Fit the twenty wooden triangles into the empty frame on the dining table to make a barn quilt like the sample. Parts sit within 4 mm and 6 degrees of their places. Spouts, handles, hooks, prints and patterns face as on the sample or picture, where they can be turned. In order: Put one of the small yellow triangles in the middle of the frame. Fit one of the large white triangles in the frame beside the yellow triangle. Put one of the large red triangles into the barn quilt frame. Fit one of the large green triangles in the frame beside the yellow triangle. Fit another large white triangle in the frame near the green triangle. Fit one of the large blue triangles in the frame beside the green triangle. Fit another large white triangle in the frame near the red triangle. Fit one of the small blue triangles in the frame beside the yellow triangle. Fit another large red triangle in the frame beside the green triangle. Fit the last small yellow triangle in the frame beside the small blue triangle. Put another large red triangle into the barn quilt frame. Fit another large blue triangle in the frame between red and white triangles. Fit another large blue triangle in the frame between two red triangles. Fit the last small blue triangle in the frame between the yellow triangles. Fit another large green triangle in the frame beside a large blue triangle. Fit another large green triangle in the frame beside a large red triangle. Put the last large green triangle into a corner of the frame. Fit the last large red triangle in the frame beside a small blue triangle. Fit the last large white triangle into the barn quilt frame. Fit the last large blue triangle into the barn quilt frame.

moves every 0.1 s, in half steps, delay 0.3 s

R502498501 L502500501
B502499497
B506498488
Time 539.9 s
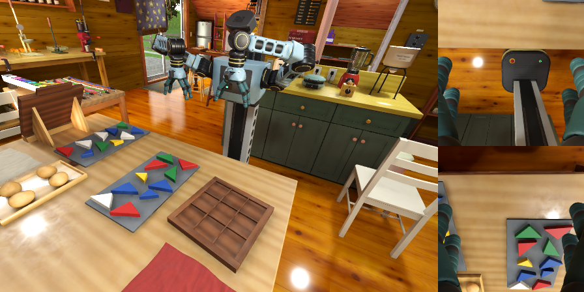C531 R455578501500600500590500457112t519434631i519566631m481566631r481434631e421530570 L521565452500600500410500543112t519566631i519434631m481434631r481566631e592523476

R499500502 B512496476
L497500501 B519493464
B525491453
B529489443
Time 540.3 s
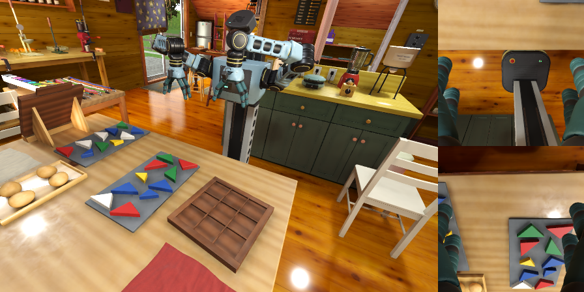C531 R451578503500600500588500453112t519434631i519566631m481566631r481434631e420530572 L515565451500600500412500547112t519566631i519434631m481434631r481566631e587523473

B533487436
B536485430
B538484425
B539484423
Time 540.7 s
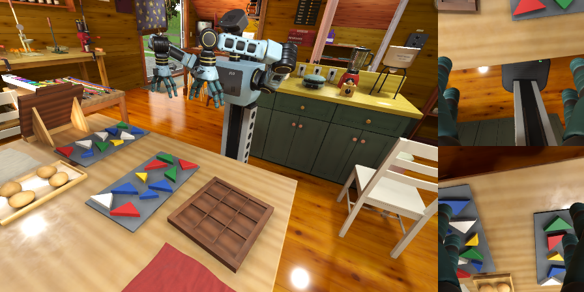C531 R430578510500600500580500440112t519434631i519566631m481566631r481434631e411530584 L485565448500600500420500561112t519566631i519434631m481434631r481566631e560523458

B539484423
B538484424
B536485427
B534486433
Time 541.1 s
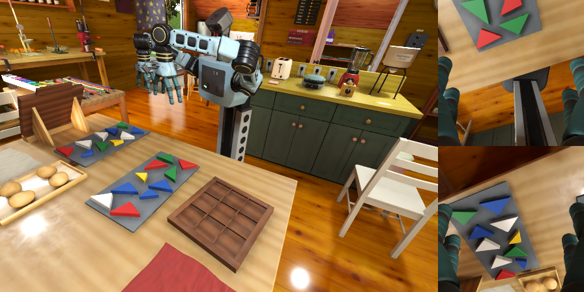C531 R404578526500600500564500423112t519434631i519566631m481566631r481434631e402530602 L443565453500600500436500577112t519566631i519434631m481434631r481566631e518523446

B530488441
B526490450
B521492459
B515494470
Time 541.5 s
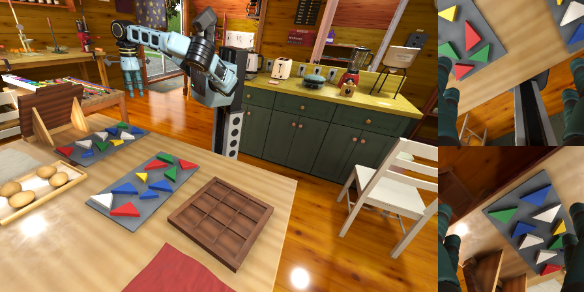C531 R386578543500600500548500413112t519434631i519566631m481566631r481434631e399530616 L411565465500600500452500587112t519566631i519434631m481434631r481566631e488523443

B509497482
hold
hold
hold
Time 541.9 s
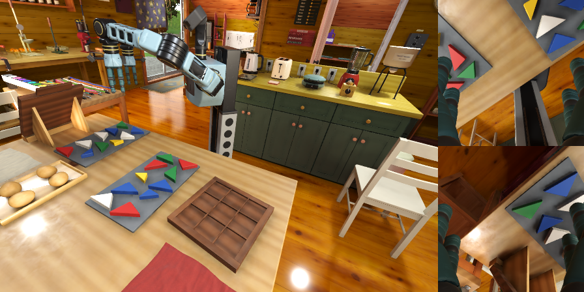C531 R376579555500600500538500408112t519434631i519566631m481566631r481434631e398530628 L393565474500600500462500592112t519566631i519434631m481434631r481566631e464523444

hold
hold
hold
hold
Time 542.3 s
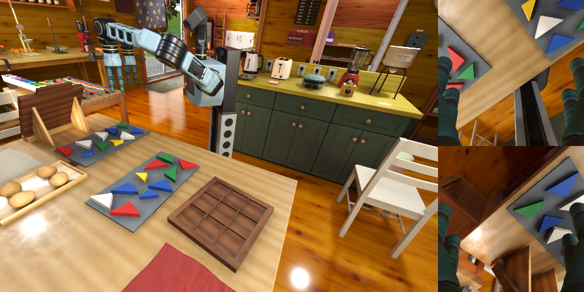C531 R377578555500600500538500407112t519434631i519566631m481566631r481434631e398530629 L393565474500600500462500593112t519566631i519434631m481434631r481566631e462523445

hold
R505508496500492500500 L500512500500502500500
R504522488500484500500t500506500i500494500m500494500r500506500 L495528502500504500500t500494500i500506500m500506500r500494500
R504542479500474500500t500512500i500488500m500488500r500512500 L487552504500506500500t500488500i500512500m500512500r500488500
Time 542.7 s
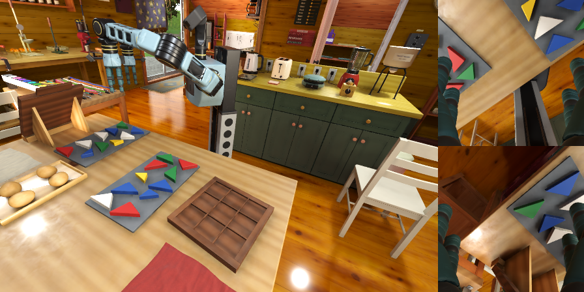C531 R377578555500600500538500407112t519434631i519566631m481566631r481434631e398530629 L393565474500600500462500593112t519566631i519434631m481434631r481566631e462523445

R507558470500466500500t500511500 L480572508500508500500t500488500i500512500m500512500r500488500
R510572463500460500500t500511500i500489500m500489500r500511500 L477592510500510500500t500489500i500511500m500511500r500489500
R511582456500460500500t500511500i500489500m500489500r500511500 L472606510500510500500t500489500i500511500m500511500r500489500
R512588455500460500500t500511500i500489500m500489500r500511500 L471612512499510502500t500489500i500511500m500511500r500489500
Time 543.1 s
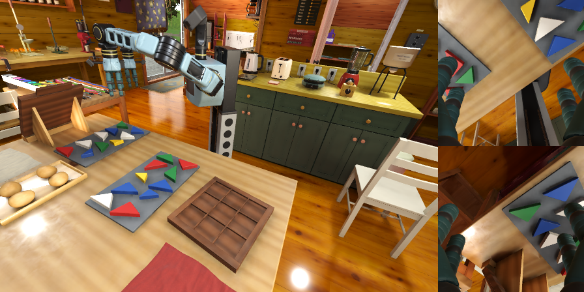C531 R377585552500600500551500414095t519445631i519556632m481556632r481444632e396532626 L390573475501600500465500594095t519555631i519444631m481444631r481556631e460526444

R513590453497460501500t500511500i500489500m500489500r500511500 L469614511501510503500t500489500i500511500m500511500r500489500e464542509
R512590455497458501500t500511500i500490500m500490500r500510500 L471614512501510503500t500489500i500511500m500511500r500489500e462542512
R512590455497458501500t500511500i500489500m500489500r500511500 L469614511501510503500t500489500i500511500m500511500r500489500
R510590454499458502500t500505500i500490500m500490500r500510500 L469616511499510502500t500488500i500511500m500511500r500489500
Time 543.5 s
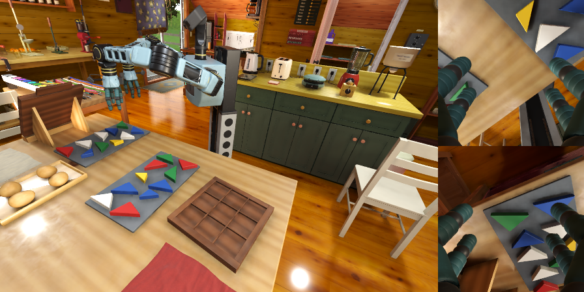C531 R379598545501600501568500427073t519456631i519546632m481546632r481454632e392535621 L385590477501600500471501596073t519544631i519454631m481454631r481546631e455531444

R511590452499458502500t500504499i500496499m500496499r500504499 L469616511499510502500t500488500i500512500m500512500r500488500
R510588454499460502500t500501499 L469614511499508502500t500494500i500511500m500511500r500488500
R510580458497460501500t500507499i500492499m500492499r500508499e488532444 L472610510501508503500t500495500i500506500m500506500r500494500
R508562466497460501500t500501500i500499500m500499500r500501500e492524453 L477592510501510503500t500498499i500503499m500503499r500498499
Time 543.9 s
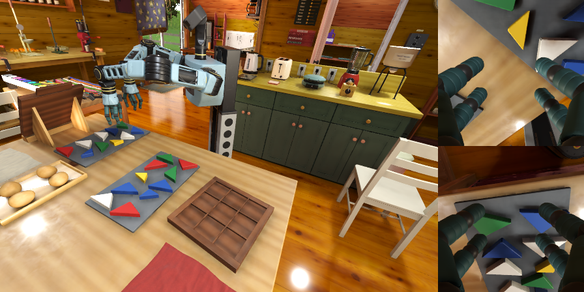C531 R381617535500600501587500450050t519467631i519533631m481533631r481467631e387543609 L379614479501600500477501597043t519528632i519469632m481469632r481531632e447542448

R507540474497462501500t500505500i500491499m500491499r500509499e495520466 L483570507501510503500t500494498i500508498m500508498r500493498
R506520483499468502500t500498500i500501500m500501500r500499500 L490544506499508502500t500499500i500502500m500502500r500498500
R503506490499476502500 L495526502i500501500m500501500
R505500496500486500500 L499512502499502502500t500502501
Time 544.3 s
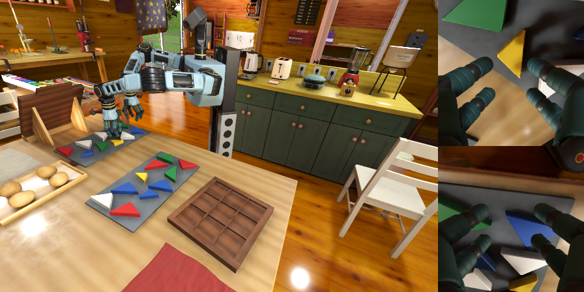C531 R382629529500600500596500470043t519471631i519530631m481530631r481470631e385547602 L374630480501600500482500598032t519523631i519475631m481475631r481525631e442550451

R503498499
L502500501
hold
hold
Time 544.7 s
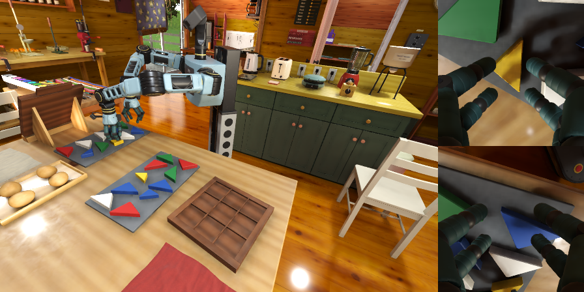C531 R382630527500600500599500484045t519469631i519530631m481530631r481470631e385549599 L373635481500600500485500599029t519523631i519477631m481477631r481523631e440554453

hold
hold
L504496500
R504498502
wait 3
L501506503
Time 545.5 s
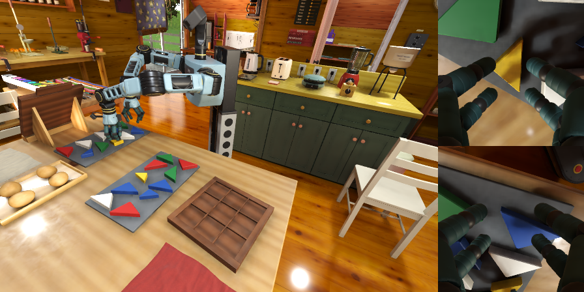C531 R382630527500600500599500484045t519469631i519531631m481531631r481469631e385549599 L373635481500600500485500599029t519523631i519477631m481477631r481523631e440554453

L500514504500502500500
L500522504
L502524501
L503524499
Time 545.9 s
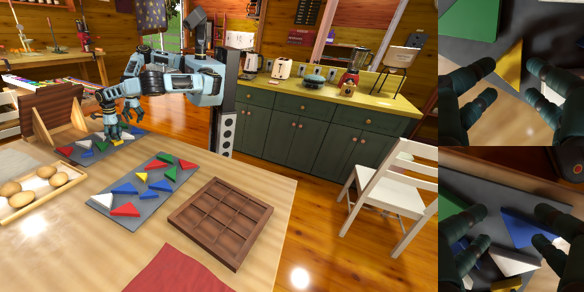C531 R383630528500600500599500484045t519469631i519531631m481531631r481469631e385549599 L373636481500600500485500599029t519523631i519477631m481477631r481523631e440555453

L503520499t500495500i500505500m500505500r500494500
L502514501
L502508501t500495500r500494500
Lt500495500i500505500m500505500r500494500
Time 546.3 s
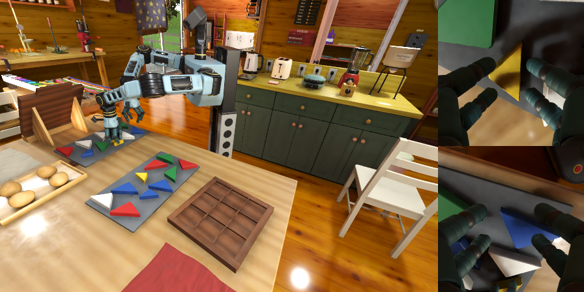C531 R383630528500600500599500484045t519469631i519531631m481531631r481469631e385549599 L373640481500600500486500599029t519523631i519477631m481477631r481523631e439557454

Lt500495500i500505500m500505500r500494500
Lt500498499i500503499m500503499r500496498
Lt500494497i500509496m500509496r500490495
Lt500490495i500516493m500515493r500484493
R503498499 L502496501i500516493m500516493
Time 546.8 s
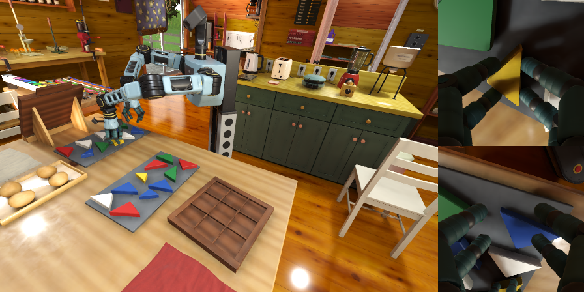C531 R383630528500600500599500484045t519469631i519531631m481531631r481469631e385549599 L373641481500600500486500599018t519516632i519482632m481482632r481517632e439558454

R504498497500496500500 L502484501m500515494
R502498496500492500500 L504468500i500515494r500485494
R502498492500486500500 L514456491500496500500
R499498488500482500500 L527452482500492500500
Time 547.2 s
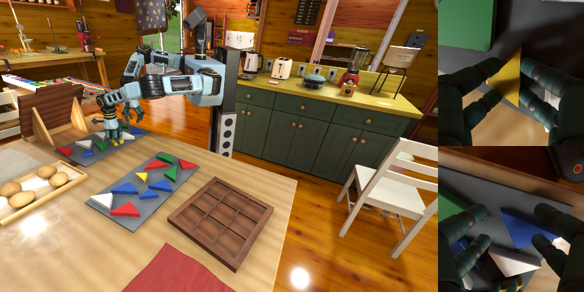C531 R383630527500600500599500484045t519469631i519531631m481531631r481469631e385549599 L373641481500600500486500599015t519515630i519483630m481484630r481515631e439558454

R499498484500478500500 L548456464500488500500e536460456
R498500481500478500500 L567462449500486500500
R500500482499478502500 L586470434501484498500
R498500481499478502500 L599476425501484498500
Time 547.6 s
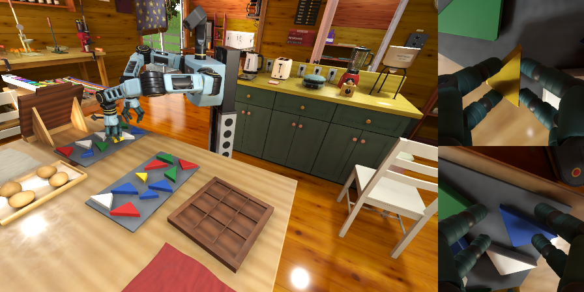C531 R383630526500600500600500491045t519469631i519531631m481531631r481469631e385549598 L375635480500600500484500599015t519515630i519484630m481484630r481515631e441554451

R498498481499478502500 L606486420501484498500
R499498479500478500500 L609494419501484498500
R499498479500478500500 L608498421501484498500
R498500481500478500500 L606500420499484497500e617522443
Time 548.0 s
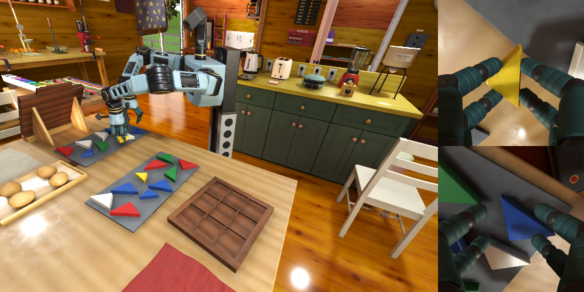C531 R382630522500600500600500507045t519469631i519531631m481531631r481469631e385550594 L391629468499600500474500597015t519515630i519484630m481484630r481515631e459546436

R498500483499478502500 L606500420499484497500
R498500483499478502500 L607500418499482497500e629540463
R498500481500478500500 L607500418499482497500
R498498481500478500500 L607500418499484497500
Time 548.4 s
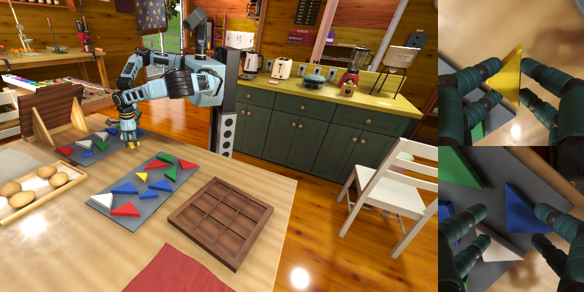C531 R382630519500600501598500519045t519469631i519531631m481531631r481469631e385551591 L407628455499600500466499594015t519515630i519484630m481484630r481515631e475547427

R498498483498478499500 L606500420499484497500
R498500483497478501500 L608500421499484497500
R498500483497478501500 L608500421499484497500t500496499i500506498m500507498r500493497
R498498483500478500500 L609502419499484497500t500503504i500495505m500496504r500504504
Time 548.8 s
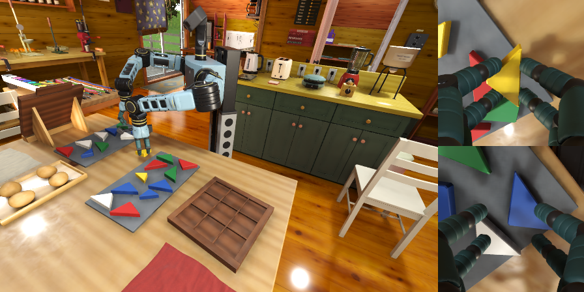C531 R381630515500600501594500533045t519469631i519531631m481531631r481469631e386552588 L426628440499600500456499590013t519514630i519485630m481485630r481514630e499554422

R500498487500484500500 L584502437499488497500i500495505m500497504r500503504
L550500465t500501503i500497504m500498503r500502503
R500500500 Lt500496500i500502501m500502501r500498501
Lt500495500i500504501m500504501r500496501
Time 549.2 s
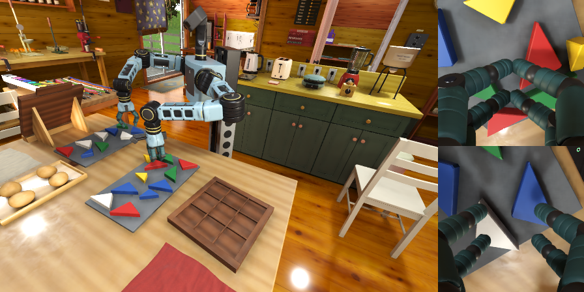C531 R380630511500600500588500547045t519469631i519531631m481531631r481469631e386553584 L448628424499600501446499584000t519509630i519493629m481492629r481507629e526565428

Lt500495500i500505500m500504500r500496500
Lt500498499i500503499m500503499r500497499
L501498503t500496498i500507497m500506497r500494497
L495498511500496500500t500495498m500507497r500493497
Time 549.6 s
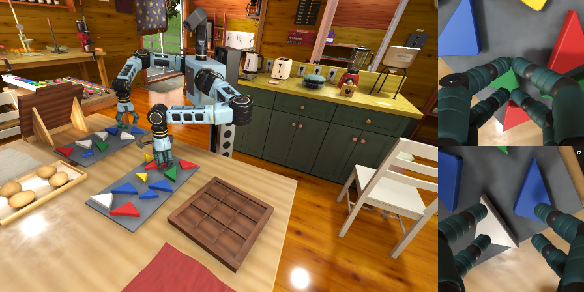C531 R380630511500600500587500549045t519469631i519531631m481531631r481469631e386554584 L451628422500600500445500583000t519507631i519493631m481492631r481507631e528566429

L486498522500490500500t500496499m500506498r500494498
L472496542500482500500t500501500i500501499m500501499r500500499
L457494557500476500500t500511500i500490500m500490500r500511500
L444494575500472500500t500517500i500482500m500482500r500519500
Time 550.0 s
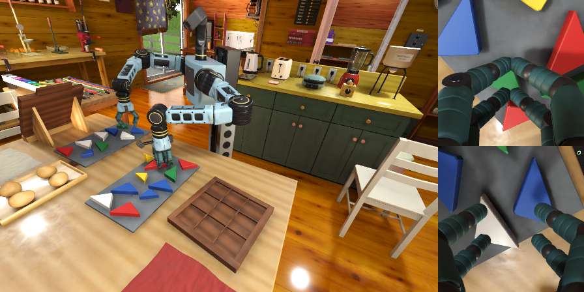C531 R380630510500600500587500549045t519469631i519531631m481531631r481469631e386554584 L451628422500600500444500583000t519506631i519494631m481493631r481506631e527566429

L436494584499472502500t500517500i500482500m500483500r500518500
L435494588499472502500m500488500
L436492586500472500500
L446494574502472501500e414466492
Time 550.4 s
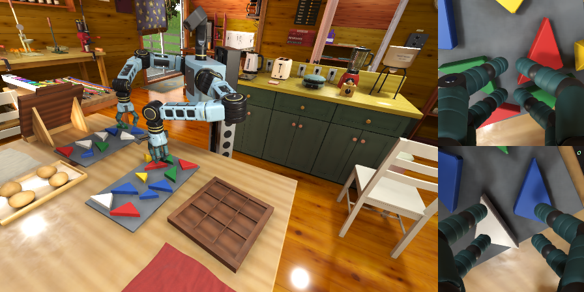C531 R380630510500600500587500549045t519469631i519531631m481531631r481469631e386554584 L444628431500600500434500575013t519515631i519486631m481486631r481514631e520562425

L456496559502472501500
L471496539501476503500
L484496523501482503500
hold
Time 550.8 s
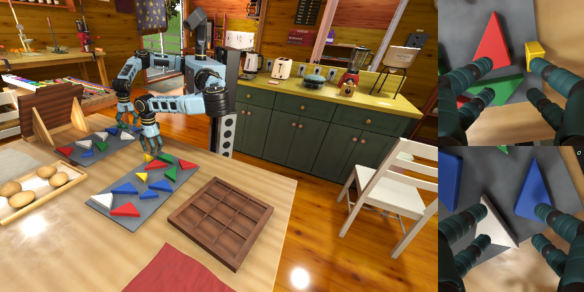C531 R380630510500600500587500549045t519469631i519531631m481531631r481469631e386553584 L432627445501600500422501562035t519526631i519474631m481474631r481526631e503556422

L499498506500496500500
hold
hold
hold
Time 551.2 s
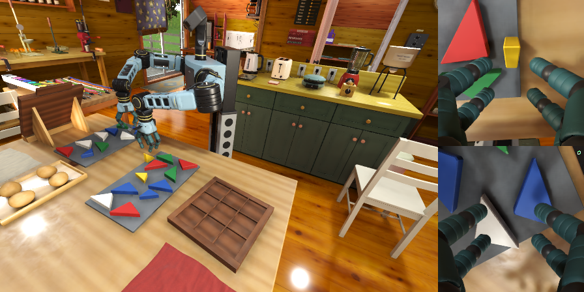C531 R380630510500600500587500549045t519469631i519531631m481531631r481469631e386553584 L428627450500600500415500552036t519526631i519474631m481474631r481526631e497554422

hold
hold
L500516500500498500500
L499532497500496500500
L501544498
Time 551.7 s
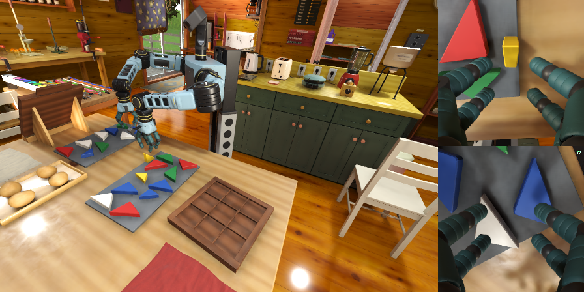C531 R380630510500600500587500549045t519469631i519531631m481531631r481469631e386553584 L428627450500600500414500552036t519526631i519474631m481474631r481526631e497554422

L501544498
L501538503
L501526503t500494500i500506500m500506500r500494500
L503514504t500497500i500502500m500503500r500498500
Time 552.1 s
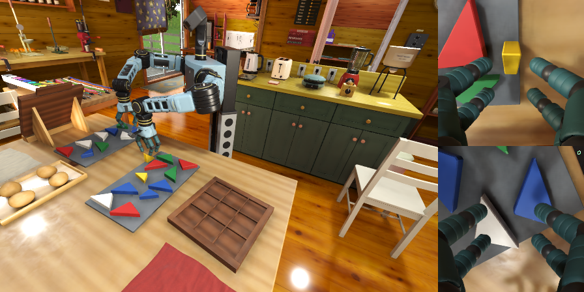C531 R380630510500600500587500549045t519469631i519531631m481531631r481469631e386553584 L428634450500600500414500550036t519526631i519474631m481474631r481526631e495555422

L501506503t500494499i500509498m500509498r500491498
Lt500495500i500505500m500505500r500495500
Lt500495500i500505500m500505500
L502500501t500496501i500503501m500503501r500497501
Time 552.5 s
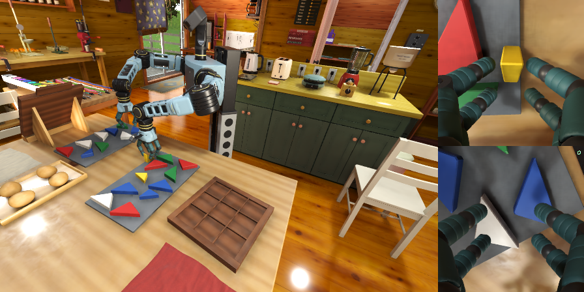C531 R380630510500600500587500549045t519469631i519531631m481531631r481469631e386553584 L428637450500600500414500550029t519522631i519477631m481477631r481523631e494556422

Lt500496500i500504500m500504500r500496500
Lt500495498i500507498m500507498r500493498
L501496503t500491496i500514495m500513495r500487495
L501490503t500489495i500518492m500516493r500484493
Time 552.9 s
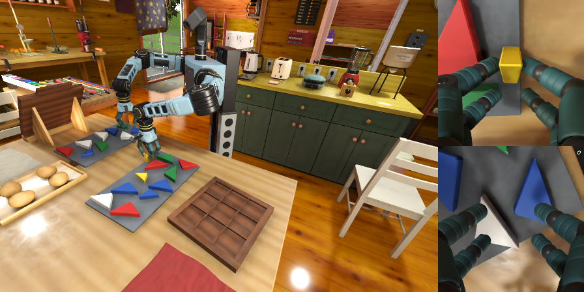C531 R380630510500600500587500549045t519469631i519531631m481531631r481469631e386553584 L428638450500600500414500550017t519516632i519483631m481483631r481517631e494556422

L498482504499502502500
L491478504496508500500t500489496i500518493r500492497
L481480506490516497500i500517493m500507497r500494497
L470488510484526496500t500490497m500506498r500494498
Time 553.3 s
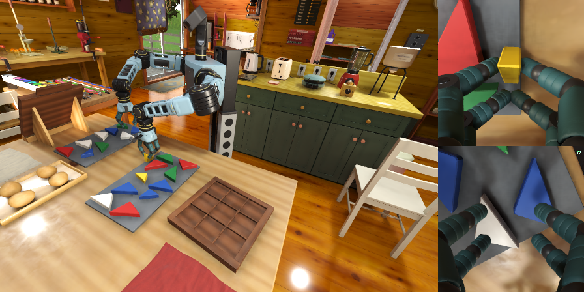C531 R380630510500600500587500549045t519469631i519531631m481531631r481469631e386553584 L428637450500600500414500551014t519514630i519484631m481494627r481506627e495556422

L462496512480532494500i500516494r500495498e428478513
L458500512478536495500m500505498
L456500511478538495500t500491497i500514495m500504498r500496498
L456502511478540495500t500493497i500512495m500502499r500498499
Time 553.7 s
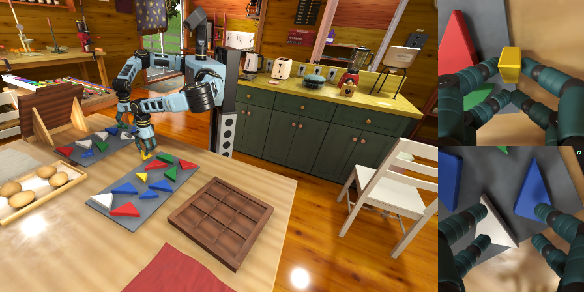C531 R380630510500600500587500549045t519469631i519531631m481531631r481469631e386553584 L424634451501600493420505560014t519514631i519484631m481494628r481506628e490555422

L459504510478540495500t500494498i500511496m500500499r500500501
L461506509478538495500t500495499i500509497m500499501r500501501
L467506508478538495500
L470506505478538495500
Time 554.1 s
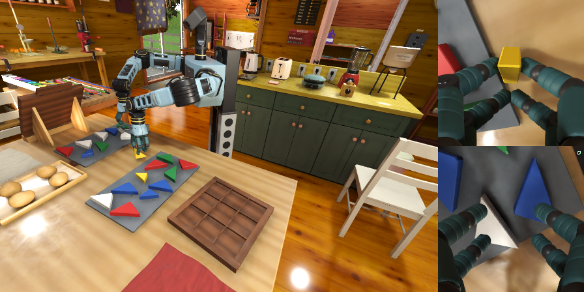C531 R380630510500600500587500549045t519469631i519531631m481531631r481469631e386553584 L416635452502598479437517576014t519514631i519484631m481494628r481507628e477551426

L475506505478538495500t500496498i500507497m500499500r500502500
L480506503478538495500t500497499i500506499m500497501r500503501
L483506502478540495500i500504499m500496501r500504501
L486504502478540495500i500506499m500497501r500502501e477506513
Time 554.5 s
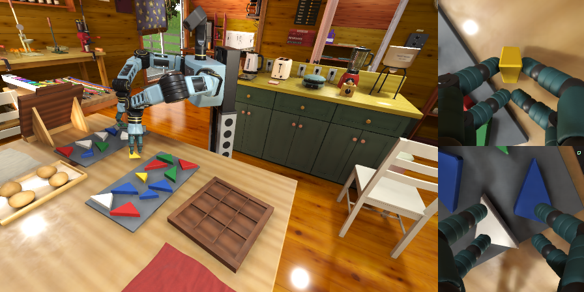C531 R380630511500600500587500549045t519469631i519531631m481531631r481469631e386553584 L410636452499594466457530585015t519515631i519484631m481492629r481508629e467551430

L486502502478538495500t500496499i500507498m500499500e481512511
L488500501478538495500m500501500r500499500e484508510
L491500500478538495500r500499500
L495500497476540494500i500506498m500500499r500500499e490510506
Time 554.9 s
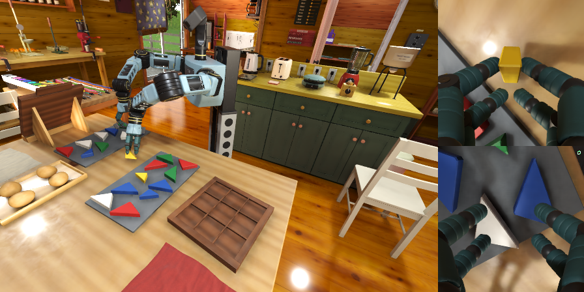C531 R380630511500600500587500549045t519469631i519531631m481531631r481469631e386553584 L406637452491588453483545588015t519515631i519484631m481489630r481511630e460551433

L496500498476540494500t500497499i500505498m500499500r500501500
L496502498478538495500m500498500r500502500
L496506498478538495500m500499501e499514497
L496508498478538495500t500495498i500508497m500502499r500499499e503524495
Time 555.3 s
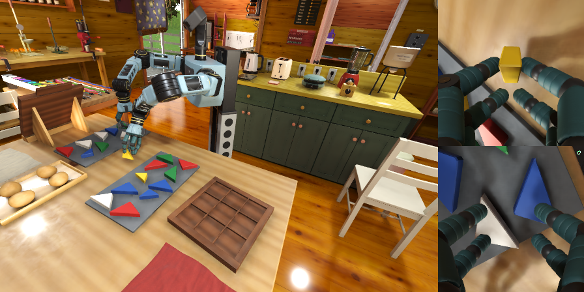C531 R380630511500600500587500549045t519469631i519531631m481531631r481469631e386554584 L404637451482581444505558582015t519515631i519484631m481490629r481511629e458552435

L499510497478538495500t500494498i500510497m500504499r500496499e502522496
L499510497479532496500i500510496m500505498r500495498
L501510498484526496500t500493498i500511496r500495499
L500506500489516499500r500498499
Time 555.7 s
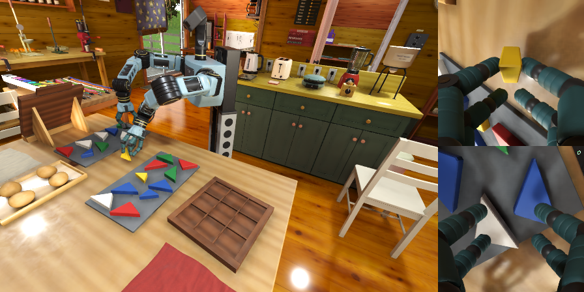C531 R380630511500600500587500549045t519469631i519531631m481531631r481469631e386553584 L403639451470574439526567569015t519515631i519484631m481490629r481511629e458555434

L502502501496508500500t500494498i500509497m500500501
Lt500495498i500508497m500499500r500502500
Lt500496499i500507498m500498501r500503501
Li500506498m500497501
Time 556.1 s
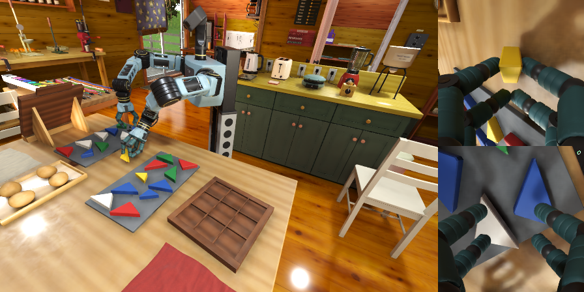C531 R380630511500600500587500549045t519469631i519531631m481531631r481469631e386553584 L402640450464569438535572560015t519515631i519484631m481493628r481507628e458556435

Li500507498m500499501r500501501
L500502500
L500508500
L502508501i500506498m500499500r500501500
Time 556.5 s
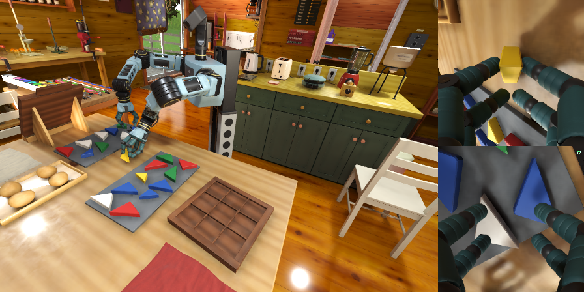C531 R380630511500600500587500549045t519469631i519531631m481531631r481469631e386553584 L403640450464569438535572560015t519515631i519484631m481490629r481510629e458556435

Lt500497499i500504499
L501502503t500499500i500501500
Lt500501500i500499500
Lt500503500i500497500m500497500r500503500
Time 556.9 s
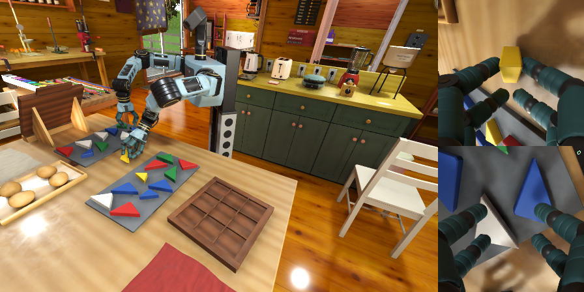C531 R380630511500600500587500549045t519469631i519531631m481531631r481469631e386553584 L402641450464569438535572560015t519515631i519484631m481490629r481510629e457556435

L502498501t500505499i500495499m500495500r500505500
Lt500507499i500493499m500490501r500509501
Lt500505500i500496500m500490502r500509502
hold
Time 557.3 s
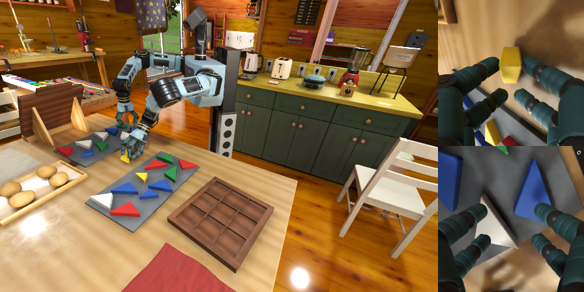C531 R380630511500600500587500549045t519469631i519531631m481531631r481469631e386553584 L402642450464569438535572560020t519518632i519482631m481488629r481512629e457557435

Lr500505501
L505498507m500498500
L509498514
L513500523m500499500
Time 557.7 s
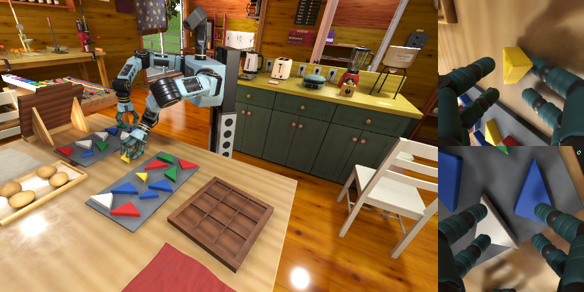C531 R380630511500600500587500549045t519469631i519531631m481531631r481469631e386553584 L402642450464569438535572560031t519523631i519477631m481478631r481521631e457556435

L516500526
L519500532
L521498533501500498500
L521494533503506495500
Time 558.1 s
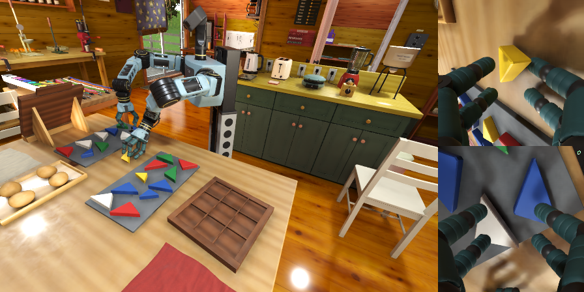C531 R380630511500600500587500549045t519469631i519531631m481531631r481469631e386553584 L404642453464569438535572560031t519524631i519477631m481478631r481523631e457557435

L520488531507512490500
L515482523513518484500
L511476517516524477500
L507472508518528473500e550474469
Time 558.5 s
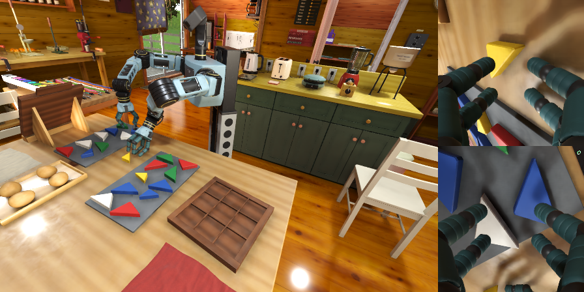C531 R380630511500600500587500549045t519469631i519531631m481531631r481469631e386553584 L408641459464572441539570560031t519523631i519477631m481477631r481523631e455557436

L502472501518530473500e559486465
L493476492520530474500
L486484484520530474500
L479490476520528474500
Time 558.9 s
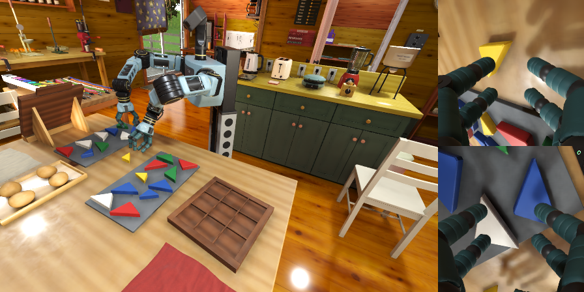C531 R380630511500600500587500549045t519469631i519531631m481531631r481469631e386553584 L409637461466581453555558560031t519523631i519477631m481477631r481523631e461553433

L474494471520528474500
L474496468520530474500
L474498471520530474500
L478500473519530476500
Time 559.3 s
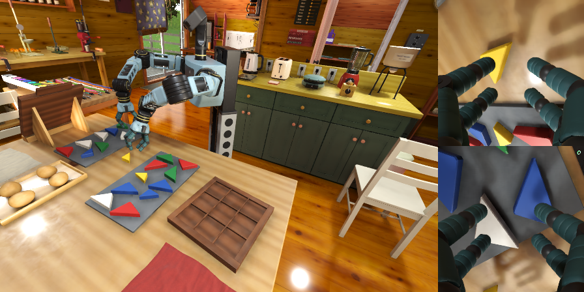C531 R380630511500600500587500549045t519469631i519531631m481531631r481469631e386553584 L406635457474592471576538553031t519523631i519477631m481477631r481523631e471550428

L481502479519530476500
L487502486520530474500
L489504490517530475500
L492502494515526479500
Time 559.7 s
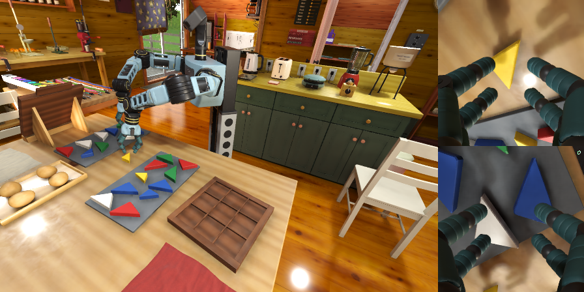C531 R380630510500600500587500549045t519469631i519531631m481531631r481469631e386553584 L402635453486598487589519541031t519523631i519477631m481477631r481523631e472550427

L496502498513520484500
L500500500
L502500501502504496500
hold
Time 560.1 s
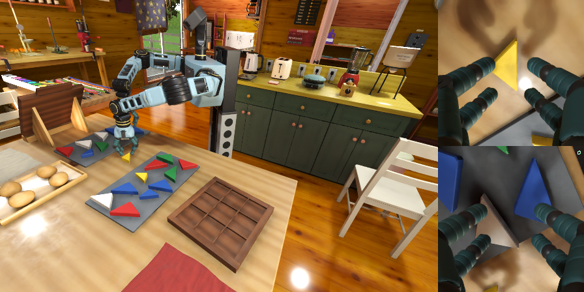C531 R380630510500600500587500549045t519469631i519531631m481531631r481469631e386553584 L400636451498600499596502527031t519523631i519477631m481477631r481523631e469552429

hold
hold
hold
L501498503
L500498504
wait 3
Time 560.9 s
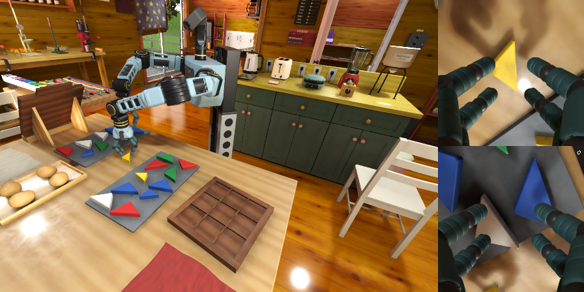C531 R380630510500600500587500549045t519469631i519531631m481531631r481469631e386553584 L400636451500600500597500526031t519523631i519477631m481477631r481523631e468552429

L498502499500492500500
L496504495500486500500
L496508495500486500500
L497512496
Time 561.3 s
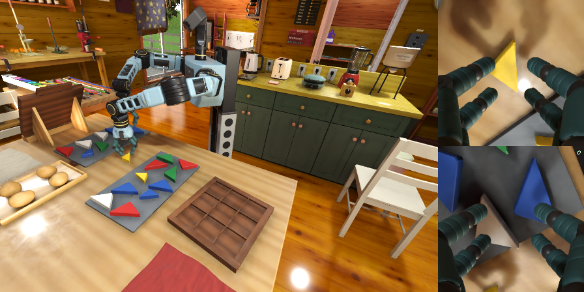C531 R380630510500600500587500549045t519469631i519531631m481531631r481469631e386553584 L400636451500600500597500526031t519523631i519477631m481477631r481523631e468552429

L500520500500496500500
L502528501
L502528501
L502524501t500494500i500505500m500505500r500495500
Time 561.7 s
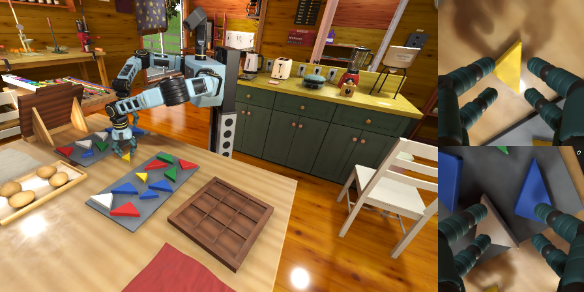C531 R380630510500600500587500549045t519469631i519531631m481531631r481469631e386553584 L399639450500600500594500533031t519523631i519477631m481477631r481523631e467554429

L501516503
Lt500494500i500505500m500505500
L501502503t500494500i500505500m500505500r500495500
Lt500494500i500505500m500505500r500495500
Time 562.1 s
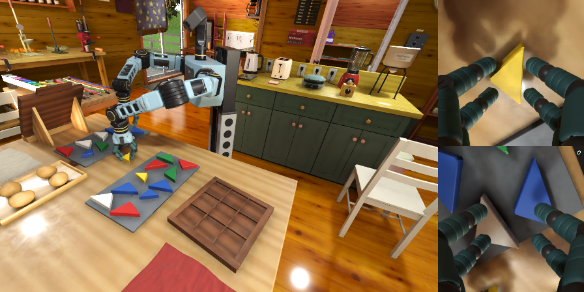C531 R380630510500600500587500549045t519469631i519531631m481531631r481469631e386553584 L399643450500600500594500533026t519521631i519479631m481479631r481521631e466555430

Lt500498499i500503499m500503499r500498499
Lt500495497i500510496m500510496r500492497
Lt500491495i500516493m500516493r500486494
L501496503t500489496i500517493m500517493r500484494
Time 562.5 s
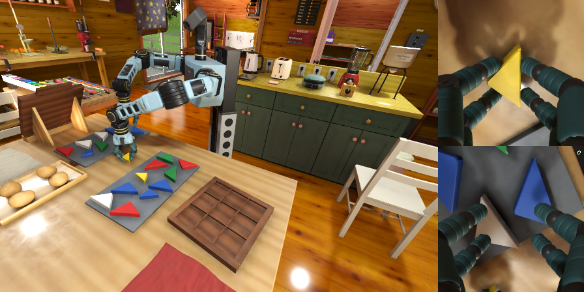C531 R380630511500600500587500549045t519469631i519531631m481531631r481469631e386553584 L399644450500600500594500533018t519516632i519482632m481483632r481518631e466556430

R502498501500498500500 L501484503
R502498501500496500500 L504468502500498500500m500515494
R501498498500494500500 L511456497500488500500t500490496e513476496
R499500497500492500500 L524452488500478500500
R500500496500490500500 L540456475500466500500
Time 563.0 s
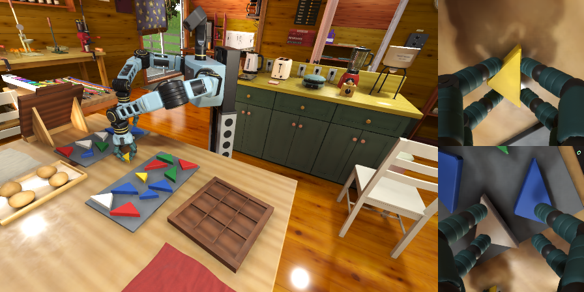C531 R380630510500600500587500549045t519469631i519531631m481531631r481469631e386553584 L399643450500600500594500533015t519515631i519484631m481484631r481516630e466555430

R501500494500490500500 L558462462500460500500
R501498494500490500500 L574468452500456500500
R499498493499490502500 L585472445500454500500
R499498493499490502500 L593474442501454498500e608518477
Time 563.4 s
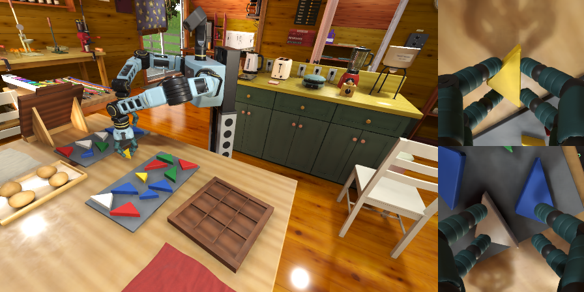C531 R380630510500600500585500553045t519469631i519531631m481531631r481469631e386554583 L403636448500600500590500544015t519515631i519484631m481484631r481516630e471552428

R499500493500490500500 L594476440499454497500e609526484
R501500494500490500500 L594484440499454497500
R500500496500488500500 L592492439499454497500
R498498495497490501500 L592498439499456497500
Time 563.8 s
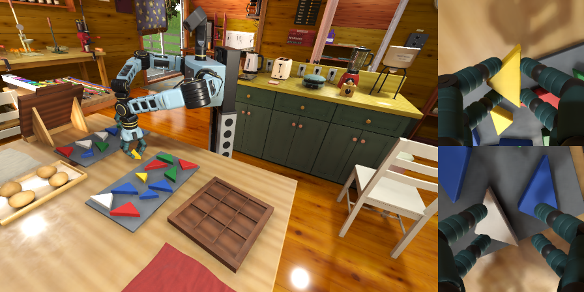C531 R380630508500600500581500559045t519469631i519531631m481531631r481469631e387555581 L419630437499600501572500570015t519515630i519484631m481484631r481516630e494554422

R498498495498490499500 L591500441499456497500
R498500495500490500500 L594500440499454497500
R498500495500490500500 L594500440498454499500
R499500493499490502500 L595498438498454499500
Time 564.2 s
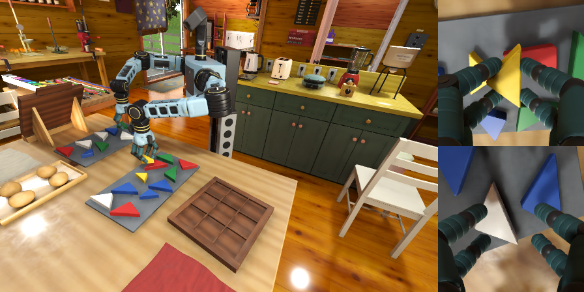C531 R380630506500600500577500564045t519469631i519531631m481531631r481469631e387555580 L435628426499600500549500587015t519515630i519484631m481484631r481516630e514560424

R501498494499490502500 L594500440499454497500
R501500494500490500500 L594500440499454497500e568532539
R498500495500490500500 L594500440501454498500e560530540
R498500495500490500500 L593500437498454499500e551530540
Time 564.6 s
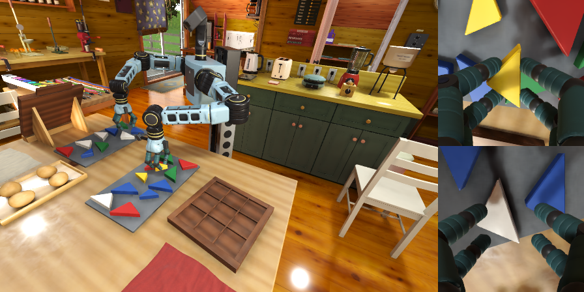C531 R379630505500600500572500569045t519469631i519531631m481531631r481469631e388555578 L452628416499600500523500597015t519515630i519484631m481484631r481516630e529567430

R499498493500490500500 L592498439499454497500e544522536
R501498494500490500500 L594500440499454497500e535516532
R499500493500490500500 L595500438499456497500e532514530
R498500495499488502500 L595500438498456499500e527512527
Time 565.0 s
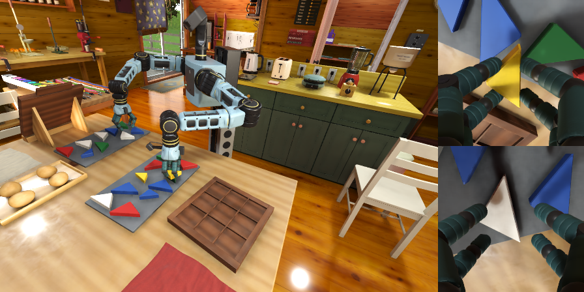C531 R379630503500600500569500573045t519469631i519531631m481531631r481469631e388556577 L466628406499600501498499600015t519515630i519484631m481484631r481516630e538571436

R498500495499490502500 L594498440498454499500e520510522
R500502496497490501500 L594498440499454497500e516506517
R501506494498490499500 L594498440499454497500e510506512
R499510493500490500500 L589502440498454499500
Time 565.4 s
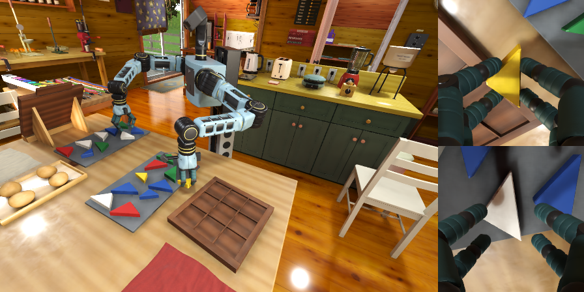C531 R379630502500600501563499577045t519469631i519531631m481531631r481469631e389556575 L483629395499600500470499596015t519515630i519484631m481484631r481516630e544574442

R499512493500490500500 L584508446498456499500
R500516496500490500500 L571512453498456499500
R501518498500490500500 L557514464499458497500
R500518500500492500500 L539516477499464497500
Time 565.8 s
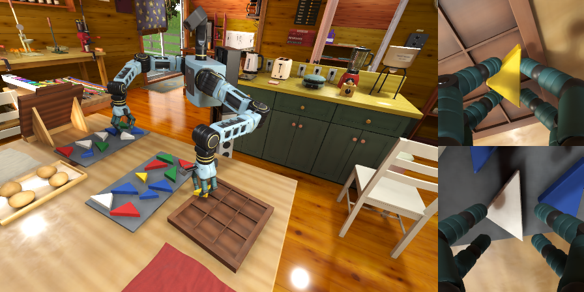C531 R378632500500600500558500582045t519469631i519531631m481531631r481469631e389558573 L501629383499600501442499581015t519515630i519484631m481484631r481516630e547575445

R499516502499494502500 L522516489498474499500e496506498
R501512503 L509510496498484499500e496508498
L504504500
R501500503
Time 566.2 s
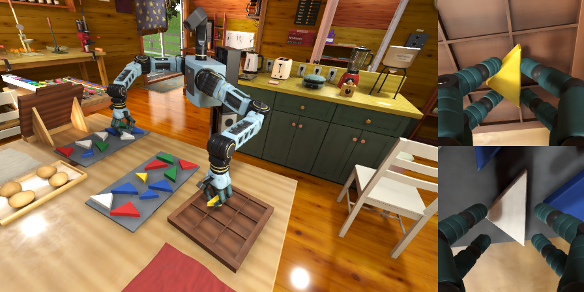C531 R378635499500600500554500584045t519469631i519531631m481531631r481469631e390560572 L510632377500600501425499566015t519515630i519484631m481484631r481516630e547575445

hold
hold
hold
hold
hold
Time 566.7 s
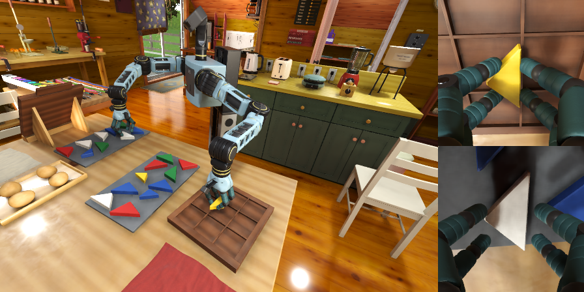C531 R378636499500600500552500585045t519469631i519531631m481531631r481469631e390560572 L511633376500600500420500561015t519515630i519484631m481484631r481516630e546576445

R500500504
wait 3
R502504501 L503508504
R502510501 L502518505
R502516501 L502526505
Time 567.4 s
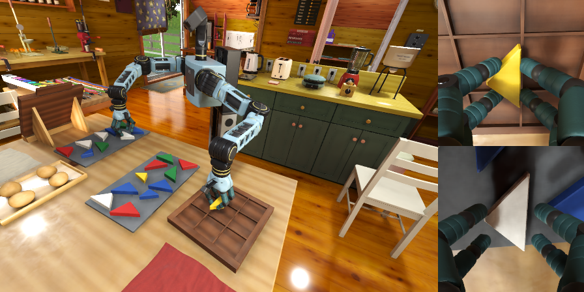C531 R378636499500600500552500585045t519469631i519531631m481531631r481469631e390560573 L511633376500600500420500561015t519515630i519484631m481484631r481516630e546576445

R501518503 L501528503t500491497r500485494
R501516503 L501522503
R501514503t500504500i500495500m500495500r500505500 L499512502t500493498i500512496m500512496r500489496
R501510503 L500506504t500498499i500504499m500504499r500496499
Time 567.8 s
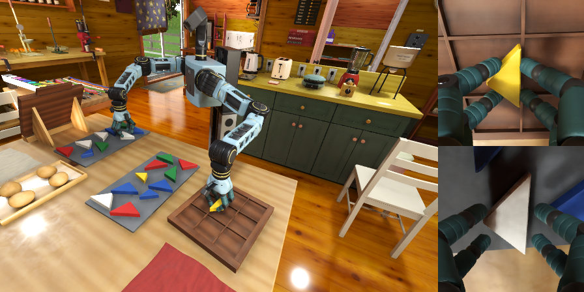C531 R378639499500600500552500585045t519469631i519531631m481531631r481469631e390561572 L512637377500600500420500561015t519515630i519484631m481484631r481516630e547576445

R501506503t500504500 Lt500501500i500499500m500499500r500501500
Rt500504500i500495500m500495500r500505500 L501500503t500503500i500497500m500497500r500503500
Rt500504500 Lt500504500i500495500m500495500r500505500
Rt500501500i500501500m500501500r500499500 Lt500506500i500494500m500494500r500506500
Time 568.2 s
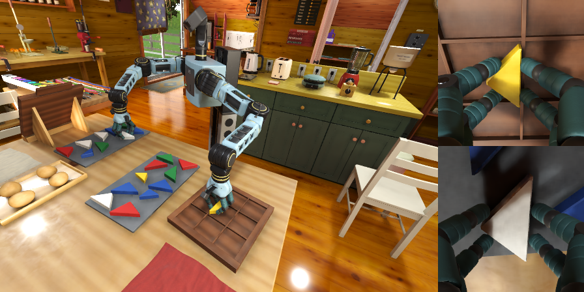C531 R378641499500600500552500585038t519473631i519527631m481527631r481473631e390563572 L511640377500600500420500561018t519516631i519482631m481483631r481517631e546576445

Rt500503500i500494499m500494499r500506499 Li500496500r500504500
Rt500507499i500487497m500488497r500512497 Li500499500m500498500
R502498501t500507498 L501496503
R501484503i500489497 L501484503
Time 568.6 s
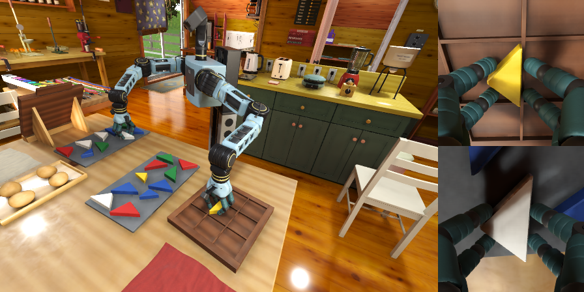C531 R378641499500600500552500585035t519475631i519526631m481526631r481474631e390563572 L511640377500600500420500561029t519522631i519477631m481478631r481523631e546576445

R501470503m500489497r500512497 L495470504500498500500t500506500i500494500m500494500r500506500
R503456504i500489497 L479458510500490500500t500508500i500492500m500492500r500508500e496500495
R503452504500502500500 L459454515500478500500
R505454503i500488497m500488497 L435462521500468500500
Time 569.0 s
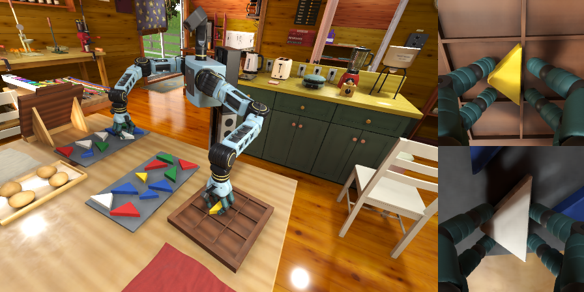C531 R378640499499600500552500585032t519476630i519524631m481524631r481475631e390563572 L511638377500600500420500561030t519523631i519477631m481477631r481523631e546576445

R505462503501504498500t500506498r500513496 L417474527500462500500
R508468502i500488496 L404484529500458500500e472496472
R510476503500504500500t500507498m500487496 L399492531500456500500e466496469
R510484503500504500500i500487496r500514496 L396494532500456500500e461492466
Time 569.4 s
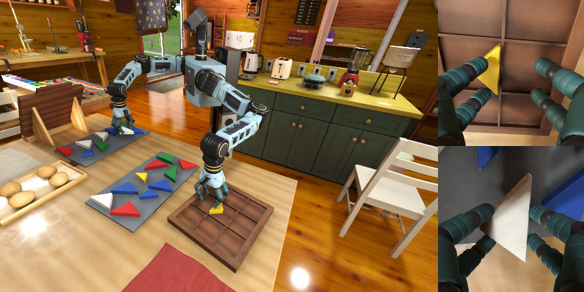C531 R379631499500600500553500585032t519476630i519524631m481524631r481475631e389558573 L501631380500600500411500546045t519531631i519469631m481469631r481531631e545575443

R507490504 L395496534499456502500
R509496505500504500500 L395496534501456503500
R510498503i500486496m500486496r500515496 L396496532501456503500
R510498503498504499500 L399496531501456503500
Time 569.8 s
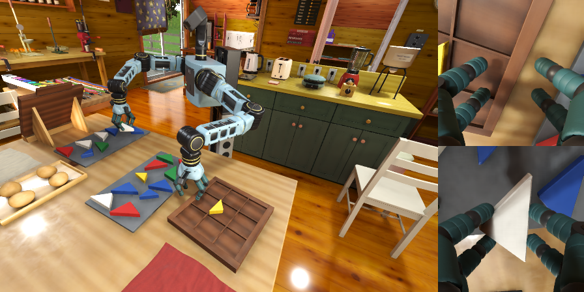C531 R380628500500600500555500583031t519476630i519524631m481524631r481476631e389556574 L484630384501600500403501524045t519531631i519469631m481469631r481531631e540575438

R510498503t499508498r500515495 L398496533499456502500
R510498503500504500500r500516495 L396496532499456502500
R510498503500504500500i500485495m500485495 L395496534499456502500
R510498503 L396496532501456503500
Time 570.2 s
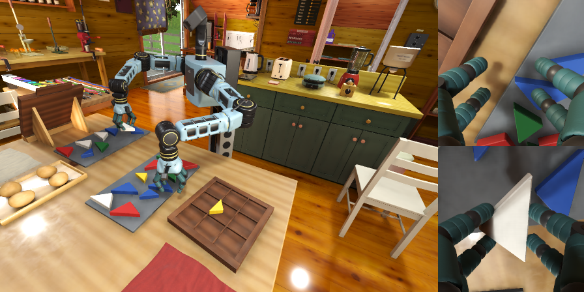C531 R382628500500600500557500582031t519476630i519524631m481524631r481476631e389555574 L463630390500600500400500493045t519531631i519469631m481469631r481531631e528568430

R509496505500504500500 L395496534501456503500
R509496505 L396496532501456503500e405466480
R510496503500504500500 L395496534500458500500e401476487
R510498503 L395496534499458502500e402480494
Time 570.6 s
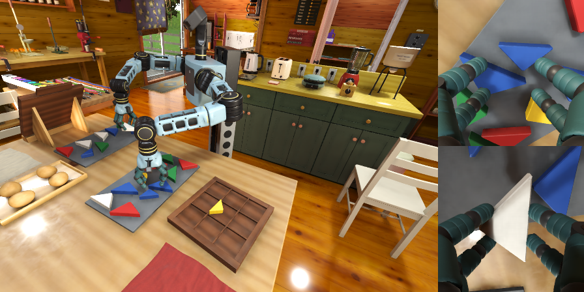C531 R383628500500600500559500581031t519476630i519524630m481524631r481476631e389555574 L446630395500600500405500469045t519531631i519469631m481469631r481531631e518561425

R510498503500504500500 L395496534499456502500
R510498503 L396496532499456502500
R510496503498504499500 L396496532499456502500
R510496503 L396496532499458502500
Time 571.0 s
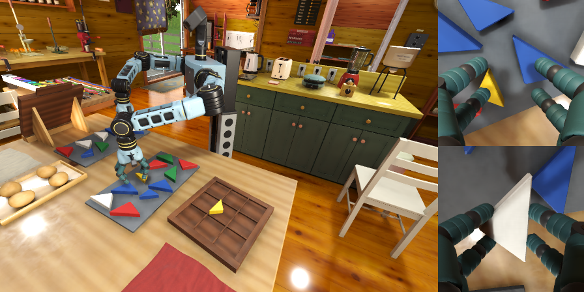C531 R384627500500600500560500580031t519476630i519524630m481523631r481476631e389555575 L427629400501600500416500445045t519531631i519469631m481469631r481531631e500556422

R510496503501504498500 L398496533499458502500
R510498503501504498500 L400496532499456502500
R508498502500504500500 L406496530499456502500
R507498504 L422498525499458502500
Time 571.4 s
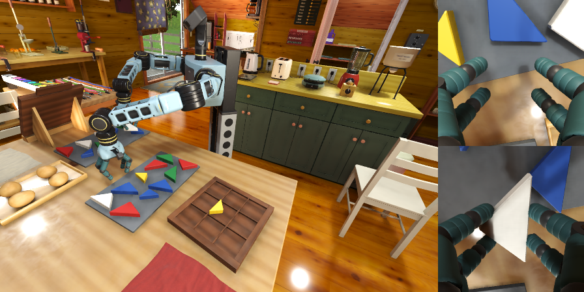C531 R386627500500600500562500578031t519476630i519524630m481523631r481476631e389554575 L408629405501600500434501425045t519531631i519469631m481469631r481531631e482554424

R505498503500502500500 L439496523499460502500
R505498503500502500500 L461498514499466502500
R505498503500502500500 L480498508499474502500
hold
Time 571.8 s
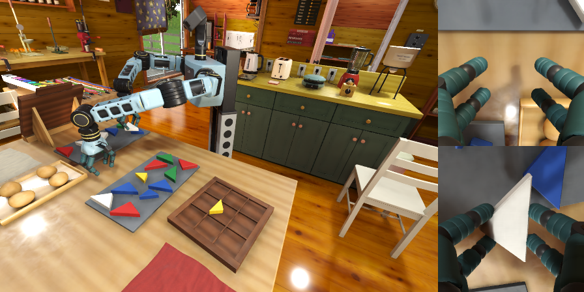C531 R387627500500600500564500577031t519476630i519524630m481523631r481476631e389554575 L391629409501600500457501410045t519531631i519469631m481469631r481531631e464555431

L498496504
hold
hold
hold
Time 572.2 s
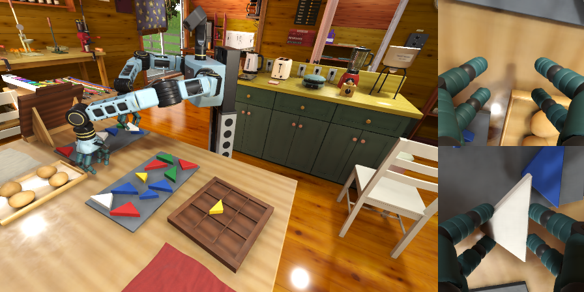C531 R388627500500600500565500576031t519476630i519524630m481523631r481476631e389554575 L387629411500600500471500404045t519531631i519469631m481469631r481531631e459557434

B501499499
L504498502 B507494491
B517485478
B528475463
B536467453
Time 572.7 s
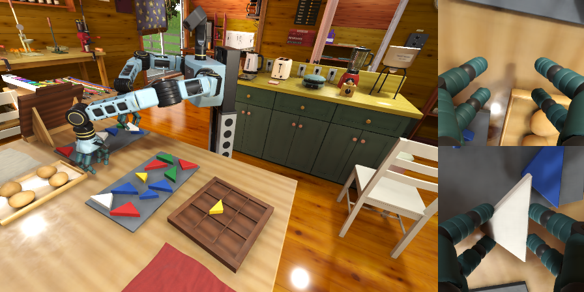C531 R388627500500600500565500576031t519476630i519524630m481523631r481476631e389554575 L387629411500600500470500404045t519531631i519469631m481469631r481531631e458557434

B540462447
B540463448
B535468455
B525477466
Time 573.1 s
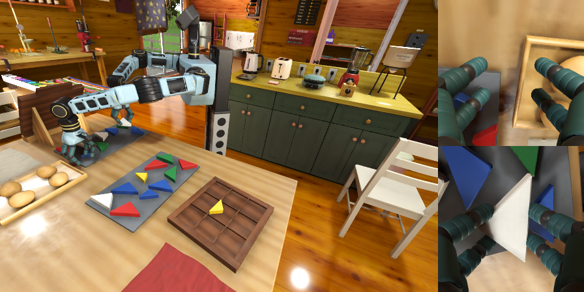C531 R369627516500600500572500570031t519476630i519524630m481523631r481476631e378554590 L360629427500600500461500408045t519531631i519469631m481469631r481531631e433557443

B514487481
hold
hold
hold
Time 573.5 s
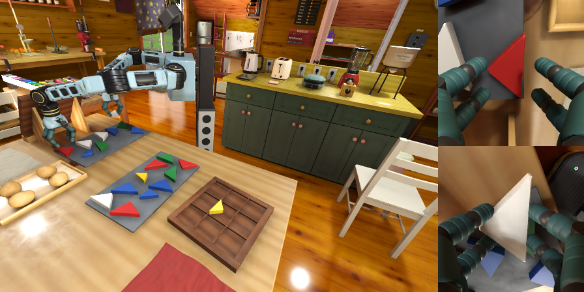C531 R346627541501600500581499559031t519476630i519524630m481523631r481476631e365554613 L324629454500600500449500414045t519531631i519469631m481469631r481531631e401556459

hold
Ri501485496m501485495r501516495
Ri501485496m501485495r501516495
Ri501485496m501485495r501516495
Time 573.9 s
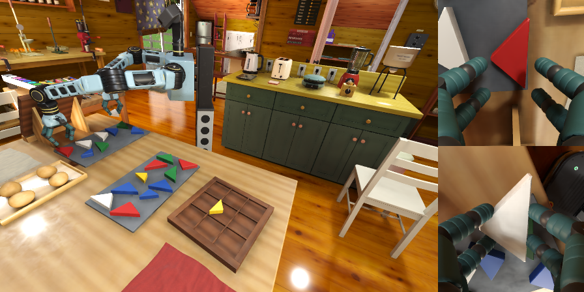C531 R346626542500600500581500558031t519476630i519524630m481523631r481476631e365554615 L324629455500600500448500414045t519531631i519469631m481469631r481531631e398556460

Ri501485495m501485495r501516495
Ri501485495m501485495r501516495
Ri501485495m501485495r501516495
Ri501485495m501485495r501516495
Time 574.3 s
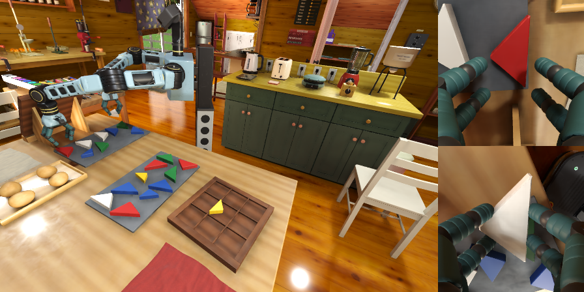C531 R345627542501600500581500558031t519476630i519524631m481523631r481476631e365554615 L323629456500600500448500415045t519531631i519469631m481469631r481531631e398557461

Ri501486496m501485495r501516495
Ri501486496m501485495r501516495 L504504500
Ri501485495m501485495r501516495 L506516496
Ri501485495m501485495r501516495 L507528495
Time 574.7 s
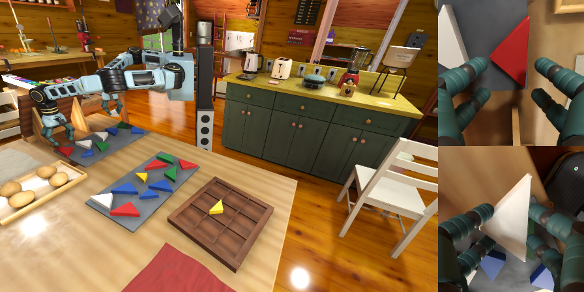C531 R345627542500600500581500558031t519476630i519523631m481523631r481476631e365554615 L323629456500600500448500415045t519531631i519469631m481469631r481531631e398557461

Ri501485495m501485495r501516495 L507534495500498500500
Ri501486496m501485495r501516495 L504532497
Ri501486496m501485495r501516495 L504528500
Ri501485495m501485495r501516495 L504524502
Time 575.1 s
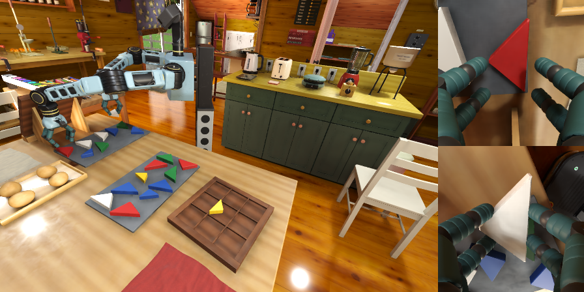C531 R345627542500600500581500558031t519476630i519523631m481523631r481476631e365554615 L324632455500600500448500414045t519531631i519469631m481469631r481531631e398559461

Ri501485495m501485495r501516495 L504522502
Ri502485495m502485495r502516495 L503520504
Ri502486496m502485496r502516495 L503516504
Ri502486496m502485496r502516495 L501510503t500495500i500505500m500505500r500495500
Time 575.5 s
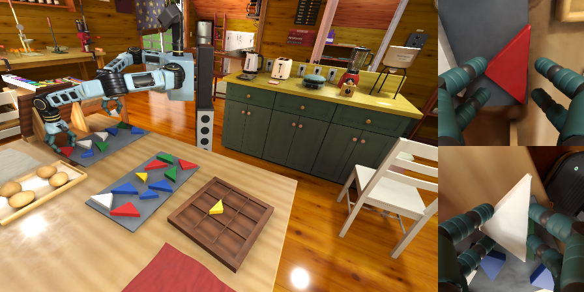C531 R345627542500600500581500558031t519476630i519523631m481523631r481476631e365554615 L324637454500600500449500414045t519531631i519469631m481469631r481531631e398561461

Ri502485496m502485496r502516495 L502506501
Ri502485495m502485495r502516495 Lt500495500i500505500m500505500
Ri502485495m502485495r502516495 L504500502t500495500i500505500m500505500r500495500
Ri502485495m502485495r502516495 Lt500495500i500505500m500505500r500495500
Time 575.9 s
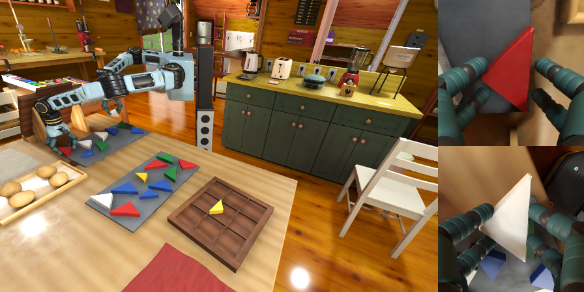C531 R345627542500600500581500558031t519476630i519524631m481524631r481476631e365554615 L324641454500600500449500414044t519530631i519470631m481470631r481530631e397563462

Ri502485496m502485495r502516495 Lt500499500i500502500m500502500r500499500
Ri502485496m502485495r502516495 Lt500496499i500508498m500508498r500493499
Ri502485496m502485495r502516495 Lt500492497i500515495m500514495r500487496
Ri502485495m502485495r502516495 L503490504t500489496i500518494m500517494r500483494
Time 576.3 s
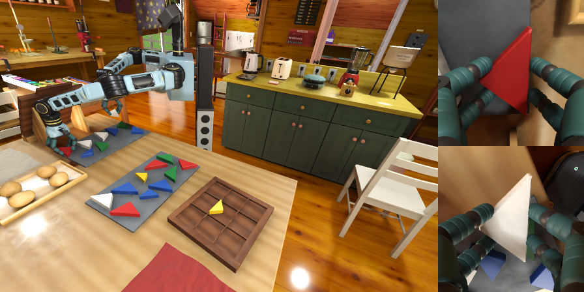C531 R345627542500600500581500558031t519476630i519524631m481523631r481476631e365554615 L324641454500600500449500414034t519525631i519475632m481475631r481526631e397563462

Ri502485495m502485495r502516495 L503476504m500516495r500484495
Ri502485495m502485495r502516495 L502462501t500490497i500516495
Ri502485496m502485495r502516495 L504452502
Ri502485496m502485495r502516495 L503444504
Ri502485496m502485495r502516495 L503438504
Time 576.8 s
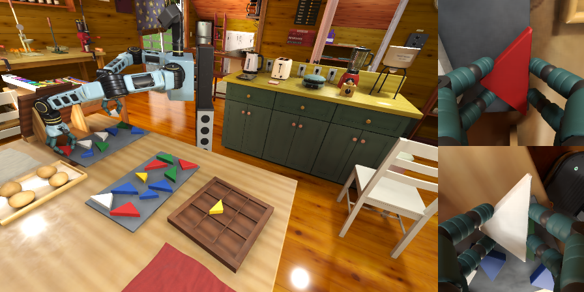C531 R345627542500600500581500558031t519476630i519523631m481523631r481476631e365554615 L324638454500600500449500414031t519523630i519476631m481477631r481524631e397561461

Ri502485495m502485495r502516495 L504446502
Ri502485495m502485495r502516495 L502464501
Ri502485495m502485495r502516495
Ri502485495m502485495r502516495
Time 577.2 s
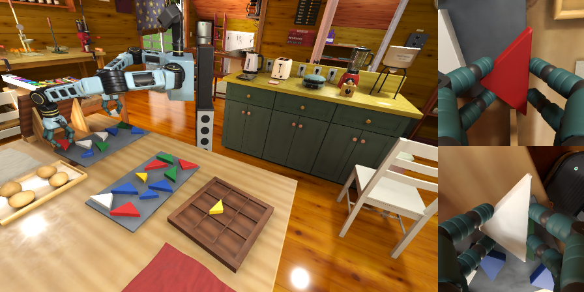C531 R345627542500600500581500558031t519476630i519524631m481523631r481476631e365554615 L324629454500600500449500414031t519523630i519476631m481477631r481524631e399558460

Ri502485496m502485495r502516495
Ri502485496m502485495r502516495
Ri502485496m502485495r502516495 B498501503
Ri502485495m502485495r502516495 B493505513
Ri502485495m502485495r502516495 B487511526
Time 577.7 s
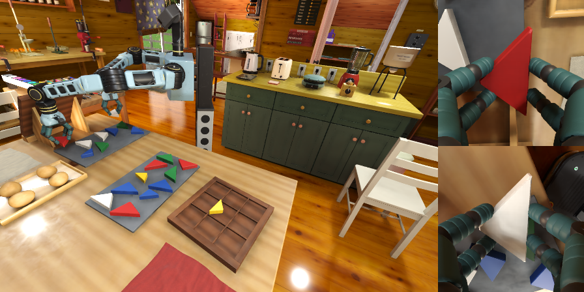C531 R345627542500600500581500558031t519476630i519523631m481523631r481476631e365554615 L324627454500600500449500414031t519523630i519476631m481477631r481524631e399556460

Ri502485495m502485495r502516495 B479517540
Ri502485495m502485495r502516495 B473521552
Ri502485495m502485495r502516495 B467525561
Ri502485495m502485495r502516495 L506498501 B464527568
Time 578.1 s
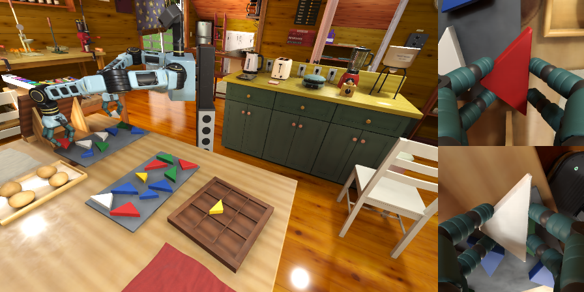C531 R349627537501600500579500561031t519476630i519523631m481523631r481476631e366554609 L330627448500600500452500412031t519523630i519476631m481477631r481524631e406556456

Ri502485495m502485495r502516495 B461529572
Ri502485495m502485495r502516495 B460529574
Ri502485495m502485495r502516495 B461528573
Ri502485495m502485495r502516495 B463527570
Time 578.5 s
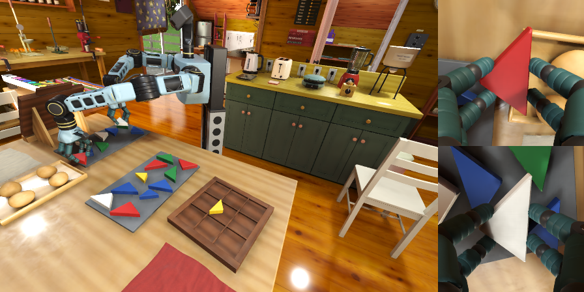C531 R376627506500600500565500576031t519476630i519523631m481523631r481476631e379554577 L376627415500600500471500404031t519523630i519476631m481477631r481524631e454556437

Ri502485495m502485495r502516495 B466525563
Ri502485495m502485495r502516495 B471521554
Ri502485495m502485495r502516495 B478517543
Ri502485495m502485495r502516495 B485512530
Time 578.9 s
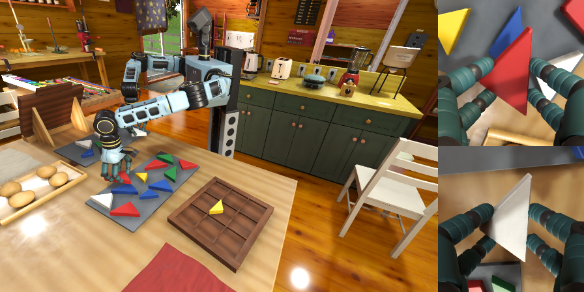C531 R405627483500600500549500587031t519476630i519523631m481523631r481476631e392554557 L423627394500600500490500401031t519523630i519476631m481477631r481524631e489556431

Ri502485495m502485495r502516495 B492507516
Ri502485495m502485495r502516495 B498504508
Ri502485495m502485495r502516495 B502509512
Ri502485495m502485495r502516495 B503518525
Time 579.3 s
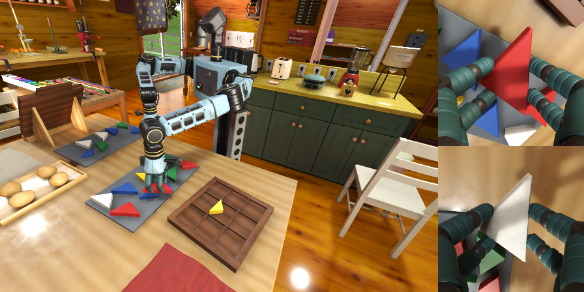C531 R430627470500600500536500593031t519476630i519523631m481523631r481476631e406554541 L460627385500600500504500400031t519523630i519476631m481477631r481524631e520556431

Ri502485495m502485495r502516495 B504528540
Ri502485495m502485495r502516495 B504537553
Ri502485495m502485495r502516495 B505544562
Ri502485495m502485495r502516495 B505548568
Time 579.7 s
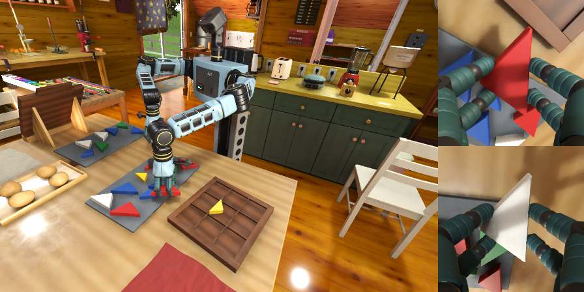C531 R436627462501600500531500595031t519476630i519523631m481523631r481476631e412554528 L471627378501600500510500400031t519523630i519476631m481477631r481524631e533556426

Ri502485495m502485495r502516495 B505551572
Ri502485495m502485495r502516495 B504552574
Ri503485495m502485495r502516495 B504550572
Ri503485495m503485495r503516495 B505547568
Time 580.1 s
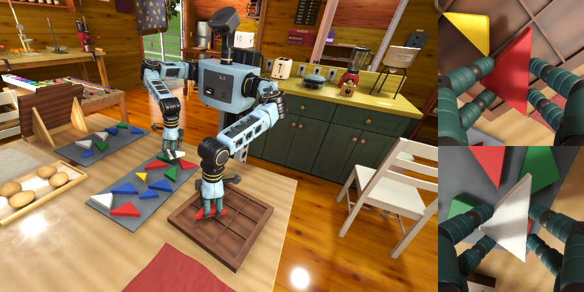C531 R463627437500600500515500599031t519476630i519523631m481523631r481476631e425554502 L511627360500600500526500403031t519523630i519476631m481477631r481524631e560556418

Ri503485495m503485495r503516495 B505542560
Ri503485495m503485495r503516495 B504535550
Ri503485495m503485495r503516495 B503526538
Ri503485495m503485495r503516495 B502517525
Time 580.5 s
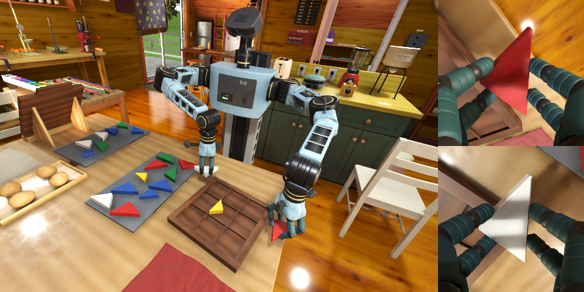C531 R508627410500600501491499600031t519476630i519523631m481523631r481476631e458554461 L573627347499600500548500412031t519523630i519476631m481477631r481524631e610556415

Ri503485495m503485495r503516495 B501507511
Ri503485495m503485495r503516495
Ri503485495m503485495r503516495
Ri503485495m503485495r503516495
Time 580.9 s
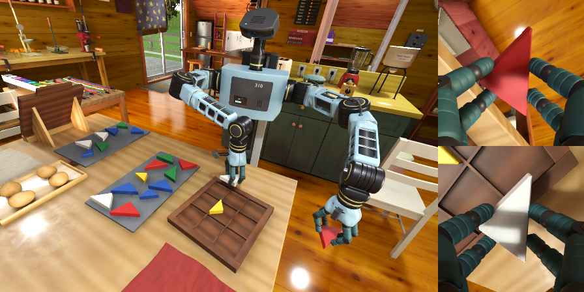C531 R528627402500600501481499598031t519476630i519523631m481523631r481476631e470554450 L599627346499600500557500418031t519523630i519476631m481477631r481524631e626556417

Ri503485495m503485495r503516495
Ri503485495m503485495r503516495
Ri503485495m503485495r503516495
Ri503485495m503485495r503516495
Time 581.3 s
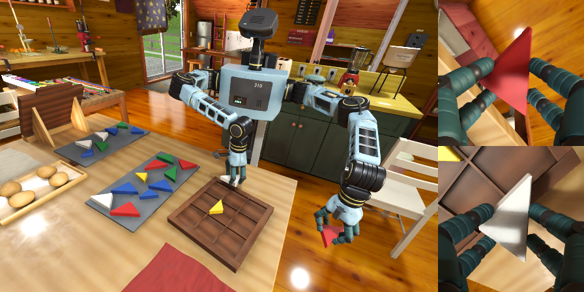C531 R527627403500600500481500598031t519476630i519523631m481523631r481476631e470554450 L598627346500600500557500418031t519523630i519476631m481477631r481524631e625556417

Ri503485495m503485495r503516495
Ri503485495m503485495r503516495
Ri503485495m503485495r503516495
Ri503485495m503485495r503516495
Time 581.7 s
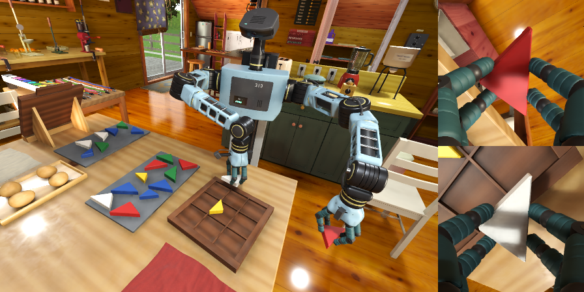C531 R527627403500600500481500598031t519476630i519523631m481523631r481476631e470554450 L598627346500600500557500418031t519523630i519476631m481477631r481524631e625556417

Ri503485495m503485495r503516495 L498498504
R490500497i503485495m503485495r503516495 L490498506500504500500
R480500487i503485495m503485495r503516495 L482498509500510500500
R464500475i503485495m503485495r503516495 L467500512500518500500
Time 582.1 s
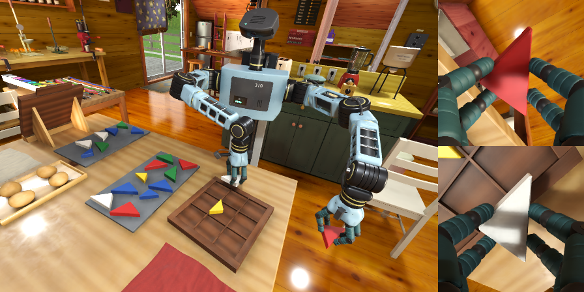C531 R527627402500600500481500598031t519476630i519523631m481523631r481476631e470554450 L599627346500600500557500418031t519523630i519476631m481477631r481524631e625556417

R449502460i503485495m503485495r503516495 L453500516500526500500
R433502447i503485495m503485495r503516495 L437502522500530500500
R424504438i503485495m503485495r503516495 L429502524500530500500
R420508437500502500500i503485495m503485495r503516495 L426502525500530500500
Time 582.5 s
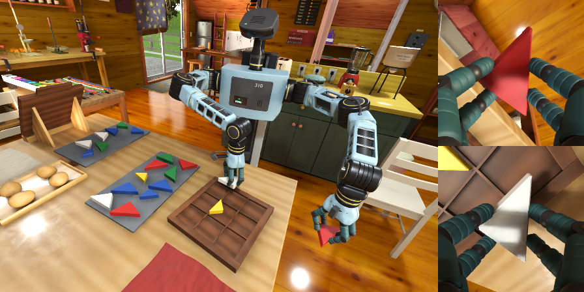C531 R522627398500600501481499598031t519476630i519523631m481523631r481476631e469555451 L594627347500600500548500413031t519523630i519476631m481477631r481524631e624556416

R423512440i503485495m503485495r503516495 L429502524500530500500
R434516448497502501500i503485495m503485495r503516495 L439500523499528502500
R449518460i503485495m503485495r503516495 L452500518499528502500
R466520474i503485495m503485495r503516495 L469498513500524500500
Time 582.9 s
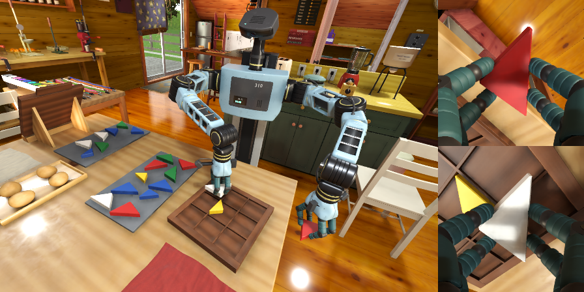C531 R510628388501600501481499598031t519476630i519523631m481523631r481476631e469557451 L582628351500600500533500406031t519523630i519476631m481477631r481524631e621556416

R480518487i503485495m503485495r503516495 L482498509500518500500
R491512495i503485495m503485495r503516495 L492498507500510500500
Ri503485495m503485495r503516495
Ri503485495m503485495r503516495
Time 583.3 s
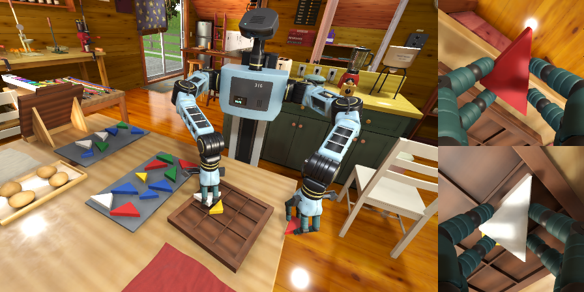C531 R502632380501600501482499598031t519476630i519523631m481523631r481476631e471561450 L574628353500600500517500401031t519523630i519476631m481477631r481524631e617556415

Ri503485495m503485495r503516495
Ri503485495m503485495r503516495
Ri503485495m503485495r503516495 L499498502
R500502504500502500500i503485495m503485495r503516495
R499508506i503485495m503485495r503516495
R499512506i503485495m503485495r503516495
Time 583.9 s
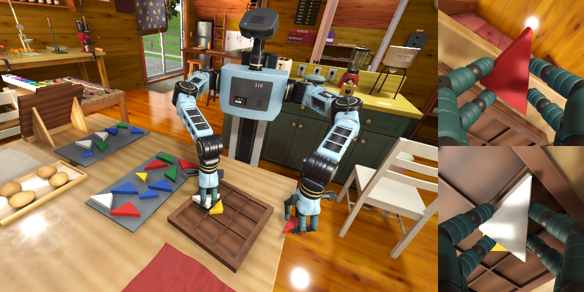C531 R501633380500600500482500598031t519476630i519523631m481523631r481476631e472562450 L574628353500600500514500401031t519523630i519476631m481477631r481524631e617556415

R500514504i503485495m503485495r503516495
R499510502i503485495m503485495r503517495
R499506502t499506499i503488496m503488496r503513496 Lt500491498r500484495
R498504504t500502500i501495499m501495499r501505499
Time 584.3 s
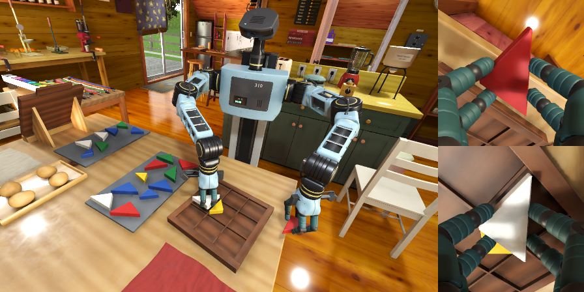C531 R501635380500600500483500599031t519476630i519523631m481523631r481476631e472563450 L574628353500600500514500401031t519523630i519476631m481477631r481524631e617556415

Rt500499500i500501500m500501500r500499500
Rt500497500i500503500m500503500r500497500
Rt500495500i500505500m500505500r500496500
hold
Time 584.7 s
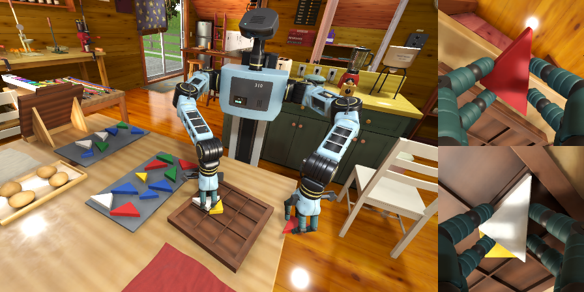C531 R501636380500600500483500598032t519475631i519524631m481524631r481475631e473564449 L574628353500600500514500401031t519524630i519476631m481477631r481524631e617556415

Rt500498500i500504500m500504500r500497500
Rt500499500
R498498504
R490486511500504500500t500499500r500499500 L496498503
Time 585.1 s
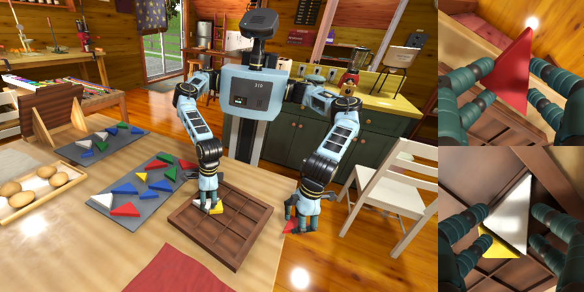C531 R501636380500600500483500599042t519471631i519529631m481529631r481470631e472564450 L574628353500600500514500401031t519524631i519476631m481477631r481524631e617556415

R477472519500508500500m500501500 L493498505
R454464533500512500500 L486498506
R434468545500516500500 L479498510
R414478557500518500500 L474498511
R401490566501518498500i500501500 L471498512
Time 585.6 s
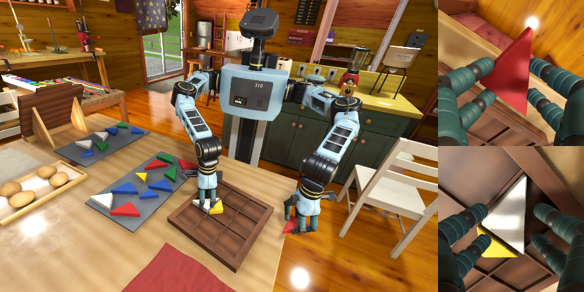C531 R500635381500600500485500599044t519470630i519530631m481530631r481470631e470562450 L573628353500600500514500401031t519524631i519476631m481477631r481524631e617556415

R394496571501518498500 L471498512
R392500575503520499500 L469498513
R392498575502520501500e425486572 L469498513
R393500573502520501500 L469498511
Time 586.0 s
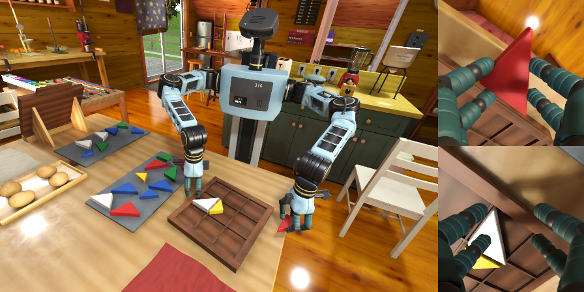C531 R486630390500600499495501600044t519470630i519530631m481531631r481470631e453557458 L569628354500600500514500401031t519524631i519476631m481477631r481524631e615556414

R393500573502520501500 L471498512
R393500573503520499500 L471498512
R393498573502520501500 L471498512
R394498571502518501500 L469498511
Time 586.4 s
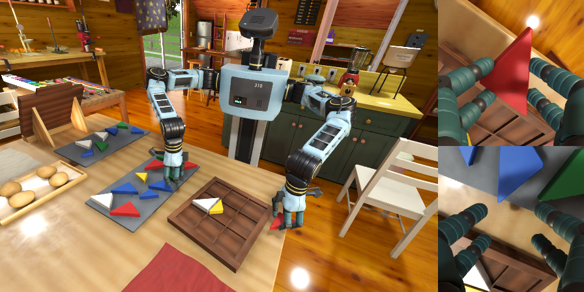C531 R464630404500600499509501600045t519470630i519531631m481531631r481470631e435555475 L563628356500600500514500401031t519524631i519476631m481477631r481524631e611556414

R395500572502518501500 L469498511
R395500572502520501500 L471500512
R395500572500520500500 L471500512
R395498572500520500500 L471498512
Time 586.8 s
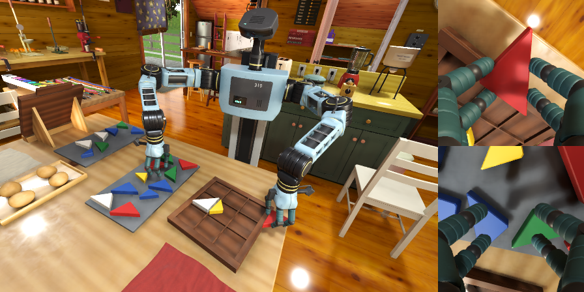C531 R446630415500600500519500598045t519470630i519531631m481531631r481470631e428555487 L558628358500600500514500401031t519524631i519476631m481477631r481524631e608556414

R395498572502518501500 L471498512
R396498570502518501500 L472498510
R396498570501520503500 L472500510
R396498570501520503500 L472500510
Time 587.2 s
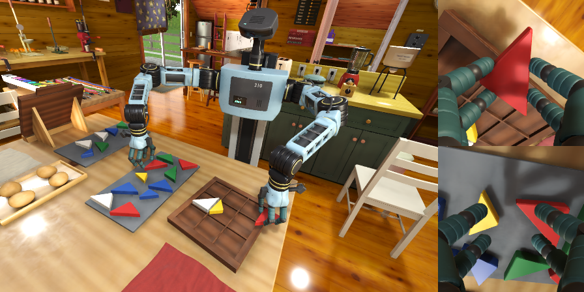C531 R427630427501600500531500595045t519470630i519531631m481531631r481470631e423557502 L552628360500600500514500401031t519524631i519476631m481477631r481524631e605556414

R395498572501520503500 L471498512
R396498570502518501500 L471498512
R396498570500520500500 L472498510
R396500570499520502500 L472498510
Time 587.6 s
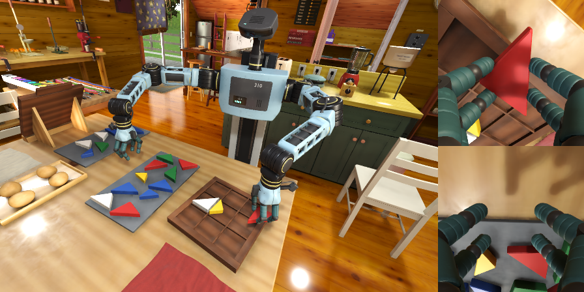C531 R405630441501600500544500590045t519470630i519531631m481531631r481470631e422559516 L546628361500600500514500401031t519524631i519476631m481477631r481524631e600557414

R396502570501520503500 L472498510
R396504570501518503500 L471500512
R400508568501518503500 L474502511
R407512563501518503500 L475506510
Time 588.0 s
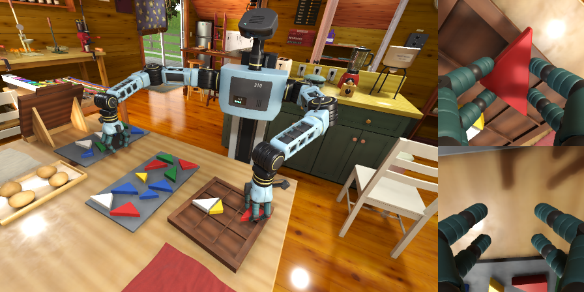C531 R388630452501600500553500585045t519470630i519531631m481531631r481470631e422560520 L541628363500600500514500401031t519524631i519476631m481477631r481524631e596557414

R421514554501520503500 L479512510
R438516542501518503500 L485516508
R459516528501516503500e499502459 L491518504
R478516516501512503500 L495516504
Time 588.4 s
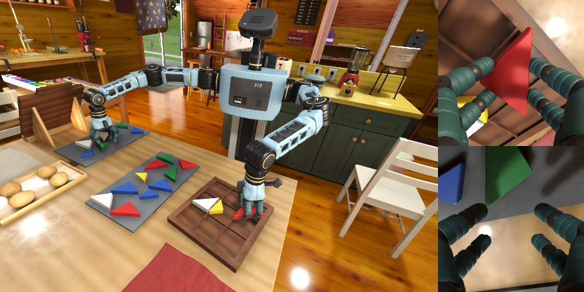C531 R369632464501600500563499578045t519470630i519531631m481531631r481470631e422561518 L535629364500600500514500401031t519524631i519476631m481477631r481524631e592558414

R490508506 L499512502
R498504504
hold
L503498504
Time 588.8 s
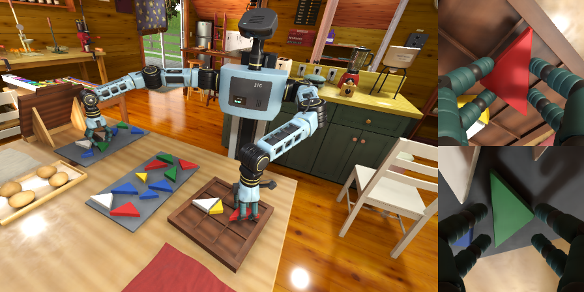C531 R360636470501600500571499571045t519470630i519531631m481531631r481470631e422562511 L533632365500600500514500401031t519524631i519476631m481477631r481524631e589560415

hold
hold
hold
hold
R506496501 L504498502
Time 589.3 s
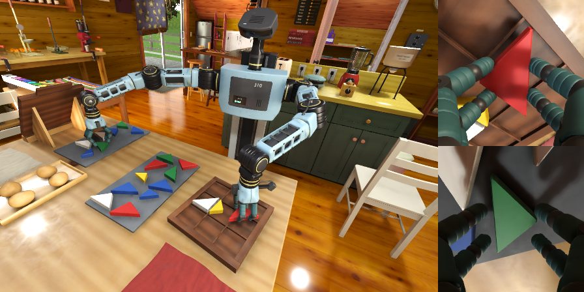C531 R359636470500600500571500570045t519470630i519531631m481531631r481470631e422562511 L533633365500600500514500401031t519524631i519476631m481477631r481524631e589560415

R509496500 L506498501
hold
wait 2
L504502502
R503502499 L501510503
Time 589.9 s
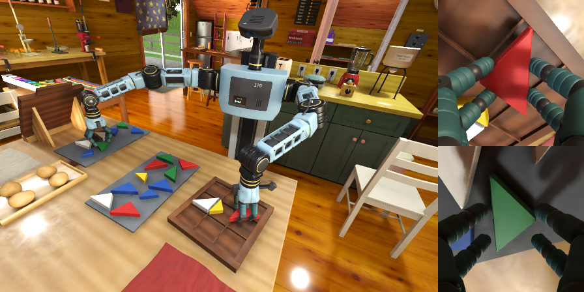C531 R360636470500600500571500570045t519470630i519531631m481531631r481470631e422562512 L533633365500600500514500401031t519524631i519476631m481477631r481524631e589560415

R503510499 L500520504500498500500
R503516499 L498528504
R502518501 L500530504
R502516501 L500524504
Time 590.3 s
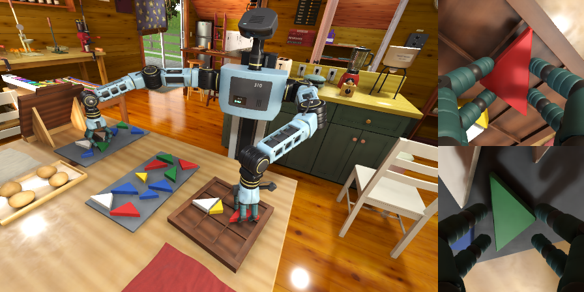C531 R360637470500600500571500570045t519470630i519531631m481531631r481470631e422562511 L533634365500600500515500401031t519524631i519476631m481477631r481524631e589561415

R504512502t499504500i500495500m500495500r500505500 L502514505t500493498i500512496m500511497r500487496
R504508502 L503508504t500498500i500504499m500504499r500496499
Rt500504500 Lt500501500i500499500m500499500r500501500
R504500502t500504500i500495500m500495500r500505500 L504502502t500503500i500497500m500497500r500503500
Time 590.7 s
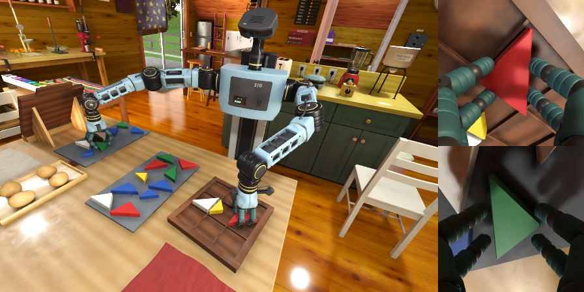C531 R360640470500600500571500570045t519470630i519531631m481531631r481470631e422563509 L532639366500600500515500401032t519524631i519476631m481477631r481524631e588563415

Rt500504500r500505500 Lt500505500i500495500m500495500r500505500
Rt500499500i500499500m500499500r500501500 Lt500506500i500494500m500494500r500506500
Rt500503499i500493498m500493498r500506498 Lt500504500i500496500r500504500
Rt500508498i500487496m500487496r500513496 Li500498500r500502500
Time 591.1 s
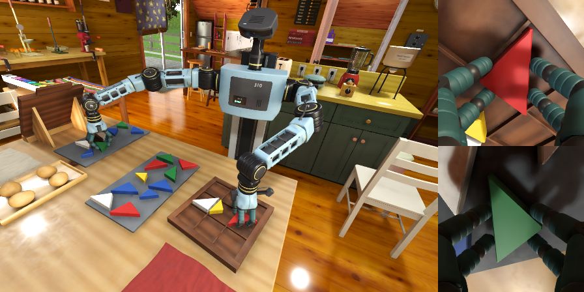C531 R360641470500600500571500570035t518475631i519526631m481526631r481475631e422564509 L532640366500600500515500401038t519527631i519473631m481473631r481528631e588564415

R504496502t500511497i500484495m500484495r500517495 L504496502m500499500
R504482502 L504484502
R506468501500498500500 L504470502
R515456497500490500500 L506456501
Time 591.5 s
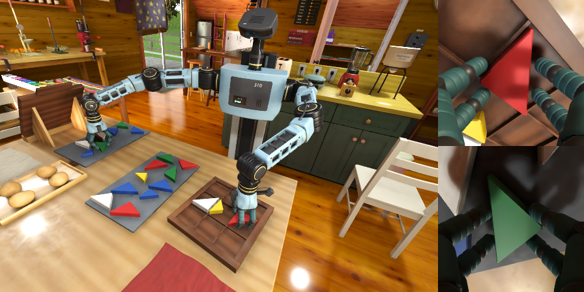C531 R360641470500600500571500570033t518475630i519524630m481524630r481476631e422564509 L532640366500600500515500401046t519531631i519469631m481469631r481531631e588564415

R529452488500478500500 L509452500
R551452479500468500500 L511462497500498500500
R573458468500460500500 L514474494
R592466457500456500500 L514488494
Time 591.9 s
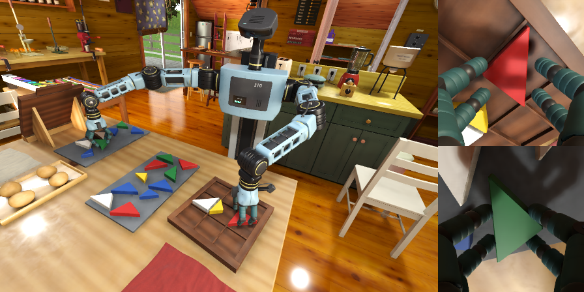C531 R362635469500600500567500574032t518476630i519524630m481524630r481477631e422561513 L533633366500600500515500401046t519531631i519469631m481469631r481531631e590561415

R604474450500456500500 L516494495
R611482447499456497500 L517498493500498500500
R613490446499456497500 L517500493
R613496446499454497500 L517500493
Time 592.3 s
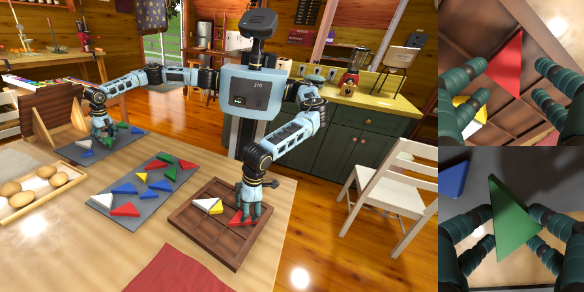C531 R376629462499600501546500589032t518476630i519524630m481524630r481477631e422560522 L535630364500600500516500401046t519531631i519469631m481469631r481531631e591559415

R613500446499454497500 L517500493500498500500
R613500446501454498500 L517498493
R613500446501456498500 L516498495
R613500446499456497500 L516498495499498502500
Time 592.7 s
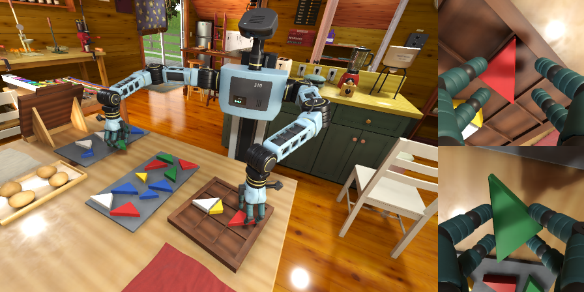C531 R396628452499600500519500598032t518476630i519524630m481524630r481477631e422560523 L538630363500600500517500401046t519531631i519469631m481469631r481531631e592559414

R613500446499456497500 L516498495
R613500446499456497500e500482444 L517498493500498500500e504502497
R613500446501456498500e503478434 L517500493e498498499
R613498446501454498500e505480428 L517500493500498500500
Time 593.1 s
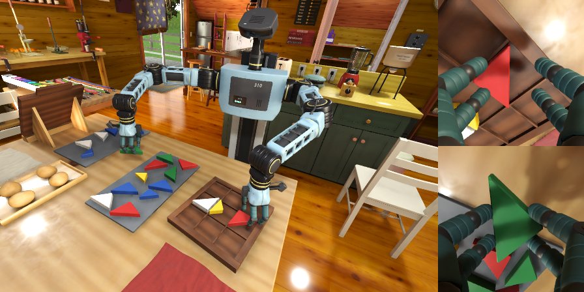C531 R413628443499600500495500600032t518476630i519524630m481524630r481477631e422560520 L540630361500600500518500402046t519531631i519469631m481469631r481531631e594559414

R612500448501454498500e509486426 L514500494
R611498447498456499500e514486420 L514498494
R611498447498456499500 L517498493500498500500
R613498446498456499500 L517498493
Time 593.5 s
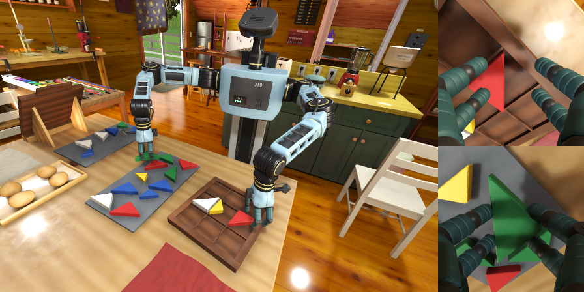C531 R436628432499600501464499593032t518476630i519524630m481524630r481477631e423556506 L543630360500600500519500402046t519531631i519469631m481469631r481531631e595559414

R613498446499456497500 L517498493
R612498445499456497500 L516498495498498499500
R611498447498456499500 L516498495
R611498447498456499500 L516498495500498500500
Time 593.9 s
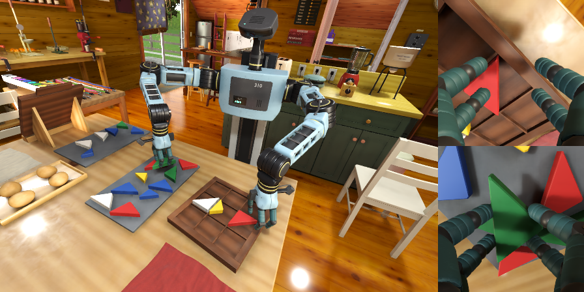C531 R456628422499600500440499580032t518476630i519524630m481524630r481477631e427554491 L545630358500600500520501402046t519531631i519469631m481469631r481531631e596559414

R612498448500456500500e559498411 L516498495
R611498447500456500500e568500411 L516500495500498500500
R611498447498456499500e571502419 L516500495
R611498447498456499500e577508425 L517500493
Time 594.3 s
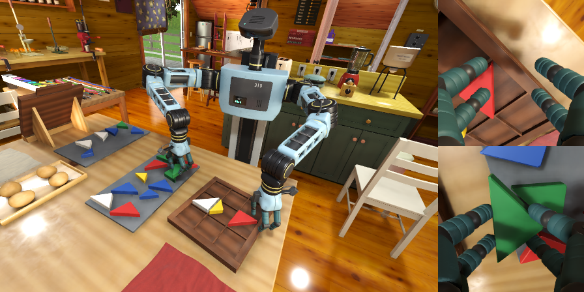C531 R476628413500600500420499560032t518476630i519524630m481524630r481477631e436554475 L548630357500600500521500402046t519531631i519469631m481469631r481531631e597559414

R611498447499456497500e584510428 L516498495500498500500
R609498446498456499500 L514498494
R609500446498456499500 L514498494
R605502448498456499500 L513498496500498500500
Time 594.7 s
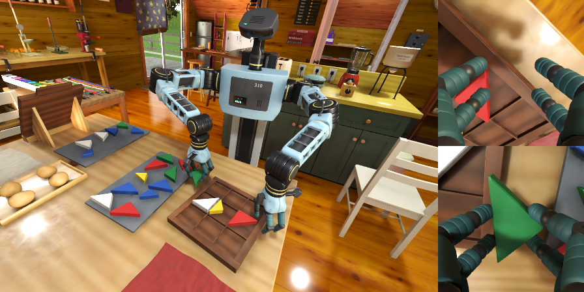C531 R496628403499600501407499536032t518476630i519524630m481524630r481477631e450554461 L551630355500600500522500402046t519531631i519469631m481469631r481531631e598559414

R599508452498456499500 L513498496
R581512461498456499500 L511498497
R563516469496458498500 L509498500
R540518480496466498500 L505498503498498499500
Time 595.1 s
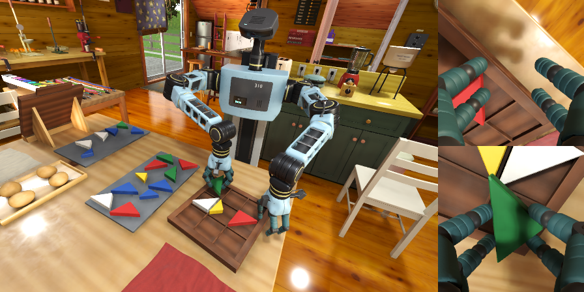C531 R515629393499600501400499509032t518476630i519524630m481524630r481477631e468557451 L553630354500600500523500403046t519531631i519469631m481469631r481531631e599560414

R522518489498474499500
L501498503
R502504501 L499498502500500500500
hold
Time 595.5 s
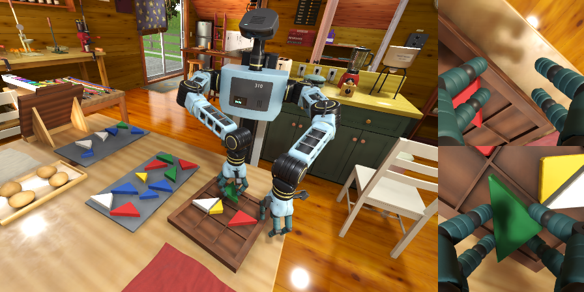C531 R524632389500600501401500486032t518476630i519524630m481524630r481477631e478561448 L554630353500600500524500403046t519531631i519469631m481469631r481531631e600559414

hold
hold
hold
hold
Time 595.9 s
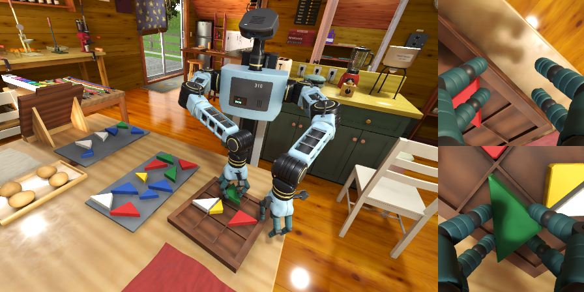C531 R525633389500600500401500484032t518476630i519524630m481524630r481477631e479562448 L554630353500600500524500403046t519531631i519469631m481469631r481531631e599560414

L497498505
hold
hold
R499500502
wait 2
R499504502
R499508502
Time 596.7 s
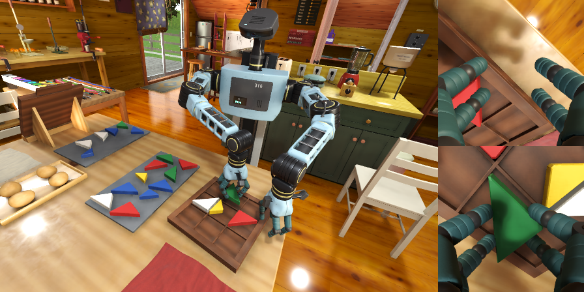C531 R525633389500600500401500484032t518476630i519524630m481524630r481477631e479562448 L554630353500600500524500403046t519531631i519469631m481469631r481531631e599560414

R500514504
R500514504
R500516504
R499518502t500506499i500489497m500489497r500511497
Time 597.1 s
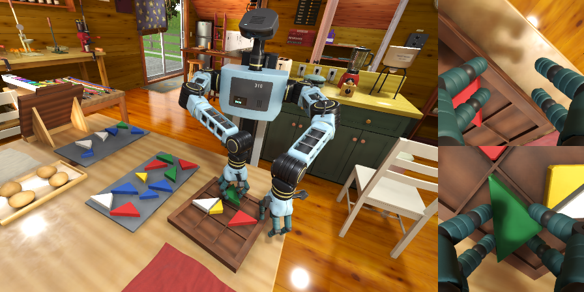C531 R525634388500600500401500484032t518476630i519524630m481524630r481477631e479562448 L554630353500600500524500403046t519531631i519469631m481469631r481531631e599560414

R499514502t500502499i500496499m500496499r500504499
R499508502t500499500i500501500m500501500r500499500
Rt500497500i500503500m500503500r500497500
Rt500496500i500504500m500504500r500496500
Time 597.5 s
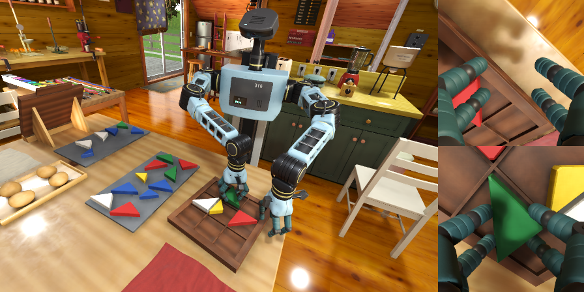C531 R525637389500600500401500484032t518476630i519524630m481524630r481476631e480564448 L554630353500600500524500403046t519531631i519469631m481469631r481531631e599560414

hold
Rr500497500
Rt500498500i500502500m500502500r500497500
Rm500502500
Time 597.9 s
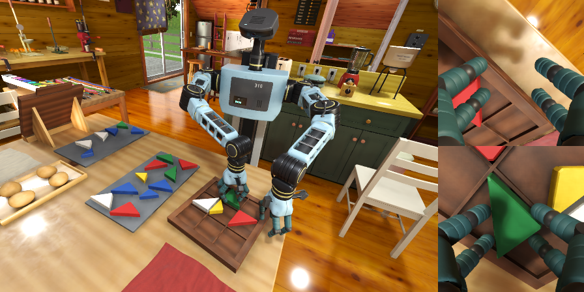C531 R525638389500600500401500484040t518472630i519528630m481528631r481472631e480564448 L554630353500600500524500403046t519531631i519469631m481469631r481531631e599560414

Rt500498501
R498500504
R495500504i500501501
hold
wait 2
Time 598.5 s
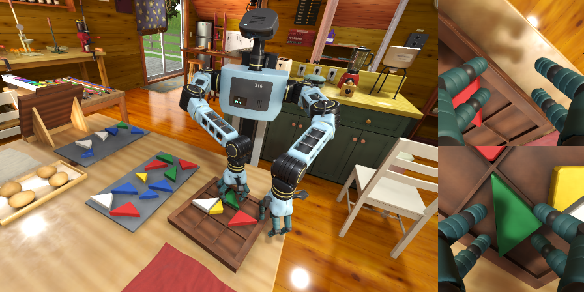C531 R525638389500600500401500484045t518469631i519530631m481530630r481470631e479564448 L554630353500600500524500403046t519531631i519469631m481469631r481531631e599560414

R498484504m500501501 L496498507
R498470508 L491496509
R492456525500498500500 L480496512
R485454546500494500500 L472494515
R477466571500492500500 L465494520
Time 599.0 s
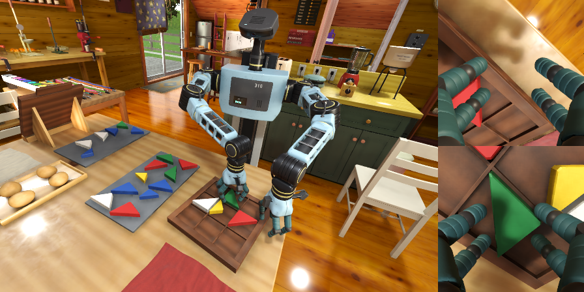C531 R524637389500600500401500484046t518469631i519531631m481531631r481470631e478563448 L554630353500600500524500403046t519531631i519469631m481469631r481531631e599559414

R472480589500490500500 L461492523
R469490599500488500500 L460494522
R470494597503488499500 L462494521
R472496585503488499500 L469494518
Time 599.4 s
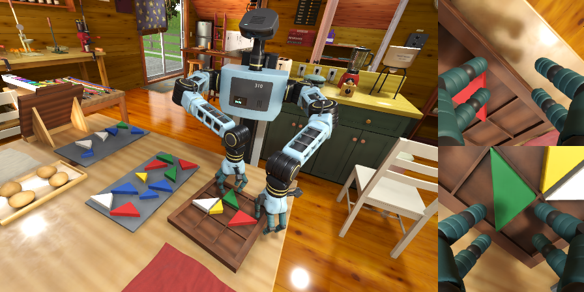C531 R522630395500600500402500481046t518469631i519531631m481531631r481470631e470559450 L550630355500600500524500403046t519531631i519469631m481469631r481531631e597559414

R479496568503490499500 L475496514
R487498547502492501500 L484496510
R493498528502494501500 L492498507
R496500512502496501500
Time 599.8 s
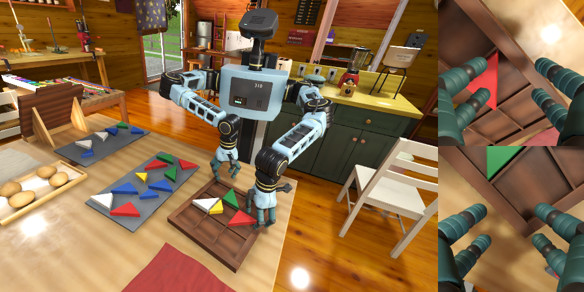C531 R517629412500600499403500474046t518469631i519531631m481531631r481470631e457555456 L543629358500600500524500403046t519531631i519469631m481469631r481531631e593559414

hold
hold
hold
hold
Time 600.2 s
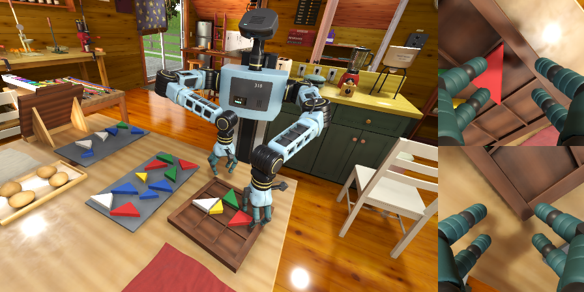C531 R515629418500600499405500470046t518469631i519531631m481531631r481470631e453554459 L540629359500600500524500403046t519531631i519469631m481469631r481531631e592559414

B500496497
B500489493
B500481487
B500474482
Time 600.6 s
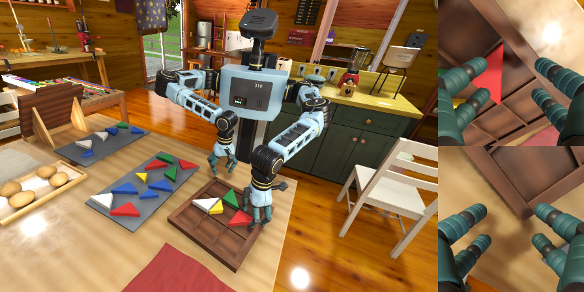C531 R514629418500600500405500470046t518469631i519531631m481531631r481470631e452554459 L540629359500600500524500403046t519531631i519469631m481469631r481531631e591559414

B500466477
B500459473
B500453468
B500448464
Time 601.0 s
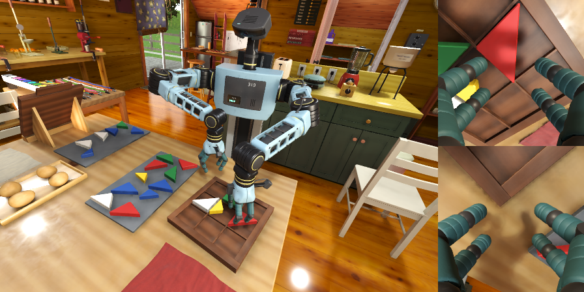C531 R499629423500600500403500475046t518469631i519531631m481531631r481470631e439554468 L521629363500600500519500402046t519531631i519469631m481469631r481531631e576559416

B500443461
B499438458
B498435456
B498432454
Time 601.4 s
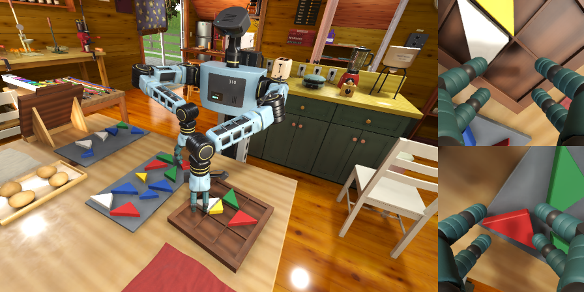C531 R468629436500600500401500485046t518469631i519531631m481531631r481470631e413554486 L484629374500600500508500400046t519531631i519469631m481469631r481531631e544559421

B499430452
B499429451
B498430452
B498431453
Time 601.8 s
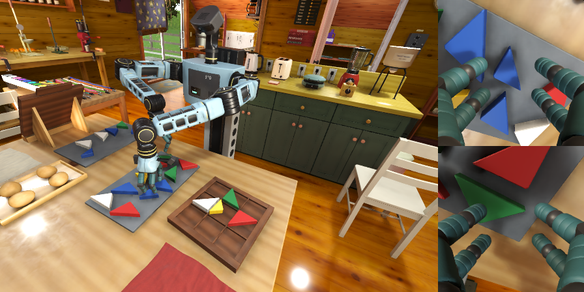C531 R435629455500600500400500497046t518469631i519531631m481531631r481470631e391554508 L444629392500600500496500400046t519531631i519469631m481469631r481531631e514559429

B499432453
R504498502 B499434455
B499438457
B499442460
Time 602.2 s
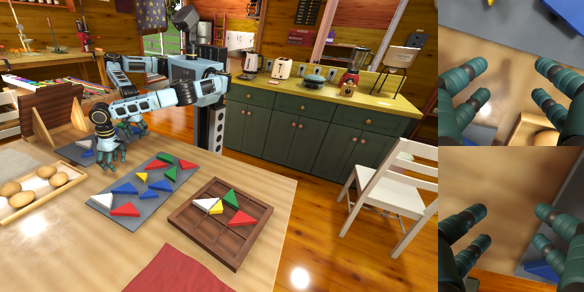C531 R394629487500600500401500514046t518469631i519531631m481531631r481470631e356554550 L393628423500600500480500402046t519531631i519469631m481469631r481531631e463559450

B499447464
B500452468
B500458472
B500465476
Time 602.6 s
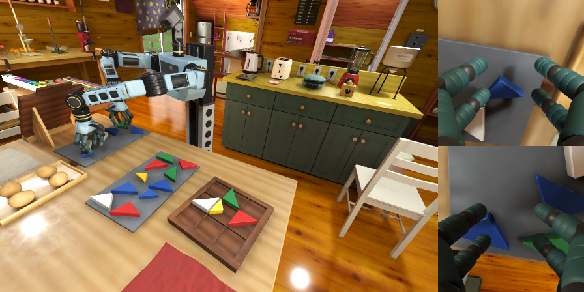C531 R370629511500600500403500524046t518469631i519531631m481531631r481470631e341554575 L361629448500600500469500405046t519531631i519469631m481469631r481531631e438559465

B500472481
B500480486
B500488491
B500495496
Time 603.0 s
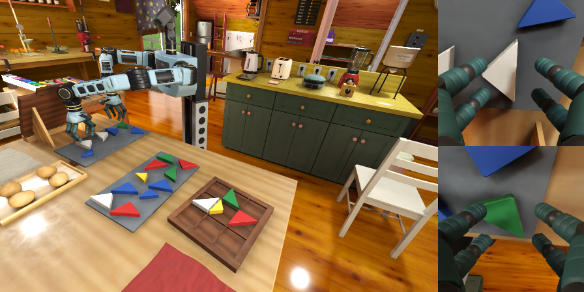C531 R353629533500600500406500533046t518469631i519531631m481531631r481470631e328554603 L338629471500600500461500408046t519531631i519469631m481469631r481531631e413559484

hold
hold
hold
hold
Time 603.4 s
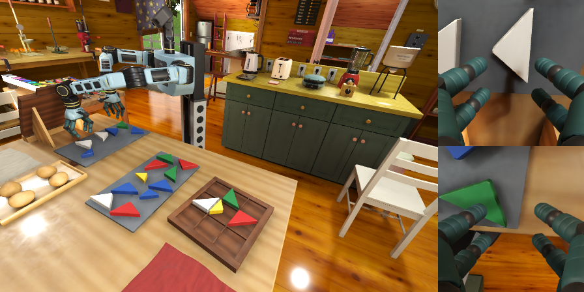C531 R350629537500600500406500534046t518469631i519531631m481531631r481470631e326554607 L335628475500600500460500408046t519531631i519469631m481469631r481531631e410559487

hold
L510512494
L516524486
L518534487500498500500
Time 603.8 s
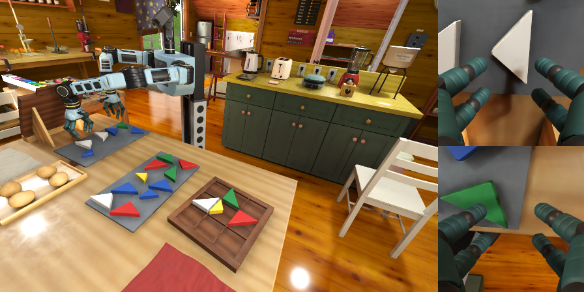C531 R350629537500600500406500534046t518469631i519531631m481531631r481470631e326554607 L335629475500600500460500408046t519531631i519469631m481469631r481531631e410559487

L514534491
L509532496
L505526498
L504524502
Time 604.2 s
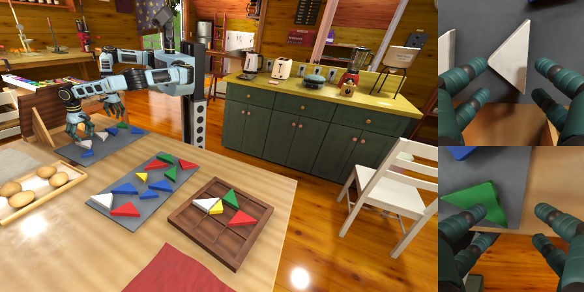C531 R350629537500600500406500534046t518469631i519531631m481531631r481470631e326554607 L337633473500600500460500408046t519531631i519469631m481469631r481531631e411560486

L503522504
L502518501
L502514501t500495500i500505500m500505500r500496500
L504510502
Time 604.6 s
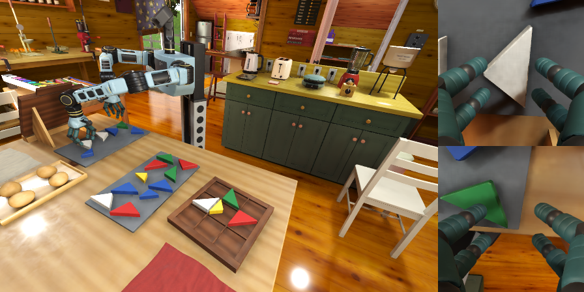C531 R350629537500600500406500534046t518469631i519531631m481531631r481470631e326554607 L338639472500600500461500408046t519531631i519469631m481469631r481531631e411564486

L503506504i500505500r500495500
Lt500496500i500505500m500505500r500496500
Lt500496500i500505500r500496500
Lt500501500i500500501m500501500r500501500
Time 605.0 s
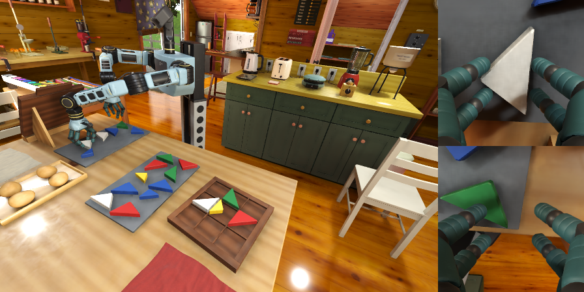C531 R350629537500600500406500534046t518469631i519531631m481531631r481470631e326554607 L338641472500600500461500408038t519527631i519473631m481473631r481528631e410565487

Lt500497499i500506498m500505499r500494499
Lt500492498i500513496m500512497r500488497
Lt500489497i500517494m500517495r500483495
Li500516495m500515495
L504498500
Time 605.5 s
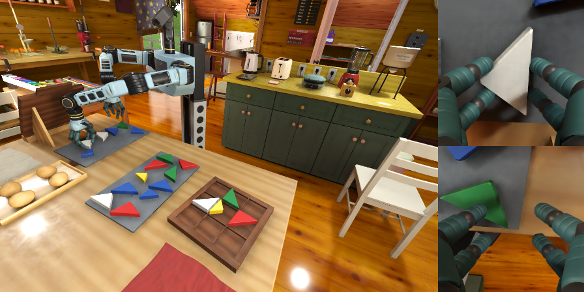C531 R350629537500600500406500534046t518469631i519531631m481531631r481470631e326554607 L338641472500600500461500408033t519525631i519476631m481476631r481525631e410565487

hold
Lm500514496
hold
hold
R502500501500496500500 L502484501
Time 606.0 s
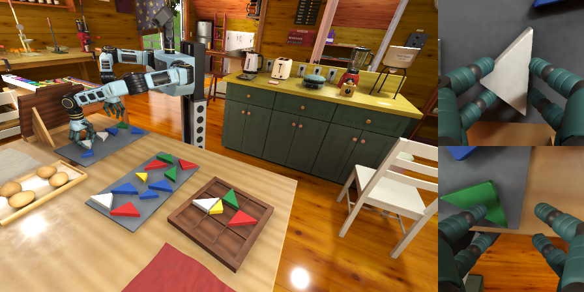C531 R350629537500600500406500534046t518469631i519531631m481531631r481470631e326554607 L338641472500600500461500408031t519524630i519476631m481477631r481525630e410565486

R504500500500492500500t500501500i500498499m500498499r500501500 L504468500
R508500497500486500500i500499500m500499500r500500501 L515456497500498500500
R512498495500480500500 L532452490500494500500
R514498491500478500500 L557454480500492500500
R515500488500476500500 L580460471500490500500
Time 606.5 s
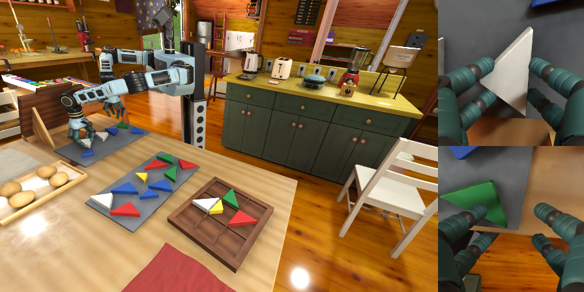C531 R351629537500600500405500531045t518469631i519530631m481530631r481470631e326555607 L338638472500600500460500408031t519524630i519476631m481477631r481525630e411564486

R516500486500476500500 L601468462500490500500
R516500486500476500500 L615474456501490498500
R515500488500478500500 L623484453501490498500
R515500488498478499500 L626492452501490498500
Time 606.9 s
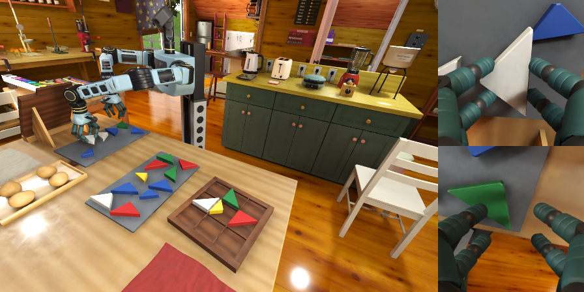C531 R353629534500600500401500516044t518470631i519530631m481530631r481470632e327555604 L351630467500600499466499406031t519524630i519476631m481477631r481525630e425556475

R514500487498478499500r500500499 L628498453501488498500
R512500486499476502500 L626498452501488498500e612496479
R512500486499476502500 L626500452501490498500e612500488
R510500485500476500500 L626500452501490498500
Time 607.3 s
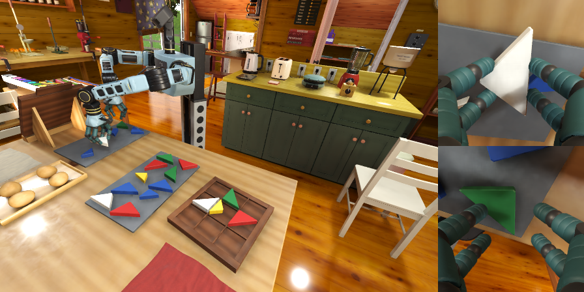C531 R356629532501600500400501502044t518470631i519530631m481530631r481470632e329556601 L373628459499600499472499404031t519524630i519476631m481477631r481525630e447553466

R510500485500478500500 L626500452501490498500
R508500484500478500500 L626500452501490498500
R508500484498478499500 L626500452501490498500
R506500485498476499500 L625498454499488497500
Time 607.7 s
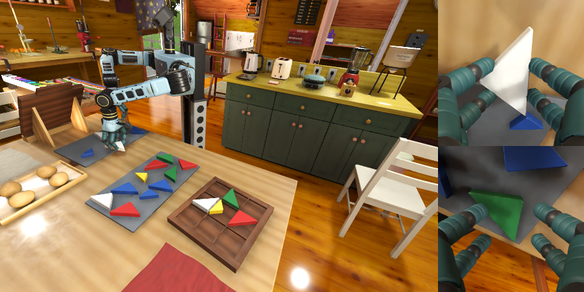C531 R358629528500600500401500487044t518470631i519530631m481530631r481470631e330556598 L395628450499600500478499402031t519524630i519476631m481477631r481525630e468554465

R504500484498476499500 L626498452499488497500
R502500483499476502500 L626500452499490497500
R502500483499478502500 L626500452501490498500
R502500483500478500500 L626500452499490497500
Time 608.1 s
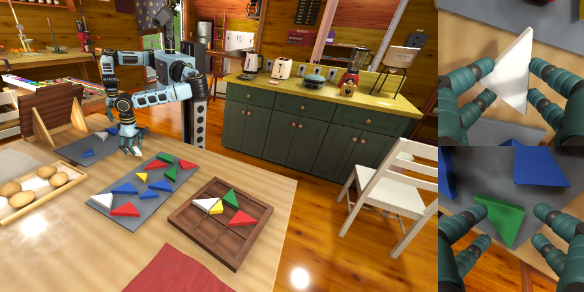C531 R359629526500600500403500474044t518470631i519530631m481530631r481470631e331557596 L414628442499600500484500401031t519524630i519476631m481477631r481524630e483557469

R500500482500478500500 L626498452499488497500
R498500483500476500500 L626498452499488497500e551526540
R498500483500476500500 L626498452501490498500e543530538
R498500483498476499500 L628500451501490498500e536524534
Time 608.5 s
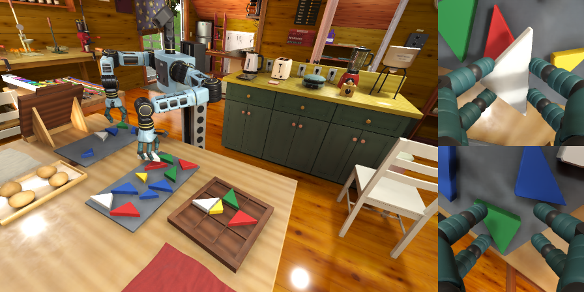C531 R359630521500600500409500459044t518470631i519530631m481530631r481470631e334558592 L439628433500600500491500400031t519524630i519476631m481477631r481524630e501564478

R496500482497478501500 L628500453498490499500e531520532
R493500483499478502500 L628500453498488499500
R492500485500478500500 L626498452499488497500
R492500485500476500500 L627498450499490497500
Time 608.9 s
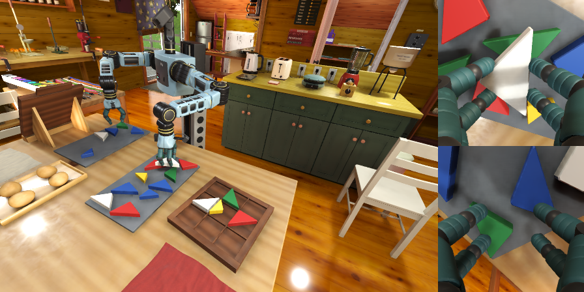C531 R359630518500600500416500446044t518470631i519530631m481530631r481470631e335559589 L462628424499600501498500400031t519524630i519476631m481477631r481524630e509568485

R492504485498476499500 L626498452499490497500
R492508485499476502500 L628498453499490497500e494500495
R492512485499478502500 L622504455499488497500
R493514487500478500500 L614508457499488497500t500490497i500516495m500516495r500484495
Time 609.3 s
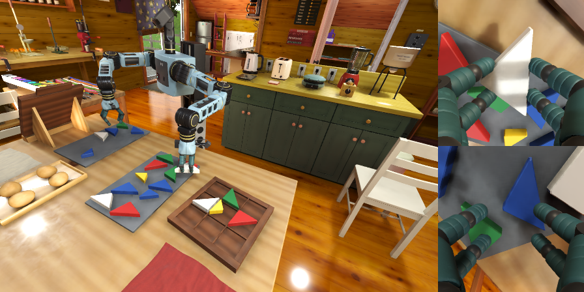C531 R357630515500600500423500436044t518470631i519530631m481530631r481470631e337559588 L481628416499600500504501400031t519524630i519476631m481477631r481524630e511569487

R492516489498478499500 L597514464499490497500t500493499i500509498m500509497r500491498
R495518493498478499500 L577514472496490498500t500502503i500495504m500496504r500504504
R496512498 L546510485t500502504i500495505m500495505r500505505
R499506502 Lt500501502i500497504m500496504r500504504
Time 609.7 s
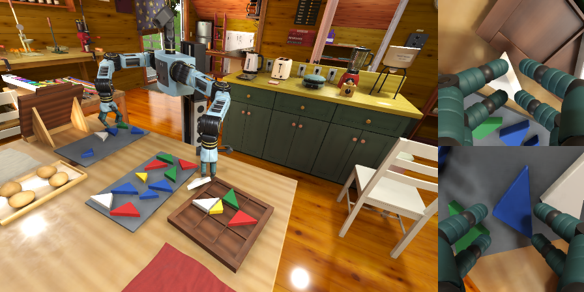C531 R356633511500600500435500424044t518470631i519530631m481530631r481470631e339562585 L504630408499600501511501401005t519514628i519492626m481492626r481509626e507568484

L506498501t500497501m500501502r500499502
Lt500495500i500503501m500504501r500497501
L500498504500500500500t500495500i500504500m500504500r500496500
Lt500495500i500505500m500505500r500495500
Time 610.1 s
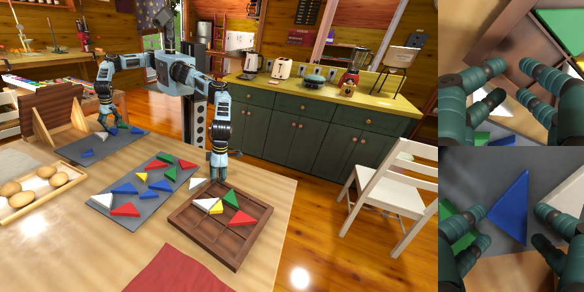C531 R355635511500600500439500420044t518470631i519530631m481530631r481470631e339563584 L510631405499600500514500401010t519514631i519488631m481488631r481513631e505567482

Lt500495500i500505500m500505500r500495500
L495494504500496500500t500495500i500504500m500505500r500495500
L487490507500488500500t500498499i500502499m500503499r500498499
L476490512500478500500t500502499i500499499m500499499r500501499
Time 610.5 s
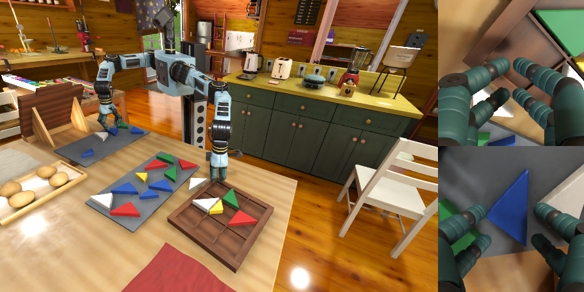C531 R355635511500600500439500420044t518470631i519530631m481530631r481470631e339563584 L510631405499600500514500401000t519509631i519492631m481492631r481509631e505567482

L462492517500466500500t500512500i500489500m500489500r500511500
L451498522500460500500t500516500i500479500m500479500r500520500
L440506525500458500500t500520500i500478500m500478500r500521500
L435512525500458500500t500514500
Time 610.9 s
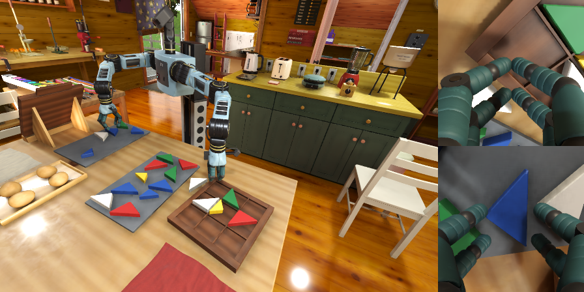C531 R355635511500600500439500420044t518470631i519530631m481530631r481470631e339563584 L506630407500600500526500403003t519511631i519491631m481491631r481510631e507567483

L435514525500458500500
L443514523500458500500
L454516519501458503500e498508499
L469518516501462503500m500499500
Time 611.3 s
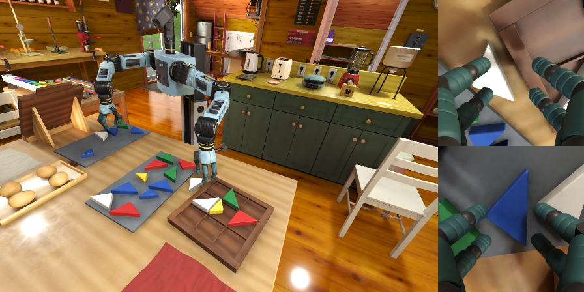C531 R355635511500600500439500421044t518470631i519530631m481530631r481470631e339563584 L496632410500600500547499412042t519529631i519471631m481471631r481529631e509568485

L482516509501470503500
L491512504500482500500
L496506503
hold
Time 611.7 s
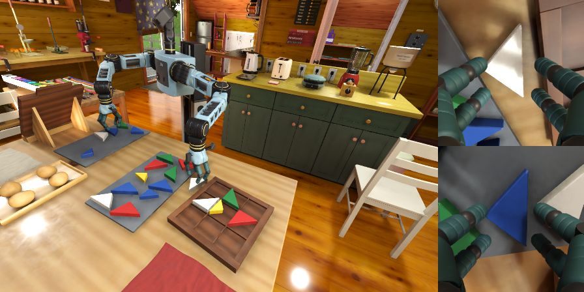C531 R355635511500600500439500421044t518470631i519530631m481530631r481470631e339563584 L488635413500600500568500426045t519531631i519469631m481469631r481531631e509569486

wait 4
L498496504
hold
hold
L500498504
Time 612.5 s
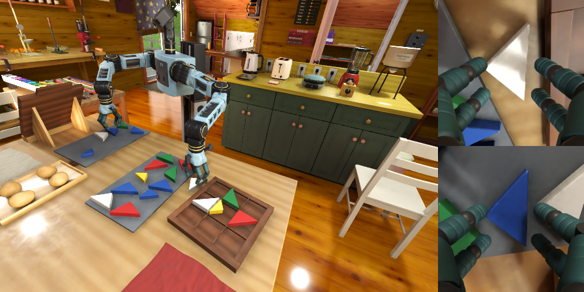C531 R355635511500600500439500421044t518470631i519530631m481530631r481470631e339563584 L488637413500600500572500430045t519531631i519469631m481469631r481531631e509569485

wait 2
L501506503
L504514502500498500500
L504522502
L501526503
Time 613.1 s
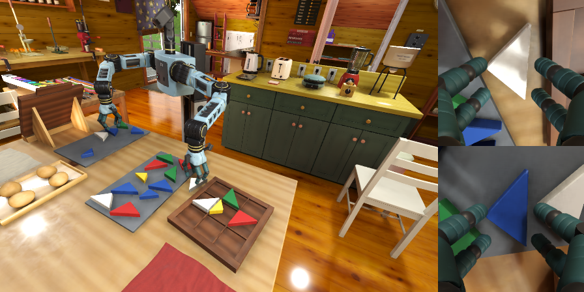C531 R355635511500600500439500421044t518470631i519530631m481530631r481470631e339563584 L487637413500600500572500430045t519531631i519469631m481469631r481531631e509569486

L501526503
L501522503t500495500i500505500m500505500r500495500
L501514503
Lt500495500i500505500m500505500r500495500
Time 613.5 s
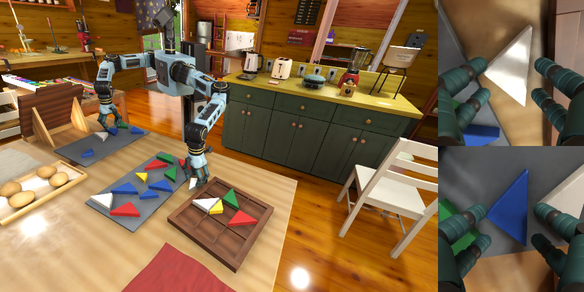C531 R355635511500600500439500421044t518470631i519530631m481530631r481470631e339563584 L488641413500600500572500431045t519531631i519469631m481469631r481531631e508568485

Lt500495500i500505500m500505500r500495500
Lt500495500i500505500m500505500r500495500
Lt500498499i500503499m500503499r500497499
Lt500495498i500509497m500510497r500491497
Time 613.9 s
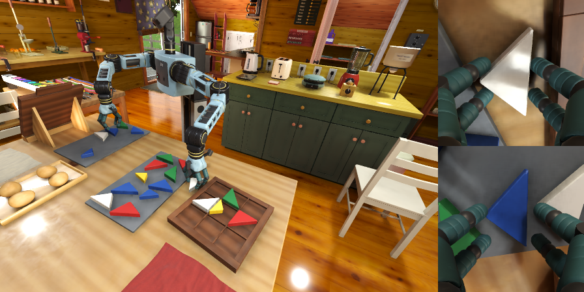C531 R355635511500600500439500421044t518470631i519530631m481530631r481470631e339563584 L488644413500600500572500431037t519526631i519473631m481473631r481527631e508568484

Lt500491497i500515495m500516495r500485495
Lt500489497i500517495m500518495r500483495
R501496503 L500484504m500517495
L501468503500502500500m500516495
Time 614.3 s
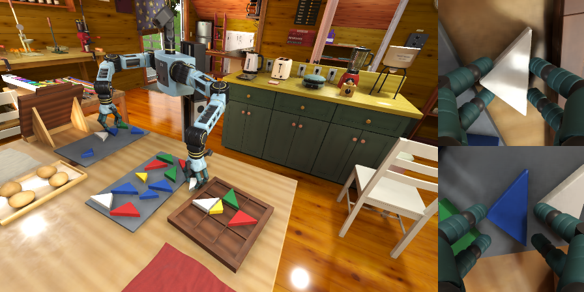C531 R355635511500600500439500421044t518470631i519530631m481530631r481470631e339563584 L488644413500600500572500431032t519524631i519475631m481475631r481525631e508568484

R501496503500498500500 L508456502500510500500
L517452498500520500500
R501498503500498500500 L533454492500530500500
R501498503500498500500 L547460488500536500500e498506499
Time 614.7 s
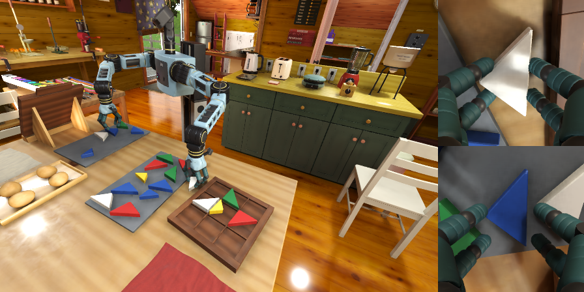C531 R355634511500600500439500421044t518470631i519530631m481530631r481470631e339563584 L488642413500600500572500431031t519523631i519476631m481476631r481524631e508568485

L560466484500540500500e496500495
R500498500500498500500 L566472480500542500500e489500490
L569480479498542499500e487496486
R499498502500498500500 L565486482498540499500e485490481
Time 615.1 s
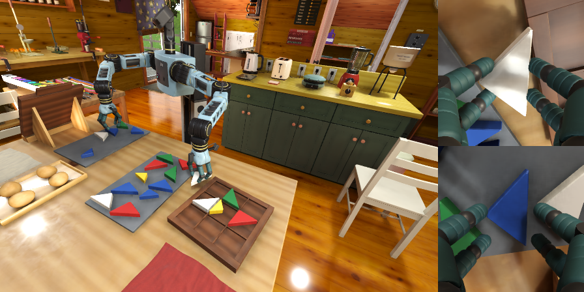C531 R355634511500600500440500420044t518470631i519530631m481530631r481470631e339563584 L494633411500600500557500418031t519523631i519476631m481476631r481524631e509568486

R501502503 L557498485498540499500e482490482
R501502503500498500500 L544508489498538499500
R501506503 L529514492498532499500
R501512503500498500500 L517516498498524499500
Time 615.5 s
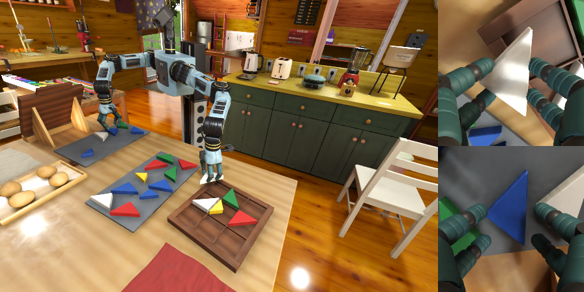C531 R355634510500600500441500419044t518470631i519530631m481530631r481470631e339563584 L505630407499600500537500407031t519523631i519476631m481476631r481524631e508568484

R501512503 L507510499498514499500
hold
hold
hold
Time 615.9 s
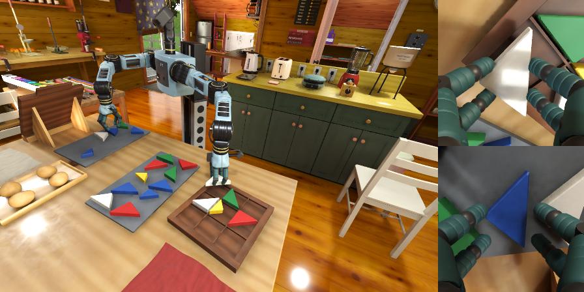C531 R355635510500600500442501419044t518470631i519530631m481530631r481470631e340563584 L511632405499600500517500402031t519523631i519476631m481476631r481524631e505567482

hold
hold
L499498506
hold
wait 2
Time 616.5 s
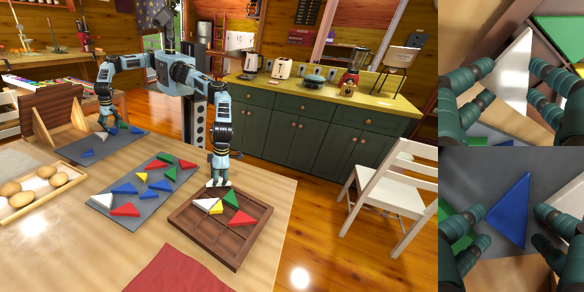C531 R355636510500600500442501418044t518470631i519530631m481530631r481470631e340564584 L511633405500600500515500401031t519523631i519476631m481476631r481524631e505567481

R500504504 L500506504
R500510504499500502500 L500516504500498500500
R500516504 L500524504
R499518502 L501526503
R499518502 L500520504
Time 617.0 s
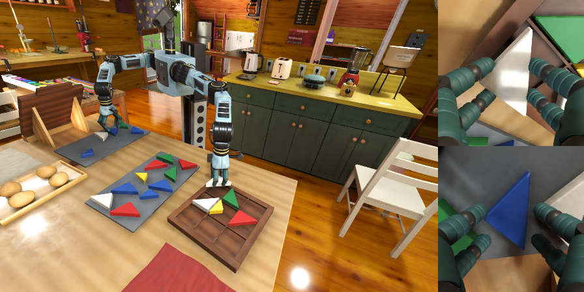C531 R355637511500600500442500418044t518470631i519530631m481530631r481470631e340564584 L511634405500600500515500401031t519523631i519476631m481476631r481524631e505567481

R501514503t500505500i500495500m500494500r500505500 L500512504t500493498i500512497m500512497r500488497
R501510503 L499506506t500498499i500504499m500504499r500496499
R501506503t500505500i500495500 Lt500501500i500499500m500499500r500501500
Rt500505500i500494500m500494500r500504500 Lt500503500i500497500m500497500r500503500
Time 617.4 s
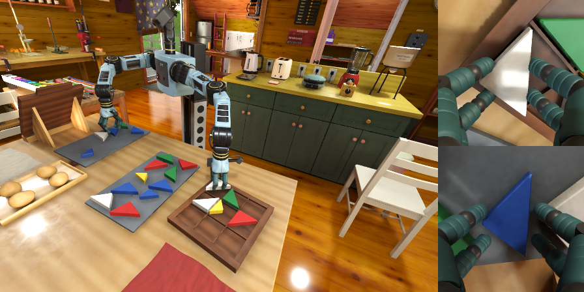C531 R355640511500600500442500418044t518470631i519530631m481530631r481470631e340566584 L511638405500600500516500401031t519523631i519476631m481476631r481524631e504567480

Rt500501500i500498500m500498500r500501500 Lt500505500i500495500m500495500r500505500
Rt500504499i500492498m500492498r500507499 L500498504t500506500i500494500m500494500r500506500
Rt500508497i500486495m500486495r500513496 Lm500494500r500504500
Rt500511496i500483494m500482494r500517495 Li500498500m500495500
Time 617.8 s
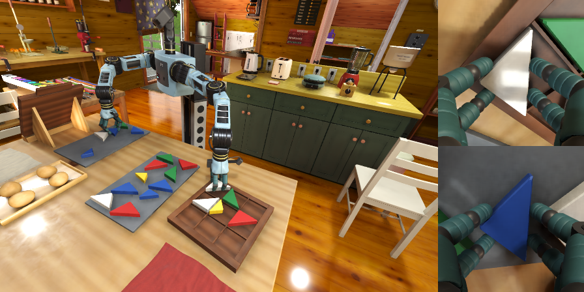C531 R355641511500600500442500418035t518475631i519526631m481525632r481474631e340566583 L511639406500600500516500401035t519526631i519474631m481474631r481526631e504567480

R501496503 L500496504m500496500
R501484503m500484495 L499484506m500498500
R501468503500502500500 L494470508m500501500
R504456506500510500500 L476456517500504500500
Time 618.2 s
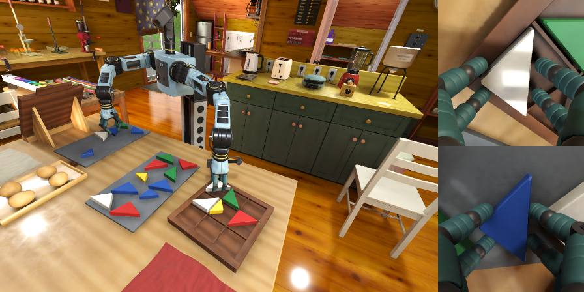C531 R355641511500600500442500418031t519476630i519523631m481523631r481475631e340566583 L511640406500600500516500401046t519531631i519469631m481468631r481531631e504567481

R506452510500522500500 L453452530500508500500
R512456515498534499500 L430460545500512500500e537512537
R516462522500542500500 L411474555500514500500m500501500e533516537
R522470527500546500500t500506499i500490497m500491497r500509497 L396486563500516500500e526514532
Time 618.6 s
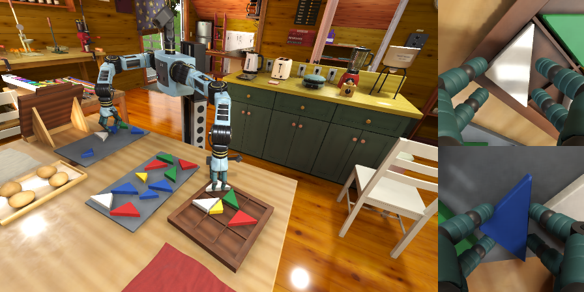C531 R355636511500600500440500420031t519476630i519523631m481523631r481475631e339563584 L509634407500600500514500401046t519531631i519469631m481468631r481531631e508567484

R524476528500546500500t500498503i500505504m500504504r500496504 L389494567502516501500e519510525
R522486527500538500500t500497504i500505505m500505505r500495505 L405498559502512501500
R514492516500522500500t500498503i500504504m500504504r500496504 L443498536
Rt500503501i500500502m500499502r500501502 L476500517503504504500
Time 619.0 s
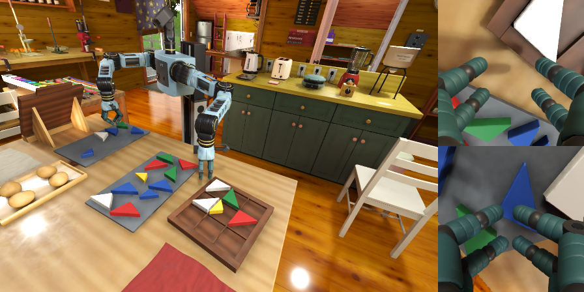C531 R358629514499600500421499439004t519487627i519508626m481507626r481491626e337559587 L492630416501600499506499400046t519531631i519469631m481469631r481531631e514570491

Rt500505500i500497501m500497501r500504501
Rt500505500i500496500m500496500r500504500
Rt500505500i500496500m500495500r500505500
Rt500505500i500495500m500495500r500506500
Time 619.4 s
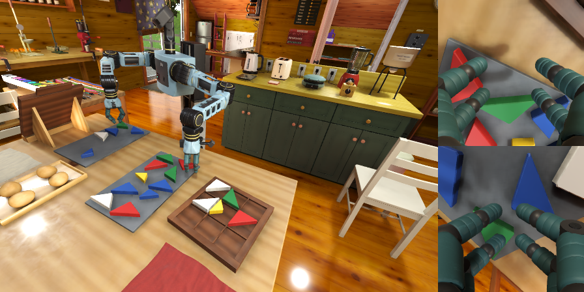C531 R361628517499600500414499450010t519486631i519512631m481511631r481487631e336558588 L483630422500600500501500400046t519531631i519469631m481469631r481531631e514570492

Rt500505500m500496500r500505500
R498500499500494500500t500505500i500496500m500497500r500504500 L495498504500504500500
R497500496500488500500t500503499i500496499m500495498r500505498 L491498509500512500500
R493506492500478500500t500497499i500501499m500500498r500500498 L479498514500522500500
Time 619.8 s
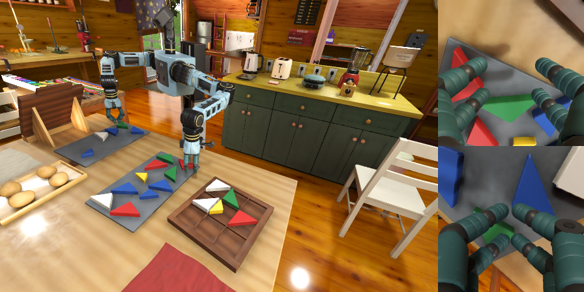C531 R361628517499600500414499450001t519491631i519508631m481507631r481492631e336558588 L482630422499600500501500400046t519531631i519469631m481469631r481531631e514570492

R486514488500468500500t500486500i500513500m500512500r500488500 L469498520500530500500
R481520484500462500500t500483500i500522500m500523500r500478500 L460498525500534500500
R481522479498460499500t500480500i500522500m500522500r500478500 L456498529500534500500
R485522481498462499500 L459498526500534500500
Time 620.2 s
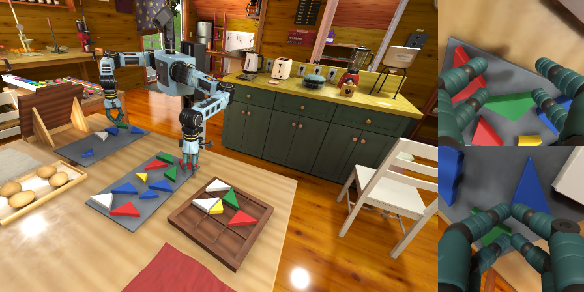C531 R360629516500600500417500444000t519493631i519507631m481506631r481493631e337559587 L481630423500600500495500400046t519531631i519469631m481469631r481531631e514570492

R488522485500462500500 L466498523500534500500
R491522491499468502500m500503500 L478498516500530500500e496506495
R494520495499474502500 L488498510500522500500e498506499
R497514501 L495498506500514500500
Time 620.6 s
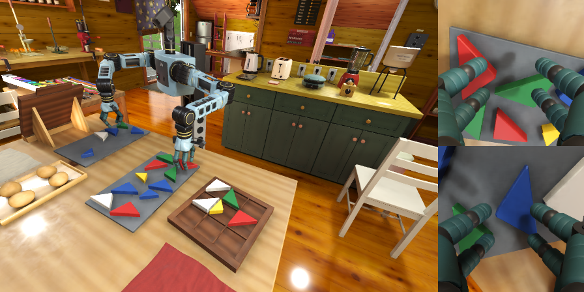C531 R357633512500600500433500426041t519471631i519528631m481528631r481472631e338562585 L473630427500600500474500404046t519531631i519469631m481469631r481531631e514569492

R499506502500494500500
hold
hold
hold
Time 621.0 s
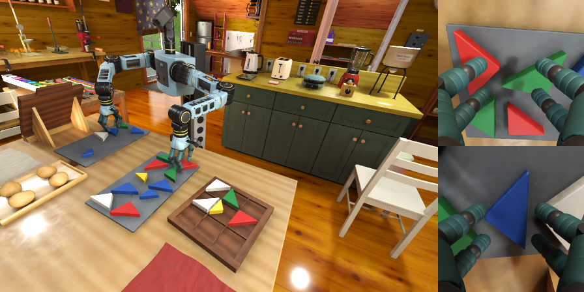C531 R356636510500600500447500415046t519469631i519531631m481530631r481469631e340564584 L470630429500600500459500409046t519531631i519469631m481469631r481531631e514570491

hold
hold
L502498501
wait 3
R501504503
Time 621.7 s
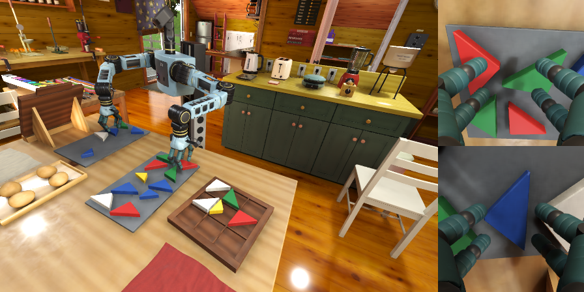C531 R356637510500600500447500415046t519469631i519531631m481531631r481469631e340564584 L470630428500600500458500409046t519531631i519469631m481469631r481531631e514570491

R501510503
R501516503498498499500
R501520503
R501518503
R501514503t500505500i500495500m500495500r500505500
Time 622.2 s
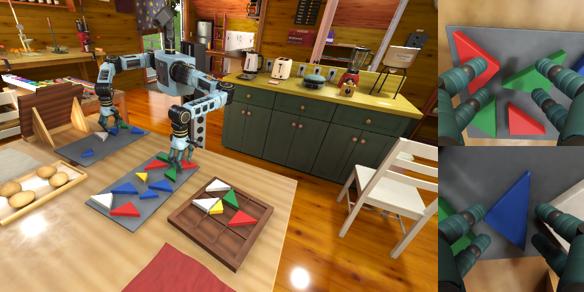C531 R356638510500600500447500415046t519469631i519531631m481531631r481469631e340565583 L470630428500600500458500409046t519531631i519469631m481469631r481531631e514570491

R501510503
R501506503t500505500i500495500m500495500r500505500
Rt500505500i500495500m500494500r500505500
Rt500505500i500495500m500494500r500505500
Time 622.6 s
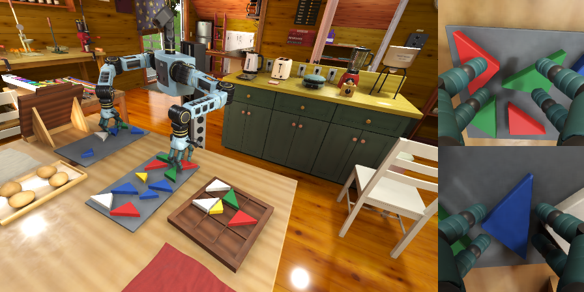C531 R356641510500600500448500415044t519470631i519531631m481530631r481470631e340566583 L470630428500600500458500409046t519531631i519469631m481469631r481531631e514570491

Rt500501500i500498500m500498500r500502500
Rt500504499i500492498m500492498r500508498
Rt500508497i500486495m500485495r500514495
R501498503t500511496i500483494m500482493r500517494 L498498504
R501484503i500484495m500483494 L489498508
R500470504500502500500m500484495 L476498517500502500500
R503456508500512500500r500516495 L454498528500504500500
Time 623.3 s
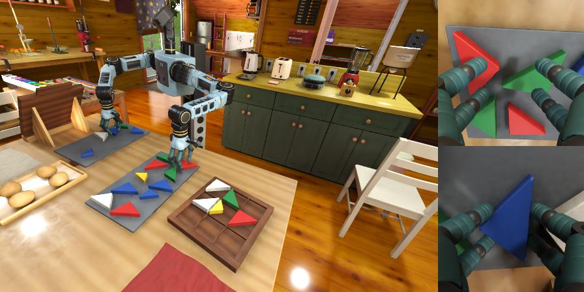C531 R356642510500600500448500415032t519476631i519525631m481524631r481475631e340567583 L470630428500600500458500409046t519531631i519469631m481469631r481531631e514570491

R504450513500522500500 L434498540500504500500
R508454524500534500500 L414498553500506500500
R509460534500542500500 L402498560
R511468544500546500500 L395498565501506503500e466490465
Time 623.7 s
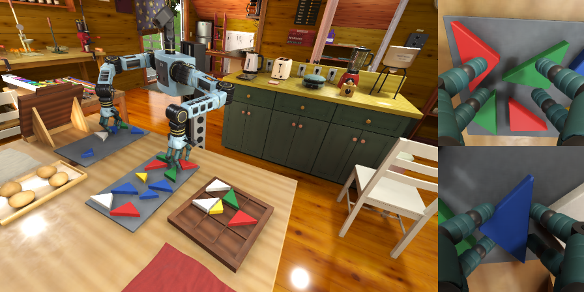C531 R356636511500600500444500417031t520477630i519524631m481523631r481476631e339563585 L465630431500600500457500410046t519531631i519469631m481469631r481531631e513569490

R511474548500546500500 L393496564501506503500e459494461
R511484553500546500500 L391496563501506503500
R508492554501546498500 L391496563499506502500
R504496554501546498500 L393498564500506500500
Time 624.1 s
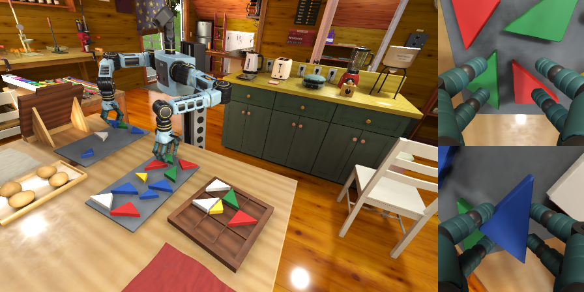C531 R357629517500600499425499434031t520477630i519524631m481523631r481476631e335559590 L447630441501600500454500411046t519531631i519469631m481469631r481531631e508567484

R501498555501546498500 L392498566
R497500555500546500500 L390498565502504501500
R492500554502546501500 L391498563501506503500
R486500554502546501500 L391498563501506503500
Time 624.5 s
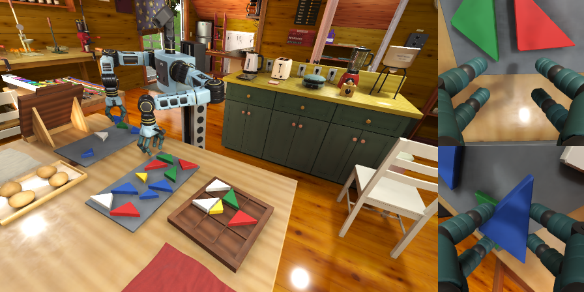C531 R359628526500600499409500458031t520477630i519524631m481523631r481476631e330557597 L427630452501600499451500413046t519531631i519469631m481469631r481531631e497562475

R482498552501546498500 L391498563501506503500
R477498549501546498500 L390498565501506503500
R472498546501546498500 L390498565
R469500543500546500500 L391496563501504503500
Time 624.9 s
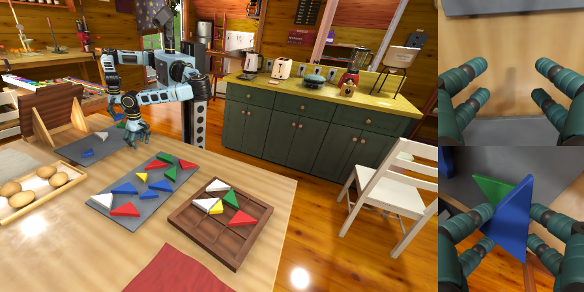C531 R357628535499600499401499486031t520477630i519524631m481523631r481476631e327556606 L407630463501600500448500414046t519531631i519469631m481469631r481531631e479557467

R466500539500546500500 L391498563499506502500e377482502
R463500537502546501500e492492541 L391496563499506502500
R460500534502544501500 L389498562499506502500
R456498529500544500500 L391502563501506503500
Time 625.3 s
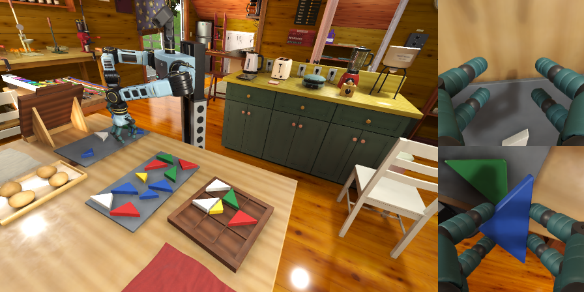C531 R352628543500600499401500515031t520477630i519524631m481523631r481476631e324556614 L388630474501600500446500416046t519531631i519469631m481469631r481531631e458554465

R455498526500546500500 L391508563
R456498525500546500500 L396512561501504503500
R458500521500546500500 L401512557499506502500
R465500516500544500500 L417514547499506502500
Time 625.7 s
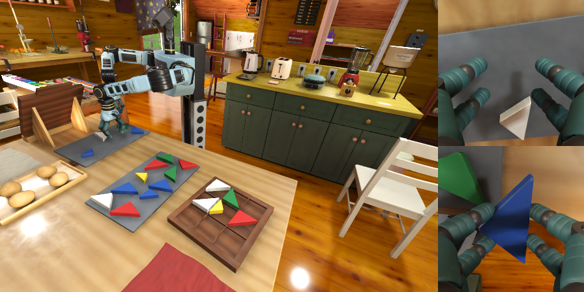C531 R345628548500600500408500539030t520477630i519524631m481523631r481476631e323555619 L370630483501600500443500418046t519531631i519469631m481469631r481531631e442553468

R471500512500544500500 L435516539499506502500
R483498507502536501500t498508498i501485495m501484495r501516495 L458518525
R491498504502526501500i501485495m501484495r501516495 L477516513
R499498502500514500500i501485495m501484495r501516495 L491510504501502503500
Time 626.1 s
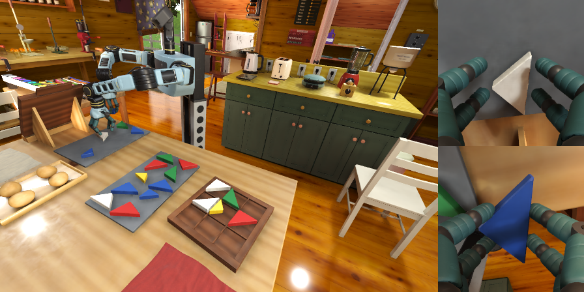C531 R337628552500600499423501563030t520477630i519524631m481523631r481476631e323555625 L353633493501600500440501420046t519531631i519469631m481469631r481531631e424556475

Rt499509498i501485496m501484495r501516495
Ri501485496m501484495r501516495
Ri501485496m501484495r501516495 L500498500499500502500
Ri501485496m501484495r501516495
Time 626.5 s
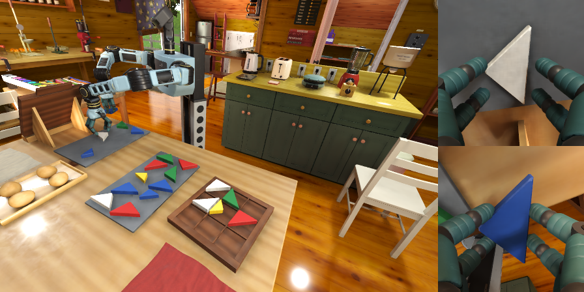C531 R334628553500600500436500577031t519477630i519524630m481523631r481476631e323556627 L347636497501600500438500421046t519531631i519469631m481469631r481531631e418559479

Ri502485495m502484495r502516495 L502500501
Ri502485495m502484495r502516495 L502506501
Ri502485495m502484495r502516495 L502510501
Ri502485496m502485495r502516495 L502516501
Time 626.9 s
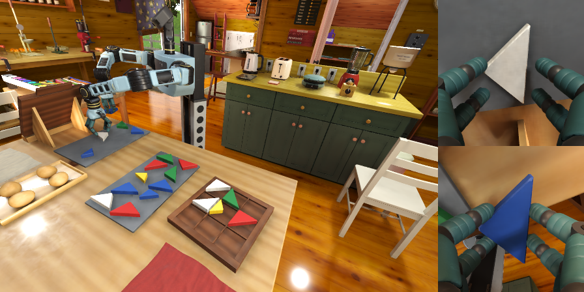C531 R334628553500600500436500577031t519477630i519524631m481523631r481476631e323556627 L346636497500600500438500421046t519531631i519469631m481469631r481531631e418559479

Ri502485496m502485495r502516495 L502520501
Ri502485496m502484495r502516495 L503520499
Ri502485495m502484495r502516495 L503516499t500496500i500504500m500505500r500495500
Ri502485495m502484495r502516495 L502510501
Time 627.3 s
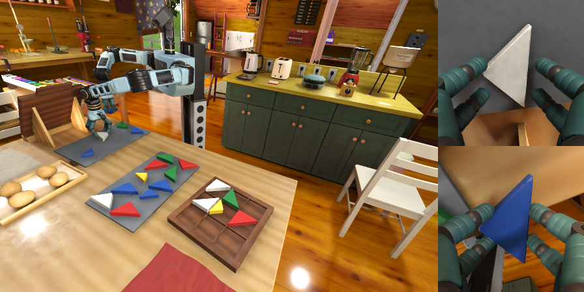C531 R334628553500600500436500577031t519477630i519524631m481523631r481476631e323556626 L346638497500600500438500421046t519531631i519469631m481469631r481531631e418560480

Ri502485495m502485495r502516495 L502506501t500496500i500504500m500505500
Ri502485495m502485495r502516495 Lt500496500i500504500m500505500r500495500
Ri502485495m502484495r502516495 Lt500496500i500504500m500505500
Ri502485495m502484495r502516495 Lt500496500i500504500m500505500r500495500
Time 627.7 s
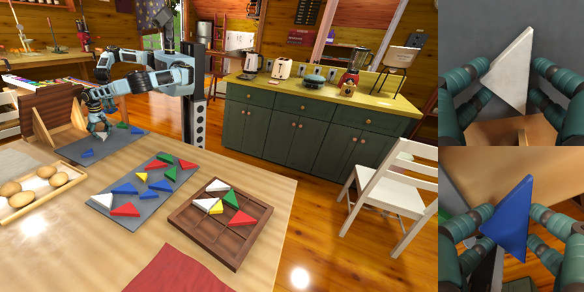C531 R334628553500600500436500577031t519477630i519524631m481523631r481476631e323556626 L346641497500600500438500421040t519528631i519472631m481472631r481527631e417562480

Ri502485496m502485495r502516495 Lt500499500m500504499r500496499
Ri502485496m502485495r502516495 Lt500495498i500510497m500510497r500490497
Ri502485495m502485495r502516495 Lt500491497i500516495m500516495r500484495
Ri502485495m502484495r502516495 Lt500490497i500516495m500516495r500484495
Ri502485495m502484495r502516495
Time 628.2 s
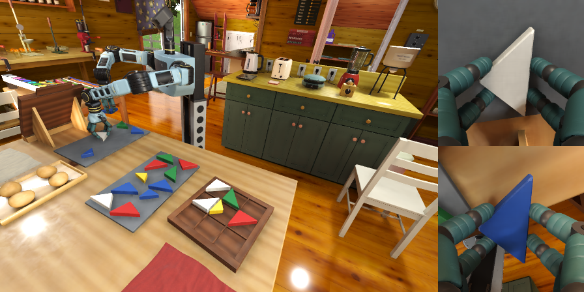C531 R334628553500600500436500577031t519477630i519524631m481523631r481476631e323556626 L346642496500600500438500421035t519525631i519474631m481475631r481525631e417562480

Ri502485495m502485495r502516495 L504500500
Ri502485495m502485495r502516495
Ri502485495m502485495r502516495
Ri502485495m502485495r502516495
Ri502485495m502485495r502516495
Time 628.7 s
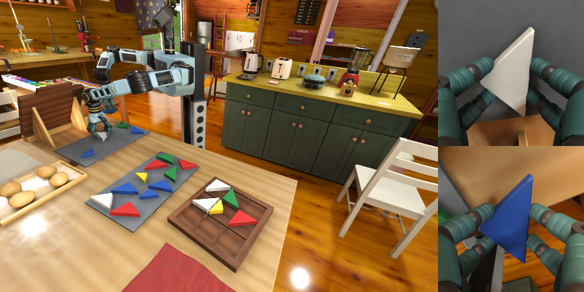C531 R334628553500600500436500577031t519477630i519524631m481523631r481476631e323556626 L346642496500600500438500421032t519524630i519476630m481477631r481524631e417562480

Ri502485495m502485495r502516495
R507498499500504500500i502485496m502485495r502516495 L502492501
R514498498500510500500i502485496m502485495r502516495 L502478501
R528498494500516500500i502485495m502485495r502516495 L504462497500506500500
R543498486500524500500i502485495m502485495r502516495 L508454493500516500500
R558498478500530500500i502485495m502485495r502516495 L513454484500526500500
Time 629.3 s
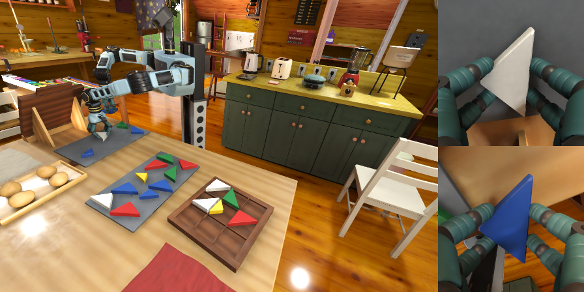C531 R335628552500600500437501578031t519477631i519524631m481523631r481476631e323556626 L346641496500600500438500421032t519524630i519476630m481477631r481524631e418562480

R569498470500534500500i502485495m502485495r502516495 L519458476500536500500
R573496463500534500500i502485495m502485495r502516495e509496439 L525464468500540500500
R574496457500534500500i502485495m502485495r502516495e512496432 L531468462500542500500
R570496451500534500500i502485495m502485495r502516495e515494431 L533476458500544500500
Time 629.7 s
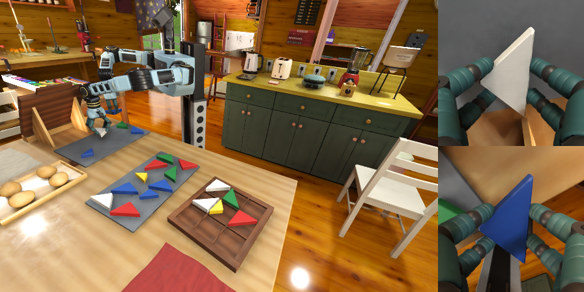C531 R343628550500600500450500586031t519477631i519524631m481523631r481476631e323555623 L348633495500600500430500428032t519524630i519476630m481477631r481524631e420558478

R564498445500534500500i502485495m502485495r502516495 L535484457500544500500
R554496438500532500500i502485495m502485495r502516495 L534490457498544499500
R546496432498532499500i502485495m502485495r502516495 L535494457498542499500
R533496427498534499500i502485495m502485495r502516495 L534496457498542499500
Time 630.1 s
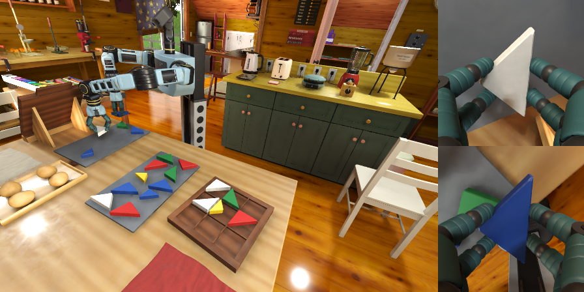C531 R355628542500600500469500595031t519477631i519524631m481523631r481476631e325555611 L353628488499600500414499450032t519524630i519476630m481477631r481524631e426556474

R520498422497534501500i502485495m502485495r502516495 L534496457500542500500
R505498420499534502500i502485495m502485495r502516495 L534496457501544498500e533494488
R494498420499534502500i503485495m503485495r503516495 L535496457501542498500
R482496421498534499500i503485495m503485495r503516495 L535496457498542499500
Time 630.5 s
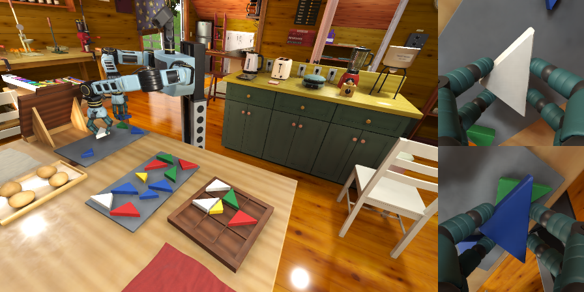C531 R363627529500600500490500599031t519477631i519524631m481523631r481476631e330555598 L359627479499600500403499474032t519524630i519476630m481477631r481524631e433555471

R472496423497532501500i503485495m503485495r503516495 L533496458498542499500
R468496427497532501500i503485495m503485495r503516495 L532496460498544499500
R463496432497534501500i503485495m503485495r503516495 L531496462500544500500
R464496443497534501500i503485495m503485495r503516495 L529498465500542500500
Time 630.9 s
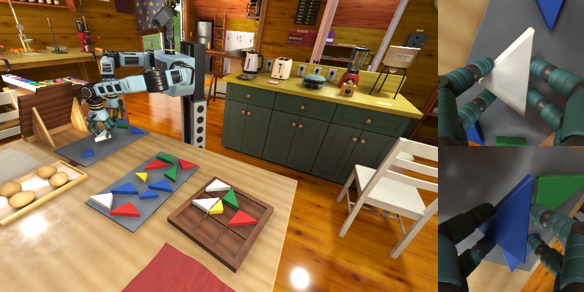C531 R361627512500600501514499599031t519477631i519524631m481523631r481476631e339558584 L366627470500600500400500504032t519524630i519476630m481477631r481524631e441555468

R467498454497532501500i503485495m503485495r503516495 L524498472500542500500
R475500469499528502500i503485495m503485495r503516495 L516498481498536499500
R484500483499524502500i503485495m503485495r503516495 L510496489498530499500
R490498493499516502500i503485495m503485495r503516495 L506498496498520499500
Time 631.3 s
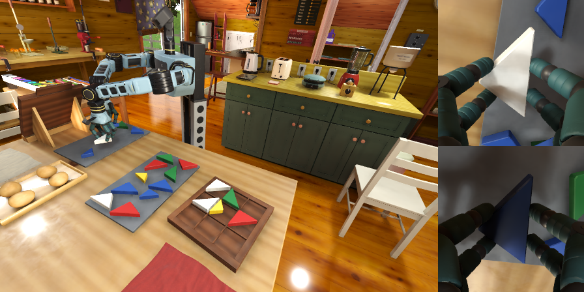C531 R356627501500600500534499594031t519477631i519524631m481523631r481476631e347560576 L371627464500600500405500531032t519524630i519476630m481477631r481524631e446555466

Ri503485495m503485495r503516495 L502498501500510500500
Ri503485495m503485495r503516495
Ri503485495m503485495r503516495
Ri503485495m503485495r503516495
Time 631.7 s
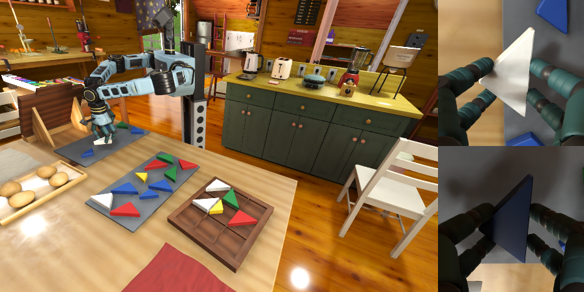C531 R353627498500600501544499590031t519477631i519524631m481523631r481476631e350561574 L372627462500600499410500544032t519524630i519476630m481477631r481524631e447555466

Ri503485495m503485495r503516495
Ri503485495m503485495r503516495
Ri503485495m503485495r503516495
Ri503485495m503485495r503516495 L500498504
Ri503485495m503485495r503516495
Ri503485495m503485495r503516495
Ri503485495m503485495r503516495
Ri503485495m503485495r503516495
Ri503485495m503485495r503516495
Ri503485495m503485495r503516495
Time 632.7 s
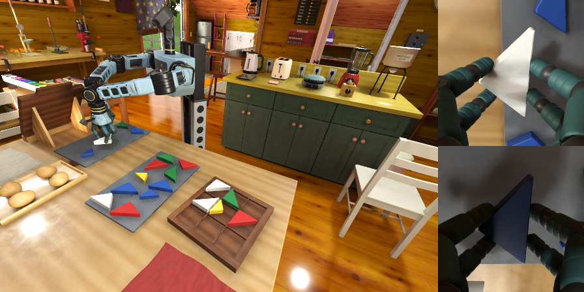C531 R353627498500600500544500590031t519477631i519524631m481523631r481476631e350561574 L372627462500600500410500545032t519524630i519476630m481477631r481524631e447556466

Ri503485495m503485495r503516495 B500504503
Ri503485495m503485495r503516495 B500511509
Ri503485495m503485495r503516495 B500519516
Ri503485495m503485495r503516495 B500526522
Ri503485495m503485495r503516495 B500533527
Ri503485495m503485495r503516495 B500540532
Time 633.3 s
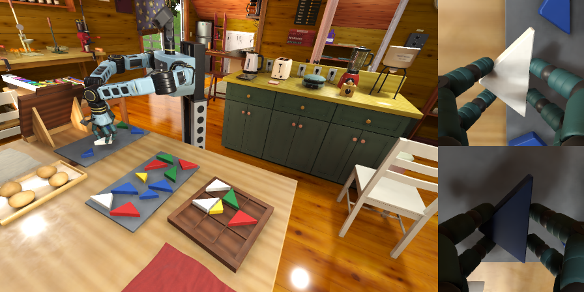C531 R355627496500600500543500590031t519477631i519524631m481523631r481476631e352561571 L374626460500600499410500544032t519524630i519476630m481477631r481524631e450556465

Ri503485495m503485495r503516495 B499546537
Ri503485495m503485495r503516495 B499551542
Ri503485495m503485495r503516495 L504498502 B499555546
Ri503485495m503485495r503516495 B498558549
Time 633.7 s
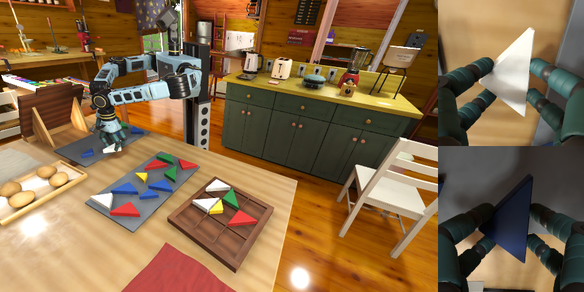C531 R371627478500600500536500593031t519477631i519524631m481523631r481476631e362561553 L393627444500600500407500536032t519524630i519476630m481477631r481524631e468556455

Ri503485495m503485495r503516495 B498561550
Ri504485495m504485495r504516495 B498562552
Ri504485495m504485495r504516495 B498563552
Ri504485495m504485495r504516495 B498563552
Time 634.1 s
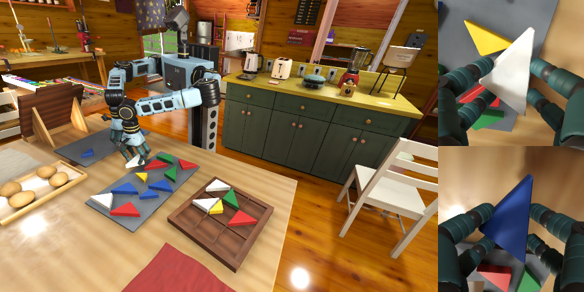C531 R402627451500600500523500597031t519477631i519524631m481523631r481476631e382561525 L429627421500600500403500523032t519524630i519476630m481477631r481524631e501556442

Ri504485495m504485495r504516495 B498562551
Ri504485495m504485495r504516495 B498560550
Ri504485495m504485495r504516494 B499556547
Ri504485495m504485495r504516494 B499552543
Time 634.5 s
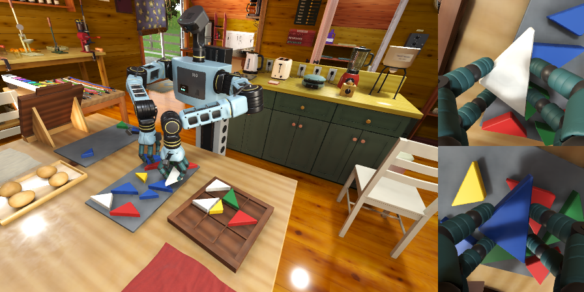C531 R442627426500600500507500600031t519477631i519524631m481523631r481476631e411561495 L473627400500600500400500508032t519524630i519476630m481477631r481524631e541556432

Ri504485495m504485495r504516495 B499547539
Ri504485495m504485495r504516495 B499542535
Ri504485495m504485495r504516495 B500536530
Ri504485495m504485495r504516495 B500529524
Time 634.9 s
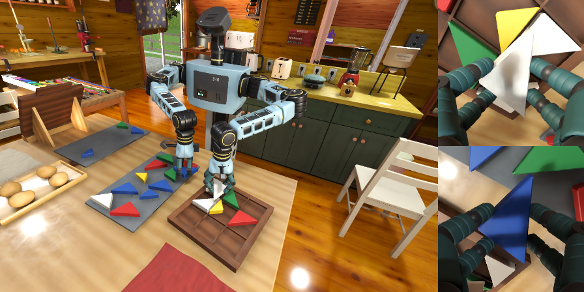C531 R486627407500600500492500600031t519477631i519524631m481523631r481476630e446561469 L520627386500600500400500492032t519524630i519476630m481477631r481524631e586556429

Ri504485495m504485495r504516495 B500522518
Ri504485495m504485495r504516495 B500514511
Ri504485495m504485495r504516495 B500506505
Ri504485495m504485495r504516495
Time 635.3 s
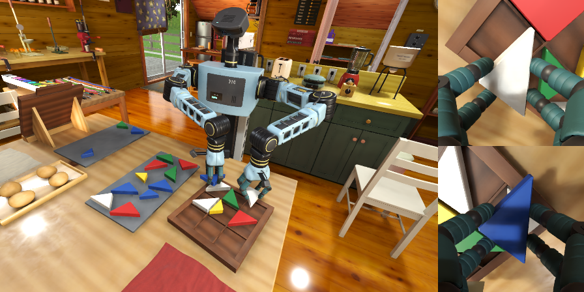C531 R508627400499600500484500599031t519477631i519524631m481523631r481476630e461561461 L544627382500600500401500484032t519524630i519476630m481477631r481524631e603555429

Ri504485495m504485495r504516495
Ri504485495m504485495r504516495
Ri504485495m504485495r504516495
Ri504485495m504485495r504516495 Lt500492499r500484495
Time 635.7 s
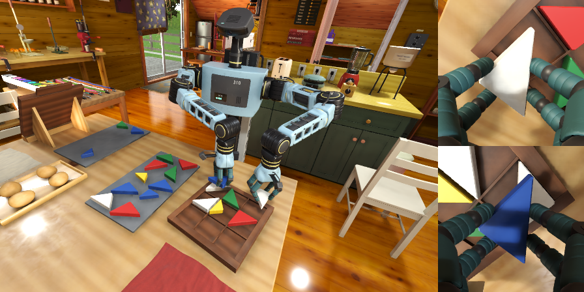C531 R514627399500600500482500598031t519477631i519524631m481523631r481476630e466561458 L550627382500600500402500482032t519524630i519476630m481477631r481524631e608556430

Ri504485495m504485495r504516495
Ri504485495m504485495r504516495
Ri504485495m504485495r504516495
Ri504485495m504485495r504516495
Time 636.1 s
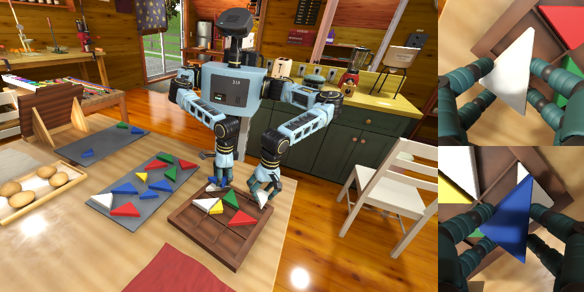C531 R514627399500600500482500598031t519477631i519524631m481523631r481476630e466561458 L551627382500600500402500482032t519524630i519476630m481477631r481524631e608556430

Ri504485495m504485495r504516495
Ri504485495m504485495r504516495
Ri504485495m504485495r504516495
R496506495i504485495m504485495r504516495 L496508495
R493518487i504485495m504485495r504516495 L493520487
R492528485i504485495m504485495r504516495 L492528485
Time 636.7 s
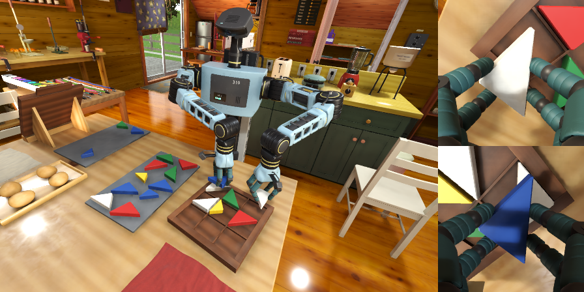C531 R514627399500600500482500598031t519477631i519524631m481523631r481476630e466561458 L551627382500600500402500482032t519524631i519476630m481477631r481524631e608556430

R494532490500498500500i504485495m504485495r504516495 L493532487
R496528495i504485495m504485495r504516495 L495530493
R497524501i504485495m504485495r504516495 L498530499
R498518504i504485495m504485495r504516495 L499530502
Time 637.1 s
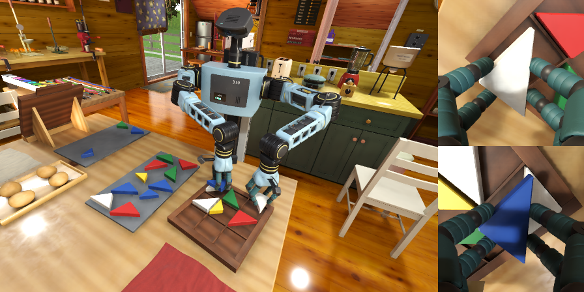C531 R513630397500600500482500598031t519477631i519524631m481523631r481476630e468563458 L550631379500600500402500482032t519524631i519476630m481477631r481524631e606557429

R498516504i504485495m504485495r504516495 L498530504
R496510507i504485495m504485495r504516495 L500524504
R497506510t499508497i503487496m503487496r503513496 L501514503t500493498i500513497m500513496r500486496
R497502510t499503499i502495499m502495499r502506499 L501506503t500497499i500505499m500506499r500494499
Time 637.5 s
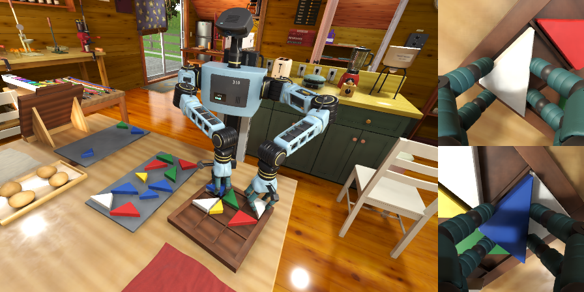C531 R513635396500600500481500598031t519477631i519524631m481523631r481476630e471566459 L549637379500600500402500482032t519524631i519476630m481477631r481524631e604560428

R499502506t500499500i500501500m500501500r500499500 L501504503t500501500i500499500m500499500r500501500
Rt500497500i500503500m500503500r500497500 Lt500503500i500497500m500497500r500503500
R498500504t500495500i500504500m500504500r500496500 Lt500505500i500496500m500495500r500504500
Rt500494500i500505500m500506500r500494500 Lt500505500i500495500m500493500r500505500
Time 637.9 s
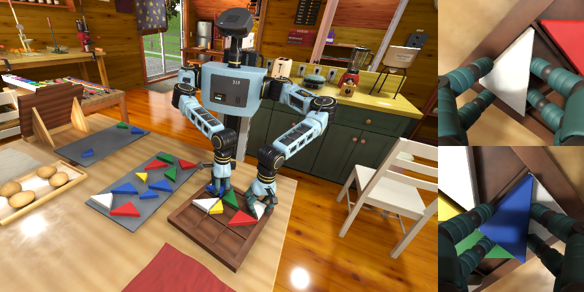C531 R513636397500600500481500598032t519476630i519525631m481524631r481475631e469567459 L549639379500600500402500482034t519525631i519475631m481476631r481524631e604561428

Li500495500m500493500
Rm500503500r500498500 Li500498500m500493500
hold
R489486508500498500500 L499486502
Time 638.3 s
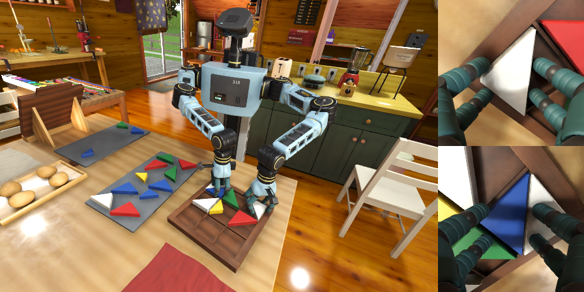C531 R513636397500600500481500598044t519470630i519530631m481530631r481470631e469567459 L550640379500600500402500482044t519530631i519470631m481471631r481529631e604561428

R476472512500492500500t499503500i500497500m500497500r500503500 L498472504
R449464521500486500500t499504500i500495500m500495500r500504500 L489458512500508500500m500501500
R426466530500480500500r500504500 L476452521500520500500m500502500
R404478538500478500500t500504500i500495500m500495500r500504500 L461458532500532500500
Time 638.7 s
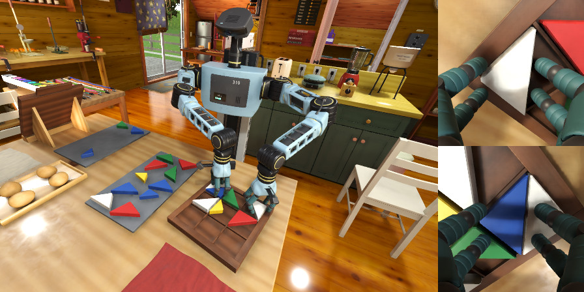C531 R512635397499600500480500598045t519469630i519531631m481530631r481469631e469566459 L550639379500600500402500482046t519531631i519469631m481467631r481530631e604561428

R389488542500476500500t500504500i500496500m500496500r500504500 L450472540500540500500
R380496546502476501500t500500501i500499500m500499500r500500501 L445486546500542500500m500501500
R377498547503476499500t500503500i500494499m500494499r500506499 L442494551500544500500
R377500547503476499500t500501500i500499500m500498500r500501500 L441496553500544500500
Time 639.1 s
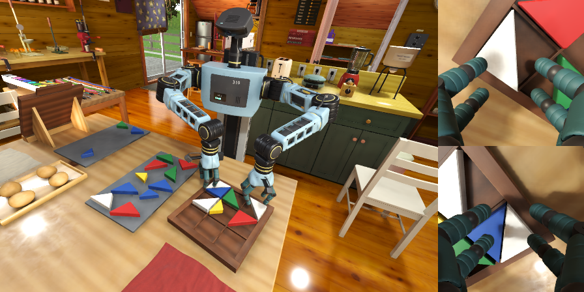C531 R496630403499600499467501594034t518475630i519525631m481525631r481474631e447561461 L544631383500600500400500499046t519531631i519469631m481468631r481530631e604558428

R377500547502476501500t500505499i500492498m500492498r500508498 L440498552500544500500e467496490
R377498547502476501500t500501500i500501500m500502500r500500501 L440498552500544500500e461492489
R377498547502476501500i500502501 L440500552500544500500
R377500547502476501500m500504501 L440500552500546500500
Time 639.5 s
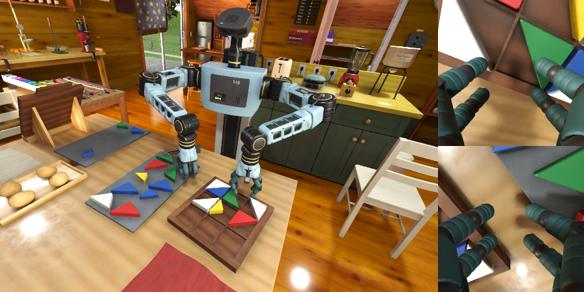C531 R474630410500600499453500588028t518477631i519521630m481521630r481478630e428559470 L533630392500600499403500526046t519531631i519469631m481468631r481530631e600557426

R377500547500478500500r500499500 L440500550502544501500
R378500545500478500500 L442498551502544501500
R380500546502478501500 L442498551500544500500
R380498546502476501500 L442498551500544500500
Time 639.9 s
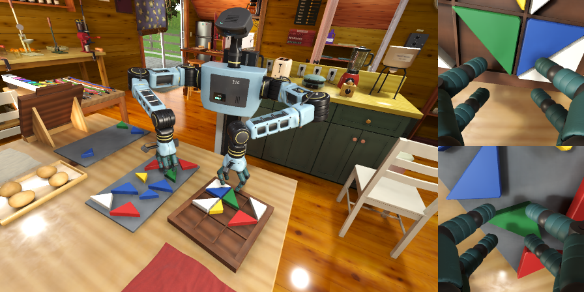C531 R451630418500600499441500580029t518477631i519523631m481523631r481477631e413558483 L522630401500600499415501552046t519531631i519469631m481468631r481530631e592556425

R380498546502476501500e464494569 L440500550500544500500
R381498544500476500500 L442500551502544501500
R381498544500476500500 L442500551502544501500
R381498544501476503500 L442498551502544501500
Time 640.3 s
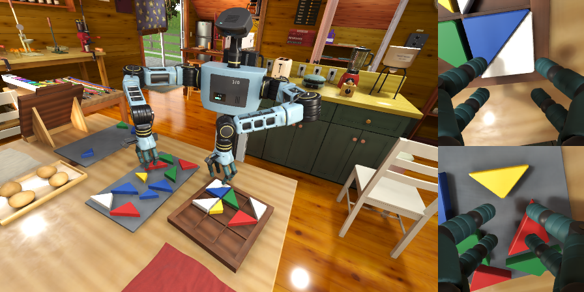C531 R429630426500600500430500571029t518477631i519523631m481523631r481477631e404559497 L511630410501600499432501573046t519531631i519469631m481468631r481530631e584557423

R380498546501476503500 L440498550499544502500
R382498545501476503500 L442500551499544502500
R382498545500476500500 L442500551499544502500
R382498545499478502500 L443500549500544500500
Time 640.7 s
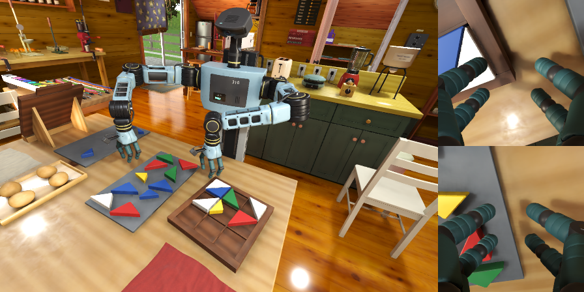C531 R410630433500600500421500561029t518477631i519523631m481523631r481477631e400559506 L501630418501600500452500588046t519531631i519469631m481468631r481530631e577557423

R382500545499478502500 L443500549502544501500
R381504547501476503500 L443504549502544501500
R382508545501476503500 L442508551500544500500
R386510543501476503500 L446512549499546502500
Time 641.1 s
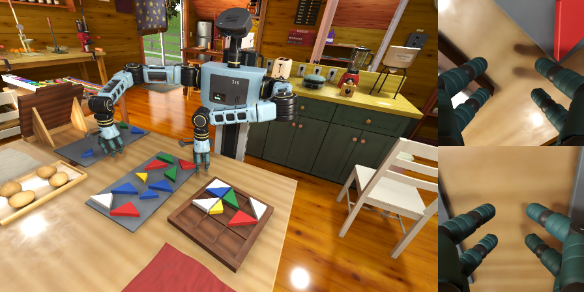C531 R385630441501600499412501548029t518477631i519523631m481523631r481477631e398560516 L489630427501600500481500598046t519531631i519469631m481468631r481530631e563558425

R391512541499476502500e501504480 L448514548499546502500
R408514534499476502500 L457516541501544503500
R427516528501478503500 L465518534500542500500
R452518518501480503500 L477518522500536500500
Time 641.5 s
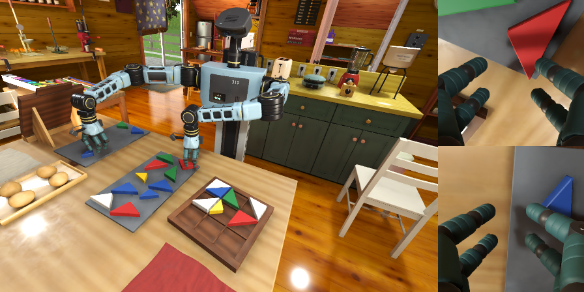C531 R364632449501600500406501534029t518477631i519523631m481523631r481477631e398562516 L478632436501600500510500600046t519531631i519469631m481468631r481530631e553561428

R472516510501484503500 L488518514500528500500
R488510505 L496512507499516502500
R498504504499496502500
R504500502 L502500501
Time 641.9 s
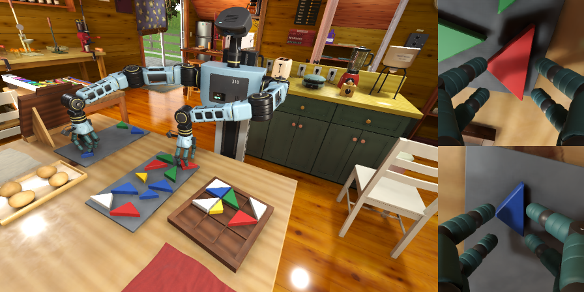C531 R353635453501600500403501523029t518477631i519523631m481523631r481477631e399563513 L473635440501600500531500595046t519531631i519469631m481468631r481530631e547562431

hold
hold
hold
hold
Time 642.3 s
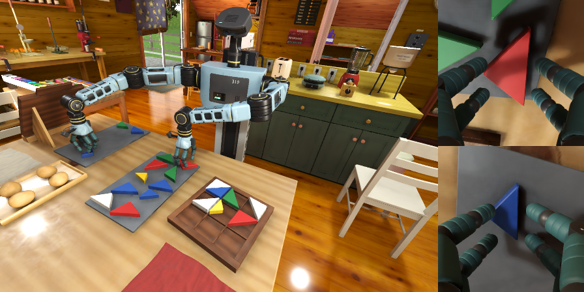C531 R352636453500600500402500520029t518477631i519523631m481523631r481477631e399564512 L473637441500600499536501593046t519531631i519469631m481468631r481530631e546563431

hold
R506496501 L506500501
hold
hold
L503498499
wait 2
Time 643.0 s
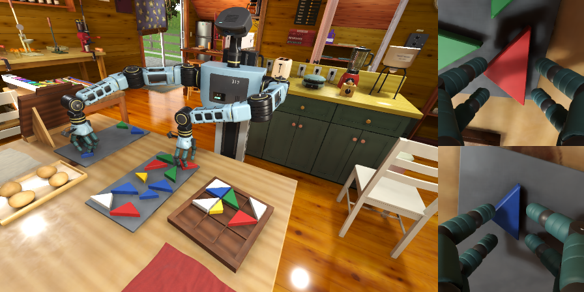C531 R353636453500600500402500520029t518477631i519523631m481523631r481477631e399563512 L473637441500600499535501594046t519531631i519469631m481468631r481530631e547563431

R504504497 L502504501
R504510497 L502512501502500501500
R504516497 L504518502
R503518499 L504520502
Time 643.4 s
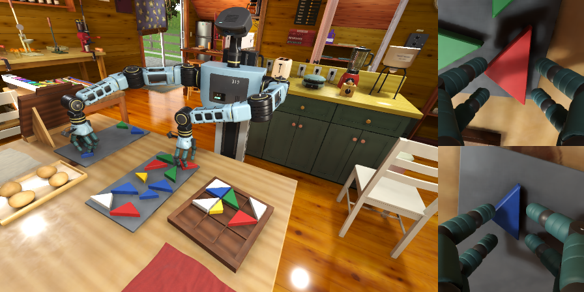C531 R353636453500600500402500520029t518477631i519523631m481523631r481477631e399563512 L473637440500600499535501594046t519531631i519469631m481468631r481530631e547563431

R504518500 L504518502
R504514502500500500500t500504500i500495500m500495500r500505500 L502514501t500495500i500504500m500505500r500495500
R504508502 L502508501
R502504501t500504500i500495500m500495500r500505500 L502504501i500504500r500495500
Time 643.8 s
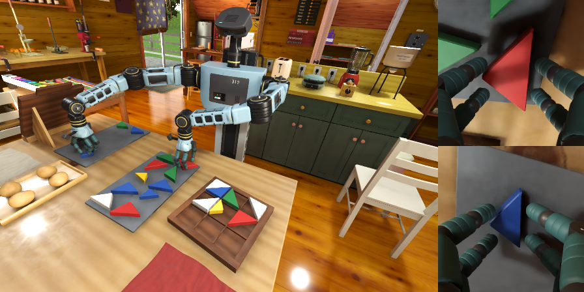C531 R353640452500600500402500520029t518477631i519523631m481523631r481477631e399565510 L473640440500600500535500594046t519531631i519469631m481468631r481530631e547565431

Rt500504500i500495500m500495500r500505500 Lt500495500i500504500m500504500r500495500
Rt500504500i500495500m500495500r500505500 Li500504500m500505500r500495500
R504498502t501500500i500498499m500499499r500502499 L502500501t500498500i500499500r500499500
Rt500503498i500492497m500493497r500507497 Lt500498499i500505499m500505499r500495499
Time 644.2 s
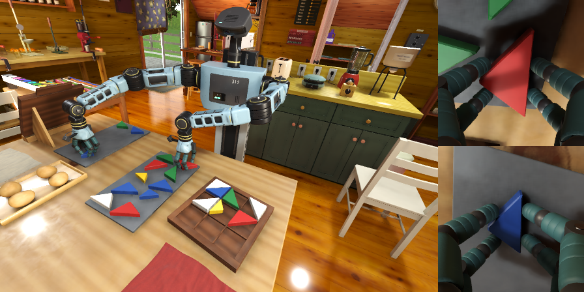C531 R353642452500600500402500520020t518482631i519518631m481518631r481482631e400566509 L473642440500600500535500594036t519526631i519473631m481473631r481525631e547566431

Rt500508497i500486494m500487495r500513495 Lt500493498i500512497m500511497r500488497
R504496502m500486495r500514495 L504498502m500511497
R504482502t500506498i500490496m500490496r500511496 L504484502
R504468500500502500500r500511496 L504470502500498500500m500511497
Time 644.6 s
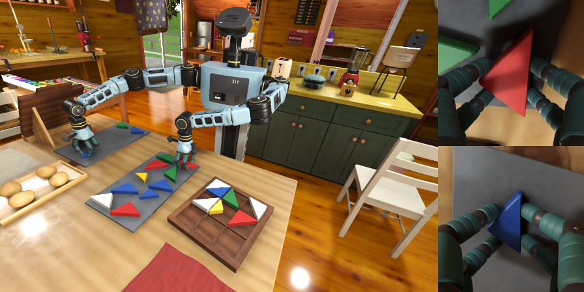C531 R353642452500600500402500520017t519483630i519516631m481517631r481483631e400566509 L473642440500600500535500594034t519524631i519474631m481474631r481524631e546566431

R513454497500512500500i500490496 L505456498500490500500i500511497
R524450492500522500500t499506498i500489496m500490497r500512496 L509452496500480500500r500488496
R542452483500534500500t499507498i500488495m500488496r500514495 L516456490500470500500t500493498i500512497m500512497
R559460476500540500500t499508497i500486494m500487495r500515494 L521462486500464500500
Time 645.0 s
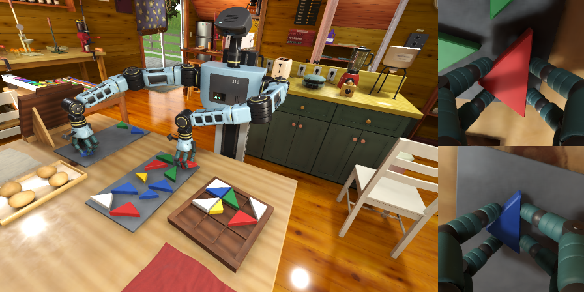C531 R353639452500600500402500521015t519484630i519515630m481516630r481484631e399565510 L473639440500600500535500594033t519524630i519475631m481475631r481523631e547565431

R575466469500544500500i500485494m500486495 L527468482500460500500r500488496
R586472463500546500500 L531472480500460500500i500513497m500513497
R592480462500546500500 L532480478500458500500t500493498r500487496
R593488458500546500500e503488486 L532488478500460500500m500513496e517494493
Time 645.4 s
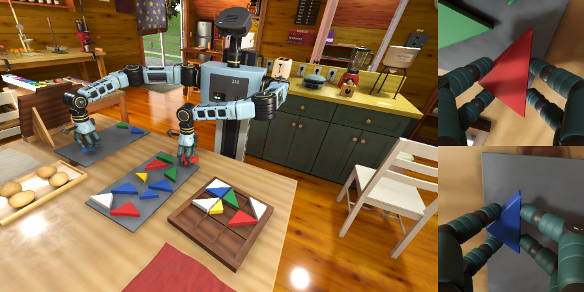C531 R362630448500600500410500544015t519484630i519515630m481516630r481484631e398561514 L476631438500600500513500599032t519523630i519475630m481475631r481523631e551560429

R593494458500546500500 L532494478500460500500t500492498i500514496m500514496e527488491
R591496459499546497500 L532496478500460500500r500486496
R593496460499546497500 L532496476500458500500
R593496460499546497500e508490466 L532496478500460500500i500515496m500515496
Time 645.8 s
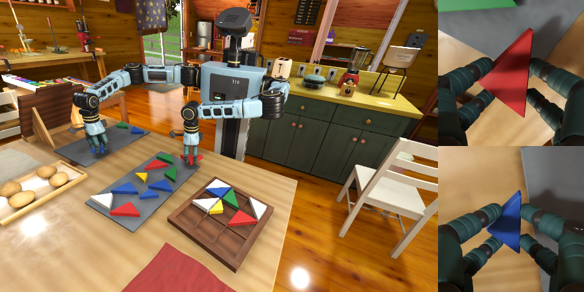C531 R378628440499600500426499568015t519484630i519515630m481516630r481484631e399559513 L481628434500600500488500599032t519523630i519475631m481475631r481523631e557558427

R593496460500546500500 L532498476499460497500t500491498r500485496
R593496460500546500500 L532498476499460497500r500485495
R593498460500546500500 L532498478500460500500
R593498460500546500500 L532498478500460500500
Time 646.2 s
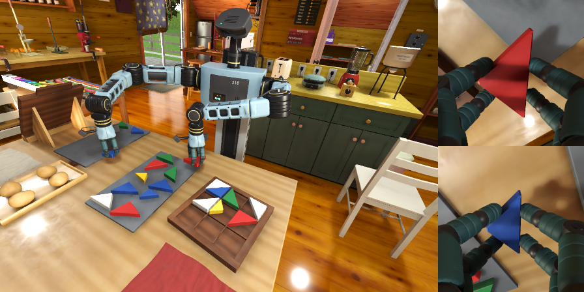C531 R395627433500600500449500586015t519484630i519515630m481515630r481484631e400558508 L487628429500600500463500593032t519523630i519475631m481475631r481523631e562556425

R593496460498544499500 L533498479500460500500
R593496460498546499500 L533498479500460500500
R593496460498546499500 L532496478500458500500
R593496460501546498500 L532496478500458500500
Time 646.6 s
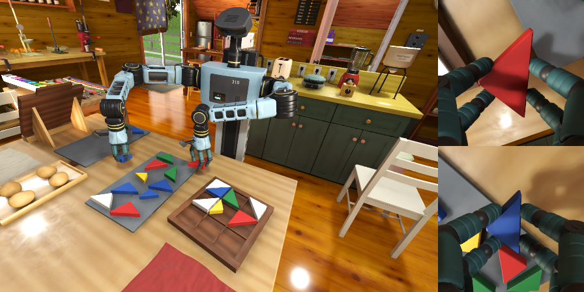C531 R409627426499600500471499596015t519484630i519515630m481515630r481484631e402557502 L492627426500600500443500582032t519523630i519475631m481475631r481523631e566555424

R593496460501546498500e536494440 L532498478498460499500
R593498460500546500500e540490440 L532498478498460499500
R593496460500546500500i501486494m501486494r501515493 L532498478500460500500
R591496459498544499500 L532496476500460500500
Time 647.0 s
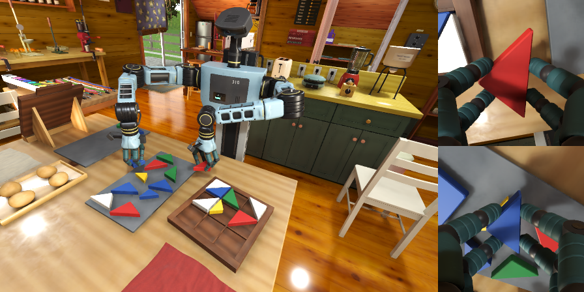C531 R428627418500600500503500600015t519484630i519515630m481515630r481484631e408557491 L498627421500600500422500563032t519523630i519475631m481475631r481523631e573555424

R593496460498544499500 L532498478500460500500
R591498459498546499500i501486494m501486494r501515494 L532498478500460500500
R587498462500546500500 L531498480500460500500
R582498463500546500500i501486494m501486494r501515494 L528498481500460500500
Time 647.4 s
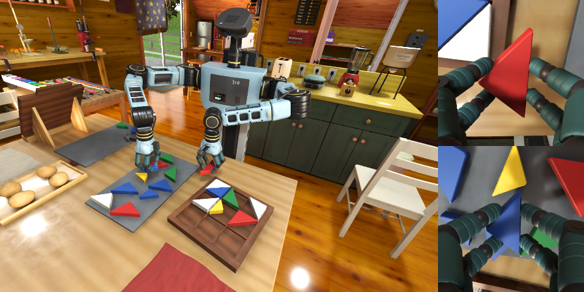C531 R442627411500600500528500596015t519484630i519515630m481515630r481484630e414556483 L503627417500600500410500544032t519523630i519475631m481475631r481523631e577555423

R569498470498544499500i501486494m501486494r501515494 L523498485498460499500
R557498477498542499500i501486494m501486494r501515494 L517498489498462499500
R536498487498536499500i501486494m501486494r501515494 L513498493498468499500
R521498495500526500500i501486494m501486494r501515494 L506498496500476500500
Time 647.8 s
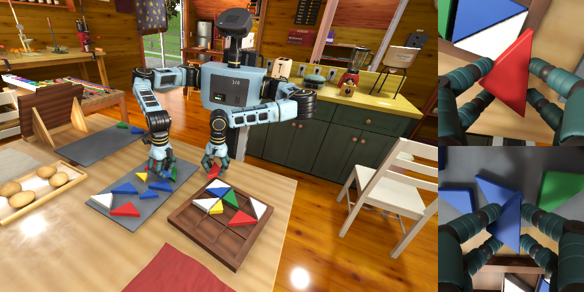C531 R457626404500600501554499584015t519484630i519515630m481515630r481484630e424556473 L508627413500600500402500520032t519523630i519475631m481475631r481523631e582554423

R508498497500516500500i501486494m501486494r501515494 L503500499500486500500
Ri501486494m501486494r501515494
Ri501486494m501486494r501515494
Ri501486494m501486494r501515494 L501498503
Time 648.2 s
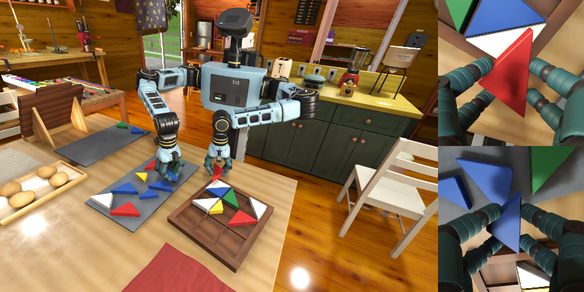C531 R464626402500600501571500571015t519484630i519515630m481515630r481484630e430557469 L510627412500600500400500500032t519523630i519475631m481475631r481523631e584554424

Ri502486494m502486494r501515494
Ri502486495m502486495r502515494
Ri502486495m502486495r502515494
R498500504i502486494m502486494r502515494
Ri502486494m502486494r502515494 L499500502
R498500504i502486494m502486494r502515494
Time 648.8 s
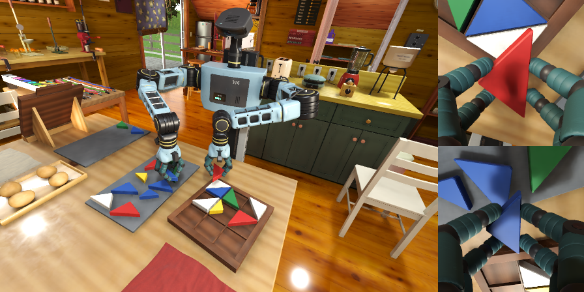C531 R464626401500600500571500570015t519484630i519515630m481515630r481484630e430557469 L510627412500600500400500500032t519523630i519475631m481475631r481523631e584554424

Ri502486494m502486494r502515494
Ri502486494m502486494r502515494
Ri502486494m502486494r502515494 L501498503
Ri502486494m502486494r502515494
Ri502486494m502486494r502515494 B501504502
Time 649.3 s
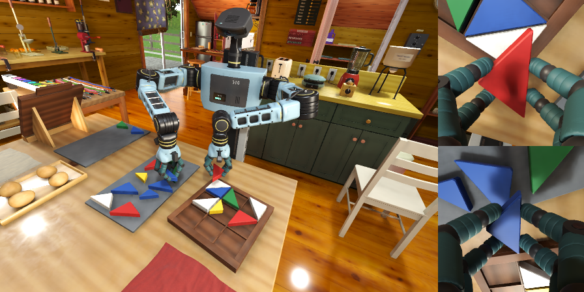C531 R464627402500600500571500570015t519484630i519515630m481515630r481484630e430557469 L510627412500600500400500500032t519523630i519475631m481475631r481523631e583554424

Ri502486494m502486494r502515494 B502515509
Ri502486494m502487494r502515494 B504530519
Ri502486494m502487494r502515494 B506544527
Ri502486494m502487494r502515494 B507553532
Ri502486495m502487495r502515494 B507555534
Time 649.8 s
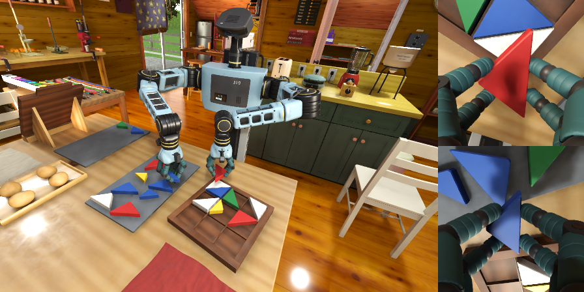C531 R468627399501600500570499571015t519484630i519515630m481515630r481484630e432557467 L514627410501600500400501498032t519523630i519475631m481475631r481523631e587554423

Ri502486495m502487495r502515494 B506552533
Ri502486495m502487495r502515494 B506544527
Rt498508497i502486494m502487495r502515494 B504531519
Ri502486494m502487495r502515494 B502515510
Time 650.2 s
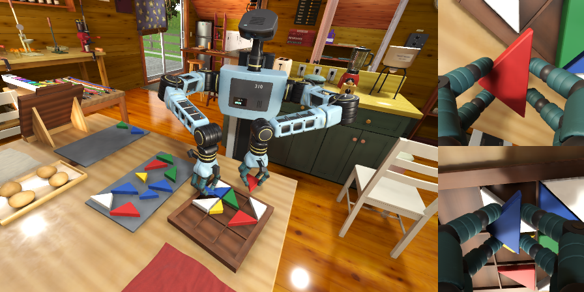C531 R508627383500600501562500578015t519484630i519515631m481515630r481484630e465557446 L552627399500600500401500487032t519523630i519475631m481475631r481523631e623554420

Ri502486494m502487495r502515494
Ri502486494m502486494r502515494
Ri502486494m502486494r502515494
Ri502486494m502486494r502515494
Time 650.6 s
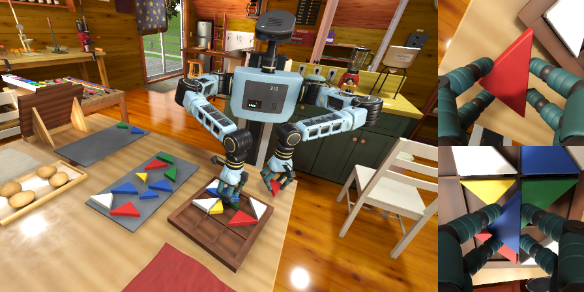C531 R521627379500600501559500581015t519484630i519515631m481515630r481484630e475557440 L565627396500600500401500483032t519523630i519475631m481475631r481523631e635554420

Ri502486494m502486494r502515494
Ri502486494m502486494r502515494
Ri502486494m502486494r502515494
Ri502486494m502486494r502515494
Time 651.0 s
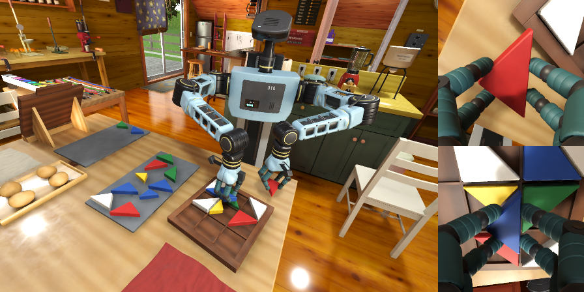C531 R520627379500600500559500581015t519484630i519515630m481515630r481484630e475557440 L564627396500600500401500483032t519523630i519475631m481475631r481523631e634554420

Ri502486494m502486494r502515494
Ri503486494m502486494r502515494
Ri503486494m502486494r502515494
Ri503486494m503486494r502515494
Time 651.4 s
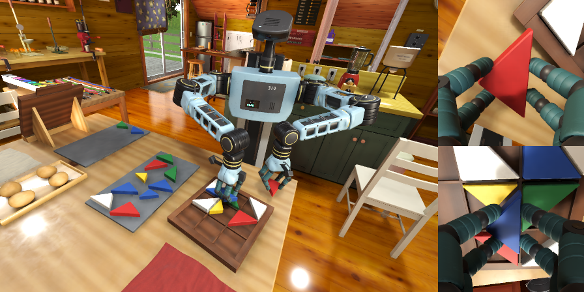C531 R520627379500600500559500581015t519484630i519515630m481515630r481484630e475557440 L564627396500600500401500483032t519523630i519475631m481475631r481523631e635554420

R504506502i503486494m503486494r503515494
R506518501500498500500i503486494m503486494r503515494
R509528500500496500500i503486494m503486494r503515494
R509532500i503486494m503486494r503515494
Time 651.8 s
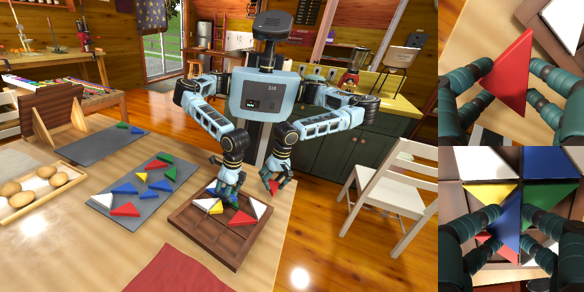C531 R520627379500600500559500581015t519484630i519515630m481515630r481484630e475557440 L564627396500600500401500484032t519523630i519475631m481475631r481523631e635554420

R505530503i503486494m503486494r503515494
R501524503i503486494m503486494r503515494
R499518502i503486494m503486494r503515494
R499516502i503486494m503486494r503515494
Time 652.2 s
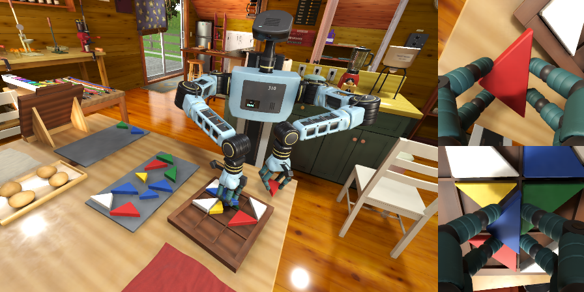C531 R521632379500600501558499582015t519484630i519515630m481515630r481484630e477560439 L564627396500600500401500484032t519523630i519475631m481475631r481523631e635554420

R499512502i503486494m503486494r503515494
R497506501t499507497i502487495m502488495r502513495
R497502501t500503499i501494498m501494498r501506498
R499502502t500499500i500501500m500501500r500499500
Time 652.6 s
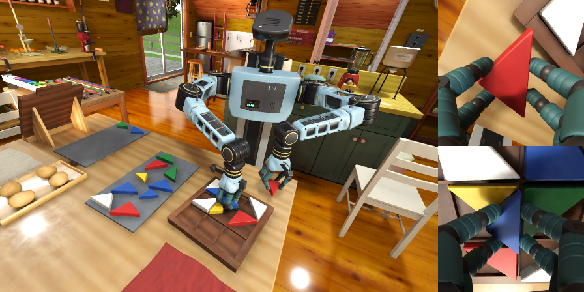C531 R521636379500600501558499582015t519484630i519515630m481515630r481484630e478561439 L564627396500600500401500484032t519523630i519475631m481475631r481523631e635554420

Rt500498500i500503500m500503500r500497500
Rt500496500i500504500m500504500r500496500
hold
hold
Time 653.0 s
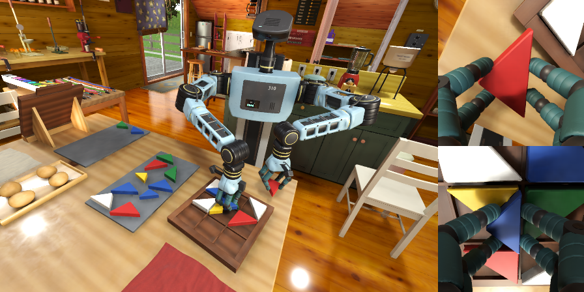C531 R521636378500600501558499582019t519482630i519517631m481517630r481482630e478562439 L564627396500600500401500484032t519523630i519475631m481475631r481523631e635554420

Ri500503500m500502500r500498500
Rt500499500m500503500
Rt500498501m500502501r500498501
R490488506m500502501 L497498501
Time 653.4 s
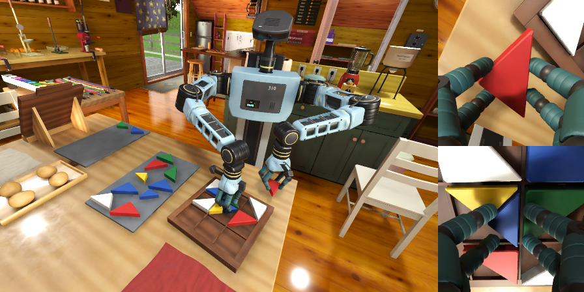C531 R521636378500600501558499582025t519479630i519520631m481520630r481479630e478562439 L564627396500600500401500484032t519523630i519475631m481475631r481523631e635554420

R478474511 L493500501
R456466520500502500500i500501500 L487500500
R433466531 L478500500
R410476539500504500500 L470500498
R393488546 L464500495
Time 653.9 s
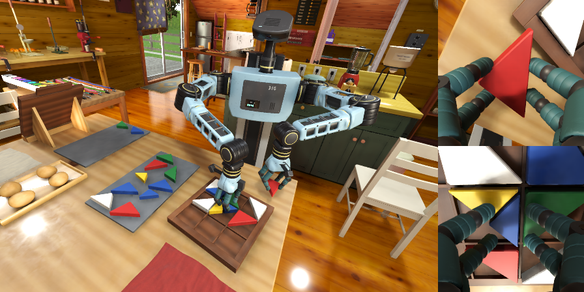C531 R519634379500600500558500582029t519477631i519522631m481523631r481477631e474560440 L563627396500600500401500484032t519523630i519475631m481475631r481523631e633554420

R385496549 L462500494
R382498550502502501500 L462500494
R384498551502504501500 L462500496
R383498552 L462500494
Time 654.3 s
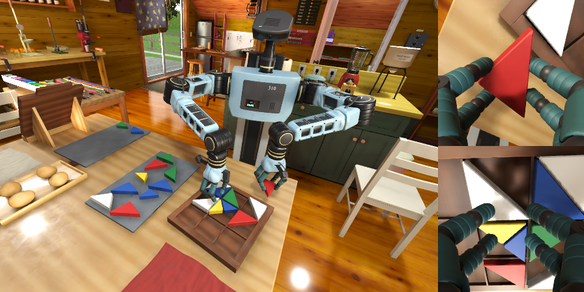C531 R502630386500600500559500580030t519477631i519523631m481523631r481477631e459557450 L558627395501600500401501484032t519523630i519475631m481475631r481523631e628555419

R383500552502504501500e444496575 L464502495
R382500550 L464502495
R385500549502504501500 L462502494
R385498549 L462500494
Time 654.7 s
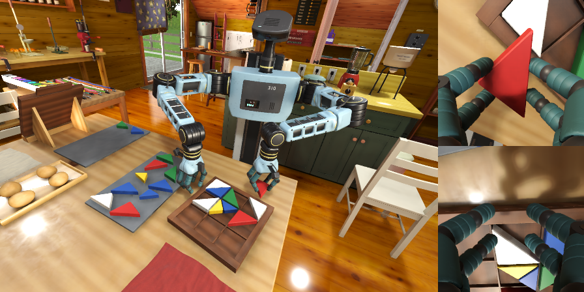C531 R484630393500600500561500579030t519477631i519523631m481523631r481477631e449557460 L551627394501600500401501484032t519523630i519475631m481475631r481523631e622556418

R384502551 L462500494
R386506552499502502500 L464502495
R389512551499504502500 L465506493
R395514547 L467512494
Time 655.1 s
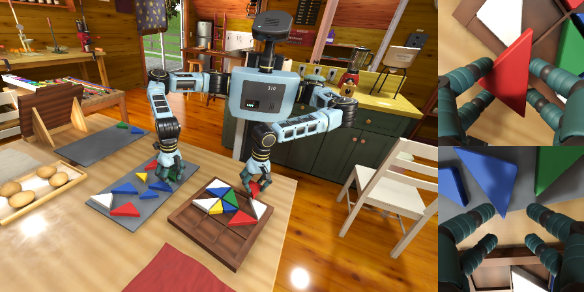C531 R459630403501600500562499578030t519477631i519523631m481523631r481477631e438558477 L543628392501600500401501483032t519523630i519475631m481475631r481523631e613558418

R407516540502504501500 L471514494
R425516533 L477516497
R450516524 L485518499
R472516515499502502500 L493520501t500492498i500516495m500516495
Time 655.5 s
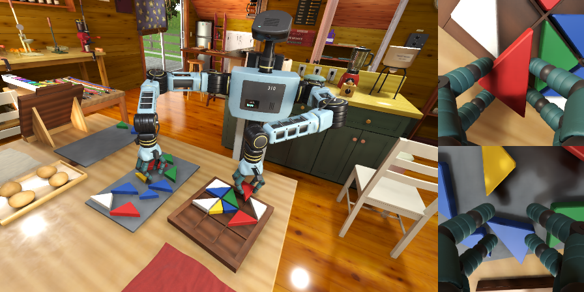C531 R441632410501600500564500577030t519477631i519523631m481523631r481477631e435560485 L537629391501600500401501484032t519523630i519475631m481475631r481523631e607559419

R487512507
L502506501
hold
hold
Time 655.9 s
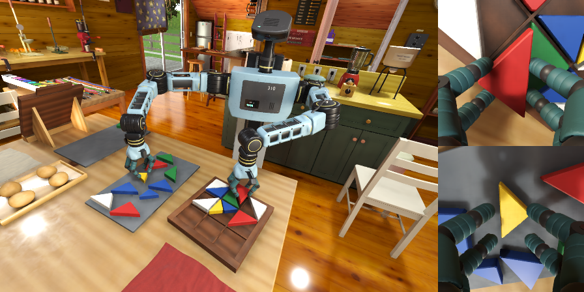C531 R430636415501600500565499576030t519477631i519523631m481523631r481477631e434561489 L534633391501600500401501484032t519523630i519475631m481475631r481523631e603562420

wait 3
R504496500 L504498502
R506496501
hold
L504498502
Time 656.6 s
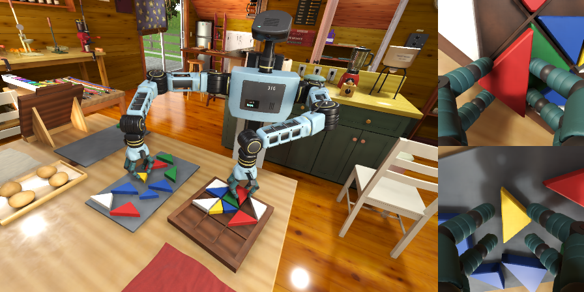C531 R429637415500600500565500576030t519477631i519523631m481523631r481477631e434561489 L534633390500600500401500484032t519523630i519475631m481475631r481523631e603562420

hold
R502498501
hold
R502502501 L502504501500498500500
R504508502 L501510503500496500500
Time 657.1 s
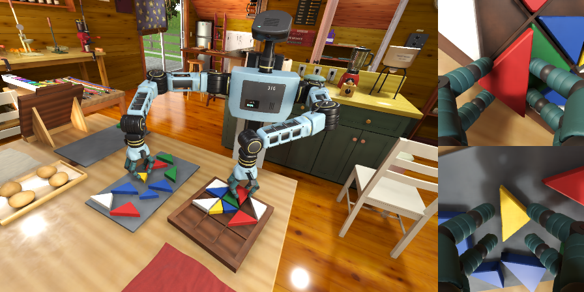C531 R430636415500600500565500576030t519477631i519523631m481523631r481477631e434561489 L534633390500600500401500483032t519523630i519475631m481475631r481523631e603562420

R503514504 L501514503
R501518503 L501512503
R502518501 L499508502
R502514501t500502500i500498500m500497500r500503500 L497504501t500493498i500514496m500514496r500487496
R502510501t500505500i500496500m500495500r500506500e500496491 L497502501t500497499i500506498m500506498r500494498
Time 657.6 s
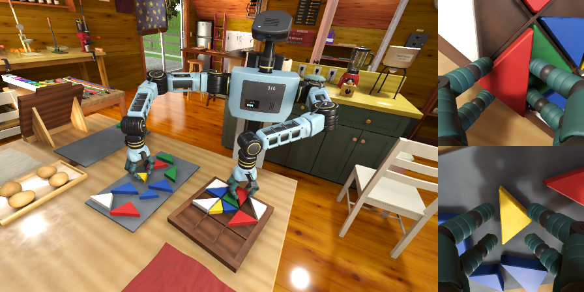C531 R430639415500600500565500576030t519477631i519523631m481523631r481477631e435562489 L534636390501600500402501482032t519523630i519475631m481475631r481523631e603563420

R501506503i500496500m500495500 L499502502t500501500i500499500m500499500r500501500
Rt500505500i500496500m500495500r500506500 Lt500502500i500497500m500497500r500502500
Rt500505500i500496500m500495500r500506500 Lt500504500i500496500m500496500r500504500
R504500502t500505500i500496500m500499500r500501500 Lt500506500i500495500m500495500r500506500
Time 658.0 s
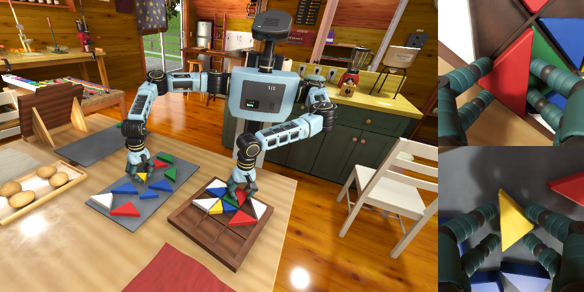C531 R430641415500600500565500576023t519481631i519520631m481519631r481481631e435562488 L533636390501600500402501482034t519524630i519474631m481475631r481524631e602564420

Rt500502499i500496499m500494498r500505498 Li500495500m500495500r500507500
Rt500506497i500489496m500488495r500512495 Li500498500m500498500r500504500
R502498501t500509495i500484493m500482492r500518492
R502488501m500483493r500517493 L506488501500502500500
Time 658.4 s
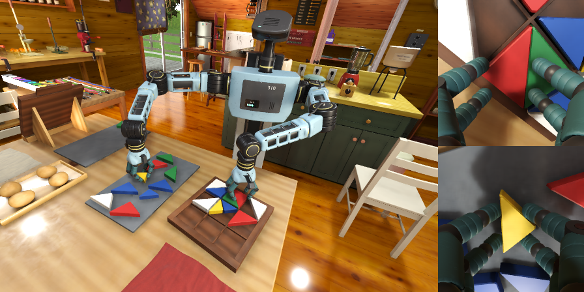C531 R430641415500600500565500576019t519484632i519519631m481518632r481483632e435562488 L533637390501600500402500482043t519529631i519470631m481470631r481528631e602564420

R502472501t500509497i500485494 L513474502500504500500
R510458498500492500500 L526466502500508500500
R521450495500482500500 L537466503500510500500
R540452483500470500500 L548476502500512500500
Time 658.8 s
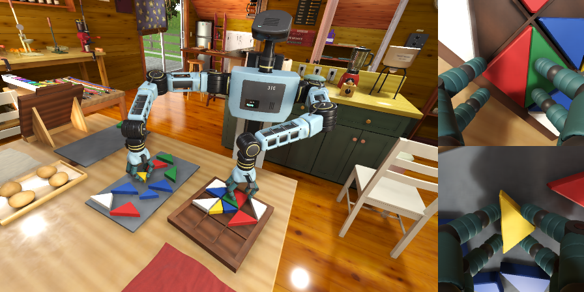C531 R430640415500600500565500576016t519484630i519517630m481516631r481485631e435561488 L534635390501600500401501483046t519531630i519469631m481469631r481531631e603563420

R557458473500462500500 L553486502500514500500
R576466462500458500500 L557496502500514500500
R588470455500456500500 L560498502500514500500
R596480453500456500500 L560498502500514500500
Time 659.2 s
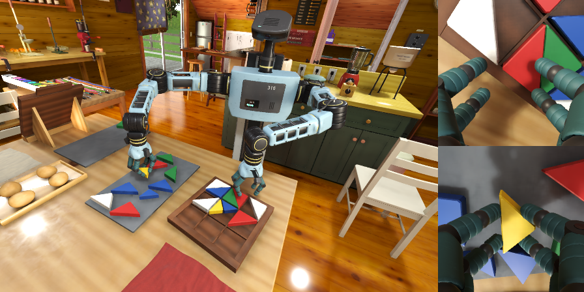C531 R436632412500600500552500585016t519484630i519517630m481516631r481485631e435560487 L541630391500600499401500490046t519531630i519469631m481469631r481531631e611559418

R599488452500456500500e525486434 L560498502501514498500
R599496452500456500500 L560500502501514498500
R599498452500456500500 L560500502501514498500
R599498452498456499500 L560500502502514501500
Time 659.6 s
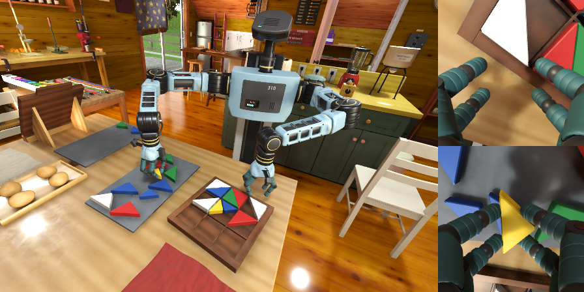C531 R450628405500600500530500595016t519484630i519517630m481516631r481485631e437559480 L550630391500600499400500498046t519531630i519469631m481469631r481531631e619558418

R599498452498456499500 L559498503502514501500
R601498453498456499500 L559498503500514500500e547494509
R599498452498456499500 L559498503500514500500e548490511
R599498452498456499500 L558498501500514500500
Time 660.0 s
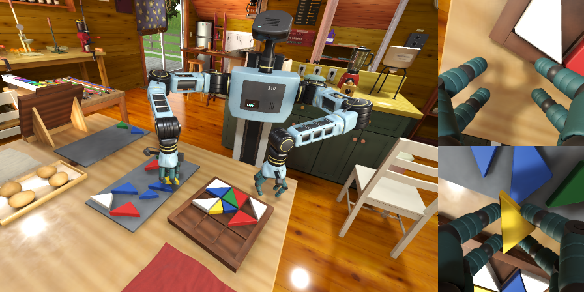C531 R469628395500600501500499600016t519484630i519517630m481516631r481485631e444557465 L562630391500600500400500508046t519531630i519469631m481469631r481531631e631558419

R599498452500456500500 L560500502501514498500
R599498452500456500500 L560500502501514498500
R599498452498458499500 L560500502500514500500
R598500454498458499500 L558498501500514500500
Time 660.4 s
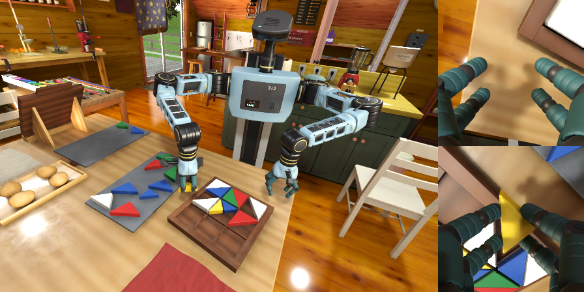C531 R487628386500600501472499596016t519484630i519517630m481516631r481485631e455557453 L572630391500600499401500517046t519531630i519469631m481469631r481531631e640556421

R598498454498456499500 L557498502500514500500
R595502455498456499500 L555498503501514498500
R590508456498456499500 L555500503501512498500
R578514461498458499500 L546500501501512498500
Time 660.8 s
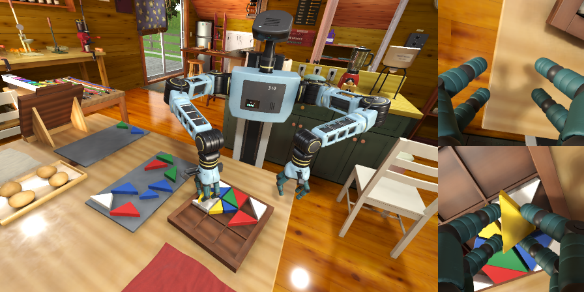C531 R505628377500600501447499585016t519484630i519517630m481516631r481485631e469559443 L583630391500600499403500525046t519531630i519469631m481469631r481531631e649556425

R563516469498458499500 L538500501500514500500
R541518481498464499500 L523498503500512500500
R523518490497472501500 L514498503500510500500
R509514496497482501500
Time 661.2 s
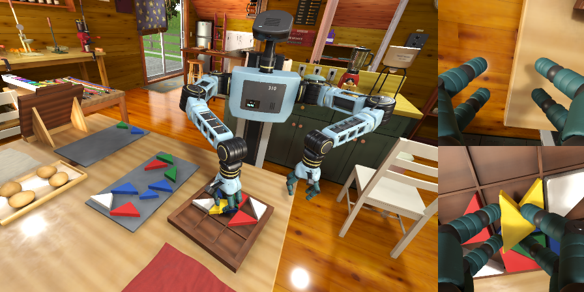C531 R519630370500600501429499570016t519484630i519517630m481516631r481485631e481561437 L591630391500600500405500532046t519531630i519469631m481469631r481531631e655556428

hold
hold
hold
hold
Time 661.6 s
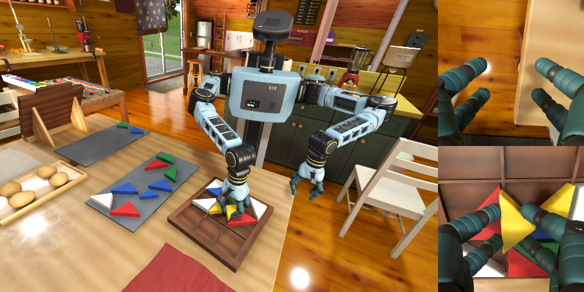C531 R523633368500600500418499557016t519484630i519517630m481516631r481485631e490564435 L593630391500600500407500537046t519531630i519469631m481469631r481531631e657557430

hold
hold
R495498504 L496498503
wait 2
R498500504
hold
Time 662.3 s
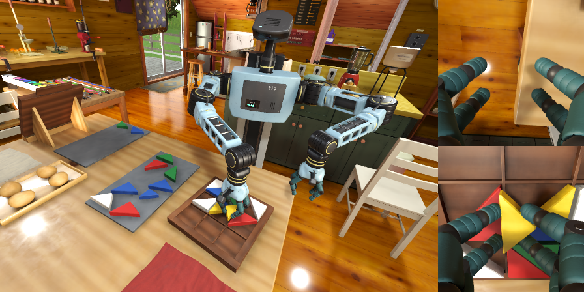C531 R523633368500600500418500557016t519484630i519517630m481516631r481485631e489564436 L593630391500600500407500537046t519531630i519469631m481469631r481531631e657557430

hold
R498504504
R500510504500502500500
R500514504
R499514506
R496508507
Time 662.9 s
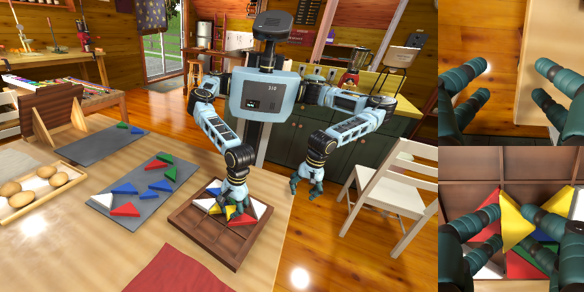C531 R523634368500600500418500557016t519484630i519517630m481516631r481485631e489565436 L593630391500600500407500537046t519531630i519469631m481469631r481531631e657557430

R495504509t500506498i500489496m500488496r500512495
Rt500502500i500496499m500496499r500504499
R497502505t500499500i500501500m500501500r500499500
Rt500497500i500503500m500503500r500497500
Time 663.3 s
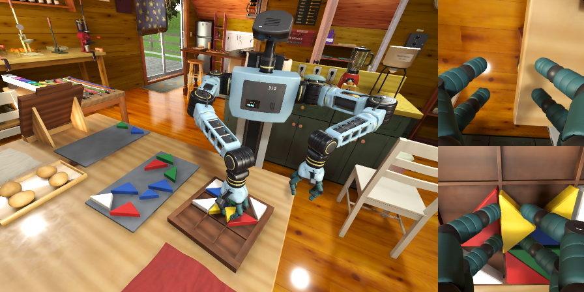C531 R523636369500600500418499558016t519484630i519517630m481516631r481485631e488566436 L593630391500600500407500537046t519531630i519469631m481469631r481531631e657557430

Rt500495500i500505500m500505500r500496500
Rr500496500
Rt500498500i500502500
Ri500499500r500497500
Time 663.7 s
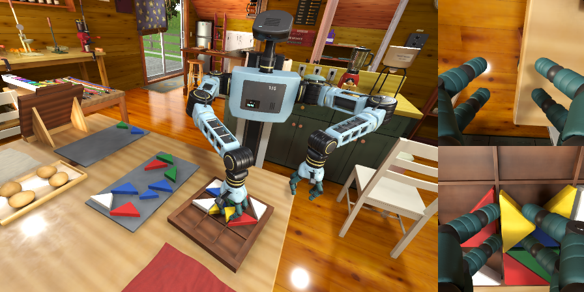C531 R522636369500600500418500558021t519482631i519520631m481519631r481483631e488566436 L593630391500600500407500537046t519531630i519469631m481469631r481531631e657557430

R501496503r500497500
R498484504500504500500 L499498502
R498470504500508500500t500495500i500505500m500505500r500493500 L502494501
R498458504500516500500t500491500i500509500m500509500r500491500 L502492501
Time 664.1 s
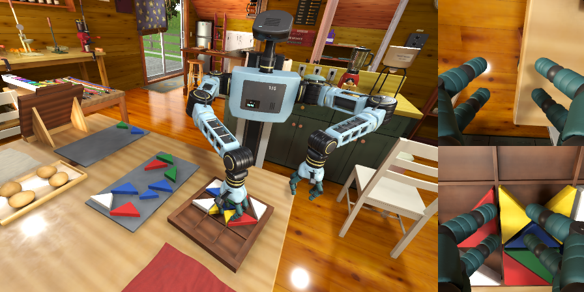C531 R522636369500600500418500558026t519479631i519521631m481522631r481479631e488566436 L593630391500600500407500537046t519531630i519469631m481469631r481531631e657557430

R498458504500520500500i500509500 L502490501
R498470504500518500500t500495500r500495500
R499484502500514500500 L502496501
Rt500499500
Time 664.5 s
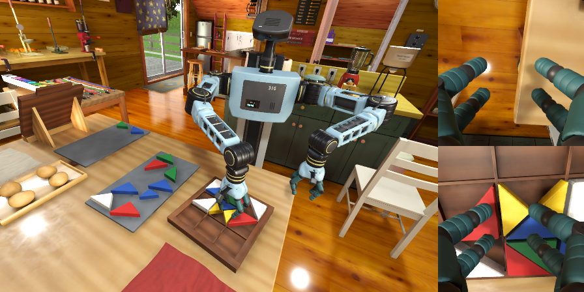C531 R522630369500600500423500564040t519472631i519528631m481528631r481471631e486563436 L593629391500600500407500537046t519531630i519469631m481469631r481531631e657556430

R501498503
hold
hold
hold
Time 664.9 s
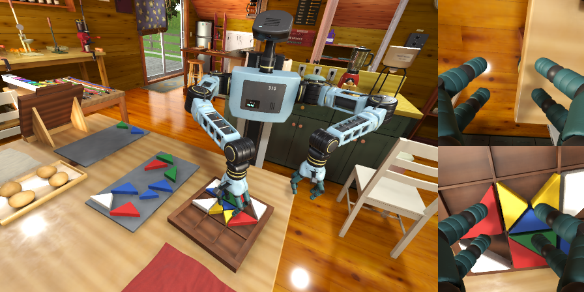C531 R522629369500600500428499569045t519470631i519530631m481531631r481469631e486562436 L594629391500600500407500537046t519531630i519469631m481469631r481531631e658556430

B500499499
B499495491
B498486477
B496476460
R488498505499500497500 B494467447
L491496504 B492461437
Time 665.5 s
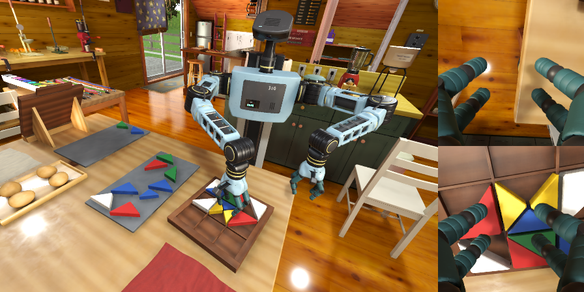C531 R519629370499600500429499570045t519470631i519530631m481531631r481469631e482562439 L591629391500600500408500539046t519531630i519469631m481469631r481531631e652556428

R497498505 B491458432
B491459432
B492462437
B493467446
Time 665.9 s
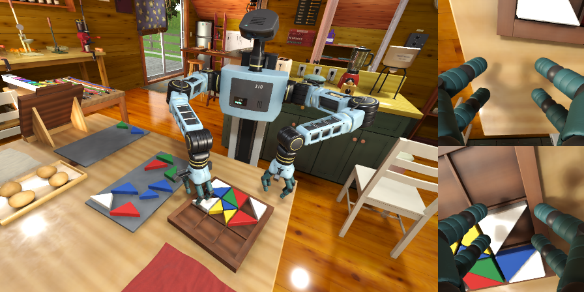C531 R487629382500600500439500579045t519470631i519530631m481531631r481469631e461562454 L561629392500600500414500552046t519531630i519469631m481469631r481531631e630556421

B495474458
B497484473
B499493488
B501494489
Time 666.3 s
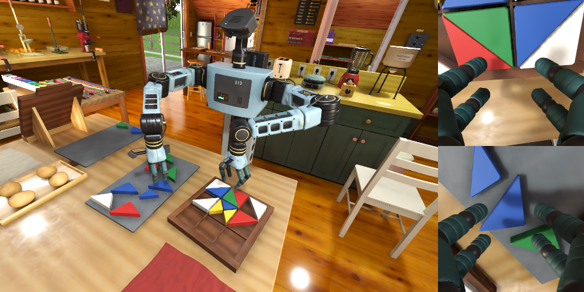C531 R448629406500600500455500589045t519470631i519531631m481531631r481469631e437562481 L522629402500600500426500567046t519531630i519469631m481469631r481531631e596556416

B504486476
B506476459
B507467445
B507461436
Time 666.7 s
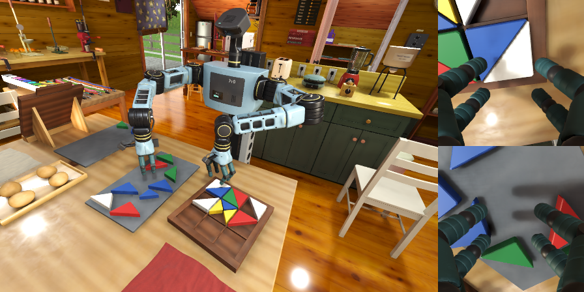C531 R436628414500600500461500592045t519470631i519531631m481531631r481469631e428562492 L510629405499600500430500572046t519531630i519469631m481469631r481531631e581556415

B508458432
B508460433
B507463438
B505469447
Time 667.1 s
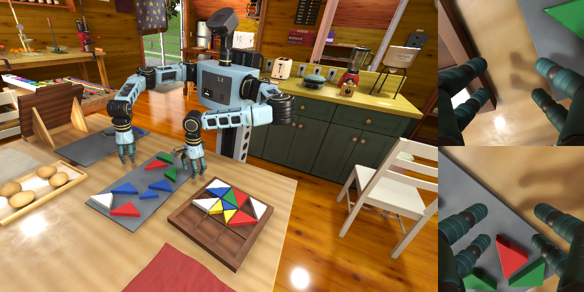C531 R403629438500600500478500598045t519470631i519531631m481531631r481469631e408562518 L474629417500600500444500583046t519531630i519469631m481469631r481531631e544556414

B504477460
B503487477
hold
hold
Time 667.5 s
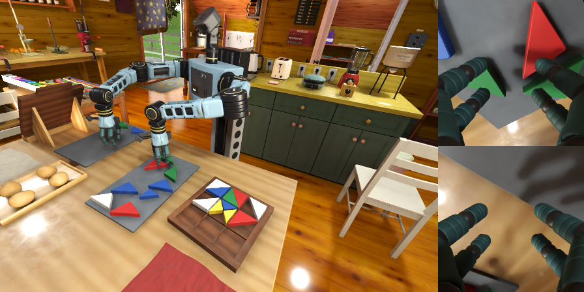C531 R375629468501600500495500600045t519470631i519531631m481531631r481469631e395562543 L441629435500600500459501591046t519531630i519469631m481469631r481531631e513556419

hold
hold
hold
hold
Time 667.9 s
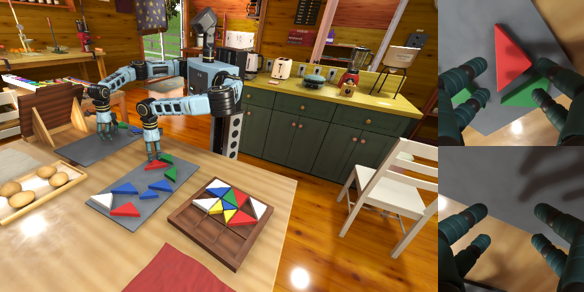C531 R372629472500600500498500600045t519470631i519531631m481531631r481469631e394562545 L438629437500600500461500592046t519531630i519469631m481469631r481531631e510556419

hold
hold
hold
hold
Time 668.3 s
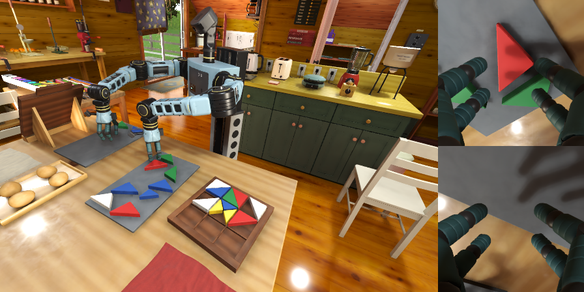C531 R372629472500600500498500600045t519470631i519531631m481531631r481469631e394562545 L437629437500600500461500592046t519531630i519469631m481469631r481531631e510556419

L501522503
L502542505500502500500
L503552504
L501544503
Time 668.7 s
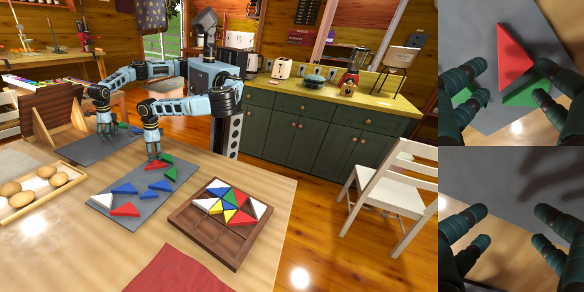C531 R372629472500600500498500600045t519470631i519531631m481531631r481469631e394562545 L438629437500600500461500592046t519531630i519469631m481469631r481531631e510556419

L501534503
L501526503
L503520504
L502514501t500496500i500504500m500504500r500495500
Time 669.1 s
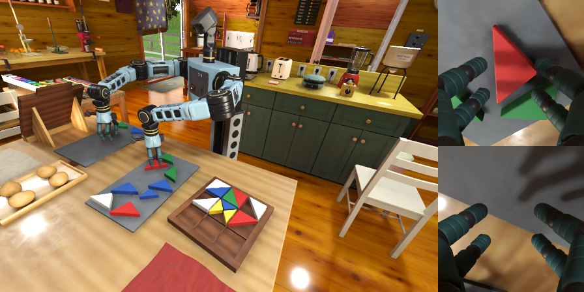C531 R372629472500600500498500600045t519470631i519531631m481531631r481469631e394562545 L438637437500600500462500592046t519531630i519469631m481469631r481531631e509559419

L502508501
L501506503t500496500i500504500m500504500
L501502503t500496500i500504500m500504500r500495500
Lt500496500i500504500m500504500
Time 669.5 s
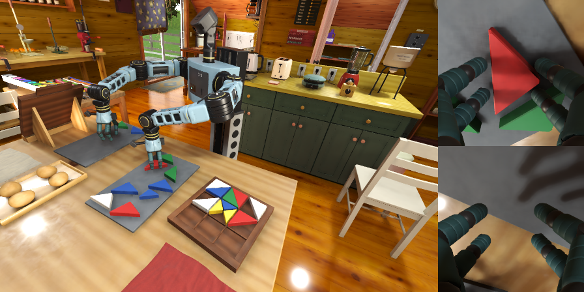C531 R372629472500600500498500600045t519470631i519531631m481531631r481469631e394562545 L438641437500600500462500592044t519530631i519470631m481470631r481530631e508561419

Lt500496500i500504500m500504500r500496500
Lt500499500i500503500
Lt500495499i500509498m500509498r500491498
L501496503t500491497i500515495m500515495r500484495
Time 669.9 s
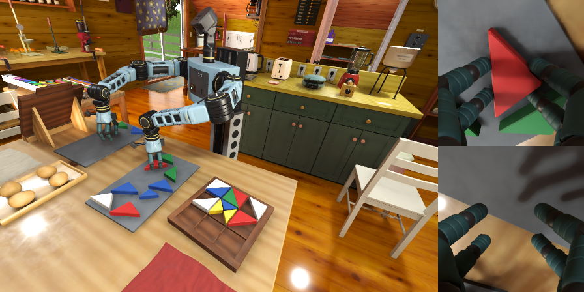C531 R372629472500600500498500600045t519470631i519531631m481531631r481469631e394562545 L438642437500600500462500592034t519525631i519474631m481474631r481525631e508562419

R503498508500502500500 L501484503t500490497i500516495m500516495r500483495
R506498514500506500500 L502470501500498500500r500484495
R508500524500510500500 L509458491500490500500
R510500532500514500500 L517454480498482499500t499492498
R513500540500516500500 L532454460500472500500
R517500545500518500500 L545458442500466500500
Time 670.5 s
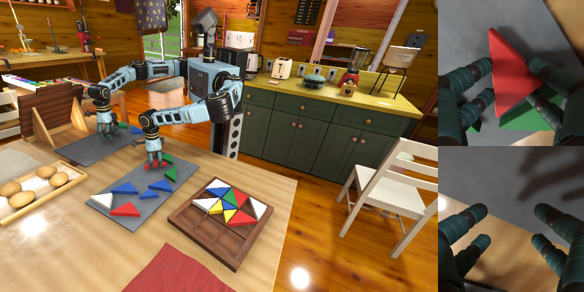C531 R372629473500600500500500600045t519470631i519531631m481531631r481469631e393561547 L438639437500600500461500592031t519523630i519476630m481476630r481524631e509560419

R518500548500518500500 L559466425500462500500
R517500549501518498500 L568472416498462499500e573494497
R517500549501516498500 L572482409498460499500e572498501
R516500548501516498500 L573490407500460500500e565500504
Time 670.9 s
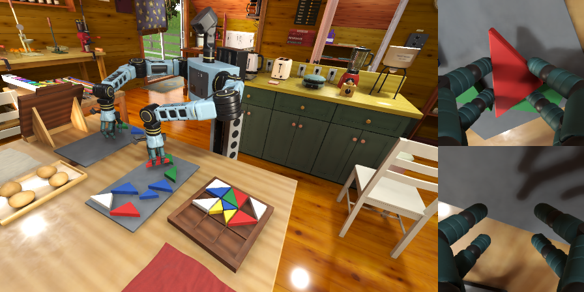C531 R374629479500600500508500600045t519470631i519531631m481531631r481469631e389560554 L443632431499600500448500585031t519523630i519476630m481476630r481524631e516558418

R516502548500516500500 L573496405500462500500
R516502548500518500500 L573498405500462500500
R517500549501518498500 L573498407498462499500
R517500549501518498500 L573498407499462497500
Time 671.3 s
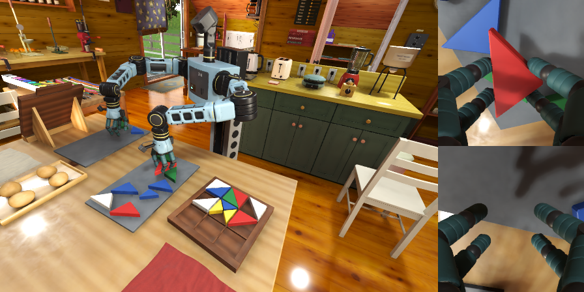C531 R377629488500600500519500598045t519470631i519531631m481531631r481469631e386559563 L455628415499600500429500570031t519523630i519476630m481476630r481524631e531558418

R516500548501516498500 L573498407499462497500
R516502548500516500500 L573500407498462499500
R516502547500516500500 L571498406498462499500
R516502547500518500500 L571498406498460499500
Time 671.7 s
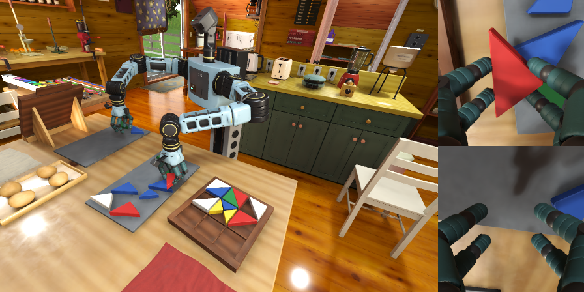C531 R380629496500600500530500595045t519470631i519531631m481531631r481469631e384558571 L468628398499600500414499551031t519523630i519476630m481476630r481524631e541559420

R517506549501518498500 L571500406498460499500
R516512548501518498500 L573502407498462499500
R516516547501516498500 L569506410498462499500
R514516543501516498500 L564510416498462499500
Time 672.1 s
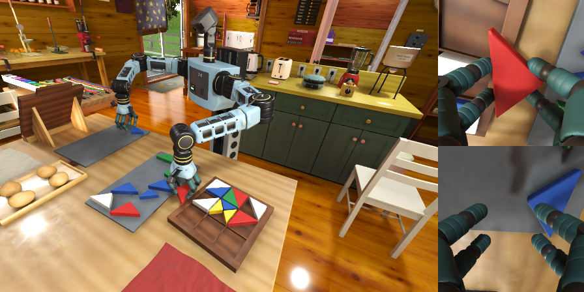C531 R383630504500600499540501592045t519470631i519531631m481531631r481469631e384557580 L482628380500600501404499529031t519523630i519476630m481476630r481524631e545560421

R512518538500516500500 L554514431496462498500
R510518530500516500500 L542516445496464500500
R507520522500514500500 L527516465497470501500
R504518513501510498500 L515516480498478499500e480500494
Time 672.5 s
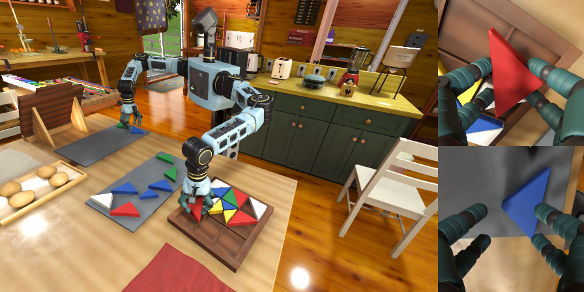C531 R386633513500600500550500586045t519470631i519531631m481531631r481469631e384558589 L496630362500600501400500502031t519523630i519476630m481476630r481524631e543561421

R501512507 L504510493498488499500e485498494
Le491496495
hold
L501498503
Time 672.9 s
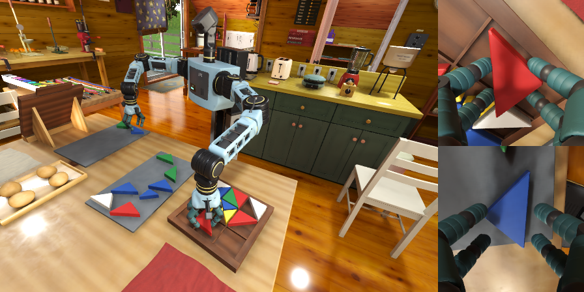C531 R387636516500600500557500582045t519470631i519531631m481531631r481469631e384559591 L501633356499600500401499485031t519523630i519476630m481476630r481524631e540562420

hold
L501500503
R500506500 L503508504
R500512500 L503516504
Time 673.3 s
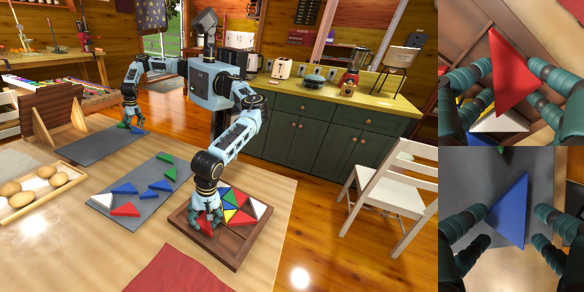C531 R387636517501600500557500582045t519470631i519531631m481531631r481469631e384560591 L501633355500600500401500483031t519523630i519476630m481476630r481524631e540561420

R502518501 L503524504
R501520503499500502500 L502526505
R501518503 L500518504
R501514503t500505500i500496500m500495500r500505500 L498512504t499494498i501511497m501511497r501488496
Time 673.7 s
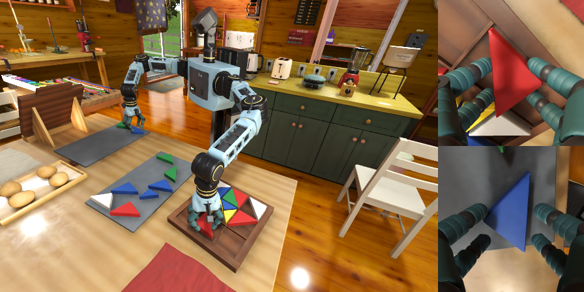C531 R387638516501600500557500582045t519470631i519531631m481531631r481469631e384561590 L501636355500600500401500483031t519523630i519476630m481476630r481524631e539562420

R501510503500500500500 Lt500498499i500504499m500504499r500496499
R501508503i500496500m500495500r500505500 L499502502t500501500i500499500m500499500r500501500
Rt500504500i500496500m500495500r500505500 Lt500503500i500497500m500497500r500503500
Rt500504500i500496500m500495500r500505500 Lt500505500i500495500m500495500r500505500
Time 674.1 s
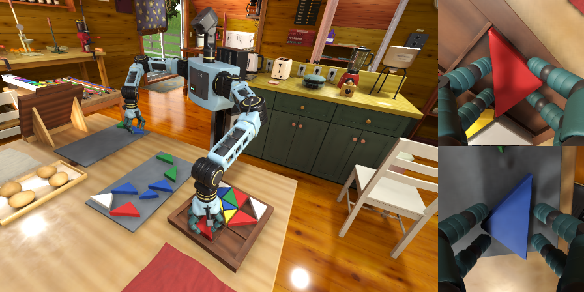C531 R387641516500600500557500582041t519472631i519529631m481529631r481471631e384562589 L501639356500600500401500483032t519523630i519476630m481476630r481524631e539563420

Rt499500500i500500501m500499500r500501500
Rt500503499i500494499m500493498r500506498 Li500498500
Rt500507498i500487497m500487496r500513496 Li500499500r500503500
Rt500511497i500483495m500483495r500517495 Lt500501500i500499500m500499500
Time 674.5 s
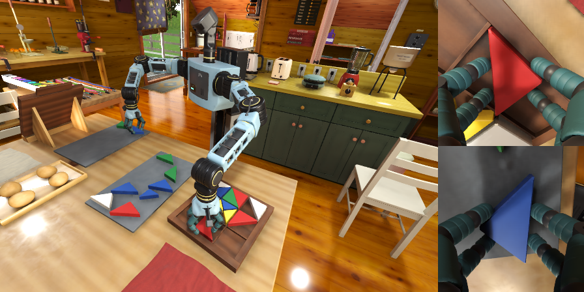C531 R387642516500600500557500582035t519475631i519526631m481525631r481475631e384562589 L501640355500600500401500484041t519528630i519471630m481471631r481528631e538563420

Lt499501501
R501490503e499490497 L501490503t499501501m500499501
R501476503 L501478503
R499464502500494500500 L492464507500506500500t500501500
R494456499500484500500 L477454515500516500500
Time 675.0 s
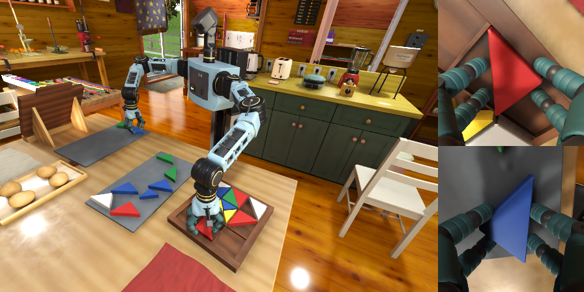C531 R387642516500600500557500582032t519477630i519524631m481524631r481476631e384562589 L501640355500600500401500484044t519530631i519470630m481470631r481530631e538563420

R488454494500474500500 L458456525500528500500
R480458490500466500500 L441466532500538500500
R472464484500462500500 L431480539500542500500
R467470481500460500500 L424490542500544500500
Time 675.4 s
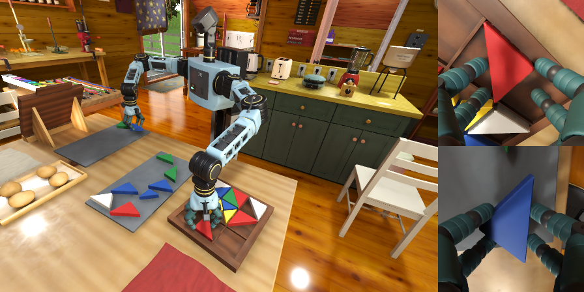C531 R386635516500600500553500585032t519477630i519524631m481524631r481476631e384559590 L498634357500600500401500489045t518531631i519470630m481469631r481531631e539561420

R465478480500458500500 L421496545500544500500
R464486479500458500500 L420498547500544500500
R464494479500458500500 L421498545500544500500
R464498477497458501500 L421496545502546501500
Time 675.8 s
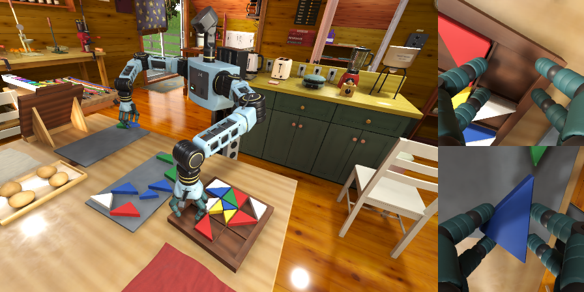C531 R380629512500600500528499596032t519477630i519524631m481524631r481476631e384557587 L484630364500600499402500519045t519531631i519470630m481469631r481531631e536560419

R464498479497458501500 L421498545502546501500
R464498479499458502500 L421498545500544500500
R464500479499460502500 L419498544499544502500
R464500479499460502500 L420498542499544502500
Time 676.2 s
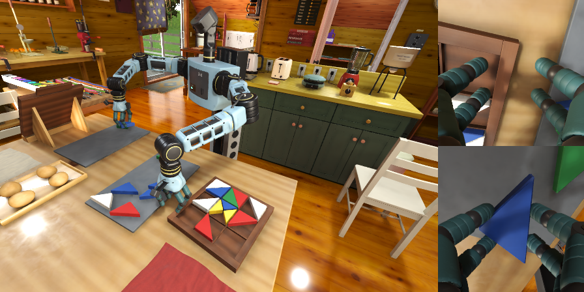C531 R374628508501600500505500600032t519477630i519524631m481524631r481476631e384557583 L471630370500600500409500542045t519531631i519470630m481469631r481531631e531560418

R464500479499458502500 L422498543500544500500
R464498479500458500500 L421498545500544500500
R464498477500458500500 L421498545500544500500
R463498476499460502500 L421498545502544501500
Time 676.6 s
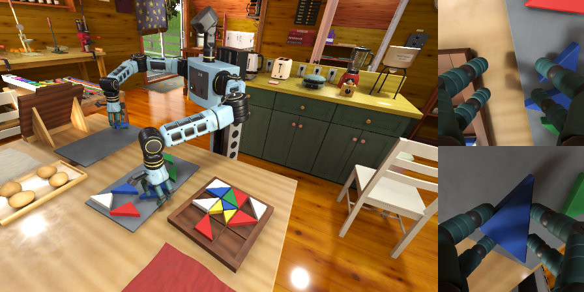C531 R368628504500600500479500598032t519477630i519524631m481524631r481476631e384558578 L456630378500600500425500566045t519531631i519470630m481469631r481531631e522560418

R462498478499460502500e504508475 L422500543500544500500e429496515
R464498479497458501500e507504461 L422506543499544502500e451496513
R465500480500458500500 L423510544499546502500e426506522
R466498478499458502500 L427514541500546500500
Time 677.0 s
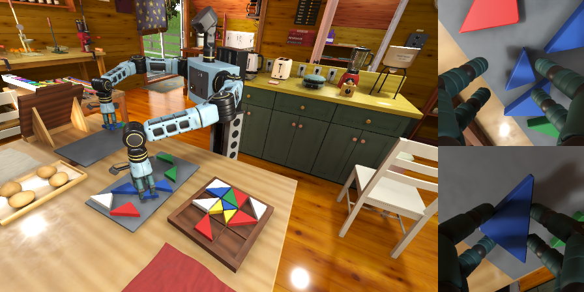C531 R361628499500600501455500589032t519477630i519524631m481524631r481476631e384559572 L442630385500600500446500584045t519531631i519470630m481469631r481531631e511561419

R472498481499460502500 L434514536500544500500
R476498485499460502500 L446516531500542500500
R484500492499464502500 L461516523499538502500
R491498495499470502500 L478518516500530500500
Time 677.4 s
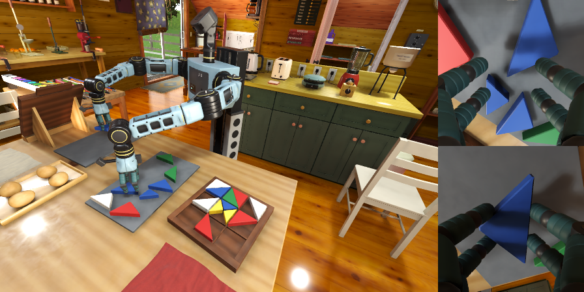C531 R354628495500600500433500574032t519477630i519524631m481524631r481476631e386560565 L428633392500600500472500596045t519531631i519470630m481469631r481531631e498561422

R496498498500480500500 L491514509499520502500
hold
L502502501500504500500
hold
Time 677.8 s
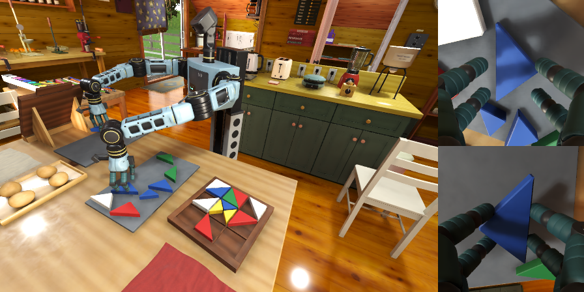C531 R351628493500600500419500558032t519477630i519524631m481524631r481476631e387561561 L421636396500600500494500600045t519531631i519470630m481469631r481531631e490564426

L503498504500500500500
L503498504
hold
hold
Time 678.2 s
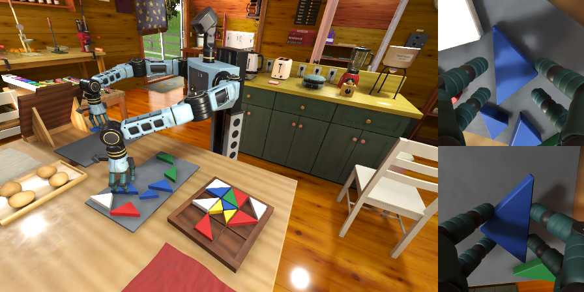C531 R351628493500600500417500556032t519477630i519524631m481524631r481476631e387561560 L420637396500600500497500600045t519531631i519470630m481469631r481531631e489565427

hold
hold
L504498502
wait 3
L504504502
L504510502
L504516502
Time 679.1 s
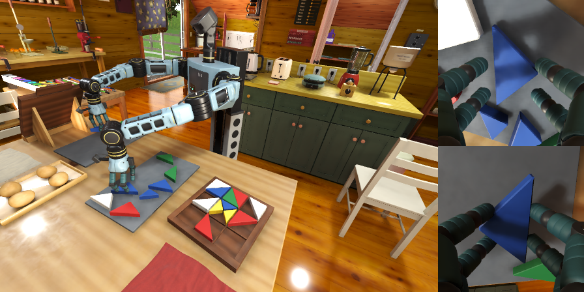C531 R351628493500600500417500556032t519477630i519524631m481524631r481476631e387561560 L420637396500600500497500600045t519531631i519470630m481469631r481531631e489565427

L503518504
L501518503
L501514503t500495500i500504500m500506499r500496500
L501510503
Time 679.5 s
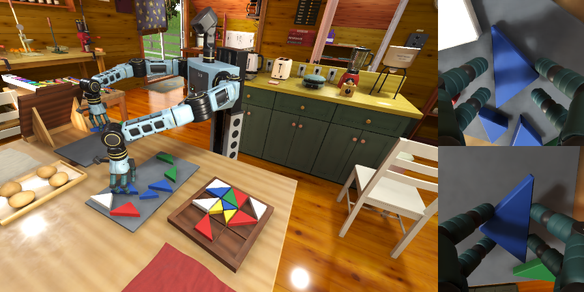C531 R351628493500600500417500556032t519477630i519524631m481524631r481476631e387561560 L421639396500600500496500600045t519531631i519470630m481469631r481531631e489565427

L503506504t500495500r500495500
L504502502t500495500i500504500m500505500r500496500
Lt500495500i500504500r500496500
Lt500501500i500500501m500499500r500501500
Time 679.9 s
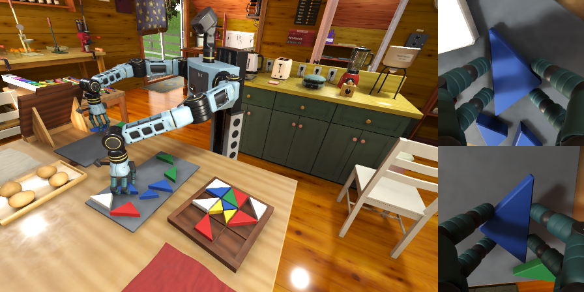C531 R351628493500600500417500556032t519477630i519524631m481524631r481476631e387561560 L420642396500600500496500600038t519527631i519473631m481474631r481528631e488567427

Lt500497499i500505499m500506499r500494499
Lt500492498i500512497m500512497r500488497
Rt499509498i500484495r500515496 L501496503t500489497i500517495m500517495r500483495
R502496501 L503484504t500491498i500513497m500514496r500487497
R502494501 L503468504500498500500t500494498i500510497m500511497r500490497
R501490503 L504456502500490500500
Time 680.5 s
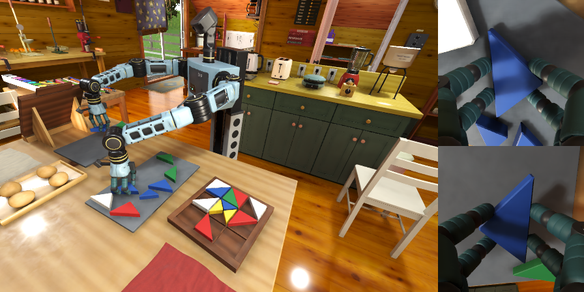C531 R351628493500600500417500556032t519477630i519524631m481524631r481476631e387561560 L421642396500600500496500600033t519524631i519475631m481476631r481525631e488567427

R501490503 L504450502500482500500
R501492503 L504440502500478500500
L503434504500480500500
L501450503
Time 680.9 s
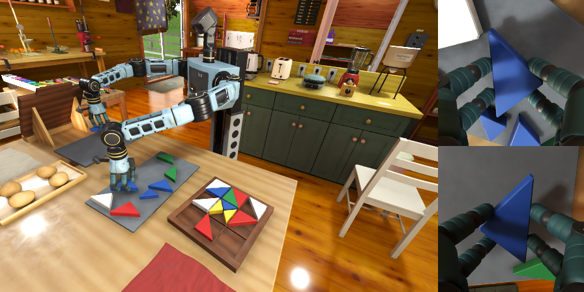C531 R351627493500600500417500556032t519476631i519524631m481524631r481476631e387561560 L421635396500600500491500600032t519524630i519476631m481476631r481525631e490564426

L501474503500494500500
hold
hold
L504498502
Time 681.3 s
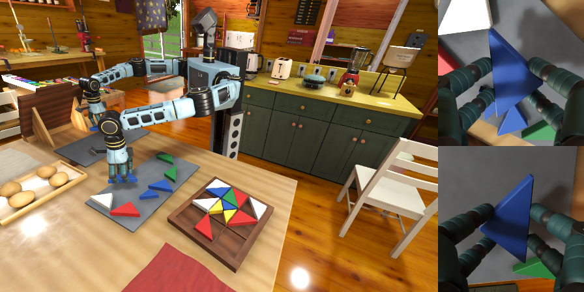C531 R351627493500600500417500556032t519476631i519524631m481524631r481476631e387561560 L421627396500600500483500598032t519524630i519476630m481476631r481525631e491560426

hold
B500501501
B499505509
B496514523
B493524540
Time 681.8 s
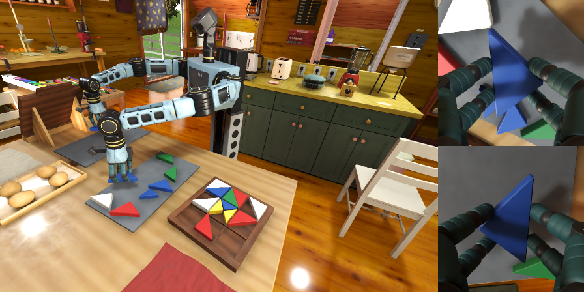C531 R351627493500600500417500556032t519476631i519524631m481524631r481476631e387561560 L421627396500600500482500598032t519524630i519476630m481476631r481525631e491560426

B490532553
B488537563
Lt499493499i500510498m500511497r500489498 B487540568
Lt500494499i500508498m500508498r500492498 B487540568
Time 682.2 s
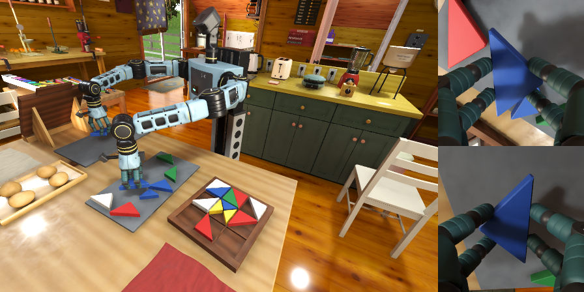C531 R364627471501600500412500547032t519476631i519524631m481524631r481476631e394561542 L445627382500600500471500596031t519523630i519476630m481477631r481524630e512560419

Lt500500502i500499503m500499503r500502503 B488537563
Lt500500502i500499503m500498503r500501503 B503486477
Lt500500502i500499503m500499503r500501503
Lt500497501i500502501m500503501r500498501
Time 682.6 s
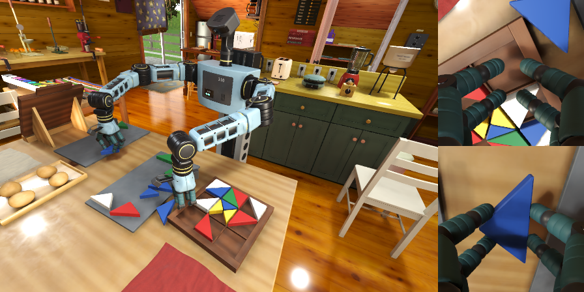C531 R398627435500600501404500528032t519476631i519524631m481524631r481476631e411561511 L494627364500600500453500588012t519515629i519487628m481488628r481513628e552560414

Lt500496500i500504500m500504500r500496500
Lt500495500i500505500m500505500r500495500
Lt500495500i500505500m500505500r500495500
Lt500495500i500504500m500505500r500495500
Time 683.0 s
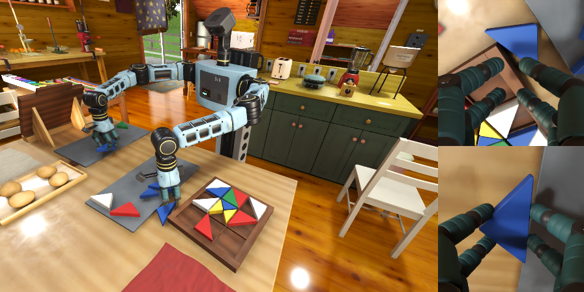C531 R374630455503600499407503538032t519476631i519524631m481524631r481476631e401561526 L463626375503600499462503592011t519514631i519487631m481488631r481513631e531560416

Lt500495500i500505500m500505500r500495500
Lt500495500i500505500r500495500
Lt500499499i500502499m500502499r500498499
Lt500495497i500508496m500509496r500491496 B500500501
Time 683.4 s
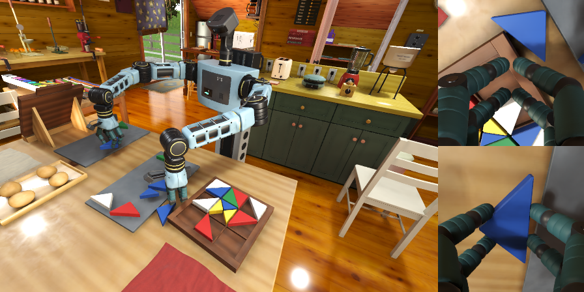C531 R385626450499600501407499536032t519476631i519524631m481524631r481476631e403561524 L475627370499600500461499592000t519508631i519492631m481493631r481508631e535560416

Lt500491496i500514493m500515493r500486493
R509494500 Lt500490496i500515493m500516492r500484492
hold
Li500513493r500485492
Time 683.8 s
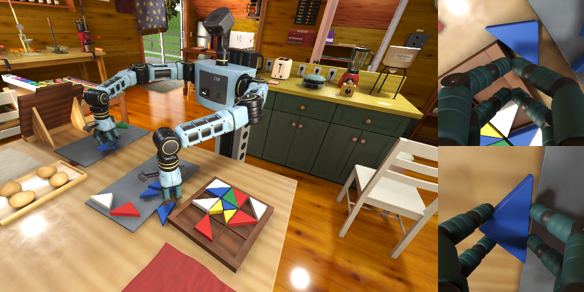C531 R383627450500600500407500537032t519476631i519524631m481524631r481476631e403561524 L473626371500600500461500592000t519506630i519494630m481495631r481506631e535560416

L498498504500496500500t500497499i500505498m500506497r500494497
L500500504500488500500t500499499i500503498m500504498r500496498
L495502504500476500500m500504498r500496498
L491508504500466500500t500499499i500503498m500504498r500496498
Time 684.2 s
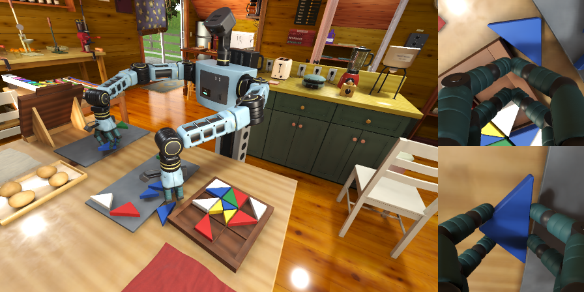C531 R383627450500600501407500537032t519476631i519524631m481524631r481476631e403561523 L472627371500600500460500592000t519505630i519494631m481495631r481506631e535560416

L486512506500460500500
L481516506500456500500
L481518506499454502500m500504498
L478520507499454502500r500496498
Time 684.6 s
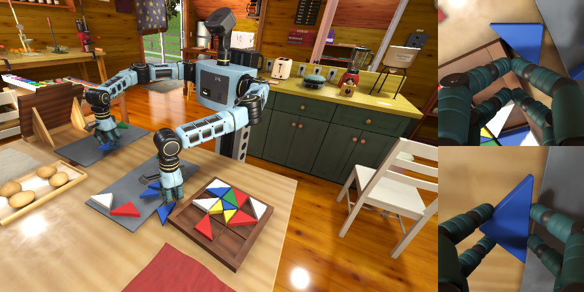C531 R383627450500600500407500537032t519476631i519524631m481524631r481476631e403561524 L471628371500600500444500583000t519507630i519493630m481494631r481507631e532561416

L480522508499456502500
L483524507500456500500
L486524506500456500500
L488524505498456499500
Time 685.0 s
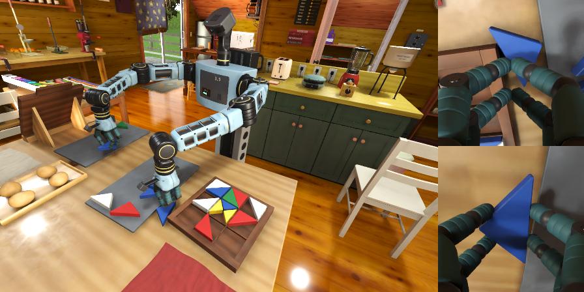C531 R383627450500600500407500537032t519476631i519524631m481524631r481476631e403561524 L467632372500600500423499564000t519507630i519493630m481494631r481507631e528563418

L493522505498458499500m500503498
L495520504500460500500
L498520504500466500500r500497498
L501518503499476502500
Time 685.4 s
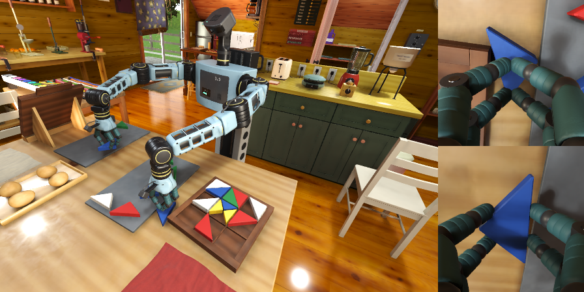C531 R383627450500600500407500537032t519476631i519524631m481524631r481476631e403561524 L464636372500600500408500540000t519507630i519493630m481494631r481507631e523566420

L501516503
L503514504
L504510506500502500500t500498499
L506504510500510500500
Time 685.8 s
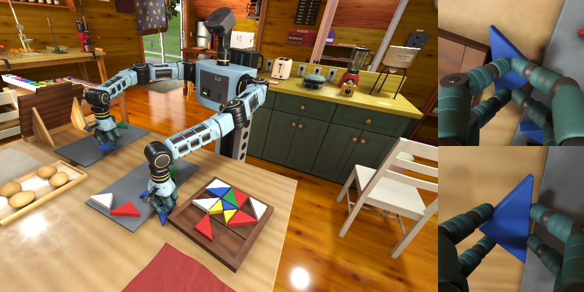C531 R383627450500600500407500537032t519476631i519524631m481524631r481476631e403561524 L464640372500600500403500525000t519507630i519493630m481494630r481507630e521568421

L511502519500520500500t500497499i500506498m500506498r500494498
L515502528500530500500t500493497i500512495m500512495r500488495
L521502538500538500500t500490496i500515493m500515493r500484493
L529502549500538500500i500515493m500515493
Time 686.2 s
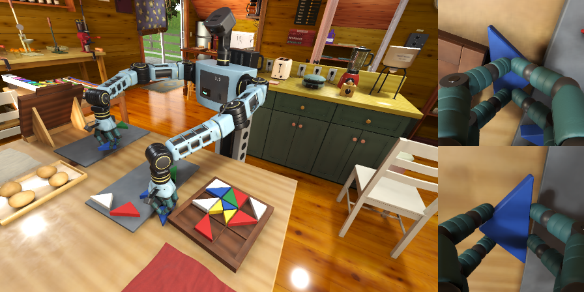C531 R383627450500600500407500537032t519476631i519524631m481524631r481476631e403561524 L464641374499600500404500529000t519506630i519493630m481495630r481507630e523568420

L536502557500532500500r500484493
L541502564501520498500
L544502568m500516492
L542504567503504499500r500484492e555482490
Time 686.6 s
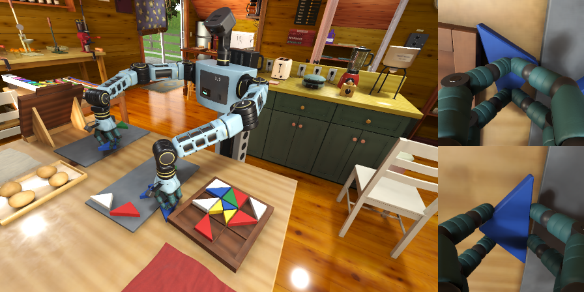C531 R383627450500600500407500537032t519476631i519524631m481524631r481476631e403561523 L468641381499600499413500549000t519505630i519494630m481495630r481506630e534565416

L541502564t500490495i500515492r500483492
L535502559503502499500
L531502550500502500500
Ri500484494m500486496 L525502540t500490496
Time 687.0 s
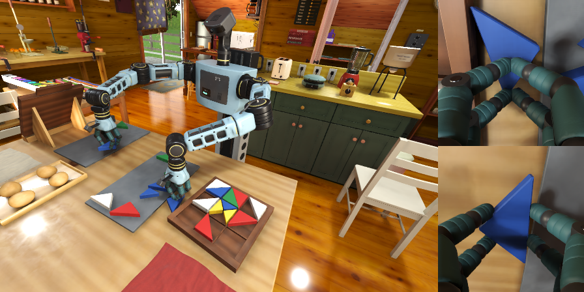C531 R383627450500600500407500537032t519476631i519524631m481524631r481476631e403561523 L475641392499600500415500553000t519505630i519494630m481496630r481506631e545562414

L518502527501502498500
L511500517
L507496508t500493496i500513494m500514493r500486493
L504484505t500505500i500499499m500500498r500500498
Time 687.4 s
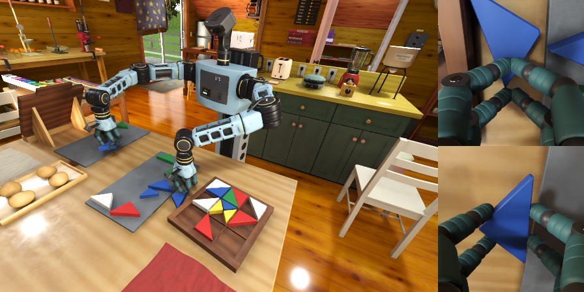C531 R383627450500600500407500537031t519476631i519524630m481524631r481476631e403561523 L479641400499600499415500553000t519505630i519494630m481495631r481506631e551561413

L501470503t500519501i500482501m500482501r500518501
L499458502t500523501i500475501m500474500r500524500
L499458502t500520501m500477501
L499466502t500510500r500513500
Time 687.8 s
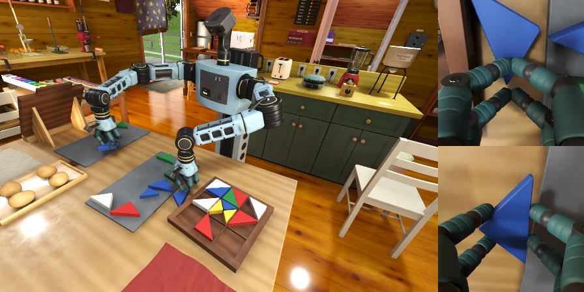C531 R383627450500600501407500536031t519476631i519524630m481524631r481476631e403561523 L479639400500600500416500554004t519512631i519491630m481492630r481509631e551560413

L499480502
hold
Lr500501500
hold
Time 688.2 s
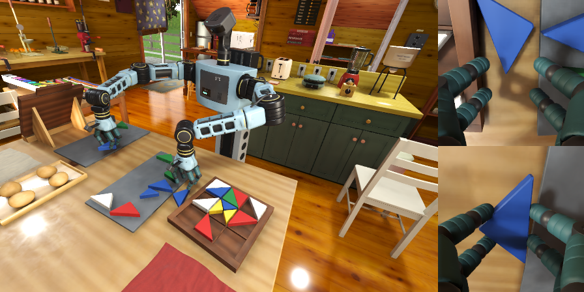C531 R383627450500600500407500537031t519476631i519524630m481524631r481476631e403561523 L479633401500600500416500554044t519531631i519470631m481470631r481530631e552557414

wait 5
L498500499499496502500t500495500i500505500m500505500r500495500
L496502495499492502500
L494504490500488500500t500494500i500506500m500506500r500494500
L492504485500484500500t500494500i500506500m500506500r500494500
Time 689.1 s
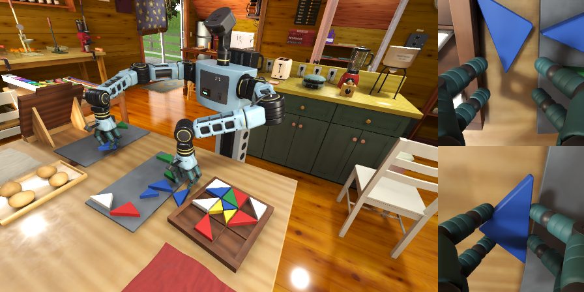C531 R383627450500600500407500537031t519476631i519524630m481524631r481476631e403561523 L479633400500600500415500553044t519530631i519470631m481470631r481530631e552557414

L491506482500480500500t500494500i500506500m500506500r500494500
L490508479500476500500t500494500i500506500m500506500r500494500
L491510478500476500500t500494500i500506500m500506500r500494500
L491512478500476500500t500494500i500506500m500506500r500494500
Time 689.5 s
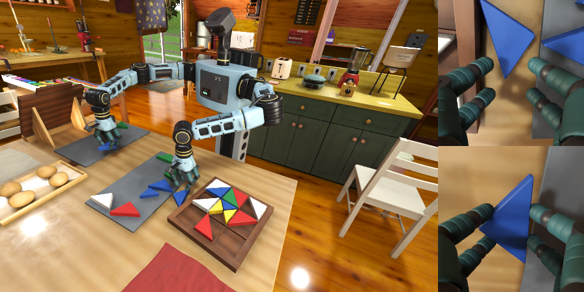C531 R383627450500600500407500537031t519476631i519524630m481524631r481476631e403561523 L478634398500600500412500547031t519523631i519476631m481476631r481524631e551558414

L491516482499480502500t500494500i500506500m500506500r500494500
L494518486497482501500t500494500i500506500m500506500r500494500
L497518489497486501500t500495500i500506500m500506500r500494500
L497516492498490499500t500498499i500503499m500503499r500497499
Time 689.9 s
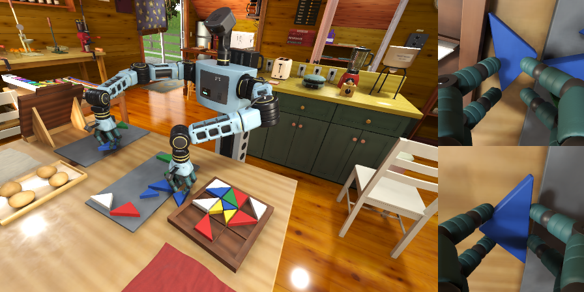C531 R383627450500600500407500537031t519476631i519524630m481524631r481476631e403561523 L476636393500600501405500531015t519515631i519484631m481484631r481516631e547560414

L497516496t500494498i500508497m500508497r500492497
L500516500500498500500t500499500i500502500m500502500r500498500
L501512503
L502508501
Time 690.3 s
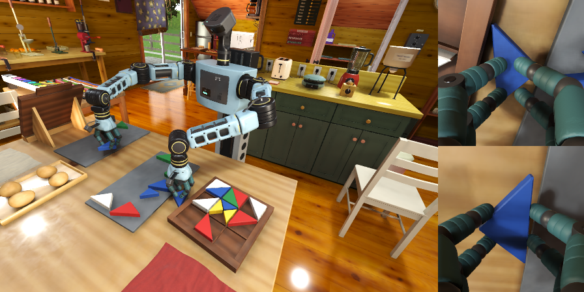C531 R383627450500600500407500537031t519476631i519524630m481524631r481476631e403561523 L475640392500600500403500525003t519509631i519490630m481490630r481511631e545561414

L502506501
hold
L504506506500504500500t500502500
L507506513500510500500
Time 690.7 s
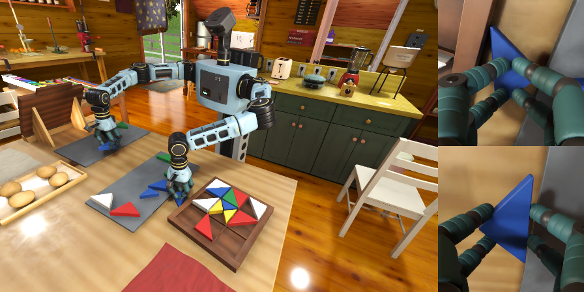C531 R383627450500600500407500537031t519476631i519524630m481524631r481476631e403561523 L475641392500600500403500525001t519508631i519491631m481491631r481509631e545562414

L513506523500516500500t499502501i500498501
L518506530500520500500
L524506537500522500500m500498501
L524506541500524500500
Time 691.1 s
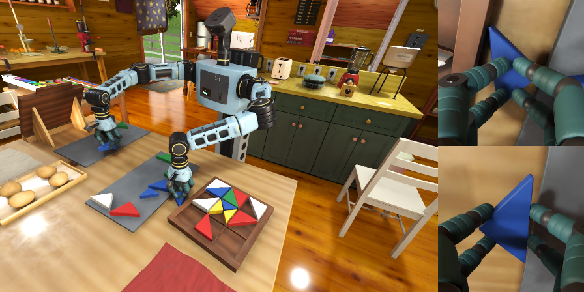C531 R383627450500600500407500536031t519476631i519524630m481524631r481476631e403561523 L475641393500600500404500528002t519510631i519491631m481491631r481509631e545562414

L523506539501520498500r500502501
L520506535501516498500
L516506526t500501500m500497501
L512506520503506499500e503496499
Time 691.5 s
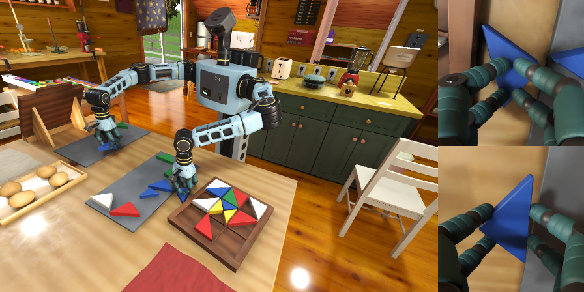C531 R383627450500600500407500537031t519476631i519524630m481524631r481476631e403561523 L478641399499600499409499540003t518510631i519491631m481491631r481509631e550561413

L508504511
L504500506t501507500i500492500m500491501r500508501
L503488504t501520499i500478499m500477500r500523500
L503474504t501527499i500471499m500477500r500530499
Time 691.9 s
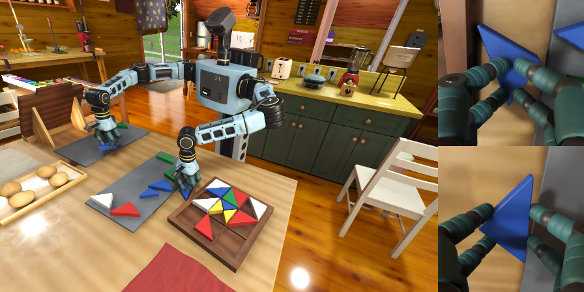C531 R383627450500600500407500537031t519476631i519524630m481524631r481476631e403561523 L481641403499600500411500546003t518510631i519491631m481490631r481509631e553561413

L501462503t500517499i500481499m500486499r500521499
L500458504t500504500i500494500r500506499
L498466504i500502500r500498500
L499476502
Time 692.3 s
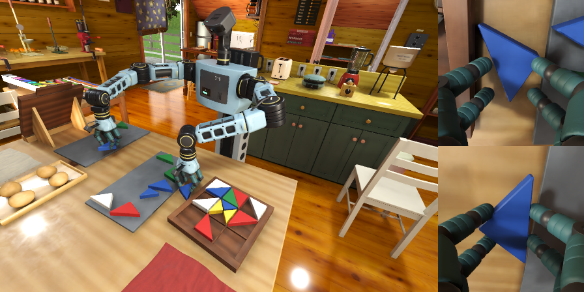C531 R383627450500600501407500536031t519476631i519524630m481524631r481476631e403561523 L481638403500600500411500546046t519532631i519470631m481471632r481531631e553559413

Lm500501500r500497500
L502494501
hold
hold
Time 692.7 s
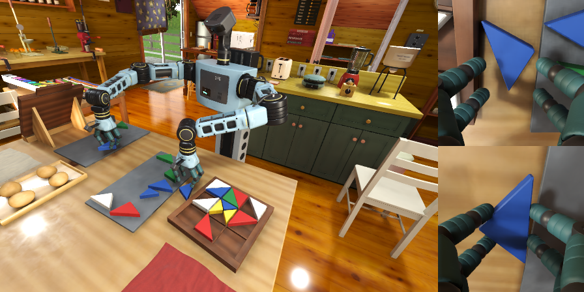C531 R383627450500600500407500537031t519476631i519524630m481524631r481476631e403560523 L481633403500600500411500546047t519532631i519468631m481468631r481533631e554557414

hold
L499498502500494500500
L498496499500488500500m500501500
L496500495500480500500t500496499i500506499m500506499r500494499
L495504493500472500500t499500500i500500501m500501500r500499500
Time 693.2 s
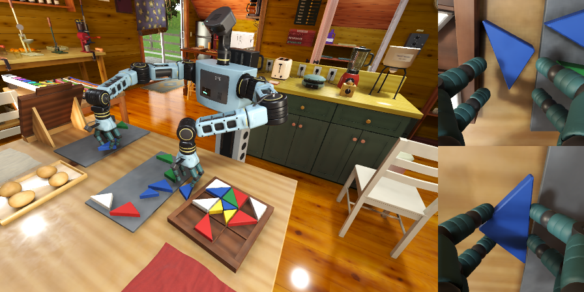C531 R383627450500600500407500537031t519476631i519524630m481524631r481476631e403560523 L481633403500600500411500545047t519532631i519468631m481469631r481531631e554557414

L495512493500468500500t500496500i500506499m500506499r500494499
L496516495498468499500t500501501i500499501m500498501r500502501
L499518497497474501500
L501516498497482501500
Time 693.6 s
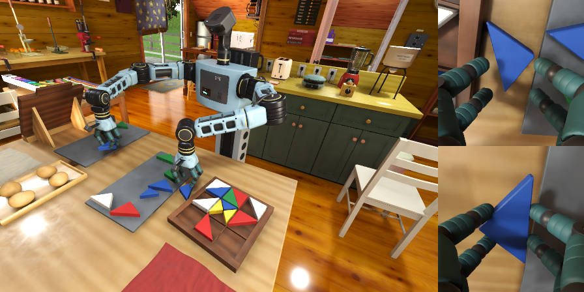C531 R383627450500600500407500537031t519476631i519524630m481524631r481476631e403560523 L480633402500600501405500531043t519530631i519471631m481472631r481528630e553558414

L502510501500490500500m500498500
Li500499500
Rt500509497i499485495m499486496r499516495
hold
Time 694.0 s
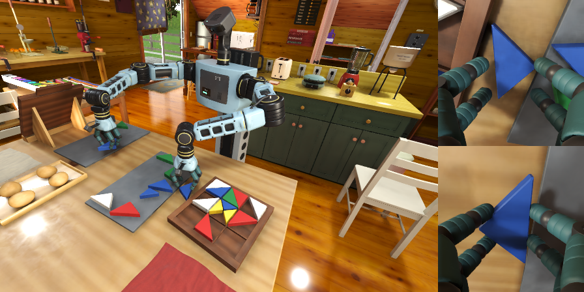C531 R383627450500600500407500537031t519476631i519524630m481524631r481476631e403560523 L479636401500600500402500518044t519530631i519470631m481470631r481530631e552559413

hold
L502508501
L502516501
L502526501
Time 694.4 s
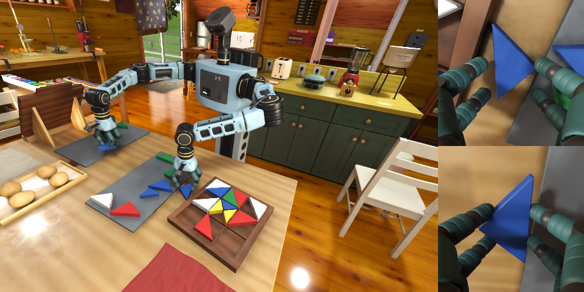C531 R383627450500600500407500537031t519477630i519524630m481524631r481476631e403560523 L479637401500600500402500518045t519531631i519470631m481470631r481530631e552559413

L500528500
L499528502
L501524503499498502500t500495500i500506500m500505500r500494500
L501516503
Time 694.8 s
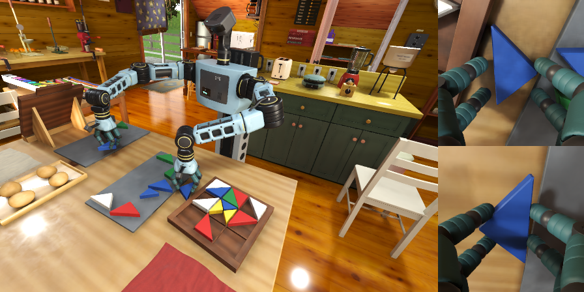C531 R383627450500600500407500537031t519477630i519524630m481524631r481476631e403560523 L479640401500600500402500518045t519531631i519470631m481470631r481530631e551560413

L502508501t500495500m500505500
Lt500495500i500506500m500505500r500494500
Lt500499500i500502500m500501500r500498500
Lt500495499i500508498m500508498r500492498
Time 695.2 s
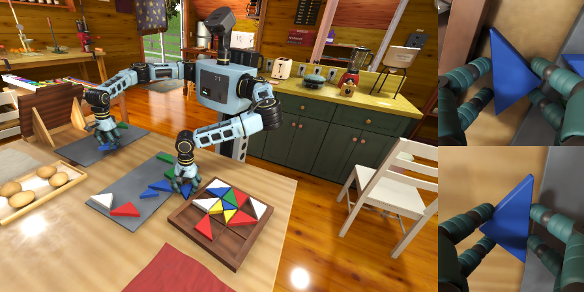C531 R383627450500600500407500536031t519477630i519524630m481524631r481476631e403560523 L479644401500600500401500517036t519527631i519474631m481473631r481526631e551562413

Lt500492497i500514495m500514496r500486495
Lt500489496i500518494m500518494r500482494
L501496503
R498498504 L501484503m500516495
L501468503500502500500
R498498504 L499456502500510500500t499491498
L499448502500520500500e502476501
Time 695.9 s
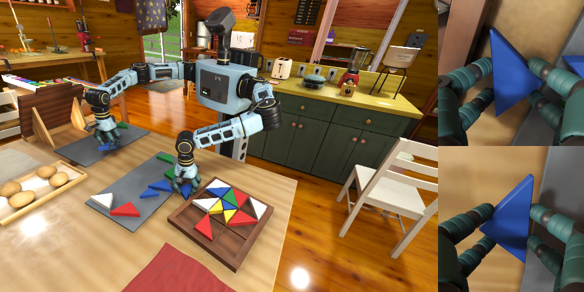C531 R383627450500600501407500536031t519477630i519524630m481524631r481476631e403561523 L479644401500600500401500517031t519523630i519476631m481476631r481524631e551562413

L501432503500522500500e506470501
L502418501500520500500e508466502
R501498503 L502434501500512500500
hold
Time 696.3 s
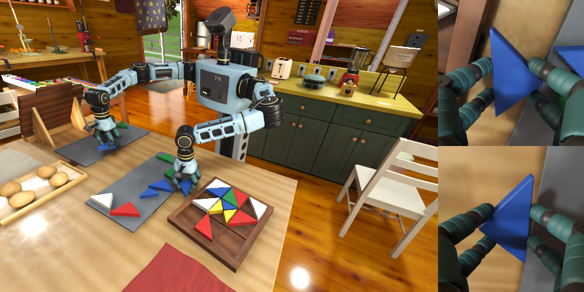C531 R382627450500600501407500537031t519477630i519524630m481524631r481476631e403561523 L479636401499600500403499524031t519524630i519476631m481476631r481524631e552558414

hold
hold
hold
hold
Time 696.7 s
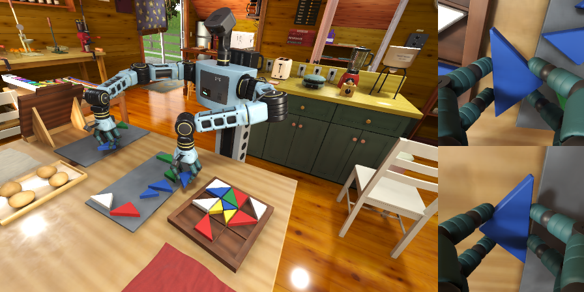C531 R382627450500600500407500537031t519477630i519524630m481524631r481476631e403561523 L479627401499600500405499531031t519524630i519476631m481476631r481524631e554555414

hold
R500498504
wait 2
R503498504
hold
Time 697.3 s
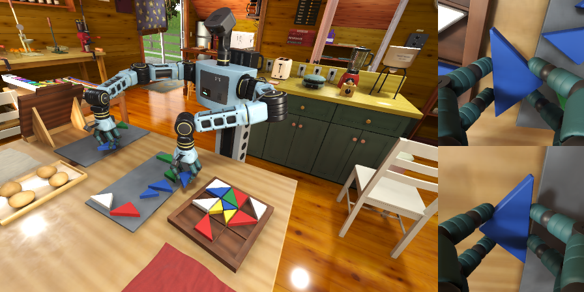C531 R382627450500600500407500537031t519477630i519524630m481524631r481476631e403561523 L479627401499600500405499531031t519524630i519476631m481476631r481524631e553555414

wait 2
B500502503
B500508512
B500516527
B500525541
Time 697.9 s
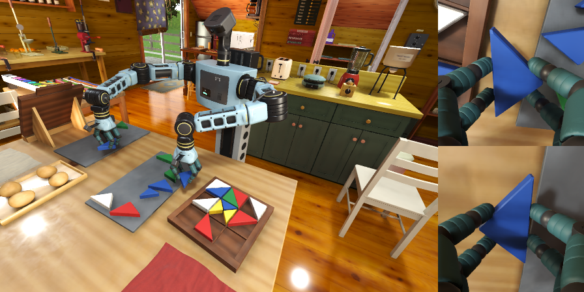C531 R382627451500600500407500536031t519477630i519524630m481524631r481476631e403561523 L479627401499600500405499531031t519524630i519476631m481476631r481524631e554555414

B499533553
B499539562
B499543569
B498545573
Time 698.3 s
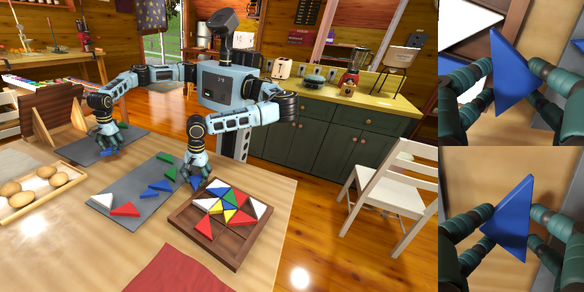C531 R393627437501600500404501530031t519477630i519524630m481524631r481476631e409561511 L493626395500600500403500524031t519524630i519476631m481476631r481524631e567555413

B498545574
B498544572
R500498504 B499542568
B499537560
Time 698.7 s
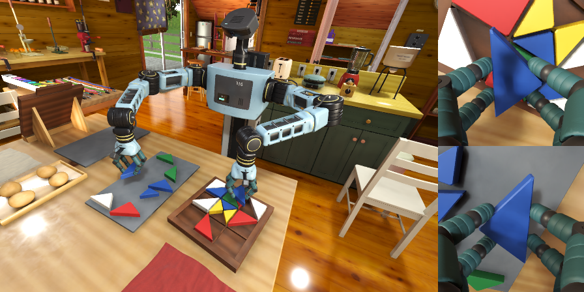C531 R436627399500600501400500507031t519477630i519524630m481524631r481476631e437561471 L543627381500600500400500501031t519524630i519476631m481476631r481524631e615555416

B499531550
B499523539
B500515525
B500507511
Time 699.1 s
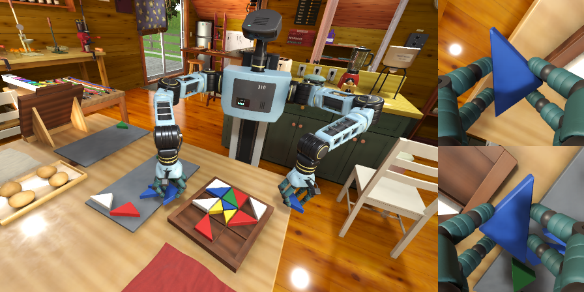C531 R474627377500600501401500489031t519477630i519524630m481524631r481476631e458561451 L583627378499600500401499483031t519524630i519476631m481476631r481524631e642555424

hold
hold
hold
hold
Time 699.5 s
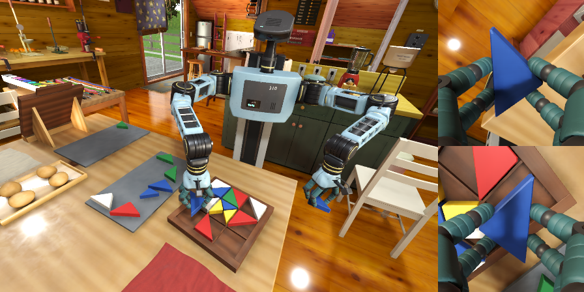C531 R492627369500600501402500481031t519477630i519524630m481524631r481476631e470561442 L601627379499600500403499475031t519524630i519476631m481476631r481524631e656555430

hold
hold
hold
R502510501
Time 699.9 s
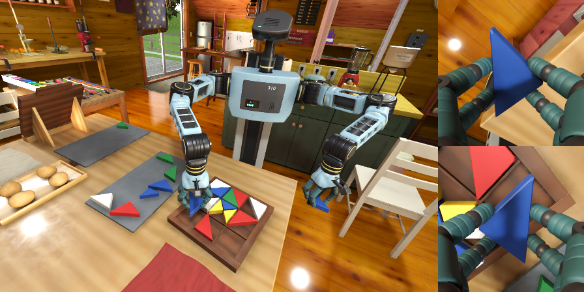C531 R492627369500600501402500481031t519477630i519524630m481524631r481476631e470561442 L600627379499600500403499475031t519524630i519476631m481476631r481524631e656555430

R507522499
R507530499
R504532500
R502528501500498500500
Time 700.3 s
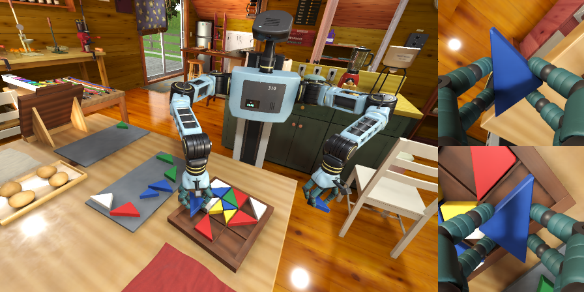C531 R492627369500600500402500481031t519477630i519524630m481524631r481476631e471561442 L600627379499600500403499475031t519524630i519476631m481476631r481524631e656555430

R501522503
R501518503
R500516504
hold
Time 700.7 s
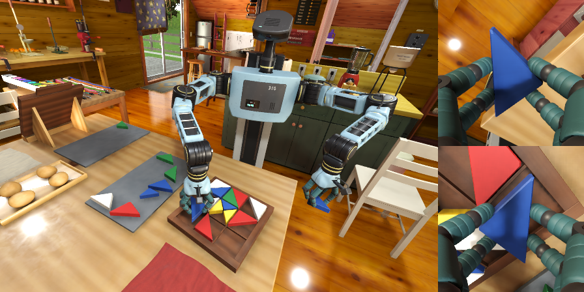C531 R493633369500600501402500481031t519477630i519524630m481524631r481476631e473565441 L600627379499600500403499475031t519524630i519476631m481476631r481524631e656555430

R498504504t499506498i500488496m500489497r500513496
R499502502t500502500i500496499m500496499r500504499
Rt500499500i500501500m500501500r500499500
R501500503t500497500i500503500m500503500r500497500
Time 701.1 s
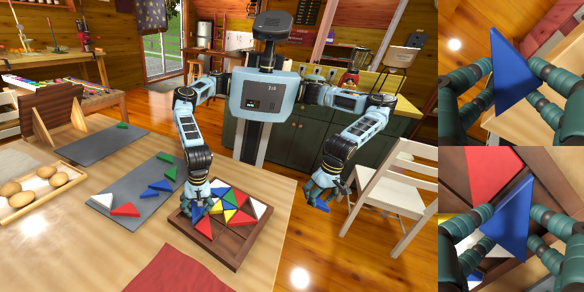C531 R493636369500600501402500480031t519477630i519524630m481524631r481476631e473566441 L600627379499600500403499475031t519524630i519476631m481476631r481524631e656555430

Rt500495500i500505500m500505500r500495500
hold
Ri500502500m500504500
Rt500498500i500501500r500498500
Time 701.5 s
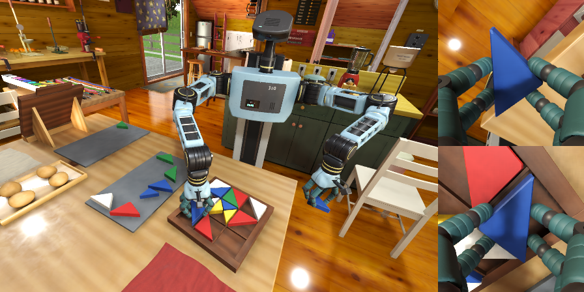C531 R493636369500600501402500480037t519474630i519527630m481526631r481473631e473566441 L600627379499600500403499475031t519524630i519476631m481476631r481524631e656555430

hold
Ri500501500
Rt499499501i500501501r500499500
R500500500
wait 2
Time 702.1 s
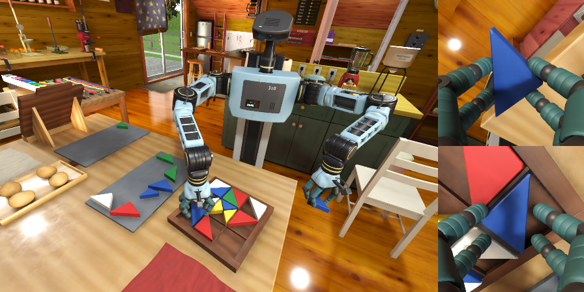C531 R493636369500600501402500480044t519470631i519530630m481530631r481470631e473566441 L600627379499600500403499475031t519524630i519476631m481476631r481524631e656555430

hold
R495484506500508500500 L492498503
R486470509500518500500t500505500i500495500m500495500r500505500 L484500501
R475462514500530500500 L468500501500502500500
R465468520500538500500t500506500i500495500r500505500 L456500502
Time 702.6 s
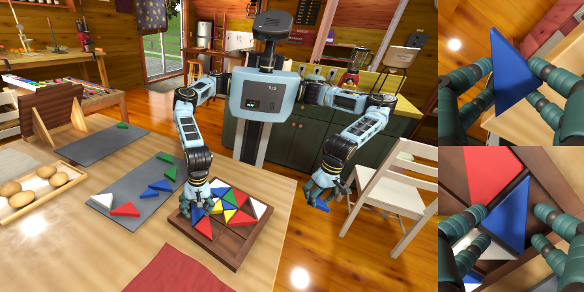C531 R493636368500600501402500480045t518469631i519531631m481530631r481469631e474566441 L600627379499600500403499475031t519524630i519476631m481476631r481524631e656555430

R454480524500542500500t500504500i500495500m500496500r500505500 L443498502
R449490525500544500500t500504499i500494499m500495499r500505499 L435498500
R445496528500544500500t500501500i500498500m500498500r500502500 L430500500499502502500
R443498527500544500500m500499500 L430500500
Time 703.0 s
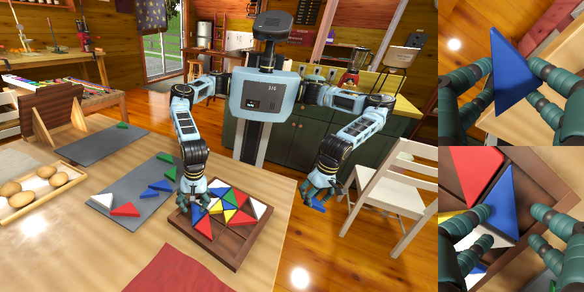C531 R488631371500600500400500499035t518475631i519526631m481526631r481474631e467562444 L594627379500600500403500476031t519524630i519476631m481476631r481524631e651555427

R443498527500544500500 L430500500
R445498528502544501500 L430500500498502499500
R445498528502546501500 L430500500
R445498528500546500500 L430500500
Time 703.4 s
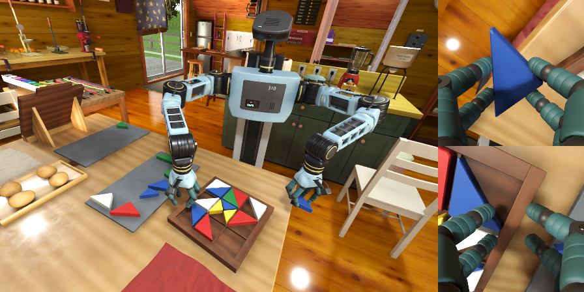C531 R478630375500600500404500527030t518476631i519523631m481523631r481477631e460562449 L582627379499600500403499477031t519524630i519476631m481476631r481524631e642555422

R445498528500544500500 L430500500499502502500t499491498i501517494m501516495r501483494
R447498529500544500500 L430500500i501517494m501516495r501483494
R447498529500544500500 L432500501499502502500i501517495m501516495r501483495
R447500529500544500500 L433500499i501517495m501516495r501483495
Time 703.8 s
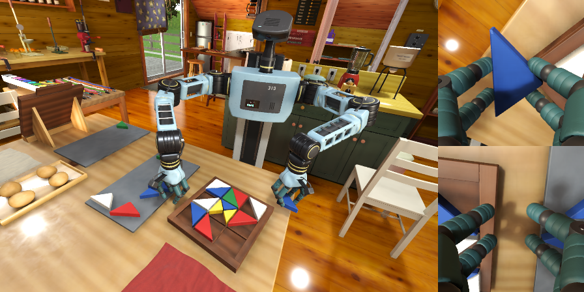C531 R468630379500600500415500553030t518476631i519523631m481523631r481476631e454561454 L569627378500600500402500478031t519524631i519476631m481476631r481524631e631556419

R445504528502544501500 L433500499500502500500i501517495m501516495r501483495
R448510527502544501500 L433502499i501517495m501516495r501483495
R449514525501544503500 L435506500i501517495m501516495r501483495
R453514525499544502500 L439512500497502501500i501517495m501516495r501483495
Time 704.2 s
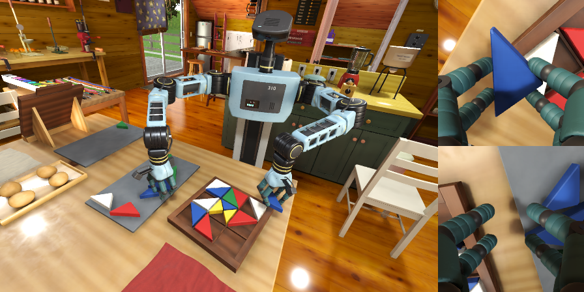C531 R459630383501600500430501572030t518476631i519523631m481523631r481476631e450561459 L558628378499600500402500479031t519524631i519477631m481476631r481524631e622558418

R460514522499544502500 L448514500i501517495m501516495r501483495
R469516518500542500500 L461516502i501517495m501516495r501483495
R481516511500534500500e500502500 L475518501499502502500i501517495m501516495r501483495
R492516507500526500500 L488518501i501517495m501516495r501483495
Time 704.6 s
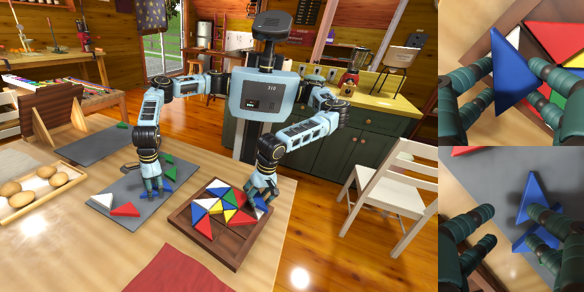C531 R448633388500600500456500590030t518476631i519523631m481523631r481476631e446562464 L544629377500600500402500480031t519524631i519477631m481476631r481524631e606561419

R498510504 L497512501i501517495m501516495r501483495
R501504503 Li501517495m501516495r501483495
R501500503499502502500 Li501517495m501516495r501483495
Li501517495m501516495r501483495
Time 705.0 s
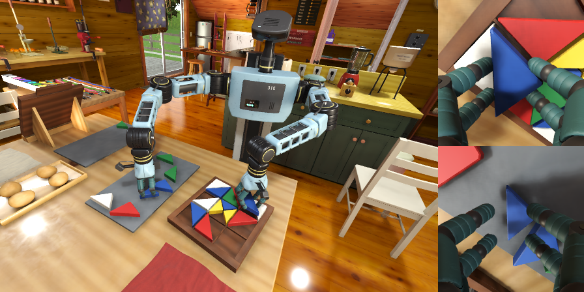C531 R445636390500600500475500597030t518476631i519523631m481523631r481476631e445563464 L540633377500600500402500481031t519524631i519477631m481476631r481524631e602563420

Li501517495m501516495r501483495
Li501517494m501516495r501483494
Li501517494m501516495r501483494
Li501517495m501516495r501483495
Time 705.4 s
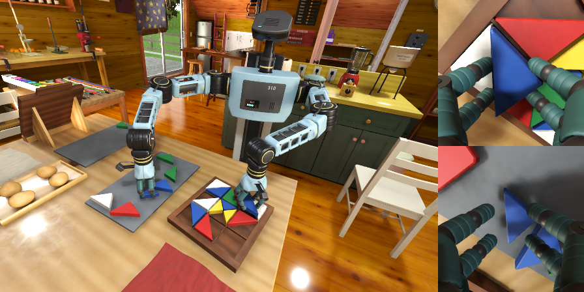C531 R445637390500600500477500597030t518476631i519523631m481523631r481476631e445563465 L539633377499600500402499481031t519524631i519477631m481476631r481524631e602563420

R504496502 L504498502i501516495m501516495r501483495
R505496503 L505498503i501516495m501516495r501483495
Li501516495m501516495r501483495
Li501517495m501516495r501483495
L504498502i501517495m501516495r501483495
Li501516494m501516495r501483494
Li501516494m501516495r501483494
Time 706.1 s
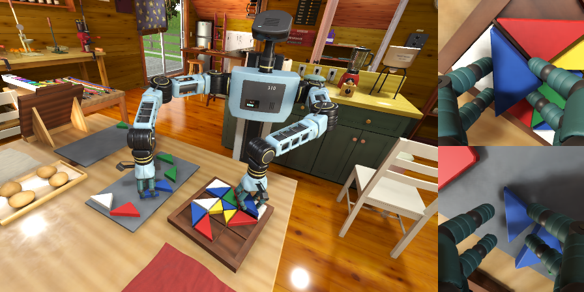C531 R445636390500600500477500597030t518476631i519523631m481523631r481476631e445563465 L540633377499600500402499481031t519524631i519477631m481476631r481524631e602563420

R501498503500496500500 Li501517495m501516495r501483495
R499500506500492500500 L503502504i501516495m501516495r501483494
R498504508500490500500 L503506504i501516495m501516495r501483494
R501506507500492500500 L501508503i501517495m501516495r501483495
R503510504 L501508503i501517495m501516495r501483495
R504514502 L504512502i501517495m501516495r501483495
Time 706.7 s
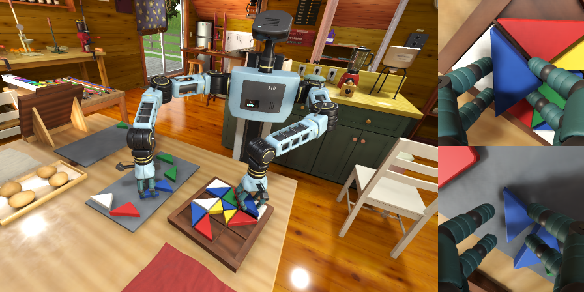C531 R445637390500600500474500597030t518476631i519523631m481523631r481476631e445563465 L540633377499600500402499481031t519524631i519476631m481476631r481524631e603563420

R502518501 L507512504i501517495m501516495r501483494
R501516503 L510508503i501517495m501516495r501483494
R501512503t500506500i500495500m500496500r500505500 L510504503t500496499i501508498m501508498r501491498
L507502504t500501500i500500499m500501500r500500501
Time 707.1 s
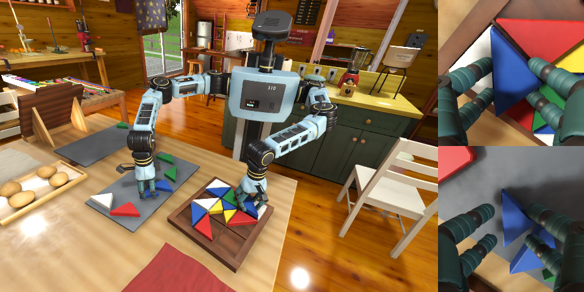C531 R445639391500600500471500596030t518476631i519523631m481523631r481476631e445564465 L540635377499600500402499481031t519524631i519476631m481476631r481524631e602564420

R504504502t500506500i500495500m500496500 Lt500502500i500498500m500498500r500502500
Rt500506500i500495500m500496500r500505500 Lt500504500i500496500m500496500r500504500
Rt500506500i500495500m500496500 Lt500506500i500494500m500494500r500506499
R501498503t500500499i500499499m500501500r500505500 Lt499506500r500506499
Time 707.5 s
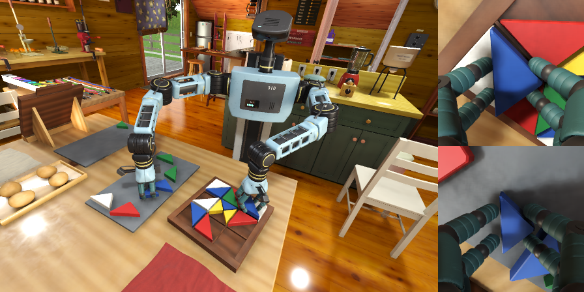C531 R444641391500600500472500596022t518481631i519519631m481520631r481480631e445565465 L541636377499600500402499481034t519525631i519475631m481475631r481525632e603565420

Rt500504498i500493497m500495498r500505498 Lt499503500r500503500
R501498503t500508497i500487495m500488496r500511496
R502490501t500512496i500482493m500482494r500515494 L504490502500498500500
R504476502t500511496m500484494 L507476504500496500500
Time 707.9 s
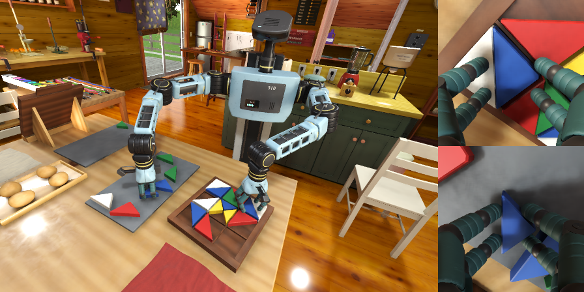C531 R444642391500600500472500596018t518484631i519518632m481520631r481483631e445565465 L541636377499600500402499481045t519531631i519470631m481470631r481531631e603565420

R510460498500504500500r500514494 L512466504500490500500
R521452495500512500500 L515466506500484500500
R540452487500520500500 L519474507500480500500
R564458481500528500500e511492488 L523486507500480500500e522484496
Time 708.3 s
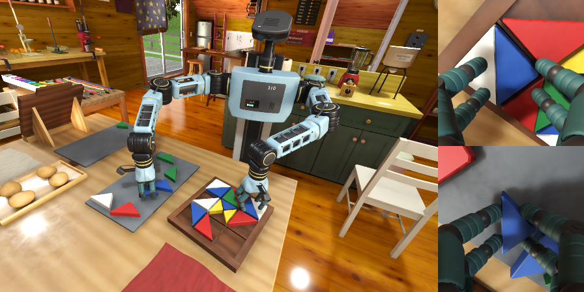C531 R445639391500600500472500596014t518486631i519516631m481517630r481484631e445564465 L542633377499600500402499478046t518532631i519469631m481469631r481531631e605563419

R584464471500532500500e525484464 L525494508500480500500e513488497
R601468466502534501500 L526498507500480500500
R610476462502534501500 L525498508500480500500
R615486460500534500500 L528498507500480500500
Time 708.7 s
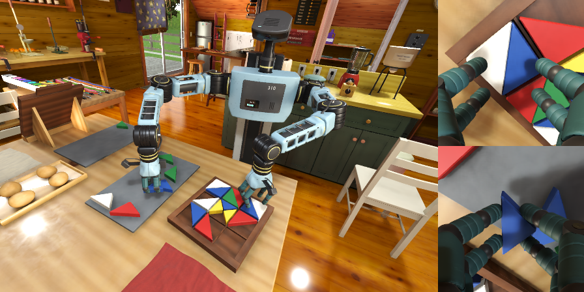C531 R454631387500600500487500599014t518486631i519516631m481517630r481484630e447561462 L545630378500600499406499467046t518532631i519469631m481469631r481531631e609560419

R617494461498532499500 L525500508500480500500
R617496461498532499500 L525500508500478500500
R617498461500532500500 L525498508500478500500
R615500460500534500500 L525498508502480501500
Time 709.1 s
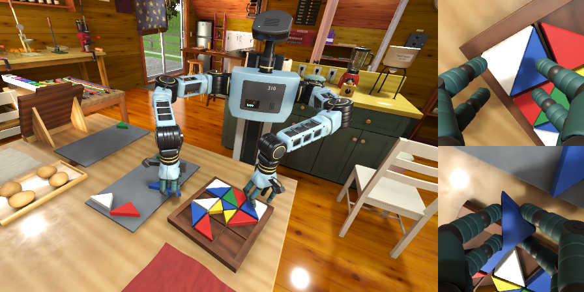C531 R472628381499600500506500600014t518486631i519516631m481517630r481484630e453559455 L549630379500600499410499456046t518532631i519469631m481469631r481531631e613558418

R612502461500534500500 L525498508502480501500
R609506464498534499500 L523498507500480500500
R597512469498534499500 L521498506501480498500
R580516476498532499500 L517500506501480498500
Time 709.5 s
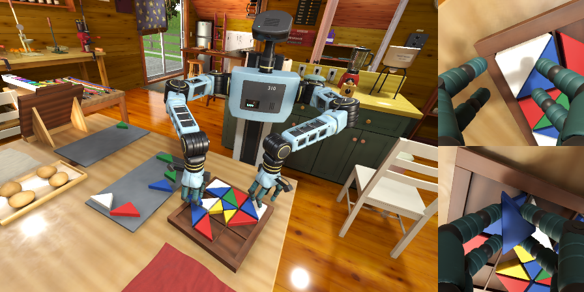C531 R495628373499600501529499596014t518486631i519516631m481517630r481484630e469560443 L553630380499600500417499444046t518532631i519469631m481469631r481531631e619557418

R556518484498528499500 L512500506500482500500
R534518491498522499500 L506500505500486500500
R515514497500516500500 L503498504500490500500
hold
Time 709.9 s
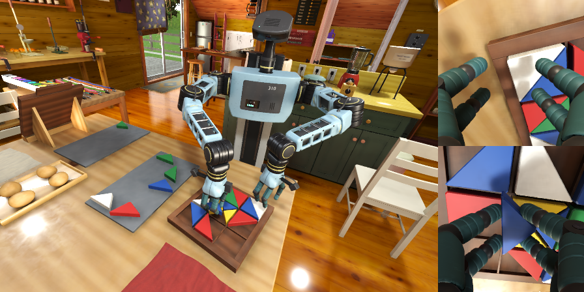C531 R509631368500600501546499589014t518486631i519516631m481517630r481484630e480562438 L556630381500600500424500435046t518532631i519469631m481469631r481531631e621557418

R502502501
hold
hold
hold
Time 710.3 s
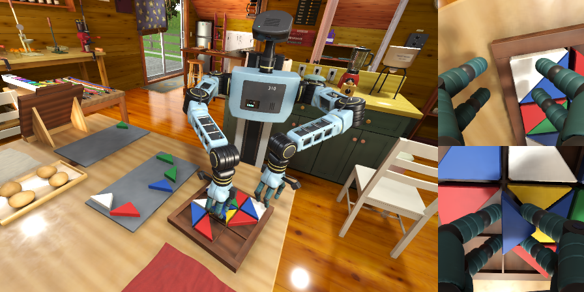C531 R512633367500600501554499584014t518486631i519516631m481517630r481484630e485564437 L557630381500600500428500430046t518532631i519469631m481469631r481531631e622556418

hold
hold
R497500505 L499500502
hold
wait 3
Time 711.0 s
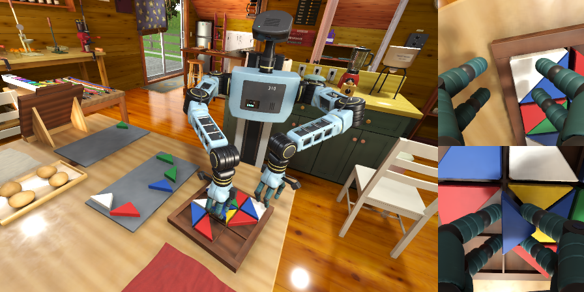C531 R512633367500600501554499584014t518486631i519516631m481517630r481485630e485564437 L557630381500600500428500430046t518532631i519469631m481469631r481531631e622557418

R500502504497502501500
R500508504497504501500
R500512504500504500500
R500512504
R504508505 L501498503
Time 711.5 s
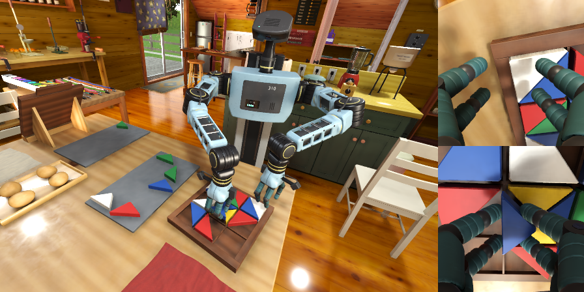C531 R512634367500600500554500584014t518486631i519516631m481517630r481485630e484565437 L557630381500600500428500431046t518532631i519469631m481469631r481531631e622557418

R506504505t500507497i500488496m500489496r500510496
R506502505t500503499i500496499m500496499r500503499
R503502504t500499500i500501500m500501500r500499500
Rt500497500i500503500m500503500r500497500
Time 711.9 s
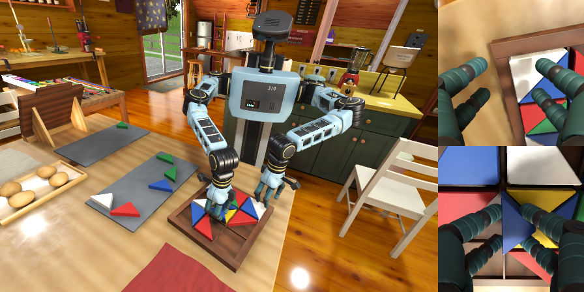C531 R512636367500600501555499583014t518486631i519516631m481517630r481485630e484566437 L557630381500600500428500431046t518532631i519469631m481469631r481531631e622557418

Rt500495500i500505500m500505500r500495500
Rt500493500i500506500m500506500r500494500
Ri500506500m500505500
Ri500506500m500501500r500498500
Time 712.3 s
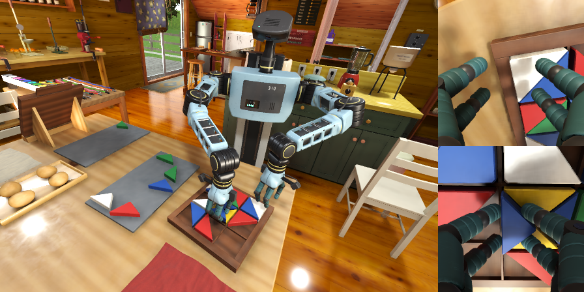C531 R513637367500600501555499583018t518483631i519518631m481519631r481482631e485566437 L557630381500600500428500431046t518532631i519469631m481469631r481531631e622557418

R498496504t500499500
R495484502500496500500 L494496504
R490470497500490500500t500493500i500507500m500506500r500493500 L487494504
R485458494500484500500t500492500i500506500m500507500r500492500 L477492506
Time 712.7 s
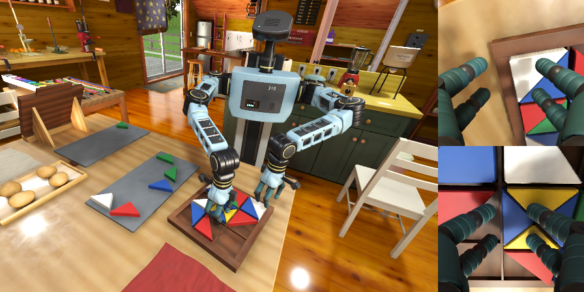C531 R513637367500600501555499583032t518477631i519524631m481524631r481477631e485566437 L557630381500600500428500430046t518532631i519469631m481469631r481531631e622557418

R481458493500482500500i500504500m500507500 L471492508
R485470494500482500500 L477494506
R489484499500486500500 L485494503
hold
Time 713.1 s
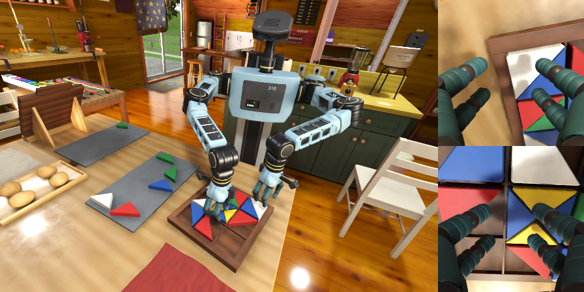C531 R511632366500600501551499586042t518471631i519530631m481527631r481473631e484564437 L554629382500600500428500431046t518532631i519469631m481469631r481531631e620556418

hold
R501498503
L501500503
hold
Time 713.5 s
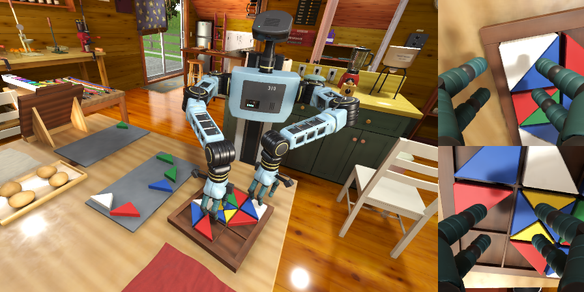C531 R509629365500600501543499590046t518469631i519531631m481531631r481469631e484563437 L551629382500600500428500431046t518532631i519469631m481469631r481531631e617556418

hold
B500498493
B500496481
B500493468
R495500504498500499500 B500491456
B499489445
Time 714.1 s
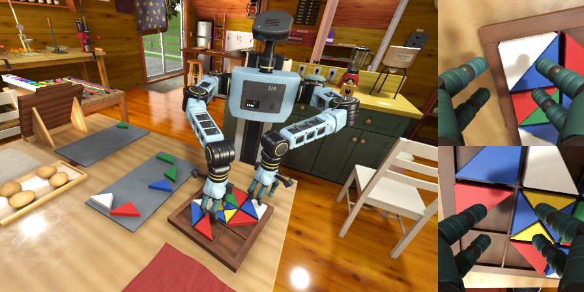C531 R508629366500600501544499590046t518469631i519531631m481531631r481469631e483563438 L550629382500600500428500431046t518532631i519469631m481469631r481531631e616557418

B499487437
B499485431
B499484426
B499484424
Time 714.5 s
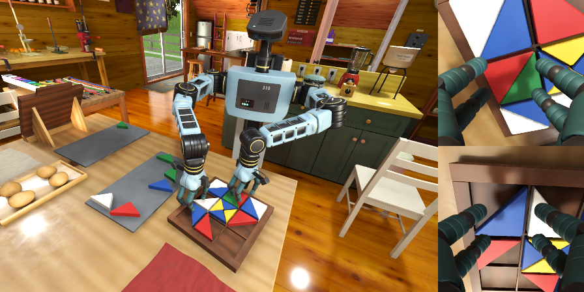C531 R482629376500600500557500582046t518469631i519531631m481531631r481469631e466563454 L526629386500600500418500443046t518532631i519469631m481469631r481531631e594557411

B499485425
B499486429
B499487435
B500488443
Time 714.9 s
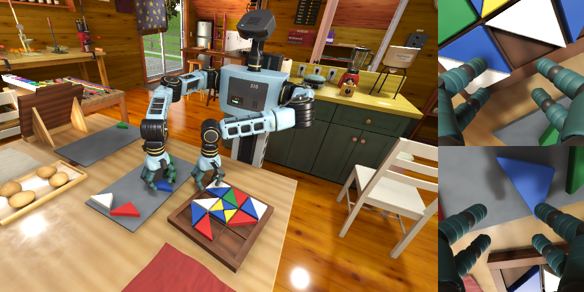C531 R451629396500600500571500570046t518469631i519531631m481531631r481469631e452563473 L497629397500600500409500460046t518532631i519469631m481469631r481531631e571556409

B500490452
B500492464
R504498500 B500495477
B500498490
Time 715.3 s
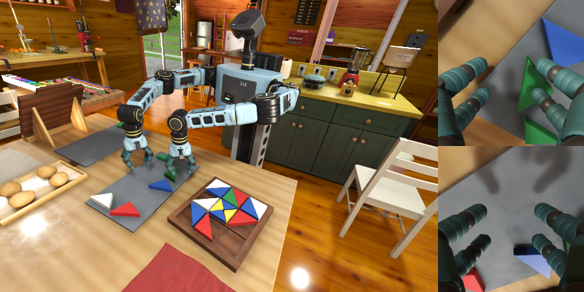C531 R422629425500600500585500553046t518469631i519531631m481531631r481469631e439563501 L467629416500600500402500480046t518532631i519469631m481469631r481531631e540556411

hold
hold
L502498501
hold
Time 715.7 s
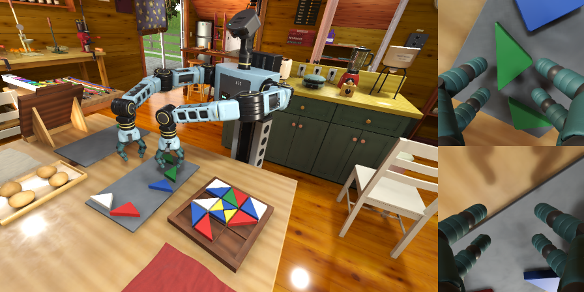C531 R415629434501600500588500548046t518469631i519531631m481531631r481469631e438563506 L459629422500600500401500486046t518532631i519469631m481469631r481531631e534556412

hold
hold
hold
L503522504
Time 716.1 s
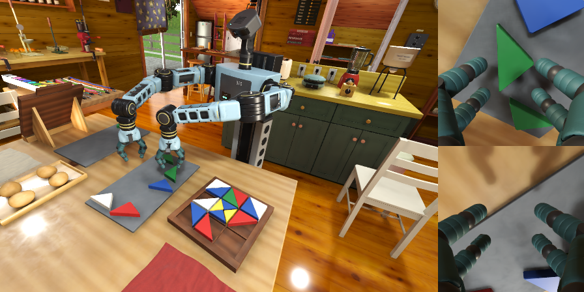C531 R416629433500600500588500548046t518469631i519531631m481531631r481469631e438563506 L460629422500600500401500486046t518532631i519469631m481469631r481531631e535556412

L503544504500502500500
L503552504
L502544501
L502534501
L502526501
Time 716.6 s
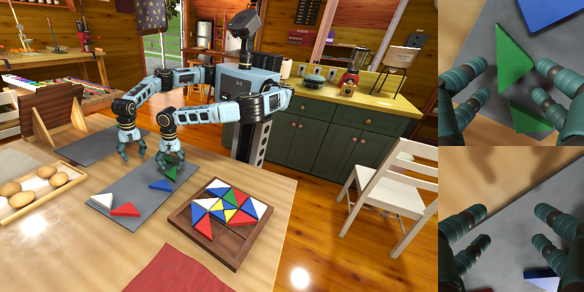C531 R416629433500600500588500548046t518469631i519531631m481531631r481469631e438563506 L460633422500600500401500487046t518532631i519469631m481469631r481531631e534560413

L501520503
L501514503t500495500i500504500m500505500r500495500
L502510501
L504506502t500495500i500505500m500505500r500495500
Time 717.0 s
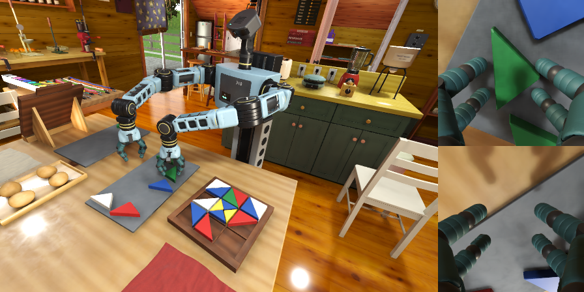C531 R416629433500600500588500548046t518469631i519531631m481531631r481469631e438563506 L460639422500600500401500487046t518532631i519469631m481469631r481531631e533562413

Lt500495500i500504500m500505500r500494500
Lt500495500i500505500m500505500r500494500
Lt501500500i500501500m500501500r500498500
Lt500497499i500507499m500507498r500493498
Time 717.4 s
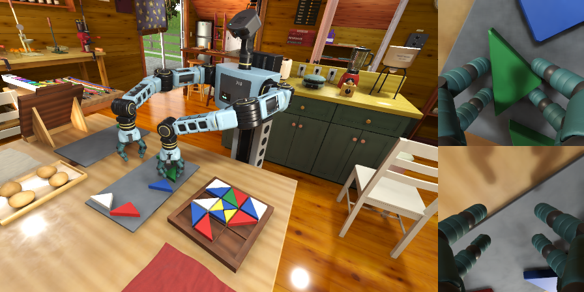C531 R416629433500600500588500548046t518469631i519531631m481531631r481469631e438563506 L460642422500600500401500487037t518526631i519473631m481473631r481526631e533563414

Lt500492498i500513497m500514496r500487496
R503498504 L502498501t500489497i500517495m500517495r500483494
R498498513500498500500 L502484501
R491500522 L503468499
R479500541500494500500 L507456490t499492498
R470500559500492500500 L512452477
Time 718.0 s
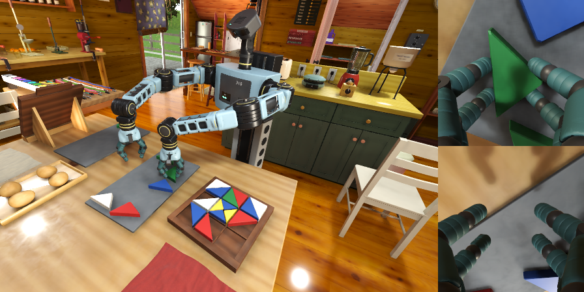C531 R416629433500600500588500548046t518469631i519531631m481531631r481469631e438563506 L460642422500600500401500487032t519524631i519475631m481476631r481524631e533563414

R462500575500492500500 L522456453500498500500
R456500585500492500500 L530460432
R453502591500492500500 L539466410
R452502593500492500500 L544472397
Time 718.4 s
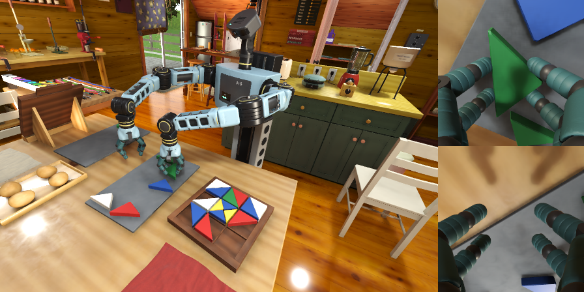C531 R412629439500600500586500551046t518469631i519531631m481531631r481469631e433562512 L461635421500600500401500487031t519523630i519476631m481476631r481523631e535560412

R452502593501490498500 L548482390
R452500593501490498500 L548492390500498500500
R452502593502490501500 L548498390
R453502591502492501500 L547500391
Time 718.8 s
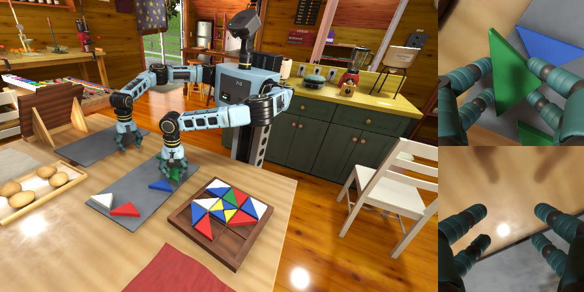C531 R402630456500600499583500555046t518469631i519531631m481531631r481469631e425561531 L468629403500600500401500486031t519523630i519476631m481476631r481523631e544557406

R455502587502492501500 L545504395
R458500582500492500500 L544510401
R464500569500492500500 L536516417
R472500555500492500500 L529516434498498499500
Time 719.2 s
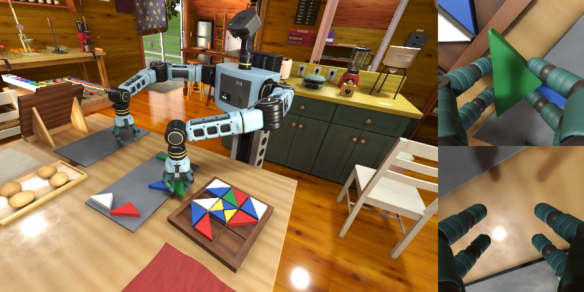C531 R394630471500600500580500560046t518469631i519531631m481531631r481469631e423561541 L475628386500600501401500485031t519523630i519476631m481476631r481523631e549558404

R484500536502494501500 L519518458
R491498522502494501500 L512516477
L507512490
hold
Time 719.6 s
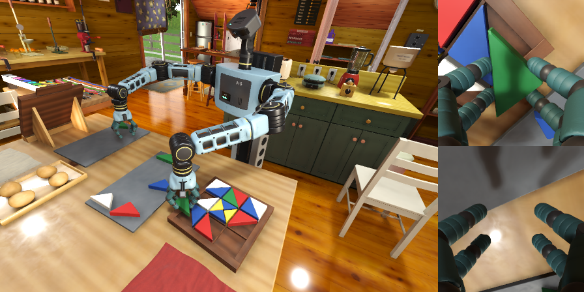C531 R387630484500600499577500564046t518469631i519531631m481531631r481469631e423561552 L482631369500600501401500485031t519523630i519476631m481476631r481523631e550562403

hold
hold
hold
Li501516495m501516495r501485495
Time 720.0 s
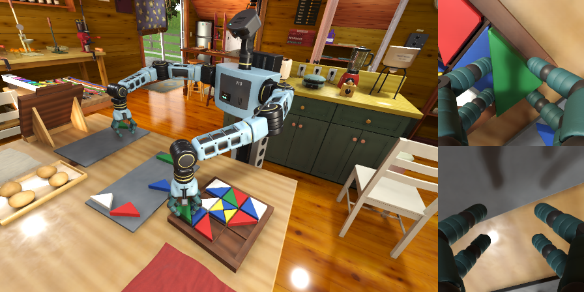C531 R386630486500600500575500566046t518469631i519531631m481531631r481469631e423561552 L483633367500600500401500484031t519523630i519476631m481476631r481523631e549563404

Li501516495m501516495r501485495
R503498499 Li501516495m501516495r501485495
Li501516495m501515495r501485495
Li501515495m501515495r501485495
Li501515495m501515495r501485495
Li502515495m502515495r502485495
Li502515495m502515495r502484495
L502500501i502515495m502515495r502484495
L504506502i502515495m502515495r502484495
L504512502i502515495m502515495r502484495
L504514502i502515495m502515495r502484495
L505512503i502515495m502515495r502484495
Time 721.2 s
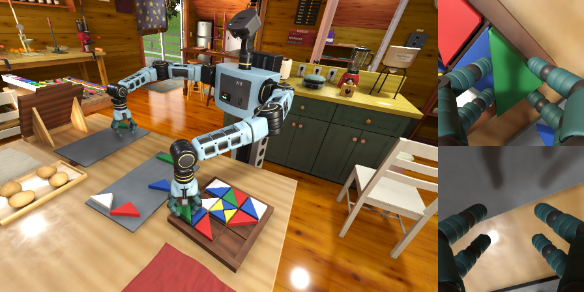C531 R386630486500600500575500566046t518469631i519531631m481531631r481469631e423561552 L483633367500600500401500484031t519523630i519476631m481477630r481524631e549563404

L508506502i502515495m502515495r502484495
L510502503t499496499i501508498m501508498r501492498
L506502501t500499500i500500501m500499500r500499500
L504502502t500502500i500498500m500498500r500502500
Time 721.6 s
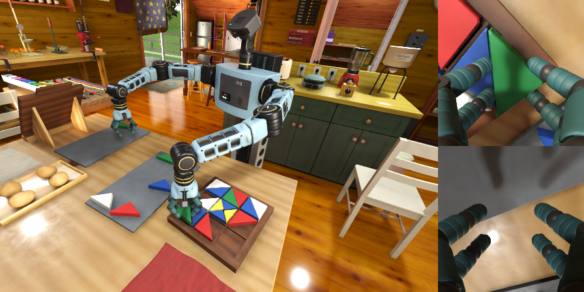C531 R386630486500600500575500566046t518469631i519531631m481531631r481469631e423561552 L483636367500600500401500484031t519523631i519476630m481477630r481524631e549564404

Lt500504500i500496500m500496500r500504500
Lt500506500i500495500m500495500r500506500
Lt499506500i500495500m500495500r500506500
Li500497500r500504500
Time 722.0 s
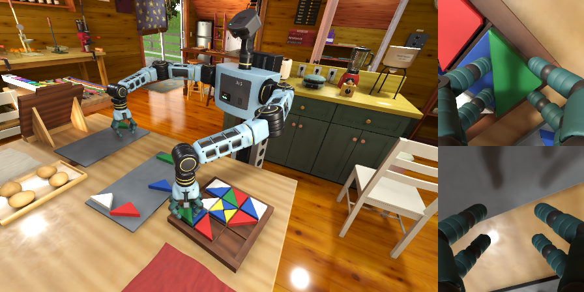C531 R386630486500600500575500566046t518469631i519531631m481531631r481469631e423561552 L484636367500600500401500484035t519525631i519474631m481474631r481526631e550564403

Lt500501500r500502500
R501500503 L501490507499498502500
R497500510 L495478518500492500500
R494498521 L488466537500484500500
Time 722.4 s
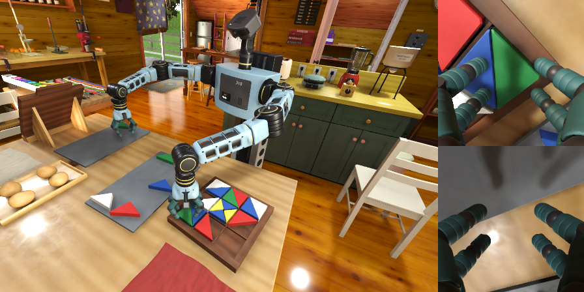C531 R386630486500600500575500566046t518469631i519531631m481531631r481469631e423561552 L484637367500600500401500484045t519531631i519469631m481470631r481531631e550564403

R487498534 L479464559500476500500
R479498545 L471472582500472500500e494474504
R474498552 L463484598500470500500e485478508
R470498559 L459494607502470501500e474484511
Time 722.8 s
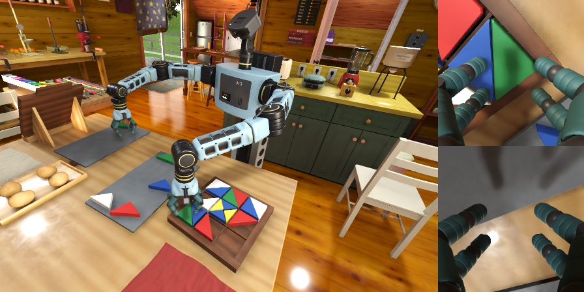C531 R385630488500600500575500566046t518469631i519531631m481531631r481469631e423561554 L482633371500600500402500478046t519531631i519469631m481469631r481531631e551561403

R469498560 L457500610502470501500
R469500560 L457498610502470501500
R469500560 L459498611502470501500
R470498559 L459498611502470501500
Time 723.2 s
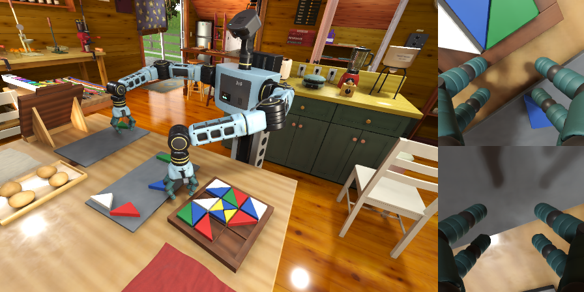C531 R380630496500600500575500566046t518469631i519531631m481531631r481469631e423561558 L476630386500600499407500463046t519531631i519469631m481469631r481531631e549558404

R472498560 L459500611502468501500
R472498560 L458500609500468500500
R470498559 L458500609500470500500
R469500560 L458502609502470501500
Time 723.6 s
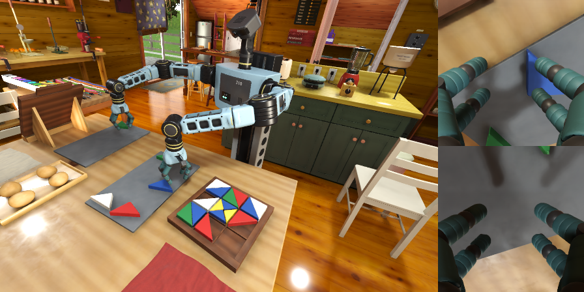C531 R373630508500600500575500566046t518469631i519531631m481531631r481469631e425562565 L467630408500600500417499444046t519531631i519469631m481469631r481531631e541556408

R470504559 L459506611502470501500
R471510557 L460512608502470501500
R473514556 L460514603502470501500
R476516551 L465516590502470501500
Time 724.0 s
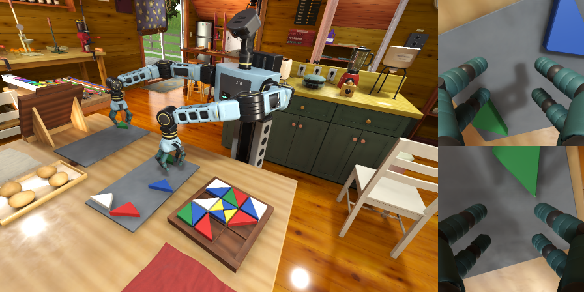C531 R367631519500600500575500566046t518469631i519531631m481531631r481469631e425562568 L458630428500600500430500429046t519531631i519469631m481469631r481531631e531557416

R482514540 L471516575499470502500
R488516528 L482518553499474502500
R494516517 L490518533499478502500
R498512508 L497514514502486501500
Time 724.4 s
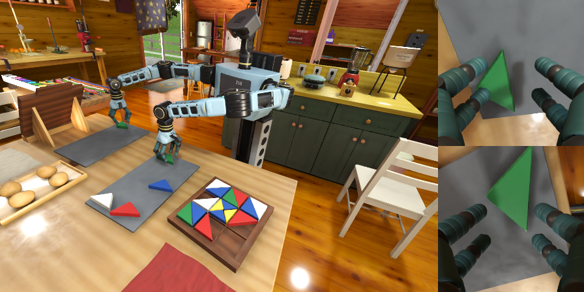C531 R362634529500600500575500566046t518469631i519531631m481531631r481469631e426564569 L451633446500600500444500417046t519531631i519469631m481469631r481531631e521559425

R501506503
hold
hold
hold
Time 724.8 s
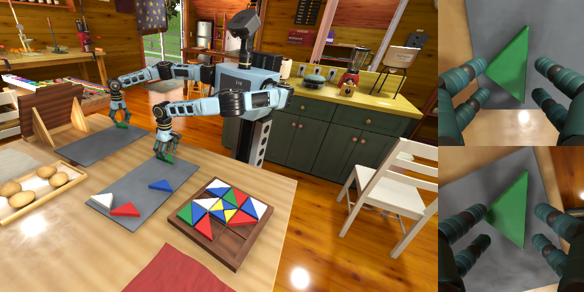C531 R360637532500600500575500566046t518469631i519531631m481531631r481469631e426565568 L448636451500600500455500411046t519531631i519469631m481469631r481531631e519561429

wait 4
R503504499 L503504499
R503510499 L503510499
R503516499 L503518499
R503518499 L503520499
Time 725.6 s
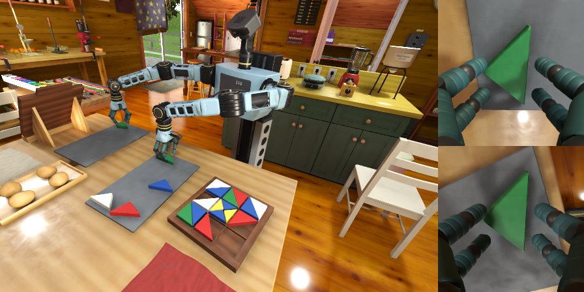C531 R360637532500600500575500566046t518469631i519531631m481531631r481469631e426565568 L448636451500600500455500411046t519531631i519469631m481469631r481531631e519561429

R503516499e496502487 L503518499
R504512500t500505500i500495500m500495500r500505500 L502516501t500496500i500505500m500504500r500495500
R503508499 L504510502
Rt500505500i500495500 L504506502t500495500i500505500m500504500r500495500
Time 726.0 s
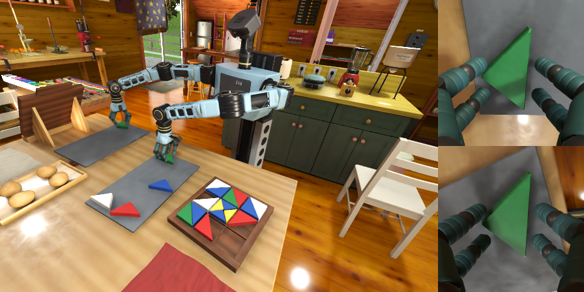C531 R360640531500600500575500566046t518469631i519531631m481531631r481469631e425566567 L448640451500600500455500411046t519531631i519469631m481469631r481531631e519563429

Rt500505500i500495500m500495500r500505500 Lt500496500i500505500m500504500r500495500
Rt500505500i500495500 L503500499t500496500i500505500m500504500r500495500
Rt500501500i500499500m500499500r500501500 Lt500501500i500501500m500504500r500498500
Rt500504498i500493498m500493498r500506498 Lt500497499i500506498m500505499r500494498
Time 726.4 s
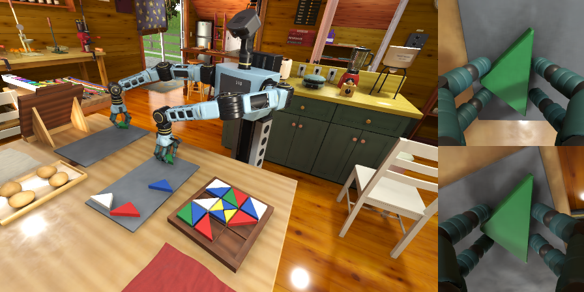C531 R360642531500600500575500566037t518473631i519527631m481527631r481473631e425566566 L448642451500600500455500411038t519527631i519473631m481472631r481527631e519564429

Rt500508497i500486496m500487496r500513496 Lt500493498i500512496m500511497r500488496
Rt500511497i500483495m500483495r500516495 L503496499t500489497i500517495m500516495r500483495
R504484500 L503484499
R504468500i500484495 L505468498
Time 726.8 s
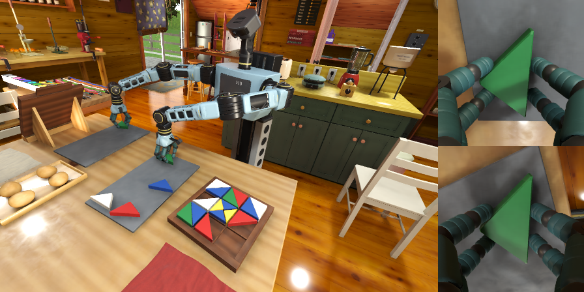C531 R360642531500600500575500566033t518476631i519525631m481526631r481475631e425566566 L448642451500600500455500411034t519525631i519475631m481474631r481525631e519564429

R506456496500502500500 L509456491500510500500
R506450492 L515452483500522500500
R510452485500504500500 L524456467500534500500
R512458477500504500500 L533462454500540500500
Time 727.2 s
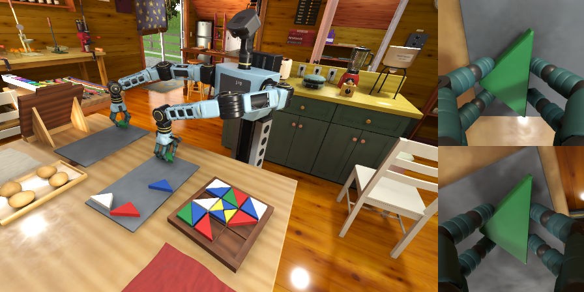C531 R360638531500600500575500566031t519477630i519524631m481524630r481476630e425564568 L448638451500600500454500411031t519524630i519476631m481475630r481524631e519562428

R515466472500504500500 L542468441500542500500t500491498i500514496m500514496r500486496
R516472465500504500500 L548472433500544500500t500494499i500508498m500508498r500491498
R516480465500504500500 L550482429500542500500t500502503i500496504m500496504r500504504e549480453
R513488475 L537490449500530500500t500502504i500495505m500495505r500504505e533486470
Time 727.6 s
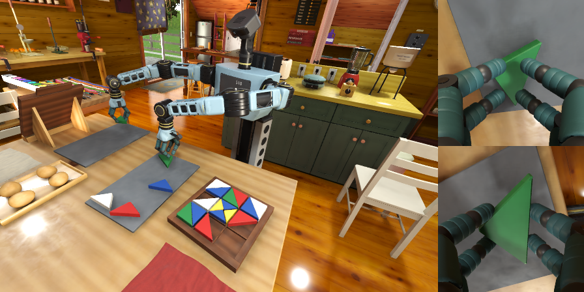C531 R361631528500600500577500564031t519477630i519524631m481524630r481476630e426562568 L453630443500600500435500424008t519515628i519491627m481489627r481510627e525557421

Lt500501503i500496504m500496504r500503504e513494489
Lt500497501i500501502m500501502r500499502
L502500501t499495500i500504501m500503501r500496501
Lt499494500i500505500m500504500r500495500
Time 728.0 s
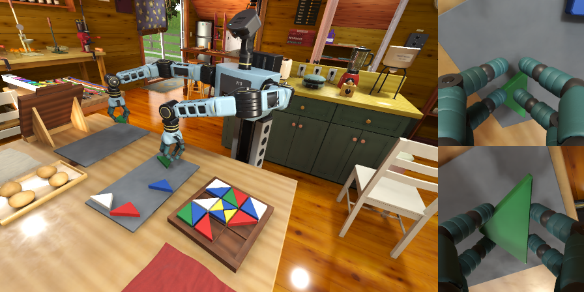C531 R363628523500600500578500562031t519477630i519524631m481524630r481476630e425561567 L460628434499600500421499438010t519515631i519488631m481487630r481511631e533554414

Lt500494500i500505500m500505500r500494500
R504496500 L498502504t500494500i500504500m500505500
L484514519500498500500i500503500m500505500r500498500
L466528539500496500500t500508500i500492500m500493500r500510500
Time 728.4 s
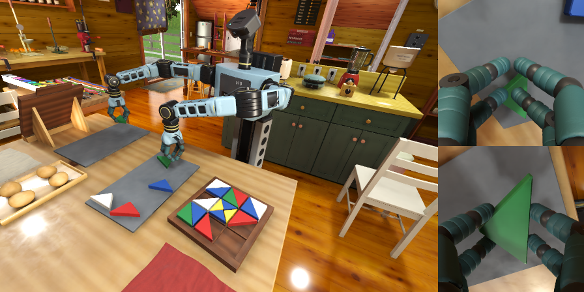C531 R363628523500600500578500562031t519477630i519524631m481524630r481476630e425561567 L460628434499600500421500439001t518509631i519492631m481490631r481507631e532554414

R502498501 L447534558500494500500t500520499i500480499m500481499r500521499
L440532564500494500500t500520499i500477499m500477499r500524499
L454526550499494502500t500516499
L475520532m500491500
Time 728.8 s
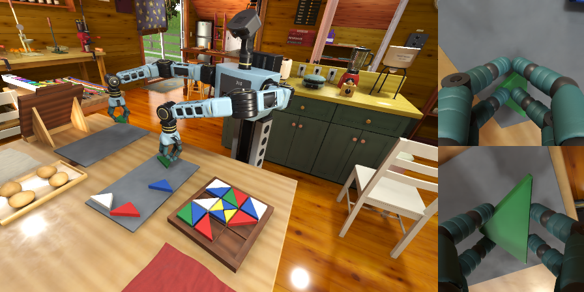C531 R363628523500600500578500562031t519477630i519524631m481524630r481476630e425561567 L454632439500600500422500437012t519515632i519486632m481486632r481514632e526558420

L491510513499496502500
hold
hold
hold
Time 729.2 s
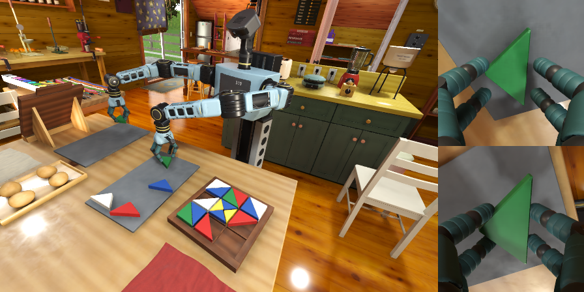C531 R363628523500600500578500562031t519477630i519524631m481524630r481476630e425561567 L448636446500600500424500435044t519530631i519470631m481469631r481531631e520562428

L502504501499502502500
L503510499
L503518499
L503520499
L504518502
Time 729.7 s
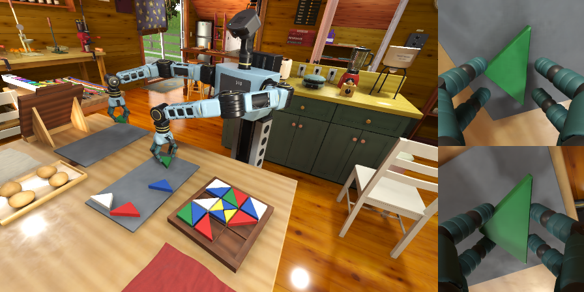C531 R363628523500600500578500562031t519477630i519524631m481524630r481476630e425561567 L447637446500600500424499435045t519531631i519469631m481469631r481531631e520562428

Rt499509498i501484495m501486496r501515496 L504514502t500495500i500505500m500505500r500495500
Ri501484495m501486496r501515496 L503510499502500501500
Ri501484495m501485496r501515496 L503506499t500495500i500505500m500505500r500495500
Ri501484495m501485496r501515496 Lt500496500i500505500m500506500r500495500
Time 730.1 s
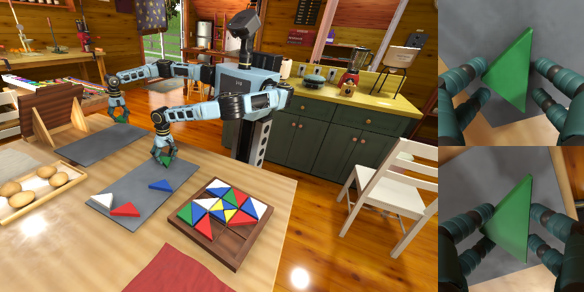C531 R363628523500600500578500562031t519477630i519524631m481524630r481476630e425561567 L447641446500600500424499435045t519531631i519469631m481469631r481531631e519564428

Ri501484495m501485496r501515496 Lt500496500i500505500m500506500r500495500
Ri501484495m501486496r501515496 Lt500501500i500500499m500501500r500498500
Ri501484495m501486496r501515496 Lt500496499i500506498m500507498r500494498
Ri502484495m502486496r502515496 Lt500492498i500513497m500513496r500487497
Ri502484495m502486496r502515496 L503498499t500488497i500517495m500518494r500483495
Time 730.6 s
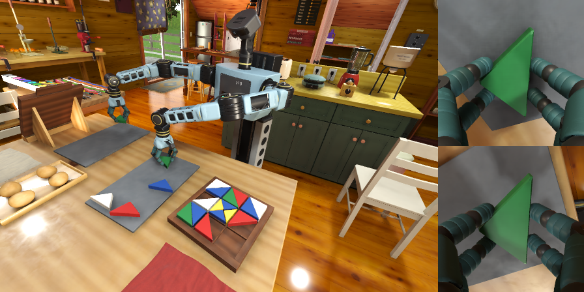C531 R363628523500600500578500562031t519477631i519524631m481524630r481476631e425561567 L447642446499600500424500435034t519525631i519475631m481475632r481526631e519565428

R505498496i502484495m502486496r502515496 L503484499
R506498492500502500500i502484495m502486496r502515496 L504468500500502500500t500490497m500516495
R510496485i502484495m502486496r502515496 L509456491500512500500
R511496479500504500500i502484495m502486496r502515495 L517452480500522500500
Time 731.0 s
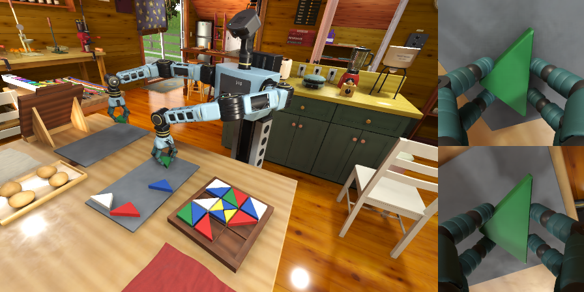C531 R363628523500600500578500562031t519477631i519524631m481524630r481476631e425561567 L447641446500600500424500435032t519524631i519476631m481476631r481524631e519564428

R515498472500504500500i502484495m502486496r502515495 L531454462500534500500
R516498468500504500500i502484495m502486496r502515495 L542460445500540500500
R517498466500504500500i502484495m502486496r502515496 L552466430500544500500
R516498465499504502500i502484495m502485496r502515496 L557472419500544500500
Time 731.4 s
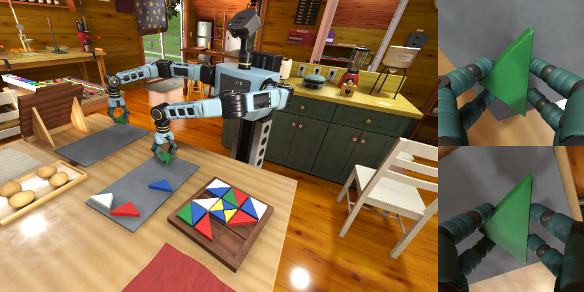C531 R364628520500600500579500561031t519477631i519524631m481524630r481476631e425561566 L449634444499600500419500442031t519524630i519476631m481476631r481524631e521561426

R516498465499504502500i502484495m502485496r502515496 L562482415500544500500
R516498465500504500500i502484495m502486496r502515495 L563492413500544500500
R517498466500504500500i502484495m502486496r502515495 L564498414501544498500
R517498466500504500500i502484495m502486496r502515495 L563498413499544497500
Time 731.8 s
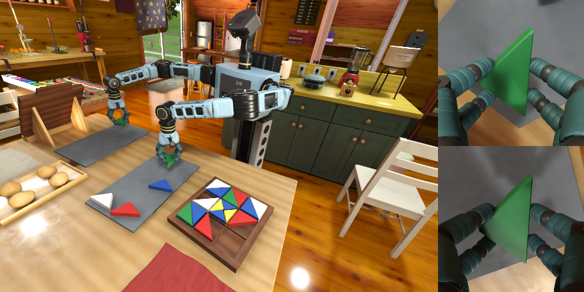C531 R367628513500600500581500559031t519477631i519524631m481524631r481476631e424561563 L459628429499600500405499469031t519524630i519476631m481476631r481524631e533556413

R516498465500504500500i502484495m502486496r502515495 L563498413498544499500
R515498467500504500500i502484495m502485496r502515495 L563498413498544499500
R516498465500506500500i502484495m502485496r502515495 L563500413500544500500
R517496466i502484495m502485496r502515495 L564500414500544500500e557498477
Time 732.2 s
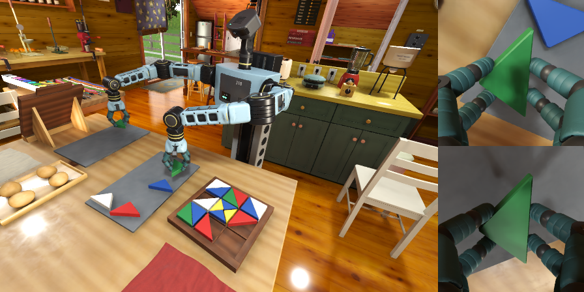C531 R369628508500600500582500557031t519477631i519524631m481524631r481476631e424561561 L469628416499600501400499493031t519524630i519476631m481476631r481524631e542556407

R517496466500504500500i502484495m502485496r502515495 L564500414500544500500
R516498465500504500500i502484495m502485495r502515495 L563498413498546499500
R515498467499504502500i502484494m502485495r502515495 L563500413498546499500
R516498465499504502500i502484494m502485495r502515495 L563500413498544499500
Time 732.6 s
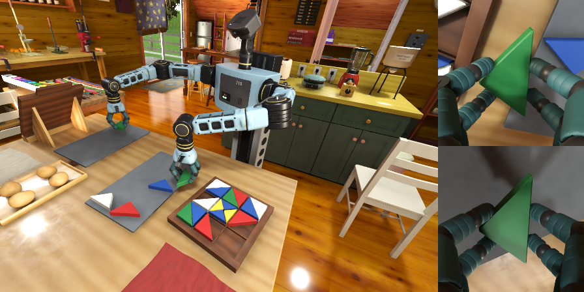C531 R372628501500600500584500555031t519477631i519524631m481524631r481476631e423561558 L480628400499600501402499520031t519524630i519476631m481476631r481524631e554556402

R516498465500504500500i502484495m502486495r502515495 L562500415500544500500
R517498466500504500500i502485495m502486495r502515495 L562498415500544500500
R515498467500504500500i503485495m503486496r503515495 L563498413500546500500
R515498467500504500500i503485495m503486496r503515495 L564498414498544499500
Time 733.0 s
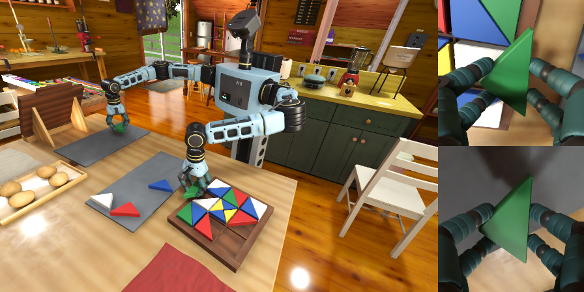C531 R374628494500600500585500552031t519477631i519523630m481524630r481476631e423561553 L492628382499600500413499550031t519524630i519476631m481476631r481524631e566557399

R515498467500504500500i503485495m503486496r503515495 L564498414498544499500
R517498466500504500500i503485495m503486496r503515495 L562500415498544499500
R516498465499504502500i503485495m503486496r503515495 L562500415500546500500
R515498467500504500500i503485495m503486496r503515495 L562500415498546499500
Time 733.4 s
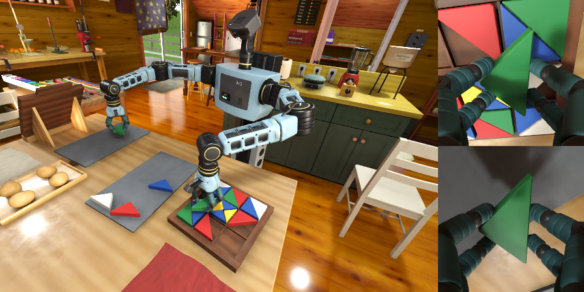C531 R377628488500600501587500550031t519477631i519523630m481524630r481476631e423561549 L504628367500600501430499572031t519524630i519476631m481476631r481524631e573558398

R514500469498504499500i503485495m503486496r503515495 L560504418497546501500
R515500472498504499500i503485495m503486496r503515495 L555510423497544501500
R513498475500504500500i503485495m503486496r503515495 L546514436498544499500
R510498480500504500500i503485495m503486496r503515495 L536516451498542499500
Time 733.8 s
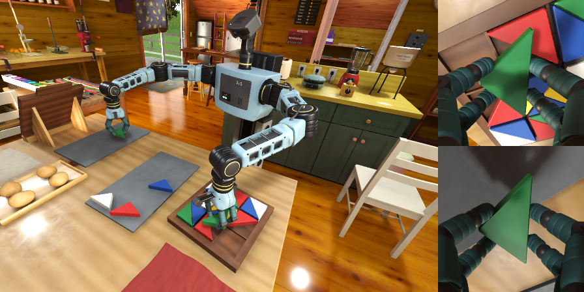C531 R379628482500600501588500548031t519477631i519523630m481524630r481476631e423562544 L515629351500600501453499588031t519524630i519476631m481476631r481524631e574560398

R506498488500504500500i503485495m503486496r503515495 L524518470498536499500
Ri503485495m503486496r503515495 L515518483497526501500
Ri503485495m503486496r503515495 L507510495500514500500
Ri503485495m503486496r503515495 L503504499500506500500
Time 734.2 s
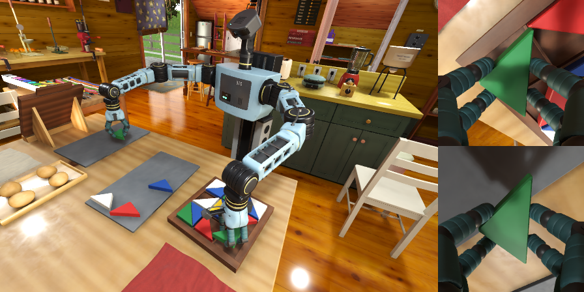C531 R381628478500600501589500545031t519477631i519523630m481524630r481476631e423562541 L522632341500600501477499597031t519524630i519476631m481476631r481524631e572563398

Ri503485495m503486496r503515495
Ri503485495m503486496r503515495
Ri503485495m503486496r503515495
Ri503485495m503486496r503515495
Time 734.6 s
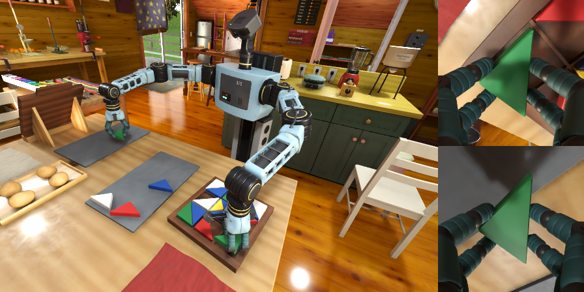C531 R381628478500600500589500545031t519477631i519523630m481524630r481476631e423562541 L523633340500600500484499599031t519524630i519476631m481476631r481524631e571564398

Ri503485495m503486496r503515495 L503506504
Ri503485495m503486496r503515495 L502514505
Ri503485495m503486496r503515495 L502522505
Ri503485495m503486496r503515495 L500524504
Ri503485496m503486496r503515495 L502520501
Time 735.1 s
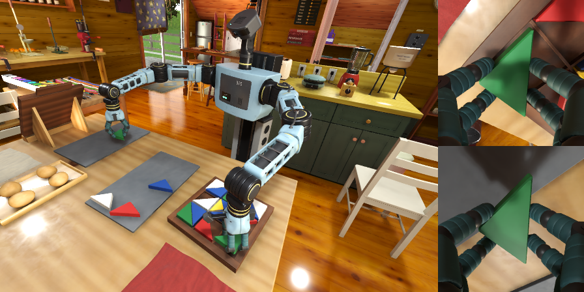C531 R381628478500600500589500545031t519477631i519523630m481524630r481476631e423562541 L523634340500600500484500599031t519524630i519476631m481476631r481524631e571564398

Ri504485496m504486496r504515495 L502516501t500493498i500512497m500512497r500488496
Ri504485495m504486496r504515495 L502510501t500498499i500504499m500504499r500496499
Ri504485495m504486496r504515495 Lt500501500i500499500m500499500r500501500
Ri504485495m504486496r504515495 L502500501t500503500i500497500m500497500r500503500
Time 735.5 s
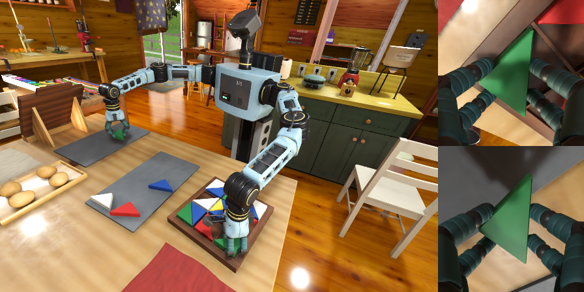C531 R381628477500600500589500545031t519477631i519524630m481524630r481476631e423562541 L523638340500600500484500599031t519524630i519476631m481476631r481524631e570566398

Ri504485495m504486496r504515495 Lt500505500i500495500m500495500r500505500
Ri504485495m504486496r504515495 Lt500506500i500494500m500494500r500506500
Ri504485495m504486496r504515495 L503500504t500504500m500494500r500504500
Ri504485495m504486496r504515495 Li500498500m500497500
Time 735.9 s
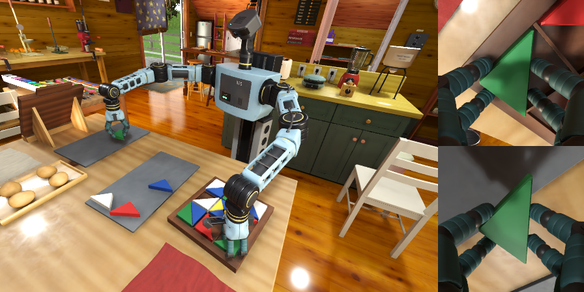C531 R381628478500600500589500545031t519477631i519524630m481524630r481476631e423562541 L523639340500600500484500599038t519527630i519473631m481473631r481527631e569567399

Ri504485495m504486496r504515495
Ri504485495m504486496r504515495 L502496501
R503496499i504485495m504486496r504515495 L502484501m500499500
R503494499i504485495m504486496r504515495 L502470501
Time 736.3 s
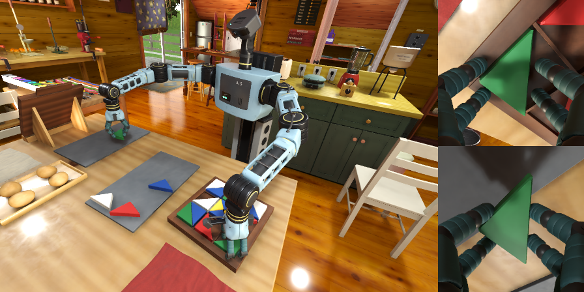C531 R381628478500600500589500545031t519477631i519524630m481524630r481476631e423562541 L523640340500600500484500599046t519531630i519469631m481469631r481531631e569567399

R503492499i504485495m504486496r504515495 L503456504
R504490502i504485495m504486496r504515495 L503452504
R504492502i504485495m504486496r504515495 L501456503
Ri504485495m504486496r504515495 L501466503e497480501
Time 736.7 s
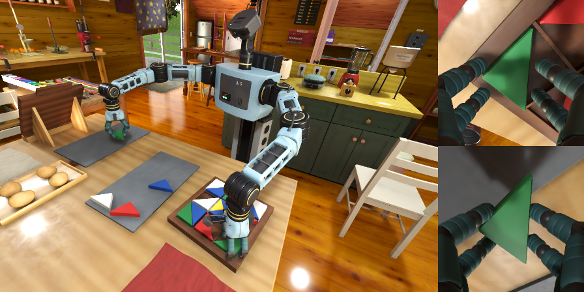C531 R381627477500600500589500545031t519477631i519524630m481524630r481476630e423562541 L523635340500600500484500599046t519531630i519469631m481469631r481531631e570565398

R502498501i504485495m504486496r504515495 L501478503
Ri504485495m504486496r504515495
R502498501499500502500i504485495m504486496r504515495
Ri504485495m504486496r504515495
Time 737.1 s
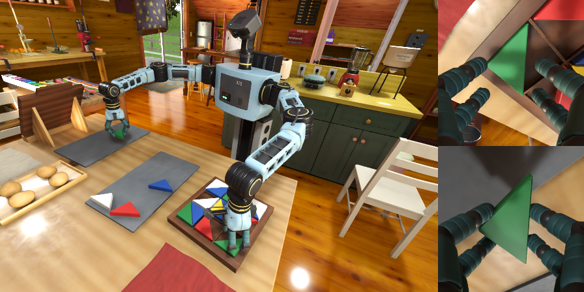C531 R381627477500600500589500545031t519477631i519524630m481524630r481476630e423561541 L523629340500600500484500599046t519531630i519469631m481469631r481531631e571562398

Ri504485495m504486496r504515495
Ri504485495m504486496r504515495
Ri505485495m505486496r504515495
Ri505485495m505486496r504515495 L502498505
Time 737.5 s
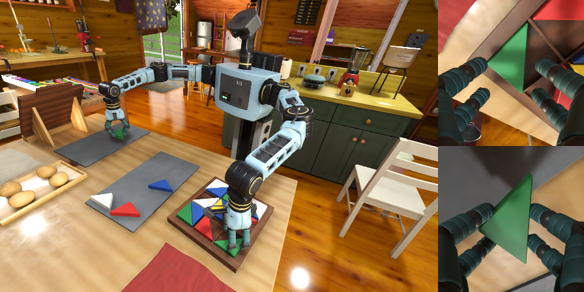C531 R381627477500600500589500545031t519477631i519524630m481524630r481476630e423561541 L523629340500600500484500599046t519531630i519469631m481469631r481531631e571561398

Ri505485495m505486496r504515495
Ri505485495m505486496r505515495 L500498504
Ri505485495m505486496r505515495
Ri505485495m505486496r505515495
Ri505485495m505486496r505515495
Ri505485495m505486496r505515495
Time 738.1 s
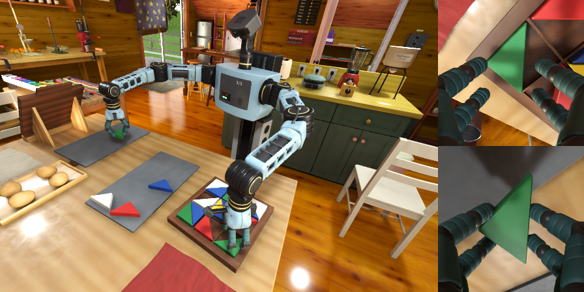C531 R381627477499600500589500545031t519477631i519524630m481524630r481476630e423561541 L522629340500600500484500599046t519531630i519469631m481469631r481531631e572561398

Ri505485496m505486496r505515495 B500500502
Ri505485496m505486496r505515495 B500500507
Ri505485495m505486496r505515495 B500500515
Ri505485495m505486496r505515495 B499499524
Ri505485495m505486496r505515495 L504500502 B499499532
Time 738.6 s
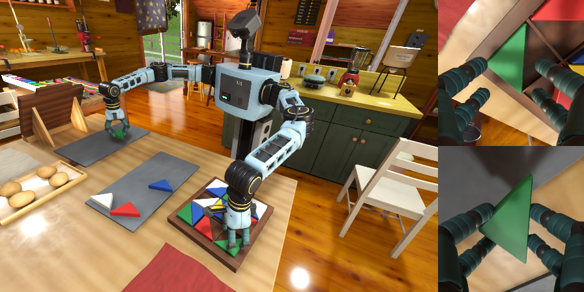C531 R382627476500600500589500545031t519477631i519524631m481524630r481477630e423561540 L523629340500600500483500599046t519531630i519469631m481469631r481531631e572561398

Ri505485495m505486496r505515495 B499499539
Ri505485495m505486496r505515495 B499499546
Ri505485495m505486496r505515495 B498498554
Ri505485495m505486496r505515495 B498498560
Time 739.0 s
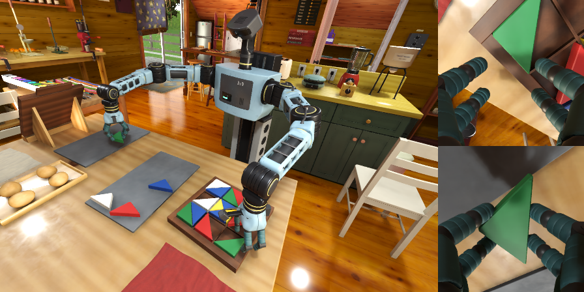C531 R386627464500600500585500552031t519477631i519524631m481524630r481477630e422561529 L537629339500600500475500597046t519531630i519469631m481469631r481531631e584561402

Ri505485495m505486496r505515495 B498498565
Ri505485495m505486496r505515495 B498498569
Ri505485495m505486496r505515495 B498498574
Ri505485495m505486496r505515495 B498498577
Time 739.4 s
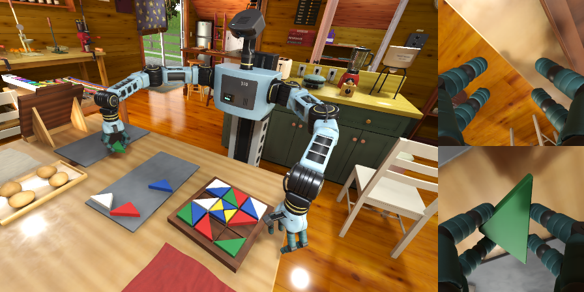C531 R397627439500600500575500566031t519477631i519524631m481524630r481477630e422561508 L568629341500600500460500591046t519531630i519469631m481469631r481531631e604561411

Ri505485495m505486496r505515495 B498498580
Ri505485495m505486496r505515495 B497498582
Ri505485495m505486496r505515495 L500498504498500499500 B497498583
Ri505485495m505486496r505515495 B498498583
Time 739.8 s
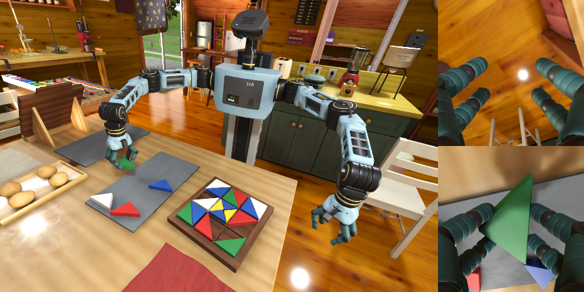C531 R419627409500600500559500581031t519477631i519524631m481524630r481477630e428561481 L607629352500600500440500580046t519531630i519469631m481469631r481531631e627561429

Ri505485495m505486496r505515495 B498498582
Ri505485495m505486496r505515495 B498498581
Ri505485495m505486496r505515495 L499498502 B498498578
Ri505485495m505486496r505515495 B498498575
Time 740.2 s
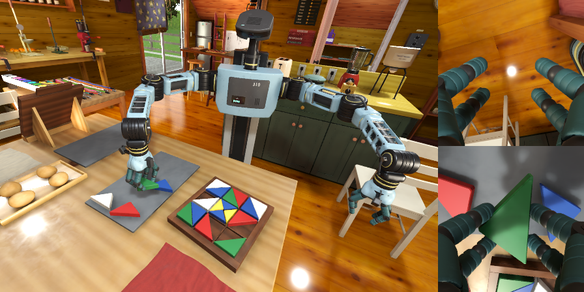C531 R447626385500600500539500592031t519477631i519524631m481524630r481477630e438561461 L643629371500600500424500565046t519531630i519469631m481469631r481531631e644561447

Ri505485495m505486496r505515495 B498498572
Ri505485495m505486496r505515495 B498498567
Ri505485495m505486496r505515495 B498498562
Ri505485495m505486496r505515495 B498499556
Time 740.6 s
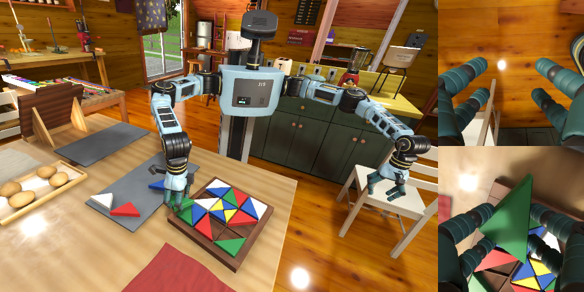C531 R482627367500600500517500599031t519477631i519524631m481524630r481477630e455561438 L676629399500600500411500545046t519531630i519469631m481469631r481531631e658561474

Ri505485495m505486496r505515495 B498499549
Ri505485495m505486496r505515495 B499499542
Ri505485495m505486496r505515495 B499499535
Ri505485495m505486496r505515495 B499499527
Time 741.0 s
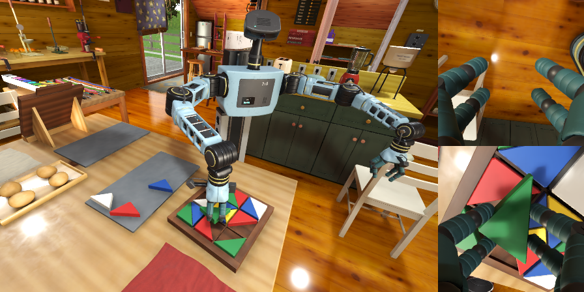C531 R515627358500600500496500600031t519477631i519524631m481524630r481477630e475561421 L698629430500600500403500526046t519531630i519469631m481469631r481531631e666561501

Ri505485495m505486496r505515495 B499499519
Ri505485495m505486496r505515495 B500500511
Ri505485495m505486496r505515495
Ri505485495m505486496r505515495
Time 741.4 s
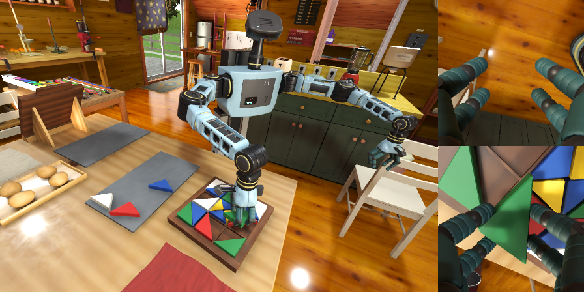C531 R530627356500600500487500599031t519477631i519524631m481524630r481477630e483561417 L706629445500600500401500517046t519531630i519469631m481469631r481531631e667561511

Ri505485495m505486496r505515495
Ri505485496m505486496r505515495
Ri505485496m505486496r505515495
Ri505485495m505486496r505515495
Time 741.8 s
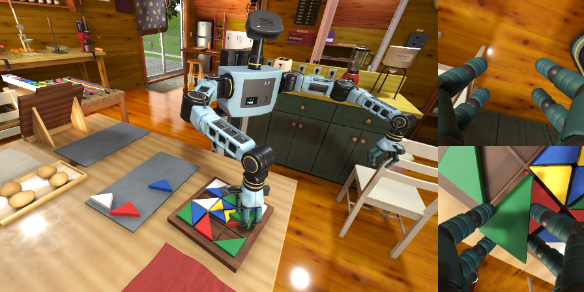C531 R533627356500600500485500599031t519477631i519524631m481524630r481477630e485561416 L707629448500600500401500515046t519531630i519469631m481469631r481531631e667561513

Ri505484495m505486496r505515495
Ri505484495m505486496r505515495
Ri505485495m505486496r505515495
Ri505485495m505486496r505515495
Ri505485495m505486496r505515495
Ri505485495m505486496r505515495
R501504503i505485495m505486496r505515495
R505524503500498500500i505485495m505486496r505515495
R508540502500496500500i505485495m505486496r505515495
R506542501i505485495m505486496r505515495
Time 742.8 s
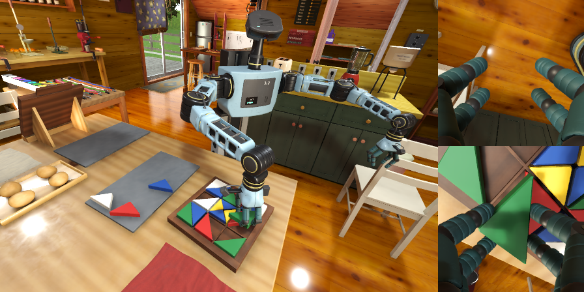C531 R533627356500600500485500599031t519477631i519524631m481524630r481477630e485561416 L707629448500600500401500515046t519531630i519469631m481469631r481531631e667561513

R501534503i505485495m505486496r505515495
R499524502i505485495m505486496r505515495
R497516505i505485495m505486496r505515495
R499506506i505485495m505486496r505515495
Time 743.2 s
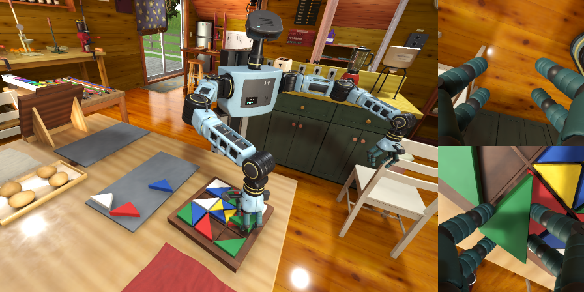C531 R534632356500600500483500599031t519477631i519524631m481524630r481477630e487564415 L707629448500600500401500515046t519531630i519469631m481469631r481531631e667561513

R498504508t499506499i503491498m503491498r503509498
Rt500501500i501498500m501499500r501502500
R498502504t500498500i500502500m500502500r500498500
Rt500496500i500504500m500504500r500496500
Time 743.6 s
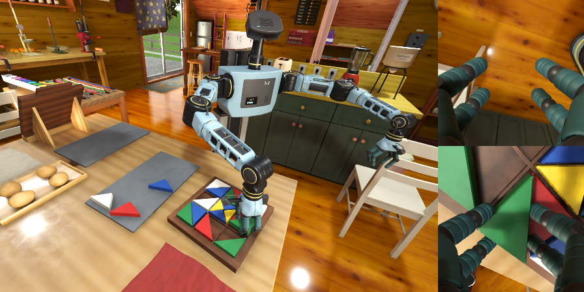C531 R534636356500600500483500599031t519477631i519524631m481524630r481477630e487565415 L707629448500600500401500515046t519531630i519469631m481469631r481531631e667561513

R499500502t500494500i500505500m500505500r500495500
Rt499494500i500505500m500505500r500494500
Rt499496500i500503500m500503500r500496500
hold
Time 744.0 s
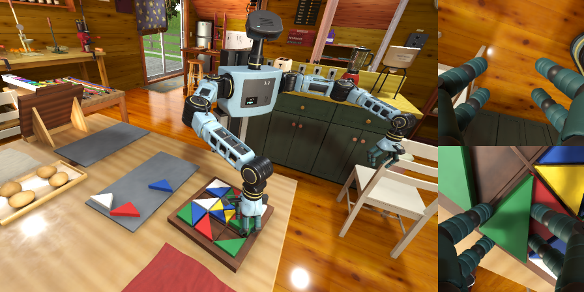C531 R534636357500600500483500599038t519473631i519527631m481527631r481473631e487565415 L707629448500600500401500515046t519531630i519469631m481469631r481531631e667561513

hold
hold
hold
R496498503
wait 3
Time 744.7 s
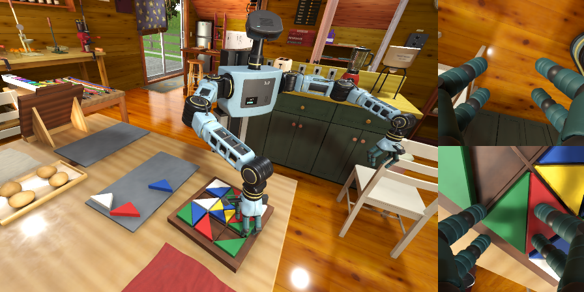C531 R534636357500600500483500599046t518469631i519531631m481530631r481469631e487565415 L707629448500600500401500515046t519531630i519469631m481469631r481531631e667561513

R487484504
R470470505500502500500
R445464510
R424468513500504500500
R401480517500506500500
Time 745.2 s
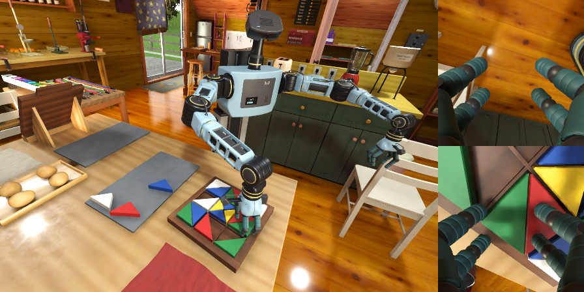C531 R534636357500600500483500599046t518469631i519531631m481530631r481469631e486565416 L707629448500600500401500515046t519531630i519469631m481469631r481531631e667561513

R390490518500506500500
R383498518500506500500
R380500519
R380500519502506501500
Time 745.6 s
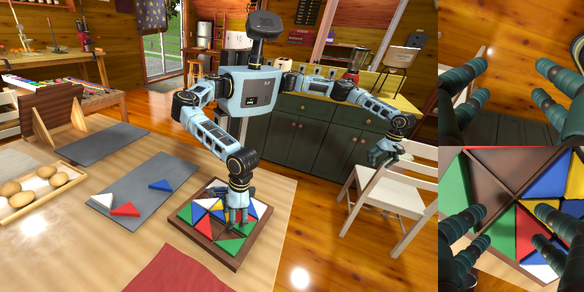C531 R519630359500600499486501599046t518469631i519531631m481530631r481469631e470562420 L707629448500600500401500515046t519531630i519469631m481469631r481531631e667561513

R380498519502506501500
R380498519502506501500
R380498519500506500500
R382500520
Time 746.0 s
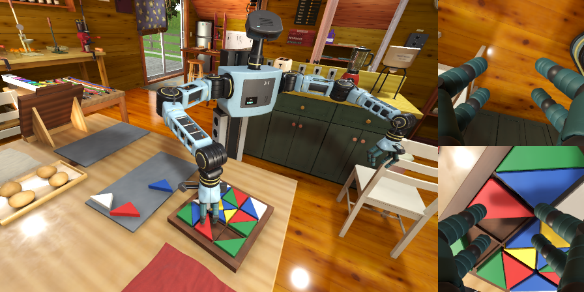C531 R500630361500600499488501599046t518469631i519531631m481530631r481469631e460562426 L707629448500600500401500515046t519531630i519469631m481469631r481531631e667561513

R382500520500504500500
R383500518502506501500
R381500517
R381504517499506502500
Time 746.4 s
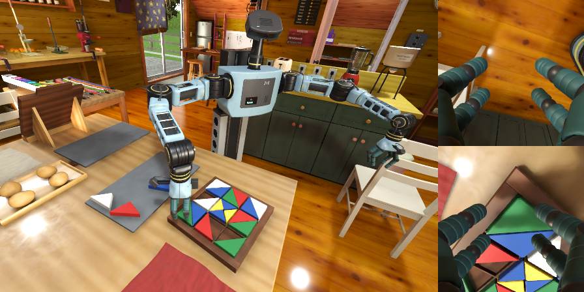C531 R476630365500600499492501600046t518469631i519531631m481530631r481469631e448562437 L707629448500600500401500515046t519531630i519469631m481469631r481531631e667561513

R382508520499506502500
R386512520499506502500
R394514518500506500500
R410516514
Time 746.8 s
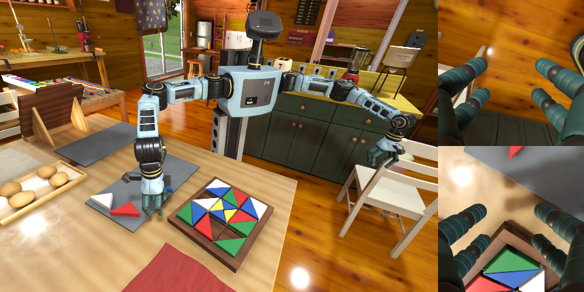C531 R457631367500600500495500600046t518469631i519531631m481530631r481469631e444563442 L707629448500600500401500515046t519531630i519469631m481469631r481531631e667561513

R429516511499504502500
R455516508499504502500
R474516507
R489510503
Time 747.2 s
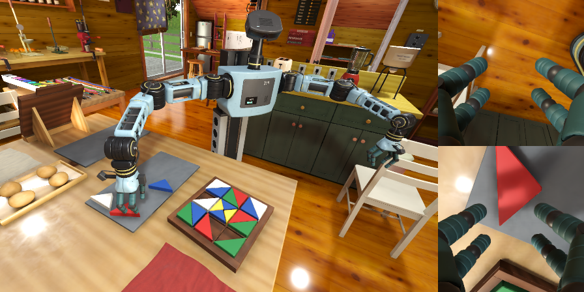C531 R436634370501600500499500600046t518469631i519531631m481530631r481469631e442563445 L707629448500600500401500515046t519531630i519469631m481469631r481531631e667561513

hold
hold
hold
hold
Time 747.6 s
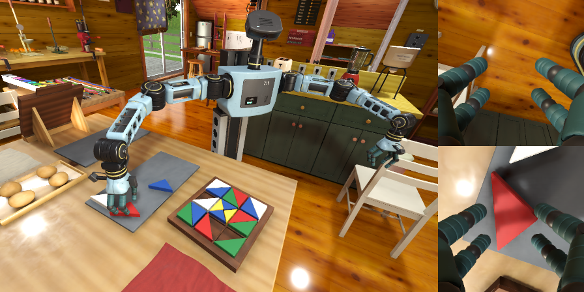C531 R431636370500600500501500600046t518469631i519531631m481530631r481469631e442563444 L707629448500600500401500515046t519531630i519469631m481469631r481531631e667561513

hold
R503498504
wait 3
R502504501
R502510501
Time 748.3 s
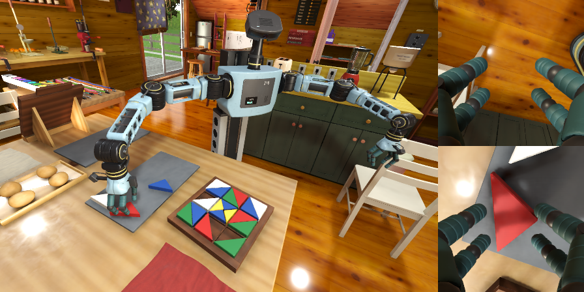C531 R431637370500600500500500600046t518469631i519531631m481530631r481469631e442563445 L707629448500600500401500515046t519531630i519469631m481469631r481531631e667561513

R502516501
R502518501
R499516502
R499514502t500505500i500495500m500496500r500504500
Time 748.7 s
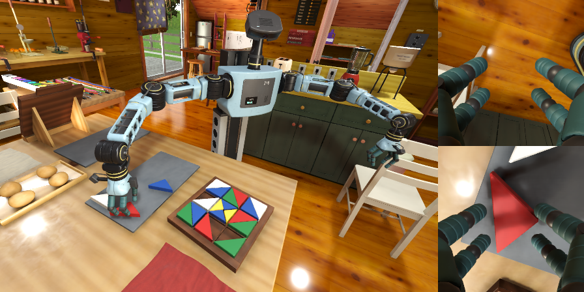C531 R431638370500600500500500600046t518469631i519531631m481530631r481469631e442564444 L707629448500600500401500515046t519531630i519469631m481469631r481531631e667561513

R501510503500500500500
Rt500505500i500495500m500496500r500505500
Rt500505500i500495500m500496500r500504500
Rt500505500i500495500m500496500r500504500
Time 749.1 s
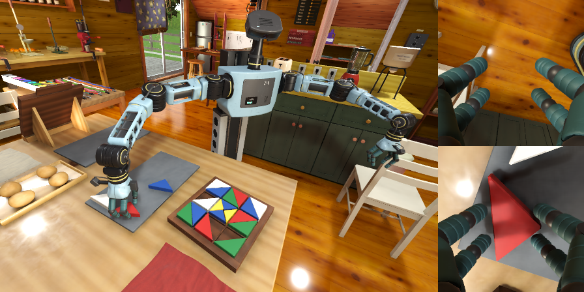C531 R431641370500600500501500600040t518472631i519528631m481528631r481471631e443564443 L707629448500600500401500515046t519531630i519469631m481469631r481531631e667561513

Rt500501500i500499500m500500501r500500501
Rt500503499i500494499m500494499r500506499
Rt500508497i500487496m500487496r500513496
Rt500511497i500483495m500483495r500517495
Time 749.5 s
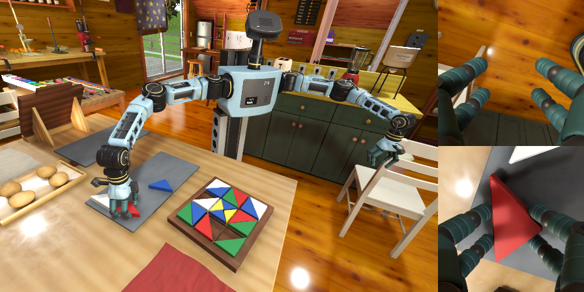C531 R431642370500600500501500600034t518475631i519525631m481526631r481474631e443564443 L707629448500600500401500515046t519531630i519469631m481469631r481531631e667561513

R501484503
R504468502500502500500i500484495
R512456499500510500500
R523452498500522500500
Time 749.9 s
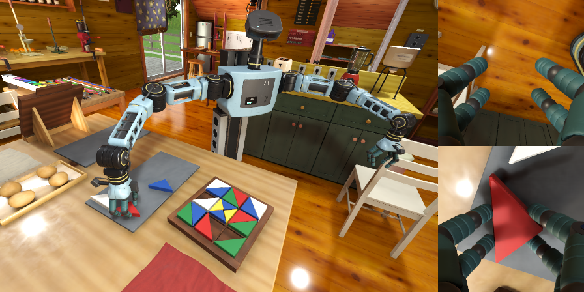C531 R431641370500600500501500600031t518477630i519524631m481524631r481476631e443564443 L707629448500600500401500515046t519531630i519469631m481469631r481531631e667561513

R546454494500532500500
R564460490500538500500
R583466487500542500500
R595472486500542500500
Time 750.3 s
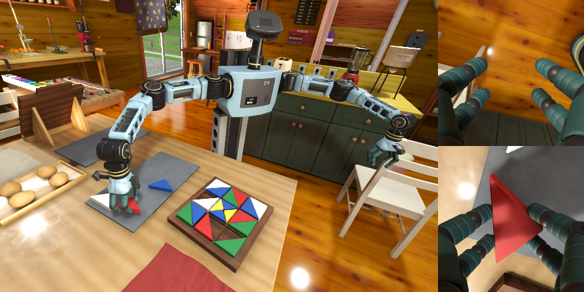C531 R435633370500600500512500599031t518477631i519524631m481524631r481476631e442563445 L707629448500600500401500515046t519531630i519469631m481469631r481531631e667561513

R602482485500544500500
R602490485500544500500
R603496483501544498500
R602498485501542498500
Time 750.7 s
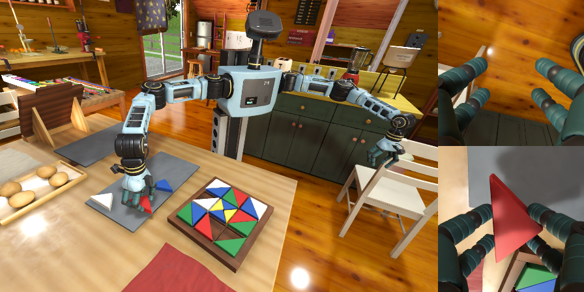C531 R449629367500600500534501594031t518477631i519524631m481524631r481476631e442562444 L707629448500600500401500515046t519531630i519469631m481469631r481531631e667561513

R602500485501542498500
R602498485498542499500
R602498485498544499500
R602498485498544499500
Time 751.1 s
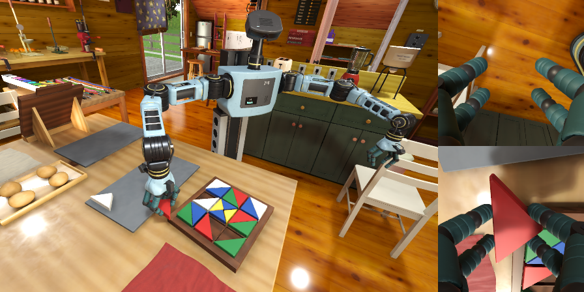C531 R468628364500600500558500582031t518477631i519524631m481524631r481476631e446563438 L707629448500600500401500515046t519531630i519469631m481469631r481531631e667561513

R602498485501544498500e553484453 Le500502496
R602500485501544498500e558482453
R598502485500544500500e560486454
R590510486498542499500
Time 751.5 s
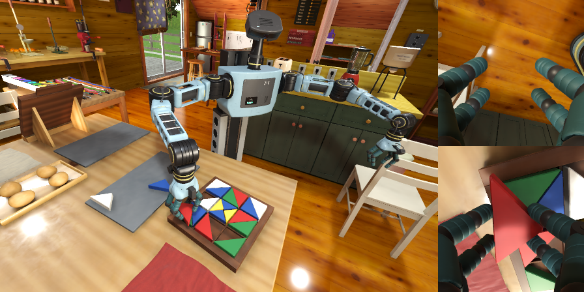C531 R489628361500600500580500560031t518477631i519524631m481524631r481476631e455563430 L707629448500600500401500515046t519531630i519469631m481469631r481531631e667561513

R576514487498542499500
R560516493498540499500
R540518496500534500500
R521516498500524500500
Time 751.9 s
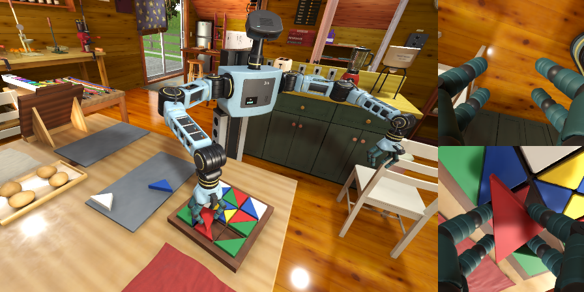C531 R505630358500600500593500537031t518477631i519524631m481524631r481476631e466562423 L707629448500600500401500515046t519531630i519469631m481469631r481531631e667562513

R509512500501514498500
hold
R499500502498502499500
hold
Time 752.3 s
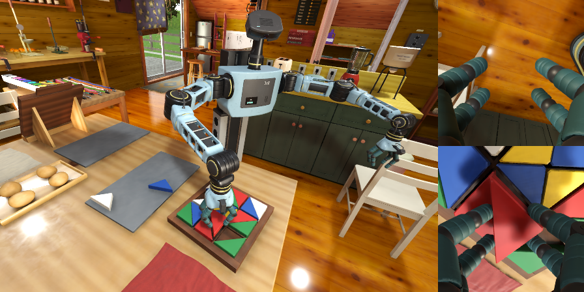C531 R511633357500600500598500520031t518477631i519524631m481524631r481476631e470563421 L707629448500600500401500515046t519531630i519469631m481469631r481531631e667562513

hold
R499504502
R499510502500502500500
R498514504
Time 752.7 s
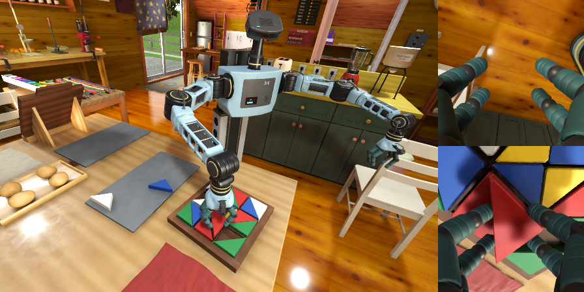C531 R511633357500600500598500519031t518477631i519524631m481524631r481476631e470563421 L707629448500600500401500515046t519531630i519469631m481469631r481531631e667562513

R496512503
R495508502
R493504501t500507499i500488497m500488497r500511497
R493502501t500502499i500496499m500496499r500504499
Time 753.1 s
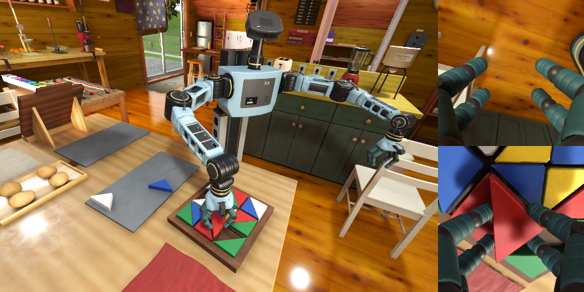C531 R511635357500600500598500519031t518477631i519524631m481524631r481476631e470564421 L707629448500600500401500515046t519531630i519469631m481469631r481531631e667562513

Rt500499500i500501500m500501500r500499500
Rt500497500i500503500m500503500r500497500
Rt500495500i500505500m500505500r500495500
R501500503t500494500i500506500m500506500r500494500
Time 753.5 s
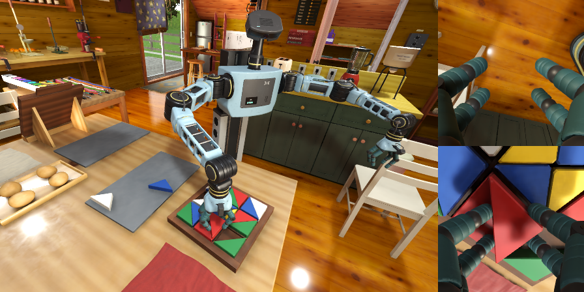C531 R510636357500600500598500519033t518475631i519525631m481525631r481475631e470564421 L707629448500600500401500515046t519531630i519469631m481469631r481531631e667562513

Rt500496500m500504500r500496500
Rm500502500
R496496503i500501500
R487484504500496500500
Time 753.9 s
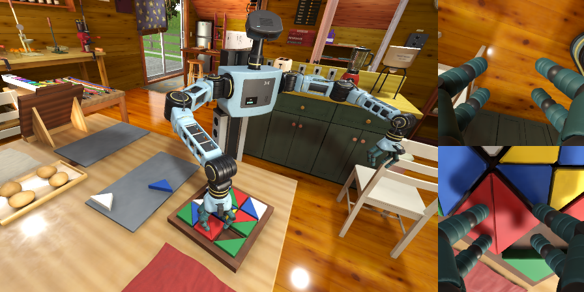C531 R510636357500600500598500519043t518470631i519530631m481530631r481470631e470564421 L707629448500600500401500515046t519531630i519469631m481469631r481531631e667562513

R473470509500490500500
R450464515500482500500
R425468520500478500500
R402478524500474500500
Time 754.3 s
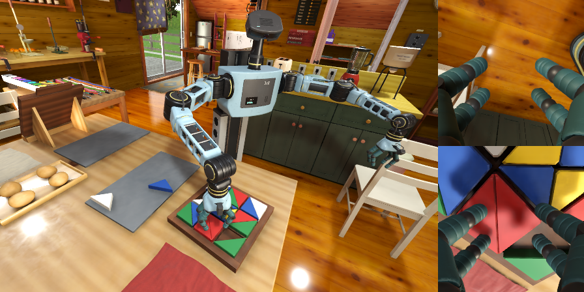C531 R509635357500600500598500520045t518469631i519531631m481531631r481469631e469564421 L707629448500600500401500515046t519531630i519469631m481469631r481531631e667562513

R389490528500474500500
R383498530500474500500
R381500531500474500500
R381498531502474501500
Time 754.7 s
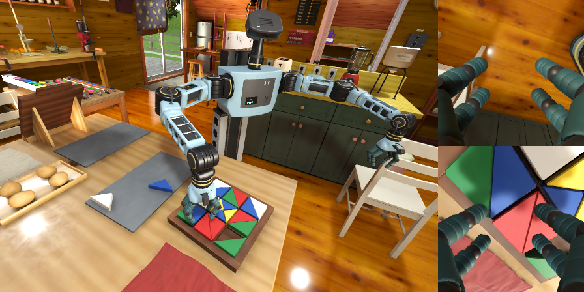C531 R492630361500600499593500535046t518469631i519531631m481531631r481469631e457562429 L707629448500600500401500515046t519531630i519469631m481469631r481531631e667562513

R381498531502474501500
R381498531502474501500
R381500531499474502500
R381500531499474502500
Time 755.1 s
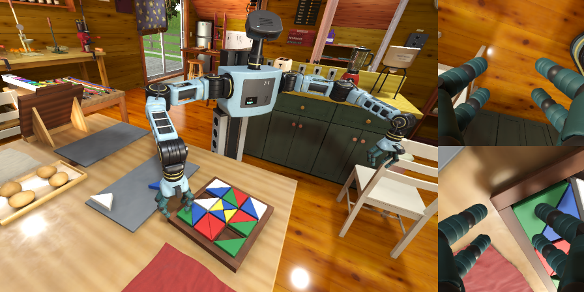C531 R473630365501600500587500549046t518469631i519531631m481531631r481469631e449562436 L707629448500600500401500515046t519531630i519469631m481469631r481531631e667562513

R381498531499474502500
R381498531500474500500
R381500531500474500500
R382504532499474502500
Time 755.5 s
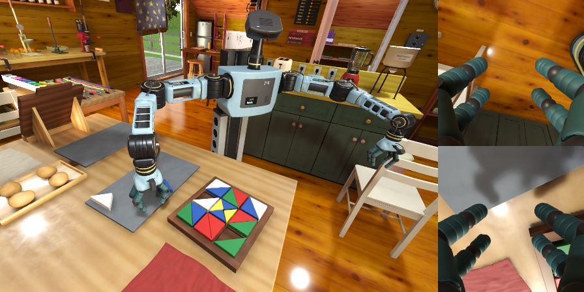C531 R452630370500600500578500562046t518469631i519531631m481531631r481469631e442562445 L707629448500600500401500515046t519531630i519469631m481469631r481531631e667562513

R383508530499474502500
R388512530501474503500
R394514527501474503500
R411516524499474502500
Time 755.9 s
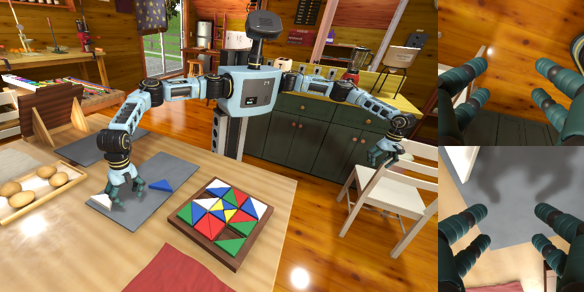C531 R427631376501600500566500576046t518469631i519531631m481531631r481469631e438562451 L707629448500600500401500515046t519531630i519469631m481469631r481531631e667562513

R430518518499474502500
R455518513499478502500
R474516507499484502500
hold
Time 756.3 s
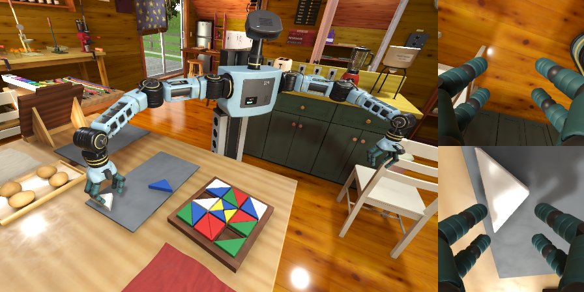C531 R412634379501600500554500584046t518469631i519531631m481531631r481469631e439563450 L707629448500600500401500515046t519531630i519469631m481469631r481531631e667562513

R496502503
hold
hold
R501504503
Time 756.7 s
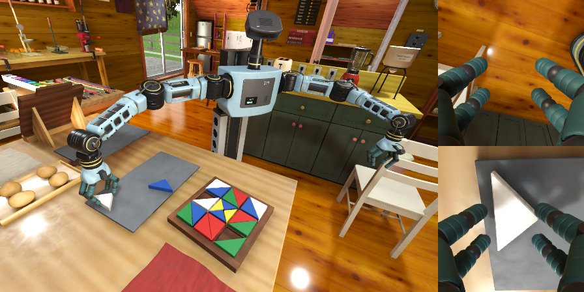C531 R407636380500600500546500589046t518469631i519531631m481531631r481469631e440563447 L707629448500600500401500515046t519531630i519469631m481469631r481531631e667562513

R502510501
R502516501
R502518501
R501518503
R501514503t500505500i500495500m500495500r500504500
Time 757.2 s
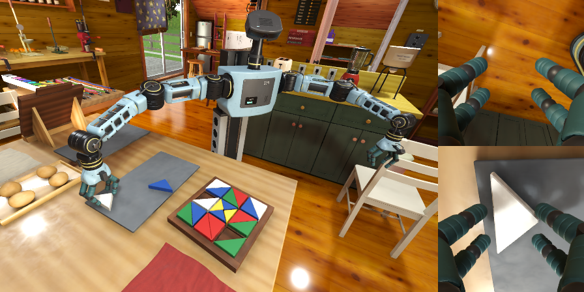C531 R407638380500600500546500589046t518469631i519531631m481531631r481469631e441564447 L707629448500600500401500515046t519531630i519469631m481469631r481531631e667562513

R501510503500500500500
Ri500495500r500504500
R501502503t500504500i500495500m500495500r500504500
Rt500504500i500495500r500504500
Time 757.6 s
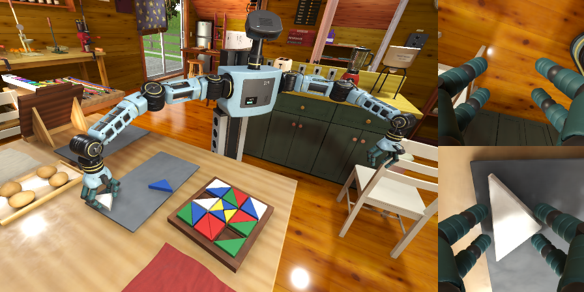C531 R407641380500600500546500589039t518473631i519528631m481528631r481471631e441565445 L707629448500600500401500515046t519531630i519469631m481469631r481531631e667562513

Rt500499500i500498500m500501500r500504500
Rt500502499i500496499m500497499
Rt500506498i500490497m500490497r500509498
R501496503t500510497i500485495m500484496r500513496
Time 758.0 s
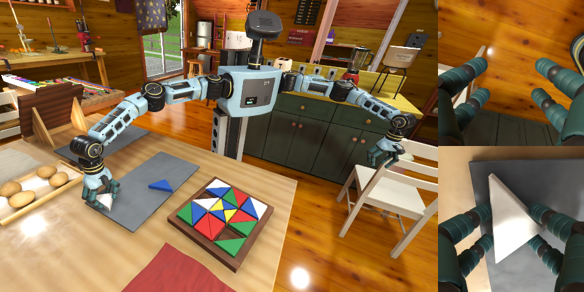C531 R407642380500600500546500589034t518475631i519525631m481526631r481474631e442565445 L707629448500600500401500515046t519531630i519469631m481469631r481531631e667562513

R501484503t500507499i500488497m500488498r500511497
R504468502t500507499
R514456503500494500500
R529452506500490500500t500508498m500489497r500511497
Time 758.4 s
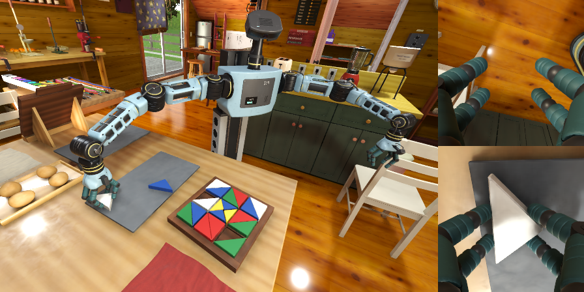C531 R407642380500600500546500589032t518476630i519524631m481524630r481475631e441565445 L707629448500600500401500515046t519531630i519469631m481469631r481531631e667562513

R552454509500484500500t500509498i500486496m500487496r500513496
R573460511500482500500t500510497i500485495m500485495r500515495
R596466511500480500500i500484495
R611472512501478498500m500485495
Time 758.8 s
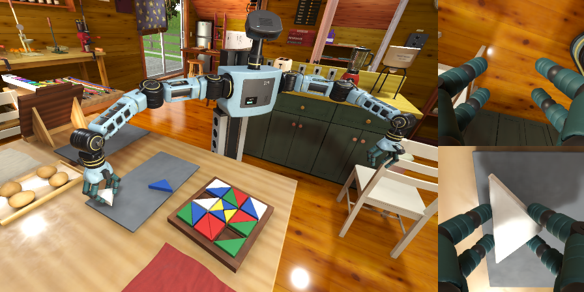C531 R410635381500600500543500590032t518476631i519524631m481524631r481475631e439563449 L707629448500600500401500515046t519531630i519469631m481469631r481531631e667562513

R619480514501478498500r500515496
R621490515501478498500e492500516
R623496514501480498500e496504507
R622498516501480498500
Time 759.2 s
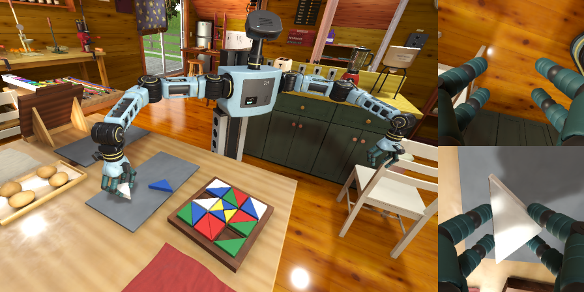C531 R430628383499600500529500596031t518476630i519524631m481524631r481476630e435560458 L707629448500600500401500515046t519531630i519469631m481469631r481531631e667562513

R622500516501478498500
R621500515501478498500
R622500513502478496500
R622500513502480496500
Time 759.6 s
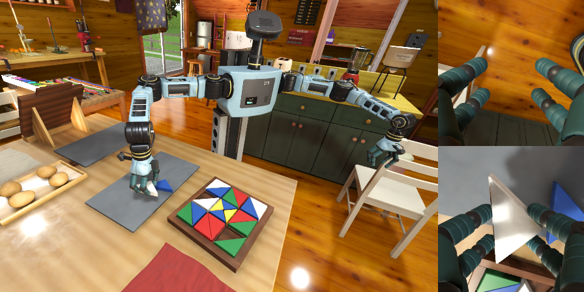C531 R451628385499600500517501599031t518476630i519524631m481524631r481476631e434561459 L707629448500600500401500515046t519531630i519469631m481469631r481531631e667562513

R622502513501480498500
R621502515501480498500
R616508515501478498500
R607512515501478498500
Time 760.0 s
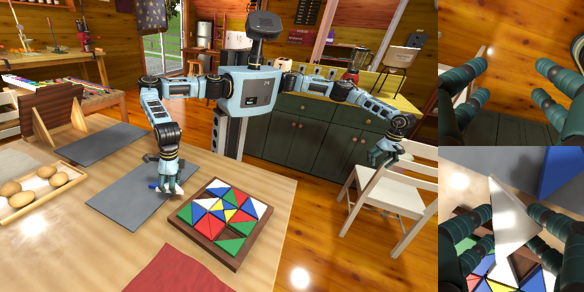C531 R470628387499600500505500600031t518476630i519524631m481524631r481476631e436561456 L707629448500600500401500515046t519531630i519469631m481469631r481531631e667562513

R591516511501478498500
R571516510499480497500
R546518506499484497500
R525516504500488500500
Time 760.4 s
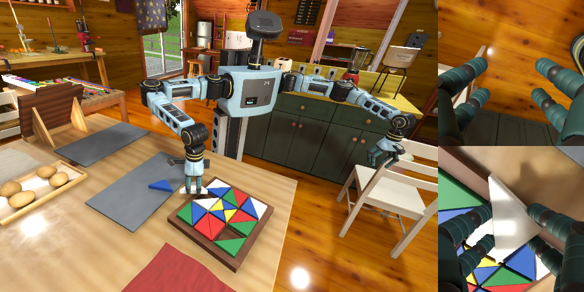C531 R490630389499600500492500600031t518476630i519524631m481524631r481476631e440562447 L707629448500600500401500515046t519531630i519469631m481469631r481531631e667562513

R510512503
hold
hold
R499498502499500497500
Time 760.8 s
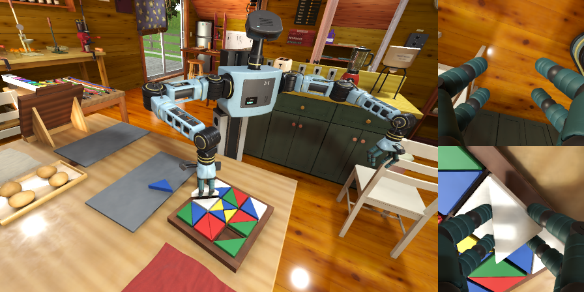C531 R499633390499600500482500598031t518476630i519524631m481524631r481476631e444563442 L707629448500600500401500515046t519531630i519469631m481469631r481531631e667562513

hold
hold
R499504502
R501510503
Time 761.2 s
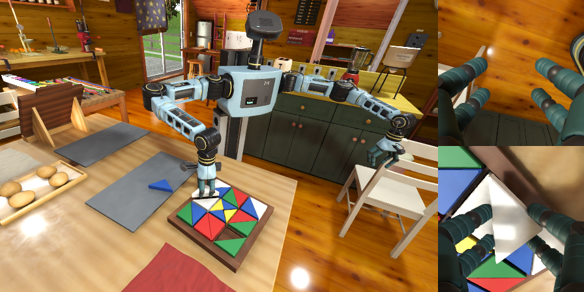C531 R499633390500600500482500598031t518476630i519524631m481524631r481476631e444563442 L707629448500600500401500515046t519531630i519469631m481469631r481531631e667562513

R502512501
R500512500
R502508496
R504504493t500507499i500488497m500488497r500511497
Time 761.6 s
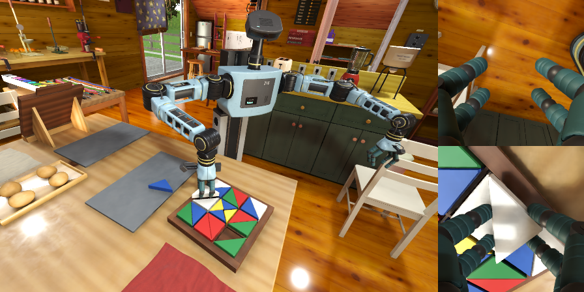C531 R499635390500600500482500598031t518476630i519524631m481524631r481476631e444564442 L707629448500600500401500515046t519531630i519469631m481469631r481531631e667562513

R505502496t500502499i500496499m500496499r500504499
R501502498t500499500i500501500m500501500r500499500
Rt500497500i500503500m500503500r500497500
Rt500495500i500505500m500505500r500495500
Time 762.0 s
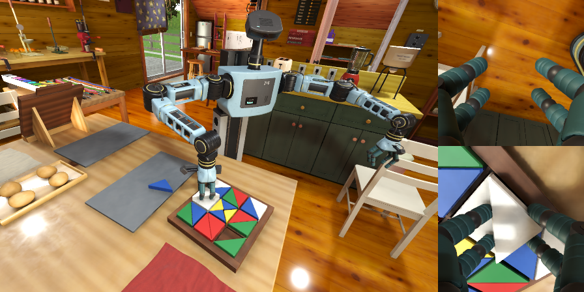C531 R500636389500600500482500598032t518476631i519524631m481524631r481476631e445564441 L707629448500600500401500515046t519531630i519469631m481469631r481531631e667562513

Rt500494500i500506500m500506500r500495500
Rt500496500
Rm500502500
Ri500501500
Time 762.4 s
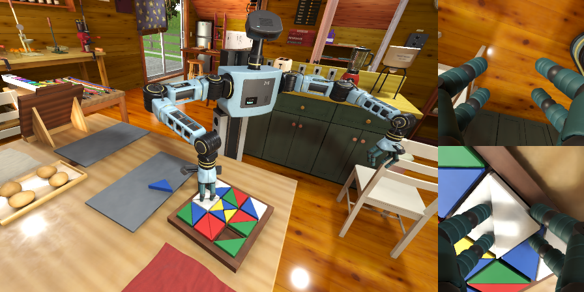C531 R500636389501600500482500598040t518472631i519528631m481528631r481472631e445564440 L707629448500600500401500515046t519531630i519469631m481469631r481531631e667562513

hold
hold
R499500502
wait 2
R487484504500504500500
R472470510500506500500
R451464517500512500500
R431468525500514500500
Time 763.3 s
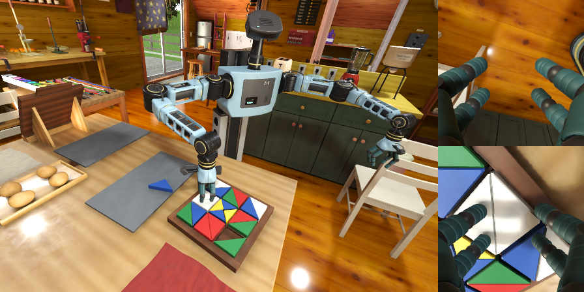C531 R500637389500600500482500598046t518469630i519531631m481531631r481469631e445564440 L707629448500600500401500515046t519531630i519469631m481469631r481531631e667562513

R410480530500518500500
R399490536500518500500
R391502536502518501500
R389510537501518503500
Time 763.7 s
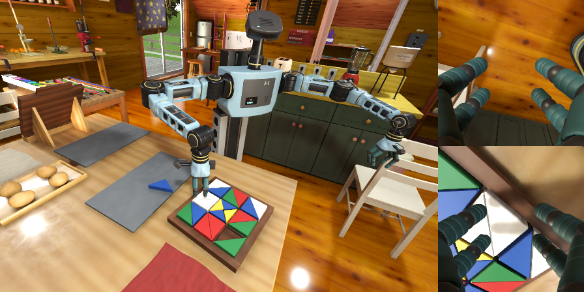C531 R490631392501600500489500599046t518469630i519531631m481531631r481469631e438561450 L707629448500600500401500515046t519531630i519469631m481469631r481531631e667562513

R394514536501518503500e476502573
R401516535499518502500e482510565
R417516530500518500500
R434518523500518500500
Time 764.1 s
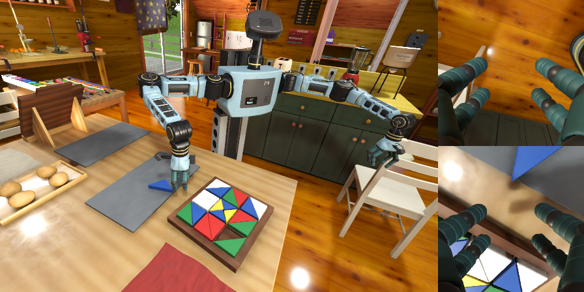C531 R470631398500600500501500600046t518469630i519531631m481531631r481469631e433558464 L707629448500600500401500515046t519531630i519469631m481469631r481531631e667562513

R456518516502514501500
R475516510501512503500
R489510503
R496504503
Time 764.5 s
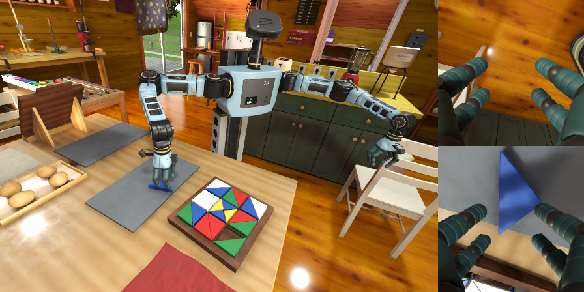C531 R456635402501600500512500599046t518469630i519531631m481531631r481469631e431559472 L707629448500600500401500515046t519531630i519469631m481469631r481531631e667562513

hold
hold
hold
R501506503
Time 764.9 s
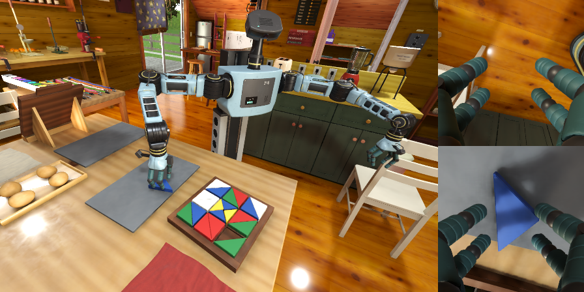C531 R454637403499600500516500599046t518469630i519531631m481531631r481469631e431559473 L707629448500600500401500515046t519531630i519469631m481469631r481531631e667562513

R501512503500502500500
R501516503
R501518503
R501518503
R499516502t500504500i500495500m500495500r500504500
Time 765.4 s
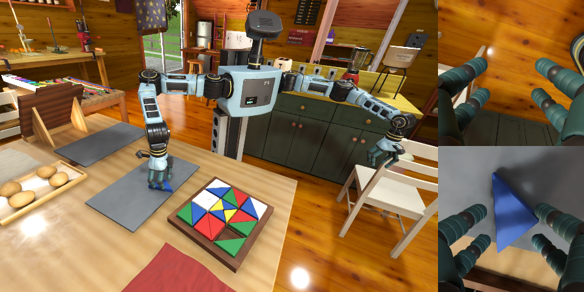C531 R454638403499600500516500599046t518469630i519531631m481531631r481469631e431559472 L707629448500600500401500515046t519531630i519469631m481469631r481531631e667562513

R499510502
R499506502t500504500i500495500m500495500r500505500
R501502503498500499500t500504500i500495500m500495500r500504500
Rt500504500i500495500m500495500r500504500
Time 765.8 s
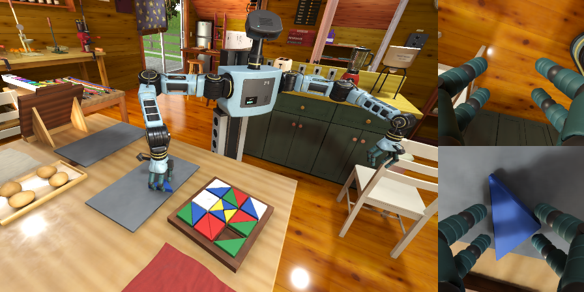C531 R454641403499600500517500599042t518471631i519529631m481529631r481471631e431559471 L707629448500600500401500515046t519531630i519469631m481469631r481531631e667562513

Rt500499500i500498500m500501500r500499500
Rt500503500i500494499m500494499r500506499
Rt500507499i500488497m500488497r500512497
R500496500t500511497i500484495m500483495r500517495
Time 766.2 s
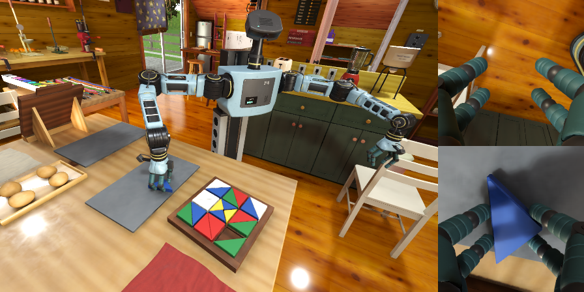C531 R454642403500600500517500599035t518474631i519525631m481525631r481474631e431559471 L707629448500600500401500515046t519531630i519469631m481469631r481531631e667562513

R499484502
R502470501
R510458494500498500500i500485495
R522454484500494500500
R542456467500490500500
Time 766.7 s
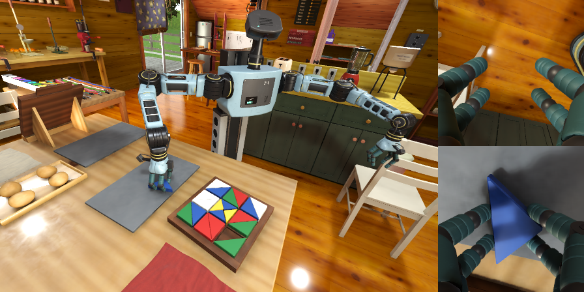C531 R454640403500600500517500599032t518475630i519523631m481524631r481476630e431559472 L707629448500600500401500515046t519531630i519469631m481469631r481531631e667562513

R560462452500490500500
R578468436500488500500
R588472429500488500500
R596480423500488500500
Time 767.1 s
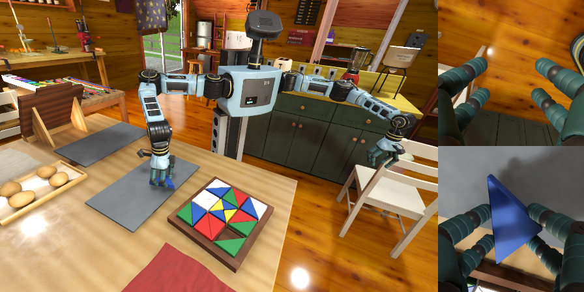C531 R457634400500600500514500599031t518475630i519523631m481524631r481476630e431559470 L707629448500600500401500515046t519531630i519469631m481469631r481531631e667562513

R597490424500488500500
R598496422498488499500
R598498422498488499500
R598498422498490499500
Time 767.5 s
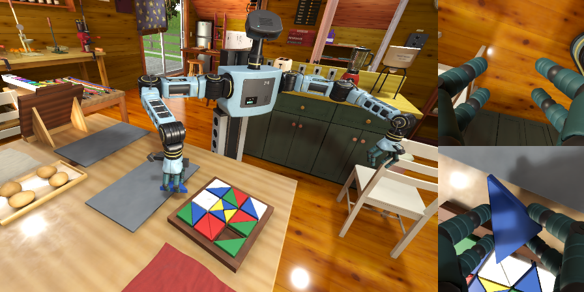C531 R473629388500600500506500600031t518475630i519523631m481524631r481476630e436560454 L707629448500600500401500515046t519531630i519469631m481469631r481531631e667562513

R597498424498488499500e584508411
R598500422498488499500e591502419
R596500423497488501500
R593506424497488501500
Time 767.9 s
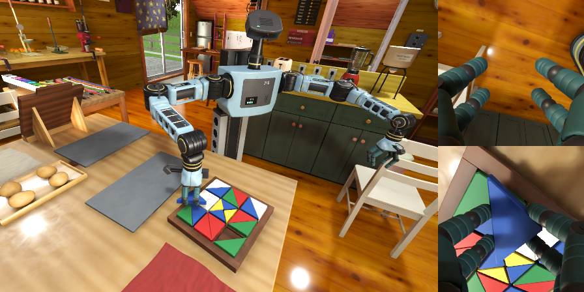C531 R493628372500600501498499600031t518475630i519523631m481524631r481476630e452564433 L707629448501600500401501515046t519531630i519469631m481469631r481531631e667562513

R586510429497488501500
R573516441496488498500
R555518454496490498500
R535518471497492501500
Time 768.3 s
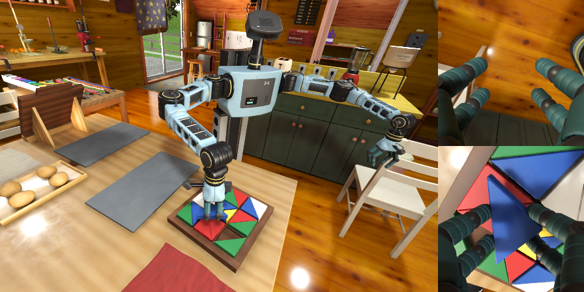C531 R508629360500600501492499600031t518475630i519523631m481524631r481476630e466564423 L707629448501600500401501515046t519531630i519469631m481469631r481531631e667562513

R517516484497494501500
R505512494
hold
hold
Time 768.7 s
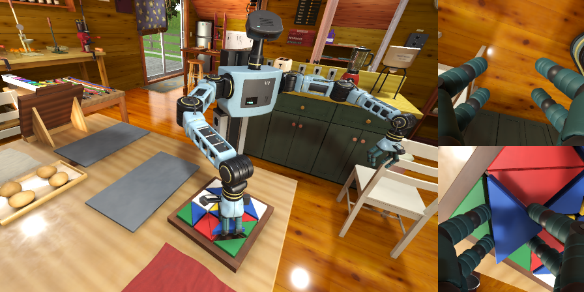C531 R520632351500600501485499599031t518475630i519523631m481524631r481476630e482567417 L707629448500600500401500515046t519531630i519469631m481469631r481531631e667562513

hold
R499502502
R499508502
R499512502
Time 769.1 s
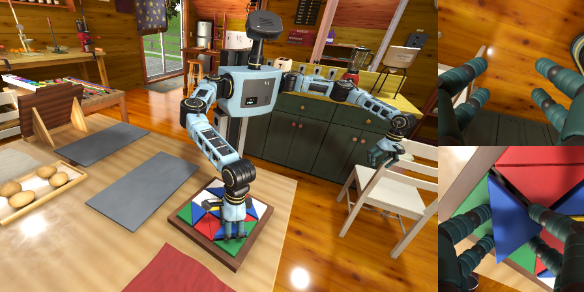C531 R521634350500600500483500599031t518475630i519523631m481524631r481476630e484567416 L707629448500600500401500515046t519531630i519469631m481469631r481531631e667562513

R499512502
R500508500
R501504498t500506498i500489496m500488496r500511497
Rt500502499i500496499m500496499r500504499
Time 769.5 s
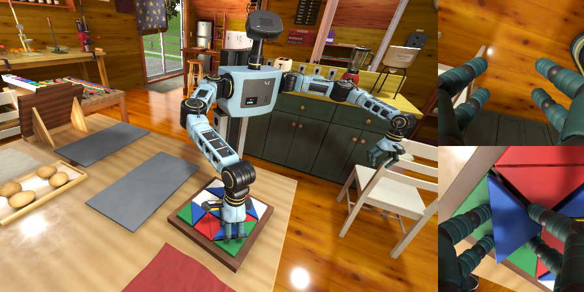C531 R521636350500600500483500599031t518475630i519523631m481524631r481476630e484568416 L707629448500600500401500515046t519531630i519469631m481469631r481531631e667562513

R499502502t500499500i500501500m500501500r500499500
Rt500497500i500503500m500503500r500497500
Rt500495500i500505500m500505500r500495500
R499498502
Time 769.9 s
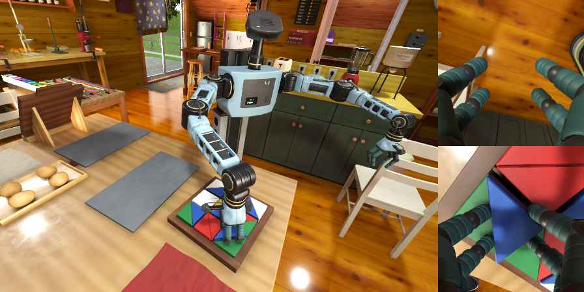C531 R521636349500600500484500599033t518475630i519524631m481524631r481475631e485569416 L707629448500600500401500515046t519531630i519469631m481469631r481531631e667562513

Rt500499500r500498500
R499498502
R496496503t500500501i500502500m500502500
R486484506t500499501i500502500r500499500
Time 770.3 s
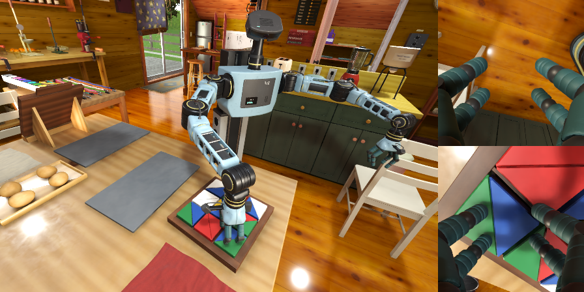C531 R521637349500600500484500599042t518470630i519529631m481529631r481470631e485569416 L707629448500600500401500515046t519531630i519469631m481469631r481531631e667562513

R471470512t500494500i500507500m500507500r500494500
R446458522t500487500i500513500m500513500r500487500
R425454531
R404456538i500508500
R389460544r500496500
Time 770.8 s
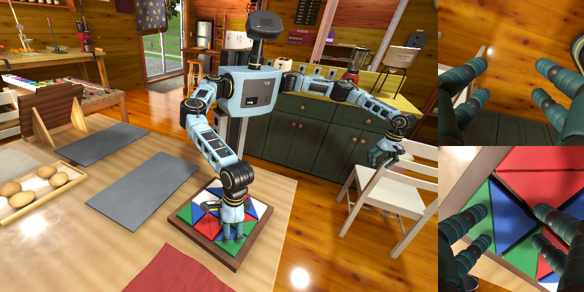C531 R518633350500600500483500599050t518467631i519533631m481533631r481468631e479567417 L707629448500600500401500515046t519531630i519469631m481469631r481531631e667562513

R382466545
R380470546
R380472546
R379472548
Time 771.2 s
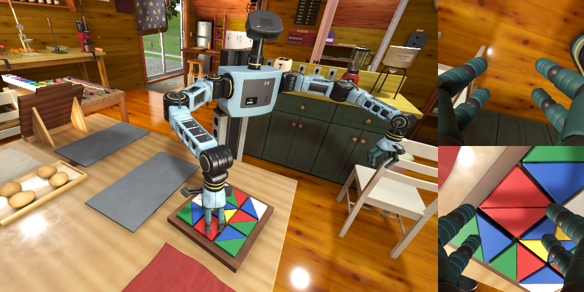C531 R503627355500600499484501599069t518457631i519542631m481542631r481458631e466564423 L707629448500600500401500515046t519531630i519469631m481469631r481531631e667562513

R379472548
R381474547
R385474544
R393476542
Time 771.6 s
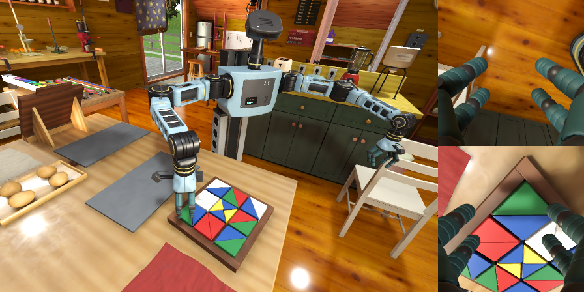C531 R482621363500600499483501599069t518457631i519542631m481543631r481457631e451562434 L707629448500600500401500515046t519531630i519469631m481469631r481531631e667562513

R410480535
R431488530
R454494519
R474496511
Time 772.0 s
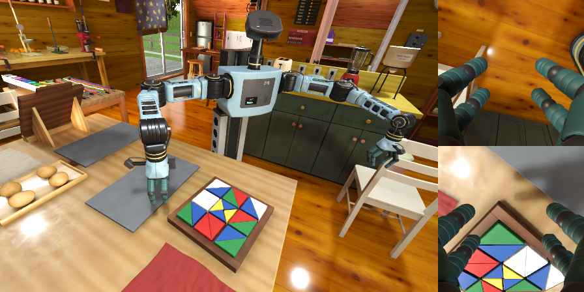C531 R461617371500600500483500599069t518457631i519543631m481543631r481457631e441561445 L707629448500600500401500515046t519531630i519469631m481469631r481531631e667562513

hold
hold
hold
hold
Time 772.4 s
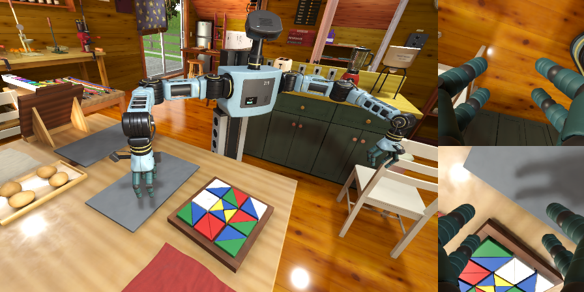C531 R450615374500600500483500599069t518457631i519543631m481543631r481457631e438561450 L707629448500600500401500515046t519531630i519469631m481469631r481531631e667562513

hold
hold
hold
hold
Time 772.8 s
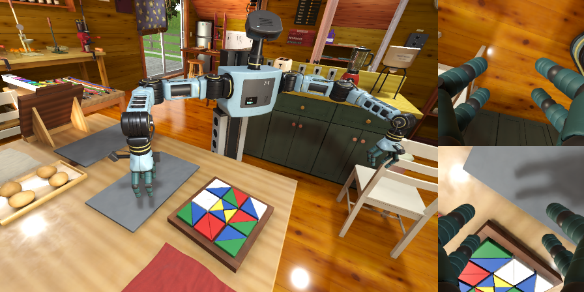C531 R450615374500600500484500599069t518457631i519543631m481543631r481457631e438561450 L707629448500600500401500515046t519531630i519469631m481469631r481531631e667562513

R501498503
hold
hold
hold
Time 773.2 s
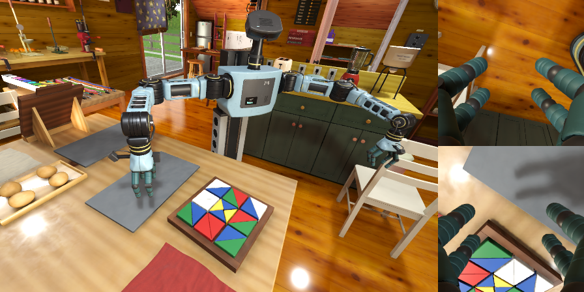C531 R450615374500600500484500599069t518457631i519543631m481543631r481457631e438561450 L707629448500600500401500515046t519531630i519469631m481469631r481531631e667562513

done
